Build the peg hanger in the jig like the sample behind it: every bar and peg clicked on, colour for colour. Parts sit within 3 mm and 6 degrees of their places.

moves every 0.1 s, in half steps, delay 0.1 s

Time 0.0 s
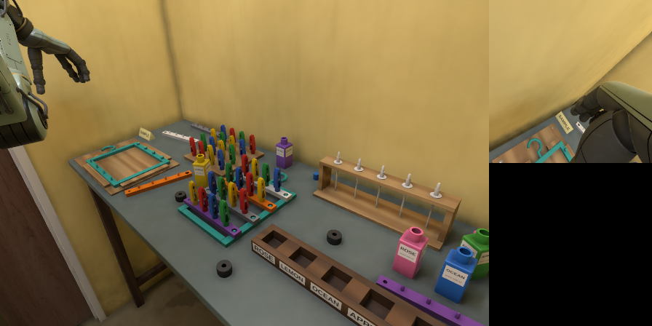C529 R351542480500600500535500594115t519487648i527625649m505626650r484626645e374542394

hold
Rm500498500
Ri497500500m500477498r500488501
Ri495500500m501448482r500451492
Ri493500499m502436455r502430465
Rm502455450r503441438
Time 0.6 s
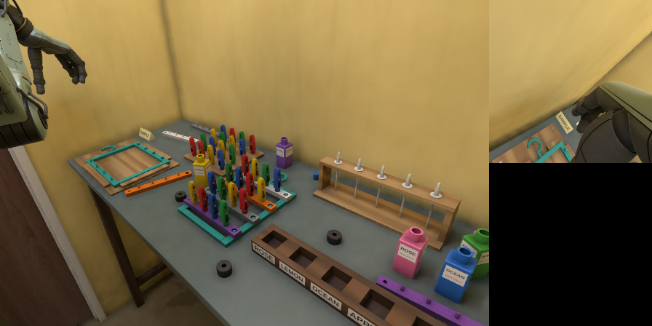C529 R351542480500600500535500594098t519487648i523624649m506584639r483591643e374542394

Rm502481465r503474446
Rm501496487r501495471
Rm500498492r500500491
Ri500501500m500500494
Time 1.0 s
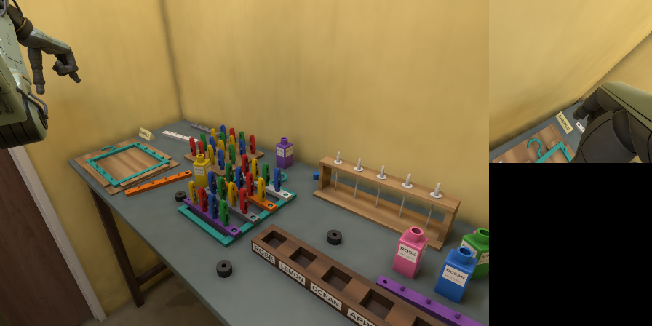C529 R351542480500600500535500594081t520487647i520621650m508553595r486548581e374542394

R509506504t500503501i500497500m500500496
R524516512500502500500t500507501i500493500
R544530523500506500500t500510501i500491500
R562542534500508500500t500511500i500491500
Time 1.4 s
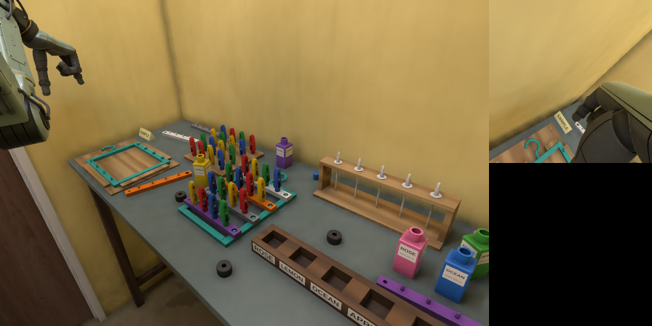C529 R355544482500600500536500593072t520492649i520615650m508553590r487548580e376543394

R573548539500508500500t500510500i500490500
R578548542500510500500t500510500i500490500
R580548543502510500500t500510500i500489500
R582548543502510499500t500511500i500489500
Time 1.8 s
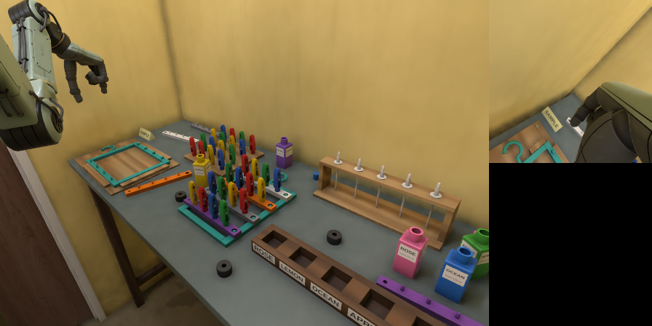C529 R368553489500600499541501591055t520504649i520604650m508553590r487548580e382544393

R583548546502510499500t500511500i500489500
R583544546502510500500t500510500i500490500
R583542546502510500500t500510500i500495500
R585540546502510499500t500509500i500495500
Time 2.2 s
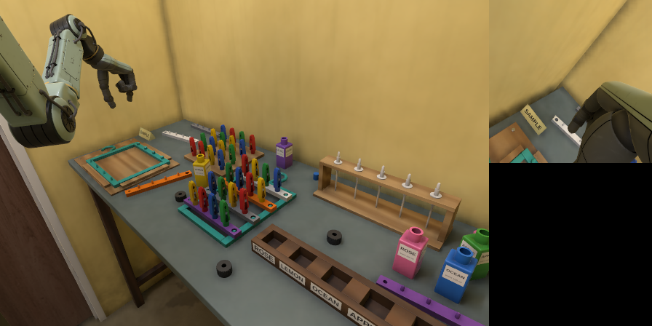C529 R389565500499600499549501587033t520518649i520589650m508553590r487548580e389544395

R585538548502510499500t500511498i501486497m500500498r500500499
R585536548502510499500t500499500i500499500m500499500r500501500
R583540546500510498500t500499500i499502500m500500501
R581548545502510499500t500505500i500497500m500500501
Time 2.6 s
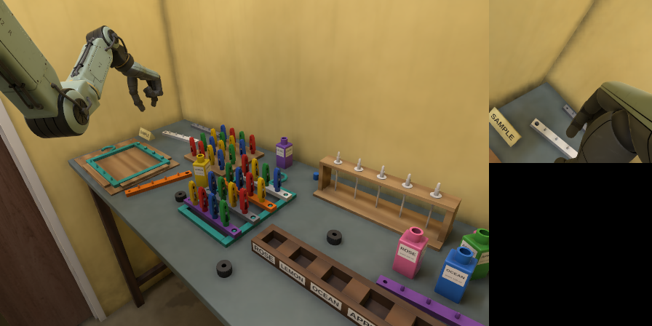C529 R407574511500600499555501584022t520526648i520583649m508552589r487549579e394542400

R574560541502508499500t502523495i503478495m500500497r500500497
R564570534502508499500t500502500i500499500m500500499r500499500
R545574526502506499500t499493501i498510501m500500501
R523574514i498515503
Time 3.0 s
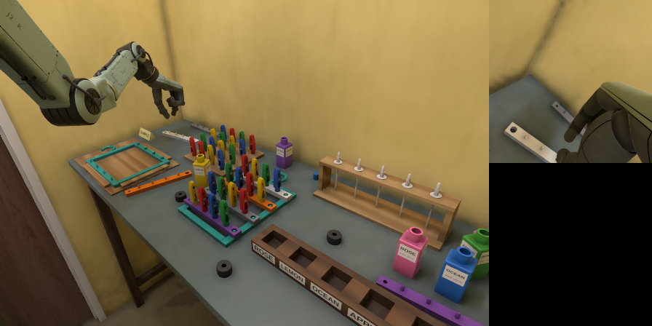C529 R423588519499600499560501580009t520536647i521575648m508552588r487548579e400538406

R507560504
R500542500
R498524500
R498510501
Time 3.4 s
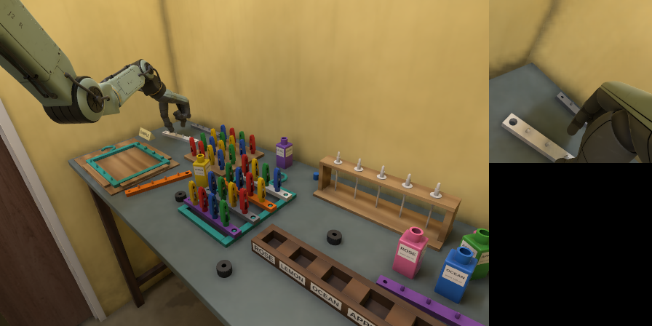C529 R425599520500600500560500580023t519527648i520586650m508552590r487548580e401537408

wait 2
R500498500
hold
R500504500t501502501i500497500
R502518500500502500500t501505500i500493499m500500499
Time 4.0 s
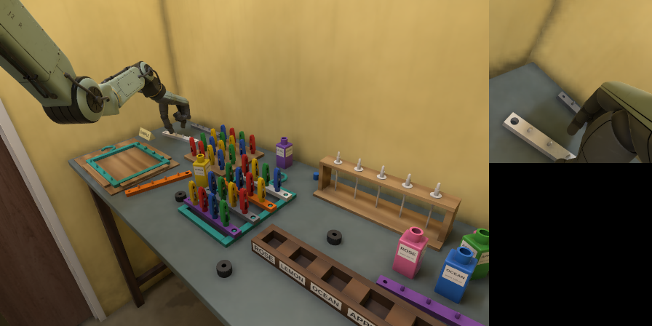C529 R424600520500600500560500580023t519527648i520586650m508552590r487548580e401538408

R502532500t502522495i503477494m500500497r500501497
R502540500t500502500i500498500m500501500r500501500
R500538500t499496501i499506502m500500501r500500501
R500522498t499490502
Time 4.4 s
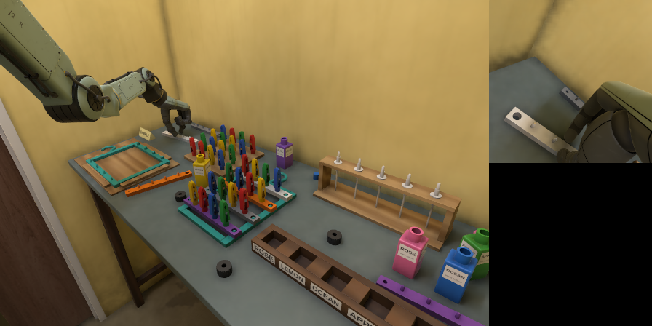C529 R425606520500600500561500579002t520540646i522571647m508552588r487549578e401537409

hold
Ri499503500
R500502500i499503500
Rt500503500i500497500
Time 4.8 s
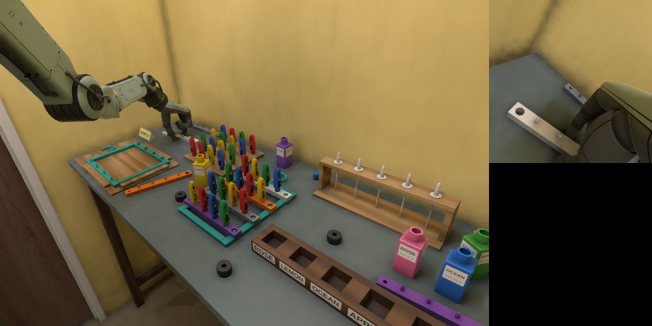C529 R425609520500600500561500579017t519531648i520581650m508552590r487548580e401537409

Rt500505500i500495500
R500500500i501495500
Rt500504500i501494500
Rt500503500i501494500
Rt500503500i501494500
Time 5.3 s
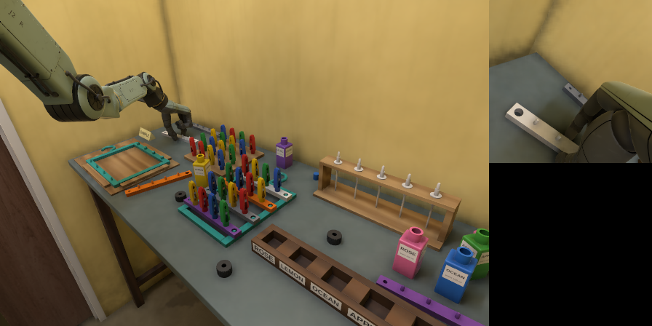C529 R425609520500600500561500579009t519536648i521576650m508552589r487548580e401537409

Rt500501500i500497499
R500502500t501507498i501492497m500500498r500500498
Rt501513496i502487495m500500496r500500496
Rt501515495i502485495
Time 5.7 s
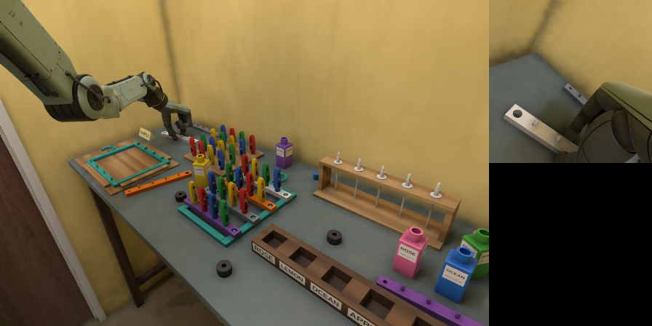C529 R425609520500600500561500579008t519536649i521574651m508552589r487548580e401537409

Rm500500496r500500496
R500498500m500500496r500500497
R500486500m500500496r500500497
R500468502m500500496r500501497
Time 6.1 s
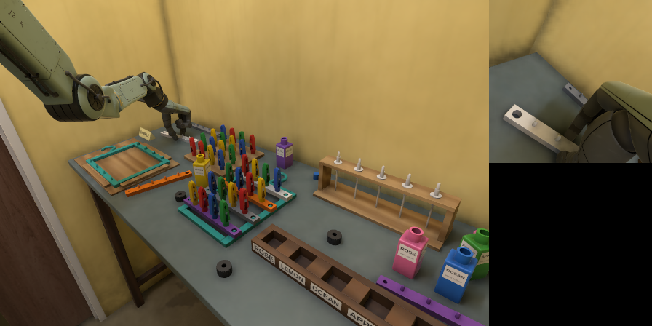C529 R425609520500600500561500579006t519537648i521573650m508553584r487548574e401537409

R500446500
R500426500500502500500t502514496m500500496r500501497
R502410499500506502500
R503404495498512501500m500501497r500501497
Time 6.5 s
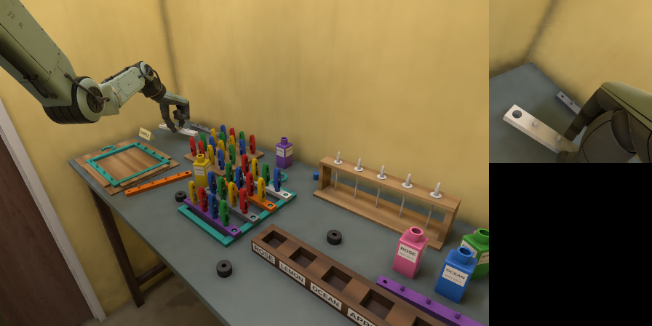C529 R425598520500600501562499579006t519537648i521573650m508553579r487549571e401538407

R507416489498522500500
R510434486498532500500
R510458484498536500500m500501499r500502499
R510478484500536500500
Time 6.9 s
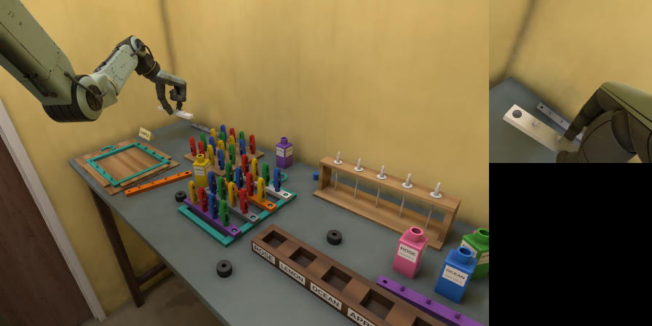C529 R426581518500600500571500571007t519537648i521573650m508554577r486550568e400537409

R510492484500536500500
R510498484498536500500
R511500482498536500500
R511500482498536500500
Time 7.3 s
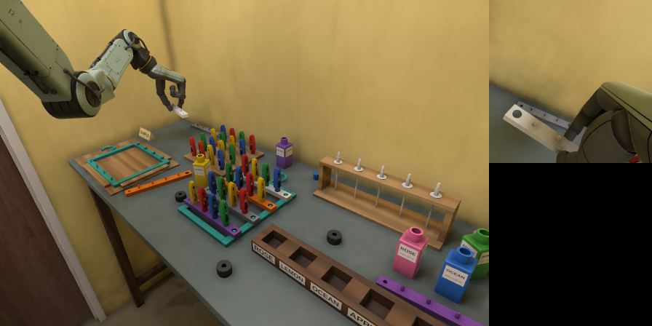C529 R428577514500600501589500546007t519537648i521573650m508554576r486552567e398535411

R511500482498534500500
R510500484500534500500
R510500484500534500500
R511500482498536500500
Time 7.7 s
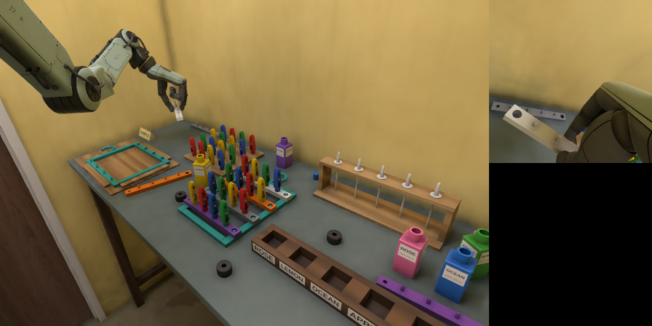C529 R431577510500600501598500520007t519537648i521573650m508554576r486552567e398533414

R511502482498536500500
R510508484498534500500
R511524482500534500500
R510540484500534500500
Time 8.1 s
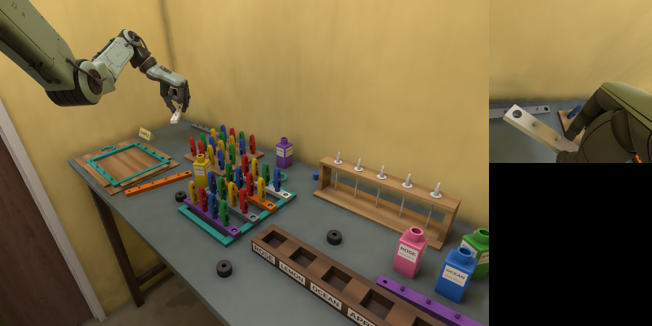C529 R433578506500600500600500494007t519537648i521573650m508554576r486552567e398530418

R508568485498528500500
R507586489498520500500
R503584495500510500500
R500572498
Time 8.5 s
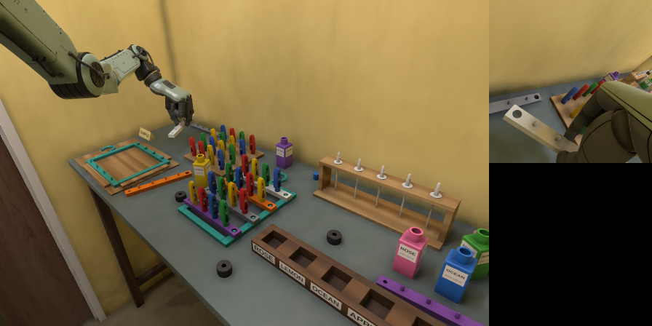C529 R435592503500600500596500472007t519537648i521573650m508554576r486552567e399527422

R500550500
R500532500
R500516500
hold
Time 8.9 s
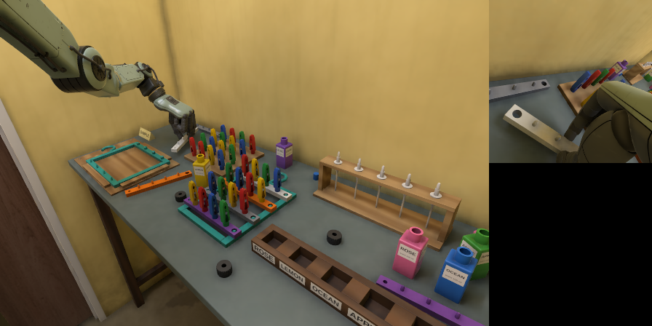C529 R435603503500600500596500471007t519537648i521573650m508554576r486552567e399524425

hold
hold
R500506498502504500500
R503514497502506499500
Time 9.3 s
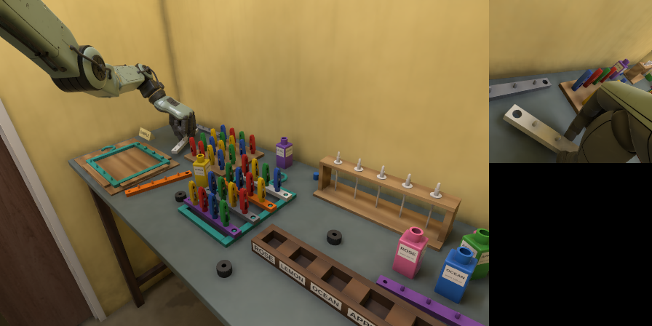C529 R435605503500600500596500471007t519537648i521573650m508554576r486552567e399524425

R502514499500504498500
R500512500
R500510500t503515496
R500506500
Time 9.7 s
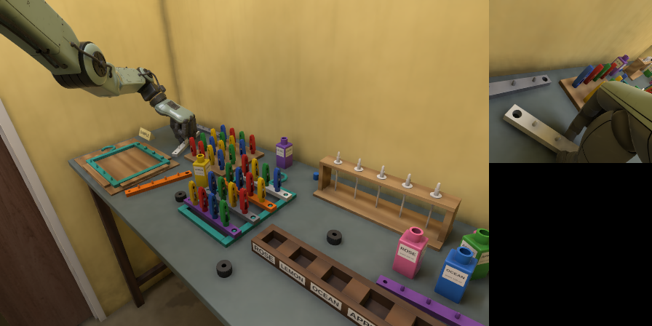C529 R435608503501600501595499468007t519537648i521573650m508554576r486552567e399522427

hold
hold
Rt502511497i502490497
Rt500504499i500496499
Rt500499500i500501500
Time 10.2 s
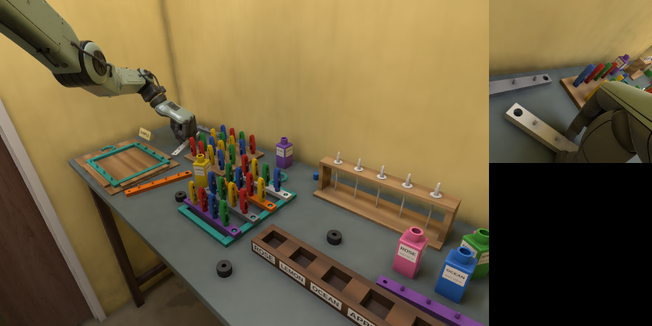C529 R435608503501600501595499469007t520537648i521573650m508554576r486552567e399522427

hold
Rt500499500
Ri500501500
Rt500497500i499503500
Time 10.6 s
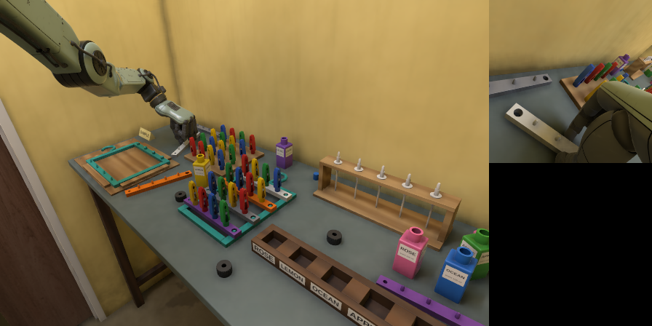C529 R435608503501600501595499469010t520535648i521575650m508554576r486552567e399522427

Rt500495500i499505500
Rt500496500m500499502r500499502
Rt500499500i500503500m500501505r500498506
Ri500502500m500500506
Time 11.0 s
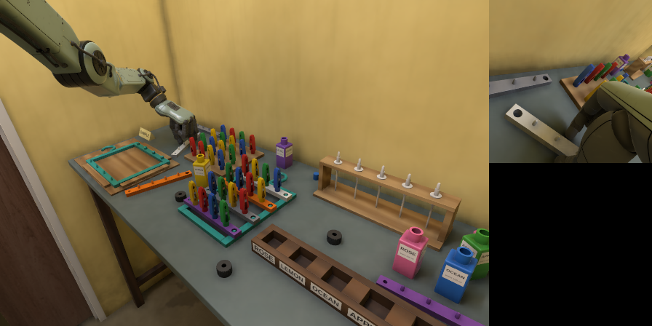C529 R435608503501600501595499469017t520531648i520579650m508554577r487552568e399522427

Rm500499509r500499506
Rr500499506
Rm500500503r500499505
Rm499500503r500499504
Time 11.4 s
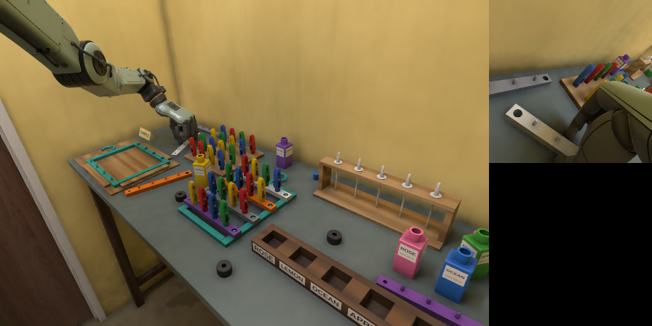C529 R435608503501600501595499469016t520531648i520581650m508553586r487549577e399522427

Rt500498501i500502500
R500496498t500495501i499504500
R499492498m500500502
R499486498t500497500
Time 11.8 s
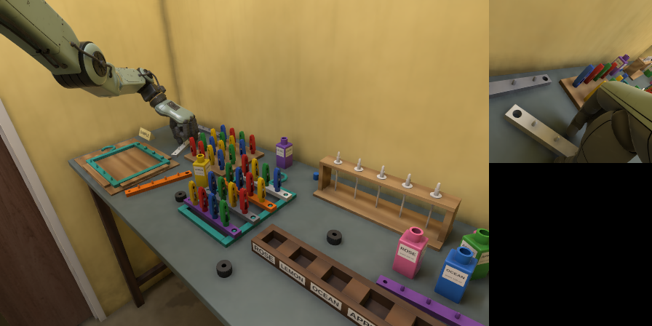C529 R435608503501600501595499469019t520529649i520583650m508553588r487549580e399522427

R500478500
R500460500
R500440500
R500424500500494500500
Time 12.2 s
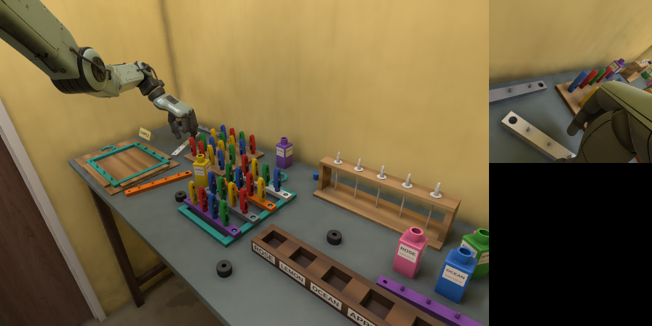C529 R435601503501600501595500469023t519527649i520585650m508553590r487549580e399525424

R500414500498490500500
R500416500498482500500
R500424500500470500500
R500444500500464500500
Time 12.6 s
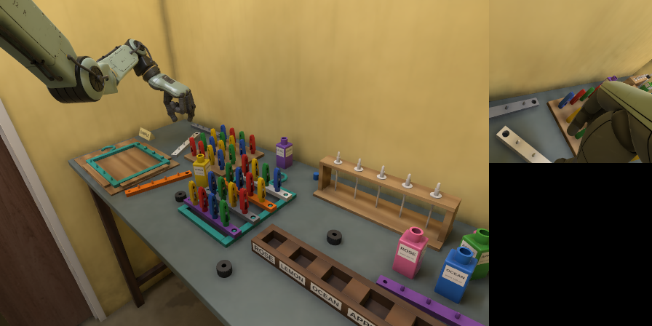C529 R435583503501600501598500479023t519526649i520585650m508553590r487549580e399529420

R502468500498462500500
R502486500498462500500
R500494500500462500500
R500496500500462500500
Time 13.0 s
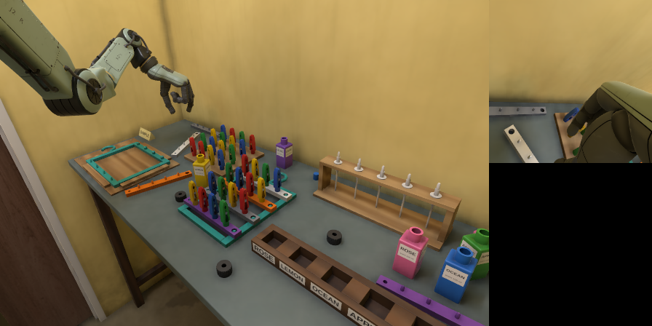C529 R435576503500600500600500508023t519526649i520585650m508553590r487549580e399534413

R500496498500462500500
R498496500500462500500
R500496500500462500500
R500496500502462500500
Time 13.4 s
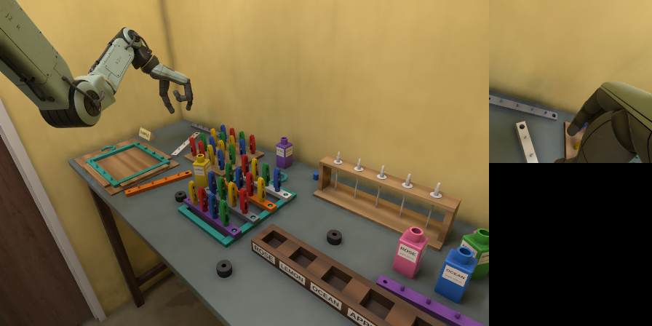C529 R435575503500600500594500533023t519526649i520585650m508553590r487549580e400539405

R500496500502462500500
R500496498500462500500
R500494500500462500500
R500494500500462502500
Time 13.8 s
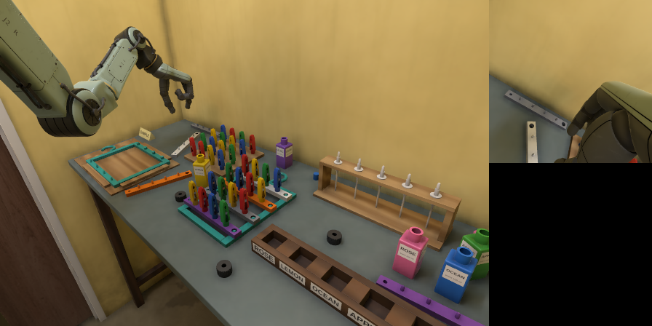C529 R435574503500600500578500562023t519526649i520585650m508553590r487549580e401542399

R500494500500464502500
R500494500502464500500
R500494500502462500500
R500492500500462500500
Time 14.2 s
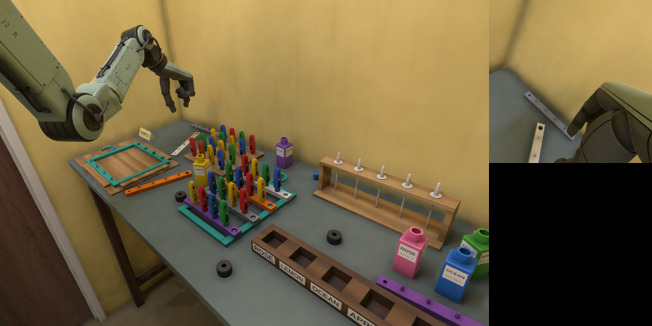C529 R435573503500600500558500582023t519526649i520585650m508553590r487549580e404543396

R500492500500462500500
R500494500500462500500
R502494500500462502500
R500492500500462502500
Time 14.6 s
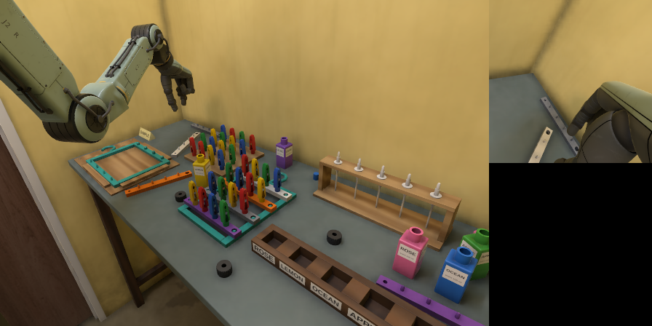C529 R435572503500600500531500595023t519526649i520585650m508553590r487549580e407544395

R500492500500464500500
R500494500500464500500
R500492500500462502500
R500492500500462502500
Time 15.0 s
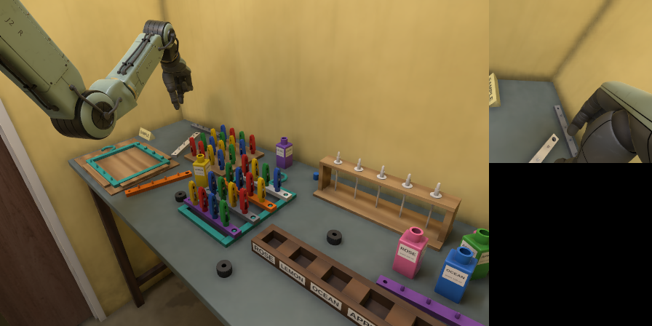C529 R435570503500600500503500600023t519526649i520585650m508553590r487549580e410542397

R500492500500462500500
R500492498500462500500
R500490500500462500500
R500492500500462502500
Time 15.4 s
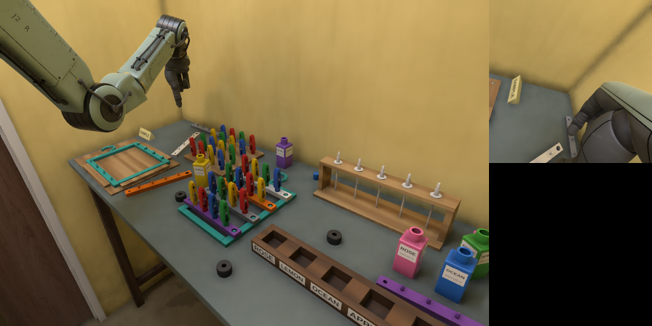C529 R435568503500600500474500597023t519526649i520585650m508553590r487549580e415540400

R502492500500462502500
R500492500500462500500
R500490500500464500500
R500490500500464500500
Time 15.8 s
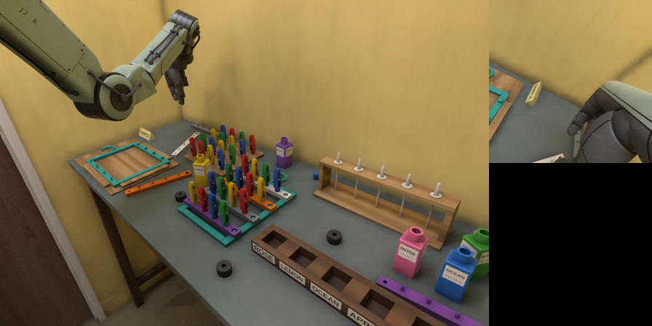C529 R435566503500600500450500587023t519526649i520585650m508553590r487549580e419536405

R500490500500462500500
R500490500500462500500
R500490500498462501500
R500492500498462501500
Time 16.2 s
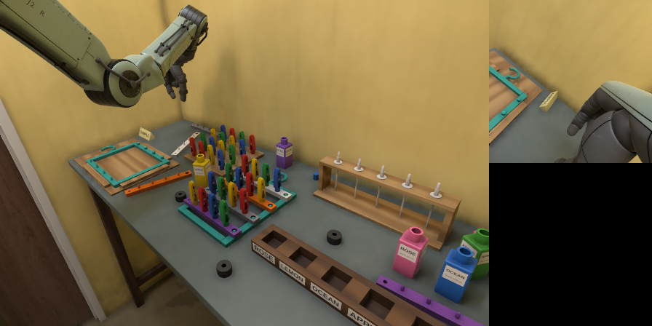C529 R435564503500600500425500566023t519526649i520585650m508553590r487549580e423531411

R500490502500462500500
R500490500500464500500
R500490500500466500500
R500492500500470500500
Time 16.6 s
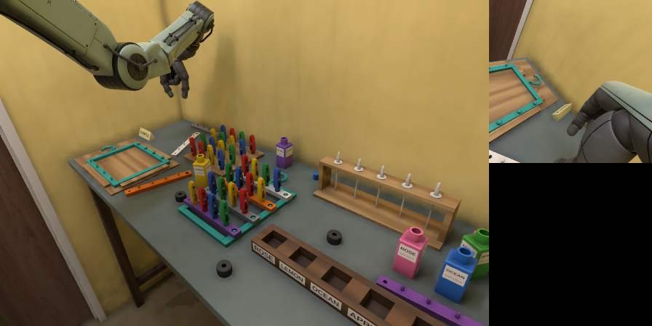C529 R435562503500600500409500542023t519526649i520585650m508553590r487549580e427523418

R500494500500478500500
R500496500500488500500
hold
hold
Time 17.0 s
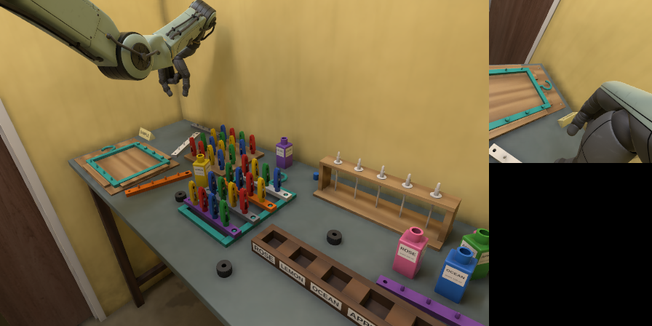C529 R435561503500600501404500529023t519526649i520585650m508553590r487549580e429519423

R498500500498500500500
R500506500
R500520500500500500500e500518500
R500534500e500536500
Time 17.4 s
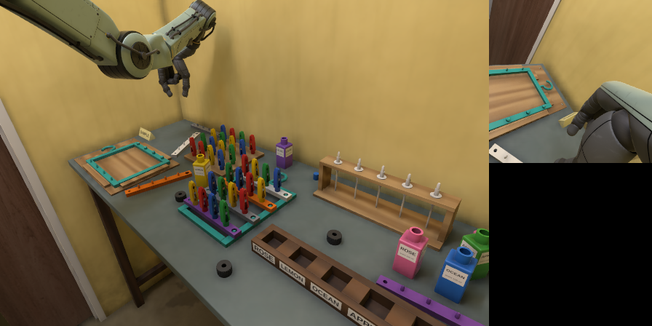C529 R435561503500600500404500529023t519526649i520585650m508553590r487549580e428518423

R500542500e500544500
R500540502e500540500
R500532500e500536500
R500514500e500520500
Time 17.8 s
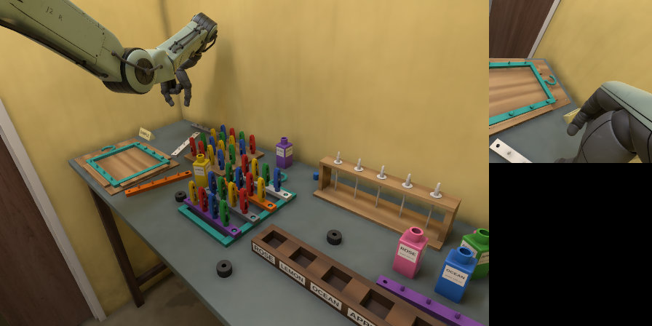C529 R435571503500600500404500529023t519526649i520585650m508553590r487549580e428527423

hold
hold
hold
hold
R500518500
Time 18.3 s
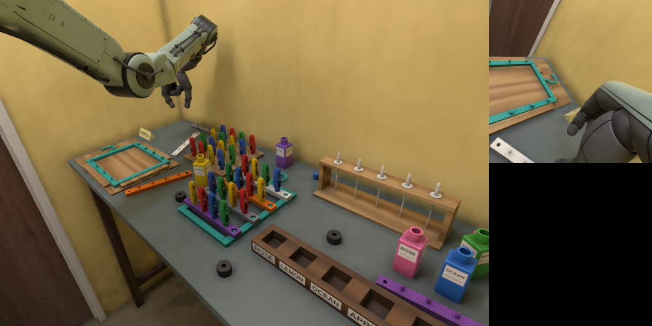C529 R435572503500600500404500529023t519526649i520585650m508553590r487549580e429529423

R500534500
R500552500
R500566500
R500578500
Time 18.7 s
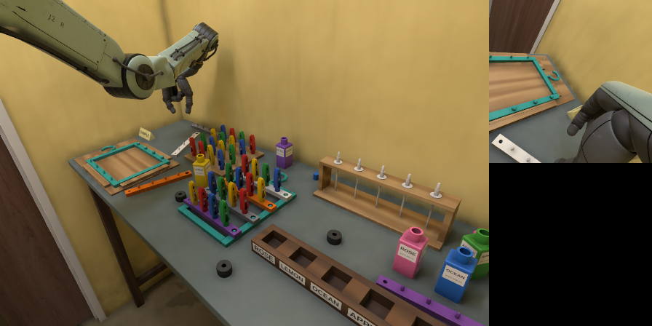C529 R435579503500600500404500529023t519526649i520585650m508553590r487549580e428530422

R500578500
R500570500
R500558500
R500540500
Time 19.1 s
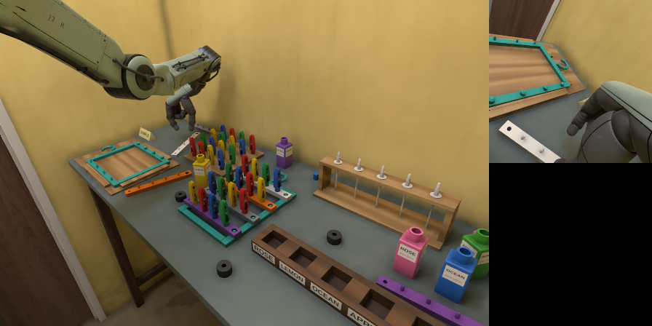C529 R435595503500600499404500529023t519526649i520585650m508553590r487549580e428530423

R500526498
R500514500
hold
R500500500
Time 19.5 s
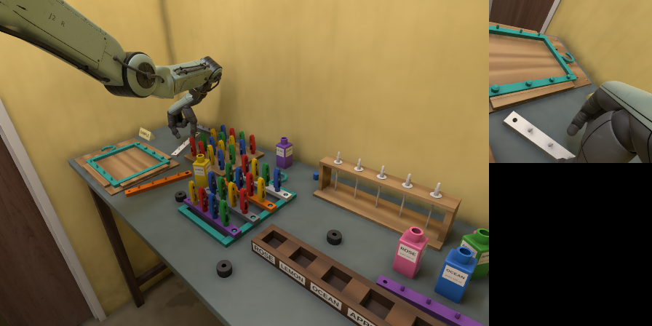C529 R435602503500600500404500529023t519526649i520585650m508553590r487549580e429529423

hold
R500502500t500504500i500497500
R502516499500502500500t500505499i500496499m500500499
R504532499500504500500t500510498i501491498m500500497r500500498
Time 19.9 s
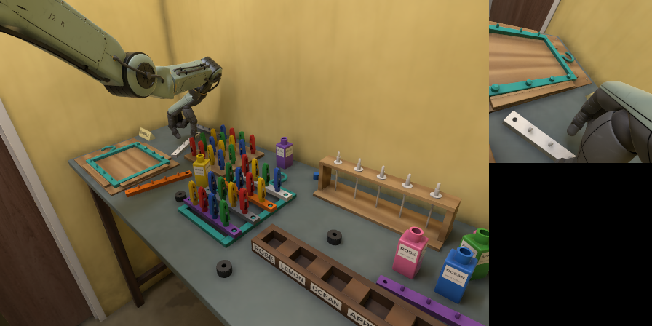C529 R435602503500600500404500529022t520527649i520585650m508553590r487549580e429529423

R502532499500504500500t500501500i500499500m500499500r500499500
R500520500m500500501r500500501
R500510500r500500501
hold
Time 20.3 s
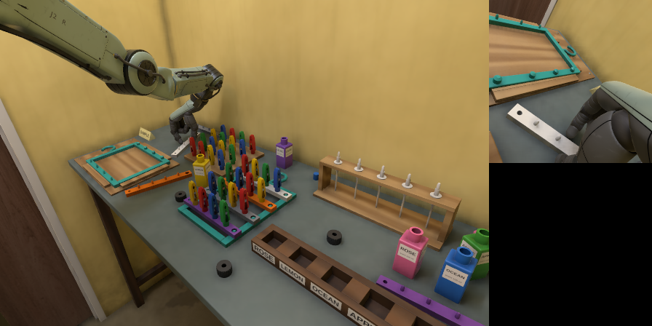C529 R435608503500600500405500531014t519533648i520580650m508552588r487548579e429528424

Rt500499500
hold
Rt500503500i500499500
Rt500505500i500495500
R502500500t500505500
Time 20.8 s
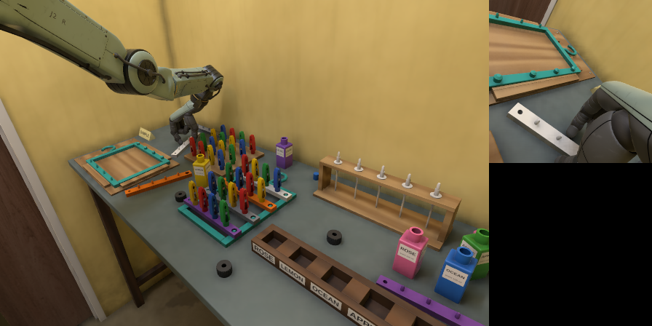C529 R435609503500600500405500531017t519531649i520582650m508553589r487548580e429528424

Rt500505500i501495500
Rt500504500i501495500
Rt500504500i501495500
Rt500504500i500494500
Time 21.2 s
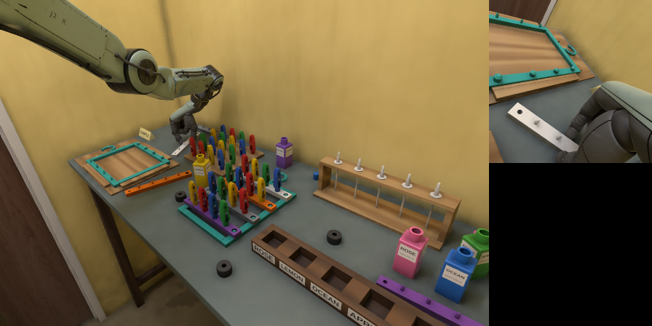C529 R435609503500600500405500531009t520537649i521577650m508553589r487548580e430528424

Rt500503499i500496499
Rt501509497i501491497m500500497r500500497
Rt501515495i502486495m500500496r500500496
Rt501515495i502486495
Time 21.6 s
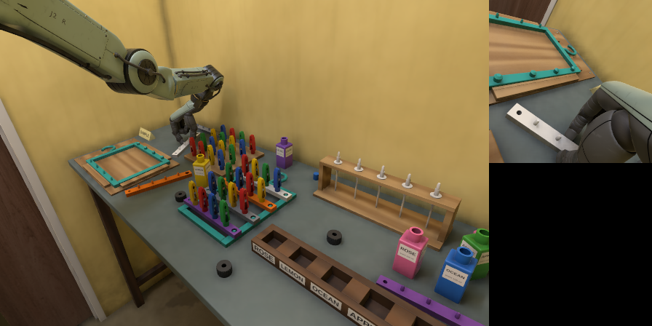C529 R436609503500600500405500531007t520538649i521575650m508553589r487548579e430528424

R500498500t501515495i502485495m500500496r500500497
R500488500t502515496m500500496r500500497
R500472500m500500496r500500497
R498450500m500500496r500501497
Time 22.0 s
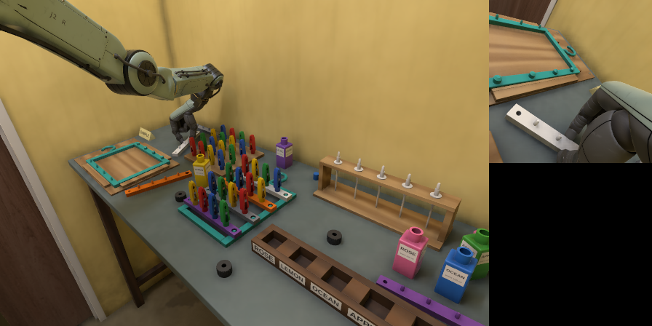C529 R436607503500600500405500531006t519539648i521574650m508553583r487549574e429528424

R496432499m500500496r500501497
R488420497500502502500
R479416495500506502500m500500497r500501497
R461426490500510500500
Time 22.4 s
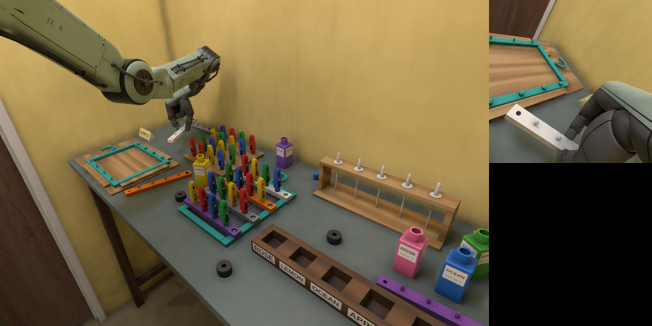C529 R434591502500600501405500532006t519539648i521574650m508553578r487550570e427532420

R443440488500512500500m500501498r500501498
R430454484498514501500
R416466481498518501500
R405480476500522502500
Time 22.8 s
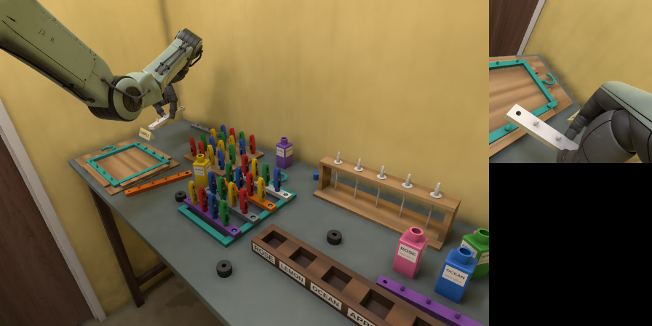C529 R421579500500600501409500542006t519539648i521574650m508554576r487551568e421540415

R401492475500522502500
R401500475500522502500
R401502477500522502500
R401508477500522500500
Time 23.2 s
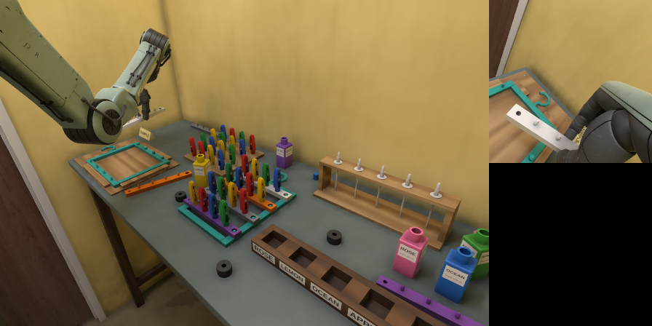C529 R402577495500600500416500555006t519539648i521574650m508554576r487551568e409549404

R405518476500522500500
R411534478500520502500
R419552480500518502500
R438564484502514500500
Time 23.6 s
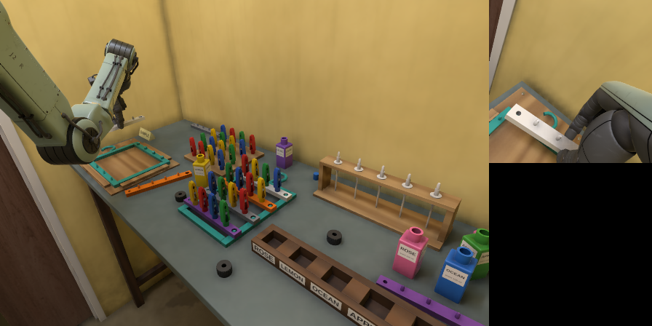C529 R381581490500600500427500568006t519539648i521574650m508554576r487551568e399556394

R465570491502508500500
R488562497
R498546500
R502528500
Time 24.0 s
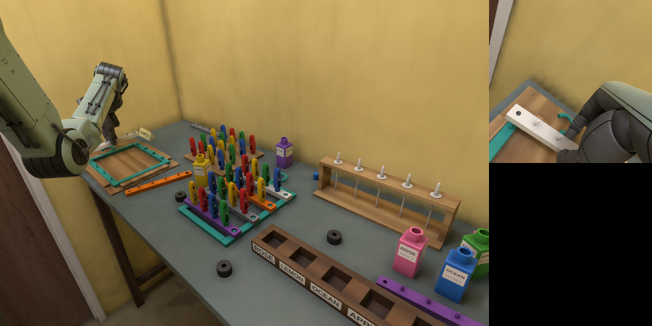C529 R372596488500600500432500573006t519539648i521574650m508554576r487551568e395559386

R500512500
Rr500501499
R500500498
hold
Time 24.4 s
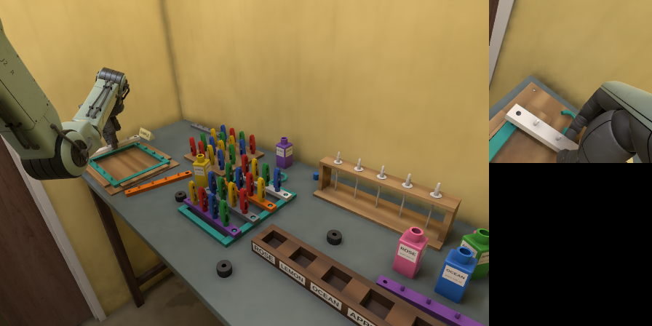C529 R372599488500600501432500573006t519539648i521574650m508554576r487551567e395559385

hold
R502504500498502500500
R504508499498504500500
R502510499
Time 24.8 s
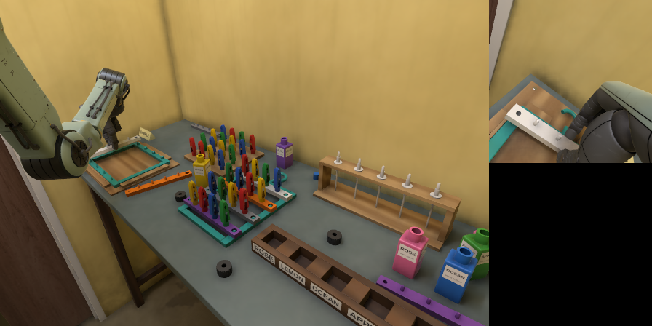C529 R373600488500600500432500574006t519539648i521574650m508554576r487552567e396559385

R502512500500502500500
R500512500
R500514500
R500514500
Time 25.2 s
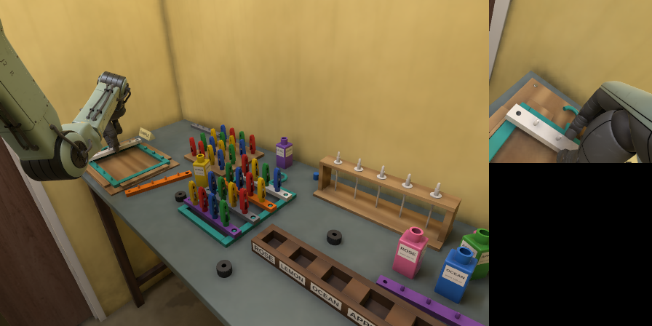C529 R373602487500600500433500575006t519539648i521574650m508554576r487552567e396559384

R500514500
hold
R500504498
hold
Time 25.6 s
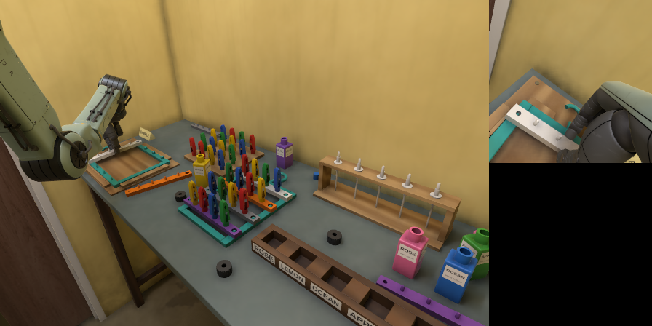C529 R373604488500600500433500575006t519539648i521574650m508554576r487552567e396559384

hold
R500510500t504523492i504479492r500500501
R500516500t504527490i505474490
R500522498t504528490
R500528498
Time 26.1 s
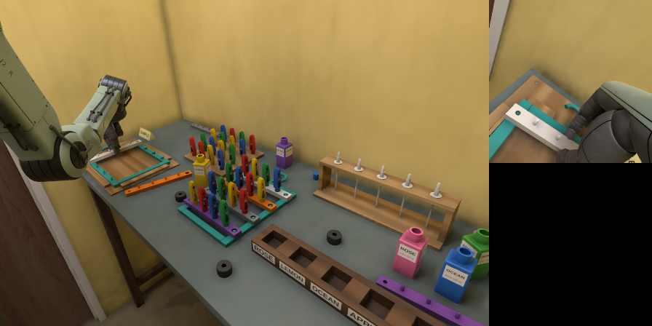C529 R373604488500600500434500575005t520539648i523574650m508554576r487552568e396559384

R499532498t502527490i503474490r500500499
R499534498
R497536497
hold
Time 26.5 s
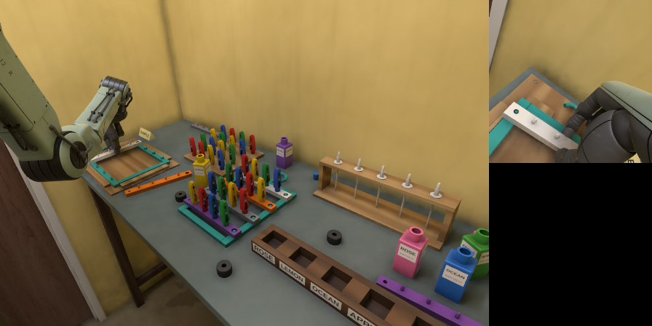C529 R374605488500600501434499575005t522539648i527573650m508554576r487552567e396559384

R496534493
hold
R496530493t500522493i498480492
R496516493t500507498i499494498
R498502493t501500500i501500500
R499500496t501499500i501500500
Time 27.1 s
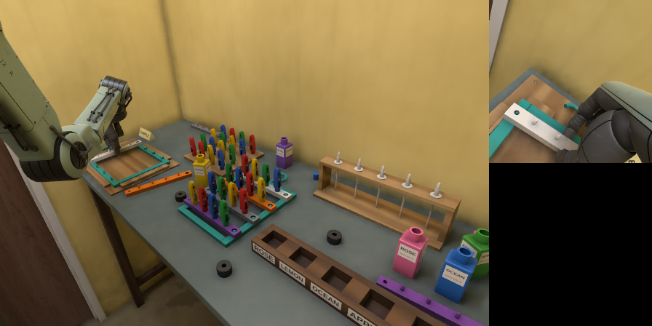C529 R373605488500600500434500575007t521537649i525573649m508554576r487552567e396559384

Rt501499500i501500500
Ri501501500
R497500495t500498500i501503500
R497492497t499494500i499508501m500499504r500499504
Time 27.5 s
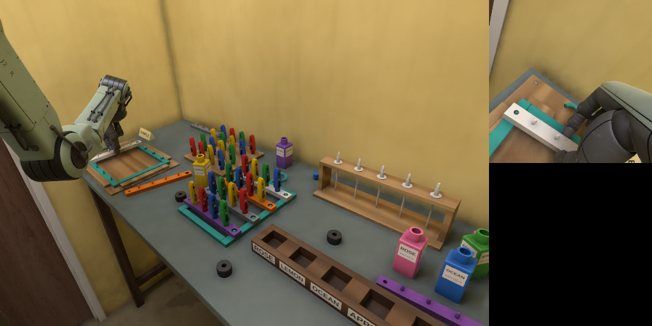C529 R373604488500600500434500575009t522536649i527575650m508554576r487552567e396559384

R499480498t498494500i497509501m500500507r500498506
R500460500i495506500m500500507r500499506
R504442501t498499500i496501500m500500507r500499507
R511422507500506502500i497499500m500499506r500499506
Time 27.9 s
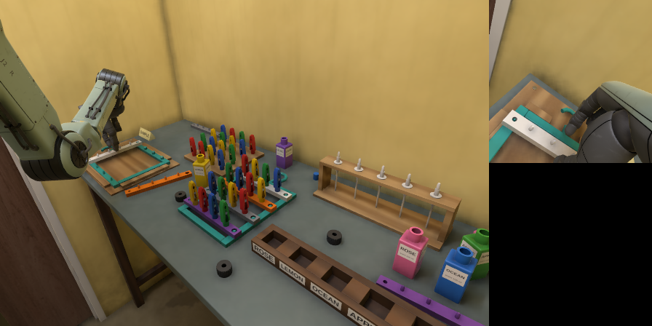C529 R373598487500600500433500575019t521530649i523583650m508554583r487550573e395559384

R521412514501512502500t499500500i498499500m500499505r500499505
R542422523501522502500
R553442528501528502500
R537468517502520500500
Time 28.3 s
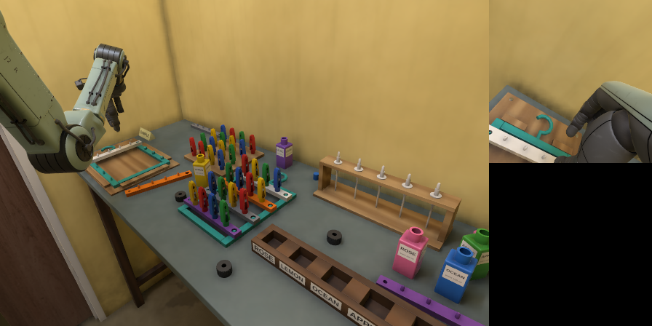C529 R380581491499600501443498582018t520530649i520582650m508552589r487549579e397558389

R513490505
hold
hold
hold
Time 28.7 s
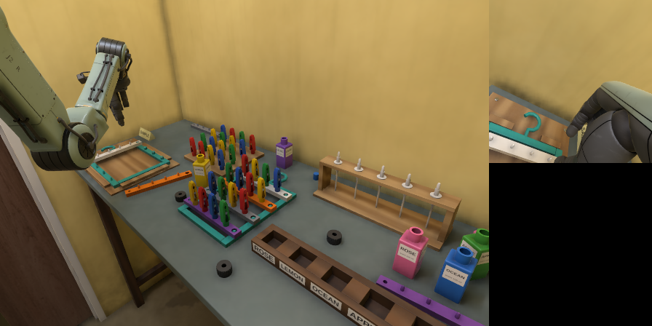C529 R383578492499600502448498586018t520530649i520582650m508552589r487549579e398557390

R529496516501516502500t500502500i500498500
R557492529503530503500t500504499i500496499
R566494533504536501500t501512497i501488497m500500498r500500498
R564498534506536501500t500501500i500499500m500500501r500499500
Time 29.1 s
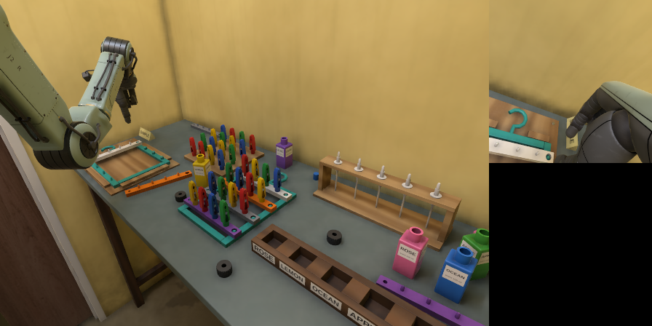C529 R390577497498600504461496592014t520533648i521579650m508552589r487549579e399557391

R564500534506536501500t500507499i501493499m500500499r500500499
R564500533506536500500t499495501i499505501m500500501r500500501
R564500533506536500500r500500501
R564502533506536500500t500495501i499505501
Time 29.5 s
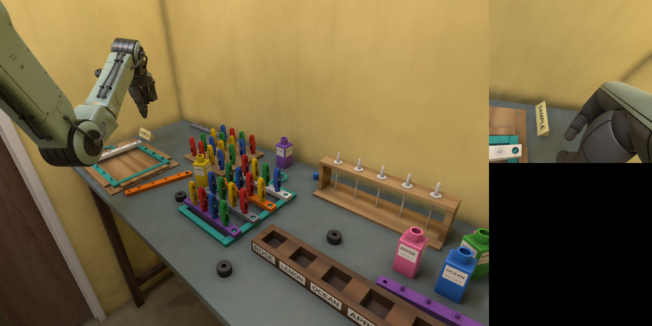C529 R404577504498600508488492599009t520536648i521576649m508552589r487549579e401556392

R564500534506536500500
R564500534505536497500
R564500534505538497500
R562500532507538498500
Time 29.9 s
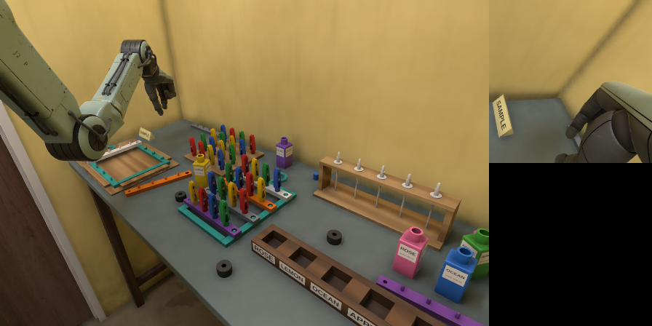C529 R419577512501599512515488598014t520533648i520579650m508552589r487548580e403555395

R564500533507536498500
R564500534505536495500
R561500536505536495500
R560504534505536495500
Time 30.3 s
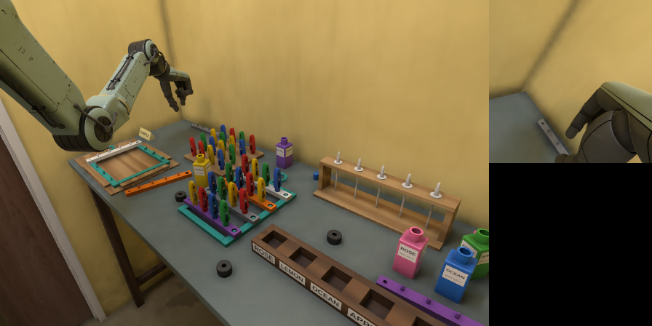C529 R431577518505599514538485591014t520533649i520579650m508552589r487548580e405552401

R562514534505536495500
R562528534505536495500
R556552533505534495500
R548572529503528497500
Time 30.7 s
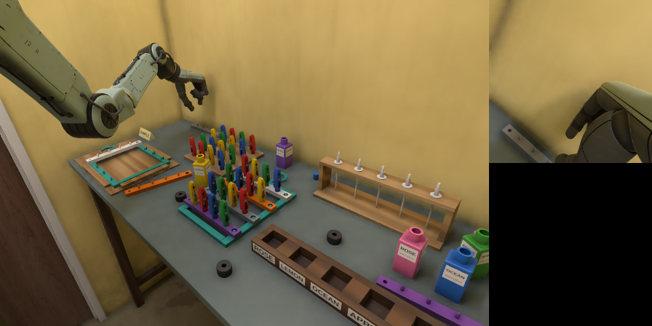C529 R445580526512598515561481577014t520533649i520579650m508552589r487548580e406547409

R529578517503518497500
R511572505
R502558499500502498500
R500538498
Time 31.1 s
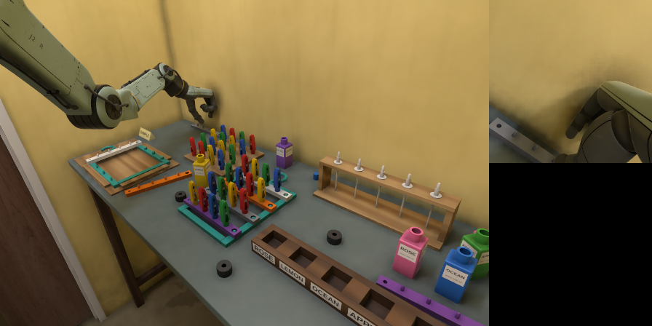C529 R452597530516598515571478567014t520533649i520579650m508552589r487548580e407544413

R498518500
hold
hold
hold
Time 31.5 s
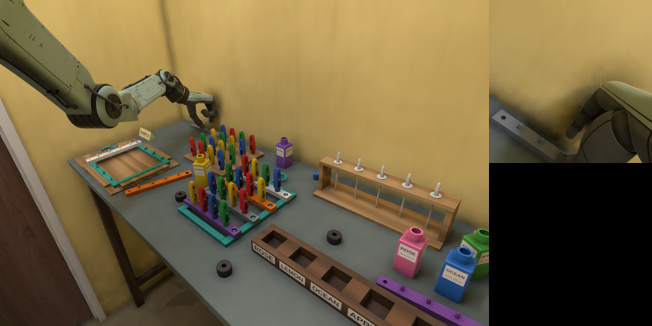C529 R452601530516598515571478567014t520533649i520579650m508552589r487548580e407543414

R498506500
R498516500
R500522500
R500524500
R500522500
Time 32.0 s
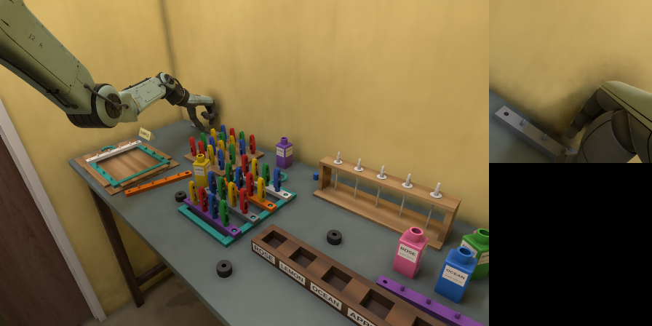C529 R452604530516598515571478567014t520533649i520579650m508552589r487548580e407543414

R500518500
R500510502
R498504500
R494504492
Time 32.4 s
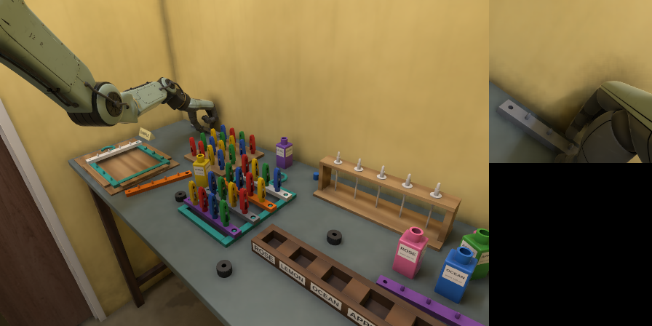C529 R452607530516598515571478567014t519533648i520579650m508552589r487548580e408543415

R487502486
R483502485
R485502486
R490502489
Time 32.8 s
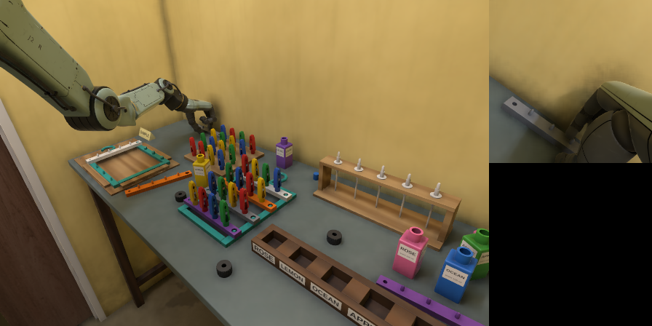C529 R450607528516598515571478567012t520534648i520579650m508552589r487548580e406545412

Rt499498501
R503502503494504507500
R507504506488510514500t499497501
R508506508488512516500
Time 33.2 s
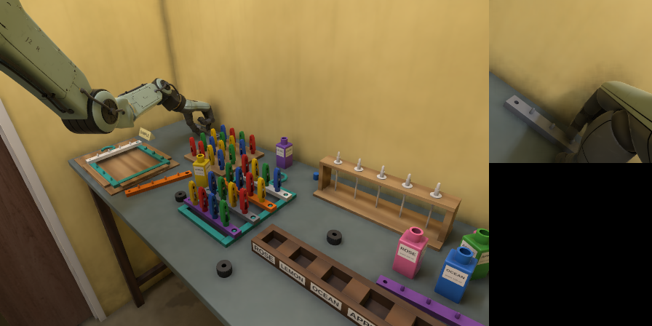C529 R449607527514598514572480566012t519534649i520579650m508552589r487548580e406545412

R507506506488512516500t500499500
R507508506486512515500t501501500
R505510505486510513500i500502501
R504510501489506510500
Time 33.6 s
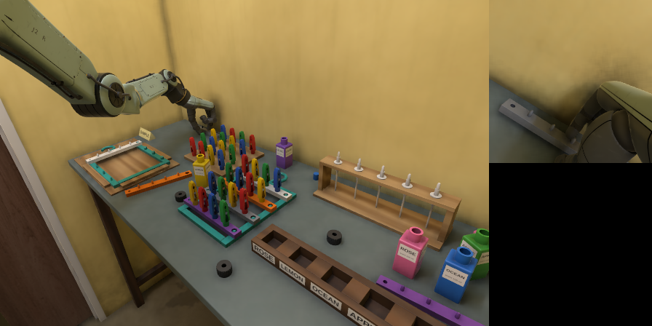C529 R450607528504600504579494561014t519532649i520578650m508552589r487548580e409537421

hold
hold
hold
Rt500505500i500499500
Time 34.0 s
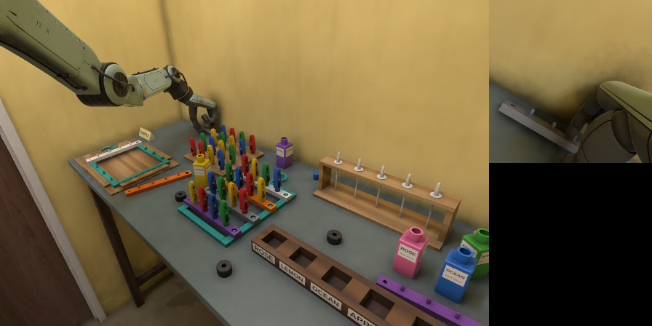C529 R450607529500600501581499559014t520533649i521580650m508552589r487548580e410534425

Rt500507500
R499512496
Rt500506500
Rt500506500
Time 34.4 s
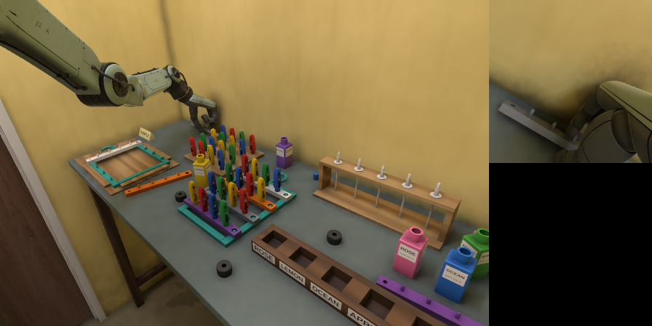C529 R450607529500600501581499559008t520539649i521580650m508552589r487548580e410534425

Rt500506500
Rt500506500
Rt500506500
Rt500503498i500497499
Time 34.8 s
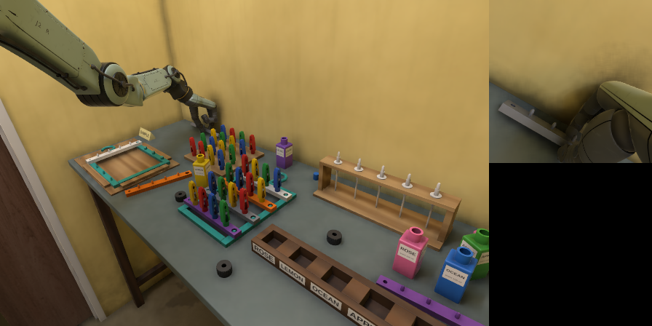C529 R450607529500600501581499559002t520545649i521580650m508552589r487548580e410534425

Rt500506497i501492498m500500498r500500498
Rm500500497r500500497
Rm500500496r500500496
Rm500500496
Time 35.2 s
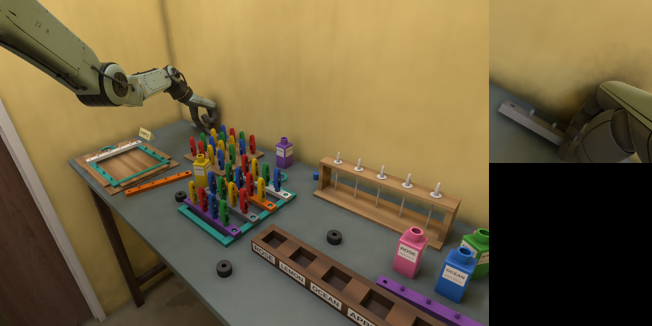C529 R450607529500600501581499559000t520547648i521579650m508552588r487548578e410534425

Ri500494499r500501498
hold
Rr500501499
hold
hold
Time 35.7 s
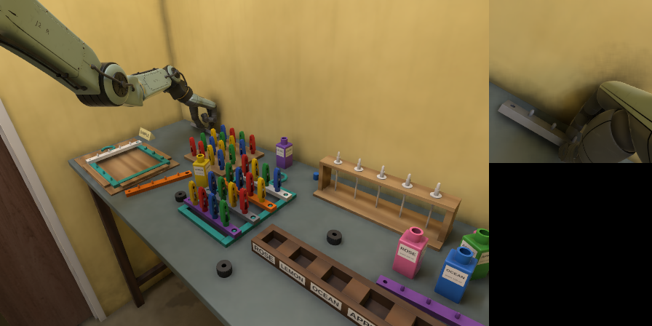C529 R450607529500600501581499559000t520547648i520578650m508553584r487550574e410534425

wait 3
R500504498500500500500t500502499i500497499
R500498500t499500500i500499500
Rt500499500i500501500
hold
Rt501499500i500502500
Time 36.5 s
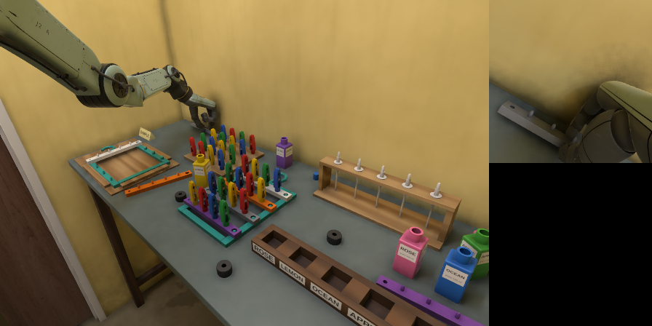C529 R450607529500600501581499559001t519546648i521579650m508552584r487550574e410534424

Rt500498500
Rt500495500i499506500
Rt500491500i499508500m500500503r500499503
Rt500489500i498509500r500499504
Ri498509500r500499504
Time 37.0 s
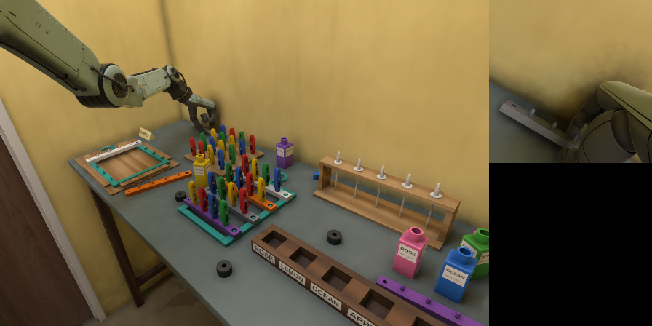C529 R450607529500600501581499559007t519541648i520582649m508552584r487549575e410534424

Rt500495500i499509501m499500503
R505496503i499508501
Ri499507501r500500501
R505496505i499506500m500500501
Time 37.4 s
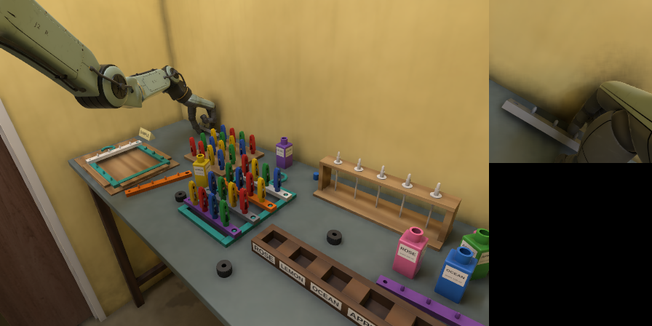C529 R450607528501600501581499559018t519533648i520587650m508552588r487548579e410535424

hold
hold
Ri499505500
hold
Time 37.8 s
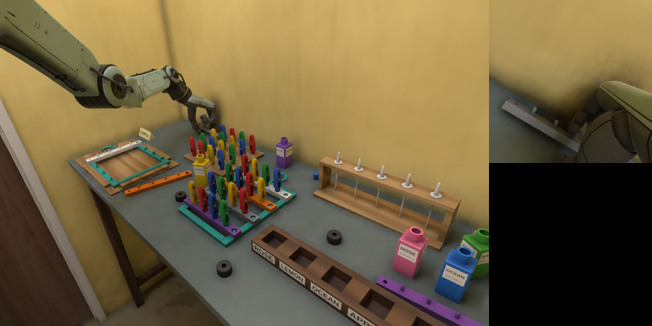C529 R449607528501600501581499559018t519532648i519588650m508552589r487548580e410535424

Ri499504500
hold
hold
hold
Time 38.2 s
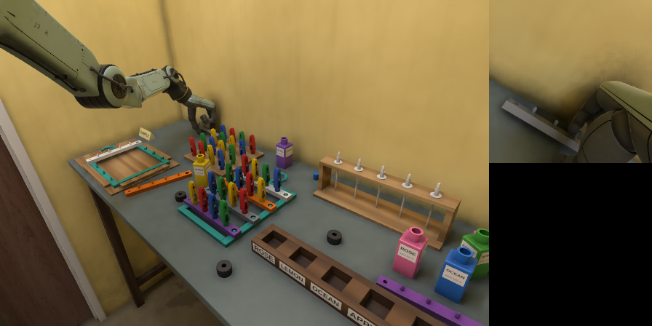C529 R449607528501600501581499559018t519532648i519588650m508552589r487548580e410535424

hold
hold
Ri500503499
hold
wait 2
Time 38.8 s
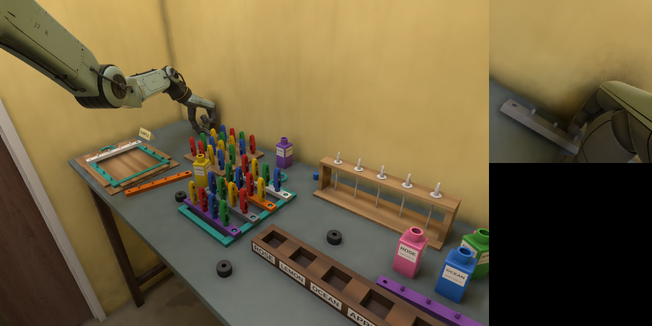C529 R449607528501600501581499559017t519532648i520585649m508552589r487548580e410535424

Ri499506501
hold
hold
Ri499505500
hold
hold
hold
hold
Ri499504500
hold
hold
hold
Ri500504500
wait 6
Ri499503499
hold
Ri499504500
hold
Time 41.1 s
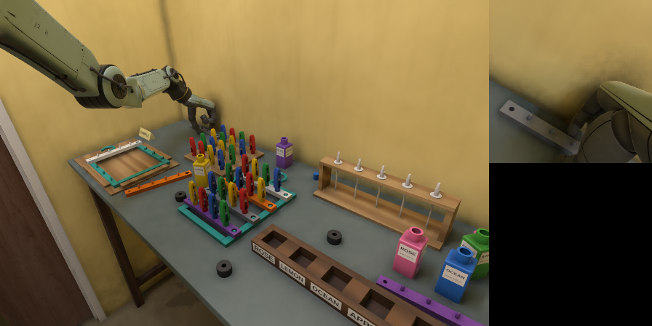C529 R449607528501600501581499559018t519532648i519586650m508552589r487548580e410535424

hold
Ri499505500
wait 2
R505496503
R504498501503492497500
R503502497506484493500
R500504498505488495500
R500506500
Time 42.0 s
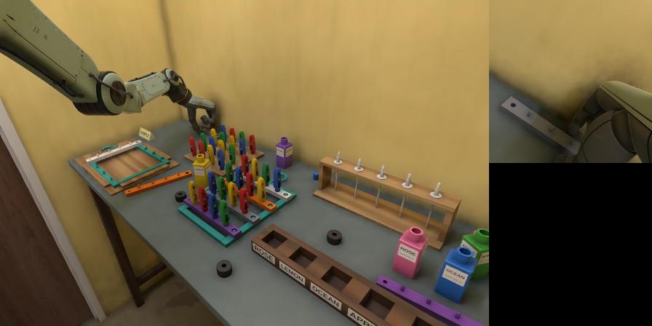C529 R450608528504600504577494564019t519532648i519589650m508552589r487548580e409538420

R500506502i500501500
Ri500500501
Ri500499500
Ri500498500
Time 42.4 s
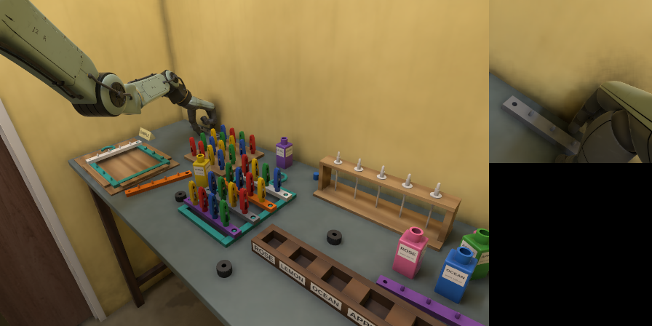C529 R450608528504600504576494565020t519532648i519591650m508552589r487548580e409539420

Ri500497500
R504502501t501503500i501494500
R505502503
Ri501494500
Rt500503500i500494500
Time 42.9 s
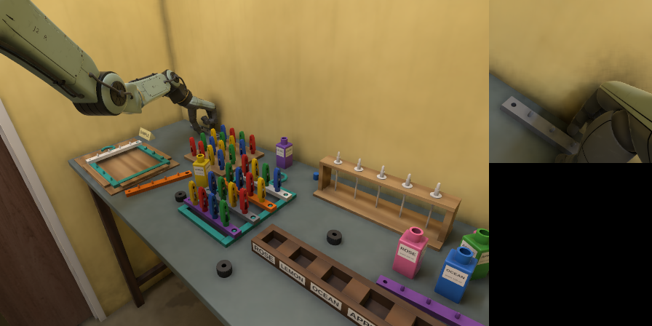C529 R450608529504600504576494565016t519534648i520585650m508552589r487548580e410538420

Ri500494500
Rt500503500i500494500
Rt500503500i501494500
Rt500503500i501494500
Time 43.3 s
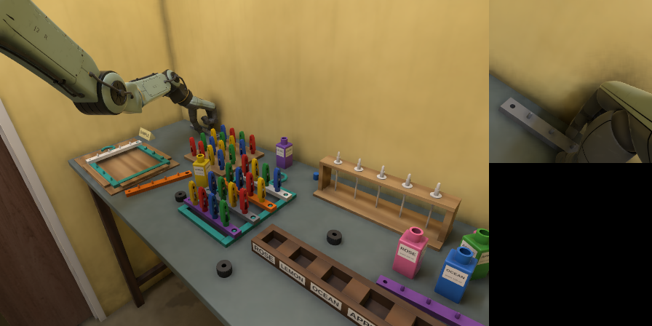C529 R450608529504600504576494565011t519536648i520579650m508552589r487548580e410538421

Rt500504500
Rt500503499i500496498
Rt501509498i501490497m500500497r500500497
Rt501514495i502485495m500500496r500500496
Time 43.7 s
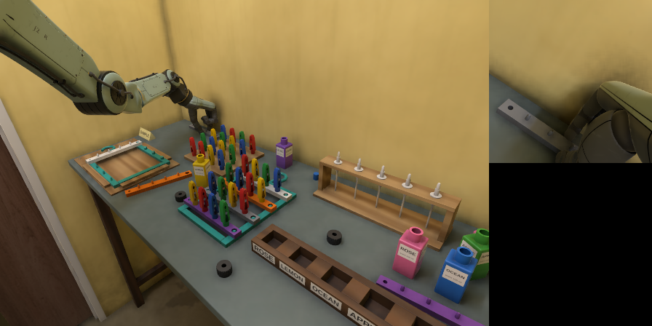C529 R450608529504600504576494565007t520537649i521575651m508552589r487548580e410538421

Rt501515495
Rt501516495m500500496r500500497
Ri502486496m500500496r500500497
Rt502515496m500500496r500500497
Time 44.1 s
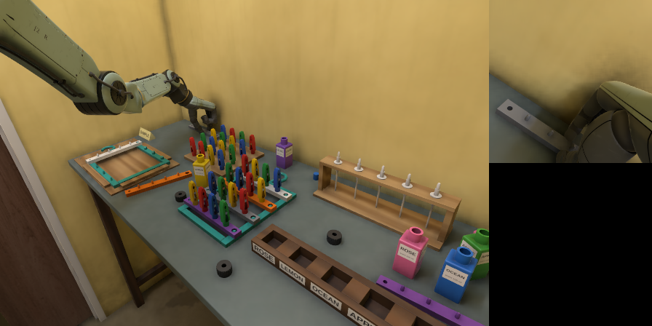C529 R450609529504600504576494565006t519538648i521573650m508552586r487548576e410538421

Rm500500496r500501497
R500498500m500500496r500501497
R500486500
R500470500m500501497r500501497
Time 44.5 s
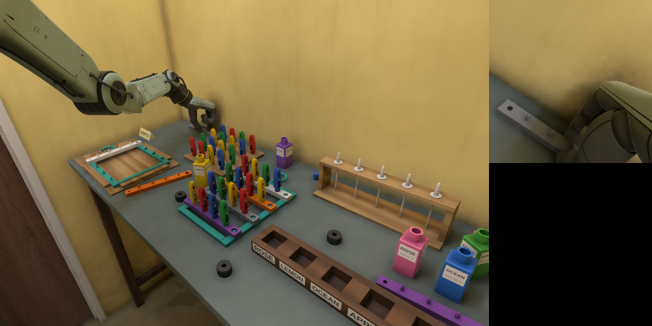C529 R450608528504600504576494565006t519538648i521573650m508553580r487549571e410538420

R500444500
R498424500
R489412493500494500500m500501499r500502499
R478410482498488500500
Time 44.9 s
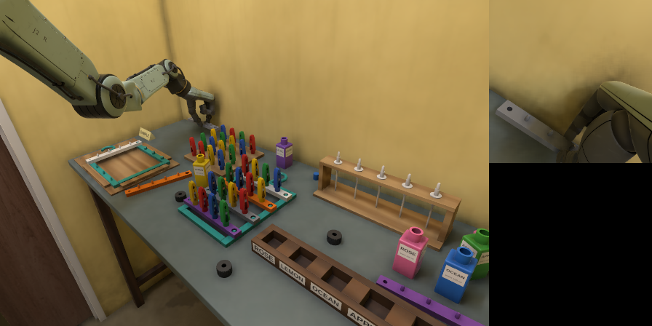C529 R450597528504600504576494565006t519538648i521574650m508554577r487550568e409539419

R463422468498482501500
R447434458498474501500
R435452449498468501500
R426468442497464503500
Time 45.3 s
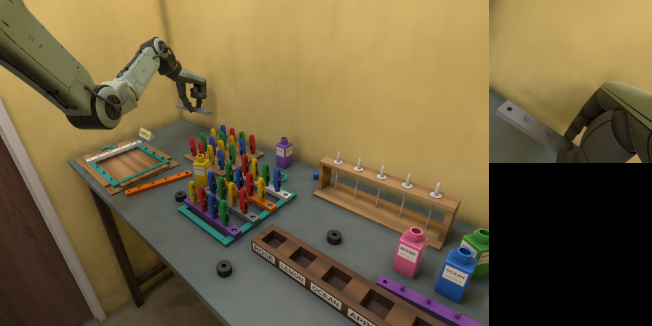C529 R443580522504600504567494574007t519538648i521574650m508555576r487552568e407545412

R423484437495462503500
R421490437495460503500
R421492437495460503500
R421492437496460501500
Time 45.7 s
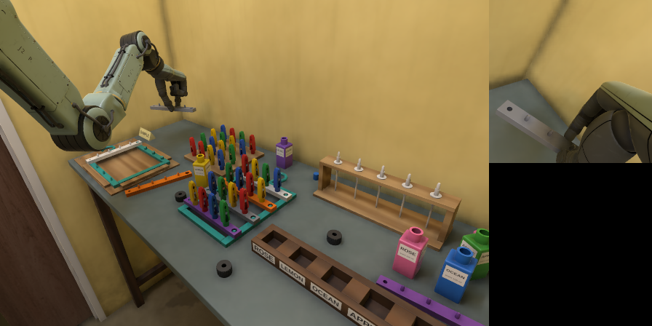C529 R428575511502600504547496588007t519538648i521574650m508555576r487552568e403553400

R424492440496462501500
R426490442495464503500
R436492449495468503500
R452494461498476501500
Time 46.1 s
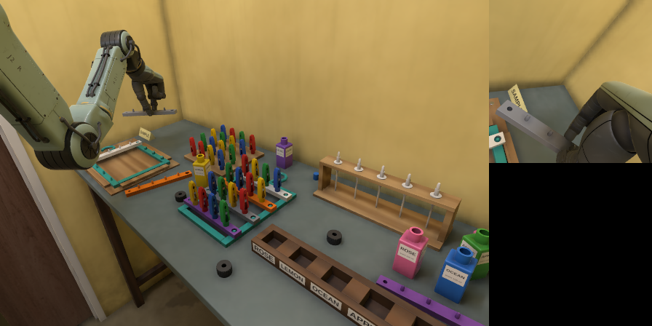C529 R410573495501600502517498599007t519538648i521574650m508555576r487552568e399557389

R469496476498484501500
hold
hold
hold
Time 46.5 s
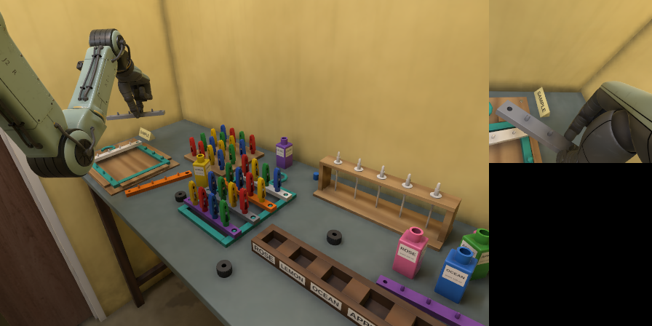C529 R402572489501600500504500600007t519538648i521574650m508555576r487552568e398559385

R500500500500500502500
R498500500
hold
hold
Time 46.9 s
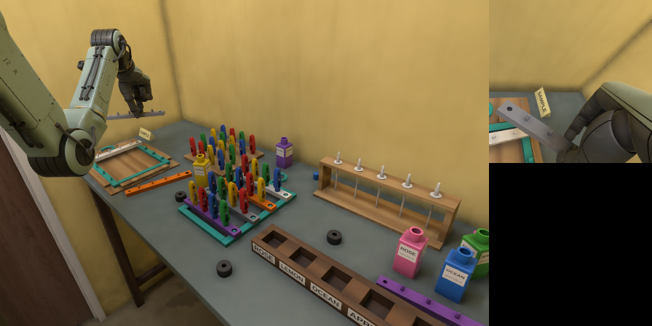C529 R402572490500600500504500600007t519538648i521574650m508555576r487552568e398559386

B499500499
B492500491
B480500477
R501496494 B468501462
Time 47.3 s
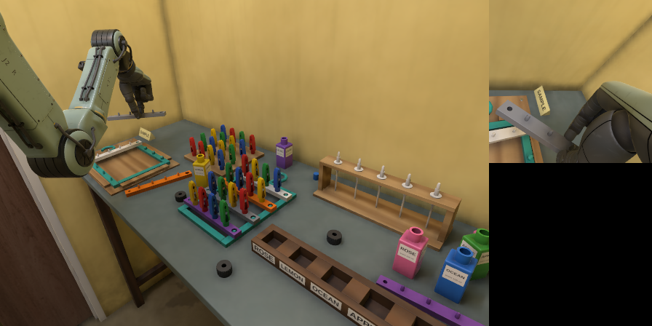C529 R404573488500600500506500600007t519538648i521574650m508555576r487552568e398558385

B460502453
B458502452
R500500498 B462502457
B471501467
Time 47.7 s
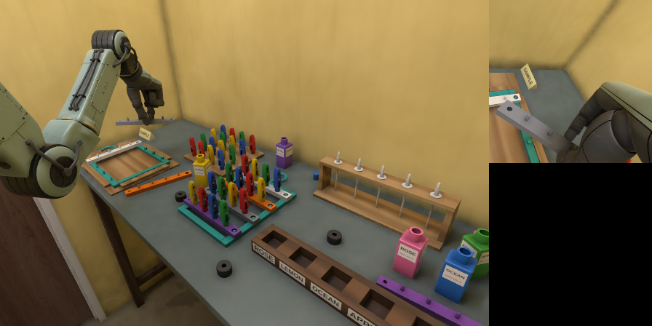C529 R418571467500600500520500598007t519538648i521574650m508555576r487552568e398558368

R500504508 B484500482
B495500493
R500504506 B500500492
B501500483
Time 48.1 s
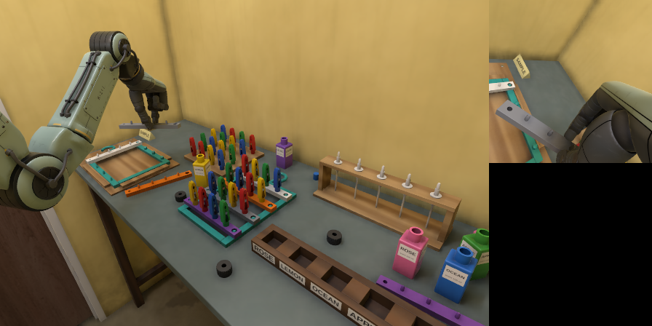C529 R423572460500600500525500597007t519538648i521574650m508555576r487552568e397559360

B501500473
R501496496 B500500464
B500500457
R502500499 B500500450
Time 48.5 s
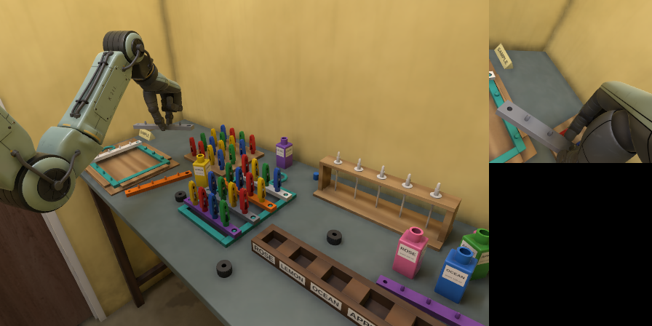C529 R433572457500600500532500595007t519538648i521574650m508555576r487552568e401558358

B500500445
B500500441
B500500437
B500500435
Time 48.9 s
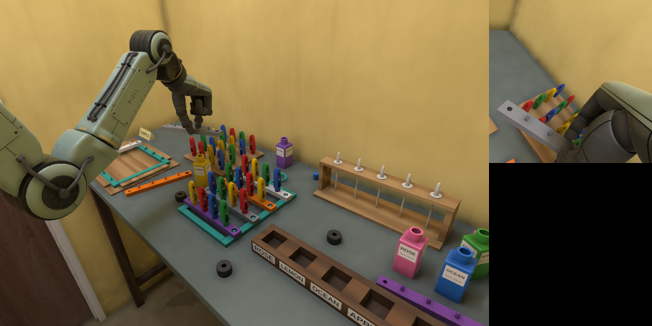C529 R457572446500600500547500588007t519538648i521574650m508555576r487552568e408559354

B500500435
B500500436
B500500439
B500500442
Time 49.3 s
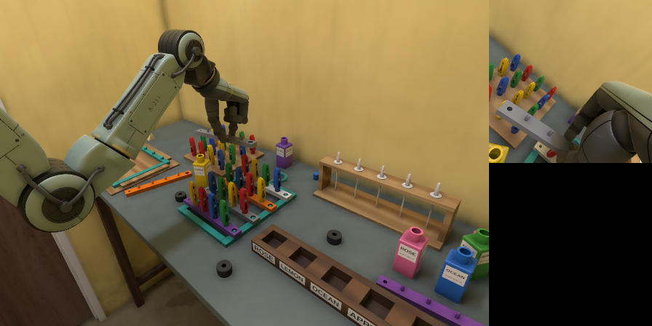C529 R484572425500600500565500576007t519538648i521574650m508555576r487552568e415559347

B500500446
B500500452
B500500459
B500500467
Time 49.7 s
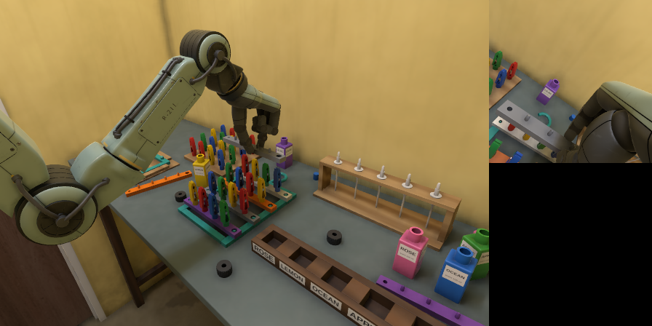C529 R500572406500600500576500565007t519538648i521574650m508555576r487552568e421559340

B500500475
B500500484
R497500503
hold
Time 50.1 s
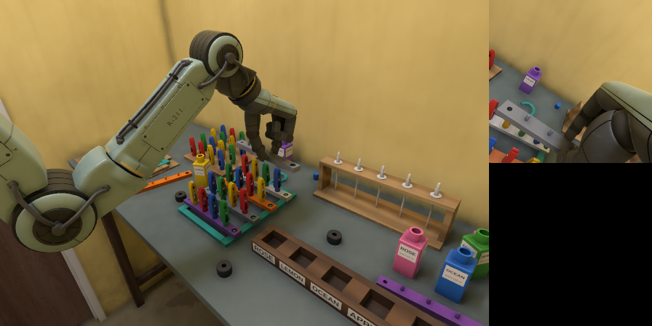C529 R506572398500600500581500559007t519538648i521574650m508555576r487552568e423559336

hold
hold
hold
hold
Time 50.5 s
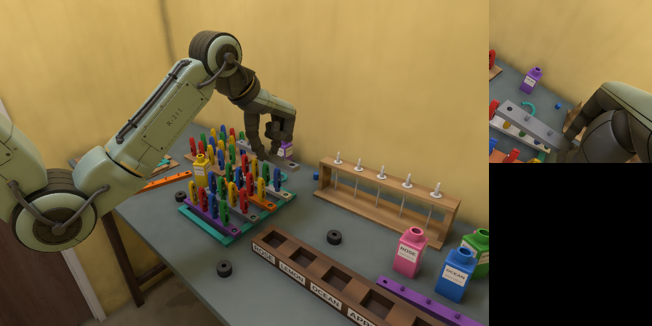C529 R506572399500600500580500559007t519538648i521574650m508555576r487552568e422559336

R483500510500492500500
R463502524500484500500
R444504535500476500500
R427504546502470500500
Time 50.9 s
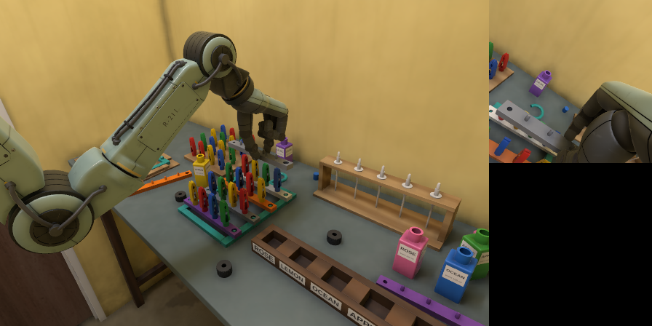C529 R500572402500600500575500566007t519538648i521574650m508555576r487552568e421559336

R417504551502464500500
R413506552502462500500
R412506554502462500500
R412506554502462500500
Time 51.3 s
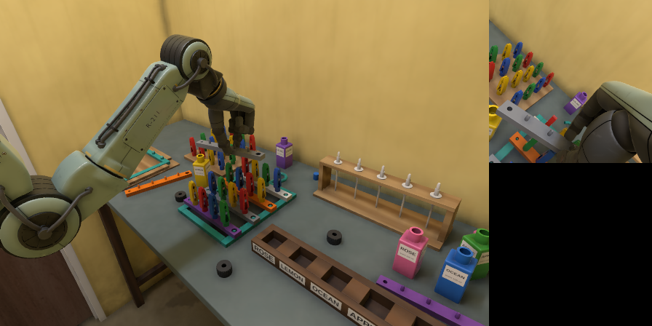C529 R482574413500600501555499584007t519538648i521574650m508555576r487552568e415560336

R414504557502460500500
R414504557502460500500
R412504554501462502500
R412504554503462503500
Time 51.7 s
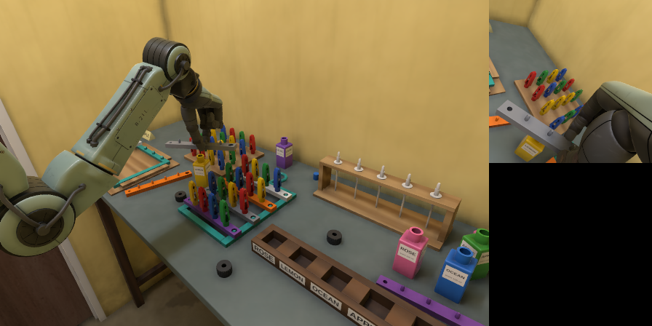C529 R463575426501600502528498596007t519538648i521574650m508555576r487552568e411561337

R412502556503462503500
R412502556501460502500
R414504555501460502500
R414504555501462502500
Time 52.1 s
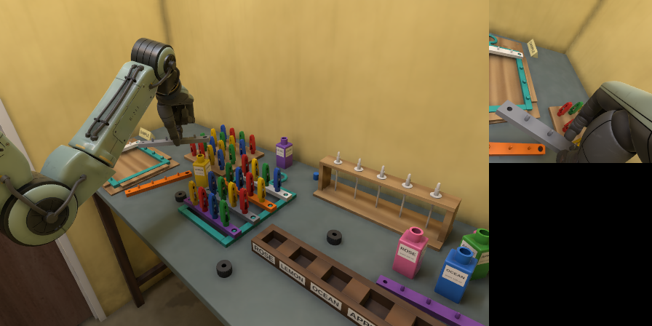C529 R444575438499600502499498600007t519538648i521574650m508555576r487552568e410560341

R414502557503462503500
R412502556503462503500
R412502556501462502500
R412504556501462502500
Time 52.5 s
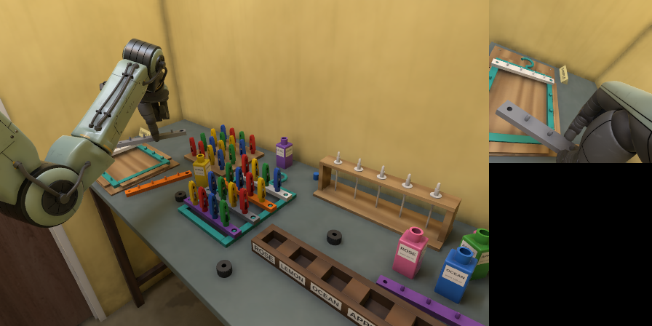C529 R424576450498600503471497596007t519538648i521574650m508555576r487552568e409558348

R414510557501462502500
R414518555501462502500
R419536552501464502500
R428554548501468502500
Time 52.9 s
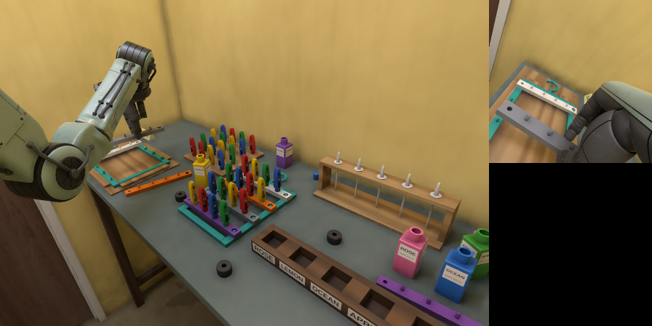C529 R407579460496600502447496585007t519538648i521574650m508555576r487552568e408555359

R451566533501478502500
R475568518503488503500
R490558506
R500540500502500500500
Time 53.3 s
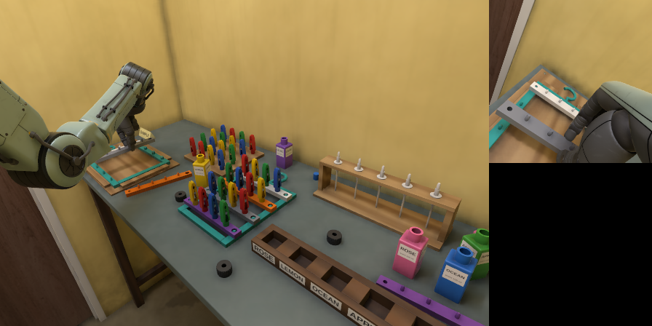C529 R396594468495600502433495574007t519538648i521574650m508555576r487552568e406552365

R502520499
hold
Rt503515496
hold
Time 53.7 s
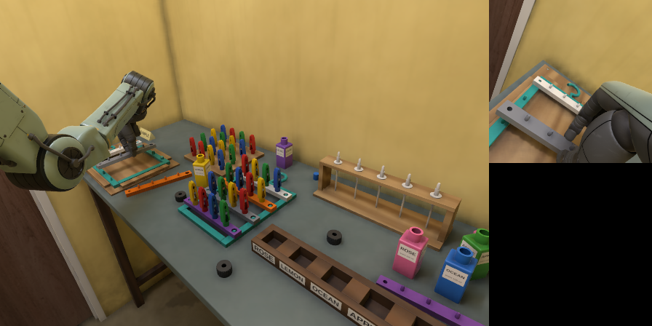C529 R396598468495600502433495574007t519538648i521574650m508555576r487552568e405553364

hold
hold
R500508498502498500500
R503516497503494503500
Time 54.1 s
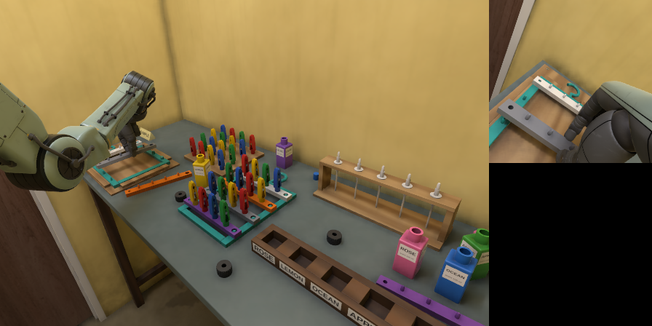C529 R396598468495600503433494574007t520538648i521574650m508555576r487552568e405553364

R503518497
R502512500
R500512500
R498514500
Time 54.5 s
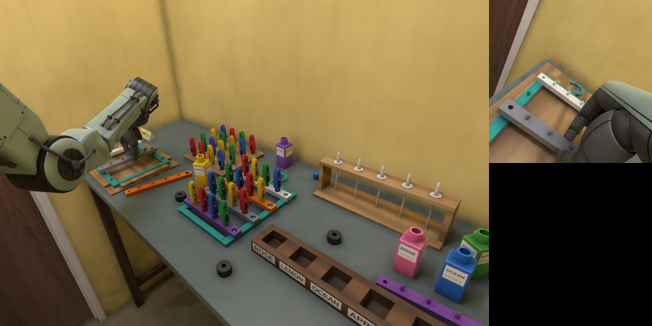C529 R396601468493600504431493572007t520538648i521574650m508555576r487552568e406553363

R498514500
R500512500
hold
hold
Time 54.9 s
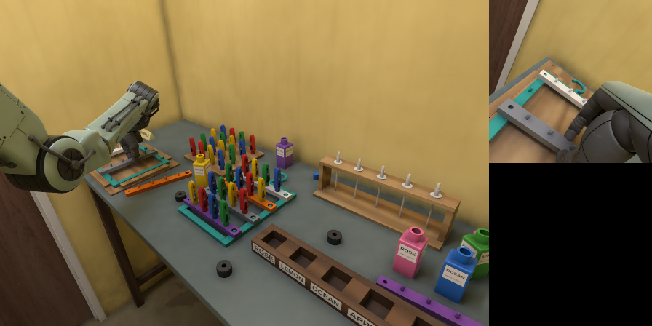C529 R396604468493600504431493572007t520538648i521574650m508555576r487552568e406553363

hold
R500510498t502518495i503482494
R500516498t503525491i504474490
R500522498t503526490i505473489
R500528498
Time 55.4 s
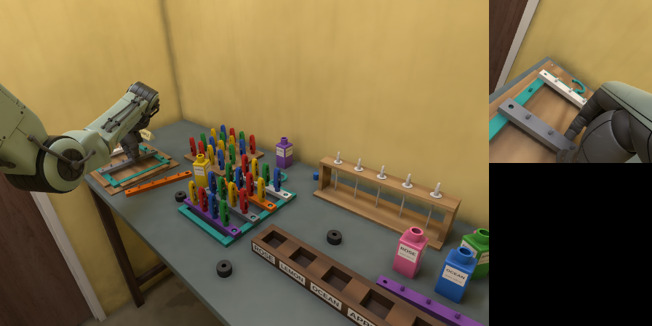C529 R396604468493600504431492572006t520539648i521574650m508555576r487552568e406553363

R500532498t502526491
R499534498
R499534498
hold
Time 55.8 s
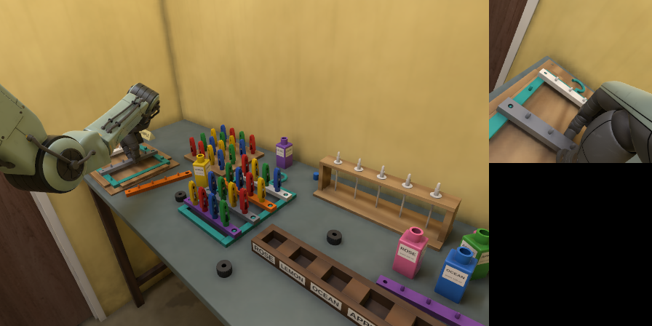C529 R396605468493600505432492573006t520539648i522573650m508555576r487552568e406553363

hold
R499516498t501514496i502486495
R499502496t500501500i500500501
R499500498t500499500i500501500
R499500498
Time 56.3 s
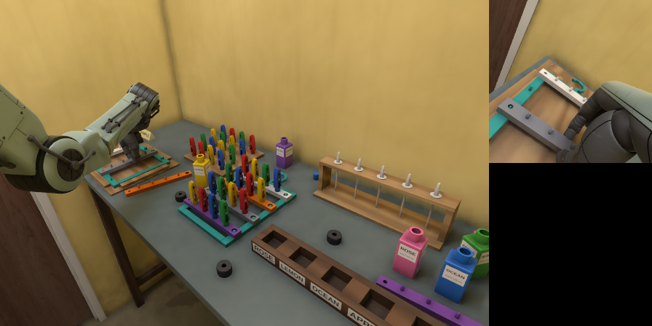C529 R396605468493600505432492573006t520538648i522574650m508555576r487552568e406553363

Rt500500499i500500499
R500498498t501499500
R500490500t501495500i500504500m500500501r500500501
R500478500t500490501i498509500m500499506r500498505
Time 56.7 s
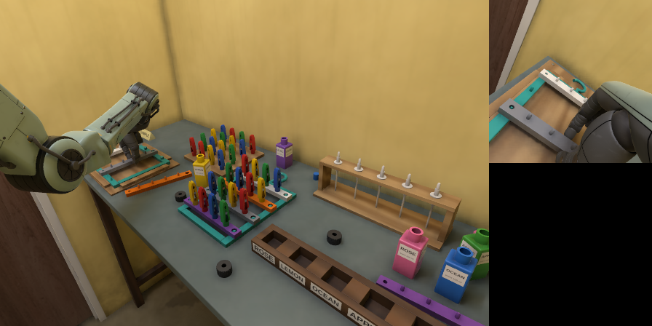C529 R396604468493600504431493572010t520536648i522576650m508555576r487552568e406553363

R500458500i497510500m500500507r500497508
R502438499i498506500m500500507r500497508
R513420489500504500500m500500504r500499506
R529412476499508498500r500500504
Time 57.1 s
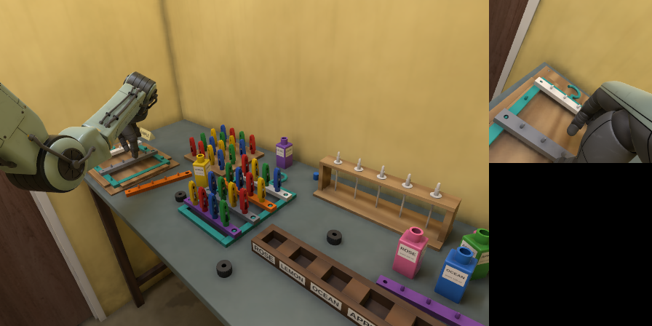C529 R396598468494600504431493572023t520527649i520585650m508554582r487549574e406553364

R550424457499512498500m500500503r500500502
R566444442500514498500
R577466433500516498500r500500501
R582482430499518498500m500500502
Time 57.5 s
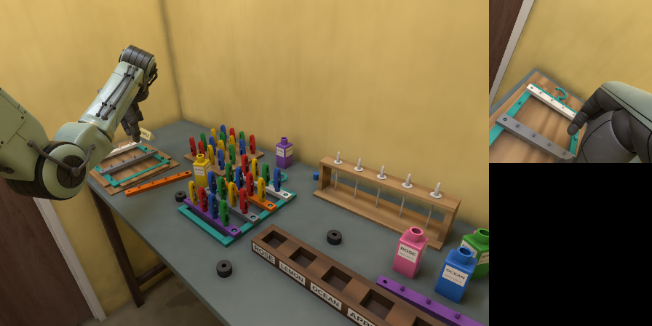C529 R406579459496600505438493578024t520526649i520586650m508554587r487549579e408555359

R584496428499520498500
R584502428499520498500m500499502
R584502426499520498500
R586502427499520496500
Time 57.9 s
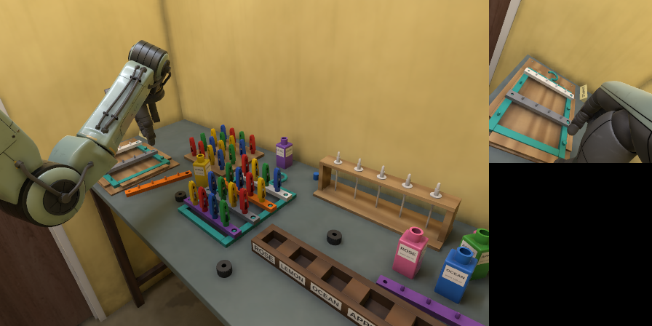C529 R424577444498600507449493586024t520526649i520586650m508553589r487549580e410559347

R584502428499520496500
R584504426497520495500
R584504428497520495500
R584502428499520496500
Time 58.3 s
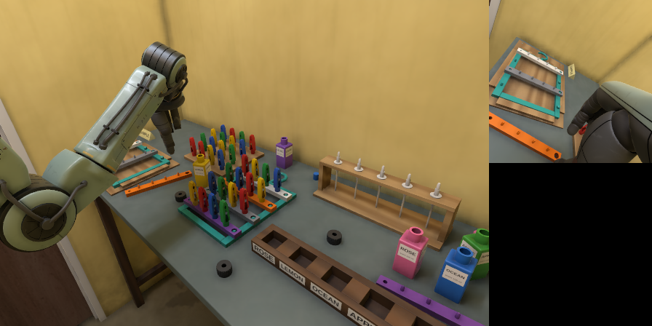C529 R442577428501600507463494593024t520526649i520586650m508553589r487549580e411561338

R584502426499520496500
R584502428497520497500
R586502429497520497500
R586502429497520495500
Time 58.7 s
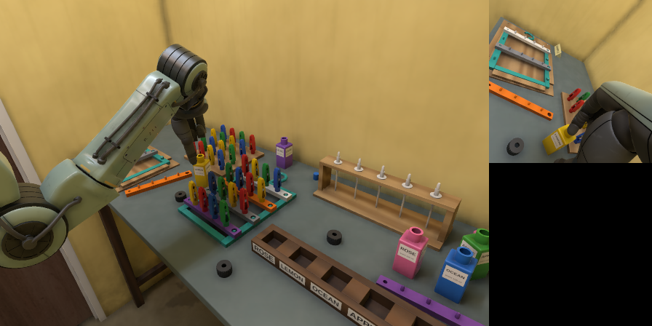C529 R458577414504600507475494597024t520526649i520586650m508553589r487549580e412561332

R584502428497520495500
R584502428497520495500
R586502429497520495500
R586502429499520496500
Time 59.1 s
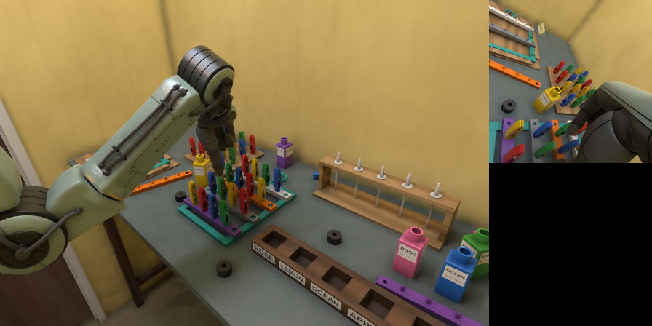C529 R479577397507600505492496600024t520526649i520586650m508553589r487549580e415561329

R584502428499520496500
R586500427497522497500
R586500429497522497500
R586502429497520495500
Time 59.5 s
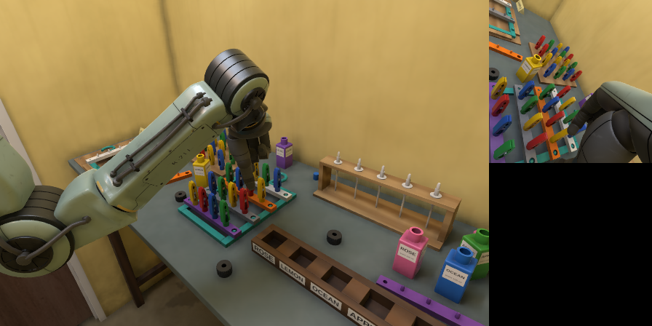C529 R497577381510599503507496600024t520526649i520586650m508553589r487549580e422560327

R584502428497520495500
R584500428497520497500
R584500428497520497500
R584500428497520495500
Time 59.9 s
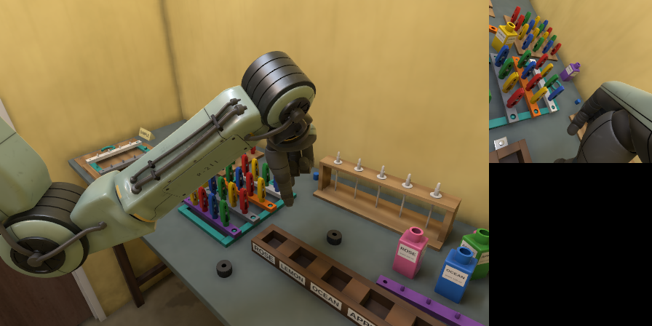C529 R516577365512599500522497598024t520526649i520586650m508553589r487549580e431557324

R584500428497520495500
R584500428497520495500
R583500430497520497500
R583500430497520497500
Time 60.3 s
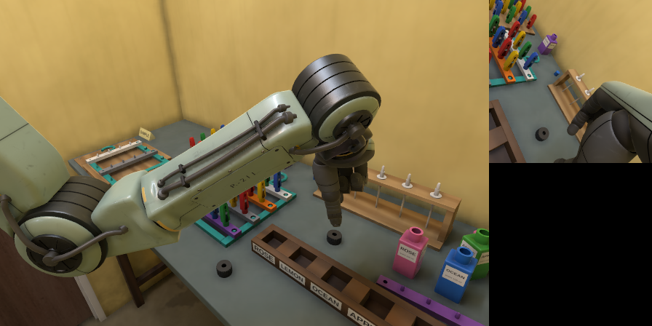C529 R534577349514599497536498593024t520526649i520586650m508553589r487549580e441553320

R583500430497520495500
R583502430497520495500
R583502430497520497500
R583504430497520497500
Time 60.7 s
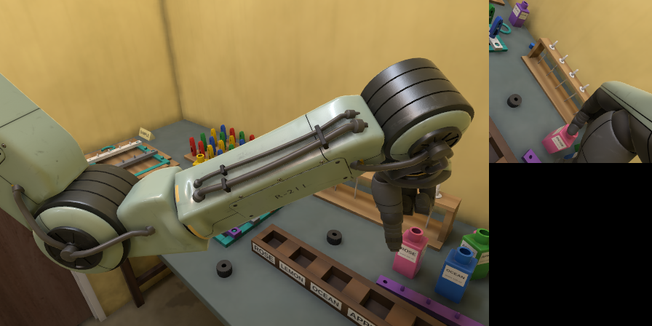C529 R553577334514599493550499587024t520526649i520586650m508553589r487549580e452547315

R582516434495520495500
R578532435495520495500
R566550444497516497500
R554564456499512498500
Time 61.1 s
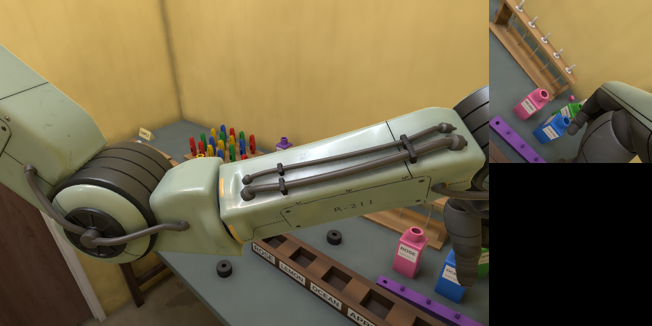C529 R570581319514598489562500579024t520526649i520586650m508553589r487549580e463538310

R533574473499508496500
R515574489
R502562499499502498500
R500544500
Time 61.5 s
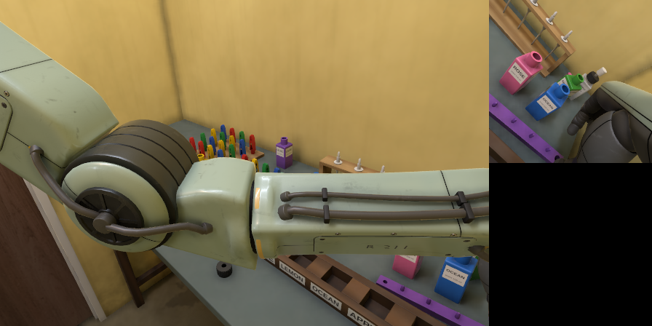C529 R578596312514598487567500575024t520526649i520586650m508553589r487549580e469531307

R500526502
hold
hold
hold
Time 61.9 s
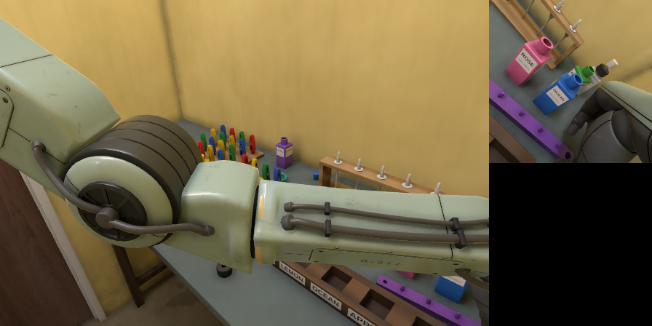C529 R579602312514598487567500574024t520526649i520586650m508553589r487549580e470531307

R501508504t499503500i500497500
R502514509t500504499i500496499
R502520507t501513497i502487497m500500497r500500497
R500524502t500502500i500498500m499500500r500499500
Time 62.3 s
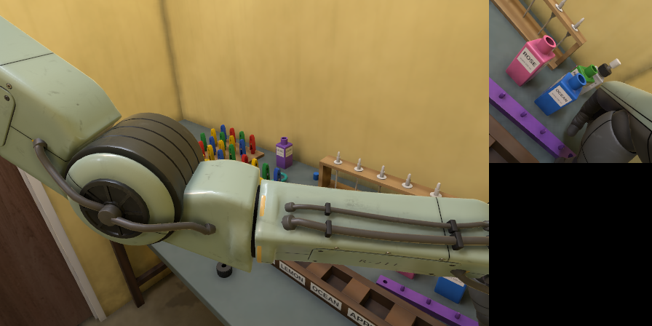C529 R579604313515598487567500574019t520530648i520583650m508553589r487549580e470530307

R500522500t500506499i501494499m500500499r500500499
R500518500t499495501i499505501m500500502r500500501
R500510500r500500501
hold
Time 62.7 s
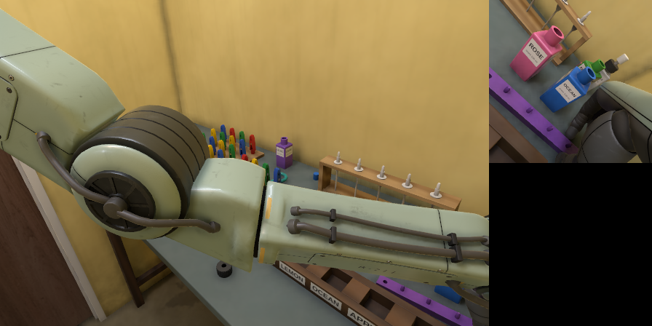C529 R579609313514598487567500574014t520533648i521579649m508552589r487549579e472529307

Rt500498501
hold
Rt500501500
Rt500505500i500497501
Rt500506500
Ri500496500
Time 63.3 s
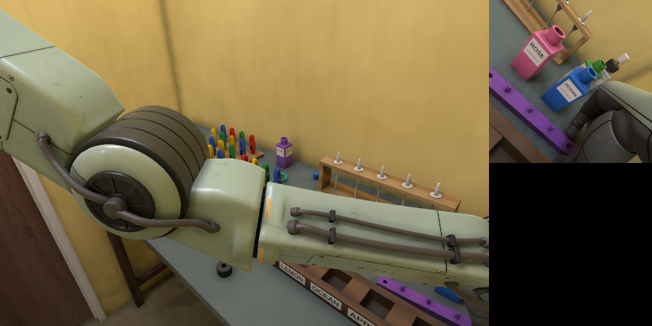C529 R579609313515598487567500574017t519531649i520582650m508553590r487548580e472529307

R500502500t500504500i501493500
Rt500504500i501493500
Rt500504500i501494500
Rt500500499
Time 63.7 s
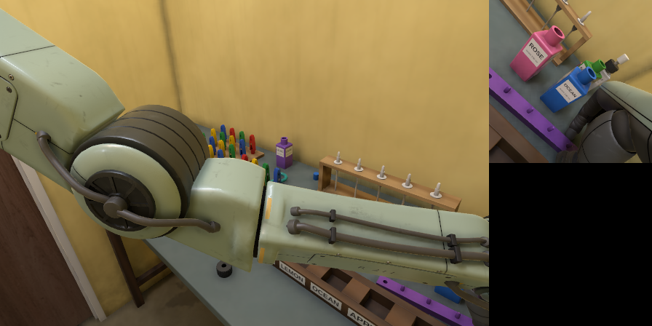C529 R579608313515598487567500574008t520537649i521576651m508553590r487548580e472529307

Rt500505498i501492497m500500499r500500499
Rt501511497i502486496m500499496r500500496
Rt502516496i503484495
Rm500500496r500500496
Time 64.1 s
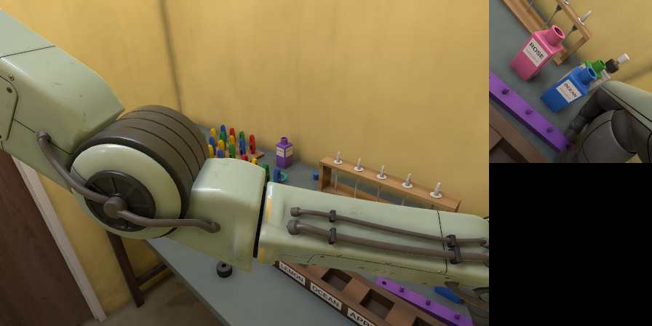C529 R579608313515598487567500574007t519537648i521574650m508552588r487548578e472529307

Rm500500496r500500497
Ri502485495m500500496r500500497
Rm500500496r500500497
Rm500500496r500501497
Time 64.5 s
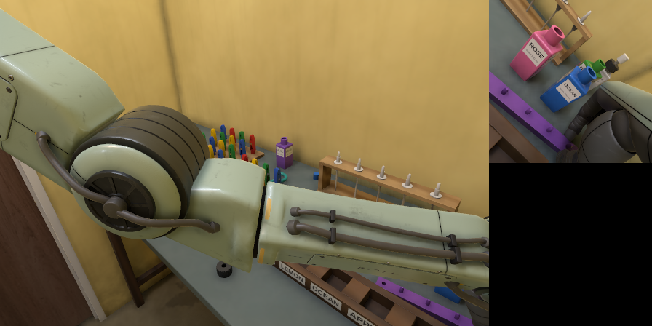C529 R579608313515598487567500574005t520538648i521574650m508552582r487548573e472529307

hold
Rm500500496r500501497
R500500498
R500490498
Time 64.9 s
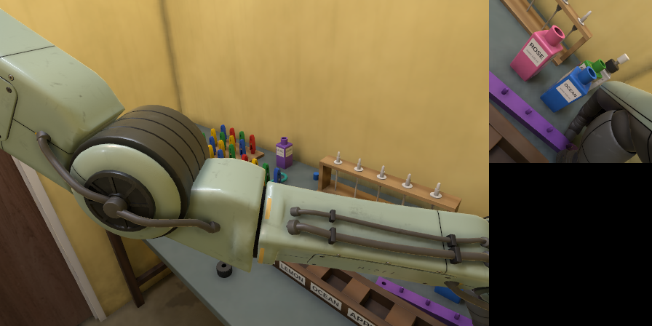C529 R579608313515598487567500574006t520538648i521573650m508552578r487549570e472529307

R500476500m500502499r500502498
R500456500t501511497i501490497m500502499
R500438500t501507498i501494498
R500420500t501508498i501493498
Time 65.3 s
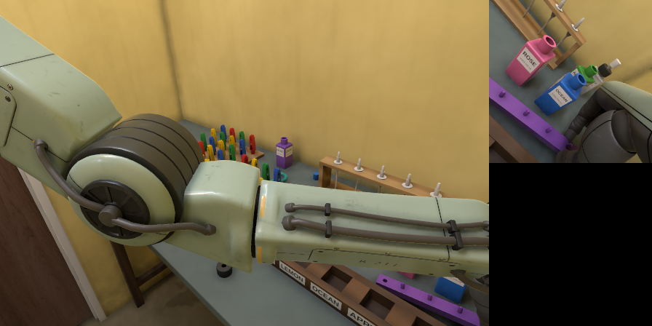C529 R579602313515598487567500574007t520538649i521574650m508554576r487551567e470531307

R500414502t501509498i501491498
R500420500t501511497i501489497
R500434500t502512496i502487496
R500464500t502514496i502486496
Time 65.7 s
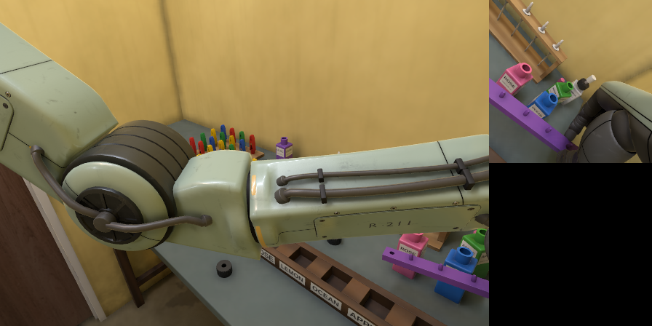C529 R579586313515598487567500574007t520538649i521574650m508554576r487552567e469532308

Rt502515495i503485495
Rt501513496i502487496
Rt501508498i501492498
R498498501t501506498i501493498
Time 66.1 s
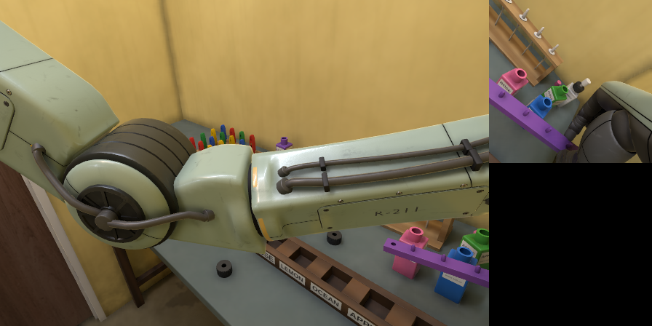C529 R579581313515598487567500574006t520538648i521574650m508554576r487552567e469532308

R487490511500496500500i501493498m500500501
R471482526500492500500r500500501
R451482546500488500500
R435486562500484502500t501508498
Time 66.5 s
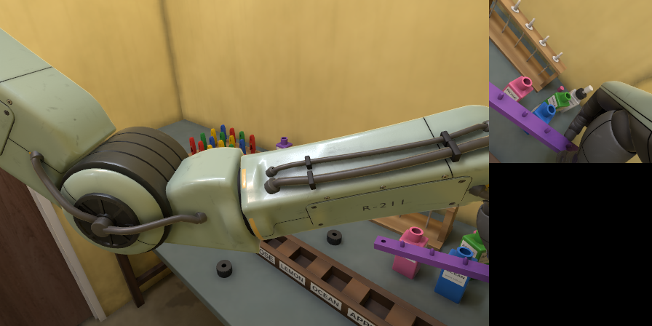C529 R575579317516598487564500577007t520537648i521574650m508554576r487552568e467534309

R425492570501482502500t501510498i501491498
R420496573501480502500t501512497i501490497r500500499
R417500574501478502500t502513497i502488496
R417500576501478502500t502514497i502486496m500500499
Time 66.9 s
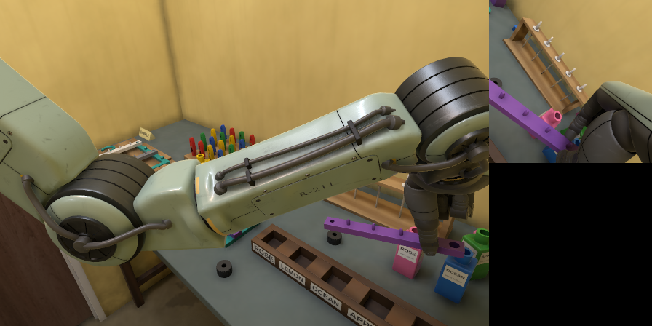C529 R560577330517598489554500584007t520538648i521574650m508554576r487552568e456544314

R417502574501478504500t502515496i503485495
R419502575501478504500
R419500575501478502500i502485495
R419500575501480502500
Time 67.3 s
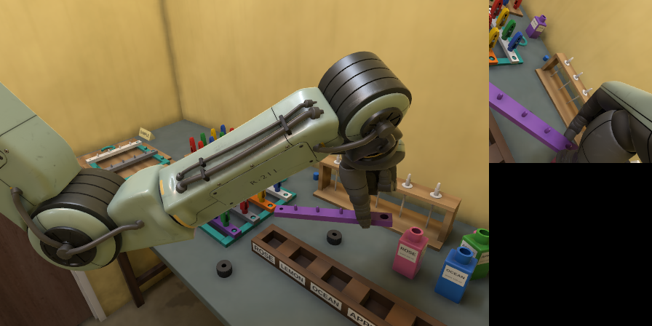C529 R540577348517598493538500593006t520538649i522574650m508554575r487552567e445551320

R417500576501480504500
R419500577501478504500
R419502575501478502500
R419502575501478502500
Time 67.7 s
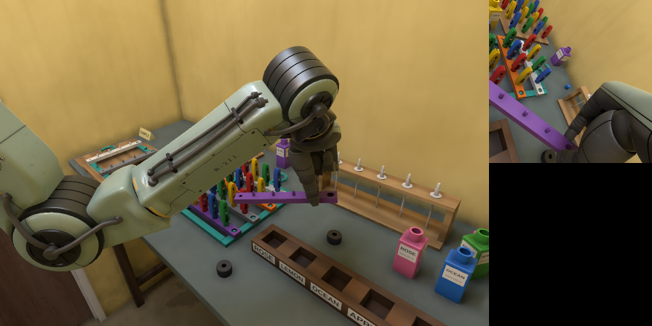C529 R522577365517598495523501597006t520538649i521573650m508554575r487552567e435556325

R417500574501478504500
R419500575501480504500
R419502575501480502500
R419500575501478502500
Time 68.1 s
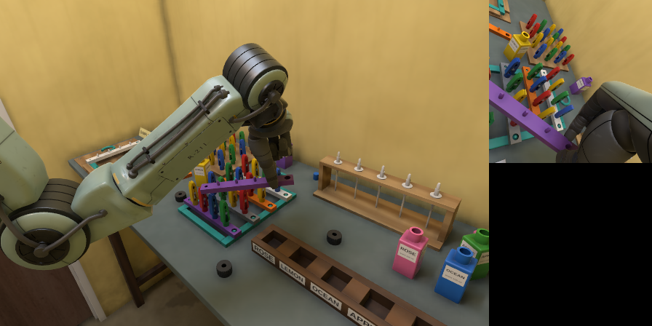C529 R504577381516599498508501600006t520538649i521573650m508554575r487552567e426559328

R419500577501478502500
R419500575501478502500
R419500575501480502500
R419500575501480504500
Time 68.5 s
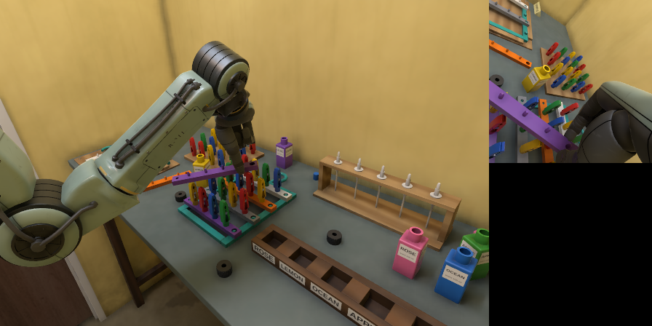C529 R486577398516599500491501600006t520538649i521573650m508554575r487552567e420560331

R419500575501478504500
R420500573501478502500
R419500575501480502500
R419500575501480502500
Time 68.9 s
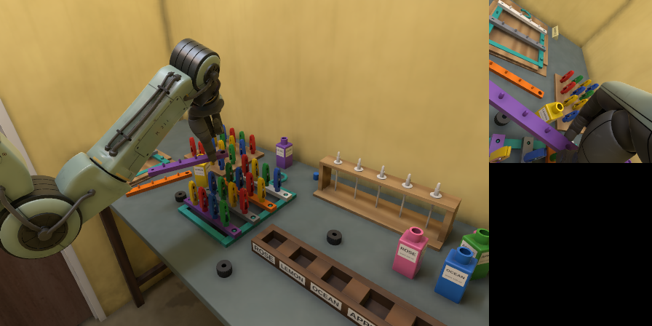C529 R469577414514599502476501597006t520538649i521573650m508554575r487552567e416560335

R421500575501480502500
R421500575501478502500
R419500577501478502500
R419500577501480504500
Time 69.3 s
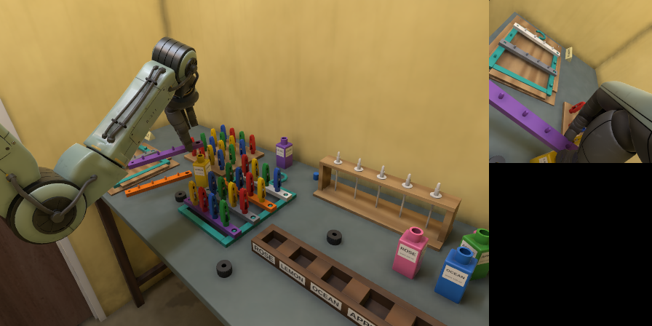C529 R453577429513599504462501593006t520538649i521573650m508554575r487552567e414559341

R421498575501480504500
R421500575501478502500
R421504575501478502500
R421512575501480502500
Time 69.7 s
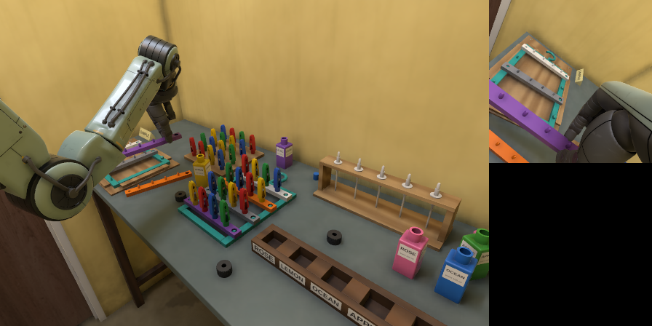C529 R435577445511599505448501585006t520538649i521573650m508554575r487552567e413557351

R424528572501482502500
R432546565500482502500
R450558549502486500500
R469562532502492500500
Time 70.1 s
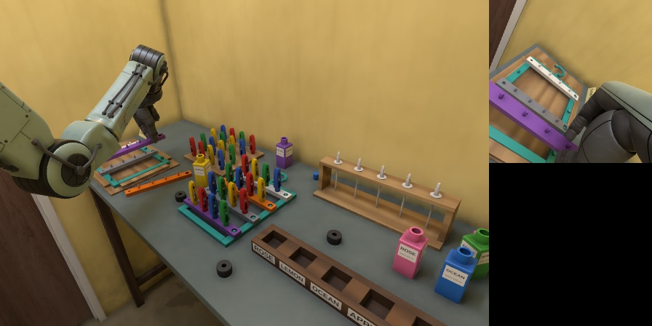C529 R417585462509599506435502576006t520538649i521573650m508554575r487552567e410554361

R486552513
R497536503
R502520500
R502506499502500500500t501511497i501490498
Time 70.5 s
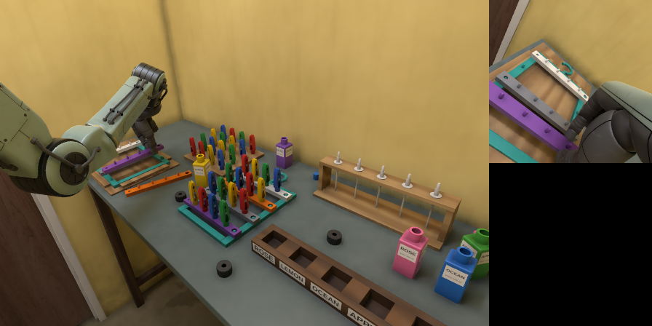C529 R414595465509599506433501575006t520538649i521573650m508554575r487552567e409554361

Rt501507498i501494499
R502500500m500500501
R502504500r500500501
R502518500493498502500
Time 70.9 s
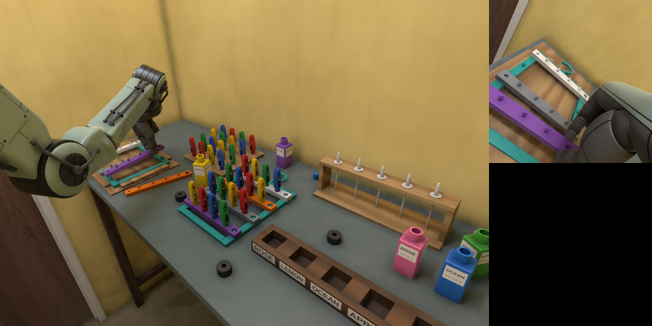C529 R414595465508599507433500575007t520538649i521575651m509554576r487552567e409554361

R502532500487496503500
R501526502t501508498i501492498
R501516502
R500512500t501507498i501493498
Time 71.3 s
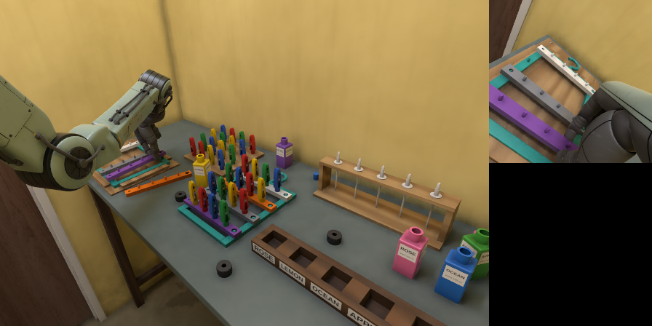C529 R415601465507600501432504573007t520538648i521575651m509554576r487552568e410552364

R500512498
R500514498
R500514500
R500508500
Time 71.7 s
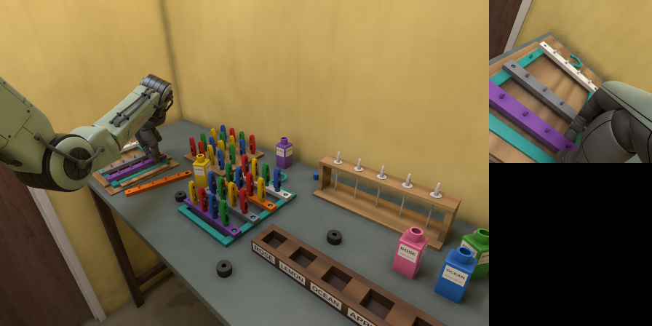C529 R415603465507600501432504573007t520538648i521575651m509554576r487552568e410552364

Rt500508498i501493498
Rt500510498i501491498
Rt501512497i502490497
R500500500t501513496i502488496r500500499
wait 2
Rm500500499
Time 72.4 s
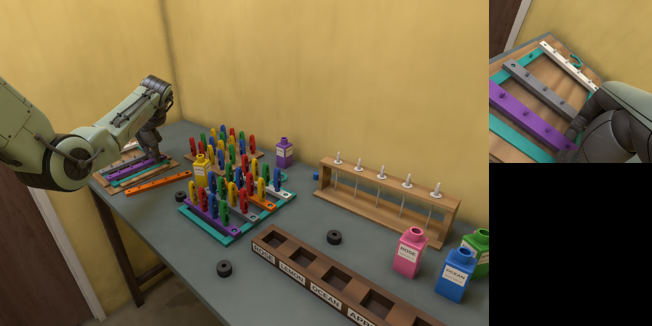C529 R415604465507600501432504573007t520538648i521574650m509554576r487552567e410552363

Rt501510497i501490497
R500502500t500504499i500496499m499500500
Rt500499500i501500500m500500501
R500502498i500501500
Ri500501500
Rt500499500i500501500
R500498500t500498500i500502500
R500494500t500496500i499503500
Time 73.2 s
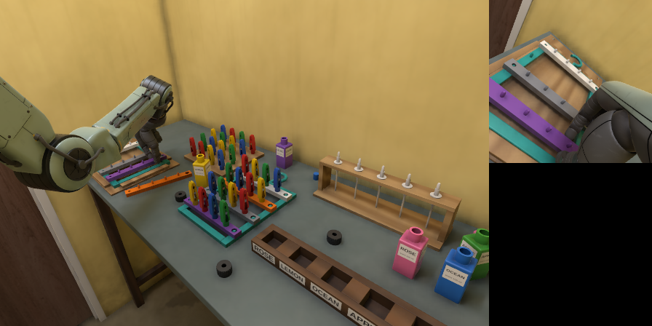C529 R415604465507600501432504573009t520537648i521576650m509554576r487552567e410553363

R500488500t500497500
R500484500m500500502r500498505
R500480500m500497506r500497507
R490484489500500502500m500496507r500498509
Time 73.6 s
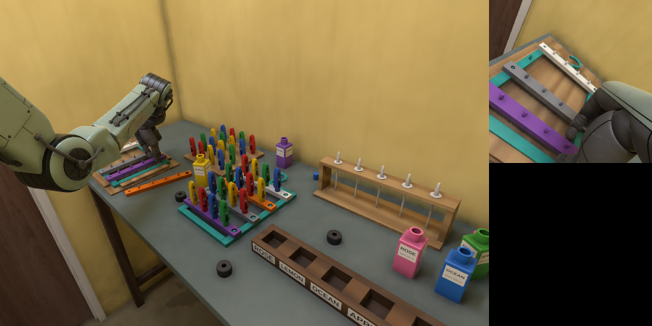C529 R415602465507600501432504573014t520533648i520579650m509554577r487551567e410552363

R477494478499500506500m499499508r500499507
R468500469499500506500r500500505
R467500467499500506500m500502504
R469502467499498506500m500500503
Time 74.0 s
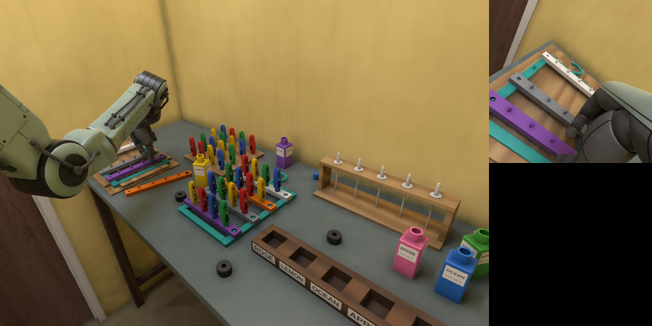C529 R411600462505600501432502573013t520533648i520580650m508551585r487548578e408554360

R470502470499498506500m500500503r500500501
R480500481
R492502492m500501501
R498500500500500502500
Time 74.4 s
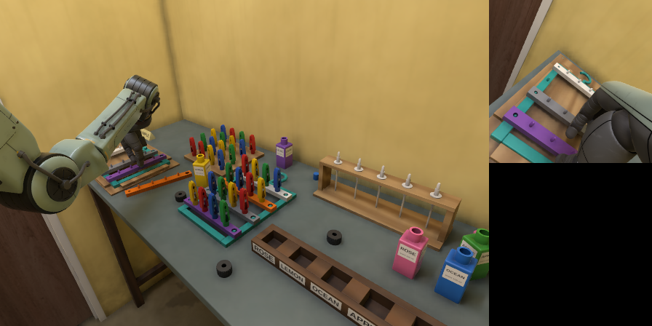C529 R404600454501600500431500573013t520533648i520580650m508552589r487549580e406557354

hold
Ri500498500
Rt500503501i501494500
Rt500504501i501494500
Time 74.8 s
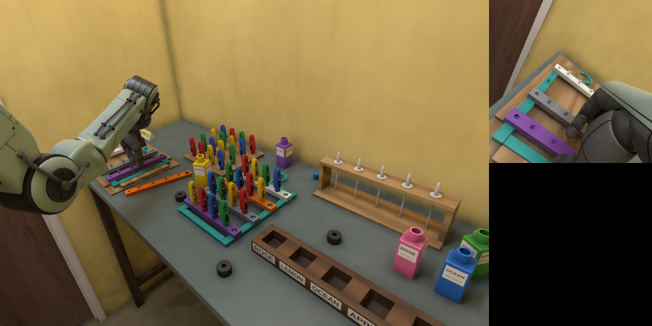C529 R404600454500600500431500573014t520533648i520579650m508552590r487549580e406557354

Rt500504500i501493500
Rt500506500i501494500
Rt500506500i501494500
Ri501494500
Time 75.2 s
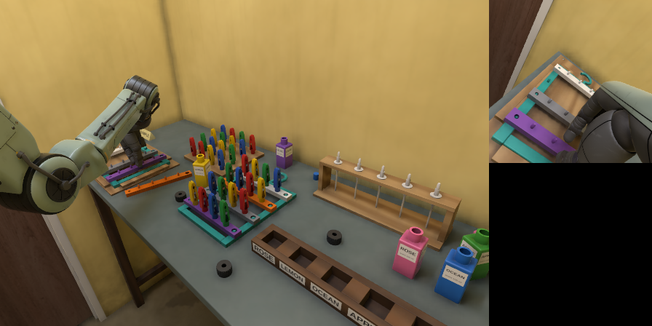C529 R404600454500600500431500573005t520538649i522571651m508553590r487549580e406557354

Rt500506500i501494500
Rt499506500i500494500
Rt500506499
Rt500502499
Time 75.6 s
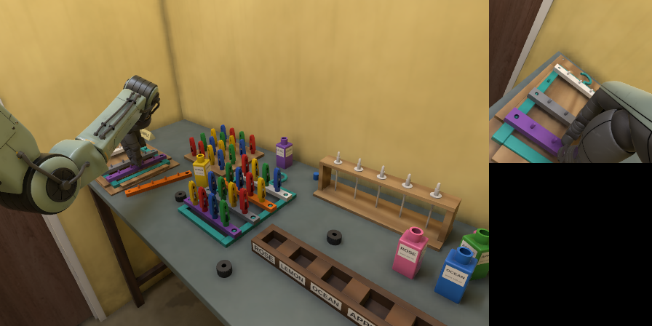C529 R404600454500600500431500573000t520544649i522565651m508553590r487549580e406557354

Rt501507498i501494498m500500499r500500499
Rt501505499i501496499m500500496r500500496
hold
Rt500505499i500499500m500500497
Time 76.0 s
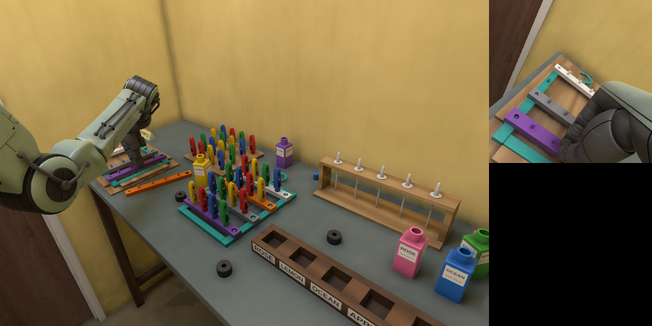C529 R404600454500600500431500573000t519546649i523561650m508553588r487549578e406557354

Rt500505499i500497499
R500504500i500498499
R502508500t500503499
R500512500t500502499i500501500m500500501r500500501
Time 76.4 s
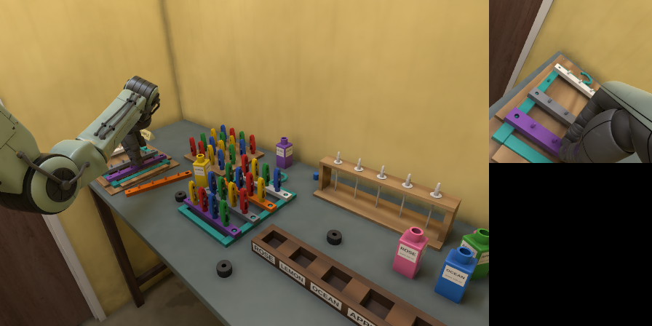C529 R404601454500600500431500573000t519546649i523561650m508553585r487549576e406557354

R500516500t500503499m500500502r500500502
R500524498t500506498i500501500m500500503
R500530498t501509498i500497499m500500501
R500536498t501510498r500500499
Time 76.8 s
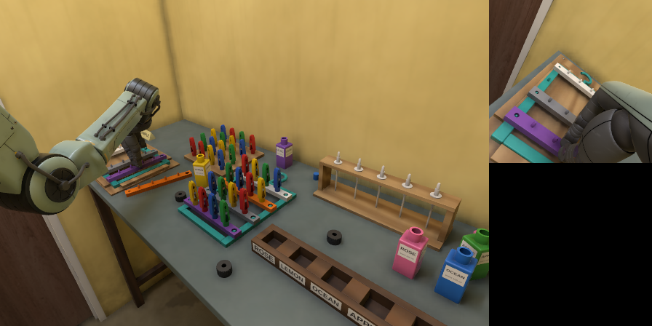C529 R404602455500600501431499573000t519545649i523559649m508553588r487549578e406557354

R503540497t501510498m500500498
R503542497t501506499i500502501m500500499
Rt500505499i499503501m500500501r500500501
hold
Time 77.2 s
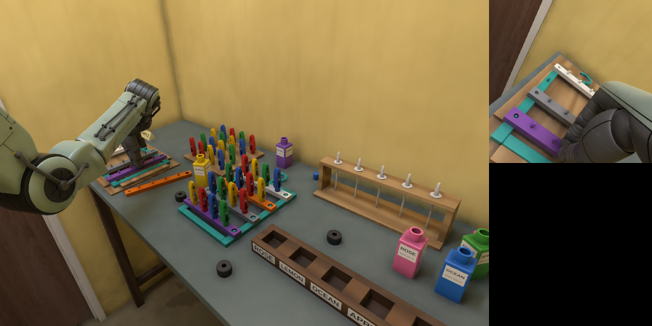C529 R404602455499600502431498573000t519545650i523559649m508553586r487548577e406557354

hold
R503530497t500504499i499504501m500500501r500500502
R503516497t500497499i498512502m500500501
R500506498t500486499i497521502m500500501
R500496498t501482499i497526501m500500501
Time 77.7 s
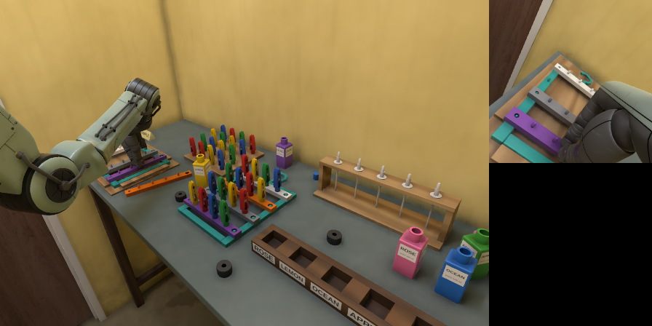C529 R404601455499600501431499573000t519543649i523560650m508553589r487548579e406557354

R500490498i496531500
R500480500i498516498
R500462500i500503499
R502444499i501496500
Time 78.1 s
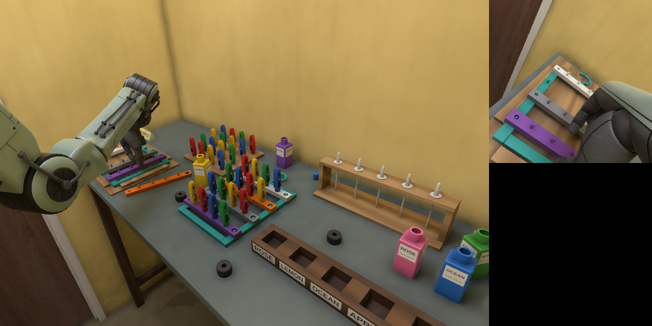C529 R404598454500600500431500573025t520527649i519590650m508553589r487548579e406557354

R511426490500504500500
R524418477500508500500i500498500
R543430461498516501500
R559452447498522501500
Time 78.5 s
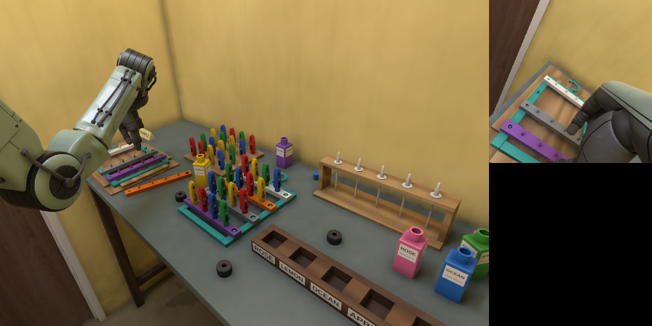C529 R408582451500600501435499576023t520527649i520586650m508553589r487548579e407556355

R566492440498524500500
R566526442498522500500
R553560453498518500500
R537580466500514500500
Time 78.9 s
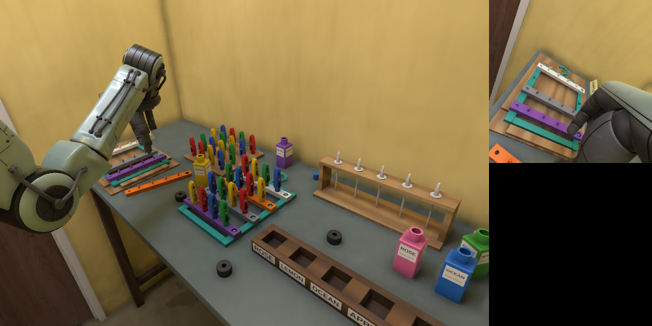C529 R422582439500600500449500586023t520527649i520586650m508553589r487548579e408559346

R519582482
R506574493
R500556498
R500536498
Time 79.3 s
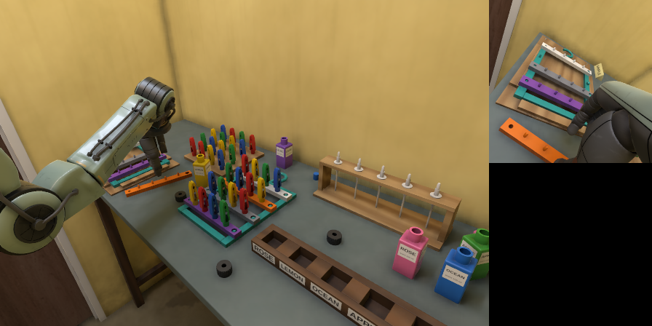C529 R425597436499600500452500588023t520527649i520586650m508553589r487548579e406561338

R500516500
R500506500
hold
hold
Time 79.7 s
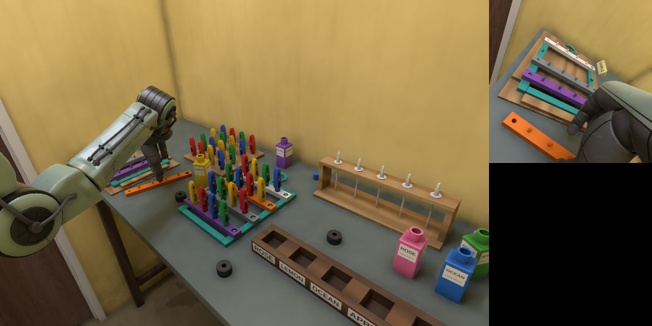C529 R425602436500600500452500588023t520527649i520586650m508553589r487548579e405562337

R500518498500502500500t500502500i500499500
R502534499t500501500
R502532499t500505499i500495499m500500499r500500499
R500520500t500501500i500499500m500500501r500500501
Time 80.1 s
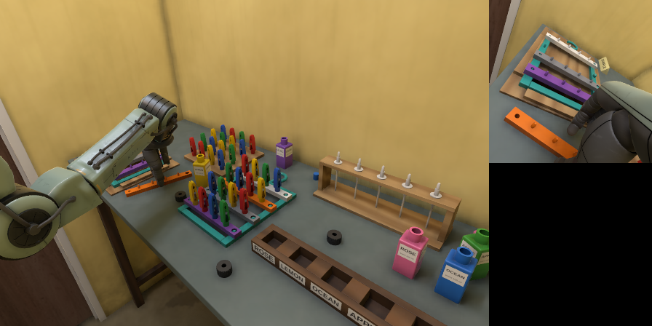C529 R425607435500600500453500588022t520528649i520585650m508552589r487548579e405562336

R500510500m500500501
Rt500505499i500495499m500500499r500500499
Rt499500500i500499500m499500500r500500499
R500500500t500501500i500499500
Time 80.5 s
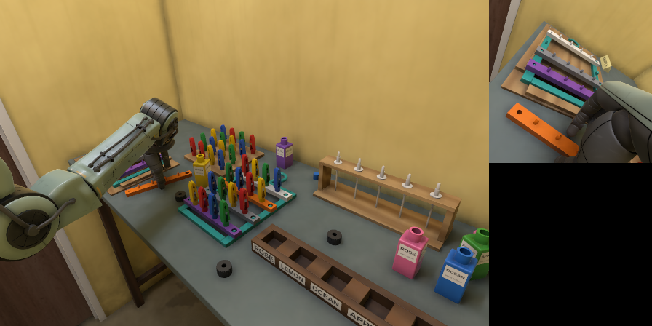C529 R425608435500600500453500588016t520531648i520581649m508552589r487549579e405562335

Rt500498501i500502501m500500501r500500501
Rt500503500i500497500
Rt500504500i500496500
Rt500505500i500495500
Rt500504500i500496500
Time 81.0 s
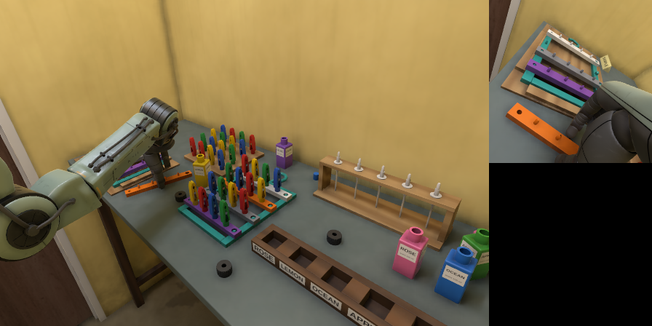C529 R425609435500600500453500588013t520533648i520580650m508552589r487548580e405562335

Rt500503500i501496500
Rt500503500i501495500
Rt500504500
Rt499500500i499500500
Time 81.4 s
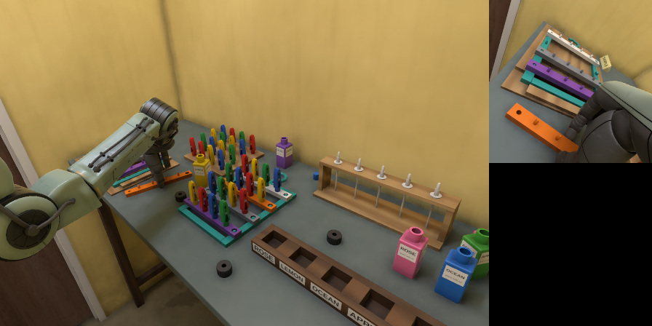C529 R425609435500600500453500588008t520536649i521576650m508552590r487548580e405562335

Rt500505498i500495498m500500499r500500499
Rt501511497i501489497m500499496r500500496
Rt502515496i503486496
R500500500498500500500m500500496r500500496
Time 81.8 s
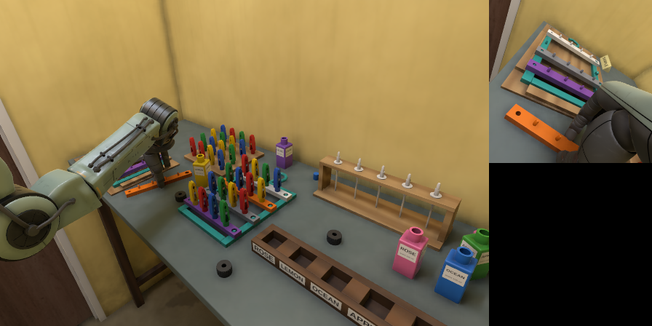C529 R425609435500600500453500588006t519538648i521574650m508552587r487549577e405562335

Rt501515496i502486496m500500496r500500497
Rt501514496m500500496r500500497
Rm500500496r500500497
Rt502514496m500500496r500501497
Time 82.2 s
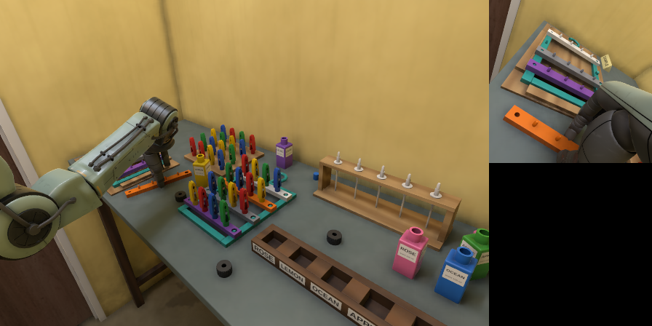C529 R425609435500600499453501588005t519539648i521574650m508552582r487549573e405562336

hold
R500498500m500500497r500501497
R500488500
R500472500i502485495m500501498r500501498
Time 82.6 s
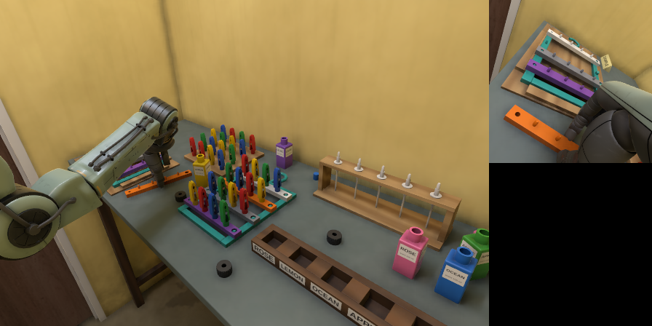C529 R425608435500600499453501588005t519539648i521574650m508552578r487550570e405562336

R500446500
R498426501m500502498r500502499
R489412510500498500500
R478408523500496500500
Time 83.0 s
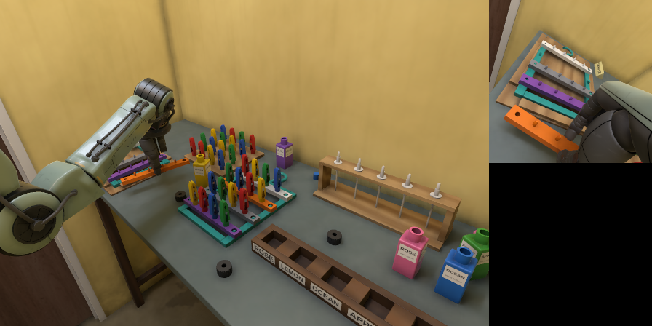C529 R425595436500600500453500588006t519538648i521574650m508554576r487551568e405561337

R459418541500492500500
R442438558500488502500
R430458567500486502500
R426476572500486500500
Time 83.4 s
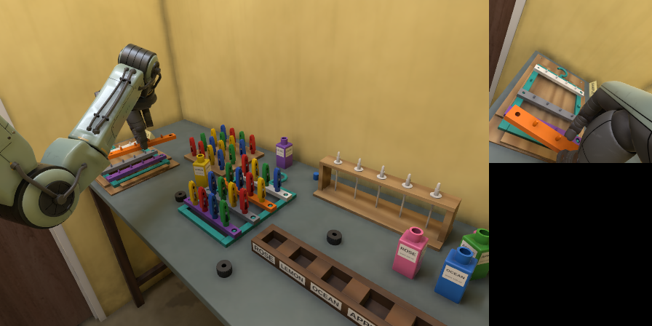C529 R415579446500600500447500585006t519538648i521574650m508554575r487552568e408559348

R424490574500486500500
R424498574501488502500
R424510574501488502500
R427524570502486500500
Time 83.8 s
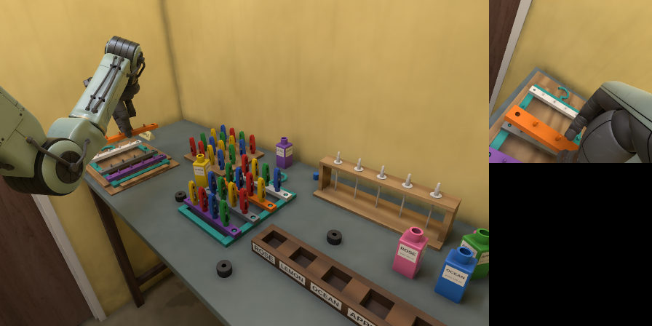C529 R400577460500600499440501580006t519538648i521574650m508554575r487552568e405554362

R432544565502488500500
R443560556502490500500
R464570536504494501500
R485570517504498501500
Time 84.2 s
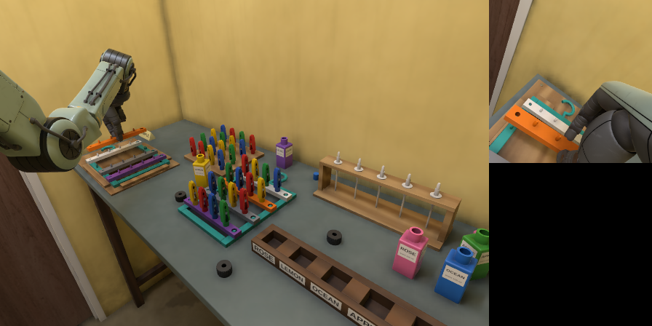C529 R384588475501600498432502573006t519538648i521574650m508554575r487552568e401548373

R497558503
R500540498
R501522496502500500500
hold
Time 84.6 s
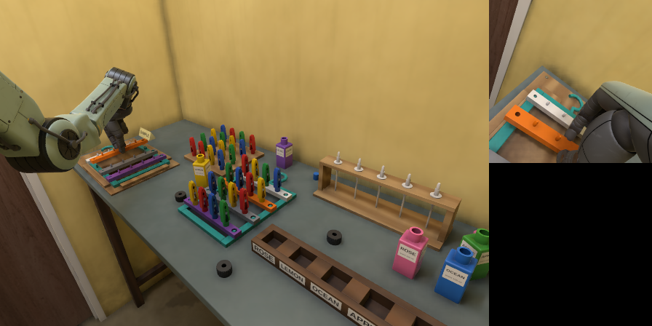C529 R383598476500600499432501573006t519538648i521574650m508554575r487552568e400548373

hold
hold
R500504502500504500500
R499510504500508502500
R500512502
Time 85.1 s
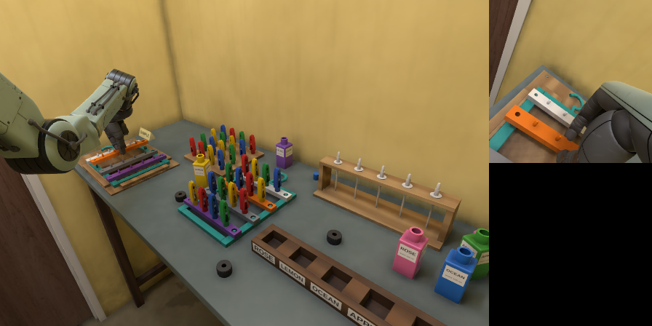C529 R383599476500600500432500574006t519538648i521574650m508554575r487552568e400549372

R500510500
R500512500
R500514500
R500514500
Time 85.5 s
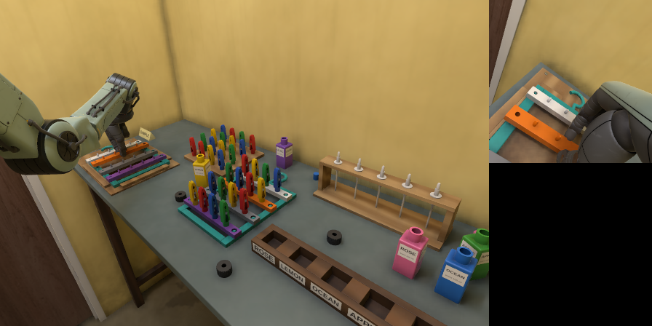C529 R383602477499600500434500575006t519538648i521574650m508554575r487552568e400549372

R500512500
R500506500
hold
hold
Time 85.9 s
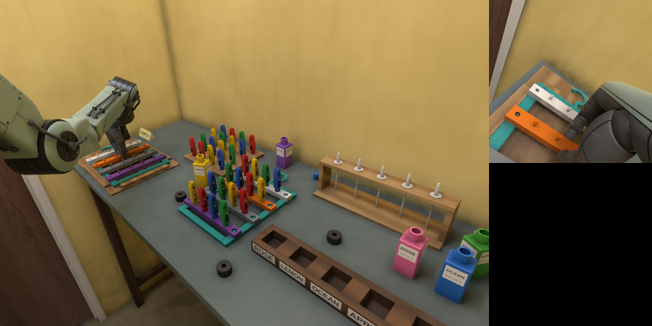C529 R383604477499600500434500575006t519538648i521574650m508554575r487552568e400549372

R500512500t504522493i504479493m500500501
R500518498t504526490i504475490
R500522498t504527490i504475490
R500528498
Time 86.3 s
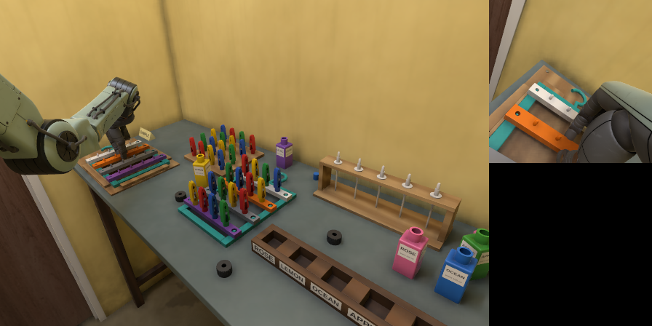C529 R383604477499600501434499575006t520539648i521573650m508554576r487552568e400549372

R500532498t503526491
R500536498
hold
hold
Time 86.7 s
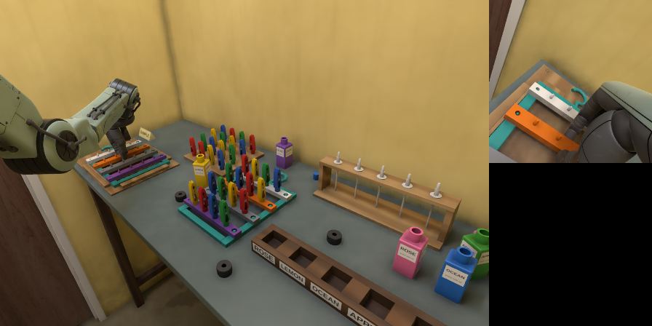C529 R383605477499600501434498575006t520538648i521572649m508554576r487552568e400548372

R501516496t502521494i503482494
R501504496t501507498i501494498
R500502498t500499500i500499500
R500502498i500500499
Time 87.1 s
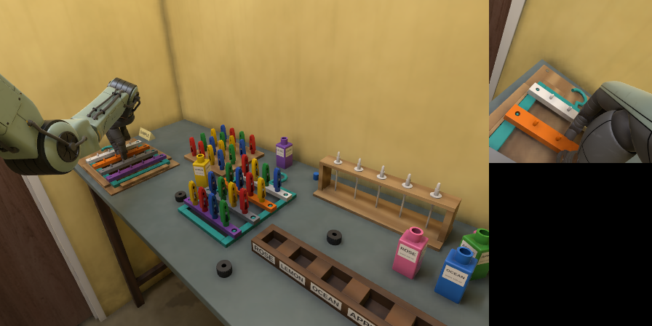C529 R383605477499600500434499575007t519537648i521573649m508554576r487552568e400549372

Rt500499500i500501500
R500498498
R500490498t501497500i500502500
R500480500t500494500i499506500m500499503r500498503
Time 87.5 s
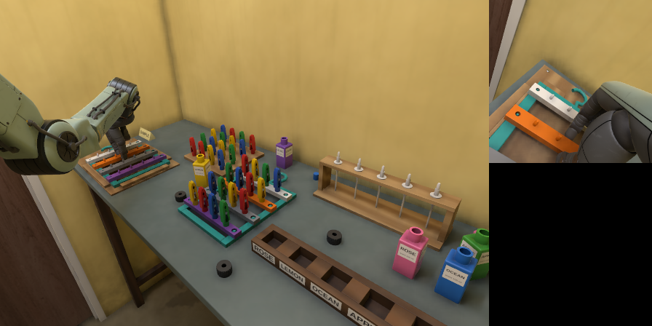C529 R383604477499600500434500575010t519535648i521575649m508554576r487552568e400549372

R500460500i499508500m500500505r500499506
R502440499500502500500i499505500m500499508r500499506
R514418501500506500500m500500505r500499507
R528408505500512500500m499501504r500498505
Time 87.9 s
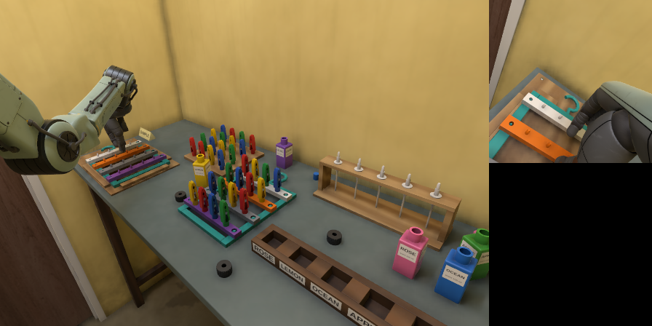C529 R383594477499600500435499576019t519530648i520583649m508553583r487550574e400549372

R549420508500524500500m500500503r500498504
R570442509500534500500m500500503r500499502
R580464510500536500500r500500502
R580482510500536500500m500500502
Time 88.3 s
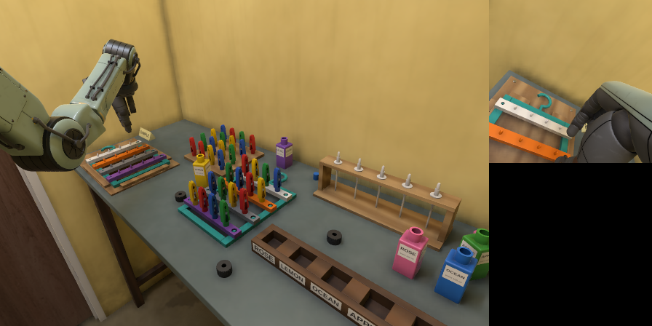C529 R393579478499600501448499586019t519530648i520583649m508553586r487548579e403548373

R580494512500538500500
R580500512500538500500m500500502
R578502509500536498500m500499502
R578502509502536499500
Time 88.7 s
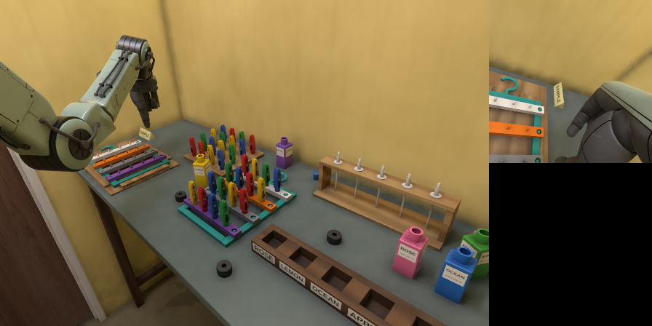C529 R413577481499600501478499597019t519530648i520583649m508553589r487549580e407548373

R578500509502538499500
R578500511500538498500
R578500511500538498500
R578500511500536498500
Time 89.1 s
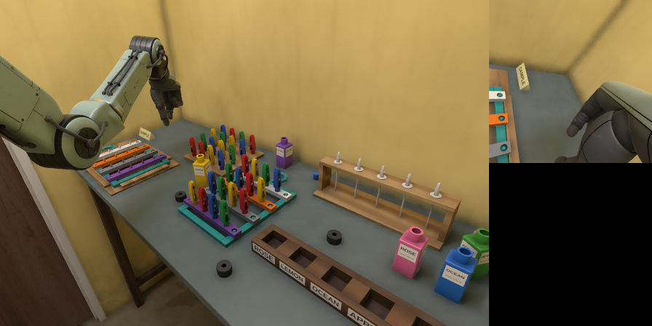C529 R430577483499600502506498600018t519530648i520583649m508552590r487549580e411547373

R578498511500536498500
R580500510502538499500
R578500509502538499500
R578500511500536498500
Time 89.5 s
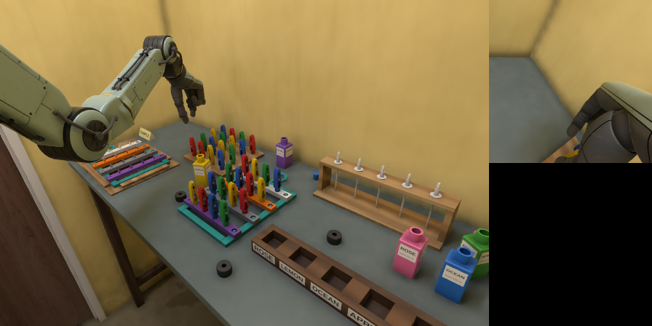C529 R448577485500600503534498594018t519530648i520583649m508552590r487549580e415545375

R578500511500536498500
R576502511500538498500
R578508511501538496500
R576516511501536496500
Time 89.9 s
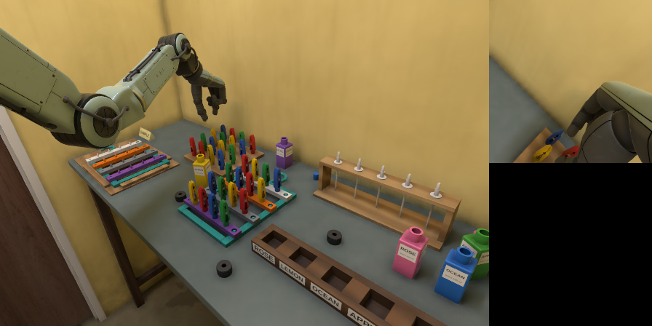C529 R465577488501600503559497581018t519530648i520583649m508552590r487549580e419540380

R566530508500532498500
R554538507500526498500
R534538504500516498500
R514530503500508498500
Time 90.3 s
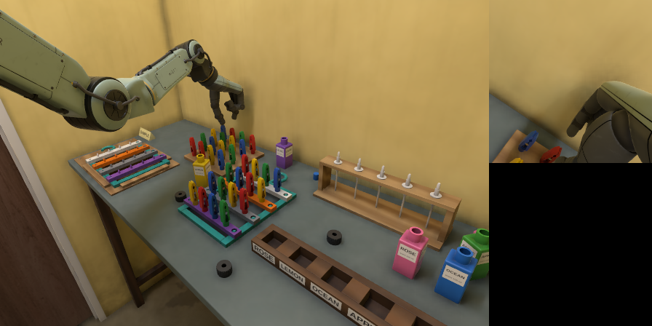C529 R479584490502600502575497566018t519530648i520583649m508552590r487549580e424534385

R502518500
hold
hold
R498504500t501501500i500501500
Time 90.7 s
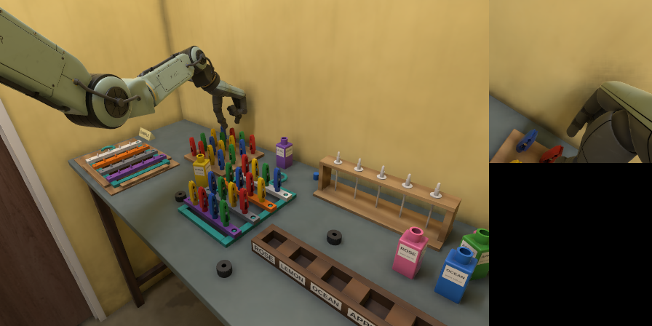C529 R480587490503600502577496564018t519530648i520583649m508552590r487549580e424533386

R498508500t500504500i500498500
R498516500
R500524500t500504500
R500526500t500503500i500497500
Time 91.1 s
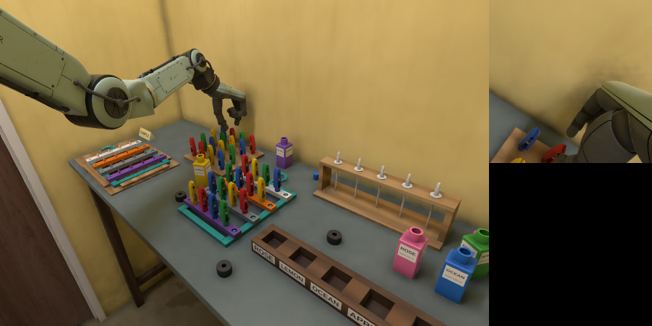C529 R480590490503600502577496564014t519533648i520581649m508552590r487549580e424533386

R500518500
R500510500
Rt500499500i500501500
Rt501506499i501495499m500500499r500500499
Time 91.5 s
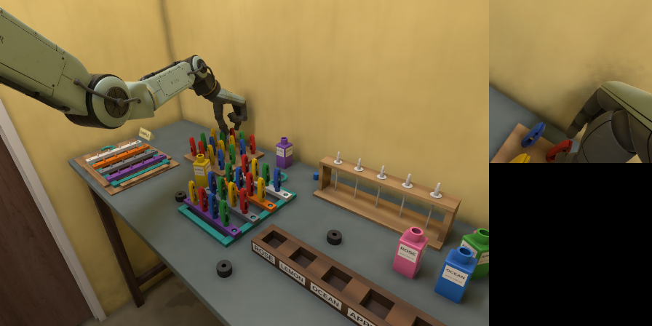C529 R480593490503600502577496564011t520535648i520579649m508552590r487549580e424533386

Rt500499500i500501500m499500500r500499500
Rt500501501i500498501r500499500
Rt500502501r500500501
R500500498502500500500i500497500r500501500
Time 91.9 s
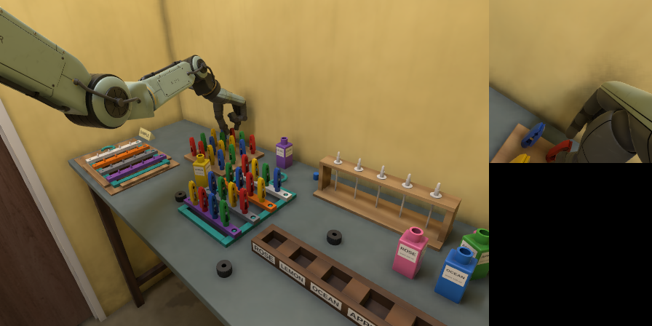C529 R480593490503600502577496564010t520536649i521578650m508552590r487548580e424533386

Rt500505500i501494500
Rt499505500
Rt499505500i500495500
Rt500505500i500495500
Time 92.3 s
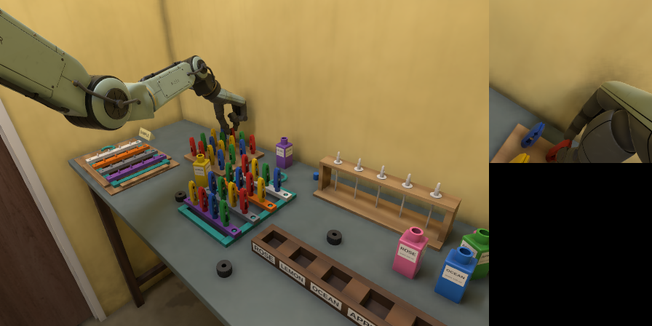C529 R480593490503600503577496564001t519542649i522573650m507552590r487549580e424534386

R498492500t500502499i500497499
R498480500t501510497i501490497m500500498r500500498
R500462500t502517494i503484494m501500496r500500496
R500444500t502519493i503482493
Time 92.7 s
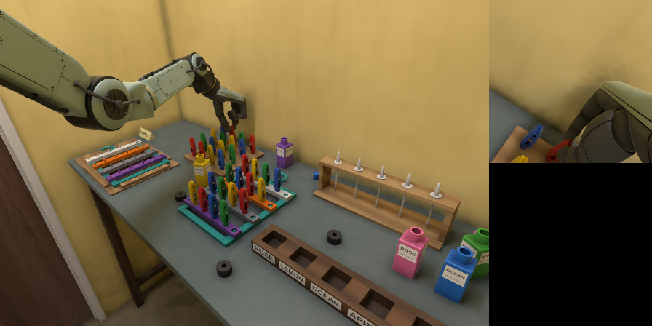C529 R480590490503600503577496564000t519544649i521570650m507552589r487549579e424534386

R488424499t502520493i503482493m500500496r500500496
R470410497m500500496r500500497
R444418494m500500496r500500497
R422434491m500500496r500501497
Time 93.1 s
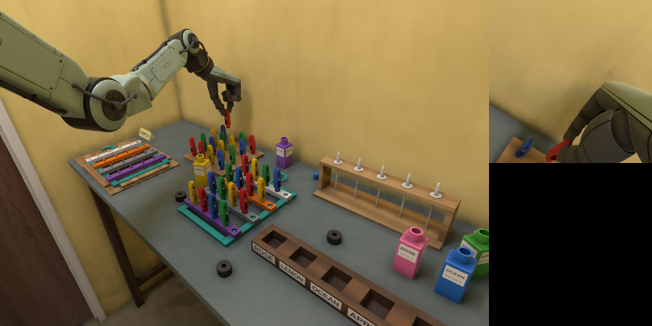C529 R475573489503600504577495564000t519545649i521570650m508552583r487549574e423534386

R405458491
R396476488m500500496r500501497
R393490490
R394498488t503519493m500501497r500501497
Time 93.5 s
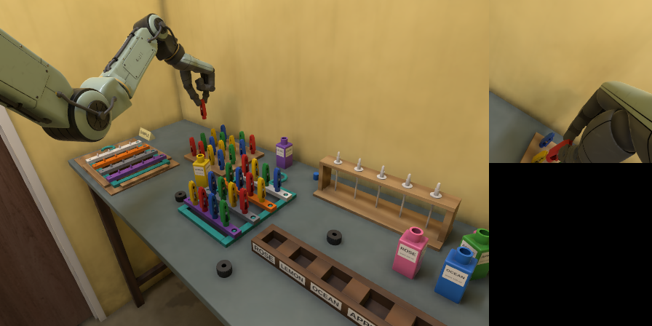C529 R454565487503600504577495564000t519545649i521570650m508553579r487550570e414538384

R391500489
R391502489
R391502489
R392502487
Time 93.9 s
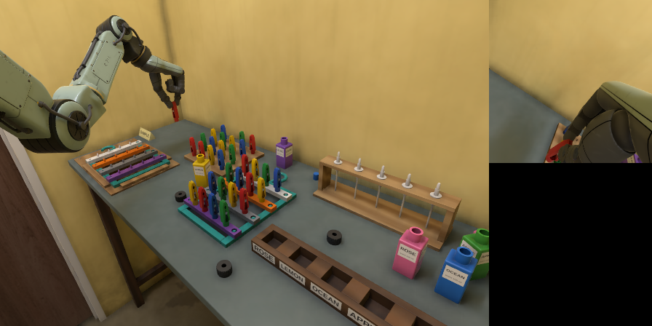C529 R434565485503600504577495564000t519545648i521570650m508553577r487551568e403542381

R394500488
R394500488
R394500488
R393500490
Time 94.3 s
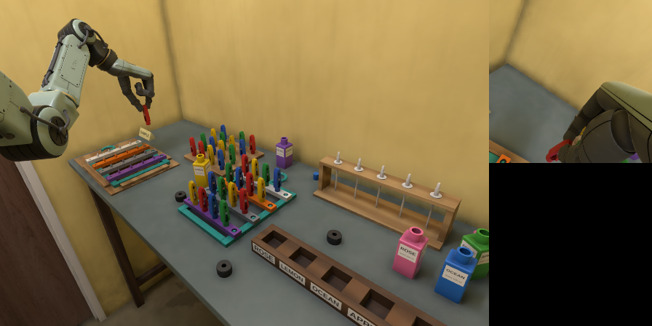C529 R410565482503600504577495564000t519545648i521570650m508554577r487551568e392544379

R395500490
R396502488
R396508488
R396516488
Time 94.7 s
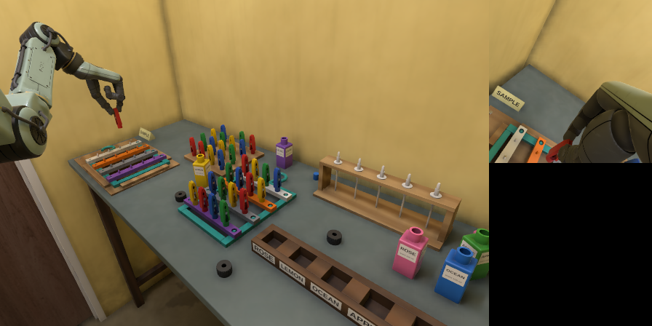C529 R384565479503600503577495564000t519545648i521570650m508554577r487551568e382544378

R402532490
R414548491
R442560494
R472566497
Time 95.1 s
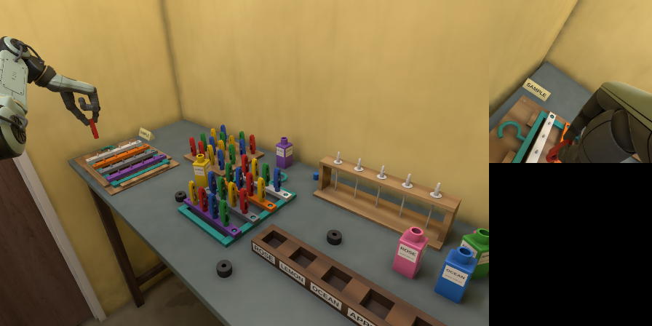C529 R364574477504600503577495564000t519545648i521570650m508554577r487551568e373543377

R492556498
R498538500
R500520500
hold
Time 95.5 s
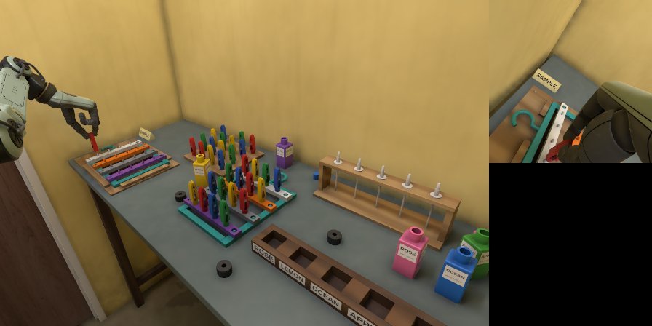C529 R362584477503600503577496564000t519545648i521570650m508554577r487551568e372544375

hold
hold
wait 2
R499502498500502498500
R497504497502506499500
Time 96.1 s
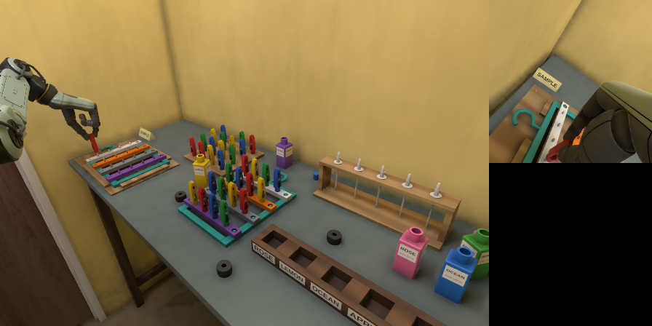C529 R362585477503600503577496564000t519545648i521570650m508554577r487551568e373544375

R498508500
R500510500
R500514500
R500516500
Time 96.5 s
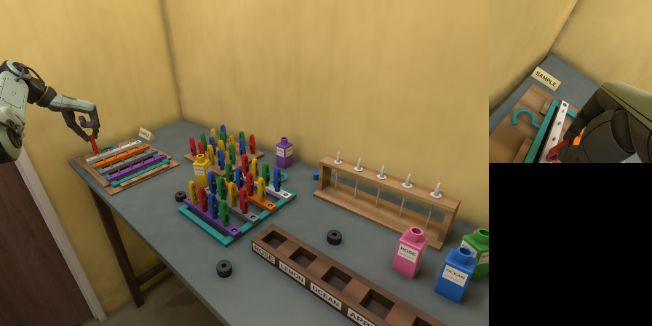C529 R361586477504600504578495562000t519545648i521570650m508554577r487551568e372544374

R500518498
R500522498
R500524498
R500524498
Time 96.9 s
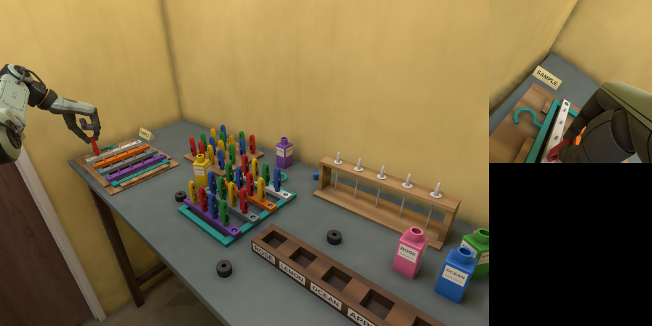C529 R361588477504600505578494562000t519546648i521570650m508554577r487551568e372544374

hold
hold
R501528496
R501532496
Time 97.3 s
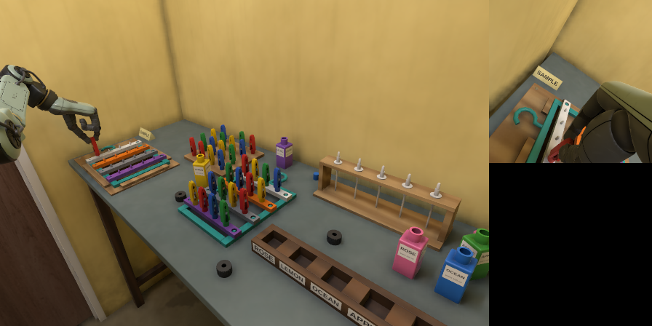C529 R361588477504600505578494562000t519546648i521571650m508554577r487551568e372544374

hold
hold
hold
hold
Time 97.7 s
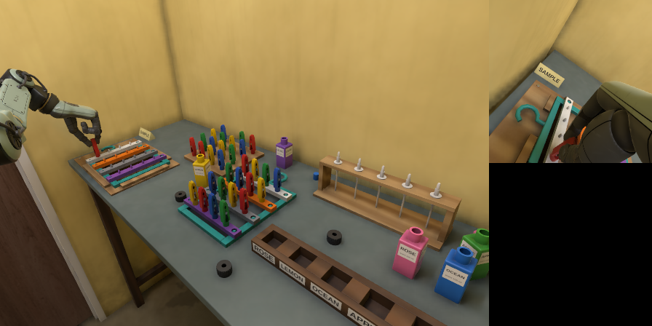C529 R361591477504600505578494562000t519546648i521571650m508554577r487551568e372544374

R502506499t501509497i501490497
R502502499t499500500i500499500
R502500499t500499500i500501500
R500498498
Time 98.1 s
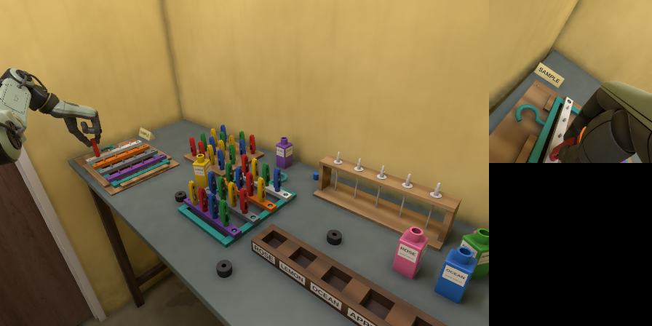C529 R361591477504600504578494562000t519545648i521571650m508554577r487551568e372544374

R500490498i500501500
R500480498t500499500i500501500
R502460500t500498500i499502500
R510446502
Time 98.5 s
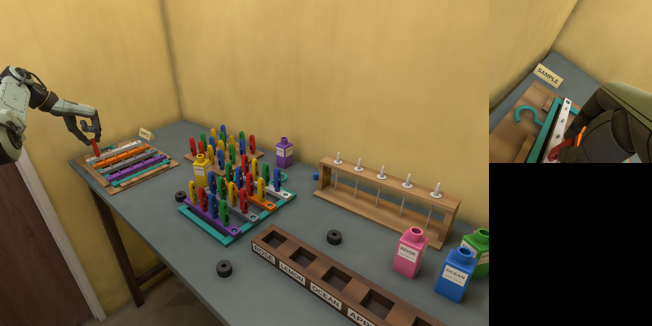C529 R361590477504600504578495562000t519544648i521573650m508554577r487551568e372544374

R546448507t500498500i500501500m500500501r500500501
R584462511t500497500m500499506r500498505
R604478514t501497500i500499500m500499505r500499506
R608488515i500499500m500497506r500499507
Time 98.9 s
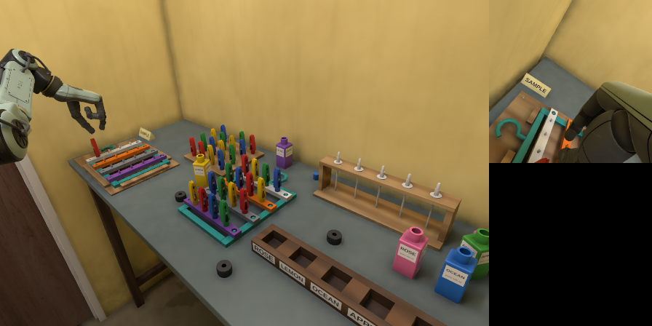C529 R368579478504600504578494562003t519542648i521575650m508553577r487551569e376544375

R608494515500498500500t501498500m500498505r500499506
R606498514r500499505
R606502514m500500503
R606500514m500501502
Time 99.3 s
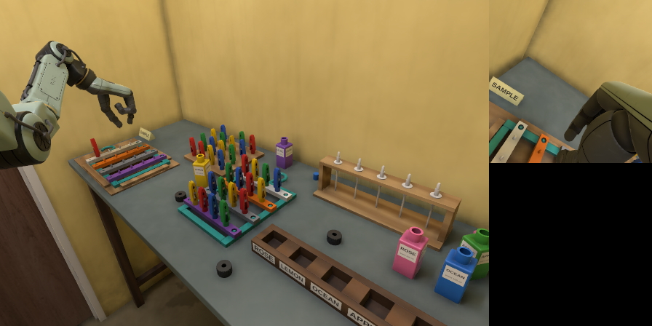C529 R394577482503600504578495563005t520538648i521574650m508550586r487548578e386546376

R608500515m500501502r500500501
R608500515
R606500514498498500500m500501502
R606498514
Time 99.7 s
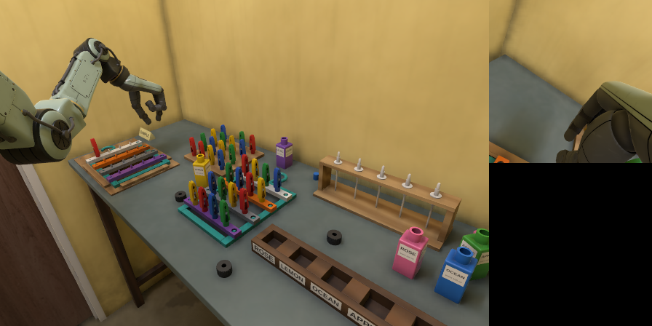C529 R415577484503600503578496563005t520538648i521574650m508551588r487548579e396545378

R605500516
R606504514
R606510514
R600518513
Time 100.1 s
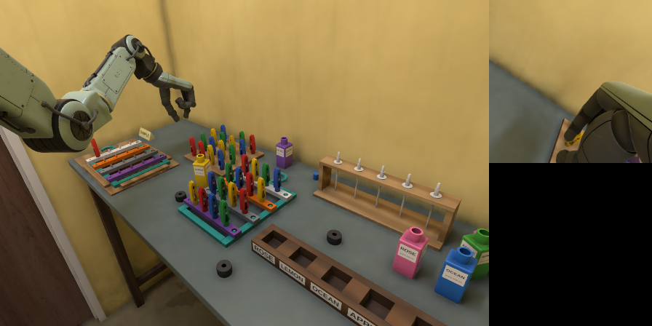C529 R442577488503600502577496564006t520538648i521574650m508552589r487548580e406542382

R586528511
R566536508502498499500
R540536506
R516530502
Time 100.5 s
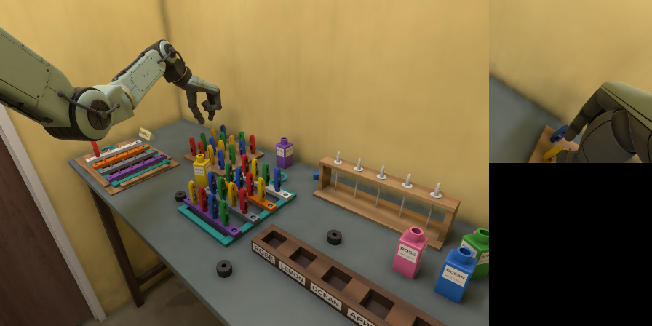C529 R461583491503600502577496564006t520538648i521574650m508552589r487548580e415538384

R504516501
hold
R498500500
hold
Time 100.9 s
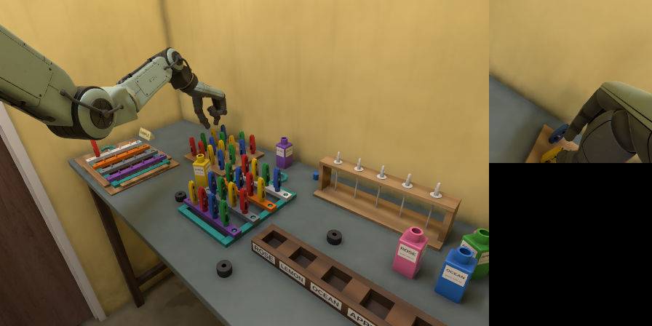C529 R463587491503600503576496564006t520538648i521574650m508552589r487548580e416538384

hold
hold
R500504500498504500500t500498501i500503500
R500508498498508500500
R500516498t500498500
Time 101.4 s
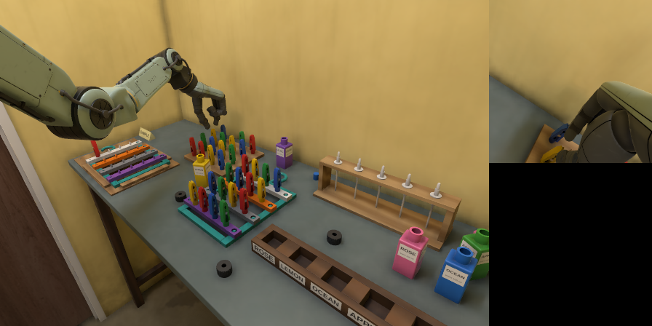C529 R463588491503600503577496563006t520538649i521575650m508552589r487548580e416537385

R500524500
R500524500
R500518500
R500510500
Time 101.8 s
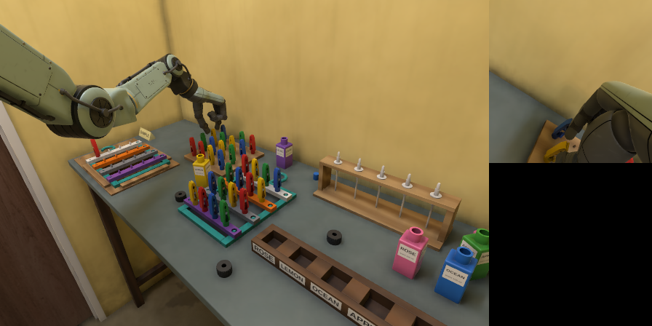C529 R463592491503600502579496562009t519536649i521577650m508552590r487548580e415537385

hold
hold
hold
Rt500504500i500496500
R500498500501500502500t500505500i500495500
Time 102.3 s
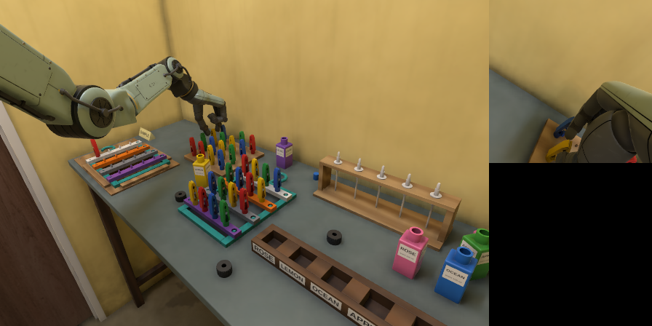C529 R463593491504600502579496562010t519536649i521577650m508552590r487548580e415537385

Rt500505500i500494500
R500500498500500500500t500504500i501494500
Rt500504500i501494500
R498498500t500501500i500498500
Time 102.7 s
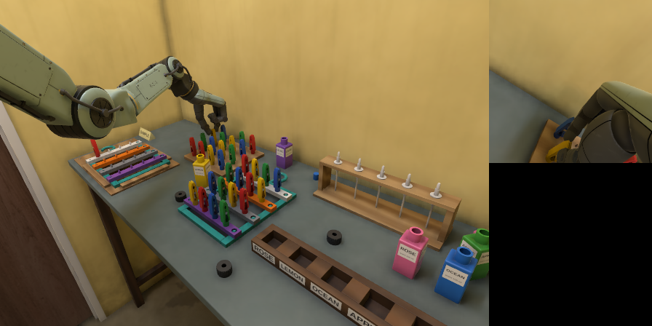C529 R463593491503600503579496562001t520541649i521571651m508552589r487548580e416537385

R500492500t501506498i501493497m500500499r500500499
R500482500t501513495i502486494m500500496r500500496
R500460500t502519493i503481492
R498440500m500500496r500500496
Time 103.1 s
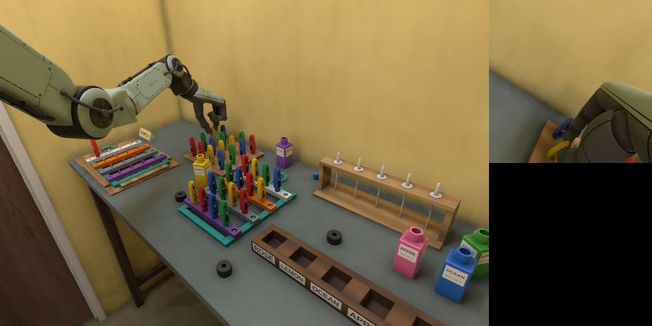C529 R463591491503600503579496562000t520542648i522568650m508552588r487548578e416537385

R486422499i503483494m500500496r500500497
R468412498m500500496r500500497
R443420496m500500496r500500497
R419436494m500500496r500501497
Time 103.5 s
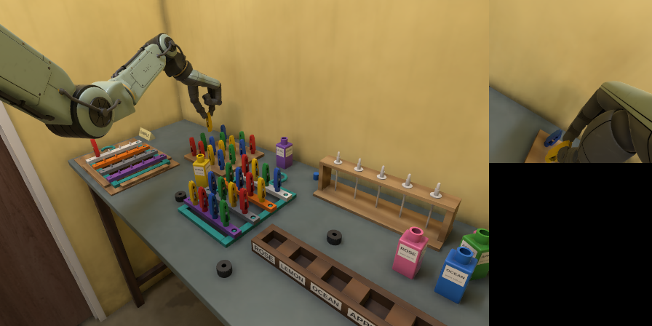C529 R461578491503600503579496562000t520543648i522568650m508552583r487549574e414537385

R405458493
R397476493498498500500m500500497r500501497
R393492492
R393498492m500501498r500501498
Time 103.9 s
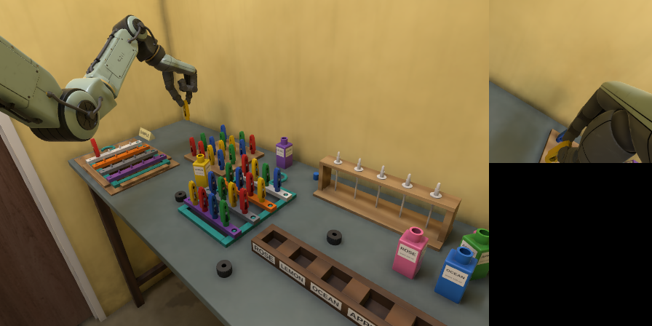C529 R443565489503600503578495562000t520543648i522568650m508552579r487549571e406539385

R393500492
R393502492500498502500m500501498r500502499
R393502492
R395500492
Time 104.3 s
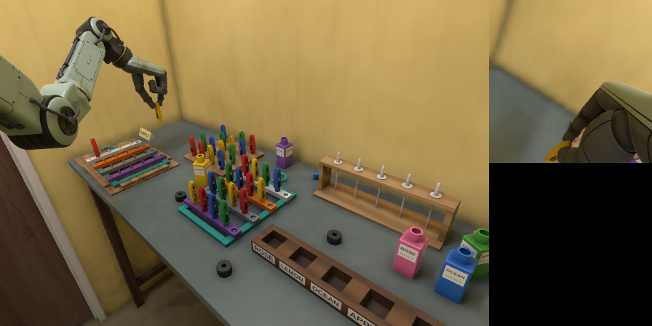C529 R417565487503600503578496563000t520543648i522568650m508553576r487551568e395541383

R395500492
R395502492
R395508492500498500500
R397516493
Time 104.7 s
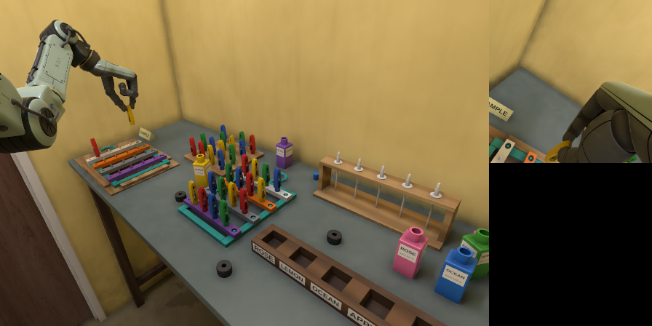C529 R396565486503600503578496563000t520543648i522568650m509554575r487552568e385541382

R403534492
R417550494
R446564495
R476566498500498502500
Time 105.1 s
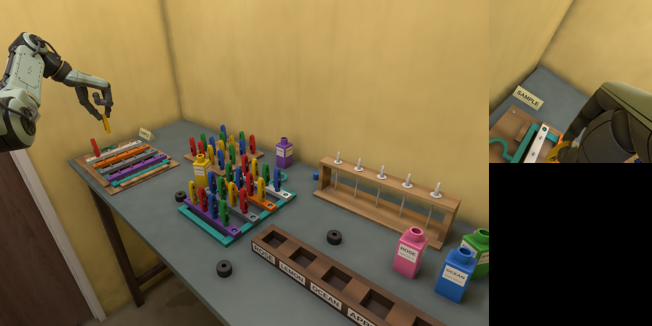C529 R374571484504600503577495563000t520543648i522568650m509554575r487552568e376540381

R494554499
R500536500
R500518500
hold
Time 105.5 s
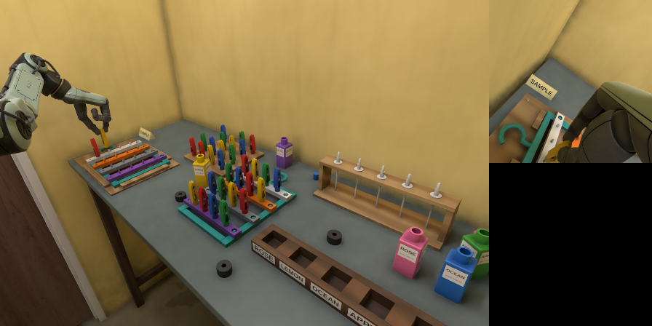C529 R369584484503600503577496564000t520543648i522568650m509554575r487552568e375541379

hold
hold
R502500499500506498500
R502502499501510496500
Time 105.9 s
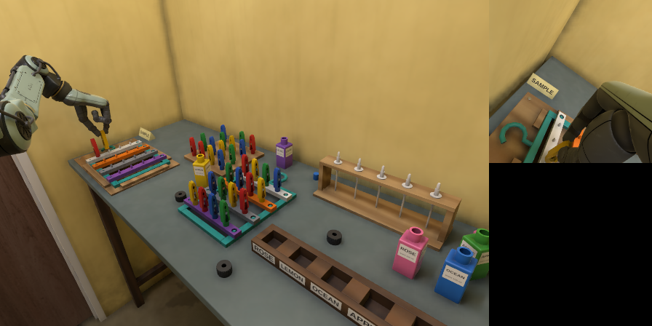C529 R369585484503600503577496564000t520543648i522568650m509554575r487552568e375542379

R502506500501508496500
R500510500
R500514500
R500516498
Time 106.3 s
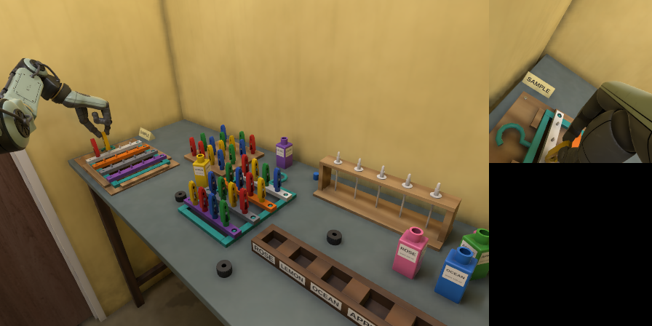C529 R369587484505600503580494560000t520543648i522568650m509554575r487552568e374541380

R500518498t503517494
R500520500
R500520500
R500522498
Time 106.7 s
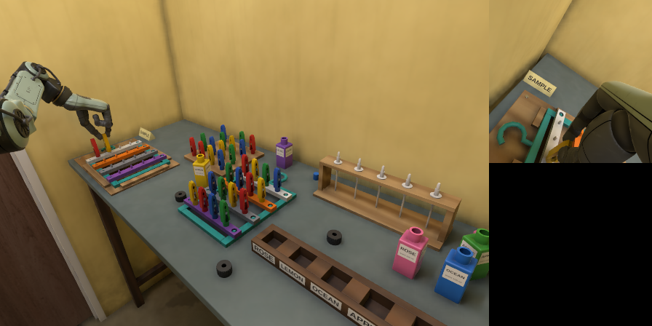C529 R369588484505600504580494560000t520543648i522568650m509554575r487552568e374541380

hold
hold
R500508498t501508498i501491497
R500500498t499500500i500499500
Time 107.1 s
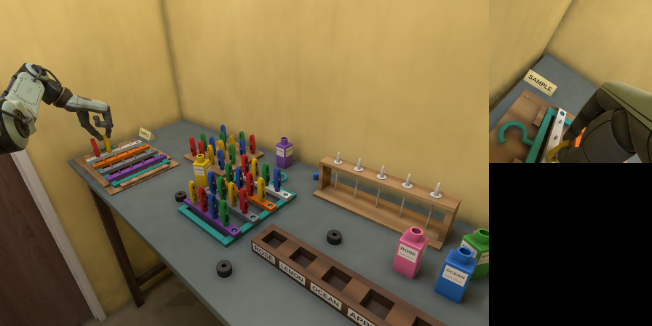C529 R369589484505600504580494560000t520543648i522568650m509554575r487552568e374541380

Rt500499500i500501500
R500498500
R500490498t501500500i500501500
R502478499t500499500
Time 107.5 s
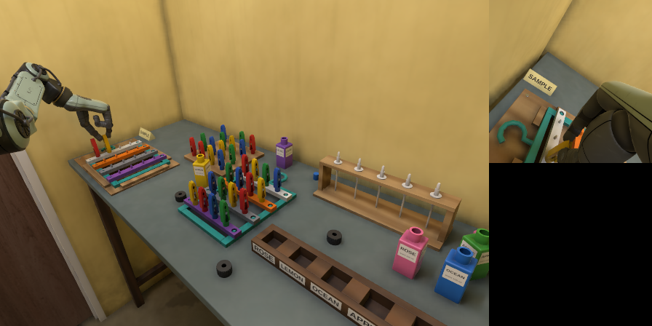C529 R369589484505600503580494560002t519541648i522570650m509554575r487552568e374541380

R508462500t500495500i499505500m500500501r500500501
R520452501t500493500i499507499m500500502r500498505
R554458499t500495500m500499508r500497508
R587470497500498502500t500499500i500503500m500499505r500497508
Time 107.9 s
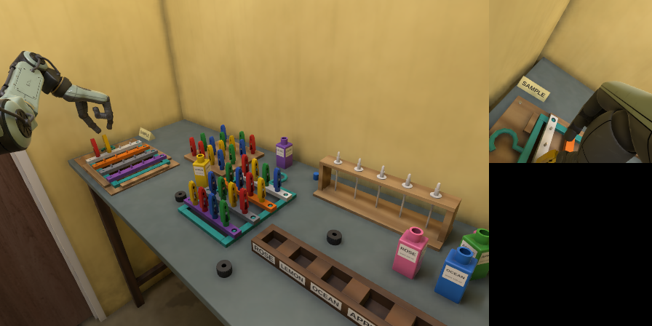C529 R373580484505600504580494560010t519536648i521575650m509553577r487550571e375541380

R604482497m499499509r500499506
R608492498r500500504
R606498498m500500506
R604500497500498500500
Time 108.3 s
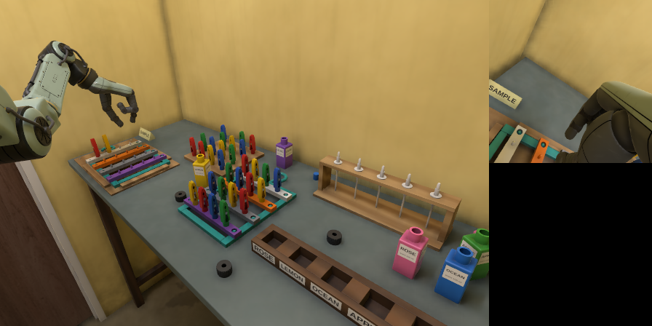C529 R395577483504600503579495561010t519536648i521578650m508552587r487549579e384544378

R606500498m500501502
R608498498
R606500498500498498500
R606500498
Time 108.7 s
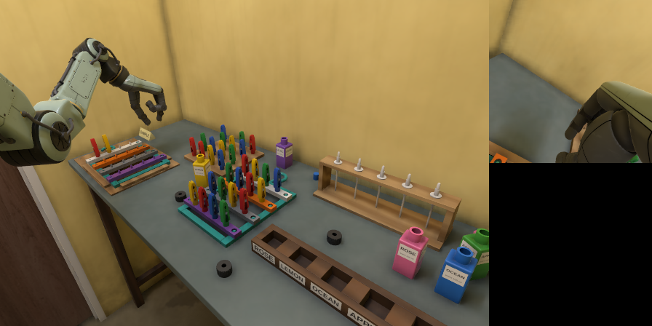C529 R418577483503600503578495562010t519536648i521577650m508553589r487549579e395546377

R606500498500498500500
R604500497
R604500497
R606502498500500500500
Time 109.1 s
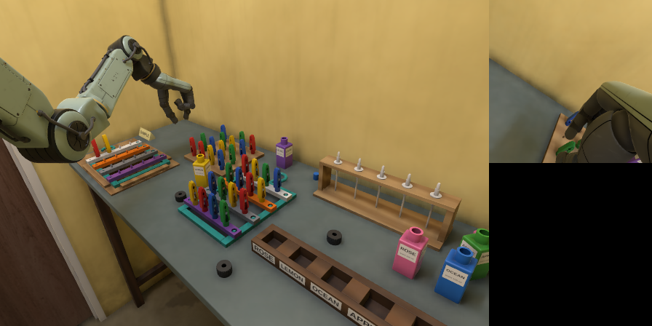C529 R442577482503600503577496563010t519536648i521577650m508553589r487549579e404546377

R606510498
R599520498500498500500
R585530497
R566534498
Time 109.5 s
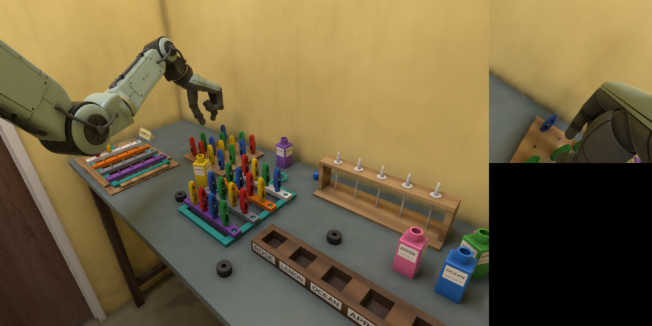C529 R461580482502600502577497564010t519536648i521577650m508553589r487549579e415543378

R537536499
R516530500
R504516499
hold
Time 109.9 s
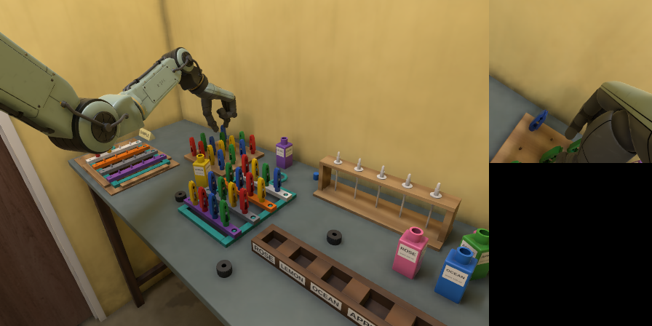C529 R472587482502600502577497564010t519536648i521577650m508553589r487549579e419542378

hold
R498516500i500498500
R498530500t500503501i500495500
R498530500
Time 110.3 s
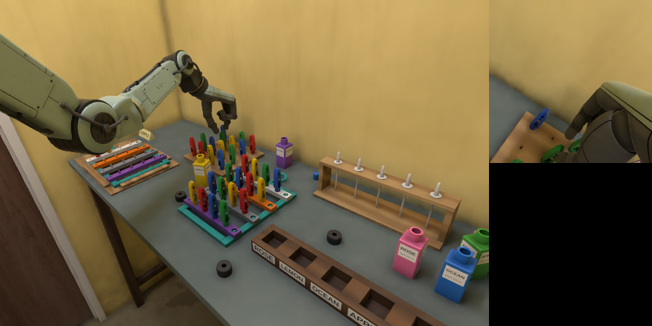C529 R472590482503600502577496564009t519536648i521576650m508553589r487549579e419542378

R498522500t500504500i500495500
R498512500t500505500i500495500
R500502500t500505500i501495500
R500490500t500505500i501494500
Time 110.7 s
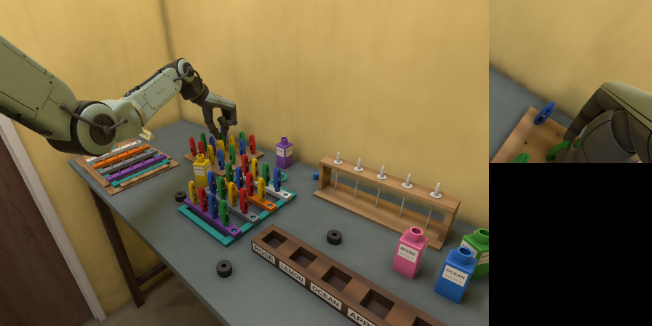C529 R471594482503600503577496564003t519540649i521571650m508553589r487549579e418543377

R500478500t501504499i501496499
R500460500t501510496i502489496m500500497r500500498
R498440501t502517494i503483493m500500496r500500496
R485420500t502519493i503482492
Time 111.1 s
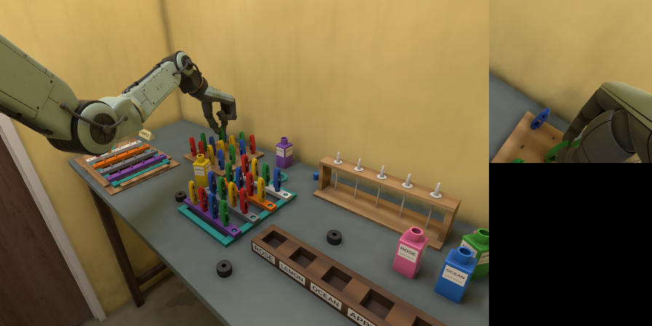C529 R471587482503600503577496564000t520542649i522568650m508553588r487549578e419542377

R468410502t502519494i503481493m500500496r500500497
R441420506m500500496r500500497
R418436508m500500496r500500497
R403460509m500500496r500500497
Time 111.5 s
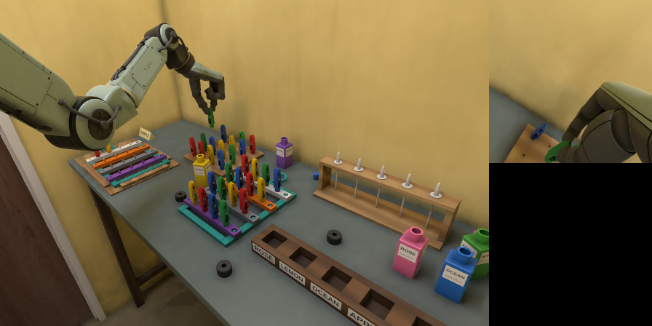C529 R464571482503600503577496564000t519543648i523568650m508553583r487549574e416541380

R396476511m500500496r500501497
R392490510
R392498510500500500500m500500497r500501497
R392502510
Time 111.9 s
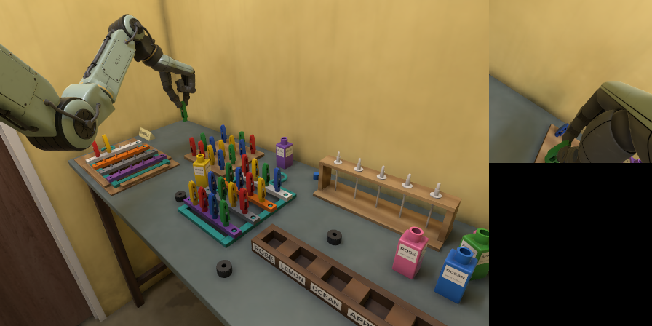C529 R442565485503600503577496564000t519543649i523568650m508553578r487550570e407542382

R393500508
R393500508t503519493m500501499r499502499
R392500510
R394500511500500500500
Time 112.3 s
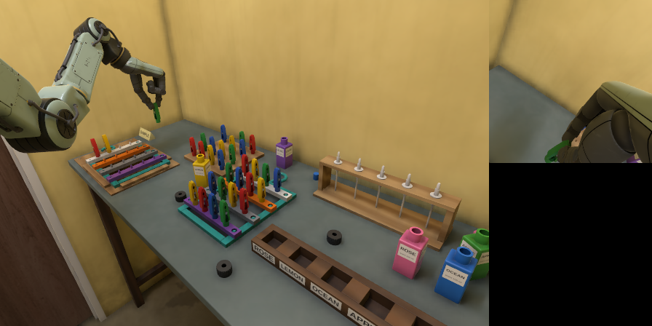C529 R418565487503600503577495564000t519543648i523568650m508553576r487551568e396542382

R394502511
R394506511
R397516509
R403534509
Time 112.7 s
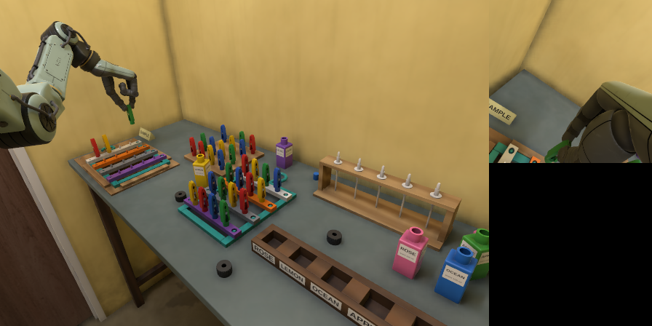C529 R392566489504600503577495564000t519543648i523568651m508554576r486552568e385539384

R414552507500502500500
R443564504t504518494
R475566502
R496554501
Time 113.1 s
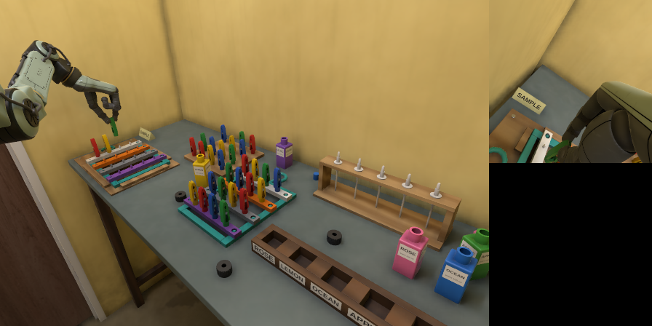C529 R376578491505600503578495563000t520543648i523568651m508554576r486552568e377537385

R500538500
R500518498
hold
hold
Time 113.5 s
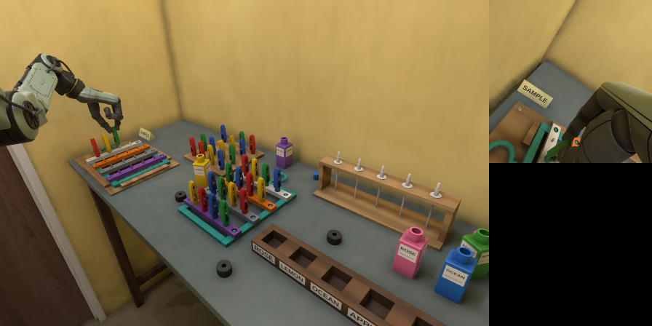C529 R376585491504600503578495563000t520543648i523568651m508554576r486552568e377538384

hold
R502502499502506499500
R502502499503512497500
R502506500500510498500
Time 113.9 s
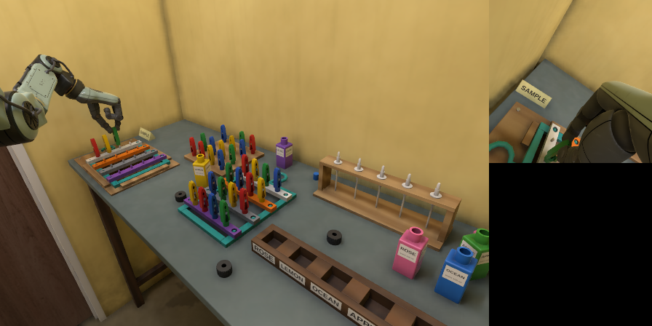C529 R377585491505600504579494560000t520543648i523568651m508554576r486552568e377538384

R500510500
R500514500
R500516500
R500518498
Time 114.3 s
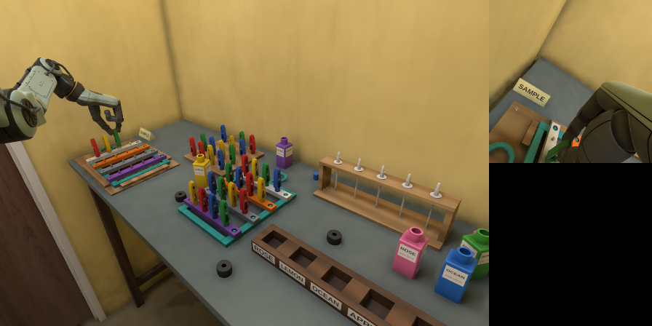C529 R376587491505600504581493558000t520543648i523568650m508554576r486552568e376537385

R500522498
R500524498
R502526499t505518494
hold
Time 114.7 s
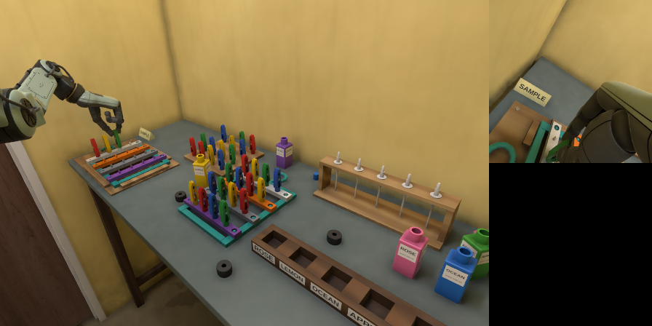C529 R376588491505600505581493558000t520543648i523568650m508554576r486552568e376537385

Rt501518494i502481492
R501524496
hold
hold
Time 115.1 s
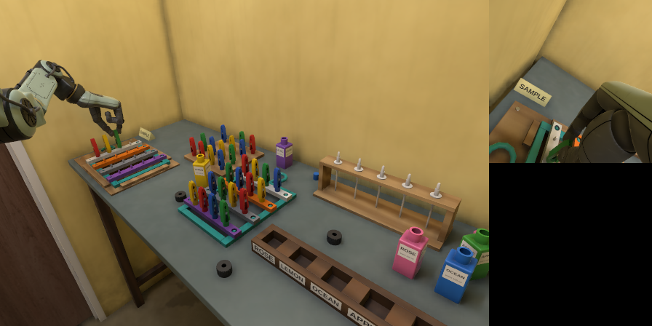C529 R376588491505600505581493558000t519544648i522568650m508554576r486552568e376537385

R503528497
R503532497
hold
R501530494
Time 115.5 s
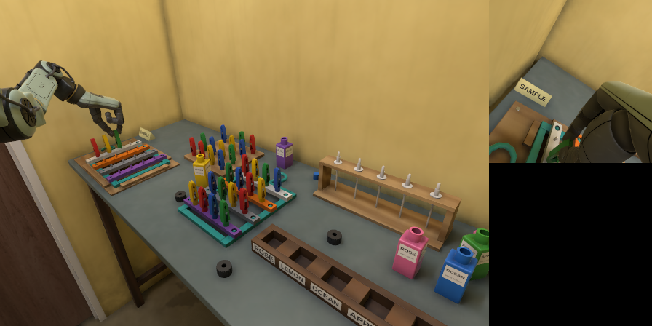C529 R376589491505600505581492558000t518544648i522568650m508554576r486552568e376537385

hold
hold
R503514495t502513496i502485495
R503502495t501505499i501495499
R502500499t500500499i500501500
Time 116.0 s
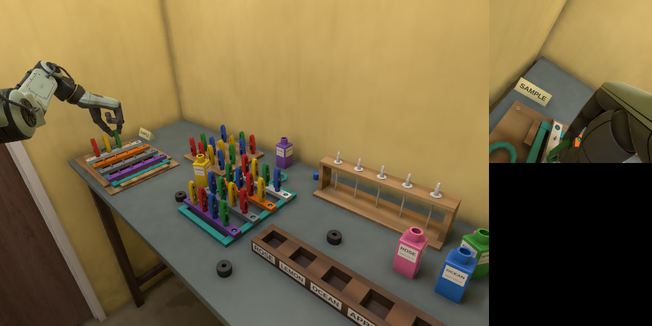C529 R376589491505600505581493558000t518543648i522568650m508554576r486552568e376537385

R500500500t500499500
R500496498
R500490498i500501500
R500476500t500498500i499503500
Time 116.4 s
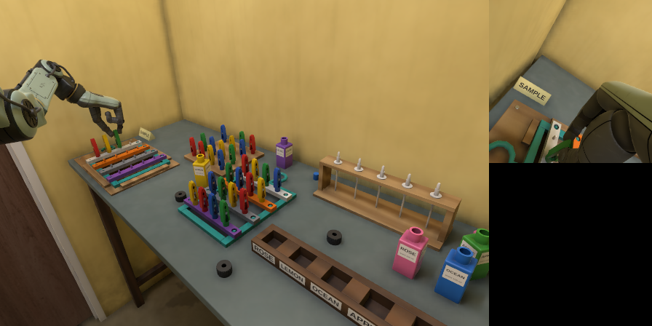C529 R377588491505600504581493558002t518541648i522570650m508554576r486552568e376537385

R500462500t500497499i499504499
R500472500
R500490498t501499500i500502500m500498504r500498504
Rm500499504r501497508
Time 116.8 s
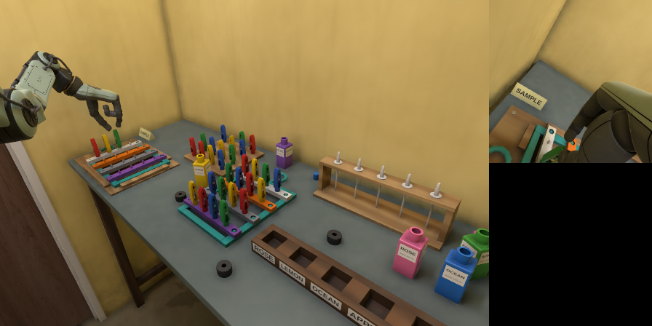C529 R377582491505600504581493558006t518539648i521573649m508554576r486552568e376537385

Rt502499501m500499509r501497508
Rt501500501m500500511r500499508
R502502500t501504500i500496500
R504502499t500505500r500500503
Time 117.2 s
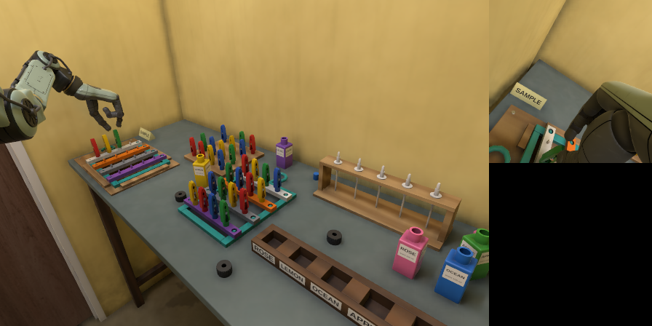C529 R377582490505600504581493558006t519538649i521575650m508552585r487549577e376537385

R503502497t500505500i500495500
R500502498t500504500i501495500
R500504500t500504500i501495500
R500506500t500504500i501495500
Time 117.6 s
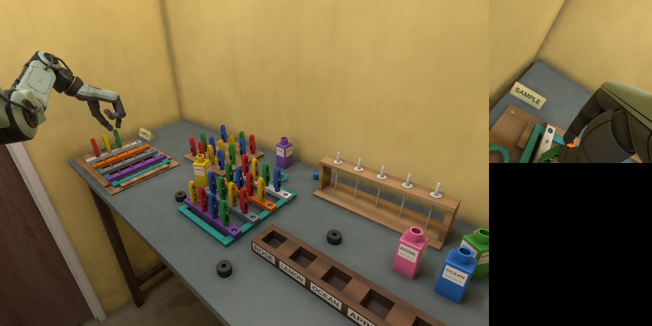C529 R377583490505600504581493558000t519544649i522569650m508552590r487549580e376537385

R500514500t500504500i500495500
R498522500t500504500i500496500
R498530500t501503499i501495498
R498536500t501509497i502488496m500500497r500500497
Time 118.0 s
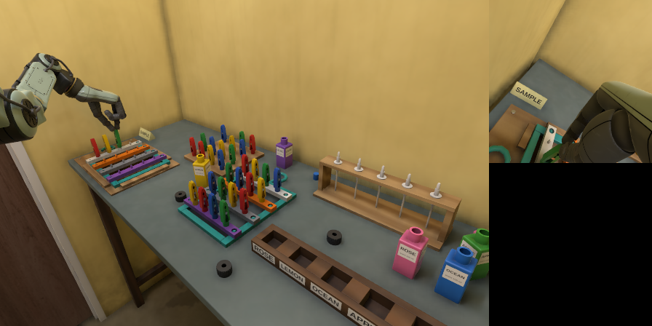C529 R377584491505600505581493558000t519548649i522565651m508552590r487549580e376537385

R498520500t502514495i503483494m500499496r500500496
R499502498t502515495i503481493
R500496498i503483494m500500496r500500497
Rm500500496r500500497
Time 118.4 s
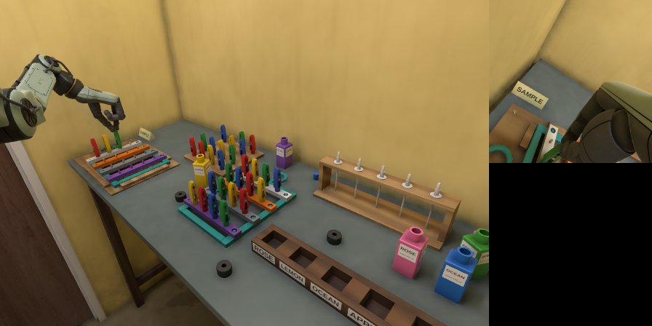C529 R377585491505600504581493558000t519550648i522563650m508552586r487549576e376537385

Rm500500496r500500497
Rm500500496r500501497
Rm500500496r500501497
R501498504t502514495m500500496r500501497
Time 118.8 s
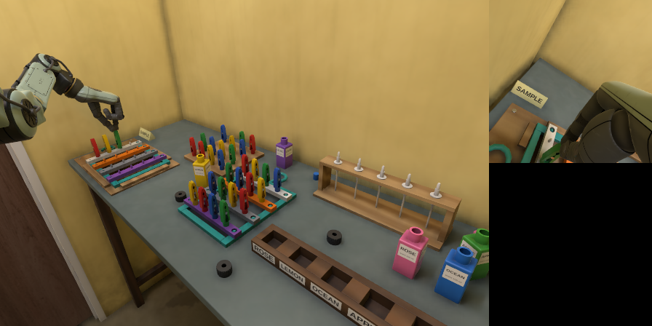C529 R377584490505600504581493558000t519550648i523563651m508552581r487549573e376537385

R501496504m500501497r500501497
R502502500m500501498r500501497
R500514498m500502498r500501498
R499522498r500501499
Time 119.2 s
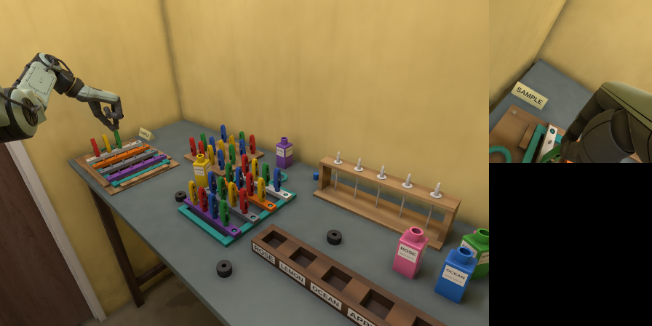C529 R377584491505600504581493558000t519550648i523563650m508553577r487550569e376537385

R499530498
R501538496
R501540496
R501520496
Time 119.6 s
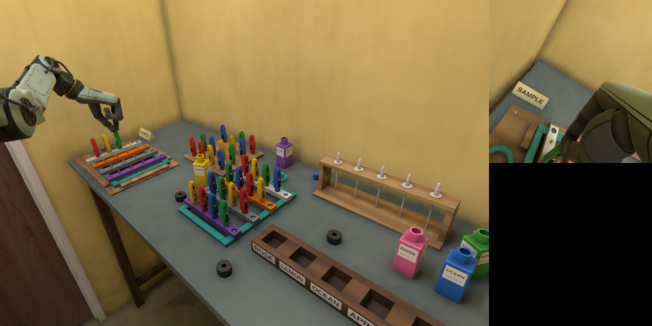C529 R377585491505600505581492558000t518551648i523563651m508554576r487551568e376537385

R502498499
R502494500
hold
hold
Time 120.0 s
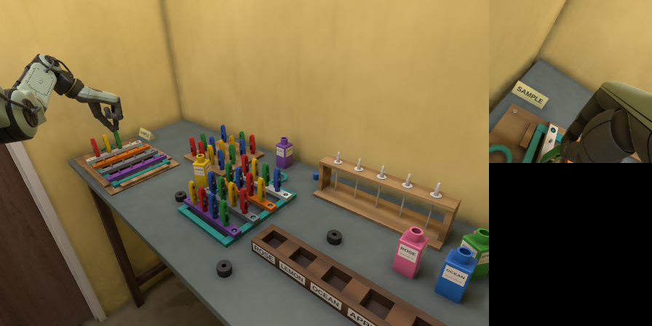C529 R377585491505600504581493558000t519550648i523563651m508554576r487551568e376537385

hold
hold
hold
R500500502
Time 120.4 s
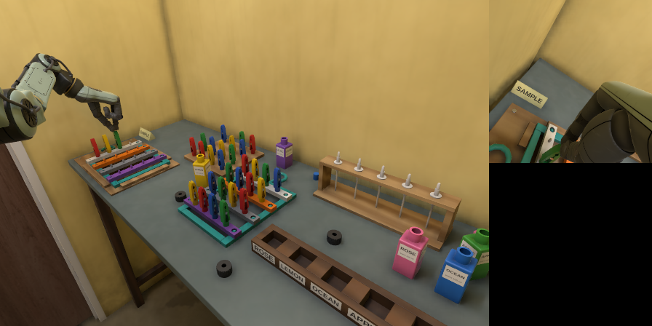C529 R377584490505600504581493558000t519550648i523563651m508554576r487551568e376537385

R500500502
hold
Rt502511496i502487495m500500499r500501499
Rt501502499i501496499m500501498r500501498
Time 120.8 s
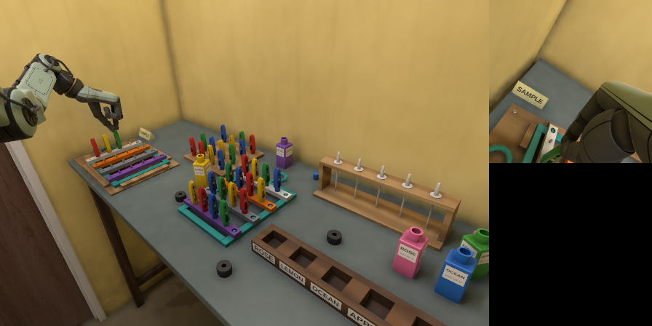C529 R377584491505600504581493558000t519550648i523563651m508554576r487551568e376537385

Rt501501499i501497499m500500501r500500501
R502492499t501500499i500499499m500499503r500499502
R505480497t500494500i499506500m500499507r500498506
R524474494t500489500i498516501m500497510r500500508
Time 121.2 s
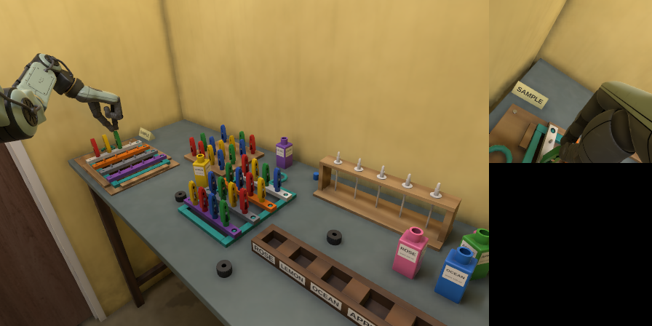C529 R377584491506600504581493558000t519547648i523561650m508554576r487552568e376537385

R552474490500498500500t500488500i498518501m500499510r500498509
R578478486t500492500i498512499m500500507r500498507
R596484481500498502500m500500503
R604490479m500500502
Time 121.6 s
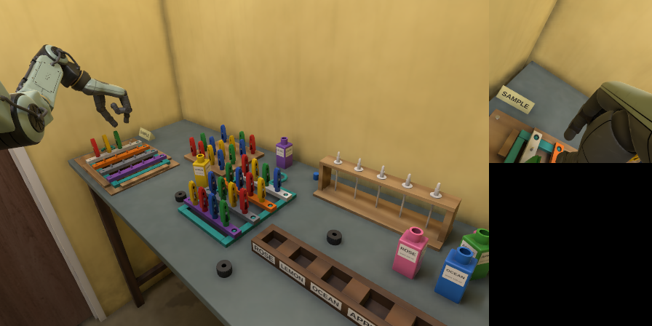C529 R385579490505600504581493559009t519536648i522576651m508552587r487550577e381540383

R606496479500498500500r500500501
R606500479498496500500
R604500479t501501500
R604500479500498500500
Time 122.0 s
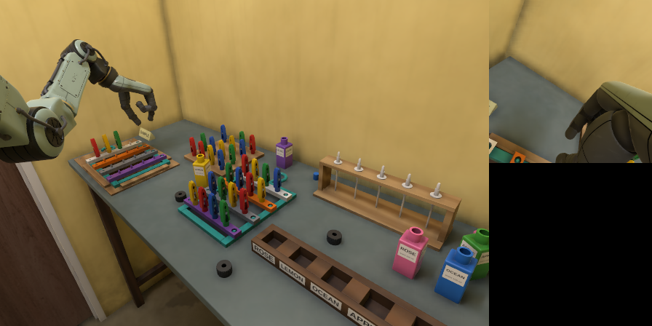C529 R410577484504600504579494561012t519534648i521578650m508552589r487549580e392545378

R606500479500498500500
R606500481500498500500
R606500481500498500500
R604506479500498500500
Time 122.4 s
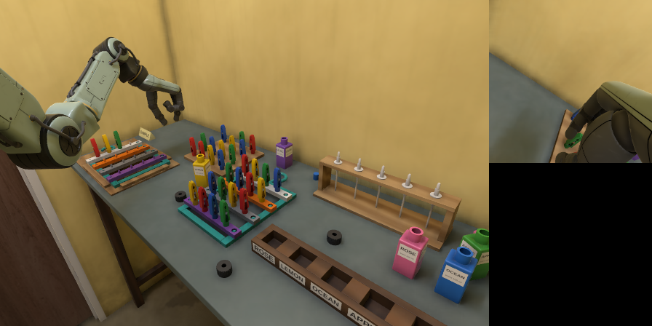C529 R433577480503600503578495562011t520535648i521578650m508552589r487549580e402547374

R604516479500498500500
R593526482500498500500
R576534484500498500500
R552536488
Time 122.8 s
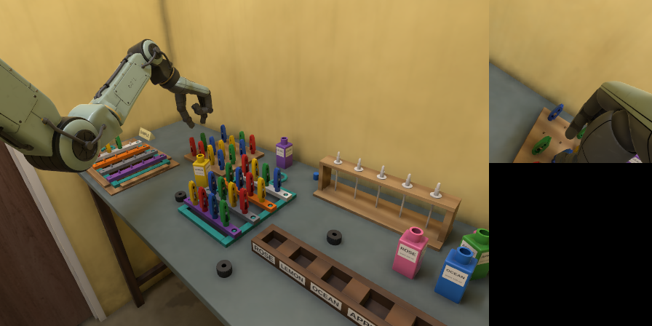C529 R455580476503600503577496564011t520535648i521578650m508552589r487549580e411548372

R526532494
R511522499
R502510500
hold
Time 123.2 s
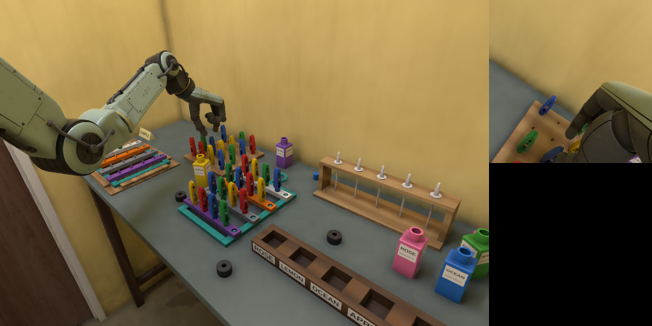C529 R463587474502600503577496564011t520535648i521578650m508552589r487549580e414548370

hold
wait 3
R500498498
hold
hold
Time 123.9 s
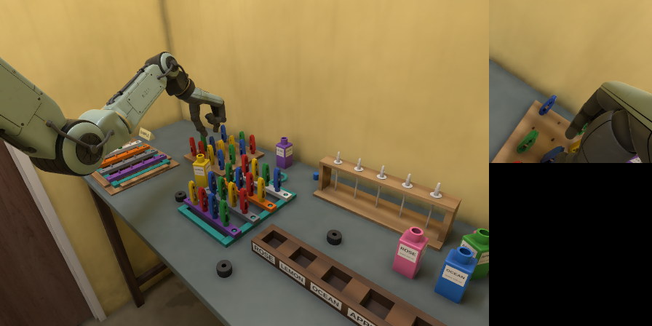C529 R463587474503600503577496564011t520535648i521578650m508552589r487549580e413548370

R499500498
hold
R500502500i500498500
R500514500t500503500i501495500
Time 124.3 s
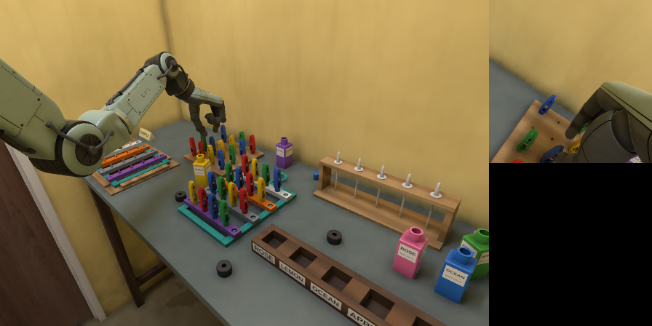C529 R463587474503600503577496564011t520535648i521578650m508552589r487549580e413549369

R500526500498498500500
R500528500i501495500
R500522500t499503500i500495500
Ri500495500
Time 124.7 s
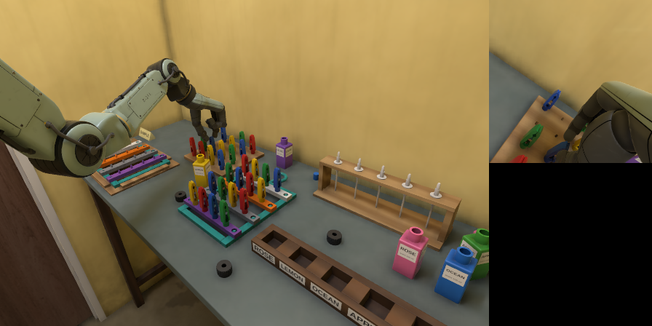C529 R463592474503600502576496565005t520538648i522572651m508552589r487549580e413549369

Rt500503501i500495500
R500490500t500503501i500494500
R500480500t501500500i500498499
R500460500t501507497i502491496m500500498r500500498
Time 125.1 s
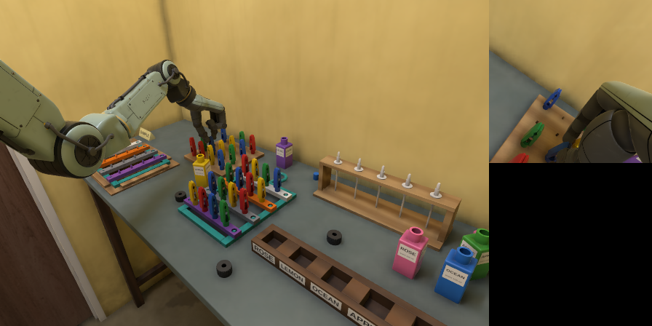C529 R463592474503600502576496565001t519540649i521568652m508552589r487549580e413549369

R498442500t502515495i503485494m500499496r500500496
R486422505t502519493i503482493
R469410509m500500496r500500496
R444418517500502500500t502518494i503482493m500500496r500500497
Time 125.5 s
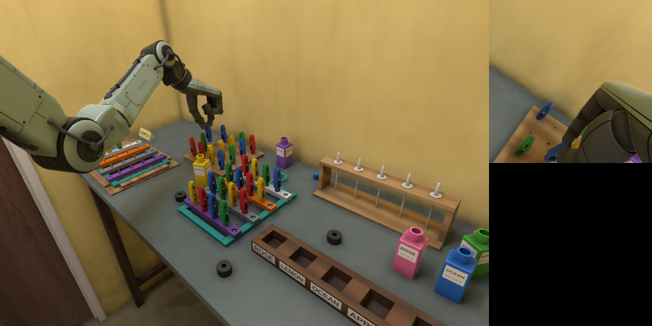C529 R462581474503600503576496565000t519541648i522566650m508552586r487549576e413548371

R422438524m500500496r500500497
R408458529m500500496r500501497
R402476529
R400490531500502500500m500500496r500501497
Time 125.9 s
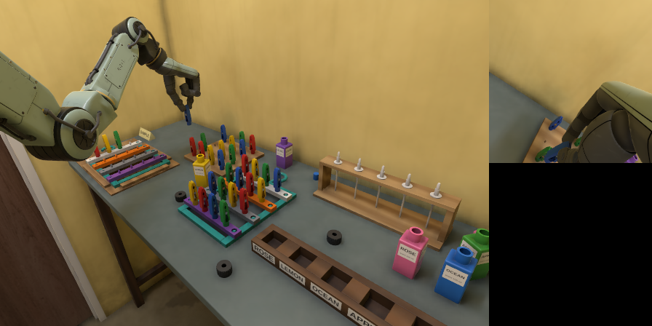C529 R444566480503600503577495564000t519541648i522566650m508552580r487549572e408545377

R398498530
R396500530m500501497r500501497
R398498530
R398500530
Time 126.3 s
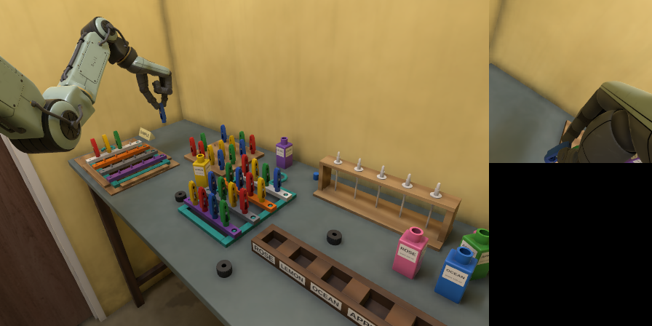C529 R421565486504600503577495563000t519541648i522566650m508553577r487550569e398542382

R398502530500502500500m500501499r500501499
R400508531
R402518529
R407534526
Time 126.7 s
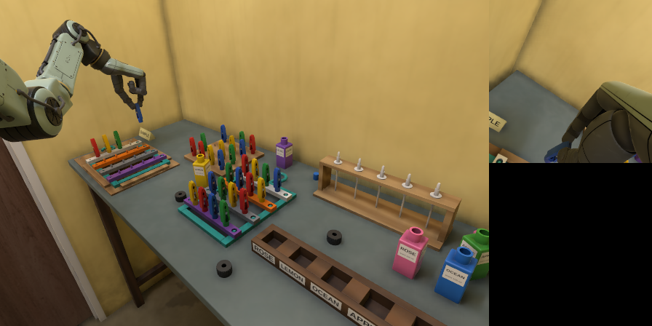C529 R399566493504600503578495562000t519541648i522566650m508554576r487552567e388537387

R418550525502500500500
R447562515
R476566506
R496554501
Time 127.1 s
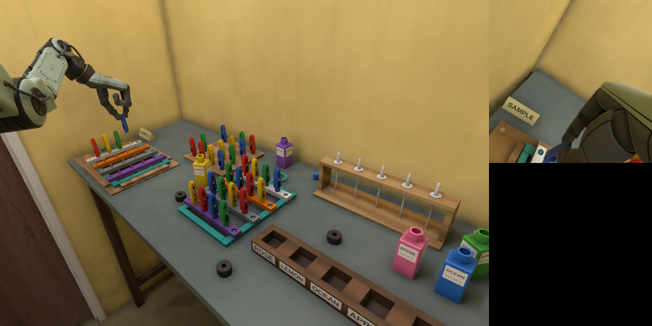C529 R384576497505600503578495562000t519541648i522566650m508554576r487552567e380533390

R500538500
R502518499
R500506498
hold
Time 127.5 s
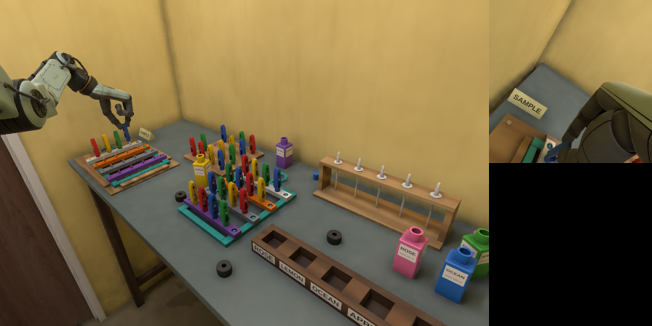C529 R384585498504600503578495562000t519541648i522566650m508554576r487552567e380534390

hold
R503502503496506499500
R505504503494510499500
R501506502t504518494
R500510500498502500500
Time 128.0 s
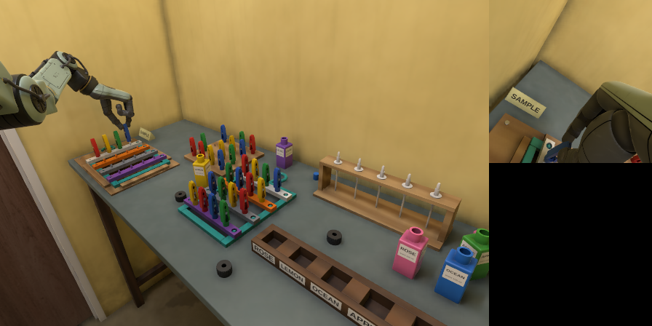C529 R384585498505600501580496559000t519541648i522566650m508554576r487552567e379531392

R500512500
R500514500
R500518498
R500522498
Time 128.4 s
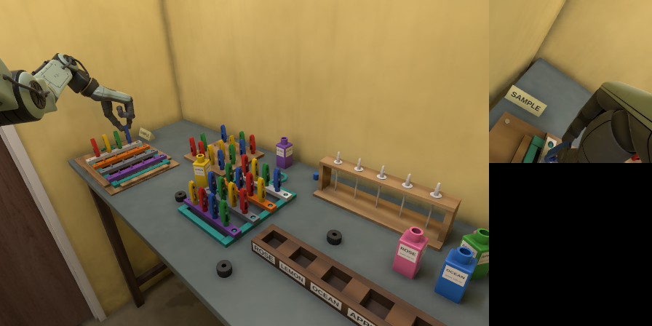C529 R384587498505600500581496559000t520541648i522566650m508554576r487552567e379530393

R500524498
R500524498
R503524497
hold
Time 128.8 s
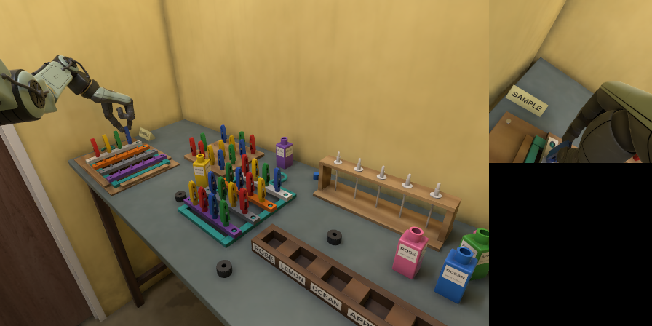C529 R384588498505600501581495559000t520542648i522566650m508554576r487552567e379530393

Rt502517495i503481493
hold
R501520496t501513496i502485494
R501510496t500504499i500495498
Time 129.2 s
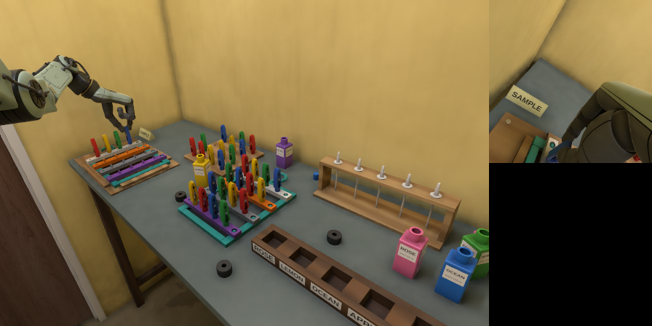C529 R384588499505600501581495559000t520542648i523566650m508554576r487552567e379530393

R501502496t501500500i500501500
R501500496t500499500
R500500498t501499500
R500496498i500500499
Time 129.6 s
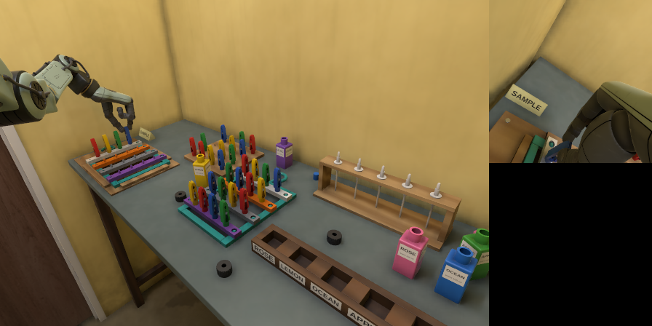C529 R384588498505600500581496559002t519540648i522568651m508554576r487552567e379531393

R500488500t501498500i500503500
R500474498t500497500i499503500
R500464498i499503500
R499476498t500499500i499504500m500499505r500498504
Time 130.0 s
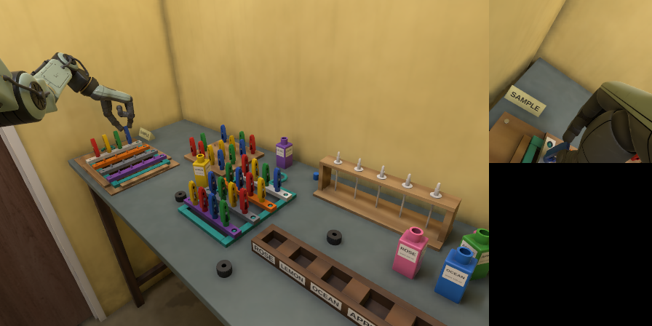C529 R384585498505600500581496559005t520538648i522571650m508554576r487552567e379531392

R500492498r500499506
Rt500501500m500499509r500499506
Rm500500507r500499507
Rr500499506
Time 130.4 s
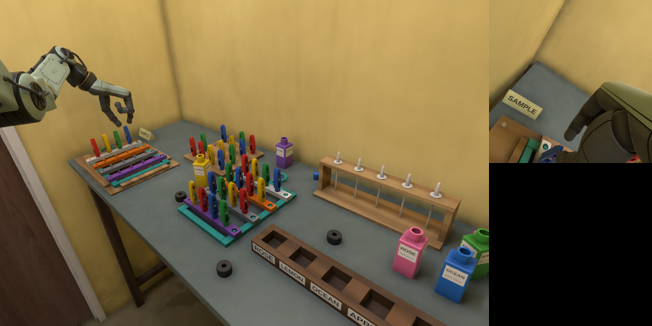C529 R384582498505600500581496559007t520537648i521575650m508552582r487550573e379531392

Rt500500501m500500503r500499505
R498500500t500502501i500496500m500500504
Rt500504500i500494500
R498502500t500506500
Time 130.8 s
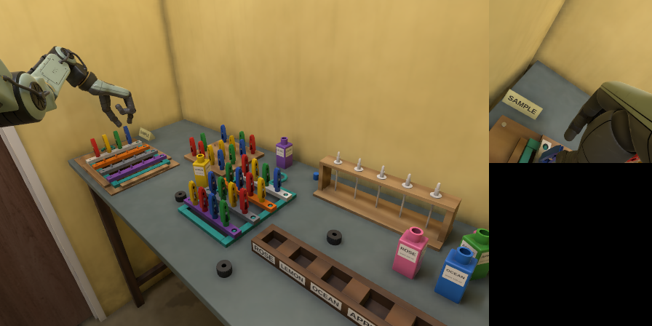C529 R384582498505600500581496559007t520537649i521575650m508552587r487549579e379531392

R499504498t500505500i501494500
Rt500504500i501494500
R500504500t500505500i501494500
R500508500t499505500
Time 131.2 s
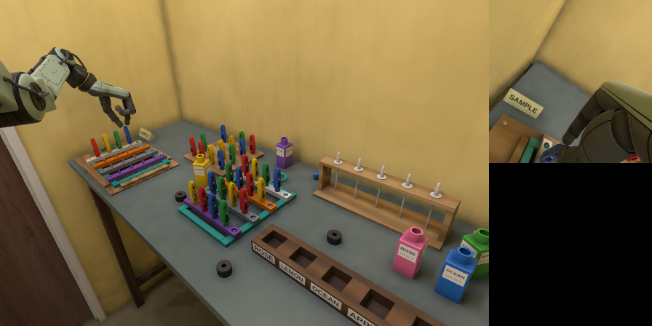C529 R384583497505600500581496559000t520544649i522566651m508553590r487549580e379531392

R502514500t499505500
R502522499t500503499i501495499
R500530498t501509497i502489497m500500497r500500497
R501538496t501513495i502485495m500499496r500500496
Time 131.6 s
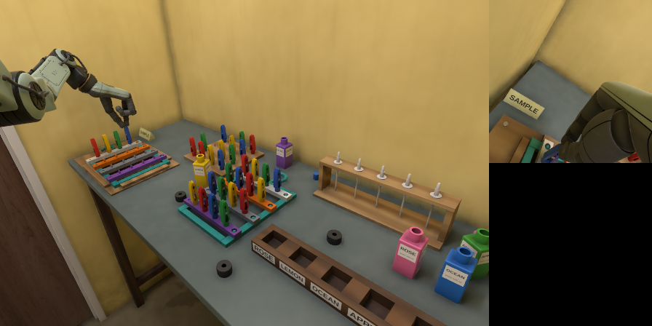C529 R384584498505600501581495559000t519547649i522563651m508553590r487549580e379531392

R501546496t502516494i503483494
R501528496t501509498i501493498m500500496r500500497
R501504494t502510497i501492497m500500496r500500497
R500494498t501513496i500490496m500500496r500500497
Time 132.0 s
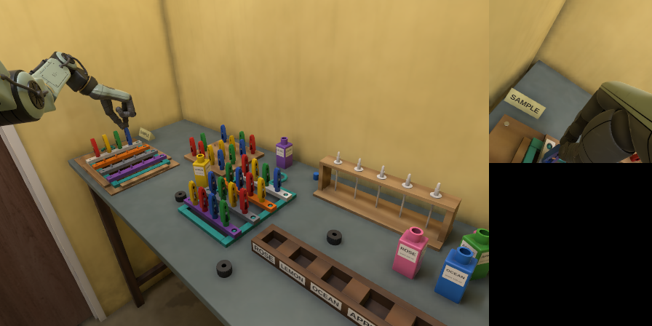C529 R384585498505600502581495559000t520547649i524561650m508552586r487549576e379530392

R500494500t502517494i502484494m500500496r500501497
Rm500500496r500501497
Rm500500497r500501497
Rt501509497i501492497m500501498r500501498
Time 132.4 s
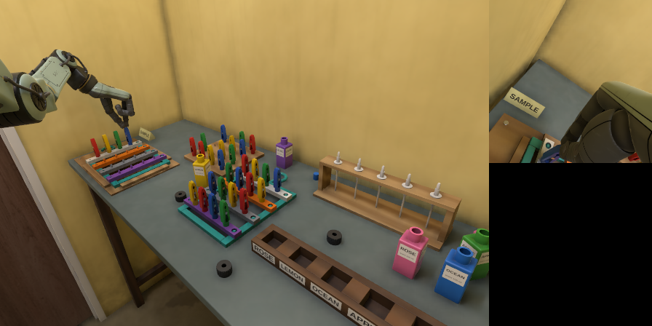C529 R384585498505600500581496559000t519549649i522562650m508552580r487549572e379531392

Rt501507498i501494498m500501500r500501500
R501502502t501504499i500498499m500501503r500500502
R501502502t501504499i500499500m500500506r500499505
Ri500501500m500499507r500498506
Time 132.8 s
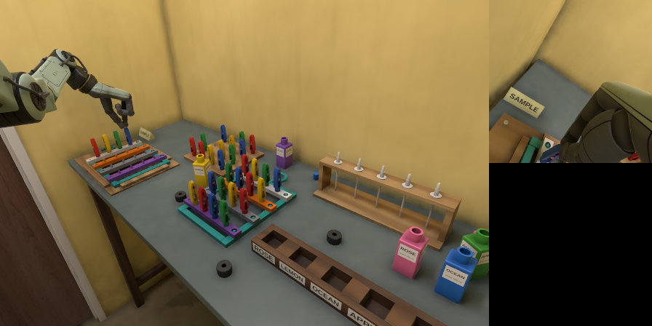C529 R384584498505600500581496559000t519546649i523560650m508553579r487550571e379531392

Ri500499500m500499506r500499505
Rt501511497i501492498m500500501r500500501
hold
Rt502512497i502490497m500500497r500500497
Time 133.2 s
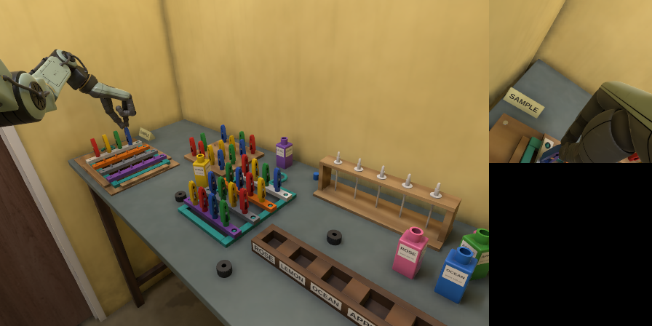C529 R384584498505600500581496559000t519547649i522562650m508552586r487549576e379531392

Rt502507498i501495498m500500497r500500497
Rt502506498i501497499m500500499r500500499
R502494499t501504499i500497499m500500501r500500501
R504482499t501497499i499503500m500500503r500500503
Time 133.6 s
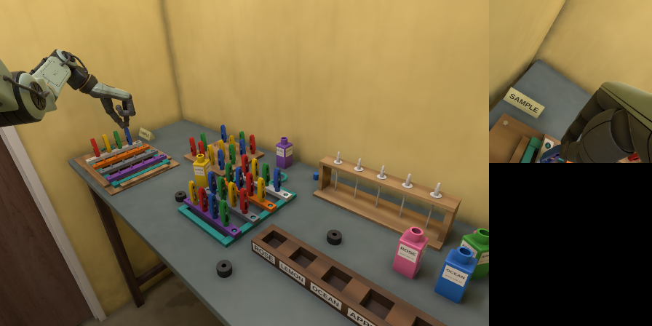C529 R384585498505600500581496559000t519548649i523562650m508552583r487549573e379531392

R521474497t501490500i498511500m500500505r500499505
R548472491t501488500i498513500m499500505r500499505
R573478487
R593484484502498500500
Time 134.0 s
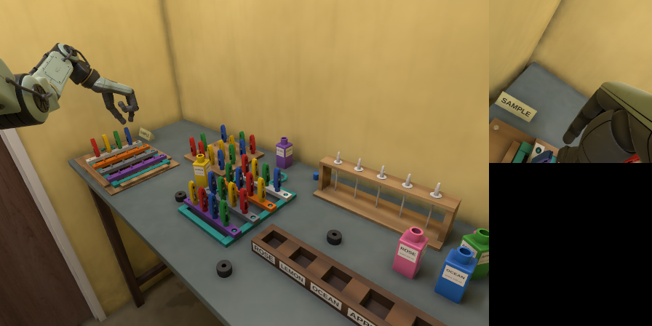C529 R389580497505600500581496559002t520540649i521572650m508552588r487548579e381532391

R601490484
R601496482500498500500
R601498484500498500500
R601500484500498500500
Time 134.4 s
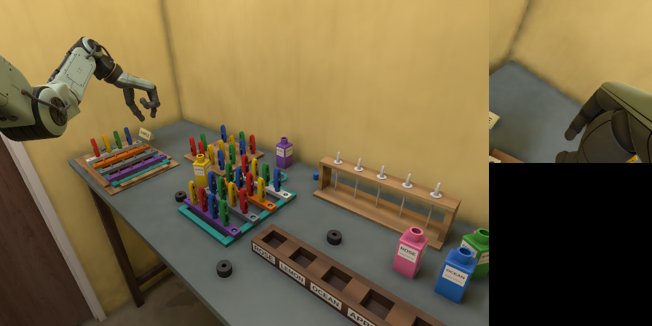C529 R410577493504600501580496560009t520536649i521576651m507552590r487548580e391538387

R601500484500498500500
R601500482
R601500482502498500500
R599500484
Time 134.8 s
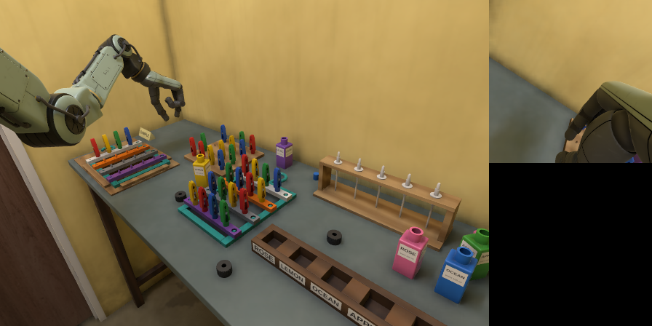C529 R429577490504600501579496561009t520536649i521576651m507552590r487548580e402541384

R601500484
R601500484500498500500
R601500484
R601502482
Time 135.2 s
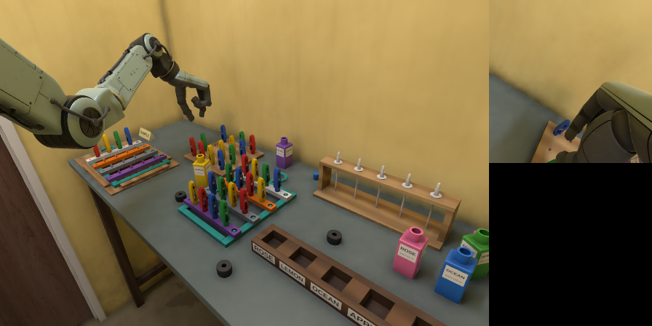C529 R454577486503600502578496562009t520536649i521576651m507552590r487548580e412541382

R601506482502498499500
R599516484
R588524485500498500500
R571532489
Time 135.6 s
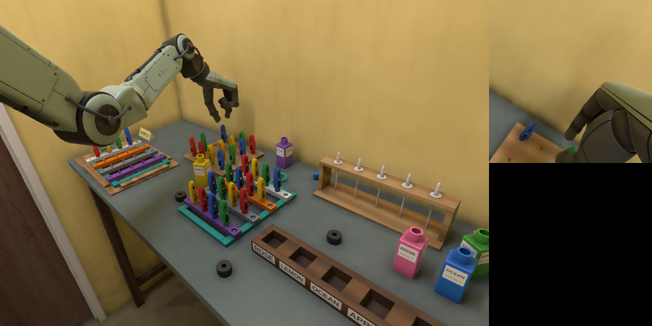C529 R477579483503600502577496563009t520536649i521576651m507552590r487548580e422539381

R549536492
R524532496502500499500
R509520498
R502510499
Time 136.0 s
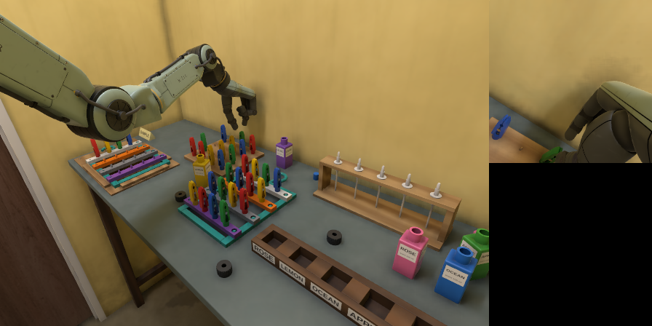C529 R488586481503600502577497564009t520536649i521576651m507552590r487548580e427537380

hold
hold
hold
hold
hold
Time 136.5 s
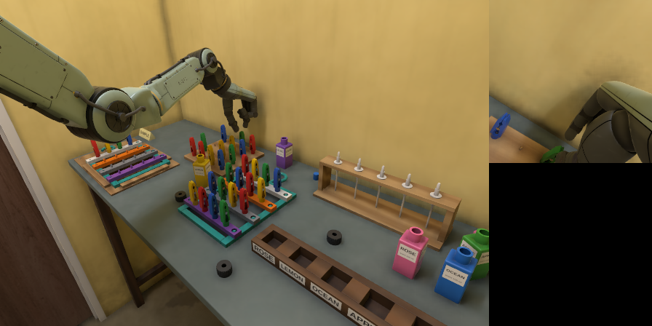C529 R489588481503600503577496564009t520536649i521576651m507552590r487548580e427537380

R499498498
hold
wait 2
R500514500t500504500i501495500
R500528500t500506500i501493500
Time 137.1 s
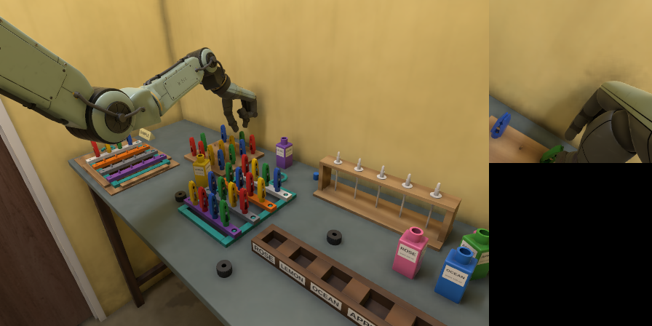C529 R488587480503600503577496564009t520536649i521576651m507552590r487548580e427538380

R498530500i501493500
R500522500t500505500i501493500
Rt500500499i500497499
Rt500507498i501491497m500500499r500501499
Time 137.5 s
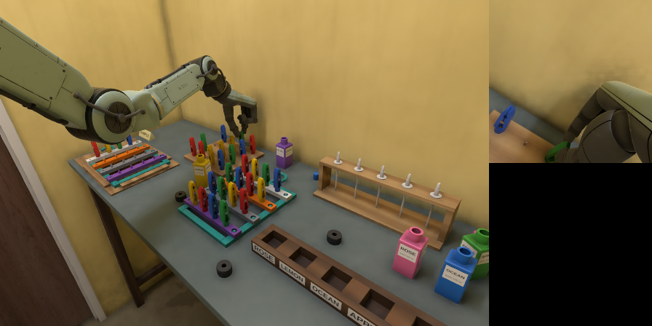C529 R488592481503600503577496564001t520541649i522570651m507552590r487548580e427538379

R500492500t501515495i502485494m501500496r500500496
R500480500t502520493i503482493
R500460500m500500496r500500496
R496442499t503519494i503482493m500500496r500500497
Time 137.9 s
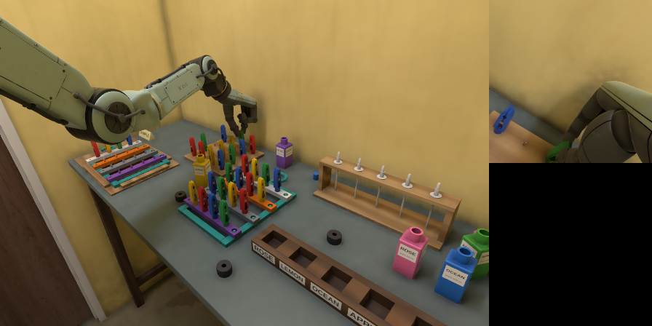C529 R488591481503600503577496564000t519542648i522567650m508552586r487548577e427538379

R486422499m500500496r500500497
R470410497m500500496r500500497
R444420492
R420438490t504519494m500500496r500501497
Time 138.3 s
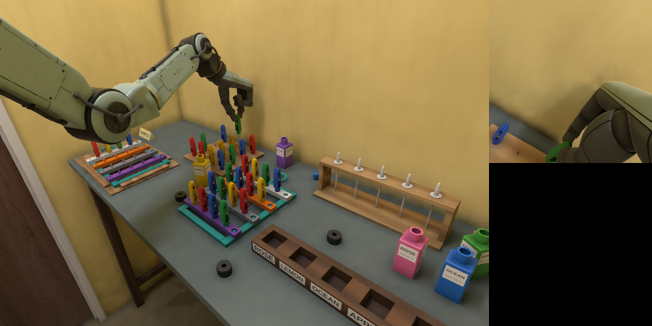C529 R486578480503600503577495564000t518542648i522567650m508553582r487548573e426538380

R406460489
R398474487m500500497r500501497
R394490486498502501500m500501498r500501498
R394498488
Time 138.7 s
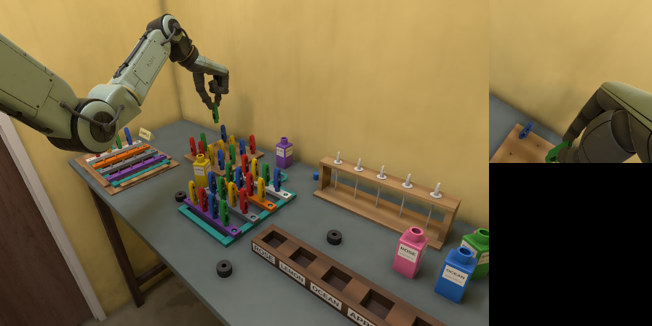C529 R469566478504600504577495564000t519543648i522567650m508553578r487549570e417542378

R394500488m500501499r500502499
R392502487498500500500
R392502487
R394502488
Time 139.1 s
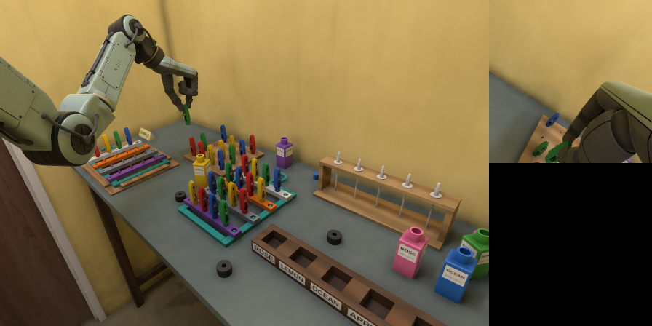C529 R443565475504600503577495563000t519543648i522567650m508554576r487551568e406547374

R394500486500502502500
R394500486
R394500488
R394502488498500500500
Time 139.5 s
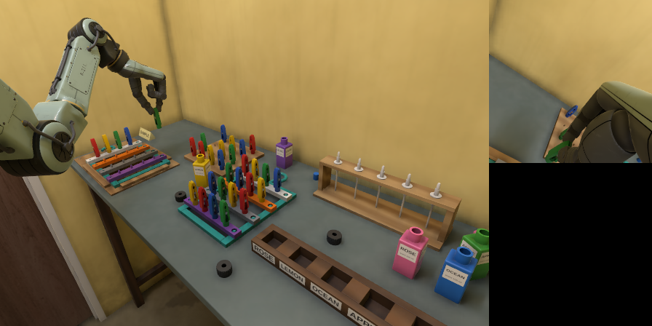C529 R420565472504600503578495562000t519543648i522568650m508554576r487552568e396549371

R394502486498502500500
R394502486
R396508488
R398518489
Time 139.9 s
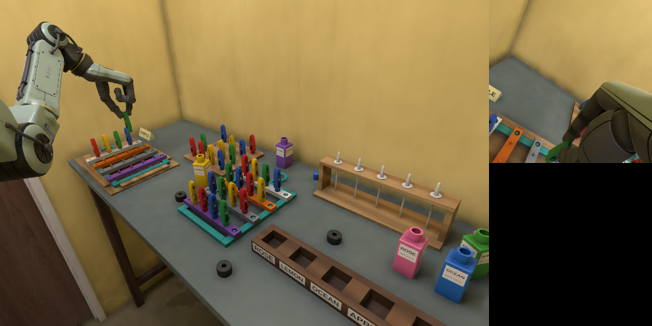C529 R399565469504600503579495561000t519543648i522568650m508554576r487552568e386549370

R406536489
R416552489
R447564491500502500500
R476566496
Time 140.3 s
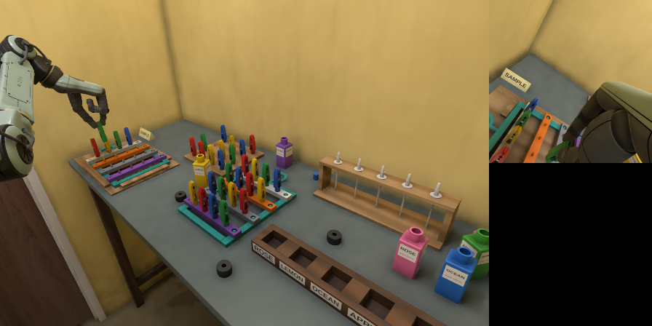C529 R375573467505600503579495561000t519543648i522568650m508554576r487552568e378549368

R494554499
R500536500
R502518500
hold
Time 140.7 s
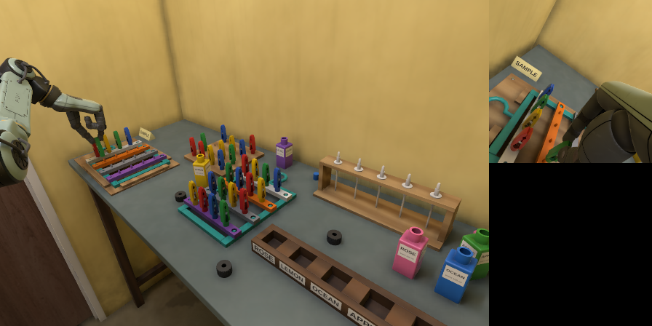C529 R372584466505600503579495561000t519543648i522568650m508554576r487552568e378551365

hold
R502500500499498504500
R502504500497498505500
R502508500497498503500
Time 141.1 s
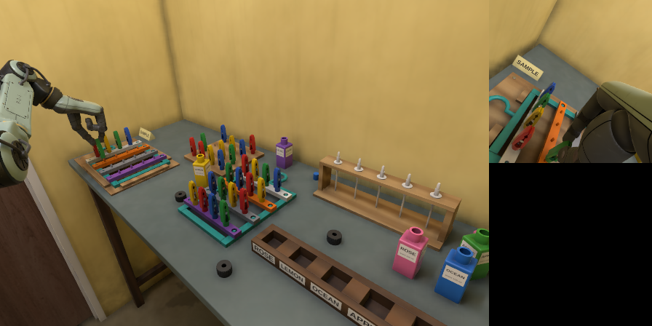C529 R372585466504600503579496561000t519543648i522568650m508554576r487552568e379551365

R500510500t504518494
R498514500
R498516500
R500518498
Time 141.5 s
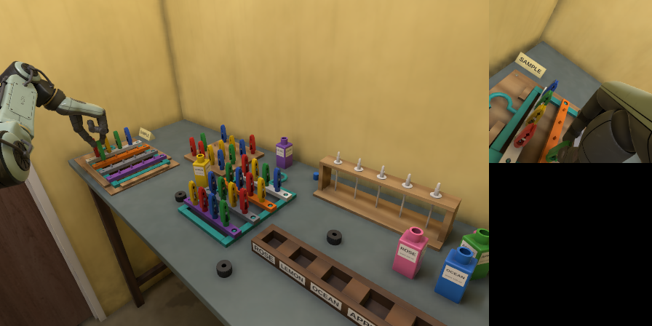C529 R372587466502600501579498562000t520543648i522568650m508554576r487552568e379551365

R502522499
R500524498
R500528498
R500528498t502518494i504481492
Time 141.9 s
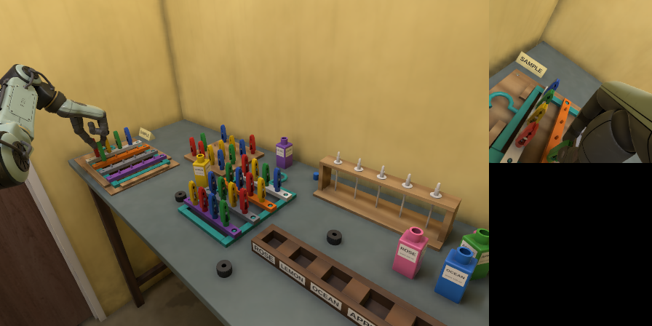C529 R372588467502600502579497562000t520543648i522568650m508554576r487552568e379551365

hold
Rt500510497i502490496
Rt498496502i497505502m500498513r500497512
Rt498499502i498502502
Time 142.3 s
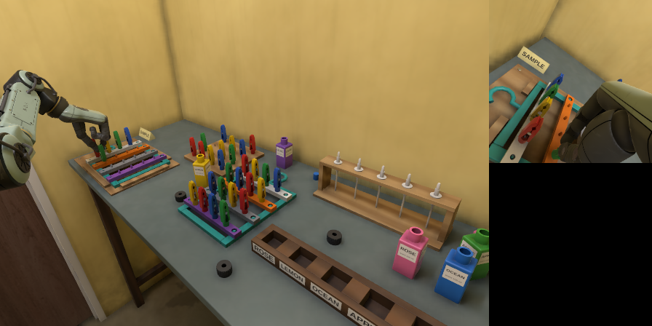C529 R372592466502600501579498562000t521548647i524561648m508554576r487552568e379552364

Rt499501501i499500501
Rt499504500i500497500m500501503
Rt500506498i501494498
Rt500506498i501494498m500500499r500500499
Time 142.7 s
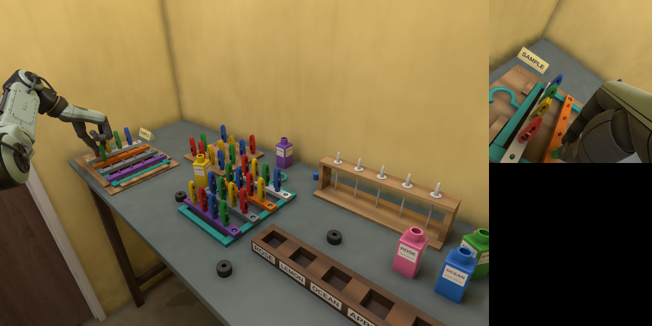C529 R372592466502600501579498562000t520547649i522564650m508552589r487549579e379552364

Rt500500499i500500499m500500499
Rt500493500i499508500m500500501r500499500
Rt500490500i499511500r500500501
R500498500r500500501
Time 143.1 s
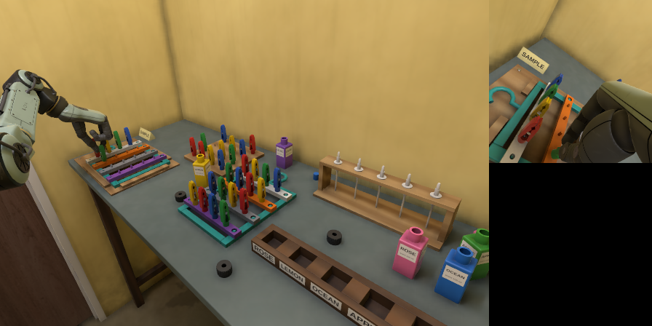C529 R372592466502600501579498562000t519546648i522565650m508552589r487548579e379552364

R500494500
R500482500
R500454500
R500444500500502500500
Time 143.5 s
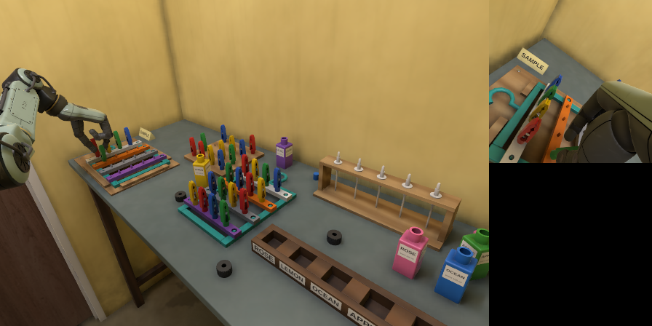C529 R372591466502600501579498562006t519538648i521574650m508552590r487548580e379552364

R502464499500508500500
R504490499500512500500
hold
R500500500
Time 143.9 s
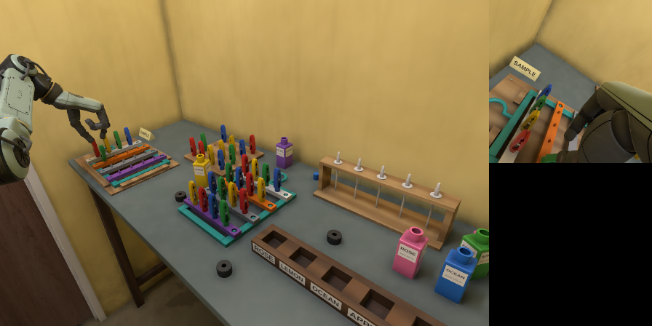C529 R373582466502600502582497558006t520538648i521574650m508552590r487548580e378550367

hold
hold
R500496500t500499500i499502500
R502496499
R509500488500494500500
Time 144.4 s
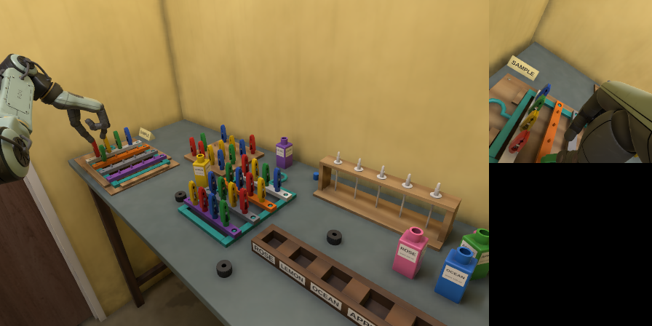C529 R373582466502600502582497557006t520538648i521574650m508552590r487548580e378550367

R516506477500488498500
R519506472500484498500
R519504474500486498500
R509514488500492498500
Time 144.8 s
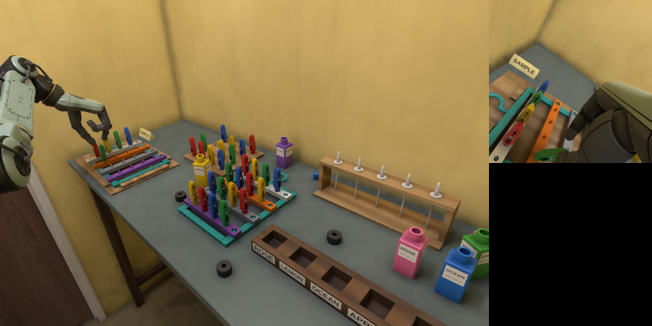C529 R375583463503600502578497562008t519537648i521576650m508553590r487548580e381553361

R498526501500496500500
R494528509
R494522507
R497510503
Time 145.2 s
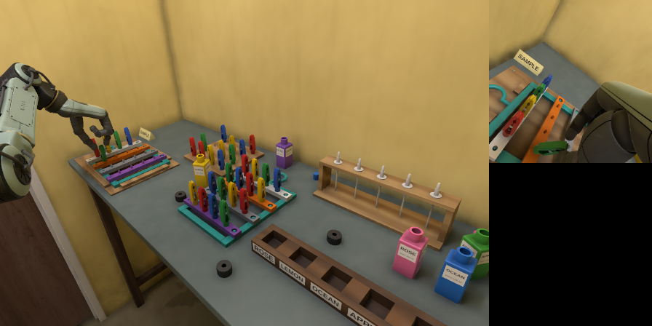C529 R376587461503600502574496567008t519537648i521576650m508553590r487548580e382555359

hold
R500500500
hold
hold
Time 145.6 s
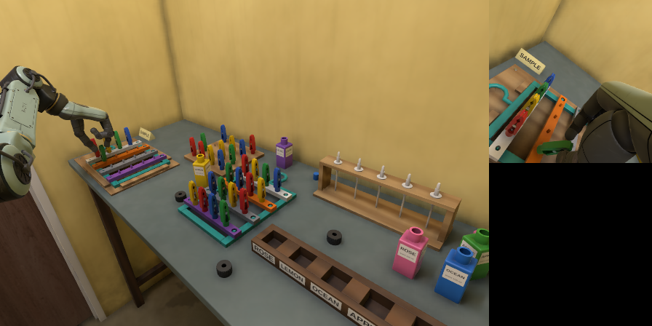C529 R376589462503600502575496567008t519537648i521576650m508553590r487548580e382555359

hold
Rt500503500i500497500
Rt500504500i501496500
R500498500502500500500t500504500i501495500
Rt500504500i501495500
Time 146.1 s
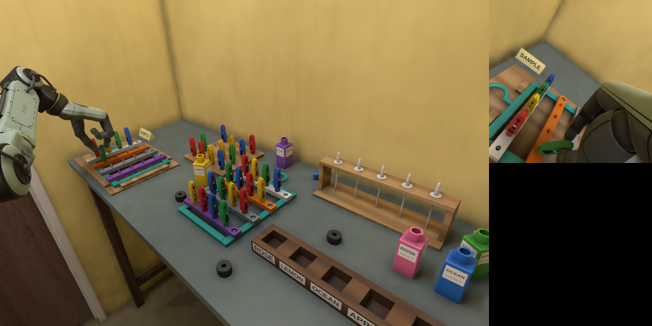C529 R376589462503600502575496567004t520539648i521573650m508553590r487548580e382555359

Rt500503500i500496500
Rt500499500i499500500
Rt500504498i500495498m500500498r500500499
Rt501510497i502489496m500499496r500500496
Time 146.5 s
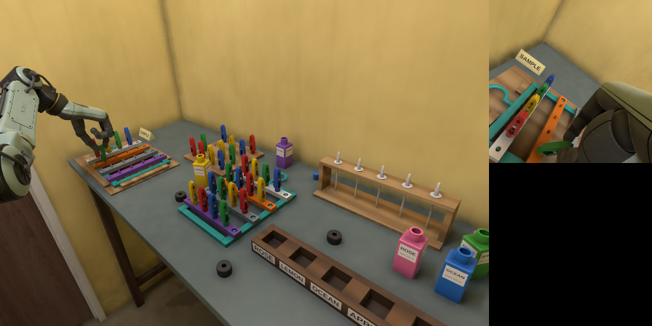C529 R376588462503600503575496567001t520541649i521570651m508553590r487548580e382555358

R495500505500502500500t501515495i502486495
R491498510m500500496r500500496
R489498512500502500500m500500496r500500497
R488498514500502500500t502513496m500500496r500500497
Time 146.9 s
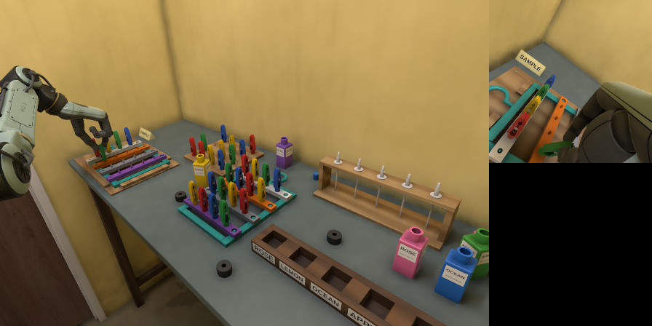C529 R375588463503600503575496566000t519543648i522569650m508552586r487549575e381554360

R488498514500502500500m500500496r500501497
R489498512500502500500m500500496r500501497
R492500506
R497500503m500500496r500501497
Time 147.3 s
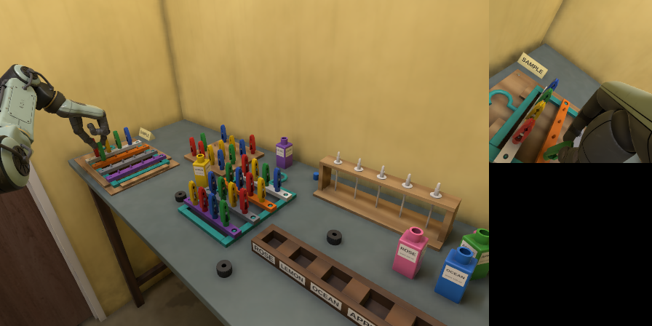C529 R373588466503600503576496565000t519543648i522569650m508552580r487549571e380552363

hold
hold
Rm500502499r500501498
hold
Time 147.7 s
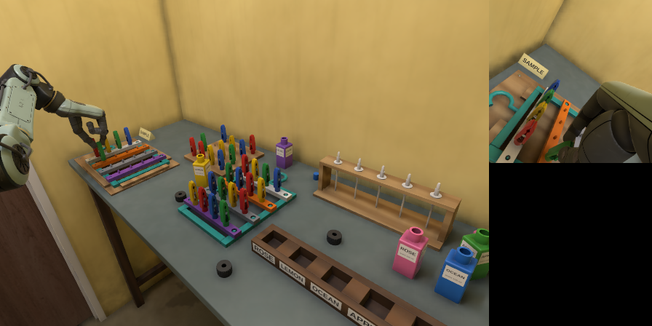C529 R372588466503600503576496565000t519543648i522569650m508553576r487551568e379552363

Rt501506498i501493498m500501500r500501500
Rt500499500i500499500m500499501r500499501
Ri500501500
Rm500499500
R500498500t500499500i500501500
R500494498i500501500
R500484500500504500500t500498500i499502500
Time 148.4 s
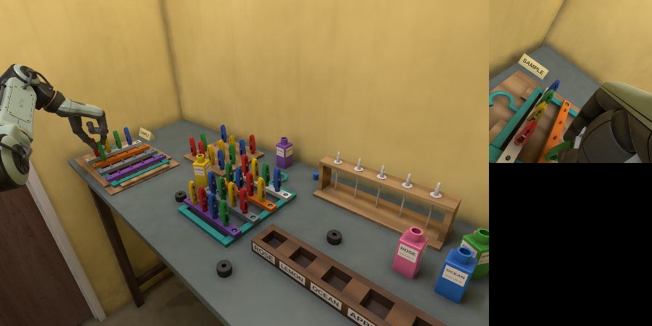C529 R372587466503600503576496565002t519541648i521571650m508553577r487550568e379552363

R502472500500510500500
R501472502500510500500i500502500m500500502r500499502
R500484502500506500500t501499500i500502500m500500505r500499506
Rt501499501r500499507
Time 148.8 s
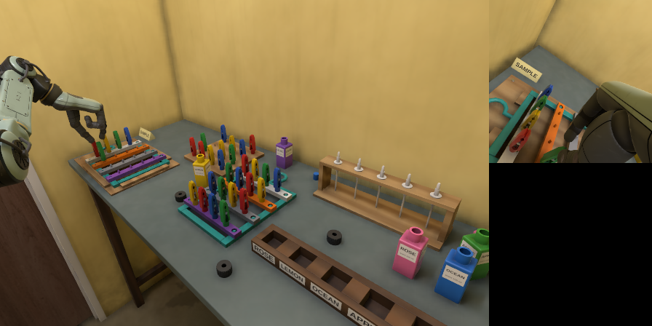C529 R372582466503600503580496560004t518539648i521573650m509553578r487550570e378551365

Rt501499501m499500509r500499507
Rr500499505
R501502496t500503500i500497500m500500507r500500504
R504502493t500506500i500496500
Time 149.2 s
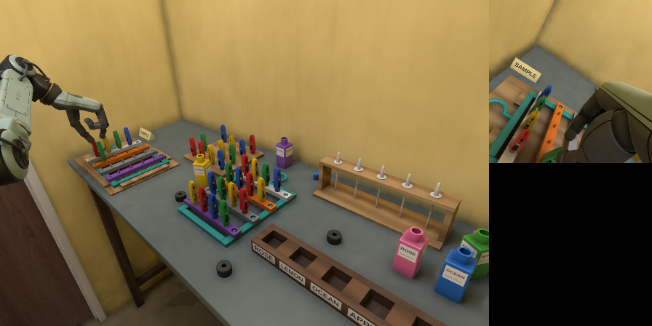C529 R372582466503600503580496560006t519538649i521574650m508552587r487548578e378550366

R506502493i500495500m500500502
R503502495t500505500i501495500
R500504498t500505500i501495500
R500504500t500505500i501495500
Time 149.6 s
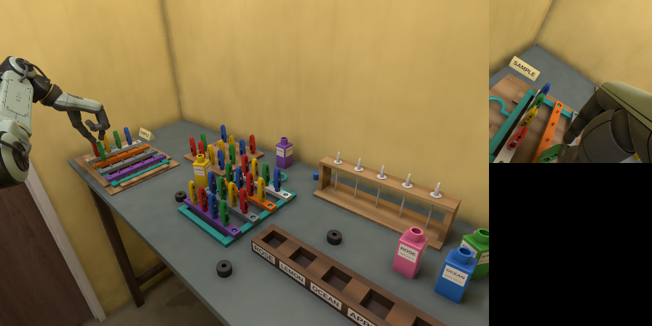C529 R373583465503600503580496560000t520545649i522568650m508552590r487549580e379551365

R500508502t500505500i500495500
R500514502t500502499i500498499
R498522501t501508497i501491497m500500498r500500498
R498530501t502514495i503485495m500499496r500500496
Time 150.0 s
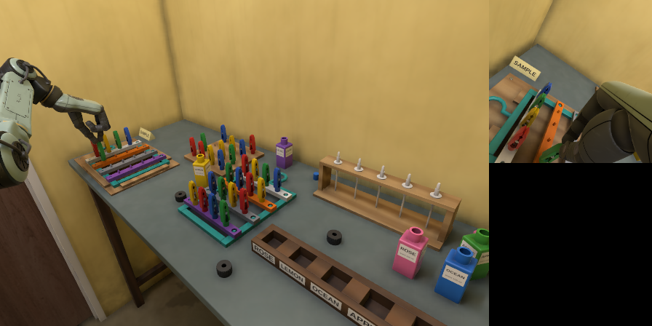C529 R373584466503600503580495560000t519549649i522565651m508552590r487549580e379551365

R497538503t502517495i503483494
R498546501t502516495i503483494m500500496r500500496
R498530500m500500496r500500497
R500506498m500500496r500500497
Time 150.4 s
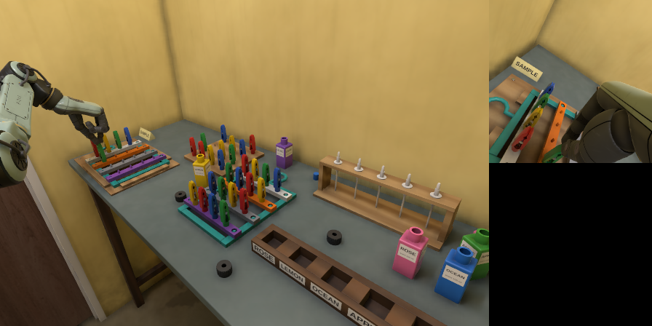C529 R372585466503600505580495559000t518553648i522565651m508552585r487549575e378551365

R502494500m500500496r500501497
R500494500m500500496r500501497
Rm500500496r500501497
Rt503512496i502486495m500501497r500501497
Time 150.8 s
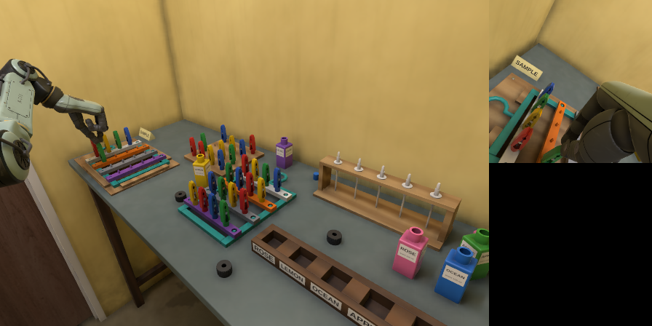C529 R372585467503600503580496560000t518551648i523564651m508552580r487550571e378551365

Rt503513495i502485494m500501498
R501500502t502510496i501488495m500501500
R501496502t501501499i500497498m500500505r500499504
R500494500t501490500i499508500m500500507r500499506
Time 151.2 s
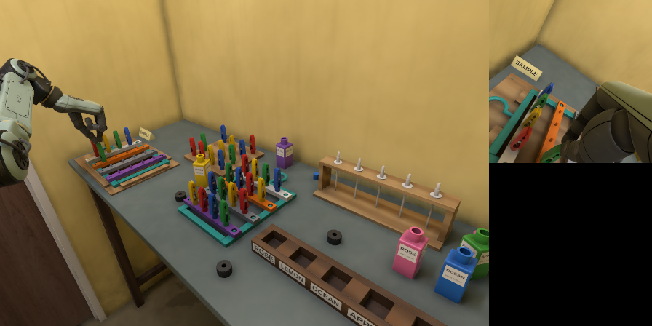C529 R372584466503600503580496560000t518551648i522564650m508553577r487551568e378551365

Rt501486501i498512500r500499507
Rr500499507
Ri499506500m500500503r500499506
Rt500498500
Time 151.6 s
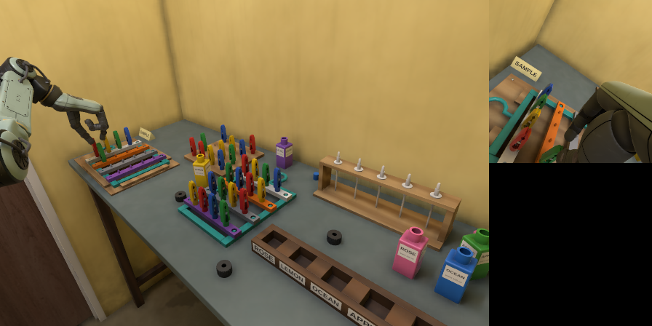C529 R372584466503600503580496560007t519537649i521575650m508553584r487549578e378551365

Rm500500503r500500501
Rm500500503
hold
R500500500500496500500m500500502
R498500500500486500500
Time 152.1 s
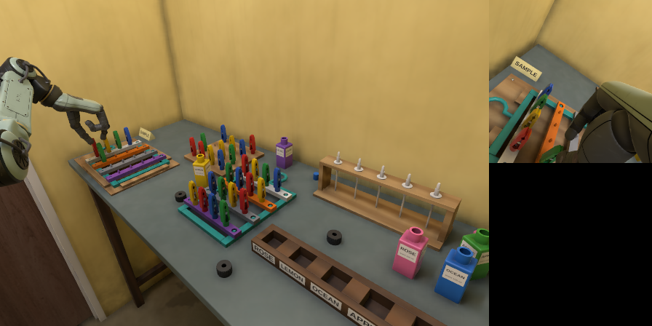C529 R372584466503600503580496560008t519537649i521576650m508553589r487548580e378551366

R498498500498480500500
R499496498498480500500
R498502500500484500500
R500518500
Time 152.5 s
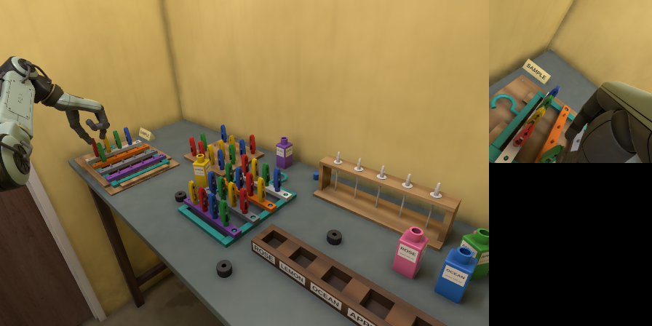C529 R372583466503600502571496570008t519537649i521576650m508553589r487548580e380552363

R500526500
R500526500
R500518500
R500508500
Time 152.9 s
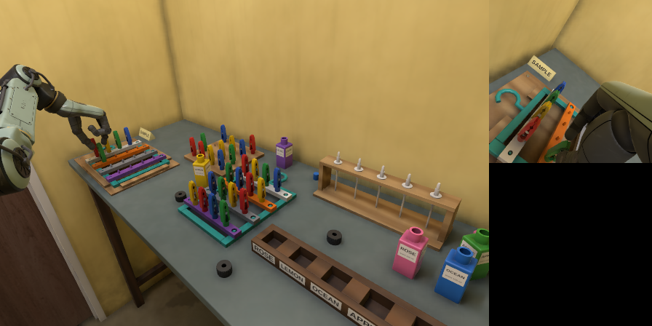C529 R372588466503600502570496572008t519537649i521576650m508553589r487548580e381553362

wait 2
Rt500503500i500499500
Rt500506500i500496500
hold
Rt500505500i501495500
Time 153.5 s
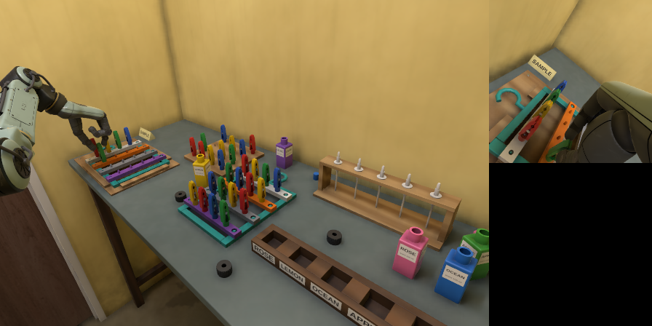C529 R372589466503600503570496571005t519539649i521575650m508553589r487548580e381553361

Rt500505500i501495500
Rt500501500i501495500
Rt500505498i500495498m500500499r500500499
Rt501511496i501490496m500500496r500500497
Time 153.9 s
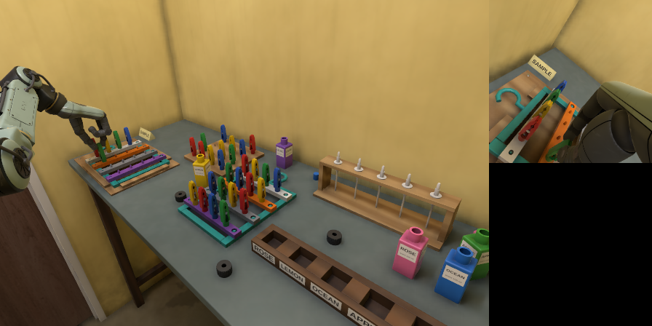C529 R372589466503600503570496571000t519543649i522571651m508553589r487548580e381553361

R500500500502504500500t502517494i502486494r500500496
R500500500502510500500t502515495m500500496
R500500500500514500500t502515495m500500496r500500497
R500500500500512500500m500500496r500500497
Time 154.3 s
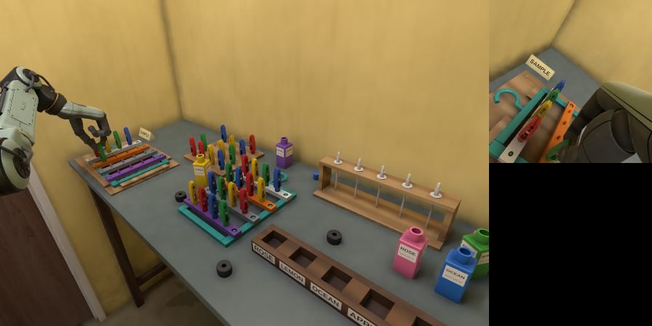C529 R372589466503600503572496569000t519544648i522570650m508553585r487548576e380553362

R500500500500508500500m500500496r500500497
Rm500500496r500501497
Rr500501497
Rm500500497r500501497
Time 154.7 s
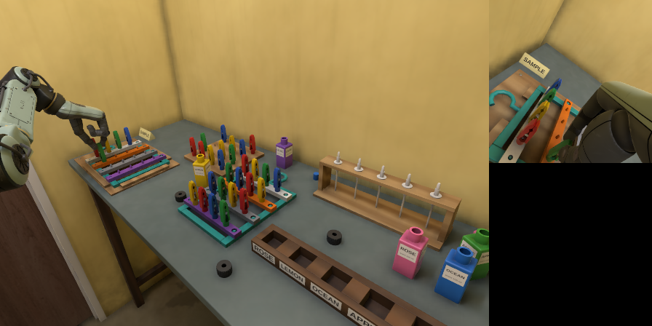C529 R372589466503600503577496564000t519544648i522570650m508553580r487549572e379552363

hold
Rm500501497r500501498
hold
R500500500500508500500
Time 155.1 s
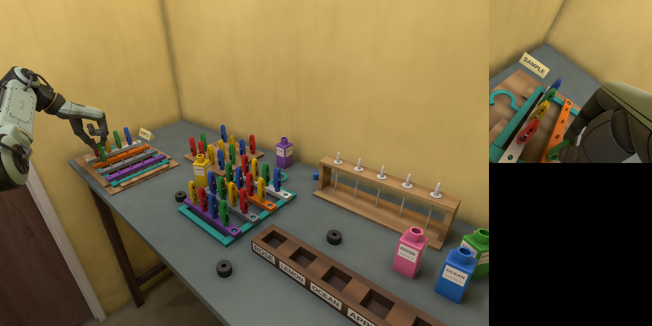C529 R372589466503600503577496564000t519544648i522570650m508554576r487550569e379552363

R500500500500516500500r500501499
R500500500
hold
Rt505515495
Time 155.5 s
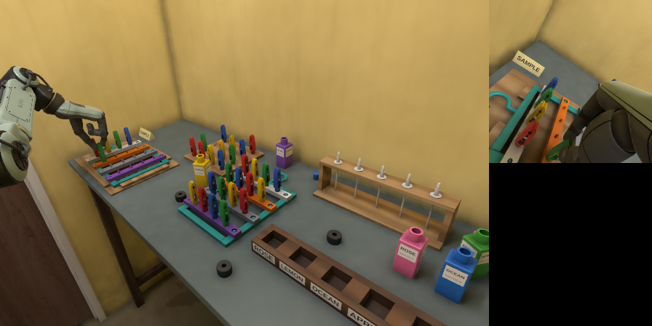C529 R372589466503600503581496559000t518544648i522570650m508554576r487551568e378551365

hold
hold
R500500500500510500500
R500500500498518500500
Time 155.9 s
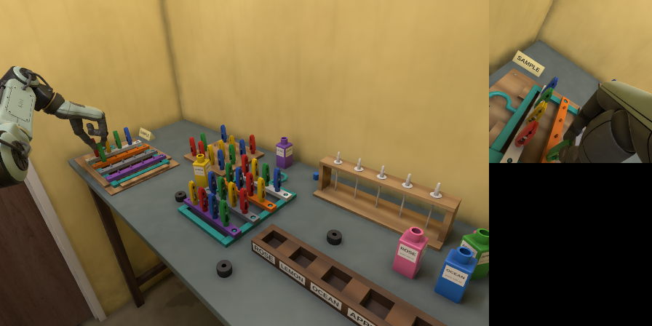C529 R372589466503600503581496558000t518544648i522570650m508554576r487551568e378551365

R500500500498514500500
hold
R500500500
hold
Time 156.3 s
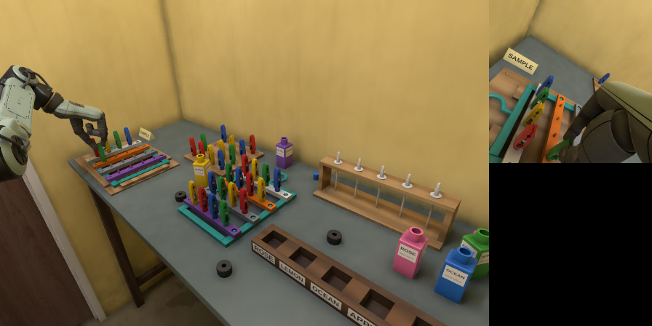C529 R372589466504600502586496551000t518544648i522570650m508554576r487551568e377549367

hold
Rt503508498i501493498
Rt499500500i500499500
Rt500499500i500501500
R500498500
R500490500t501500500i500501500
R502480500t501499500
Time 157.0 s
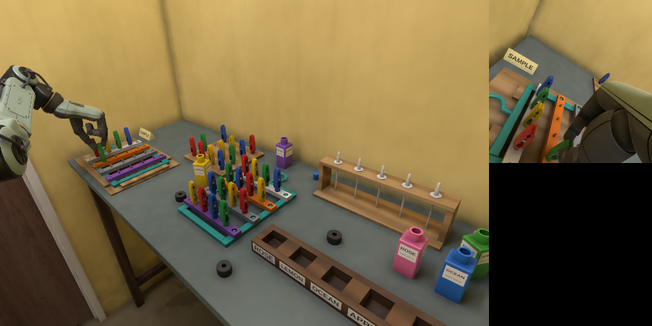C529 R372589466504600502586496551001t518543649i521571650m508554576r487551568e377549368

R508462502t500495500i499505500m500500501r500500501
R521450505t501492500i499506500m500500502r500498505
R553456517500498500500t501494500i499504500m500499508r500499506
R585470530500496500500t501497500i500501500m500499505r500499506
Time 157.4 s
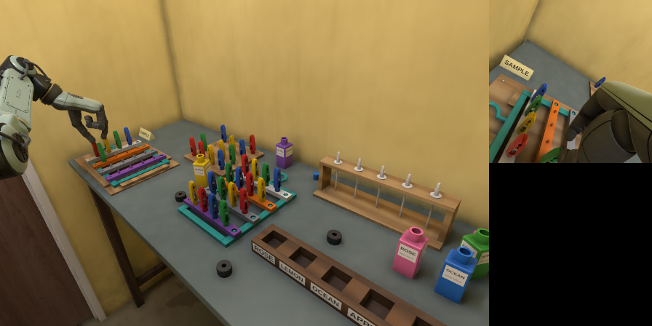C529 R374582467504600502586496551008t518538649i521576650m508554577r487551569e377549369

R601484534500496500500m500499508r500499506
R603492532500496500500m500500506r500499505
R601496532502494500500m499500506r500499504
R601498534502494499500
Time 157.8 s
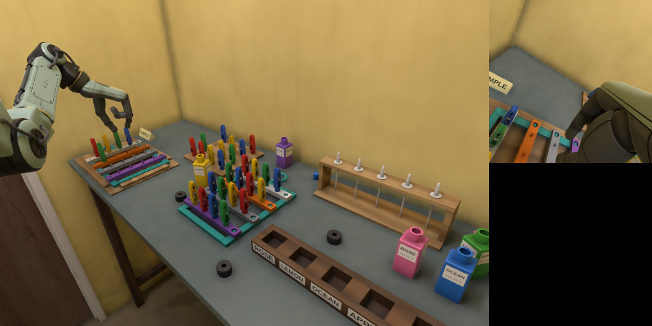C529 R391577473503600501584497554010t519535649i521577650m508552585r487549577e385548373

R603500532500496498500m500500502
R603500534500496500500m500500501
R603500534502496499500
R603500534502496499500
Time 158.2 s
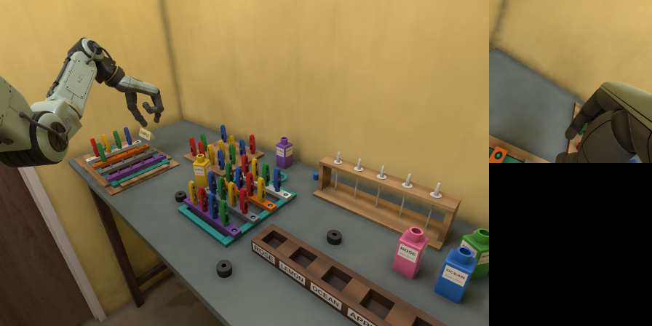C529 R417577481503600501582497557010t519535649i521577650m508552589r487548579e395546377

R603500534502496500500
R603500532502496500500
R601500532502494499500
R601502534
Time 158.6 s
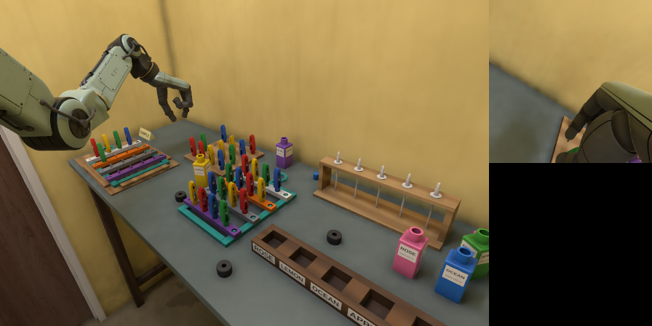C529 R437577488503600502580497560010t519535649i521577650m508552589r487548579e405541383

R601510534502496499500
R597520533502496499500
R582530527500496500500
R563536520
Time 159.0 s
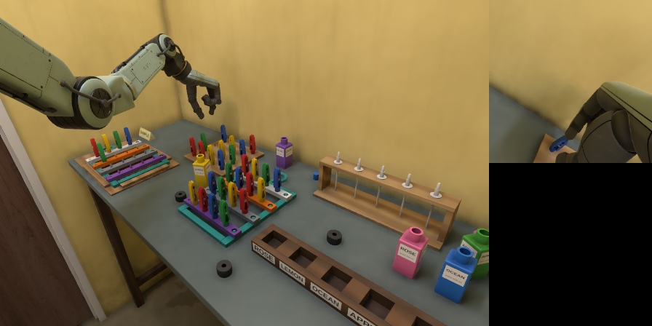C529 R459579495503600502578496563010t519535649i521577650m508552589r487548579e416533389

R538536514502498499500
R515530506
R503516503
hold
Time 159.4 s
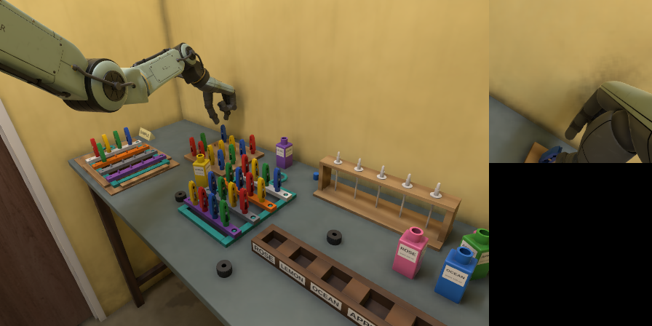C529 R471586499503600502577497564010t519535649i521577650m508552589r487548579e421527393

hold
hold
R498516500t500502500i500499500
R498528500t500505500i500496500
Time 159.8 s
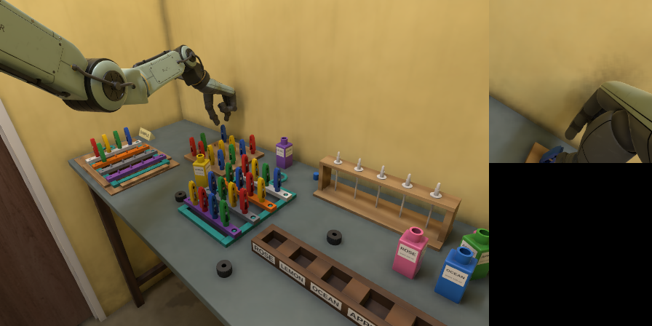C529 R471587499503600503577496564010t519535649i521577650m508552589r487548579e421527393

R498528500i500496500
R500522500t500505500i500495500
R500512498t500504500i500495500
Rt500504500i500495500
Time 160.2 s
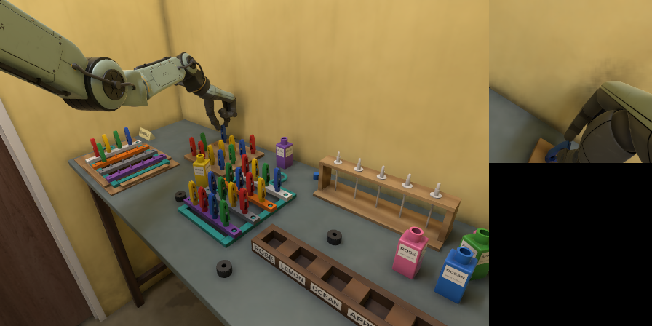C529 R471593499503600503577496564003t519540649i521573650m508552589r487548579e421527394

R500492498t500504500i501495500
R500480500t501504499i501496499
R500460500t501511496i502489496m500500497r500500497
R498440500t502518493i503483493m500500496r500500496
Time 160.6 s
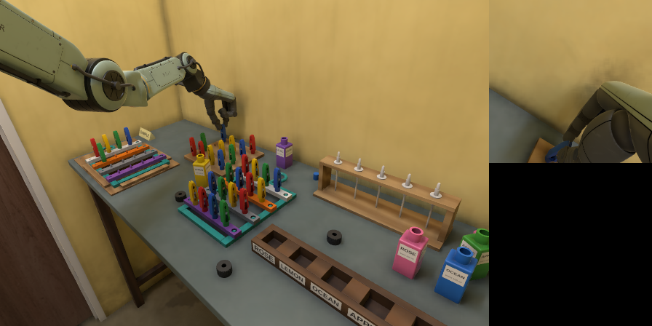C529 R471592499503600503577496564000t519542649i521570651m508552589r487548579e421527393

R484420496t502518493i503482493
R467410492t502519494i503482493m500500496r500500497
R442420483m500500496r500500497
R421438478m500500496r500500497
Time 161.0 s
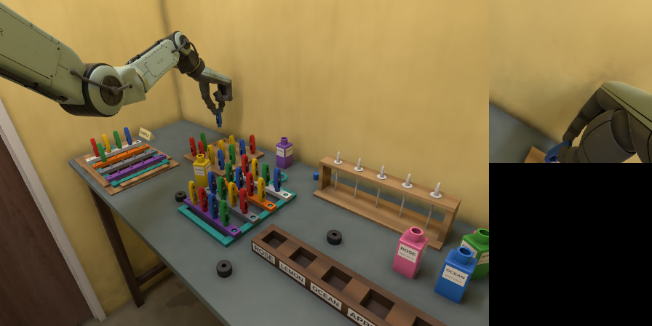C529 R468575498503600503577495564000t519544648i522568650m508553585r487548575e419529392

R407460475498502500500m500500496r500501497
R400478473m500500496r500501497
R396492472
R394498471498502501500m500501497r500501497
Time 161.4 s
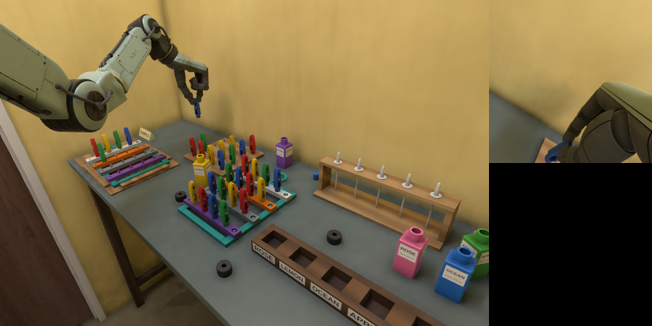C529 R449565492504600503577495563000t519544648i522569650m508553579r487549571e410536388

R394502471
R394502471
R394502471t503518493m500500499r499502499
R396502472500502500500
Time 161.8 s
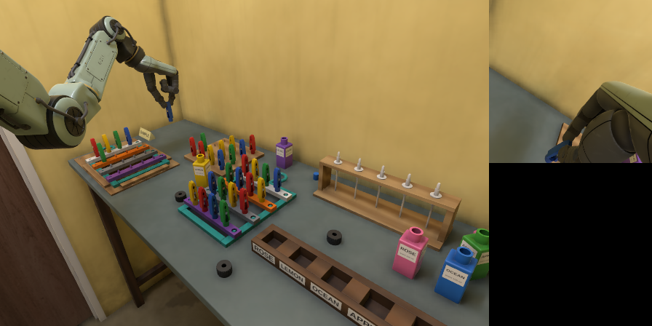C529 R426565486504600503578495563000t519544648i522569650m508554577r487550568e399542382

R396502470
R394502471498502501500
R396510472
R398520472
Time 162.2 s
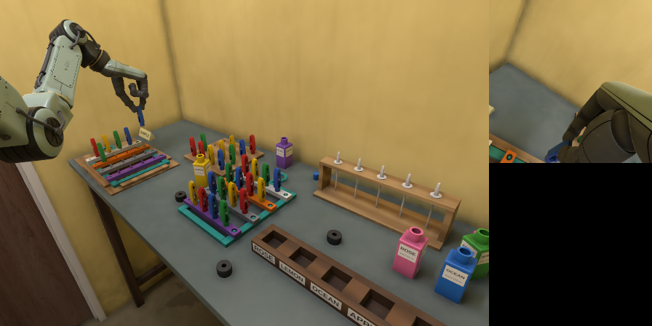C529 R406565481504600504578495562000t519544648i522569650m508554576r486552567e389545378

R403536474498502500500
R415552477
R444564484
R477566492
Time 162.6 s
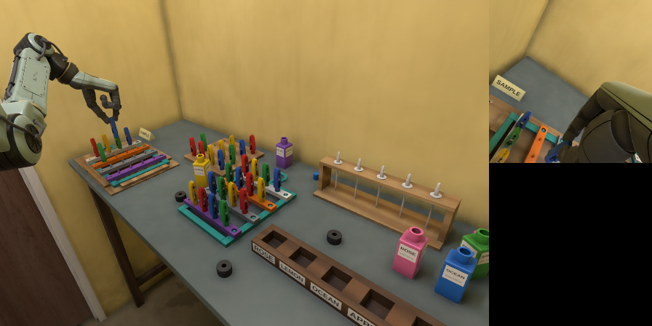C529 R384571475504600502579495561000t519544648i522569650m508554576r486552567e380547373

R494554499
R500538500
R500518500
hold
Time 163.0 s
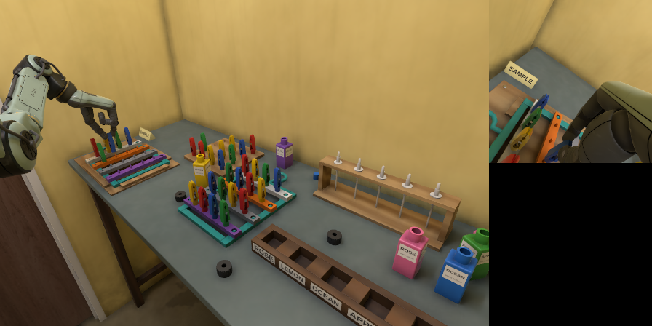C529 R379584473504600502579496561000t519544648i522569650m508554576r486552567e380548370

hold
hold
Rt504518494
hold
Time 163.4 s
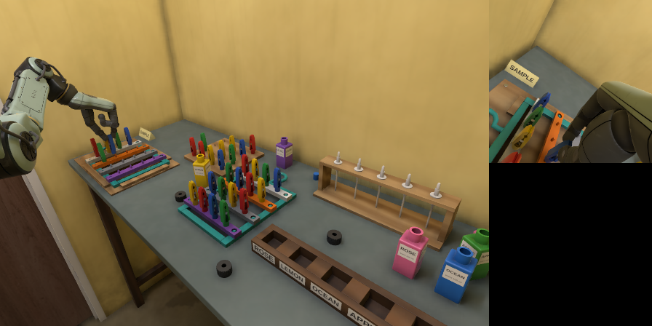C529 R379585473504600502579496561000t519544648i522569650m508554576r486552567e380549370

R500500500502502499500
R500502498503504497500
R499506498
R498510500500502498500
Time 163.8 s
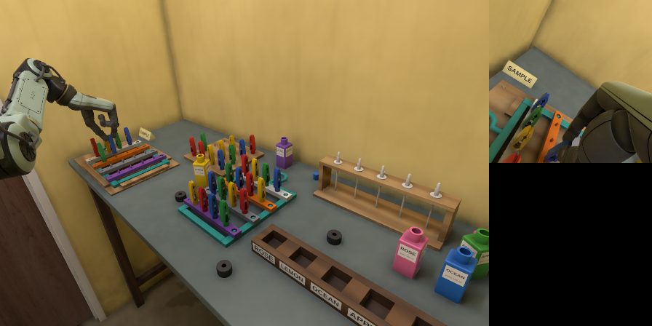C529 R379585473505600503580494559000t520544648i522569650m508554576r486552567e380549370

R500512500
R500514500
R500518498
R500522498
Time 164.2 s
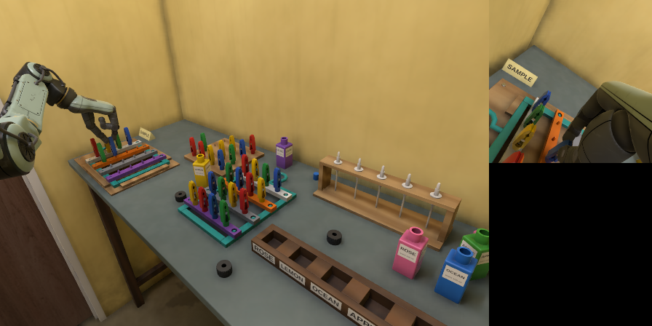C529 R379587473506600504581493559000t520544648i522569650m508554576r486552567e380549370

R500524498
R500526498
R500528498
Rt502518494
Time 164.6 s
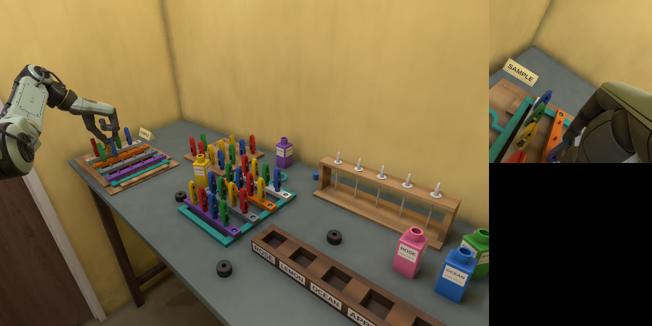C529 R379589474506600504581492559000t520544648i522569650m508554576r486552567e380549369

hold
hold
hold
R503506497t501509497i501491497
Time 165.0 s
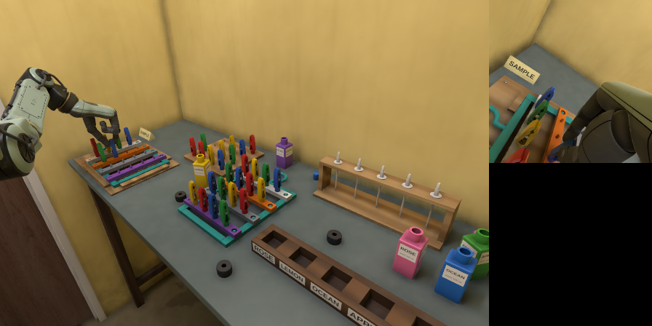C529 R379591474506600504581493559000t520544648i522569650m508554576r486552567e380549369

R502502499t499500500i500499500
Rt500499500i500501500
R500500498
R501492496t501500500i500501500
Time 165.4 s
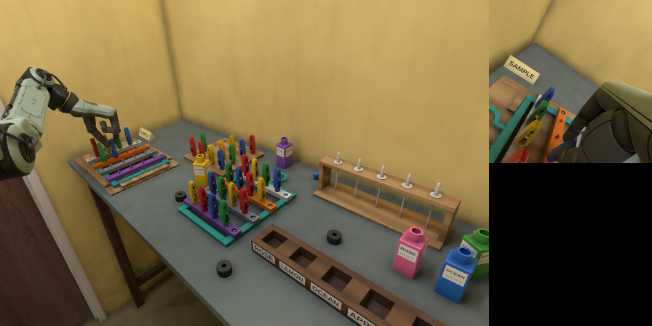C529 R379591474506600504581493559001t519542648i522570650m508554576r486552567e380549369

R500480498t500499500i500501500
R502462500t500497500i500502500
R510446500i500502499
R545450495500498500500t500499500m500500502r500499502
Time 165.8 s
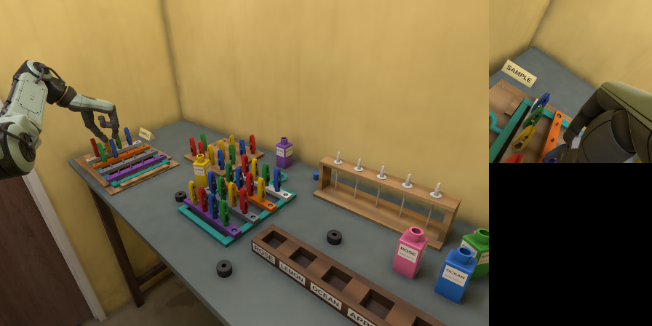C529 R380585473506600504581493559004t520540648i522572650m508554576r486552567e380549370

R581464491t500499500i499502500m500499506r501497507
R601480490500498502500m500499504r501497508
R605488491m500499508r500498508
R606494489500498500500m500501505r500499505
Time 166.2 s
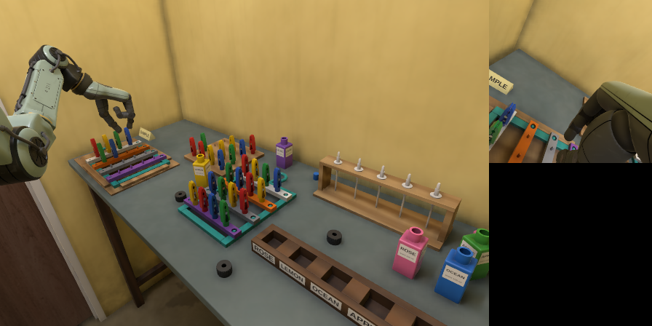C529 R397577472505600504580494560005t520539648i521574650m508553581r487549575e386550368

R602500488498496500500m500501505r500500503
R601500490m500500503r500500502
R603500491500498500500m500500503
R604502489500498502500
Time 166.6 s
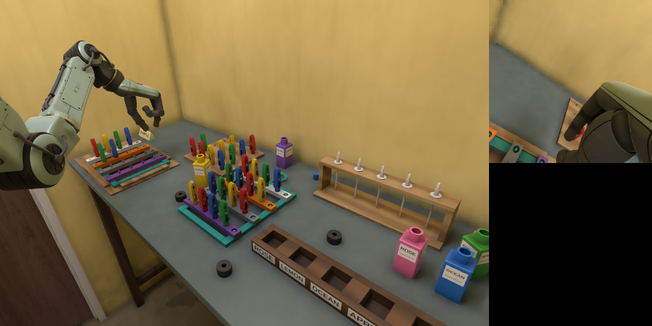C529 R420577469504600503578495562006t520539648i521574650m508553587r486549579e395552366

R604504489m500500502
R603510491502498500500
R599520492
R582530492500498500500
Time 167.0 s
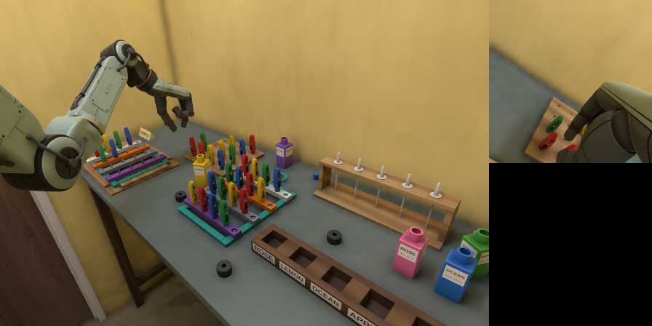C529 R442579467503600503577496563006t520539648i521574650m508553589r486548580e404553364

R564536493
R538534495
R517528498
R504516499
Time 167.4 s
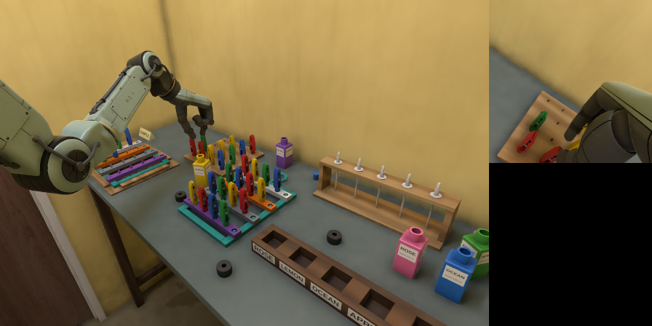C529 R454585466502600502577497564006t520539648i521574650m508553590r486548580e409553362

hold
hold
hold
R500514500500498500500t500502500i500497500
R500528502t500504500i500496500
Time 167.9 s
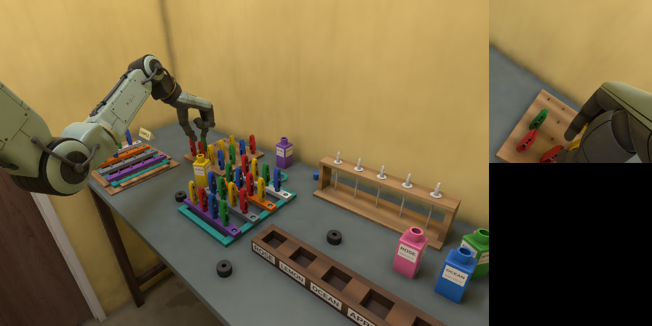C529 R455587466503600503577496564006t520539648i521574650m508553590r486548580e409553362

R500528500i500495500
R500520500t500504500i501495500
R500512498t500499500i500499500
Rt500506498i501493498m500500499r500500499
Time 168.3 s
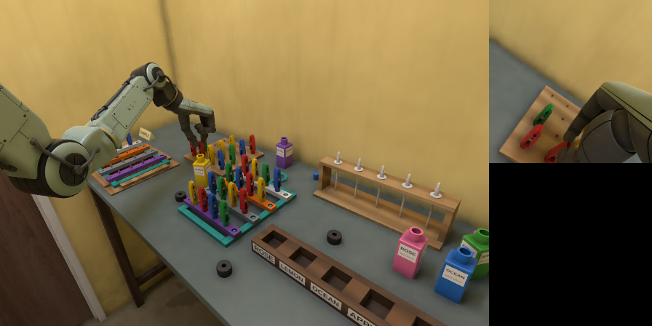C529 R455592466503600503576496564001t520542649i521571650m508553590r486548580e409554361

R500492500t501514495i502487495m500499496r500500496
R500480500t502519493i503483493
R500460500m500500496r500500496
R498442501i503483493m500500496r500500497
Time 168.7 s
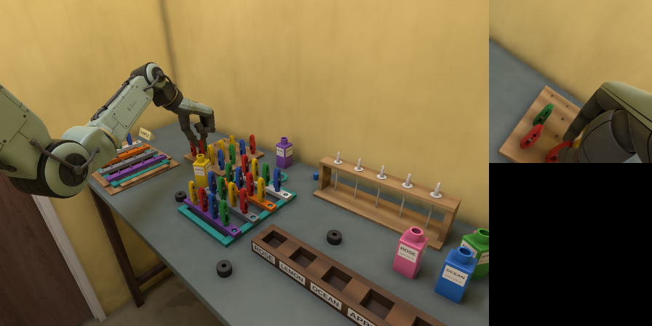C529 R455592466503600503576496564000t519543648i522568650m508552587r486549577e409554361

R487422503t503517495m500500496r500500497
R469410507m500500496r500501497
R446420511500502500500
R422436515i503483494m500500496r500501497
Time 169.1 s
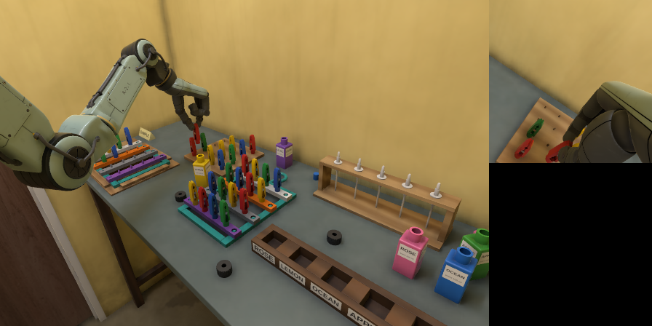C529 R452576467503600503576496564000t519543648i522568650m508552582r486549572e409552365

R406458520498502500500
R400474522498502500500m500500497r500501497
R398488522m500501498
R396496521500502500500
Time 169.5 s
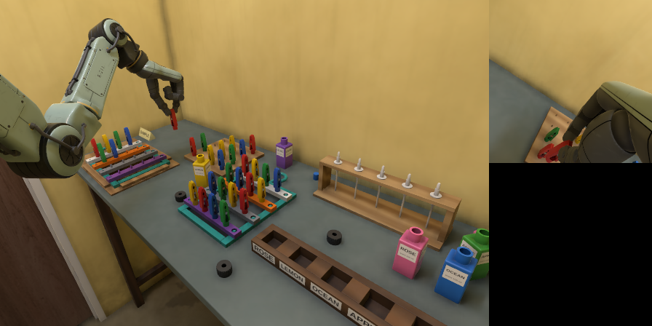C529 R433565471504600503578495563000t519544648i522569650m508552578r486550569e402550371

R396502521m500501499r500501499
R396502521500502500500
R398508522500502500500
R400520520
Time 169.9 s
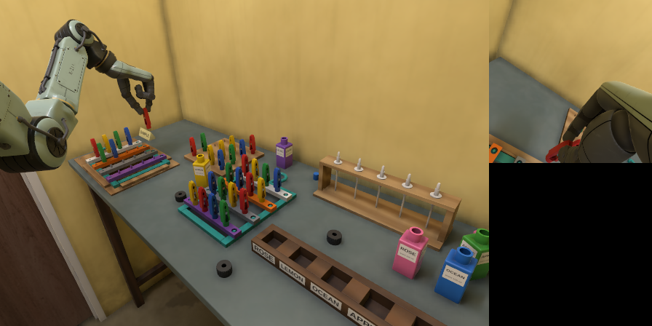C529 R410565475504600503579495562000t519544648i522569650m508554576r486551568e392547374

R406536520500502500500
R419550517
R448562510
R476564504
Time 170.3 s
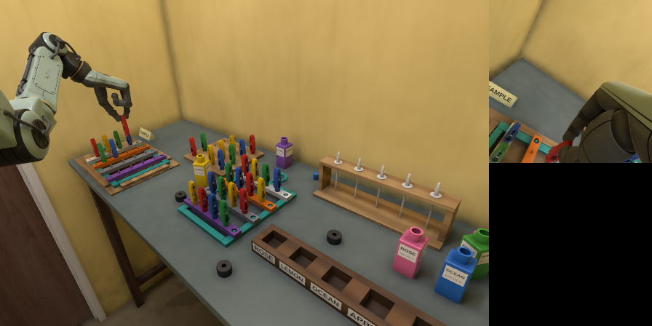C529 R390573480505600503579494560000t519544648i522569650m508554576r486551567e383545377

R496554501
R502536500t504517494
R502518499
R500506498
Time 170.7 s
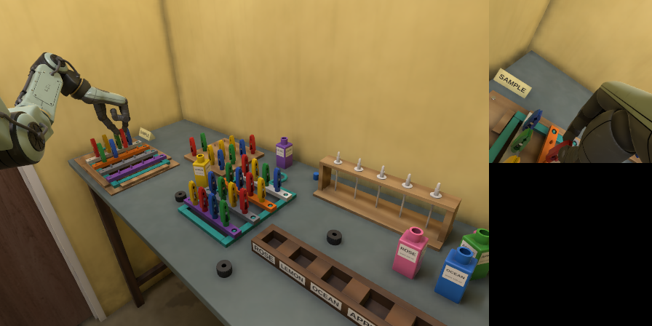C529 R387584480505600503579495561000t519544648i522569650m508554576r486551567e382546375

hold
hold
hold
hold
R500500498498498501500
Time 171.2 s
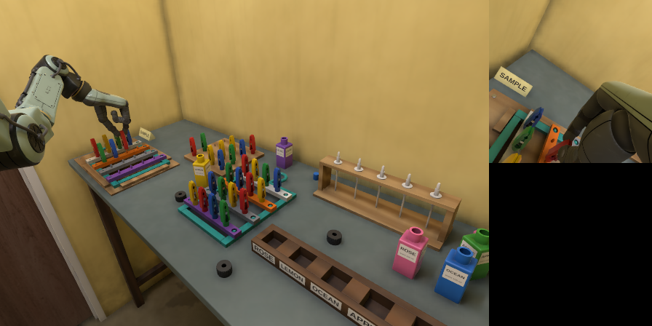C529 R387585480505600503579495561000t520544648i522569650m508554576r486551567e382546375

R501504496498496501500
R500508498
R500510498
R500512500
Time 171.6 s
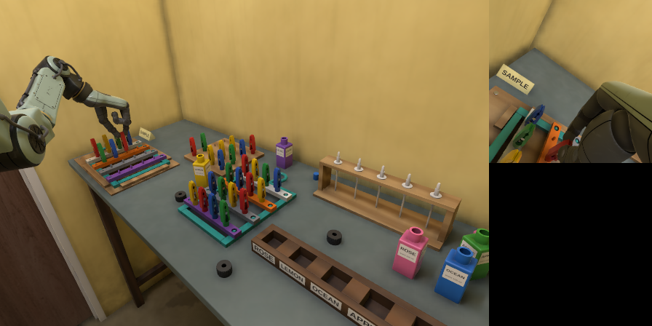C529 R387586480504600502578496562000t520544648i522569650m508554576r486551567e383547374

R500516500
R500518500
R500522498
R500522498
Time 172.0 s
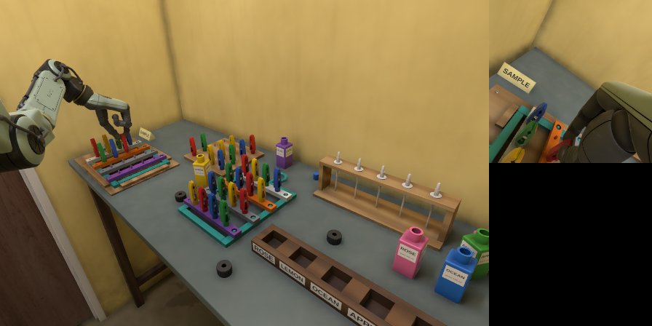C529 R387588480504600502578496562000t520545648i522570650m508554576r486551567e383547374

R500522498
hold
hold
R500510498t503511496i502486495
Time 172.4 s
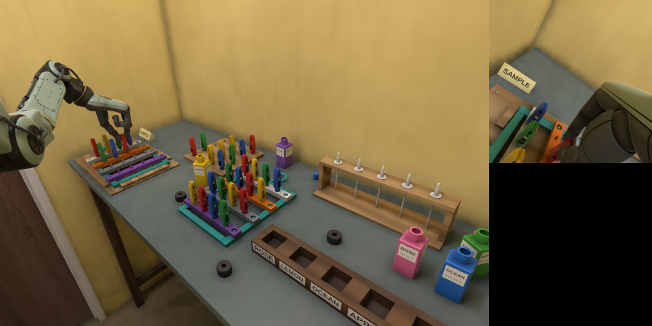C529 R387589480504600503578495562000t520545648i522569650m508554576r486551567e383547374

R501500496t501504499i501495499
R500500498t500501500i500501500
Rt500501500
R500498498t500500499i500501500
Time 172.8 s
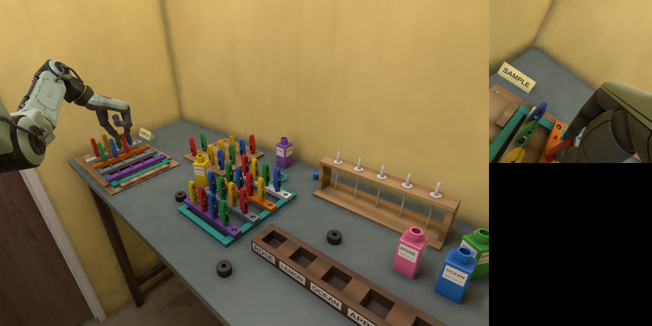C529 R387588480504600502578496562000t520543648i522571651m508554576r486551567e383547374

R500490498500502500500t500499500
R502474500500512500500t500497500i500502500
R501462502500520500500t500497500i499503499
R500472500500516500500
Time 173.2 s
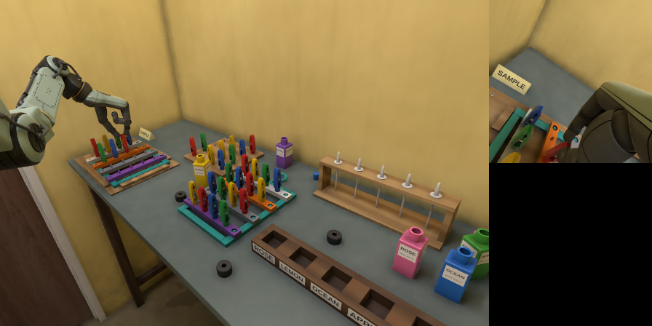C529 R387586480504600502581496559002t520542648i522572651m508554576r486551567e383546375

Ri499502500m500501504r500498505
Rt500499500m500500506r500499506
Rm500497507r500499506
Rt500498501m500499507r500499506
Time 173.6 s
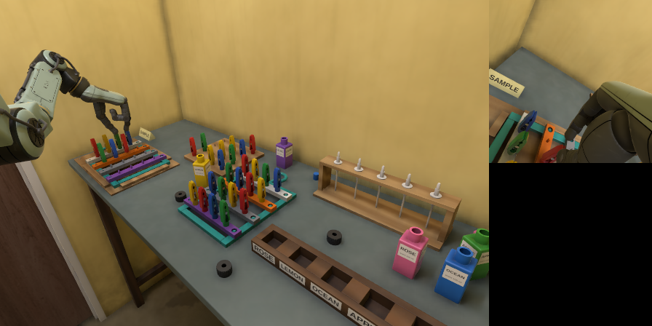C529 R387582480504600502585496553006t520539648i521575650m508554581r486550572e382544377

Rm500501505r500499506
R502500499t499501501i500496500m500501506r500499505
R505500497t500505500i501495500
R507502498t500506500i501494500
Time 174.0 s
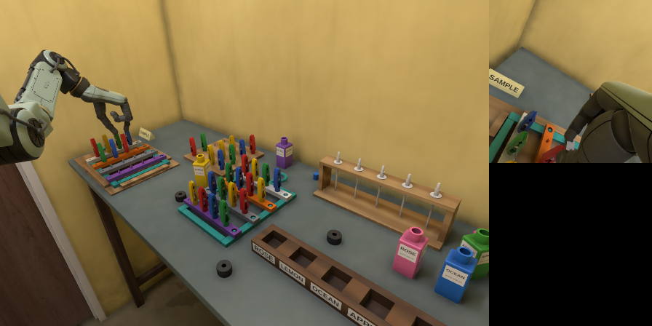C529 R387582480504600502585496553005t519538649i521573650m508553588r486549579e382544377

Rt500506500i501494500
R500504500t500505500i501495500
R500504500t500505500i501494500
R500508500t500505500i500495500
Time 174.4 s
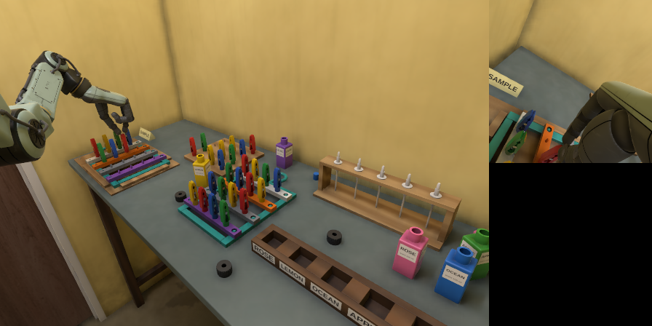C529 R388583479504600502585496553000t520546649i522566651m508553590r486549580e382545377

R498514500t500502499i500497499
R498520500t500508497i501491497m500500498r500500498
R496530499498502500500t501511496i502488496m500499496r500500496
R496538499t502513497
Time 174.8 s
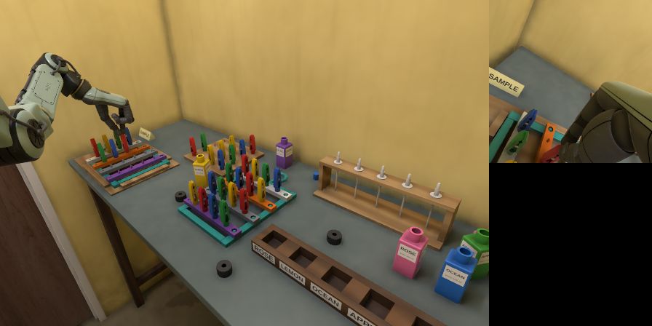C529 R388584480504600503585495553000t519547649i523561650m508553589r486549579e382545377

R498546500498502501500t501510498i501493498m500500496r500500496
R498528500t501508499i500496499m500500497r500501497
R501504496t501504500i500499500m500500499r500501500
R500494498t502505499i501496499m500500501
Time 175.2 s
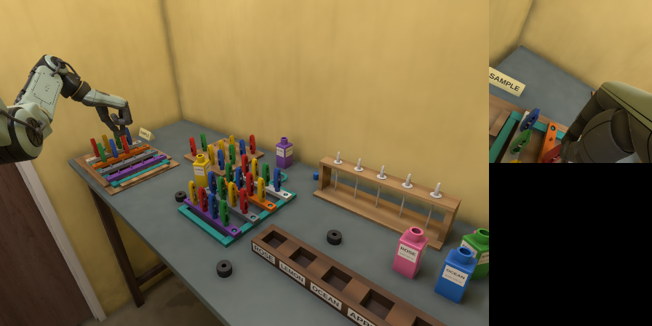C529 R387585480504600503586495552000t518549649i522562650m508552584r486549574e382544377

R502496500t501505498m500500502r500499503
R500496498t501506498
Rt501507498i500494498
Rt501509498i501492498r500500499
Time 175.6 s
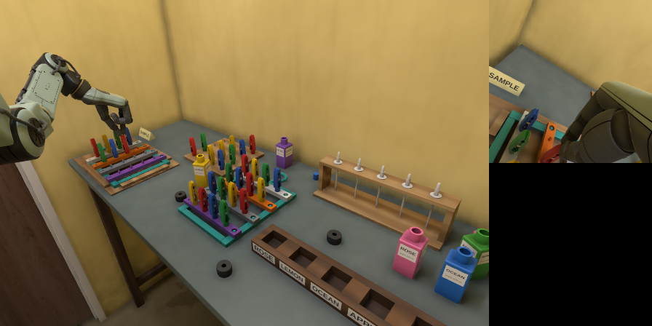C529 R387584480504600502585496552000t519549649i523563651m508552586r486548577e382544377

Rm500500499
R504490501t501503499i500497499m499500500r500501500
R511476499t501494499i499507500m500500502r500500502
R534470496500498500500t501488499i498514500m500500504r500500504
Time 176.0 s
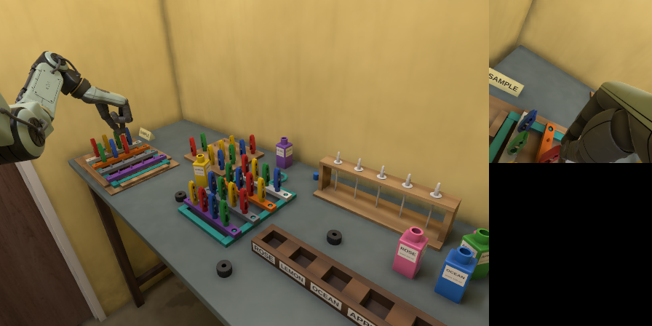C529 R388583480504600501585496552000t518548649i522563651m508552586r486549576e382544377

R561474495500496500500t501488500i499513500
R582482494500496500500i499509500
R594486495500496500500
R601492492500496500500
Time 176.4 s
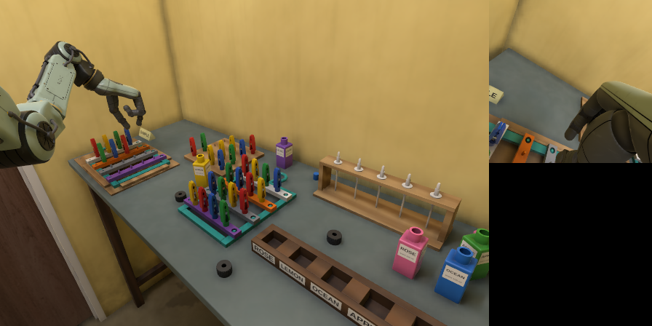C529 R399578479504600502584496554008t520537649i521576651m508552589r486549580e387546376

R601496492500496500500
R599498492500496498500
R601500492500496498500
R601502492502496500500
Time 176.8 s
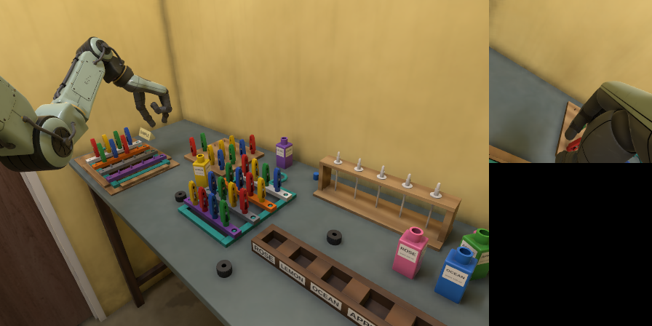C529 R421577477503600502582496557009t520536649i521577650m508552589r486549580e396548374

R601500492502494500500
R599500492
R599500492500496498500
R601500492500496498500
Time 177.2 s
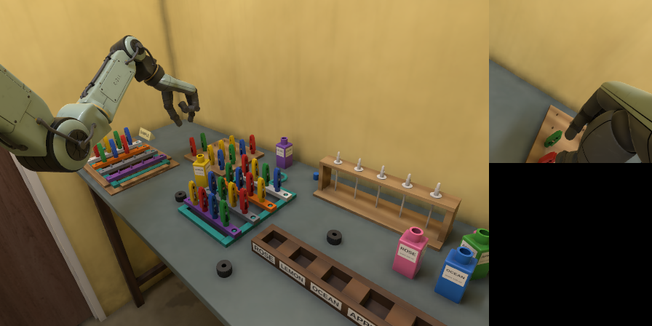C529 R446577475503600502580496560009t520536649i521577650m508552589r486549580e406548372

R601504492500496500500
R599512492500496500500
R595520493502496499500
R580528493502496499500
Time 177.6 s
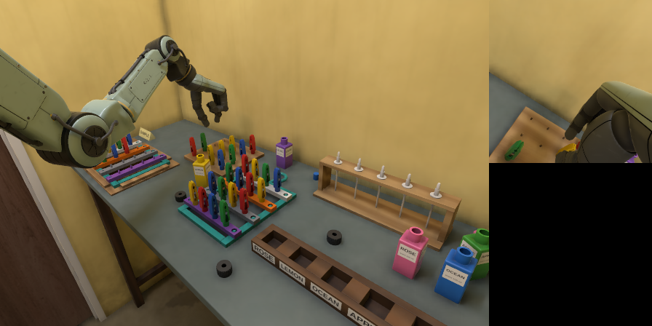C529 R466578474503600502578497562009t520536649i521577650m508552589r486549580e415546373

R559536494
R534534496
R515528500500498500500
R504516501
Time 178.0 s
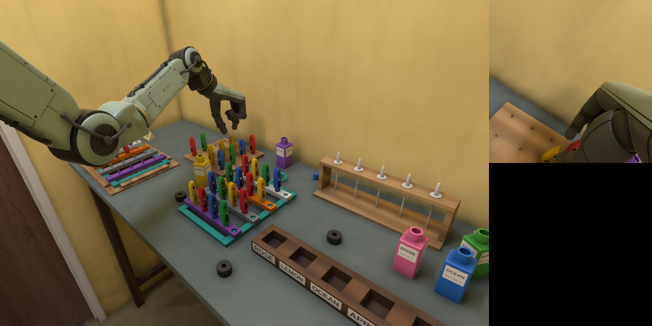C529 R480586473503600502577496564009t520536649i521577650m508552589r486549580e421545372

hold
hold
hold
R500514500t500505500i501495500
R500528500502502499500t500507500i501494500
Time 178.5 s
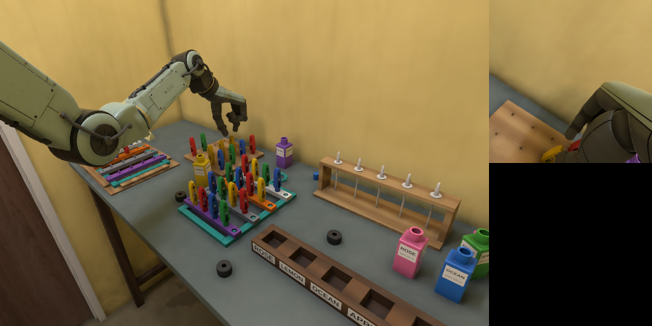C529 R480587473503600502576496564009t520536649i521577650m508552589r486549580e421545372

R500530498t500507500i501494500
R500522498500500500500t500506500i501494500
R500512498i500496500
R500502500t501507497i501492497m500500499r500500499
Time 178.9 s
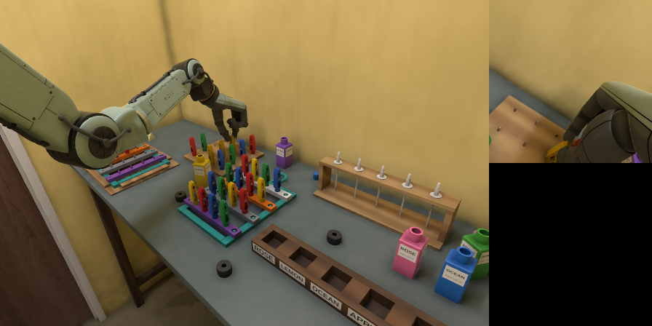C529 R480593473503600503577496564000t520542649i522571651m508552589r486549580e421546371

R500492500t501514494i502486494m500500496r500500496
R500480500t502520492i503481492
R500458500m500500496r500500496
R498438500m500500496r500500497
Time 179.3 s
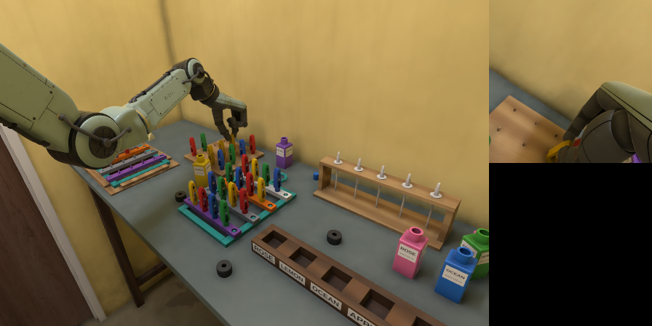C529 R480592473503600503577496564000t519544648i522569650m508552587r486549577e421546371

R485418502m500500496r500500497
R465410508m500500496r500501497
R437418511
R412436515498502500500m500500496r500501497
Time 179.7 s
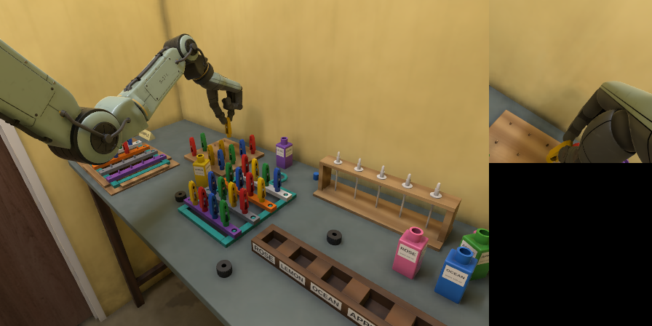C529 R478577473503600503577495564000t519544648i522569650m508552582r486549573e421544374

R399462516
R392480518t504518494m500501497r500501497
R388494517
R388498517500502500500
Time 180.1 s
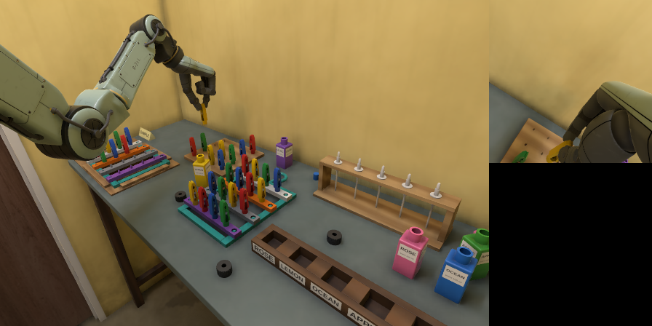C529 R456565477504600503577495563000t519544648i522569650m508553577r486550570e412544377

R390500518m500501499r500501499
R390498518
R390500518
R392502518500502500500
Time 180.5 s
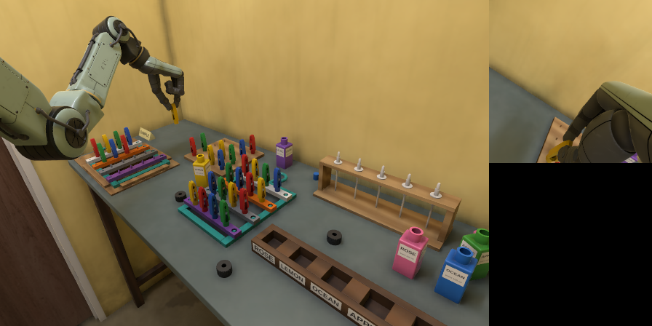C529 R432565481504600503578495562000t519544648i522569650m508554576r486552568e401545378

R393508516
R393516516
R399532516500502502500
R410550515
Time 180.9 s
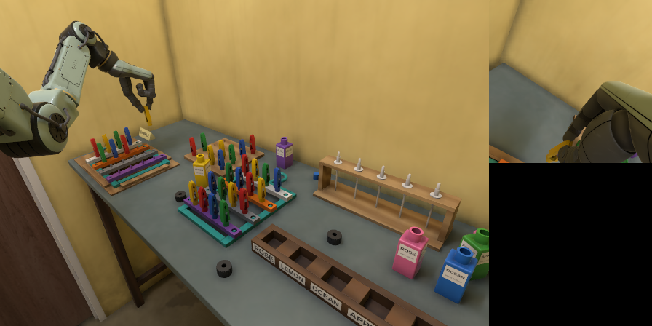C529 R411566484505600503579494561000t519544648i522569650m508554576r486552568e391543381

R442564508500500500500
R472568503
R494556500
R500538500
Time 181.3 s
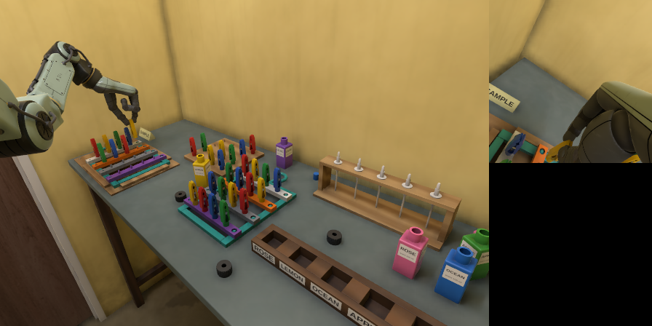C529 R394580487505600502579494561000t519544648i522569650m508554576r486552568e385542380

R502518500
hold
hold
hold
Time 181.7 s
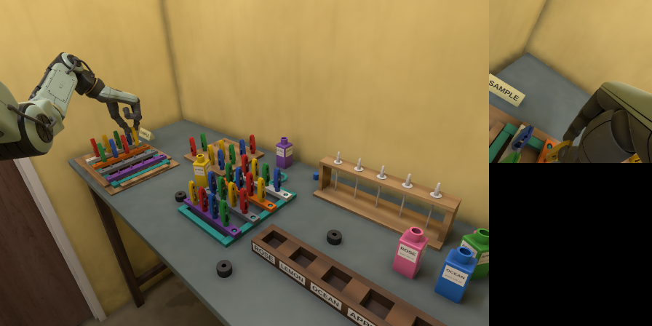C529 R394585487505600503579495561000t519544648i522569650m508554576r486552568e385543380

hold
hold
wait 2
R502502500497498503500
R502504500496496507500
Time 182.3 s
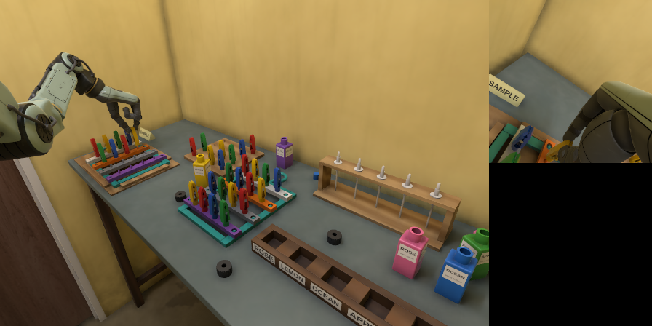C529 R394585487504600503579495561000t519544648i522569650m508554576r486552568e385543380

R502506500
R500510500
R499514498
R498516500
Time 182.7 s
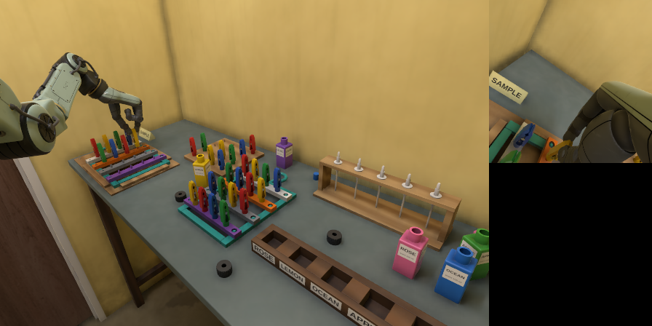C529 R394586487501600501578498562000t519544648i522569650m508554576r486552568e386543380

R500518500
R500520498
R500520498
R500520498
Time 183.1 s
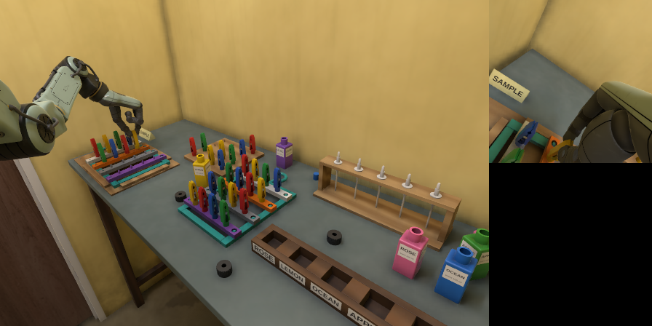C529 R394589487501600502578498562000t519544648i522569650m508554576r486552568e386543380

hold
R500512498
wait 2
R500506498t502510497i502491497
R500500498t500501500i500499500
R500500500t500499500i500501500
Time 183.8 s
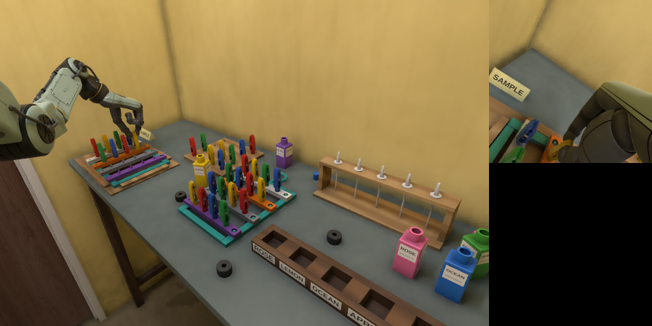C529 R394590487501600502578498562000t519544648i522569650m508554576r486552568e386543379

R500498500
R500490498t500500499i500501500
R500480498t500499500
R504462499t500495500i499504500m500500501r500500501
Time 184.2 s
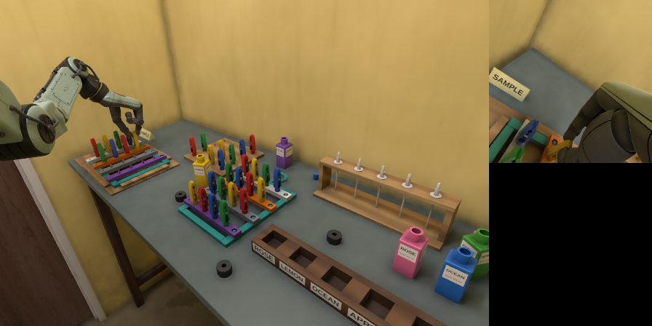C529 R394589487501600501578498562002t519542649i522571650m508554576r486552568e386543379

R513450497t500494500i499506499m500501504r500498505
R546456489i499505500m500498508r500497508
R579468481m500496507r500497508
R597480477m500499507r500499506
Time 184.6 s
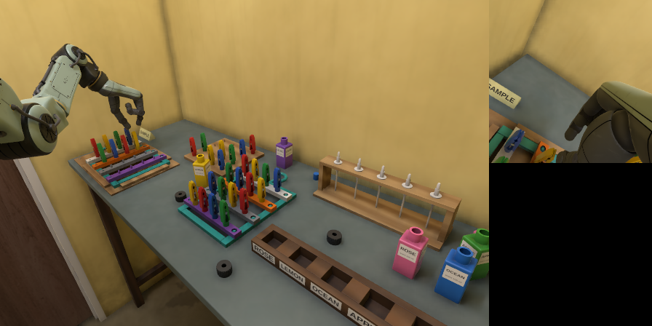C529 R396581486501600502578498562009t519537648i521575650m508555579r486550571e388544379

R601490476m499500506r500500504
R599496475500498498500m499501504
R599498475m500500503
R599500475
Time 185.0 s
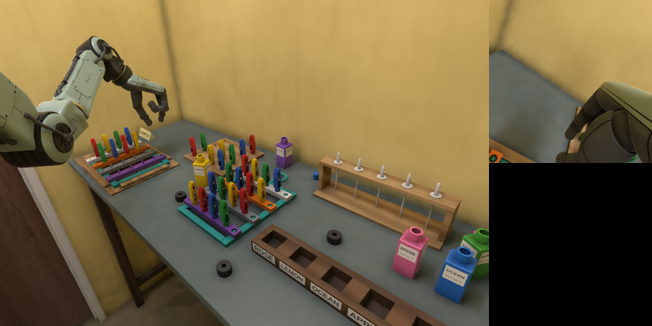C529 R420577480501600501578498563010t519536648i521577650m508552588r486548579e397547375

R599502475
R599500475
R599500475500500498500
R599500475
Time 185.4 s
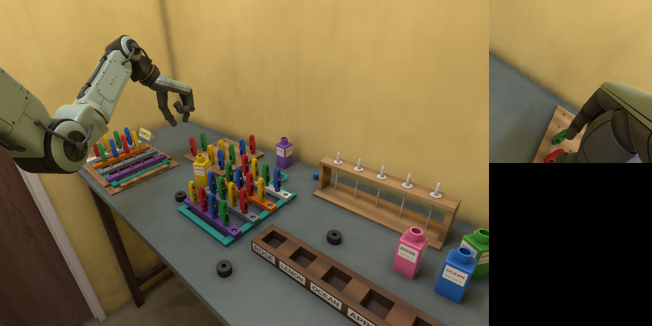C529 R442577475502600502577498563010t519536648i521577650m508552590r486549579e406549372

R599500475
R598500477
R598502477500498498500
R597512477
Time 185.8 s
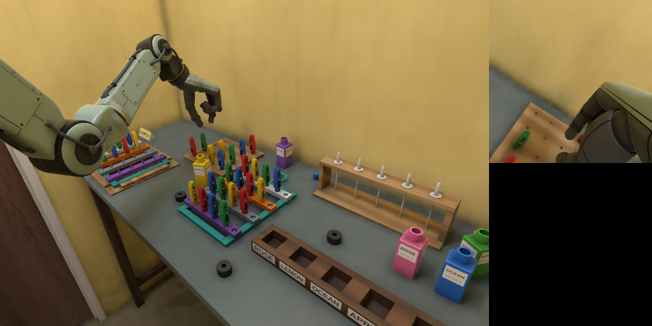C529 R464577470502600502577497563010t519536648i521577650m508552590r486549579e414548370

R593520476
R580530479502500499500
R560536484
R535534490
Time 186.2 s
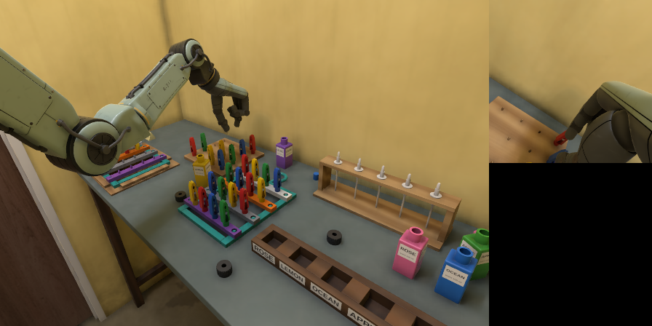C529 R484581465503600502577497564010t519536648i521577650m508552590r486549579e422547368

R516528496
R502516499
R500506500
hold
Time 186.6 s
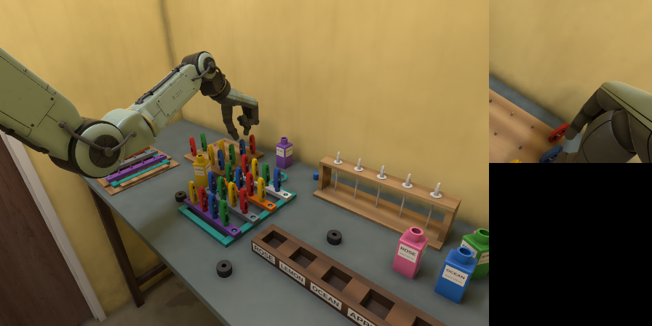C529 R489587463503600503577496564010t519536648i521577650m508552590r486549579e424548366

hold
R498514500t500501500i500498500
R498528500t500504500i500495500
R500530500
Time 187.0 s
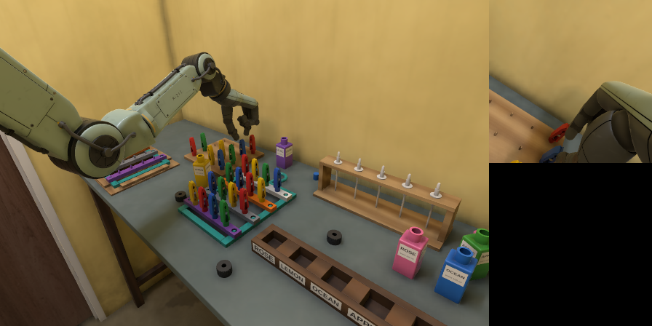C529 R489588464503600503577496564009t519536648i521577650m508552590r486549579e424548366

R500520500t500504500i501495500
R500512498t500503500i501495500
R500502500t500503500i501495500
R500490500t500503500i500494500
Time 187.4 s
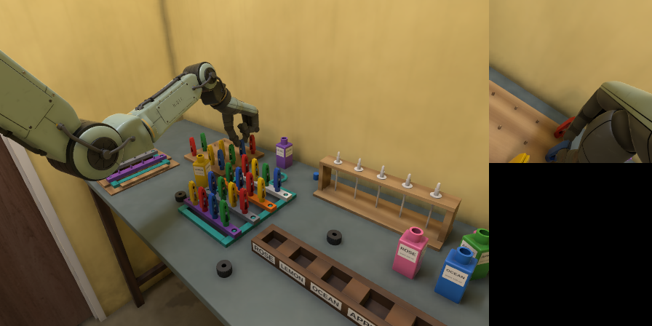C529 R489594463503600503577496564002t519540648i522570650m508552590r486549579e423548365

R500478500t500503499i500496498m500500499
R500458500t501510497i502490496m500500497r500500498
R498440500t502517494i503484493m500499496r500500496
R486422499t502518494i503483493m500500496
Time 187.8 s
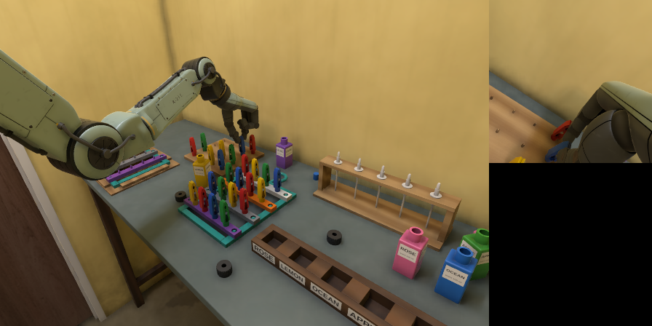C529 R489590463503600503577496564000t519540649i522568650m508552589r486549579e424548366

R468412498t502518494i503482493m500500496r500500497
R441420496m500500496r500500497
R419438494m500500496r500500497
R405460493498502501500m500500496r500501497
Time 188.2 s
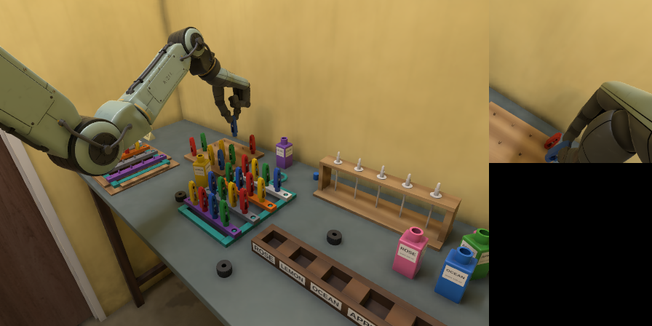C529 R482571463504600503577495564000t519542648i522567650m508552583r486549574e422547368

R397476493m500500496r500501497
R393490492
R391500491m500501497r500501497
R393502492498502500500
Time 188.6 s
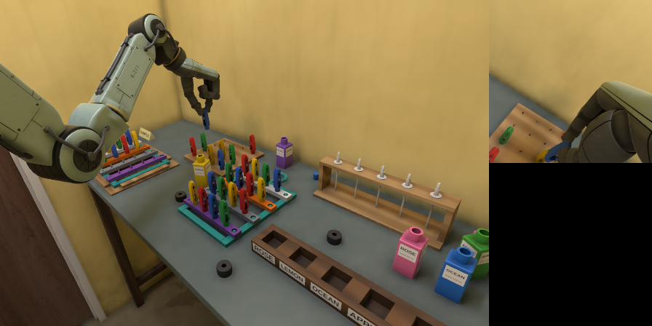C529 R463565462504600503577495563000t519542648i522567650m508552579r486550571e413551366

R393502492
R391502491t503518494m500501499r500501499
R391502491
R393500492500502502500
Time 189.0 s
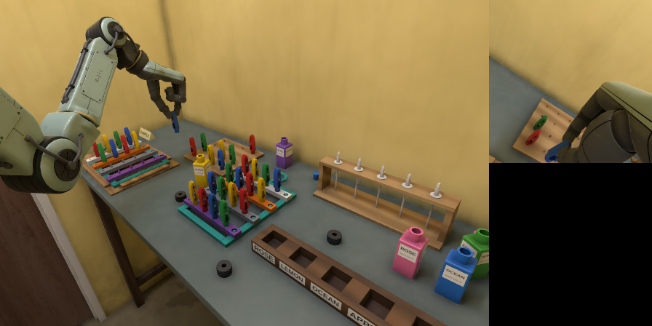C529 R440565460504600503578495563000t519542648i522567650m508553577r486550568e402554363

R393500492
R393502492
R393502492
R395508492
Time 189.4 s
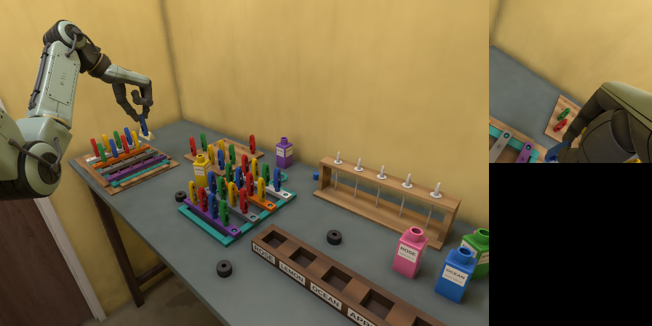C529 R413565458504600503579495562000t519542648i522567650m508554576r486551568e394555361

R397518491498502501500
R403536492
R415552493
R446564495
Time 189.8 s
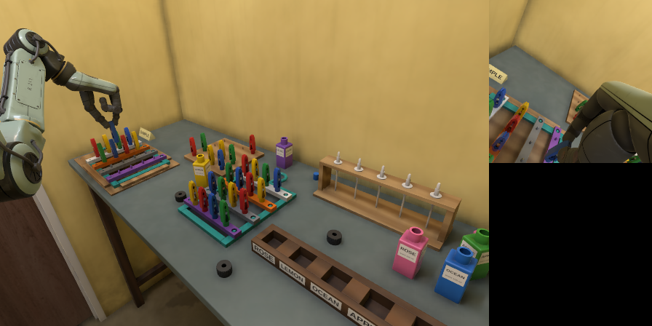C529 R390569456504600502579496561000t519542648i522567650m508554576r486551568e385555360

R474566498
R494554499
R500536500
R500518500
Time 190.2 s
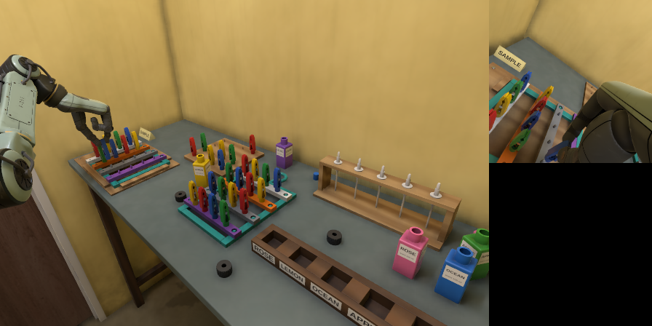C529 R382581455504600501579496561000t519542648i522567650m508554576r486551568e384556356

R500506500
hold
hold
R502502499500504500500
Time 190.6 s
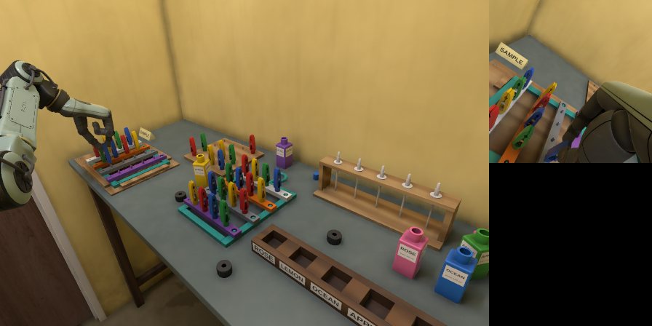C529 R382585455503600502579496561000t519542648i522567650m508554576r486551568e384556355

R502504499498508500500
R502506500
R500510502
R500514500
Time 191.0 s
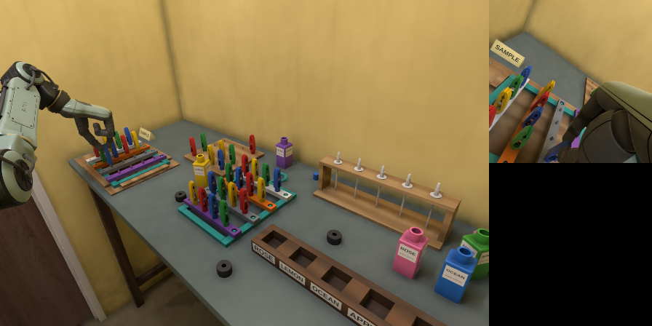C529 R383586455504600501581497558000t519542648i522567650m508554576r486551568e384556356

R500516500
R500518498
R500522498
R500522498
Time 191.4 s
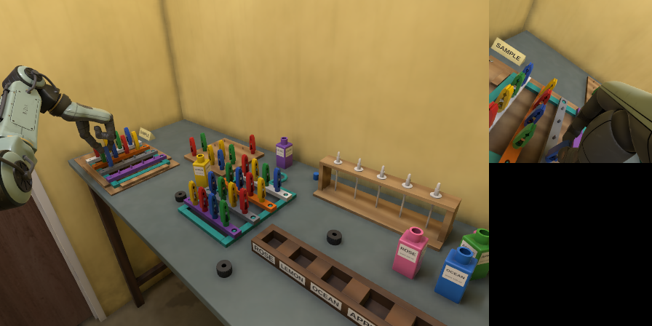C529 R383588455504600501581496558000t519543648i522567650m508554576r486551568e384556355

R500522498
R500522498t504517495i502483494
Rt502516495i503482493
hold
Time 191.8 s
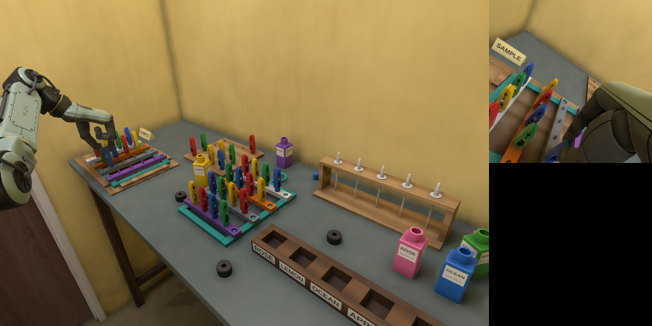C529 R383589456504600502581496558000t519543648i522568650m508554576r486551568e384556355

hold
R501510496t501508498i501491497
R501500496t500501500i499500500
R500498498t500500499i499501500
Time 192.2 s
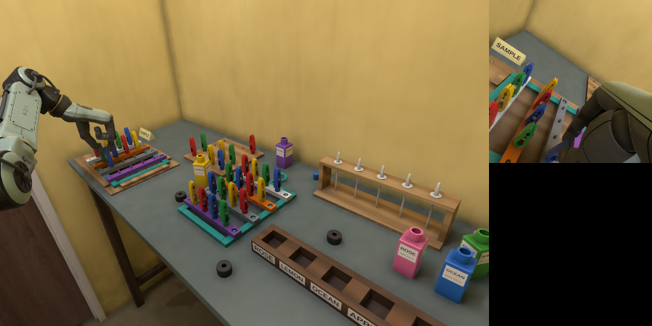C529 R383588455504600501581496558000t519542648i523567650m508554576r486551568e384556355

Rt500500499
R500496498t501500500i500501500
R500490498t501499500
R502476500t500498500i499503499
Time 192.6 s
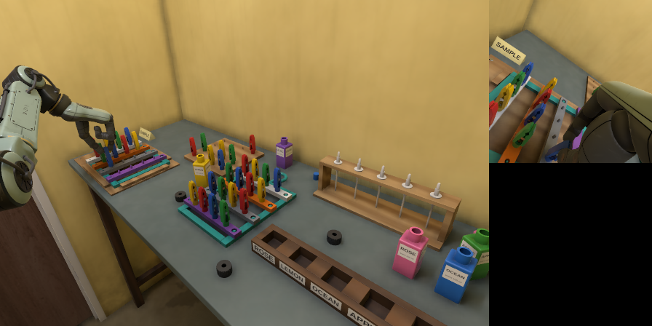C529 R383588455504600501581497558002t519540648i522570650m508554576r486551568e384556355

R502464500t500497500
R500474500t500499500i500502500m500500501r500500501
R500490500i499503501m500501504r500498505
R500498500t500500501m500499508r500499506
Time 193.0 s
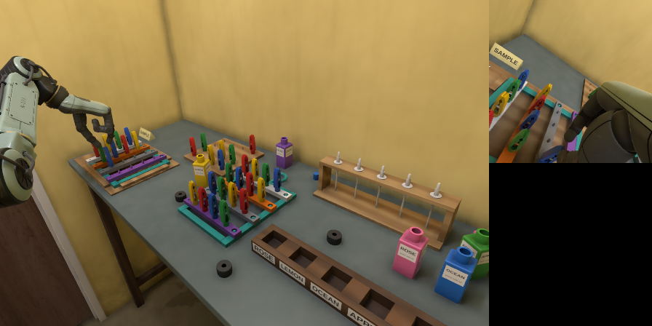C529 R383582455504600501581497558006t519538648i521573650m508554577r486551568e384556356

Rm500496507r500499507
Rm500499507r500499506
Rm499500506r500499505
Rr500499503
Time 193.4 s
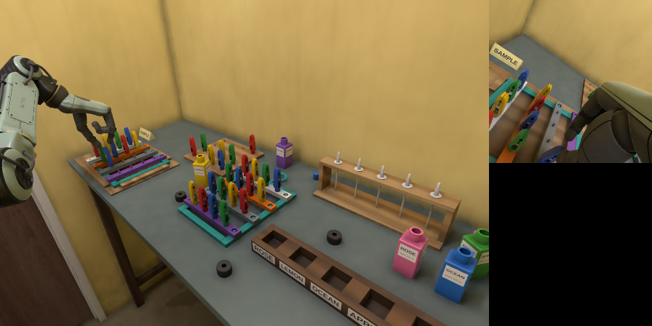C529 R383582455504600501581497558006t519538649i521575650m508551585r486549576e384556357

R498502500
Rm500500501
R500500500
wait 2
Rt501504500i501496500r500500501
R502502499t501506500i501494500
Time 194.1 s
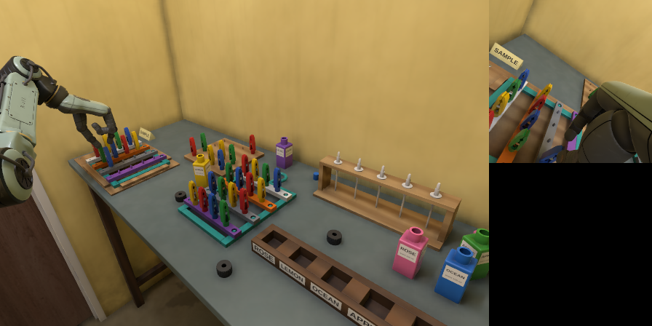C529 R383582455504600501581497558006t519538649i521574650m508552589r486548579e384556357

Ri501494500
R500502498t500505500i500494500
R500504498t500505500i501494500
R500506500t500505500i501494500
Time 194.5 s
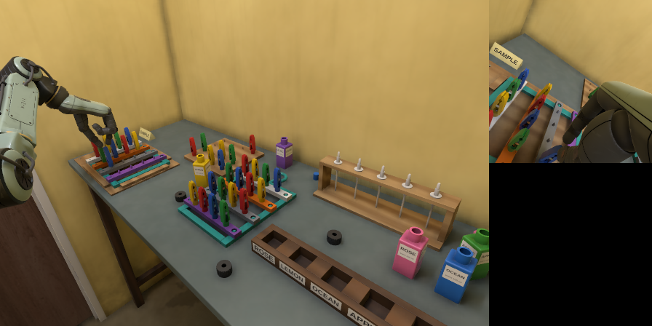C529 R383583455504600501581497558000t520544649i522569651m508552589r486548580e384556356

R500512500500502500500
R500518500500504500500t500505498i501493498m500500499r500500499
R498524500500504500500t501511496i502487496m500500497r500500496
R498534500498504500500t502516494i503482493m500500496
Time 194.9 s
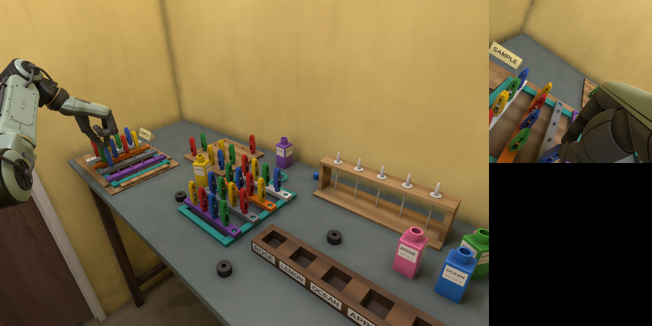C529 R383584455504600501582496558000t520548649i522564651m508552589r486548580e384556356

R500542500498504501500m500500496r500500496
R500538500498504501500t502515495m500500496r500500497
R500518498496504499500m500500496r500500497
R500496498m500500496r500501497
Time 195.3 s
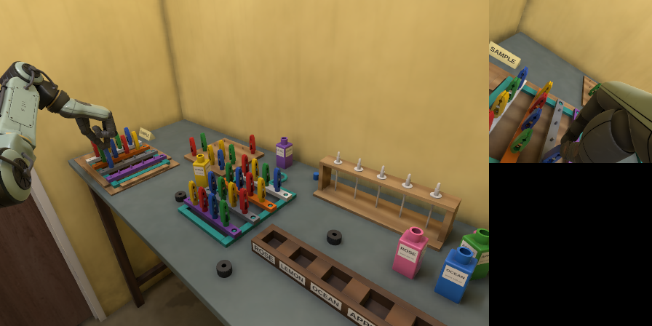C529 R383585455503600503584496555000t519550648i523563651m508552584r486548575e384555357

R502492500m500500496r500501497
Rm500500496r500501497
Ri502484494m500500497r500501497
Rm500501497r500501497
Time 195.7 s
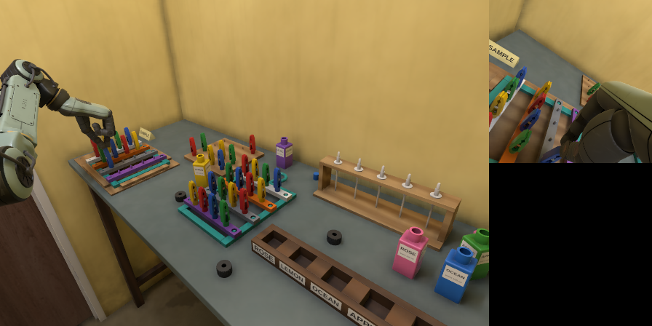C529 R383585455504600500584497554000t519550648i523562650m508552579r486550571e383555357

Rr500501498
Rm500501499r500501498
R500502502r500501499
R500500502
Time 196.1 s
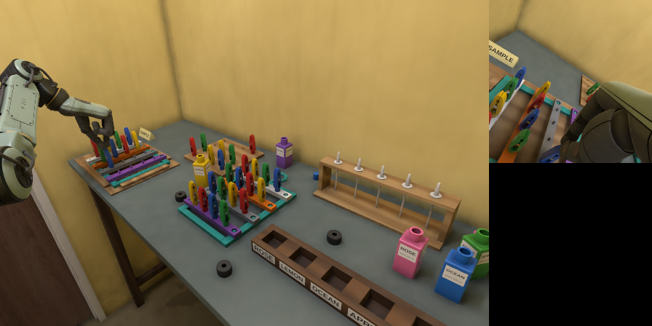C529 R383584455504600500584497554000t519549648i523562650m508553576r486551568e383555357

hold
R500500500t501508498i501491497m500501497r500501498
Rt500502499i500497499m500501499r500501500
Rm500500502r500499502
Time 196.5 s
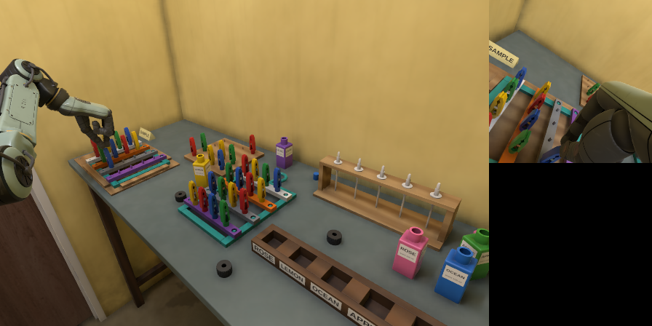C529 R383584455504600501584497554000t519549648i523562650m508554575r486552567e383555358

R502492500t501501499i501498500m500499505r500498504
R506480501t501495500i500505501m500498508r500498506
R523474508500498500500t500488500i498513500m500498509r500500508
R549474518t500488500i497518501m500499509r500499507
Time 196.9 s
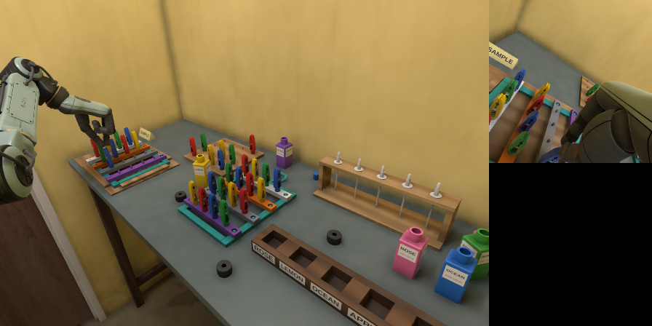C529 R384582456504600501584497554000t519547648i523563651m508553580r486550571e383555358

R573478529500496500500i498511499m500500507r500499506
R590482535502494500500m500500503r500498504
R600490537m500501501
R602496538502496500500i500501500
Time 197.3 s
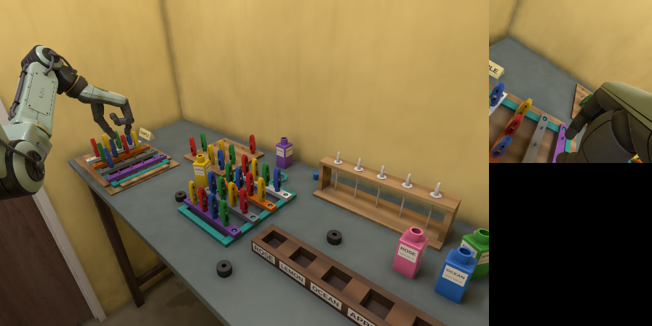C529 R398578461503600501582497557010t519535648i521577651m508552589r486549579e388554362

R601498540502494500500
R599500539502494499500t500501500
R602500538502496499500
R601502540502496499500
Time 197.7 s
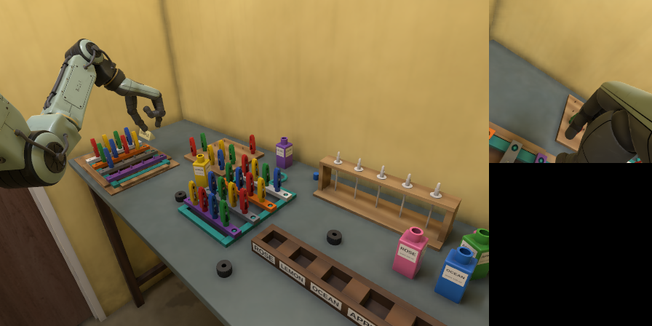C529 R420577470503600501580497560011t519535648i521578651m508553589r486548580e396552367

R599506539502494499500
R600514537502494500500
R591526533502496500500
R573534529502498499500
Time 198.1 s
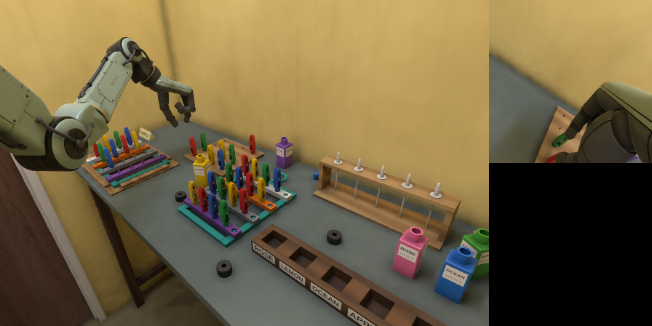C529 R442579478502600502578497563011t519536648i521578651m508553589r486548580e406547374

R548536520502498499500
R526534511
R509524504
R502512500
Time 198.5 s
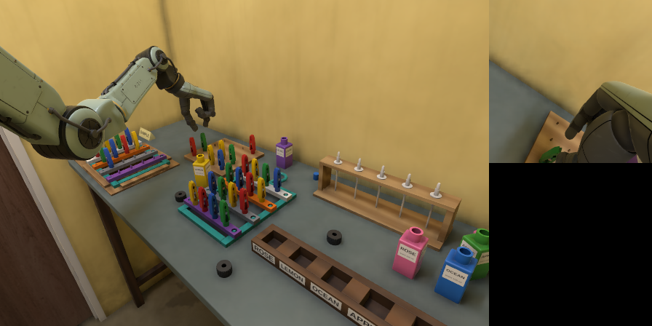C529 R454585483502600502577497564011t519536648i521578651m508553589r486548580e411544377

hold
hold
hold
hold
hold
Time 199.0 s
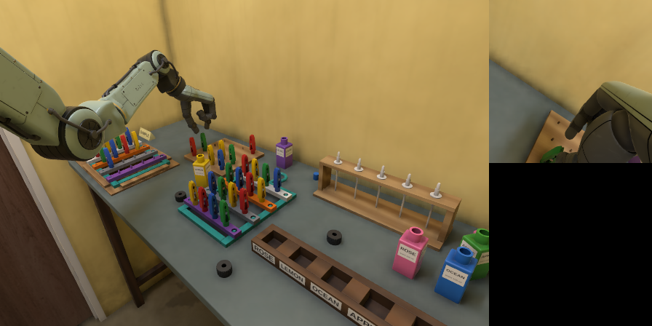C529 R455587483503600503577496564011t519536648i521578651m508553589r486548580e411545377

R499498498
hold
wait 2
R500514500t500502500i500496500
R500528500500498500500t500504500i500494500
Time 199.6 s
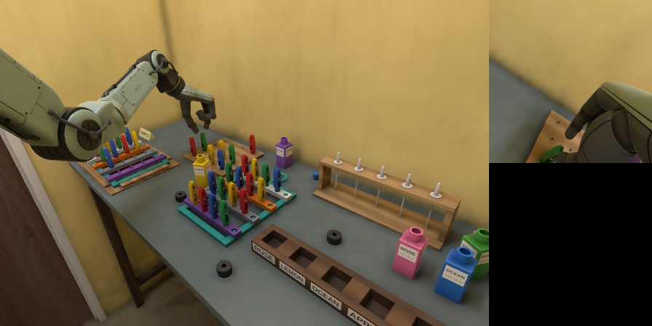C529 R454587483503600503577496564011t519536648i521578651m508553589r486548580e411545376

R500530498i500494500
R500522498t500504500i501494500
R500512500t500503500i501494500
R500502500t500503501i501494500
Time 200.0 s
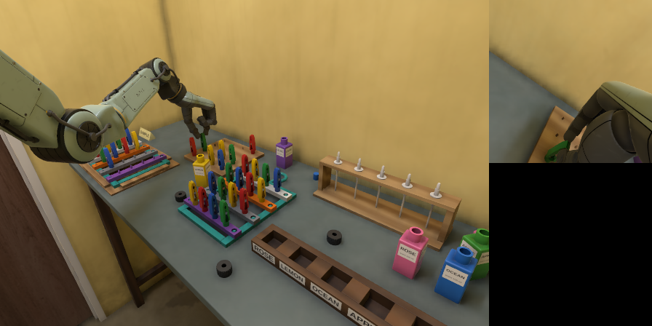C529 R455593483503600503576496565003t519540648i521571651m508553589r486548580e411545375

R500490500t500499500i500498499
R500480500t501507498i501492497m500500499r500500498
R500462500t502515495i503486494m500500496r500500496
R498442500t502520493i503481493
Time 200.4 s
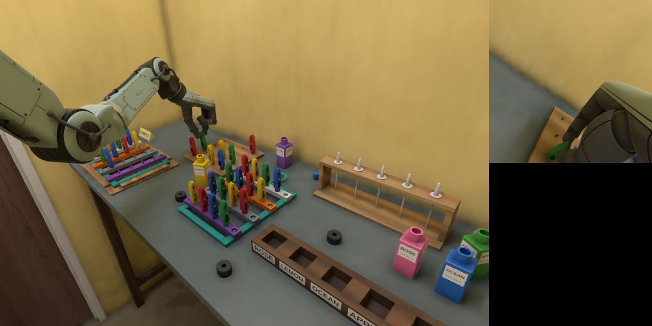C529 R454591483503600503576496565001t519540649i522568650m508553589r486548579e411545376

R489422495m500500496r500500496
R473412491m500500496r500500497
R449420483498502500500m500500496r500500497
R425436477t504518494m500500496r500501497
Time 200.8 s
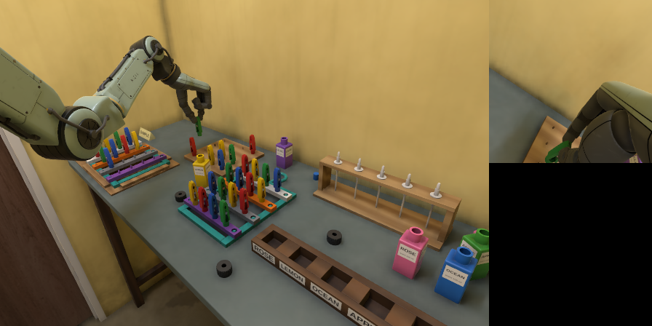C529 R452576482503600503576496565000t518542648i522567650m508553584r486548574e410544377

R412458472498502500500
R404474470m500500496r500501497
R401490469498502501500
R401498469m500500497r500501497
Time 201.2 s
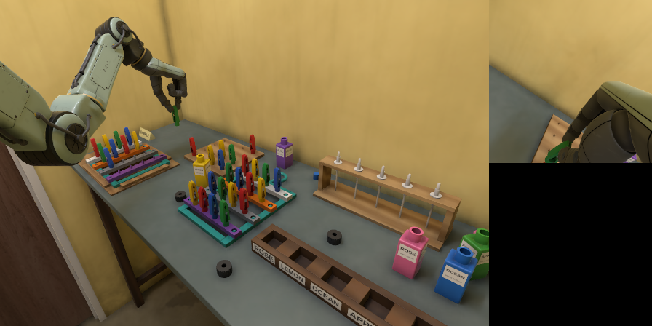C529 R434565476504600503577495563000t518542648i522567650m508553580r486549571e402547375

R401502467498502501500
R399504466
R401512467498502500500t504518494m500501499r500502499
R401522469498502500500
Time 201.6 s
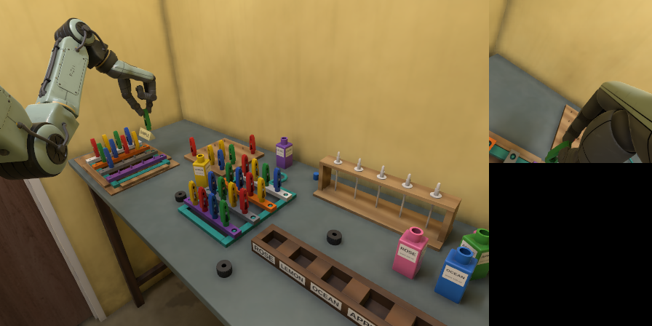C529 R415565470503600503578496562000t518542648i522567650m508553577r486550568e393550370

R408538471498502501500
R422554474498502501500
R451564483
R477566492
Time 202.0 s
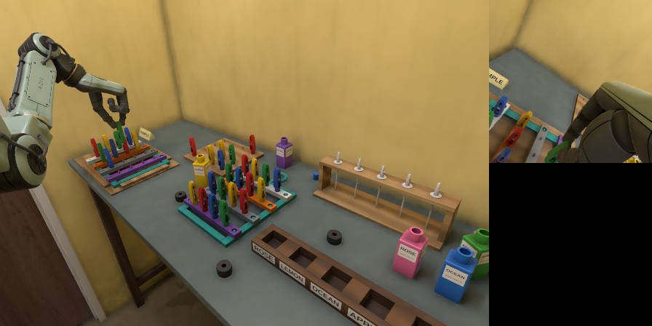C529 R393573463504600502579496561000t519542648i522567650m508554576r486552567e386553364

R494552499
R500538500
R500518500
hold
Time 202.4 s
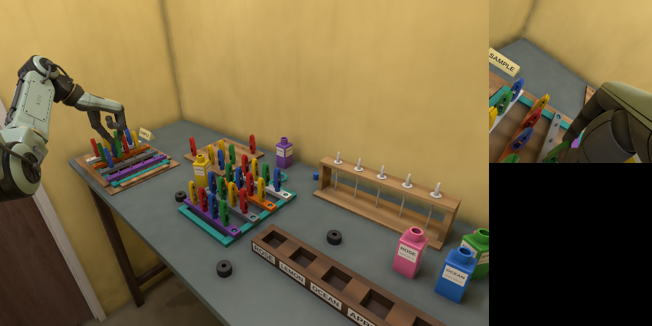C529 R390583462504600501579496561000t519542648i522567650m508554576r486552567e386555360

hold
hold
R502502499507502498500
R502504499510502494500
R500508498507502496500
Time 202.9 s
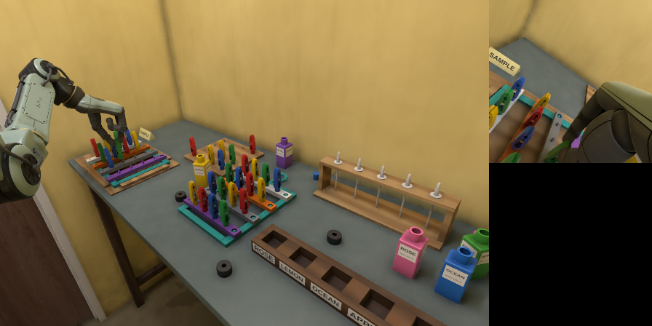C529 R390585462504600503580495560000t519542648i522567650m508554576r486552567e386555359

R500510500
R500514500
R500516500
R500518500
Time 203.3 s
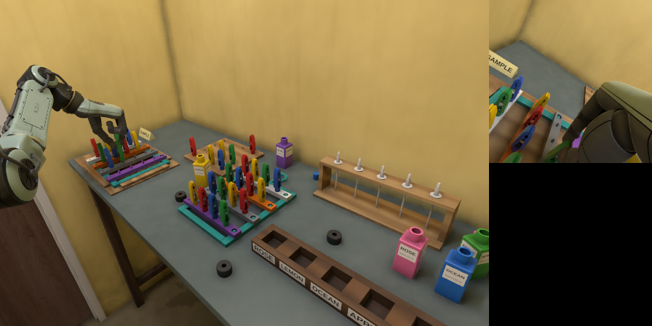C529 R390587462506600507580491559000t519542648i522567650m508554576r486552567e386556357

R499520498
R499520498
R500518498
R502512500
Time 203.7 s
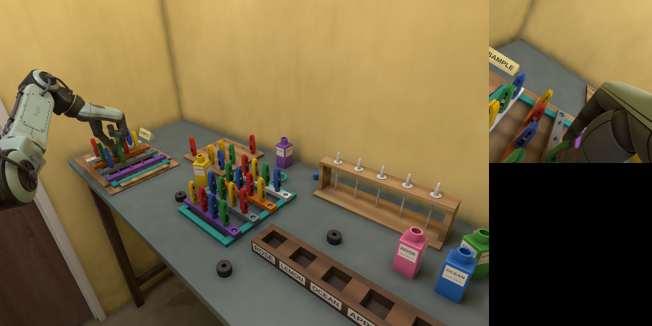C529 R390590462506600507580491559000t519542648i522567650m508554576r486552567e386556356

hold
hold
R500506500t503513496i502486495
R500500498t501505499i501495499
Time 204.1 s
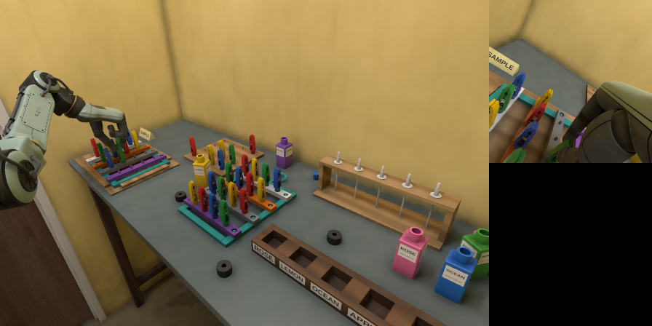C529 R390590462506600507580491559000t519542648i522567650m508554576r486552567e386556356

R500500500t500499500i500501500
R500498500
R500490498
R500478498t500499500i500501500
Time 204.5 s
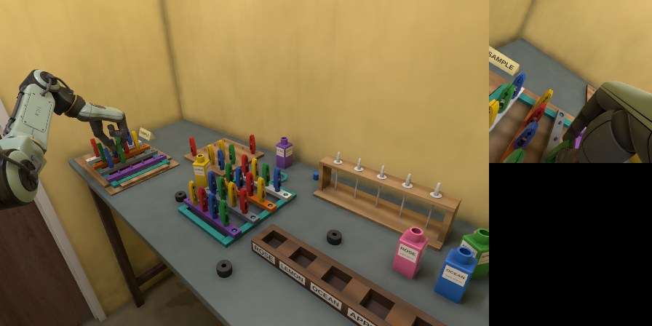C529 R390589462506600507580491559002t519540648i522569651m508554576r486552567e386556356

R506462500t500497500i499502500
R518450502t501493500i499508499m500499503r500498503
R553454503498498500500t501494500m500499504r500497507
R590466504t500497500m500499509r500497508
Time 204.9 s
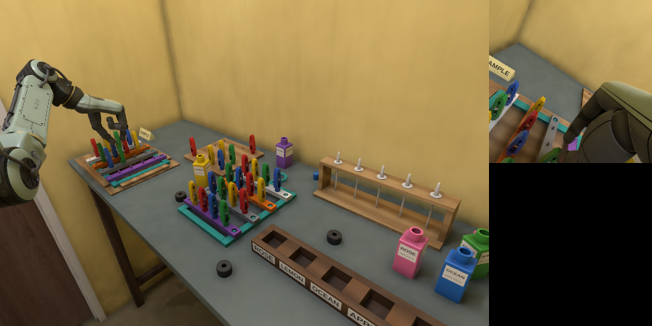C529 R392582462506600507580491559006t519537648i521571650m508554577r486551568e386556358

R609482502498498501500t500501500m500500506r500499507
R611492503m500501505r500500505
R611496503500498502500i500499500m500500503
R608498504m500500503r500500502
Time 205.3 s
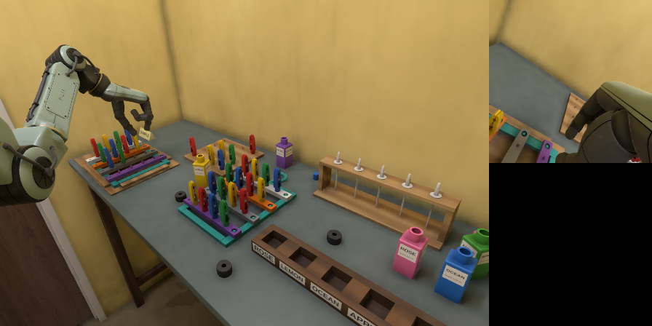C529 R414577463505600505579493561011t520535648i521577650m508553585r486549577e394556359

R610498505500498500500
R611500503498498500500m500500502
R611502503498498500500
R611502503m500500502
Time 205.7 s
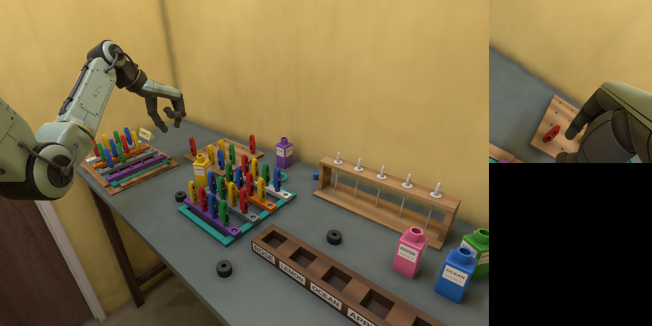C529 R435577464504600504578494562010t520535648i521577650m508553587r486549579e402555361

R608510504500498500500
R602520503m500500501
R588528503500498500500
R567536502
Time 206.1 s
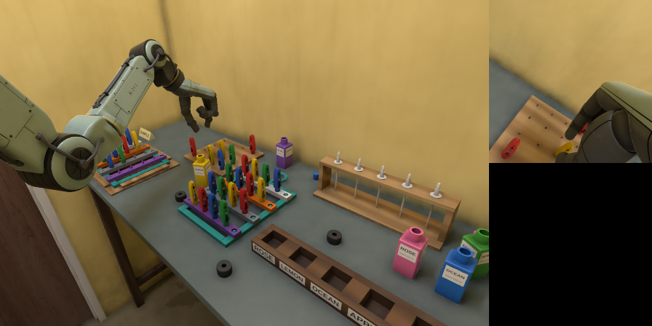C529 R461579464503600503577496564010t520535648i521577650m508553590r486549579e412552364

R541536502
R518530500
R504518499
hold
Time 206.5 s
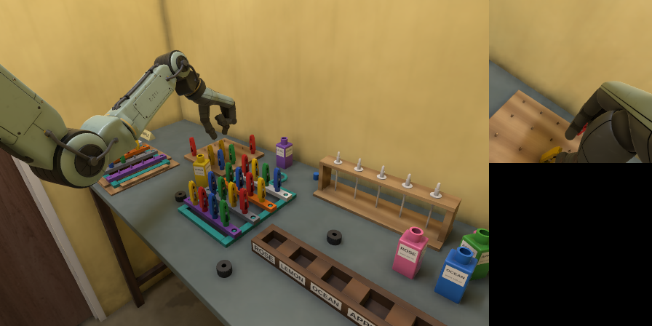C529 R472586465502600503576496564010t520535648i521577650m508553590r486549579e416551364

hold
hold
R500514502t500503500i500498500
R500528502t500504500i500496500
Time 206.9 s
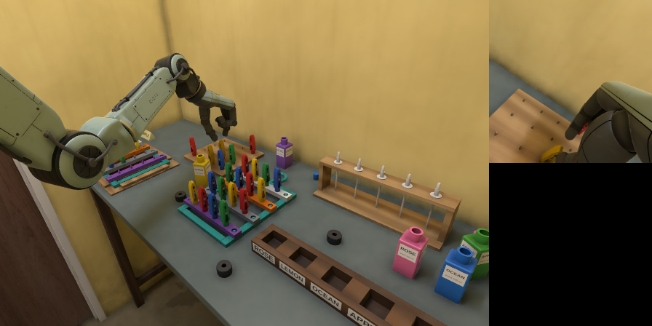C529 R472587465503600503577496564010t520535648i521577650m508553590r486549579e416551364

R498530500t500504500
R500522500t500504500i501496500
R500510500t500503500i501496500
Rt500503500i501496500
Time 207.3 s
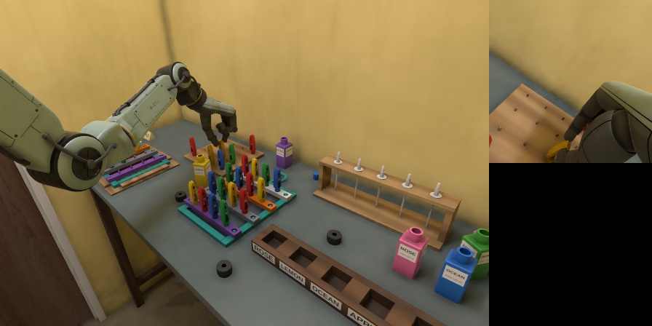C529 R472593465503600503576496564004t520539648i521573650m508553590r486549579e415552363

R500490500t500504500i500496500
R500478500t500502499i500498499
R500458500t501509497i501491497m500500497r500500498
R498440500t502516494i503484494m500499496r500500496
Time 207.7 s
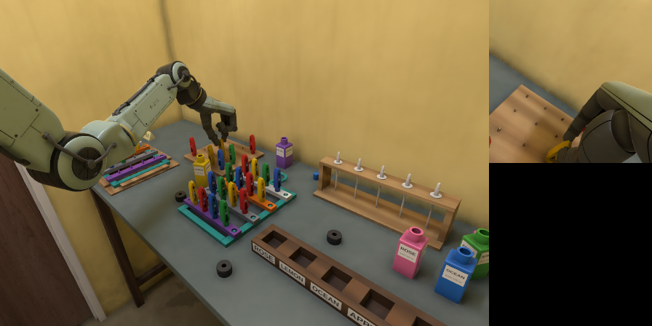C529 R472591465503600503577496564001t520542649i522570650m508553590r486549579e415552363

R484420500t502517494i503483493
R465410501t501517494m500500496r500500497
R437420503498502500500m500500496r500500497
R414438505m500500496r500500497
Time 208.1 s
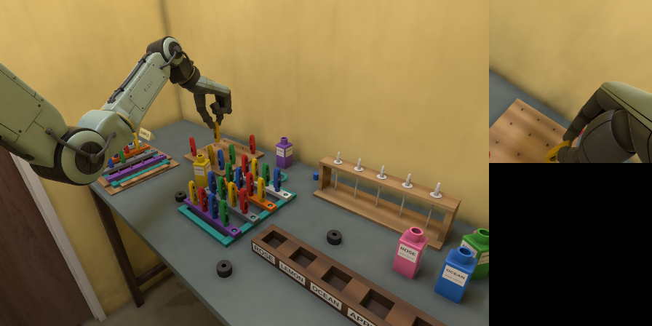C529 R469577465503600504577495564000t520543648i522568649m508552586r487549576e415550366

R397460507m500500496r500501497
R391478508500502500500m500500496r500501497
R389492505
R387498505498502501500m500500497r500501497
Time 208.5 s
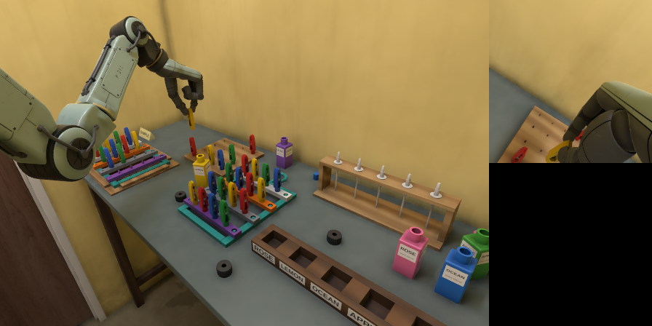C529 R447565466504600504578495563000t519543648i522568649m508553580r486550571e407550368

R387502505498502501500
R389502507500502500500m500501498r500501498
R391508508500502500500
R393518506
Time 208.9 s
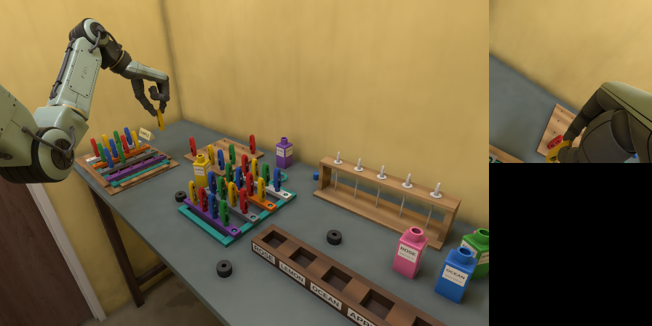C529 R423565468504600503579495562000t519543648i522568649m508553577r486551568e397551368

R398534505500502502500
R410550504
R442564502
R473568501500500500500
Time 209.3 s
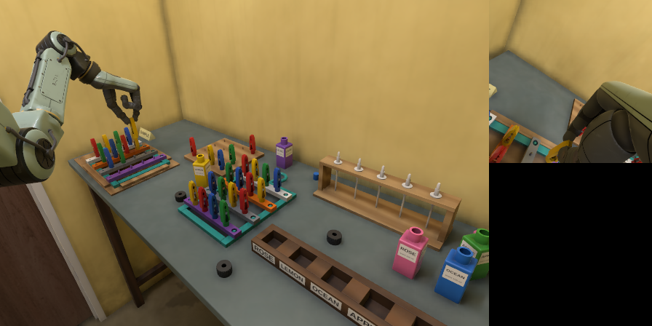C529 R403570469504600503580495560000t519543648i522568649m508554576r486551568e389551368

R492556500
R500536500
R500518498
hold
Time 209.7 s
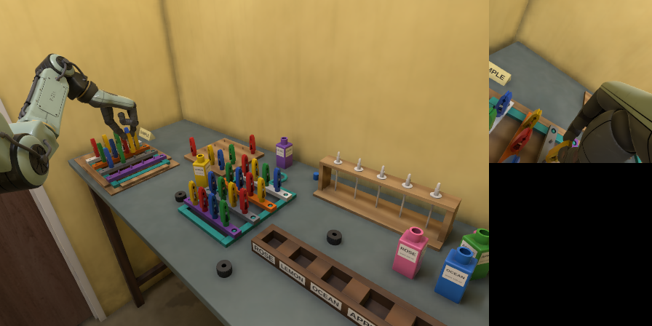C529 R397584469505600503580495560000t519543648i522568649m508554576r486551568e388553364

R500500500
hold
hold
R502502500
R500504500502500500500
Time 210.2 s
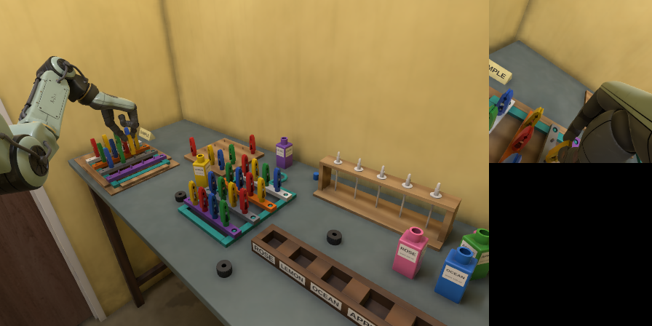C529 R397585469504600503580495560000t519543648i522568649m508554576r486551568e388553364

R500508498t503517494i503484494m500501499r500501499
R500510498
R500514500
R500516500
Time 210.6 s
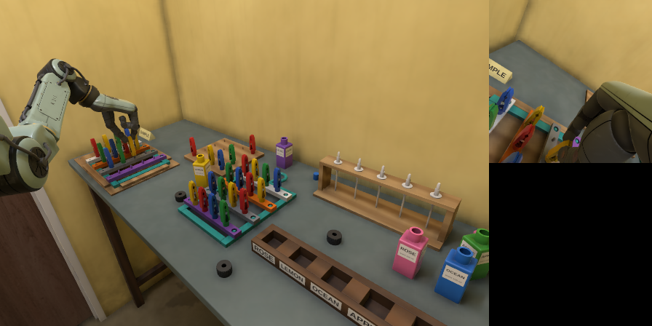C529 R397586469504600504580494560000t520543648i522568649m508554576r486552567e388553363

R500518500
R500522498
R500524498
R500524498
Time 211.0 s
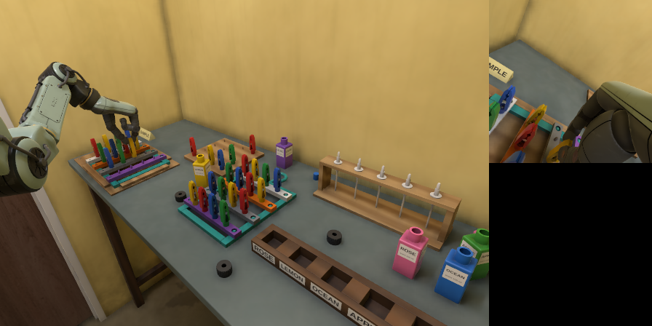C529 R397588469504600505580494560000t520544647i523569649m508555576r486552567e388553363

R500524498
hold
hold
R501510496t501511497i501486496
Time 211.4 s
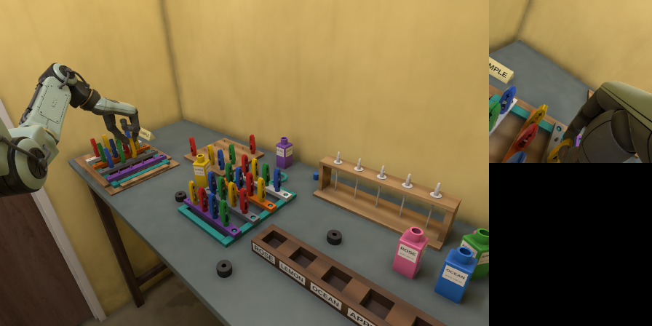C529 R397589470504600505580494560000t520545647i522570650m508555576r486552567e388553363

R501500494t500504499i500495499
R501500496t501500500i501500500
Rt501500500i501501500
R500498498
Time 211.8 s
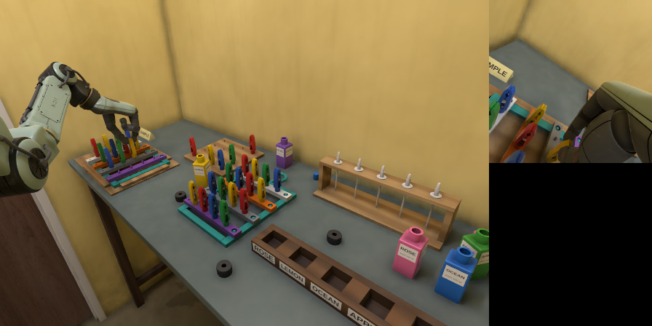C529 R397588469504600504580494560000t519543648i522570650m508554575r486552567e388554363

R500492500t500499499i500500499
R502476500i500500499
R502464499
R502472499
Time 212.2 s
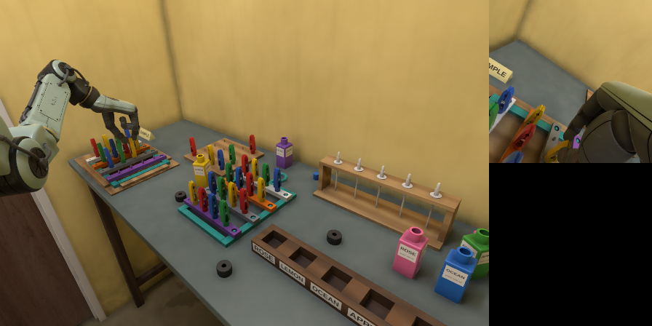C529 R397586469504600504580494560002t520542647i523572650m508554575r486552567e388553363

Rt500498501i499502500m500499505r500498505
Rt500497502i499502501m500498509r500497507
Rt500497502i499502501r500497509
Rm499499509r500499508
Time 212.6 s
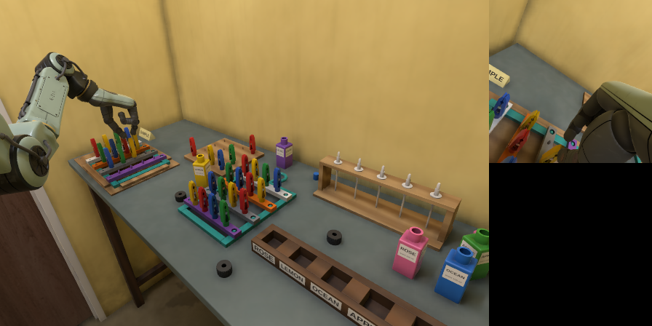C529 R398582469504600504580494560003t520540648i522573650m508553580r487550571e388553364

R502500500t500503500i500497500
R504502501t500505500i500495500r500500503
Rt500505500i500495500
R500504500t500504500i501495500
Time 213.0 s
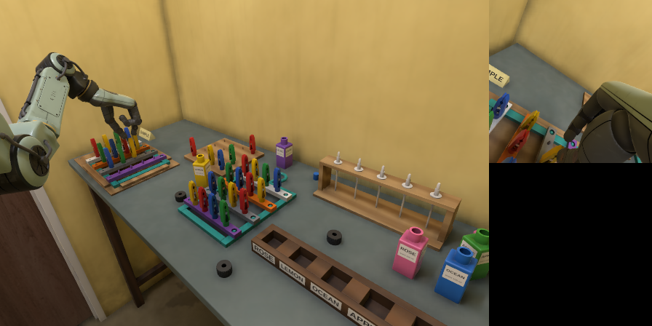C529 R398582469504600504580494560001t520542649i522572650m508552589r487549579e388553364

R500504500t500504500i501494500
R500506500t500504500i501494500
R500512500500502500500t500504500i500495500
R498518500500504500500t500501499i500497499
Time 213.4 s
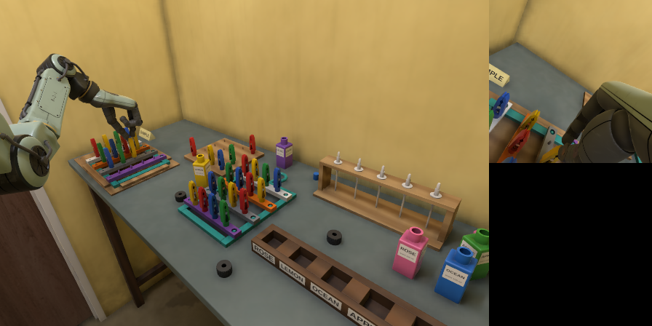C529 R398583469504600504580494560000t520547649i522565651m508552589r487548580e388553364

R499524498500506502500t500507498i501491497m500500499r500500499
R499534496t501512497i502487496m501500496r500500496
R499542496498504500500t501515496i502487496
R499544496496504499500t501511497i501491497m500500496r500500496
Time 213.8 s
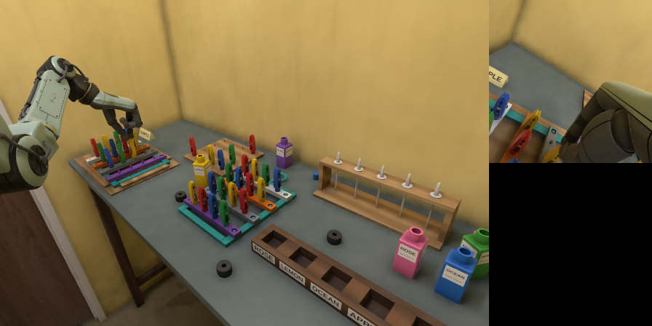C529 R398584469504600505581494558000t519547648i522562650m508552589r487548579e388553364

R499518496496504501500m500500496r500500497
R500496498t502508498i502492498r500501497
R502492500i501493498m500501498
Rt501508498
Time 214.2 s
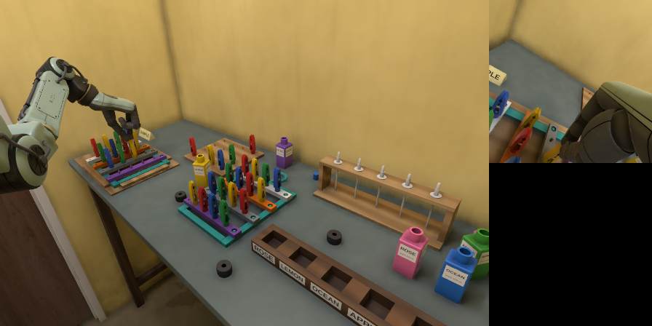C529 R397585469504600504583495556000t519549649i522562650m508552583r487549574e388553365

Rt501510497i501491497
Rt501507498i501493498
Rt501508498i501492498m500500501r500500501
R501494502t501506498i501494498
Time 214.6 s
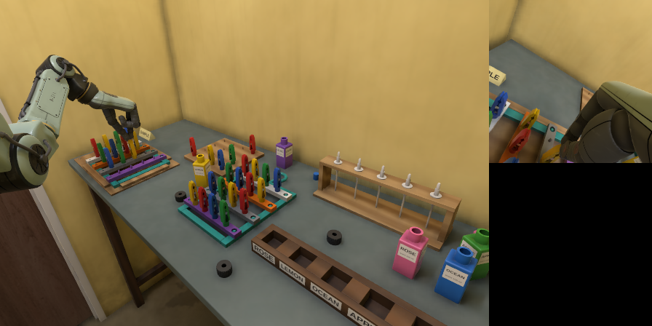C529 R397584469504600504583495556000t519549649i522563651m508553582r487549573e388552365

R504482501t501498499i500502500m500499504r500499503
R520474501500498500500t501489500i499510500m500499506r500499506
R548472506500496500500t501487500i499513500m500500506r500499506
R574476510500496500500
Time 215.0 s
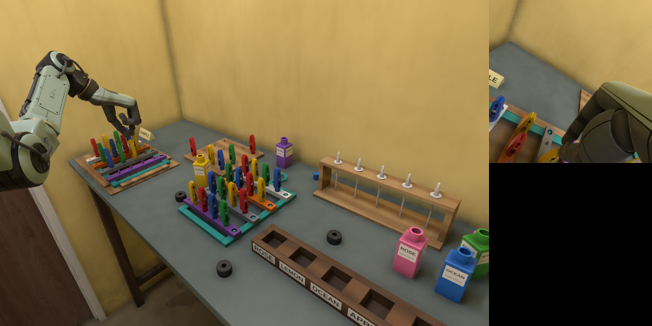C529 R399581469504600504583495556000t519546648i522566651m508552586r487548576e388552366

R592482513500494500500t500495500i499506500
R600490513500494500500
R600498513500494500500
R598506512500494500500
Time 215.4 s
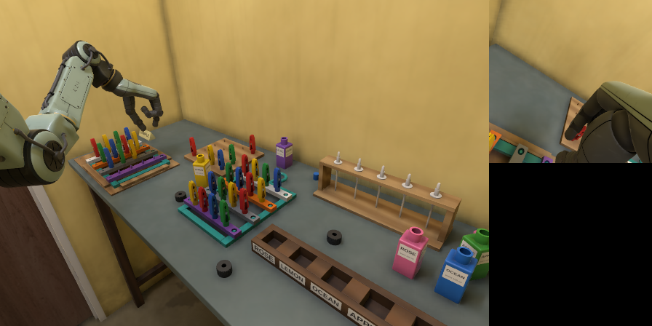C529 R418577472503600503580496560009t520536649i521577650m508553589r487548580e395551367

R600514513500494500500
R590526510500494498500
R572534508500496498500
R548536506
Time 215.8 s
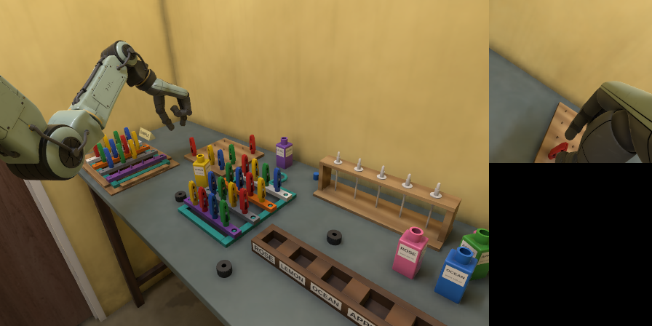C529 R439580474503600503577496563010t520536649i521577650m508553589r487548580e404550369

R524532504
R508524500
hold
hold
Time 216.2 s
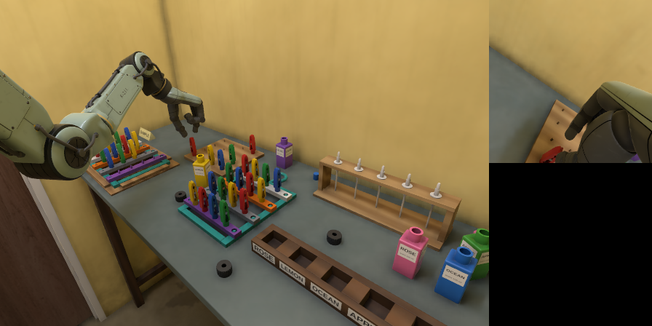C529 R446587475503600503577496564010t520536649i521577650m508553589r487548580e407550369

hold
R500514502500498500500t500504500i501495500
R500528502t500505500i501494500
R500530500t500505500i501493500
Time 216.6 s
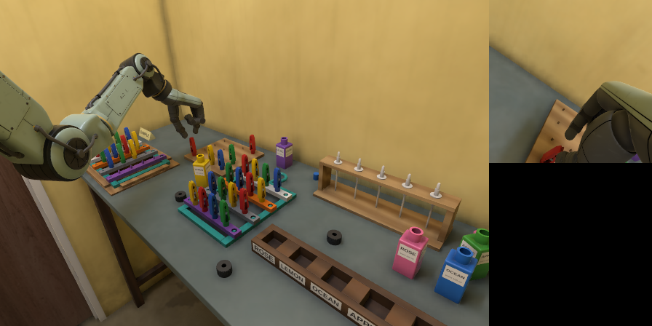C529 R446588475503600503576496564009t520536649i521576651m508553589r487548580e407550368

R500522500t500505500i501494500
R500512498t500504500i501494500
Rt500502499i500496499
R500492500t501509497i501489496m500500498r500501497
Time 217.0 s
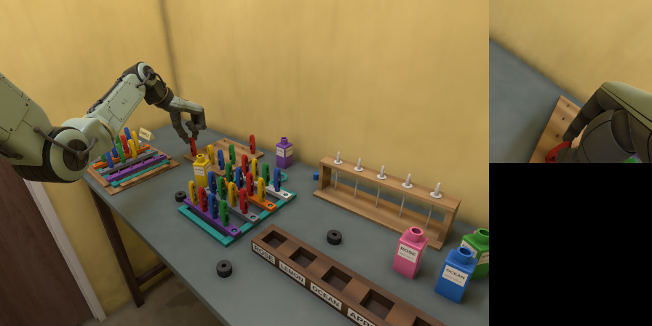C529 R446593475503600503576496565001t520541649i522569651m508553589r487548580e406551368

R500482500t502517494i503483493m500500496r500500496
R500462500t502519493i503482492
R498444500t502520494i503481493m500500496r500500497
R489424501t502519494m500500496r500500497
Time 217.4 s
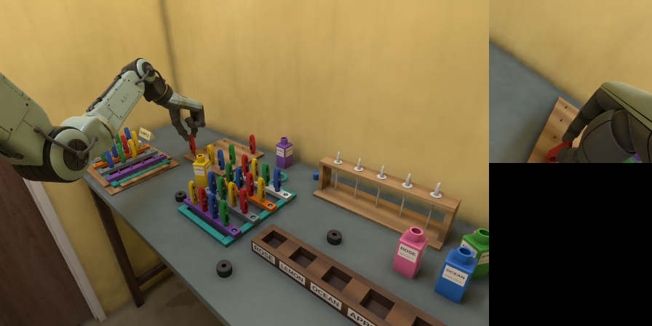C529 R446589475503600503576496564000t520542648i522567650m508553586r487548576e407551368

R477412500m500500496r500500497
R454418501500502500500m500500496r500501497
R432434501m500500496r500501497
R413454501498504500500
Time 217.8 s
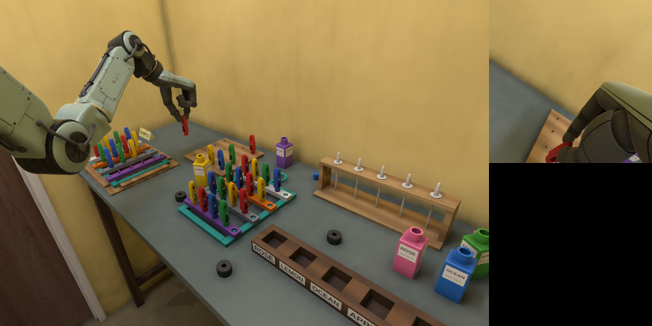C529 R441572475503600504577495564000t519543648i522567651m508553581r487549573e405548372

R404474503m500500497r500501497
R401498502498504500500
R403516500500504500500m500501498r500501498
R411538500r500501498
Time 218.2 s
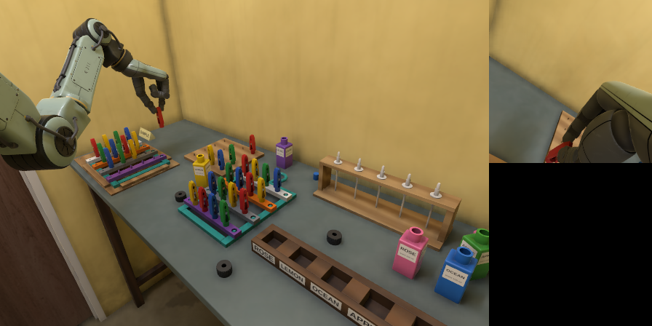C529 R424565476504600503578495562000t519543648i522567651m508553578r487550570e397547374

R424554499500502500500
R452564500
R481564501
R496554501
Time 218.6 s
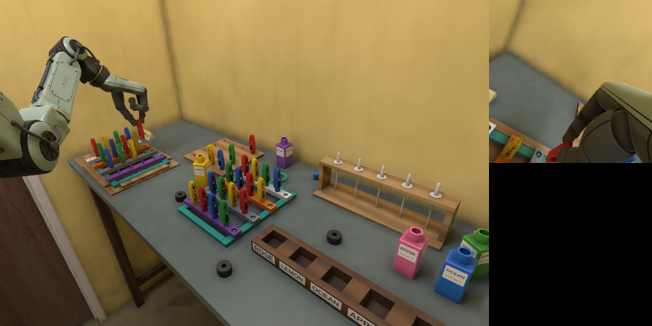C529 R405576476505600503579494561000t519543648i522567651m508554576r486551567e390549371

R500536500
R500516498
hold
hold
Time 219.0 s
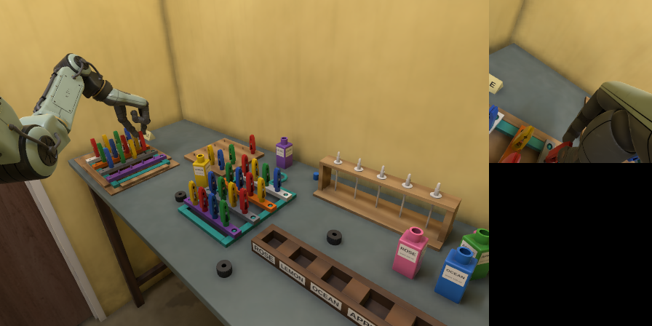C529 R404585476504600503579495561000t519543648i522567651m508554576r486551567e390550369

R502500500
hold
R501502502
R501504502
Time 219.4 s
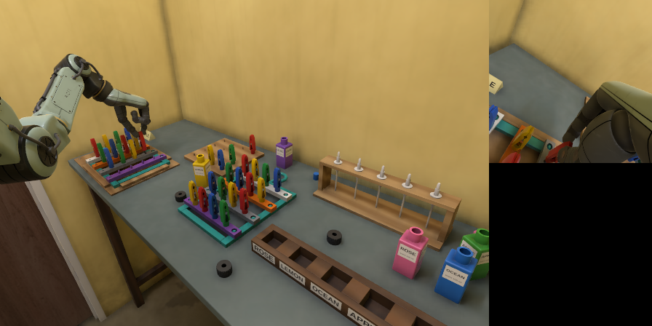C529 R404585476504600503579495561000t519543648i522567651m508554576r486551567e390550369

R500506502500498500500
R500510500
R500514500
R500516500
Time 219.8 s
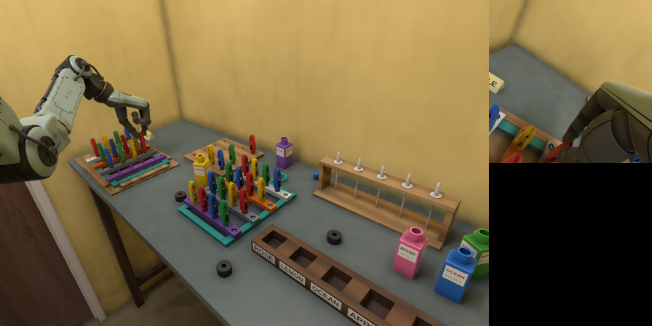C529 R404586476504600503579495561000t519543648i522567651m508554576r486551567e390550369

R500518498
R500522498
R500524498t504518494r500501500
R500526498
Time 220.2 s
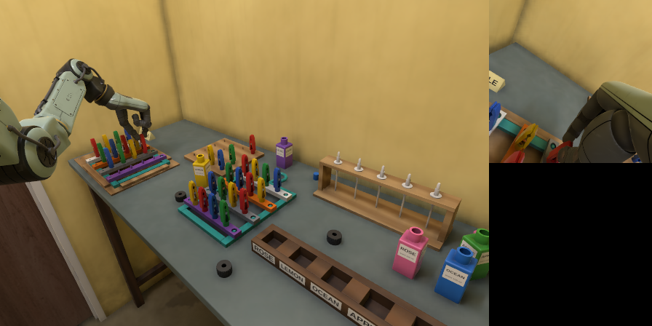C529 R404588477504600504579494561000t519543648i522568651m508554576r486551567e390550369

hold
Rt502518494
hold
hold
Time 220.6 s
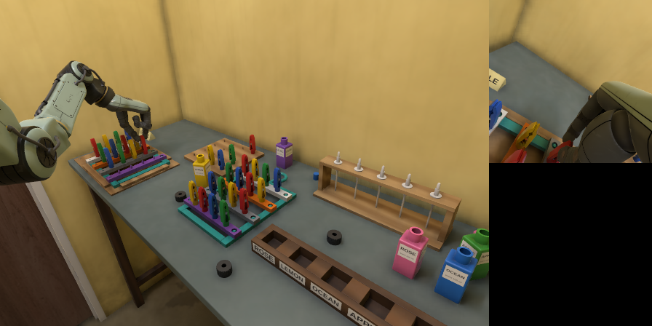C529 R404589477504600504579494561000t519543648i522568651m508554576r486552567e390551369

R500508498t502514496i503485495
R500500498t501505499i501495499
R500500498t500499500i499500500
R500498498i499500500
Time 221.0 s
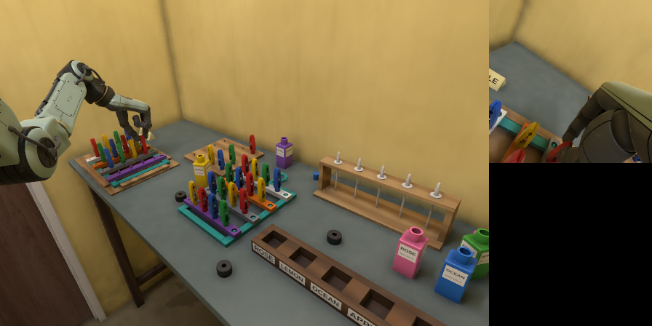C529 R404589477504600504579495561000t519542649i522568651m508554576r486552567e390551369

R500492498i500501499
R502482499t500500499
R506464500t500498499i500503499
R516452496t501493500i499509500m500499503r500498503
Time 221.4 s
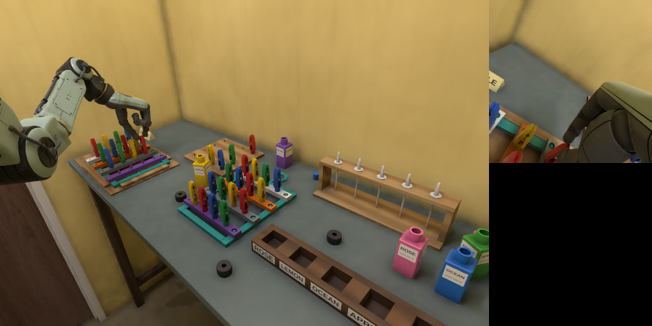C529 R405586476504600503579495561002t519540648i522570650m508554576r486552567e390551369

R545456485i499508500m500498505r500497507
R574470475t500497501i499504500m500499509r500497508
R592482469498498501500r500498507
R597490469t500501500m500501505r500500505
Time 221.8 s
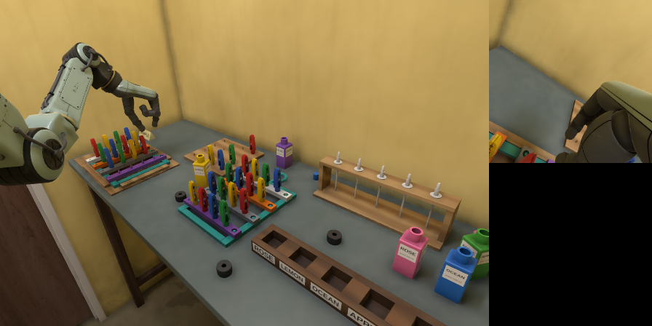C529 R416578472504600503579495562011t519534649i521577650m508552583r487549575e394551368

R594496470500498500500m500500503r500500504
R592500469m500500503
R592502469
R594504470500498500500m500500502
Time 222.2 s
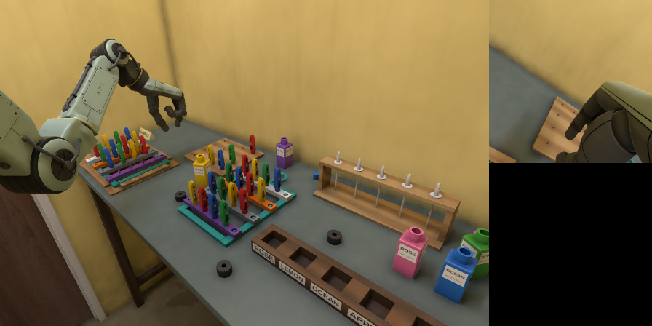C529 R437577466503600503578496563010t519535649i521577650m508552588r487548579e402553363

R592512469
R588520470
R574530475500498498500
R556536481
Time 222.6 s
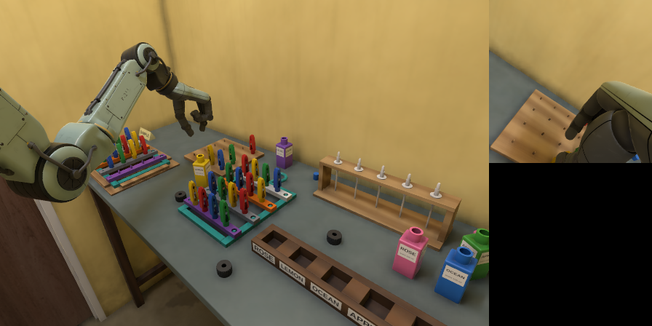C529 R457580459503600503577496564010t519535649i521577650m508552589r487548580e409555359

R534534488
R516528494
R504516499
hold
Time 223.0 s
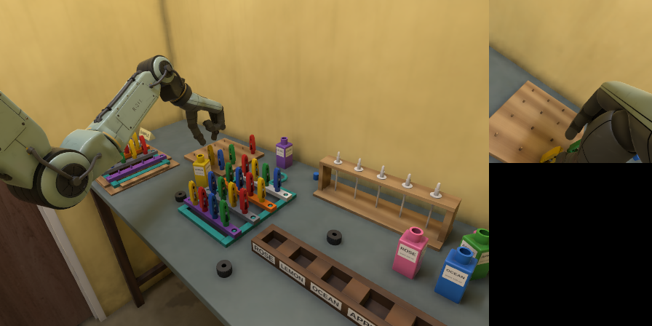C529 R464587457503600503576496564010t519535649i521577650m508552589r487548580e411556356

R500498500500500500500
hold
R500502500t500501500i500498500
R500514500t500504500i501495500
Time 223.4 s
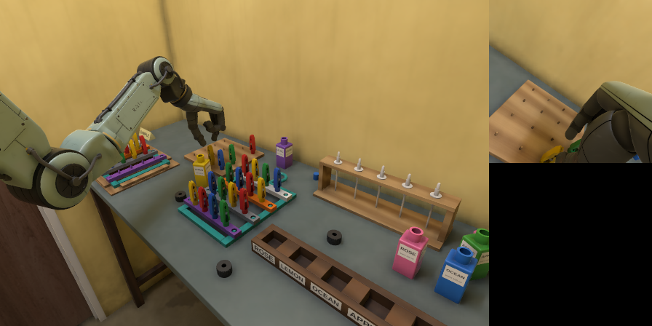C529 R464587457503600503576496564010t519535649i521577650m508552589r487548580e411556356

R500528500
R500530500t500504500i501495500
R500522500t500504500i500495500
R500510498t500504500i500495500
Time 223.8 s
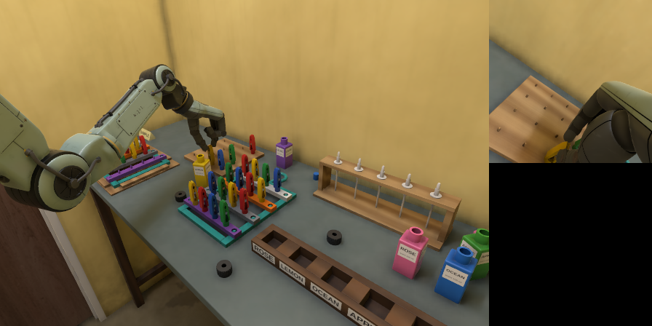C529 R464593457503600503576496564003t520540649i522571650m508552589r487548580e410556355

Rt500504500i500495500
R500492500t501503499i501496499
R500480500t501510496i502489495m500500497r500500497
R500460500t502517494i503483493m500499496r500500496
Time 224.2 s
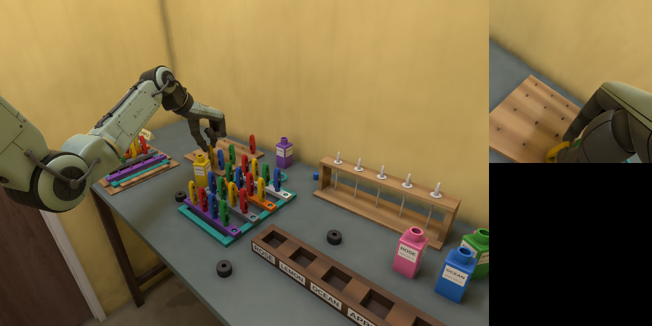C529 R464592457503600503576496564000t520541649i522569651m508552589r487548579e410556355

R498440500t502518494i503483493
R486420499t502518494m500500496r500500497
R468412494m500500496r500500497
R441420489498502500500m500500496r500500497
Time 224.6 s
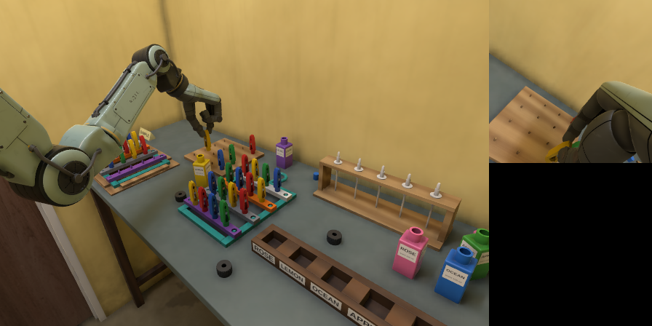C529 R462578457503600503576495564000t519542648i522567650m508552584r487548575e411555357

R419436486m500500496r500501497
R405458484m500500496r500501497
R397478482500502502500
R394492480t504517494m500501497r500501497
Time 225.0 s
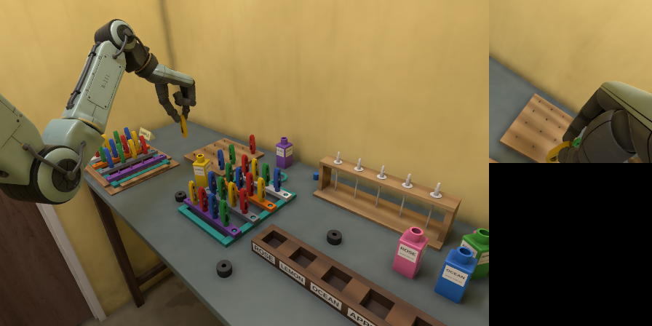C529 R444565454504600503577495563000t518543648i522568650m508552579r487549571e406555358

R393498482498502500500
R393502482498502500500
R391504481m500501499r500502499
R391510481500502502500
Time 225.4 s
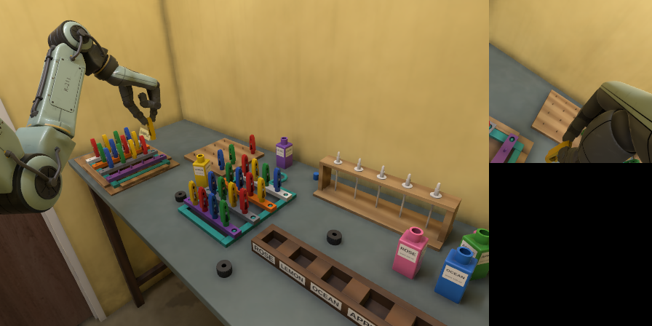C529 R421565449504600503578494562000t519543648i522568650m508553577r487550568e397557354

R396520480
R402536482498502501500
R413552484
R443564490500502500500
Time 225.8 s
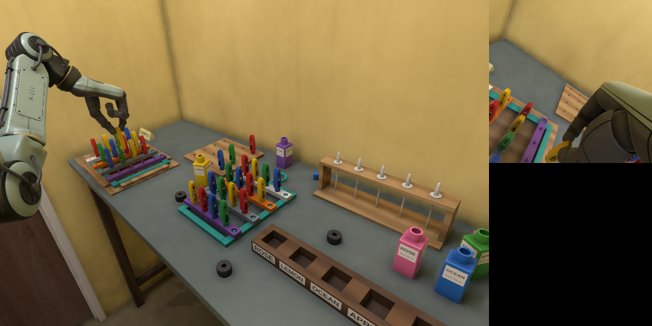C529 R401569446504600503579495561000t519543648i522568650m508554576r487552568e390559350

R472568495
R492556498
R500538500
R500518500
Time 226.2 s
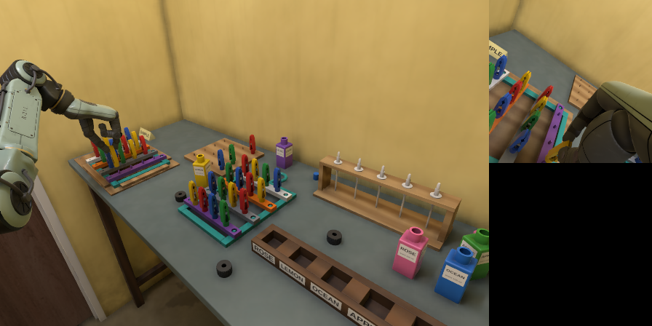C529 R393583444505600503580494560000t519543648i522568650m508554576r487552568e389560344

hold
hold
hold
R502502499
R502504499500500502500
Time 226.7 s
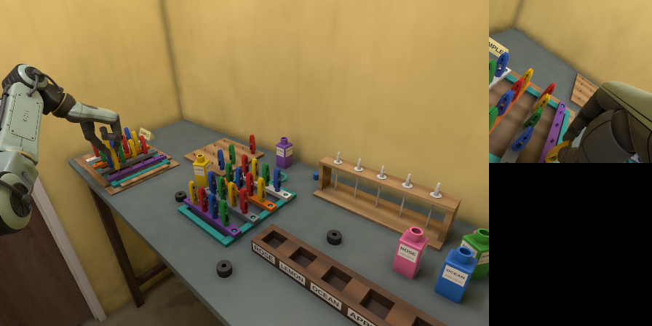C529 R393585445504600503580495560000t519543648i522568650m508554576r487552568e389560343

R500508500
R500512500
R500514500
R500514500
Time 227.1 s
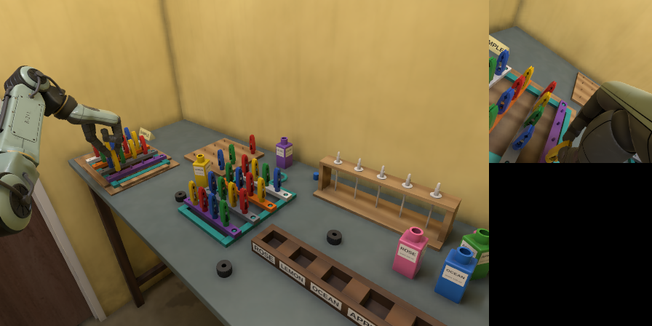C529 R393587444503600503580496560000t519543648i522568650m508554576r487552568e390561343

R500518500
R500520500
R500520500
R500520498
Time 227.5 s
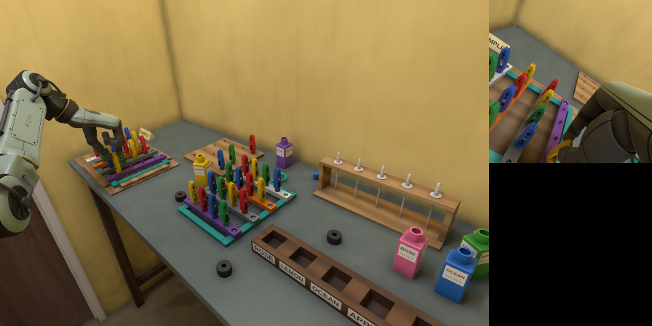C529 R393589445504600504580495560000t519543647i522568650m508554576r487552568e390561342

hold
hold
R500506498t502508498i501491497
R500502498t499500500i500499500
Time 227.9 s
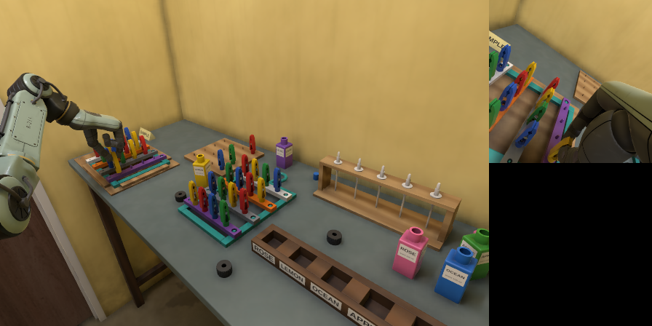C529 R393590445503600504580495560000t519543648i522568650m508554576r487552568e390561342

R500500500t500499500i500501500
hold
R500498500t501500500i500501500
R500490500t501499500
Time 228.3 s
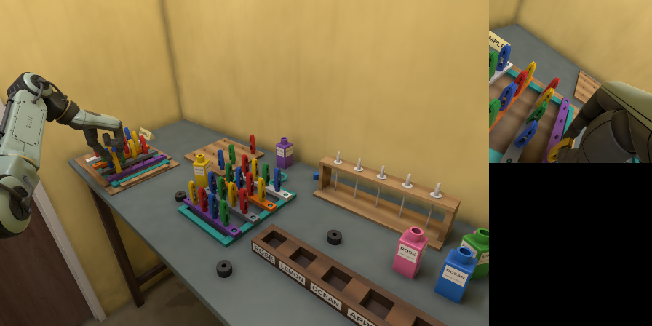C529 R393590445503600503580495560001t519541648i522570650m508554576r487552568e390561342

R500468498t501498500i500502500
R500452498
R500466500t500499500
Ri499502500m500498504r500498505
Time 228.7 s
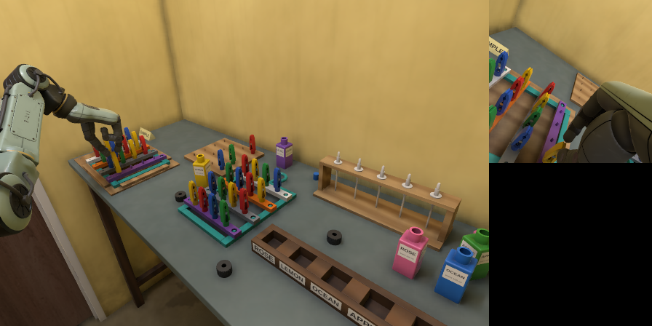C529 R393584444503600503580495560004t520540648i522572650m508554576r487552568e390560343

R502500499t500499500i499502500m500497506r500497508
Ri499502500m500500507r500497508
R500500500t500500501i500499500m499501510r500498507
R497500503t500503501i501495500
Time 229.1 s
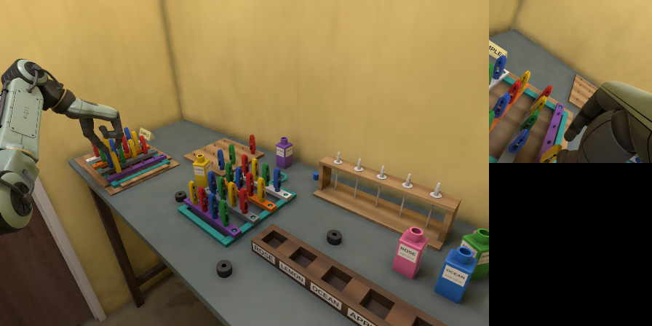C529 R393582444503600503580495560005t520539648i521574650m509552582r487549575e390560344

R497502505r500500503
Rt500505500i501495500
R500502500t500505500i500495500
R500504500t500505500i500495500
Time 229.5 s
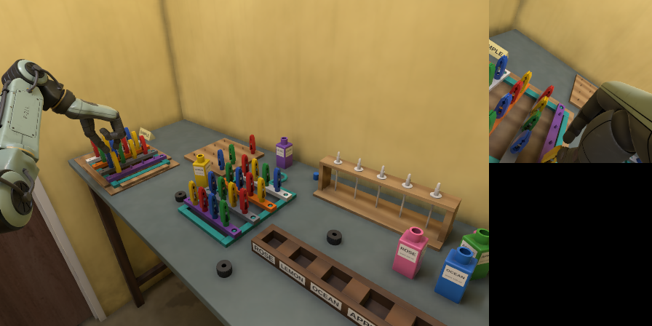C529 R393583445504600503580495560000t520542649i522569650m508553589r487548580e389560345

R500506500t499505500i500495500
R500512498t499505500
R500518498500504500500t500503499i501496499r500500499
R501524496498506500500t501509497i502490497m500500497r500500497
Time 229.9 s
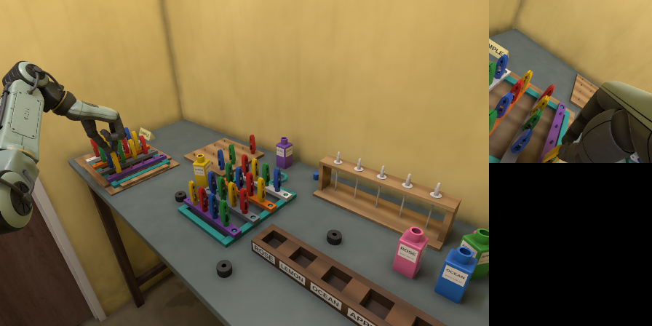C529 R393584445503600503580495560000t519548649i522564651m508553589r487548580e389560344

R503532495498504500500t502514495i503483494m500500496r500500496
R503540497498504500500t502516495i503482494r500500496
R503536497496504499500m500500496r500500496
R501518494496504501500m501500496r500500497
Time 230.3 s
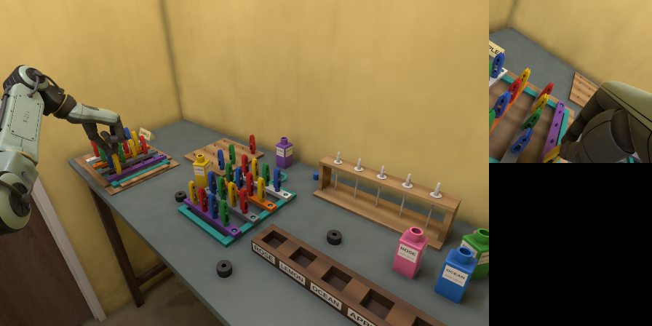C529 R393585445504600505582494557000t519549648i523563651m508553586r487548576e389560344

R501496496496502501500t501508498i500492497r500500497
R502492500t501507498i500494498m500500497r500501498
Rt500502500i499500500m499500500r500501501
Rm500500504r500500504
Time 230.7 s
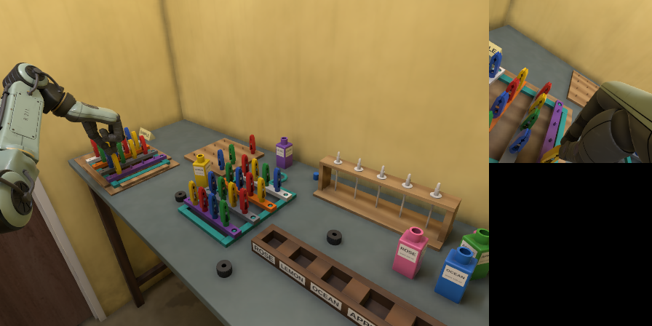C529 R393585444504600503583495556000t519548649i523561650m508553582r487549572e389560345

Rt501506498i500498499m500500506r500500505
Rt501508497i501494498
R501494502t501506498i501496499m500500502r500500502
R505482503t501499499i499504500m500500502r500499502
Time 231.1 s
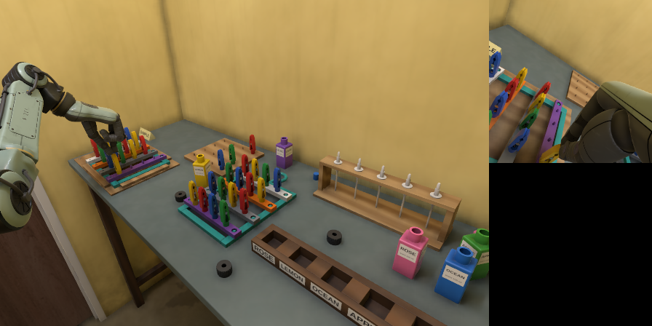C529 R393584444504600503583495556000t519548649i522562650m508553587r487549577e389560345

R521474505t501491500i498513501m500500502r500499502
R547472512500498500500t501488499i498518501m500500502r500500502
R572476518i499512499
R591484525500498500500t500495500
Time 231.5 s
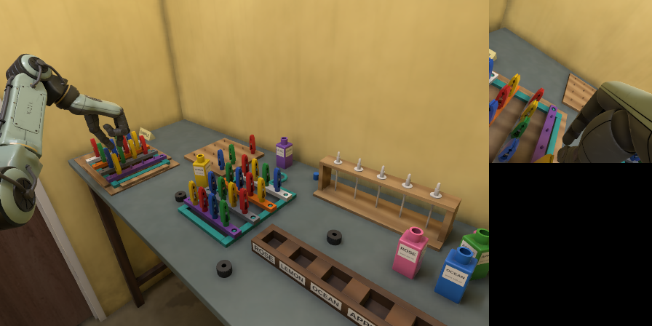C529 R399579445504600503583496556003t520540649i521572651m508553589r487548579e390560347

R598492527500496500500
R600496527
R601498525500498498500
R601498525500498498500
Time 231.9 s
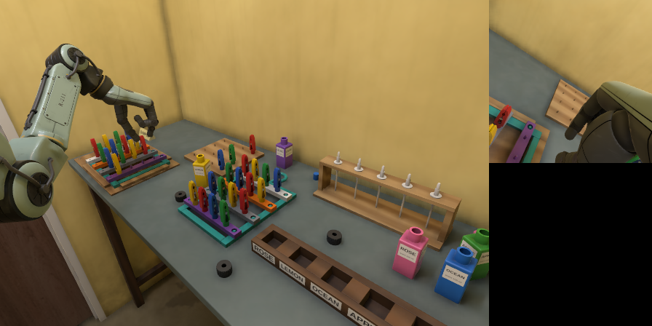C529 R419577451503600502581496558010t520535649i521577650m508553589r487549580e396558351

R600500527502496499500
R598500527
R599500525500498500500
R600500527500498500500
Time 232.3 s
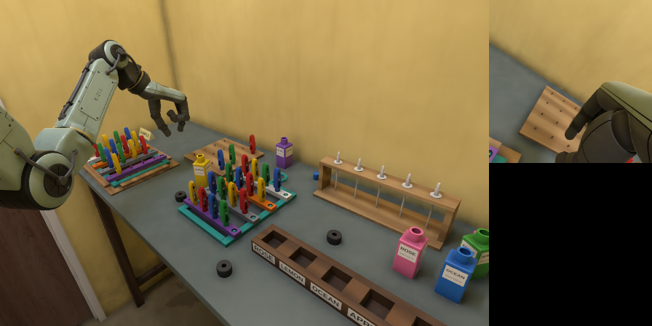C529 R441577457503600502580496560010t520535649i521577650m508553589r487549580e403556357

R600500527502498499500
R600500527502496499500
R600500527
R598502527500498498500
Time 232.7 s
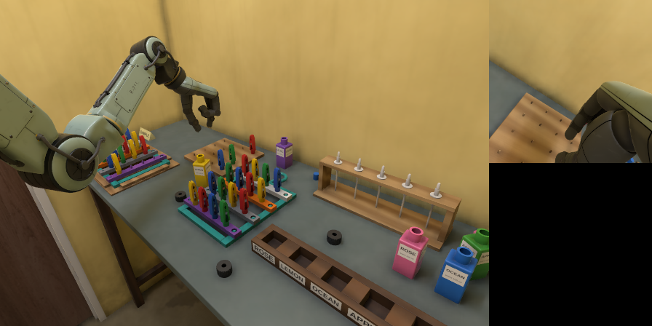C529 R463577463503600502578497562010t520535649i521577650m508553589r487549580e413552364

R598508527500498498500
R598516527502498499500
R587524522502498499500
R572532518
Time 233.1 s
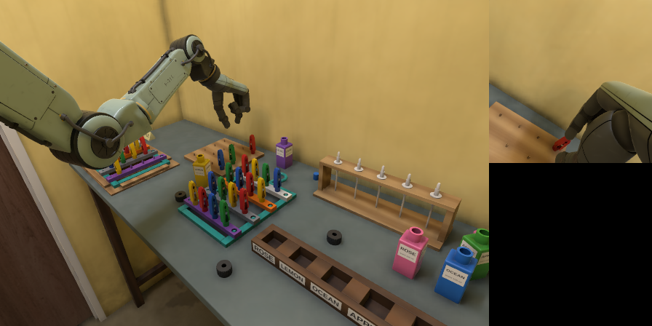C529 R485579468503600502577497563010t520535649i521577650m508553589r487549580e424545371

R548536514500498498500
R523534508
R509524504
hold
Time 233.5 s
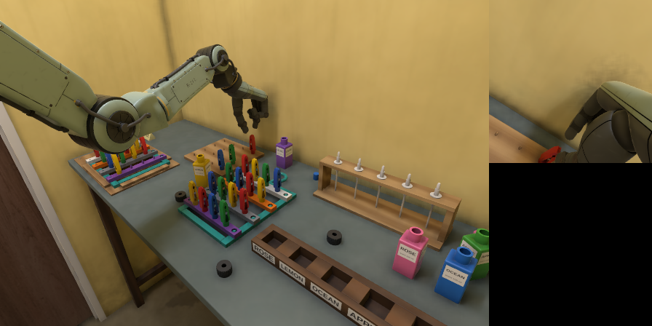C529 R497586471503600502576497565010t520535649i521577650m508553589r487549580e430540375

hold
hold
R498516500t500502500i500499500
R498530501t500506500i500495500
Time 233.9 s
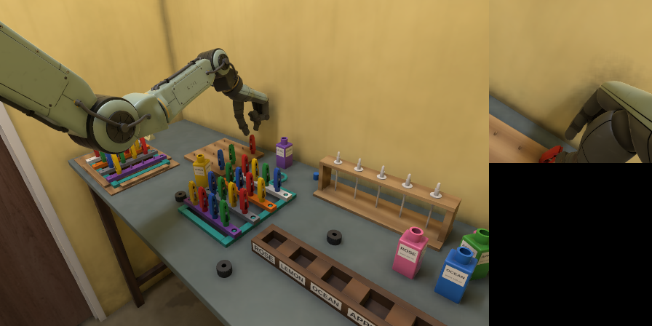C529 R497587471503600502576496564010t520535649i521577650m508553589r487549580e430540374

R498530500
R500522500502500500500t500505500i501495500
Rt500505500i501495500
Rt500505500i501495500
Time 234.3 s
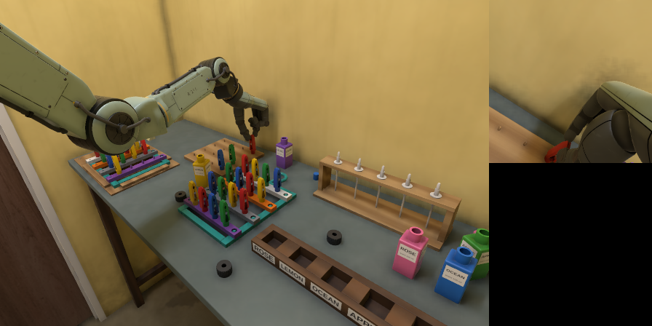C529 R497593472503600503576496564002t520541649i521572650m508553589r487549580e430541374

R500490500t500503499i500497499
R500478500t501509496i501491496m500500498r500500498
R500458500t501516494i502484494m500500496r500500496
R498440500t502518493i503482493
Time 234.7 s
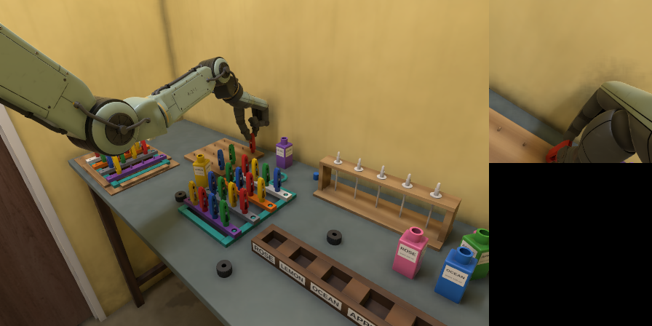C529 R497591472503600503576496564000t520543649i522570650m508553589r487549579e430541374

R484420496m500500496r500500496
R465408493m500500496r500500497
R437420486m500500496r500500497
R416440483498502501500m500500496r500501497
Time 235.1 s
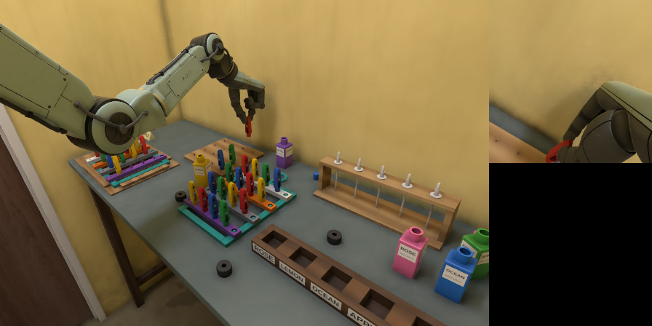C529 R493575471503600504576495564000t520544648i522569650m508553584r487549574e429541374

R400462479
R396478478498502500500m500500496r500501497
R392494477
R390500477m500500497r500501497
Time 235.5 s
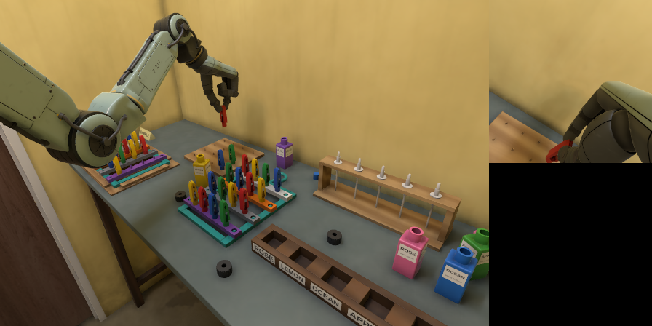C529 R473565467504600503577495563000t520544648i522569650m508553579r487550571e419546371

R390502477500502502500
R390502477
R390502477
R390502477498502501500
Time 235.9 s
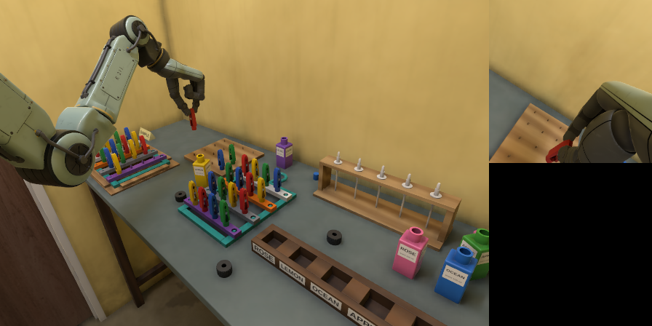C529 R450565462504600504578494562000t520544648i522569650m508553577r487551568e408552365

R390502477
R390504477
R390510477
R392518477498502500500
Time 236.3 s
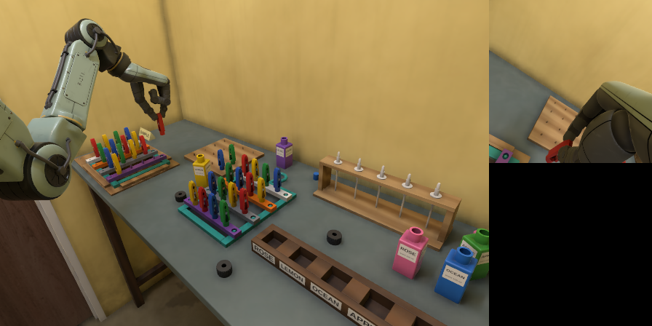C529 R429565457504600504579495562000t520544648i522569650m508553576r487551568e398555360

R398536479
R408552481
R441564487500500502500
R473568493
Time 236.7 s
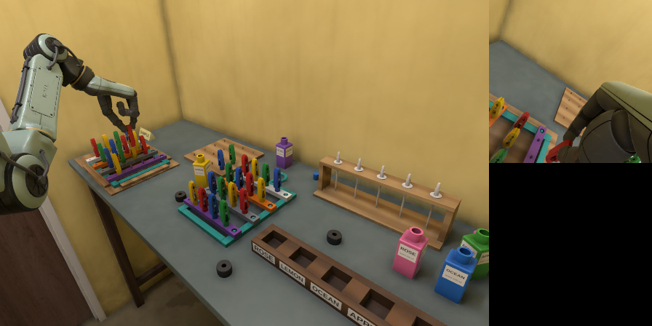C529 R404572452505600503579494561000t520544648i522569650m508553576r487551568e391557354

R492558498
R498540500
R500520500
hold
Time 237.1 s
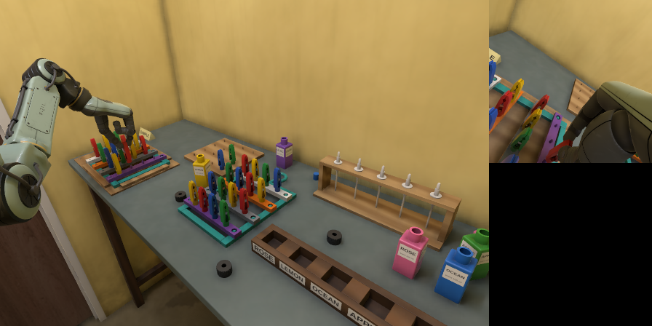C529 R400584451504600503579495561000t520544648i522569650m508553576r487551568e391559349

hold
hold
R500502498502500499500
R499504498503498497500
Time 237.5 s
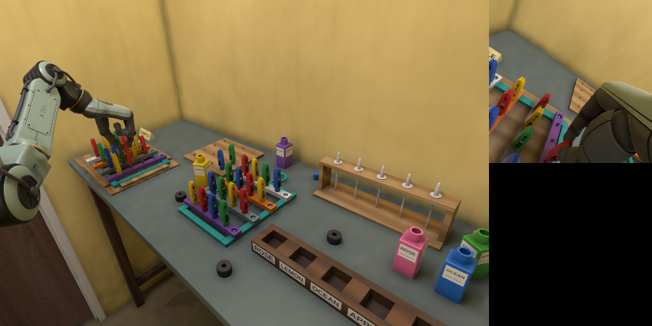C529 R400585451504600503579495561000t520544648i522569650m508553576r487551568e391559348

R497508497
R498510500
R500514500
R500516500
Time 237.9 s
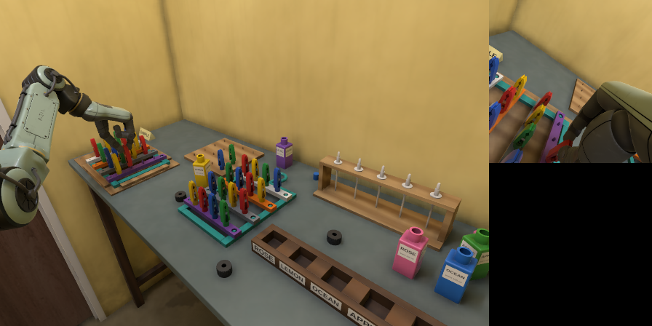C529 R400587451506600504579493561000t520544648i522569650m508553576r487551568e391560347

R500518500
R500520498
R500520498
hold
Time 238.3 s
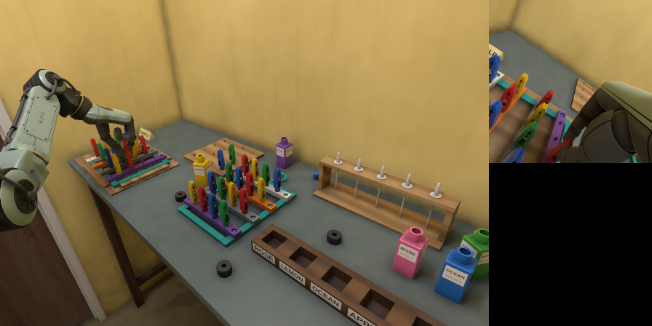C529 R400588451506600505579492561000t520544648i522569650m508553576r487551568e391560346

R500518500
hold
R500518498
hold
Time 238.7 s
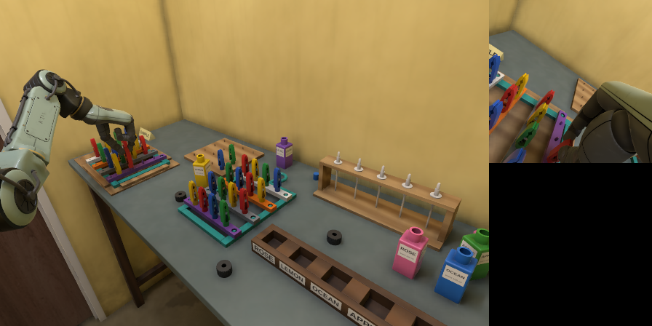C529 R400589452506600506579492561000t519544647i522569650m508553576r487551568e391560346

R501516496t502512497i502487496m500501499r500501500
R501508496t501504499i501495499m500501500
R500502498t500499500i500501500m500499500r500499500
R500500500m500499501r500499500
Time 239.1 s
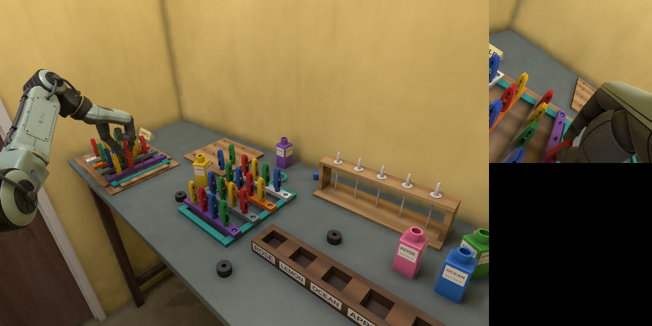C529 R400588451505600505579493561000t520544648i522570650m508554576r487552568e391560346

hold
R500496500t500499500i500501500
R500490500
R502474499t500499500i499501500
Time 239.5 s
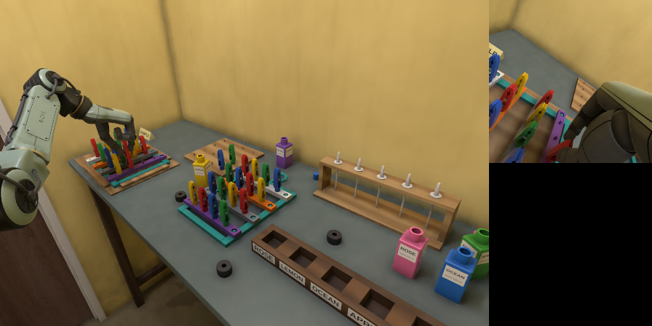C529 R400588451505600504579493561001t519542648i522572650m508553577r487550568e391560346

R504462499
R504474499
Rt500498500i500501500m500498504r500499505
R500500500i500502500m500499509r500498507
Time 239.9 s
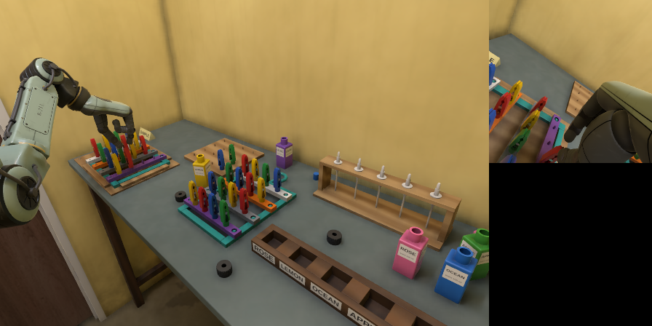C529 R401582451505600505579493561002t519541648i521572650m508553577r487550568e391559348

Rt500497501r500498508
Rt500500501i500499500m499501508r500499508
Rt500504500i500496500r500500505
R500502500m500501503
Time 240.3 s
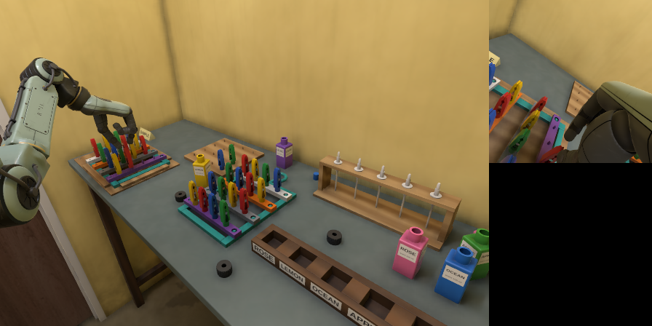C529 R400582451505600504579493561004t519539649i521573650m508552588r487548578e391559348

Rt500505500i500496500
R500504500i500496500
R500504500t500503500i500496500
R500506498t500504500i500495500
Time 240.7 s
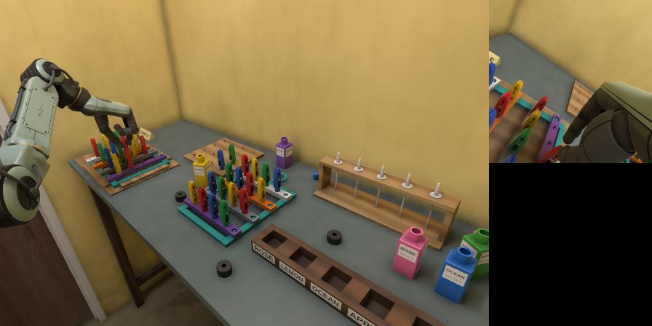C529 R400583451505600504579493561000t519544649i522569650m508553589r487548580e391559348

R500512498500504500500t500504500i500495500
R500518500500508500500t500504500
R500522500500508500500t501502499i501496498
R500532498498508500500t501508497i502489496m500500498r500500498
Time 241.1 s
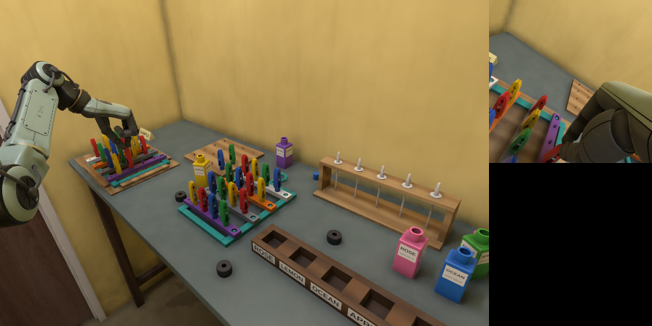C529 R400584451506600505580493559000t519548649i522565651m508553589r487548580e391559348

R500540498498508500500t502513495i503483494m500500496r500500496
R500536500498508500500t502515495i503482494
R499516498496506501500m500500496r500500496
R500494498m500500496r500500497
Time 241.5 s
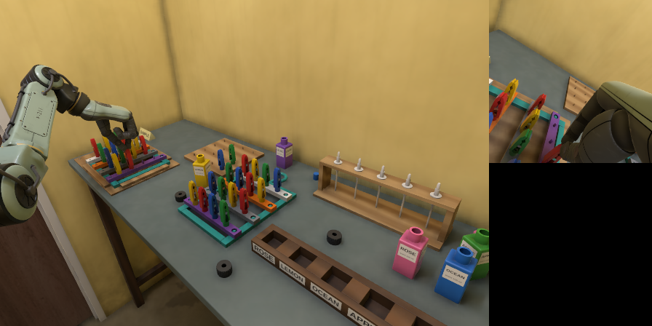C529 R400585451506600506584491553000t519549648i522563650m508553586r487548576e390559349

R501492502m500500496r500500497
Rm500500496r500501497
Rm500500496r500501497
Rr500501497
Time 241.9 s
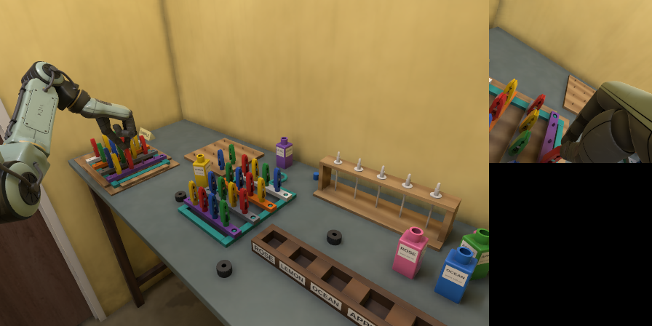C529 R401585451506600504584493553000t519550648i522562650m508553580r487549572e390559350

R500496500m500500497
R504488501t502507497i501492496m500500501r500500501
R510478500t501495500i499505499m500500507r500499506
R533472498500498500500t501487501i498513500m500501509r500499507
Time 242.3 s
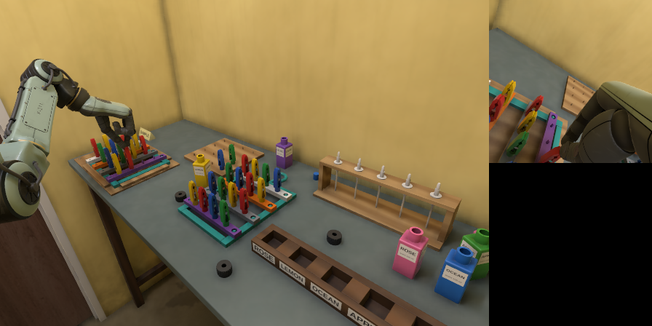C529 R401583451506600504584493553000t519549648i522563650m508553579r487549571e390559350

R561474495500496502500i498513500m500500507r500499507
R586480495500496502500t500491501i499510501m500500503r500500505
R598486496500496500500m500500502
R600492496500494500500m500500502
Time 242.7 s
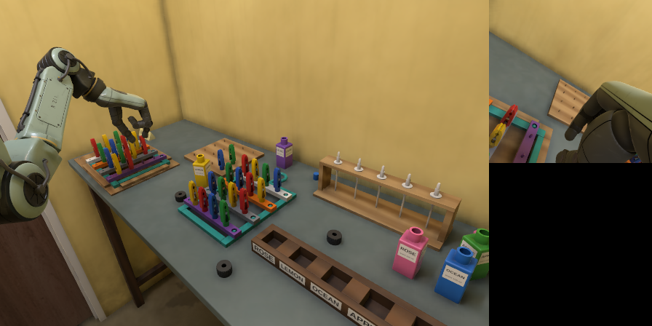C529 R416577450505600504583494555009t519537649i521576650m508553587r487548579e393559350

R600498496500494500500
R600500496500494500500m500499502
R602500495500496500500
R602500495500496500500
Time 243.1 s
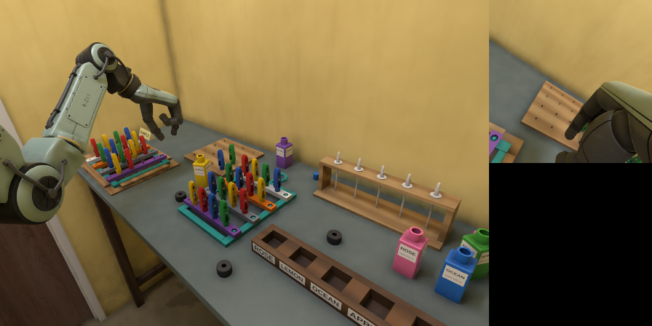C529 R435577450504600503581495559010t519536649i521577650m508553589r487549580e400559350

R602504497500494500500
R600512496500494500500
R596520495500496498500
R580528495500496498500
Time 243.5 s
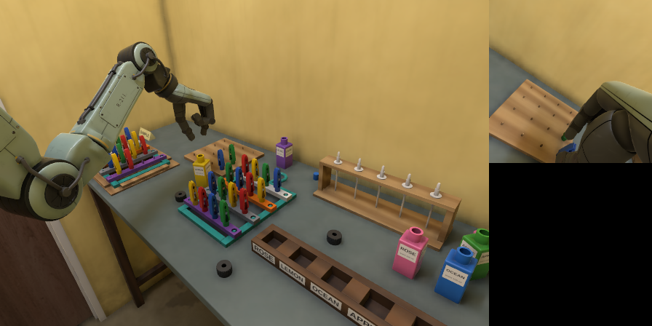C529 R460579448502600503578496563010t519536649i521577650m508552590r487549580e408558351

R561536497
R537534499
R516528500
R504516501
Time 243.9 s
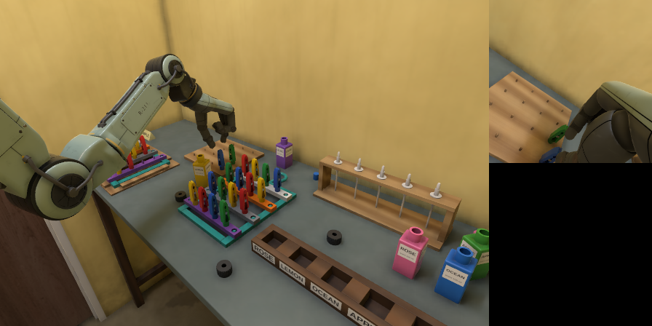C529 R472586448503600503577496564010t519536649i521577650m508552590r487549580e412557351

R500506500500500500500
R498500500
hold
R500502500t500503500i500497500
R500516500t500506500i500494500
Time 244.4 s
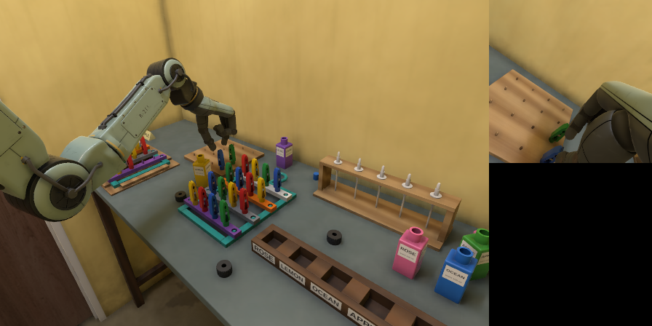C529 R472587448503600503577496564010t519536649i521577650m508552590r487549580e412557351

R500528500500498500500
R500530498t500506500i501494500
R500522498t500505500i501494500
R500512500t500501500i500497500
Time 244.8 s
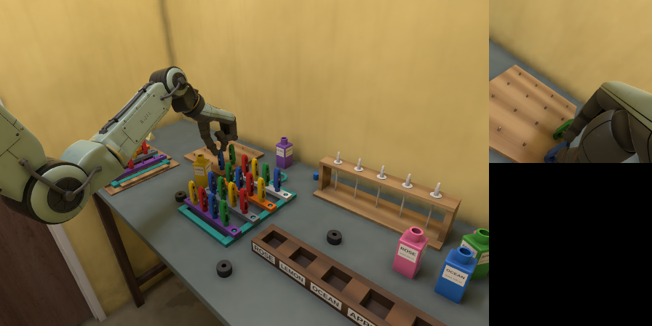C529 R472593448503600503576496565000t519542649i521571651m508552590r487549580e412558350

Rt501507497i501492497m500500498r500500499
R500492500t502515494i503486494m500499496r500500496
R500480500t502520492i503482492
R500462500t502519493m500500496r500500496
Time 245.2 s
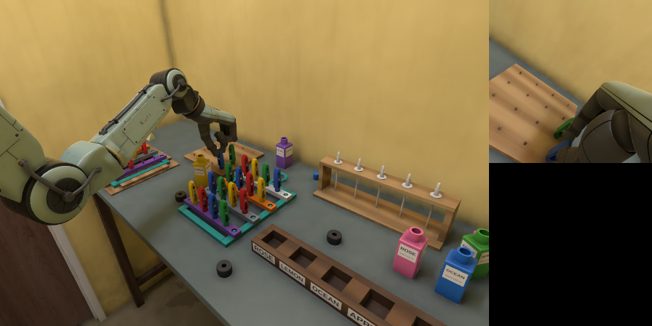C529 R472592448503600503576496565000t519543648i522569650m508552587r487549577e412558349

R498444500m500500496r500500497
R489424501t503518494m500500496r500500497
R474414504m500500496r500500497
R451420508498502500500m500500496r500501497
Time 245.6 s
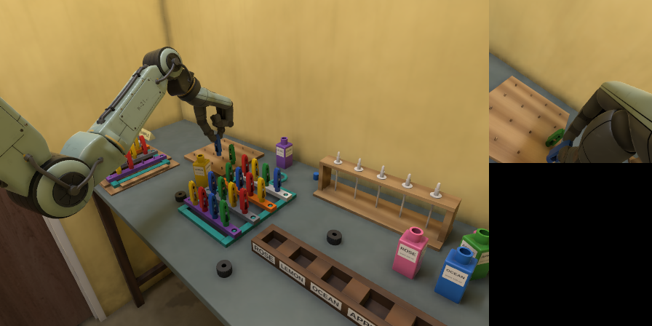C529 R470579448503600503576496565000t519544648i522569650m508552582r487549573e413557352

R427436513
R412454515500502500500t504518494m500500497r500501497
R405470515
R401486516500502500500m500501498r500501498
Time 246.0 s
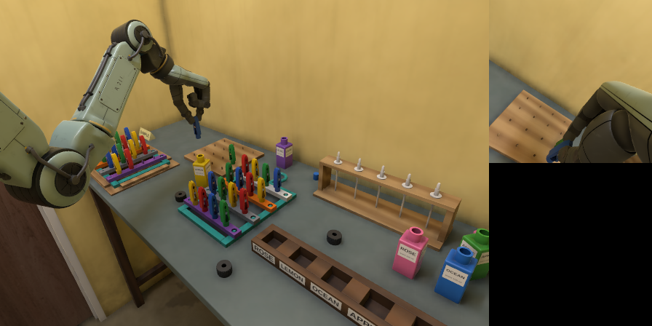C529 R454566451504600503577495563000t519544648i522569650m508552578r487550570e409556356

R399496516
R399500516m500502498r500502499
R401502516500502500500
R402510514
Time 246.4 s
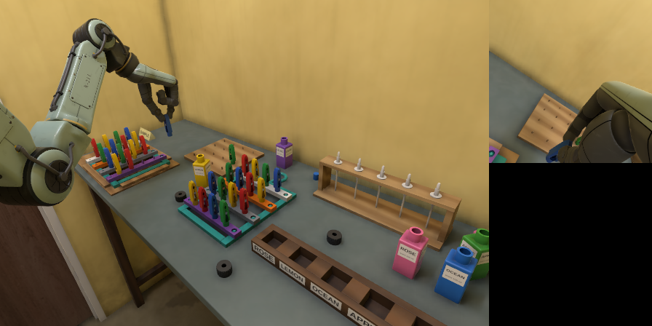C529 R432565454504600504578495562000t519544648i522569650m508554576r487552568e402556358

R403520515500502500500
R410538513
R423552512
R451562508
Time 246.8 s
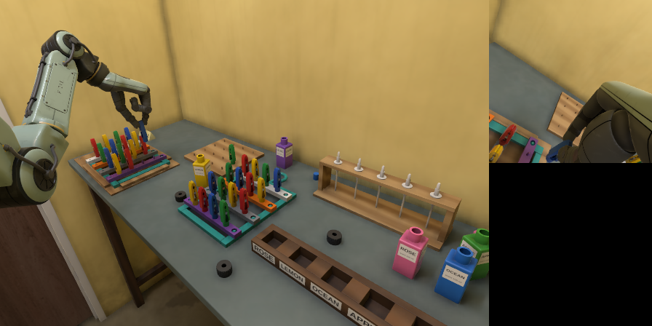C529 R412571457505600504579494561000t519544648i522569650m508554576r487552568e394556358

R479564503
R496554501
R500534500
R500516498
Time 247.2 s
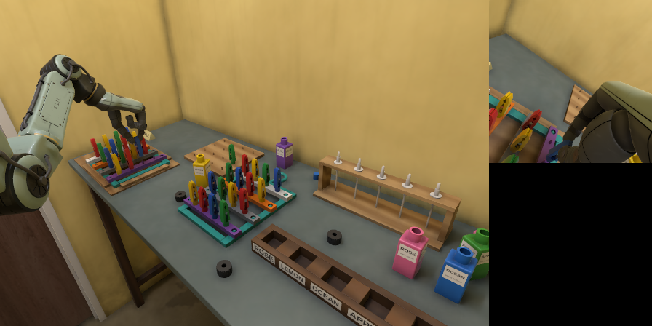C529 R407583458505600503579494561000t519544648i522569650m508554576r487552568e392557354

hold
R502500500
R502500500
hold
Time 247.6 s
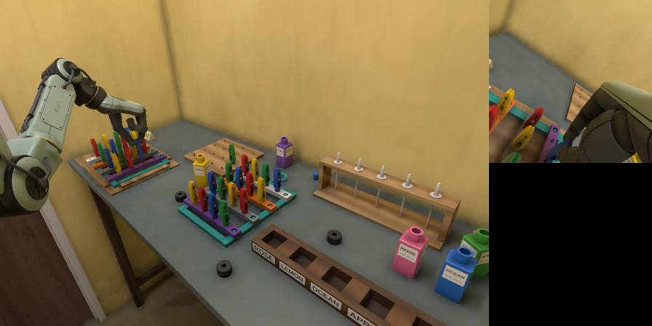C529 R407585458504600504579494561000t519544648i522569650m508554576r487552568e392558353

hold
R498502500500500502500
R498504500497498505500
R500508500
R500510500500498502500
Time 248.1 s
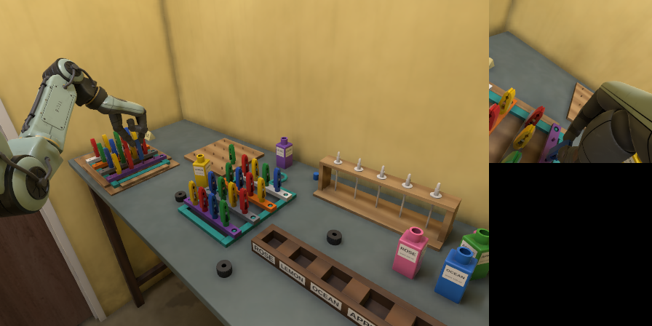C529 R407585458503600502579496562000t520544648i522569650m508554576r487552568e393558354

R500514498
R500516498
R500516500
R500518500
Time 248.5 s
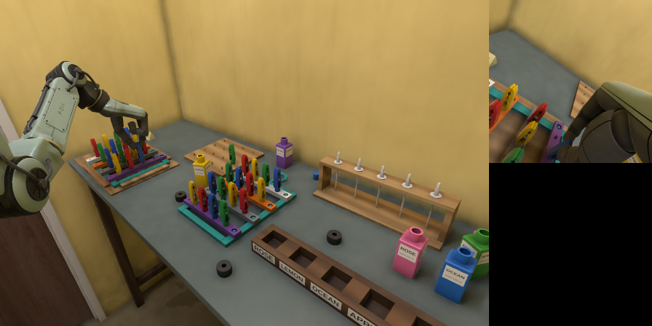C529 R407588458502600502578497562000t520544648i522569650m508554576r487552568e393558353

R500518500
R500516498
hold
hold
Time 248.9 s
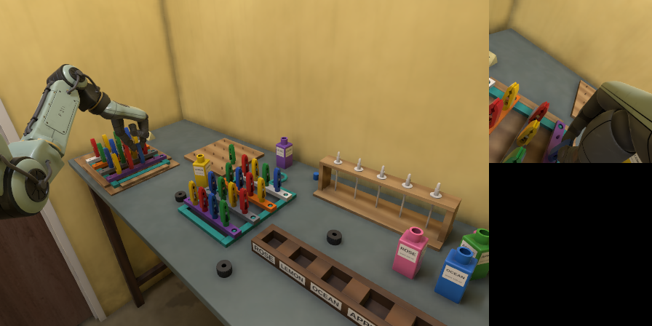C529 R407589458502600503578497562000t520544648i522568649m508554576r487552568e393558352

R500504500t502509497i502491497
R500494500t500501500i500499500
Rt500499500i500501500
hold
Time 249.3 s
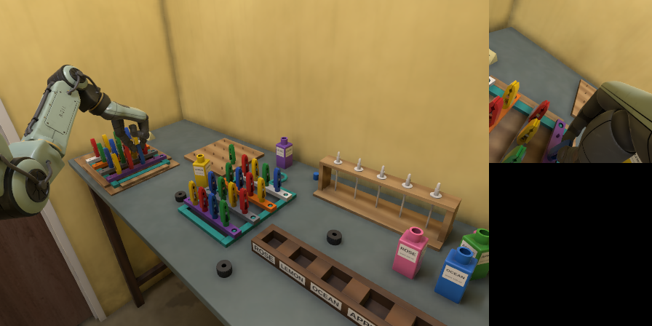C529 R407590458502600502578497562000t520543648i522569650m508554576r487552568e393558352

R500492500t500500499i500500499
R500486500t500500499i500501500
R502472499t500498500i499502500
R504460499t500498500i499502500
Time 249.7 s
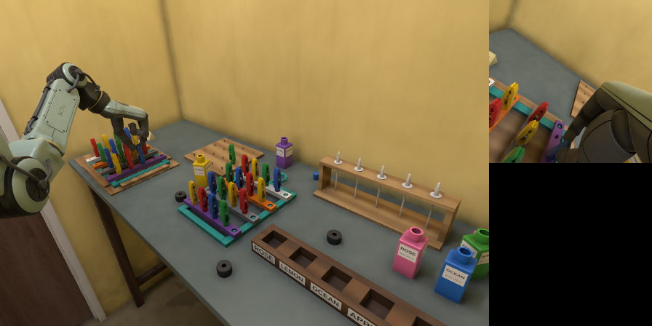C529 R407588458502600502578497562002t519541648i522571649m508554576r487552568e393558353

R504470499t500498500i500501500m500500501r500499501
Ri500501500m500499506r500498505
R500500500t500499500i500502500m500499505r500497508
Rm500499508r500497508
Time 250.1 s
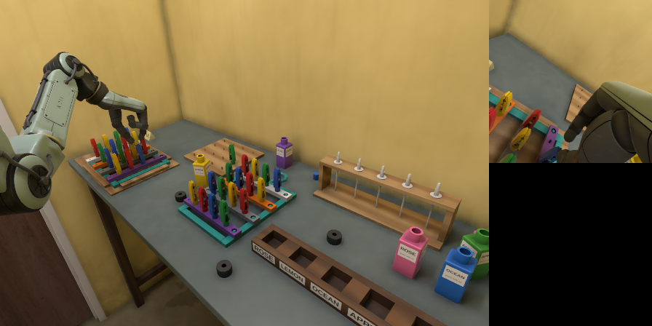C529 R408582458502600502578497563005t519539648i521572650m508554576r487551568e393557354

R502498500t500497501i499503501m499501505r500499506
R517488498m499501505r500500504
R535478499m500500503
R565476498m500500503
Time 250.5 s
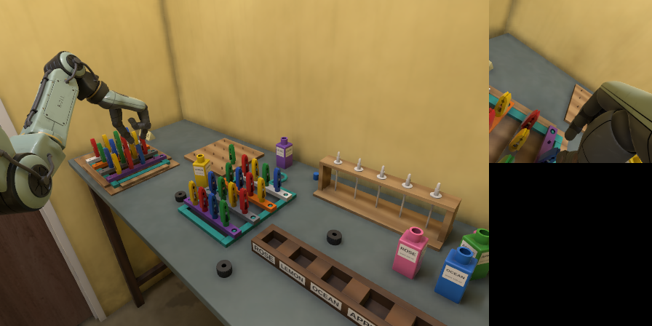C529 R409581458502600502578497562009t519537649i521576651m508554585r487549578e393557355

R589480498m500500502r500500501
R604488497500498498500m500500502
R610494497
R610498497m500499501
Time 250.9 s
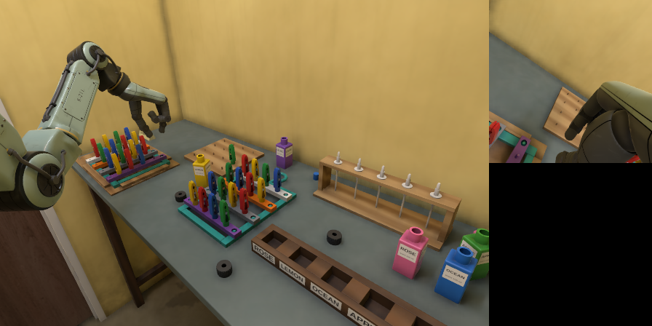C529 R427577457502600502578497563010t519536649i521576651m508553588r487549580e399557356

R610500497
R612502497
R612502497500498498500
R610508497
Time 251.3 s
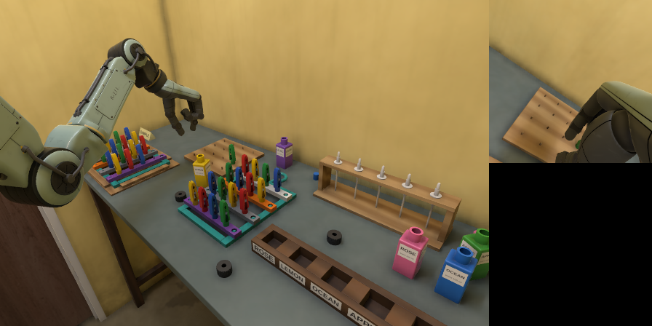C529 R452577457502600502577497563009t519536649i521576651m508552589r487549580e407555357

R606518496
R590528496
R569538497
R541536500
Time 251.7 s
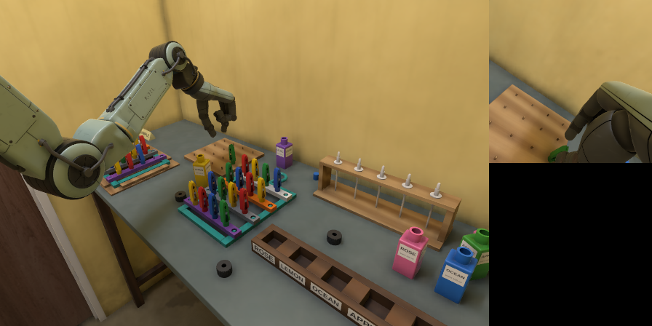C529 R474581456502600502577497564009t519536649i521576651m508552589r487549580e416553359

R518530500
R504518499
hold
hold
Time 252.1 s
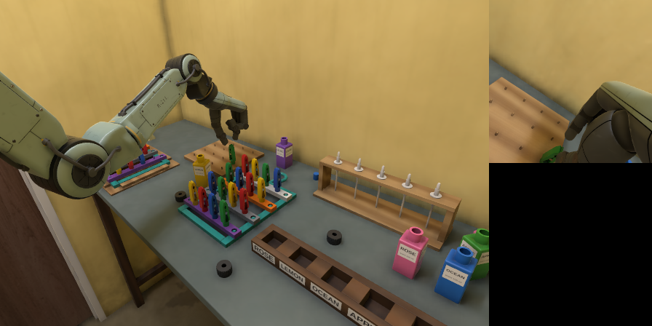C529 R480587456502600502577497564009t519536649i521576651m508552589r487549580e418553359

hold
R500516502500500498500t500505500i501494500
R500530502t500506500i501493500
R500530500t500506500i501493500
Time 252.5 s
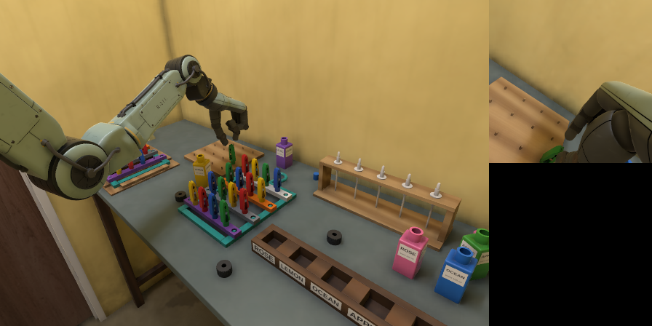C529 R480587456503600502577496564009t519536649i521576651m508552589r487549580e418553359

R500522500t500506500i501493500
R500512498t500501499i500497499
Rt501508497i501491496m500500499r500500499
R500492500t502515495i503484494m500500496r500500496
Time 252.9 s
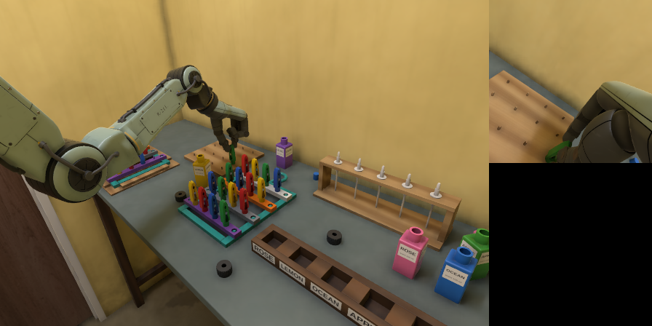C529 R481593456503600502577496564000t519541649i522569651m508552589r487549580e417554358

R500480500t502520493i503481492
R500462500i503481493m500500496r500500496
R498444501m500500496r500500497
R487422503t503519494m500500496r500500497
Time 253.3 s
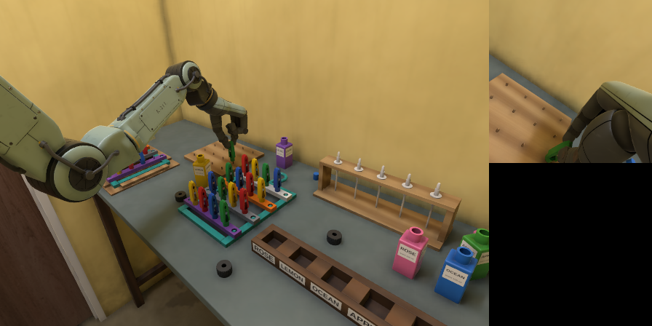C529 R480589456504600503577496564000t519543648i522567650m508552585r487549576e418553358

R474412504m500500496r500500497
R449420506500500500500m500500496r500501497
R425436510
R410456513m500500497r500501497
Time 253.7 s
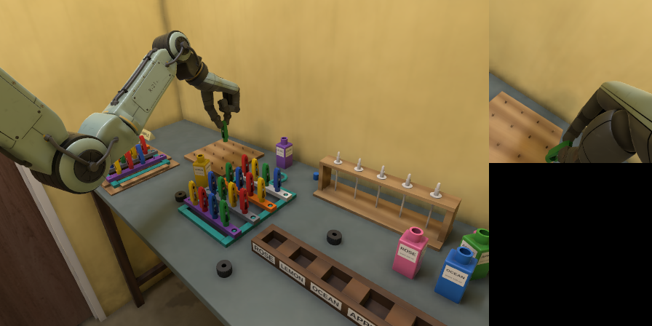C529 R477574456504600503577495564000t519543648i522568650m508553581r487549572e417552362

R403472515500502502500
R400488514m500501498r500501497
R400496514500502500500
R398500514
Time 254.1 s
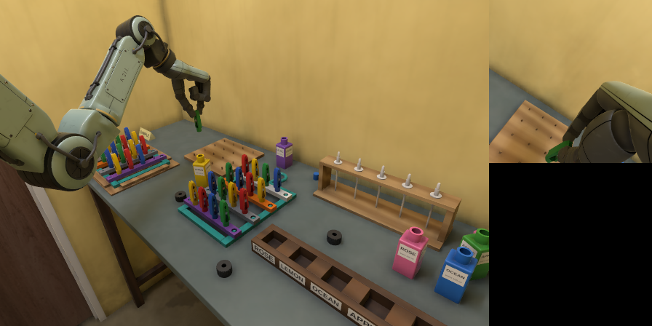C529 R454565460504600504577495563000t519543648i522568650m508553577r487550569e410552364

R398504514498502501500
R400510514
R402520514500502500500
R408536512
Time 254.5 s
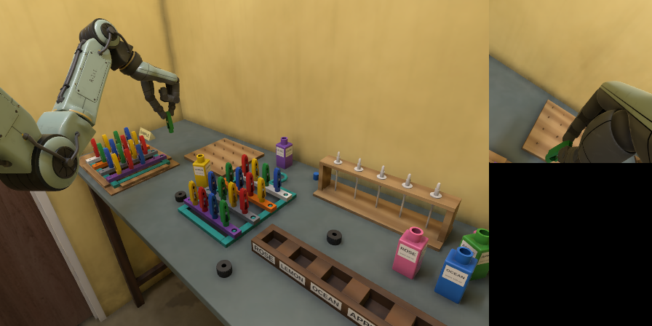C529 R432566463504600503578495562000t519543648i522568650m508554577r487551567e401553364

R421550511
R449562506
R477566502
R496554501
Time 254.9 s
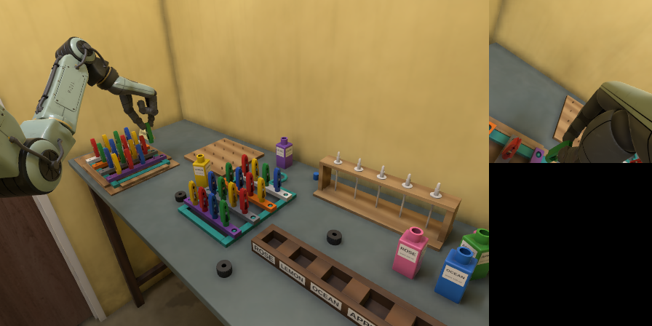C529 R415576465505600503579494561000t519543648i522568650m508554577r487551567e394554362

R502534500
R500518498
hold
R500500500
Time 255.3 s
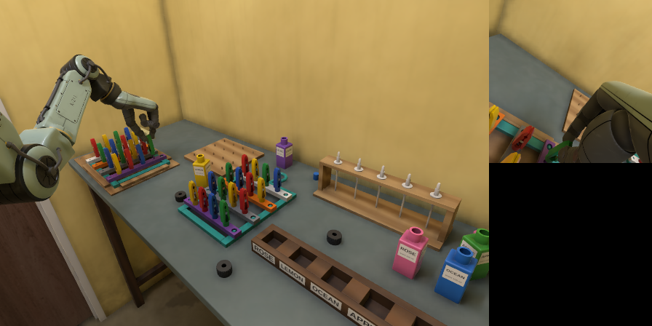C529 R414585465504600503579495561000t519543648i522568650m508554577r487551567e394555359

hold
hold
hold
R500500500498502500500
R500502500496504499500
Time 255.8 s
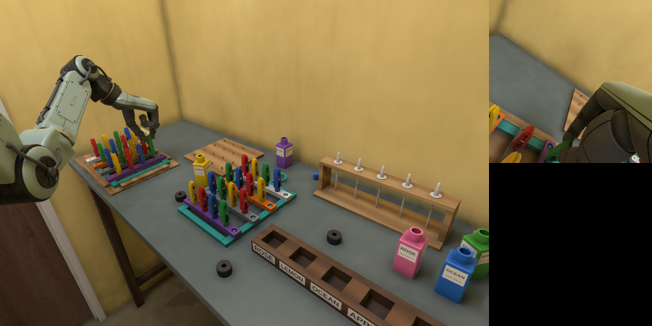C529 R414585465504600503579495561000t519543648i522568650m508554577r487551567e394555359

R500508502498504500500
R500512500
R500514498
R500516498
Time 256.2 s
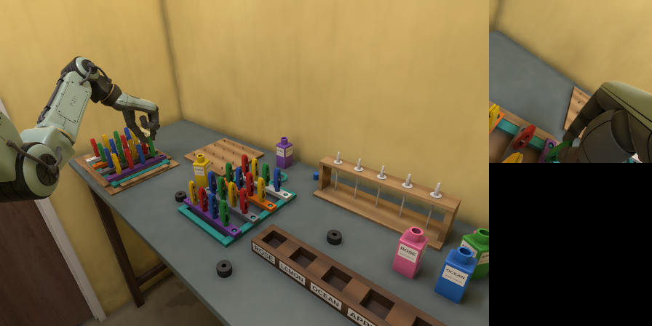C529 R414586465504600502580495560000t519543648i522568650m508554577r487551567e394555360

R500518500t504519494m500500499r500501500
R500520500
R500520500
R500522498
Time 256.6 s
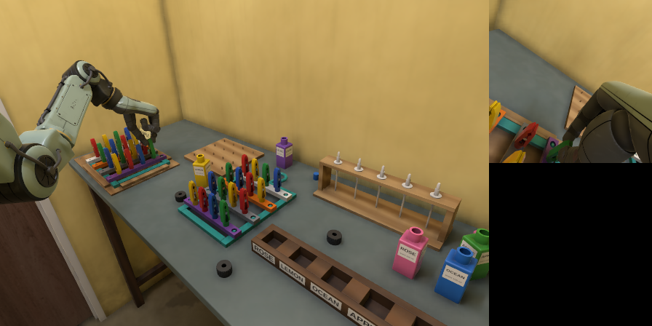C529 R414588465505600502580495560000t519543648i522568650m508554576r487552567e394555360

hold
hold
R500514498
hold
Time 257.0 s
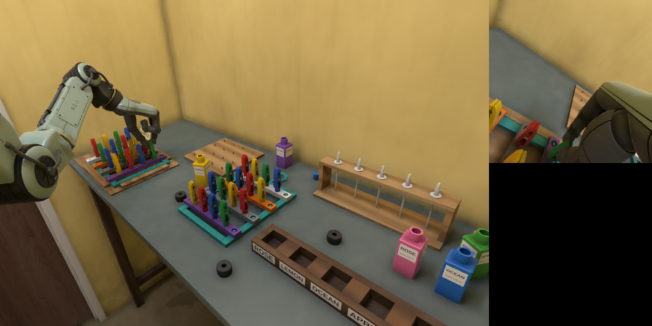C529 R414589465505600502580495559000t519543648i522568650m508554576r487552567e394555359

Rt503514496i502485495
R500506498t501505499i501495499
R500500498t500499500i500501500
R500500500
R500498500t500499500
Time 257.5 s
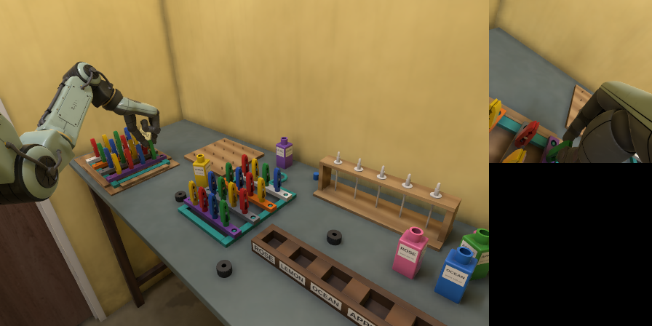C529 R414589465504600502580495560001t519542649i522570651m508554576r487552567e394555359

R500490498i500501500
R500478498t500498500i499503500
R498458500t501493499i499508499m500499503r500499503
R492440498500500502500t501494500m500500505r500499506
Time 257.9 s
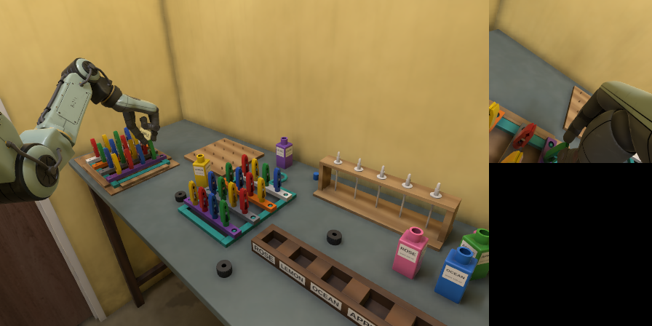C529 R415586465504600502580495560004t519540649i521572651m508554576r487552567e394555360

R478420490499500504500t501497500i500504500m500497507r500499506
R465408483497500503500m500499508r500499507
R463412483497500503500i500499500m500501505r500499506
R470426486497500503500m500502504r500498505
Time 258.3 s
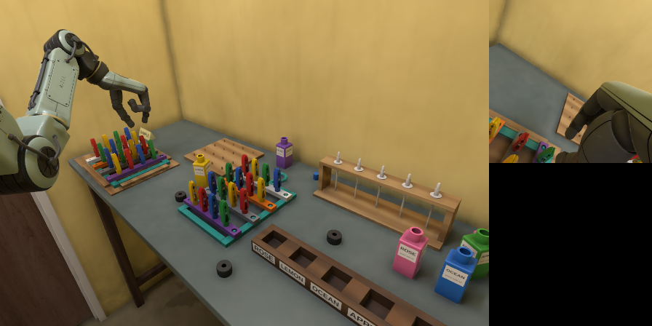C529 R410571463503600502580497560010t520535649i521578650m508551583r487550575e393553364

R480446491497500503500m500500503
R487464495m500500503
R494482499
hold
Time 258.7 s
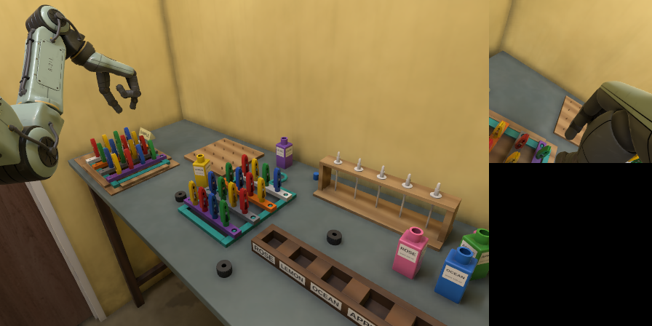C529 R405557461500600501580499560010t520536649i521577650m508552588r487548579e391550369

hold
Rm500500501
hold
hold
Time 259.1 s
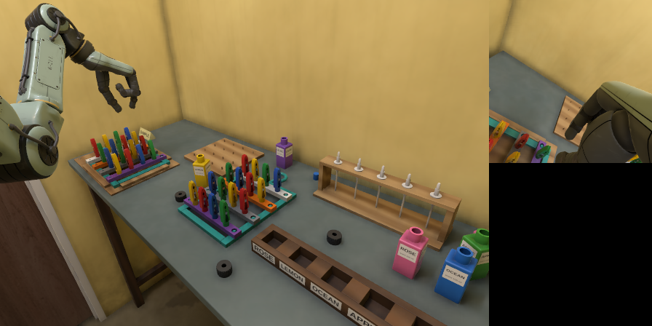C529 R405557461500600500580500560010t520536649i521577650m508553589r487548579e390550370

hold
hold
hold
hold
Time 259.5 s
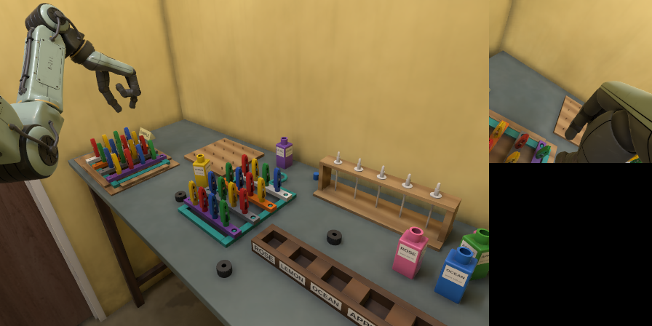C529 R405557461500600500580500560010t520536649i521577650m508553590r487548579e390550370

done
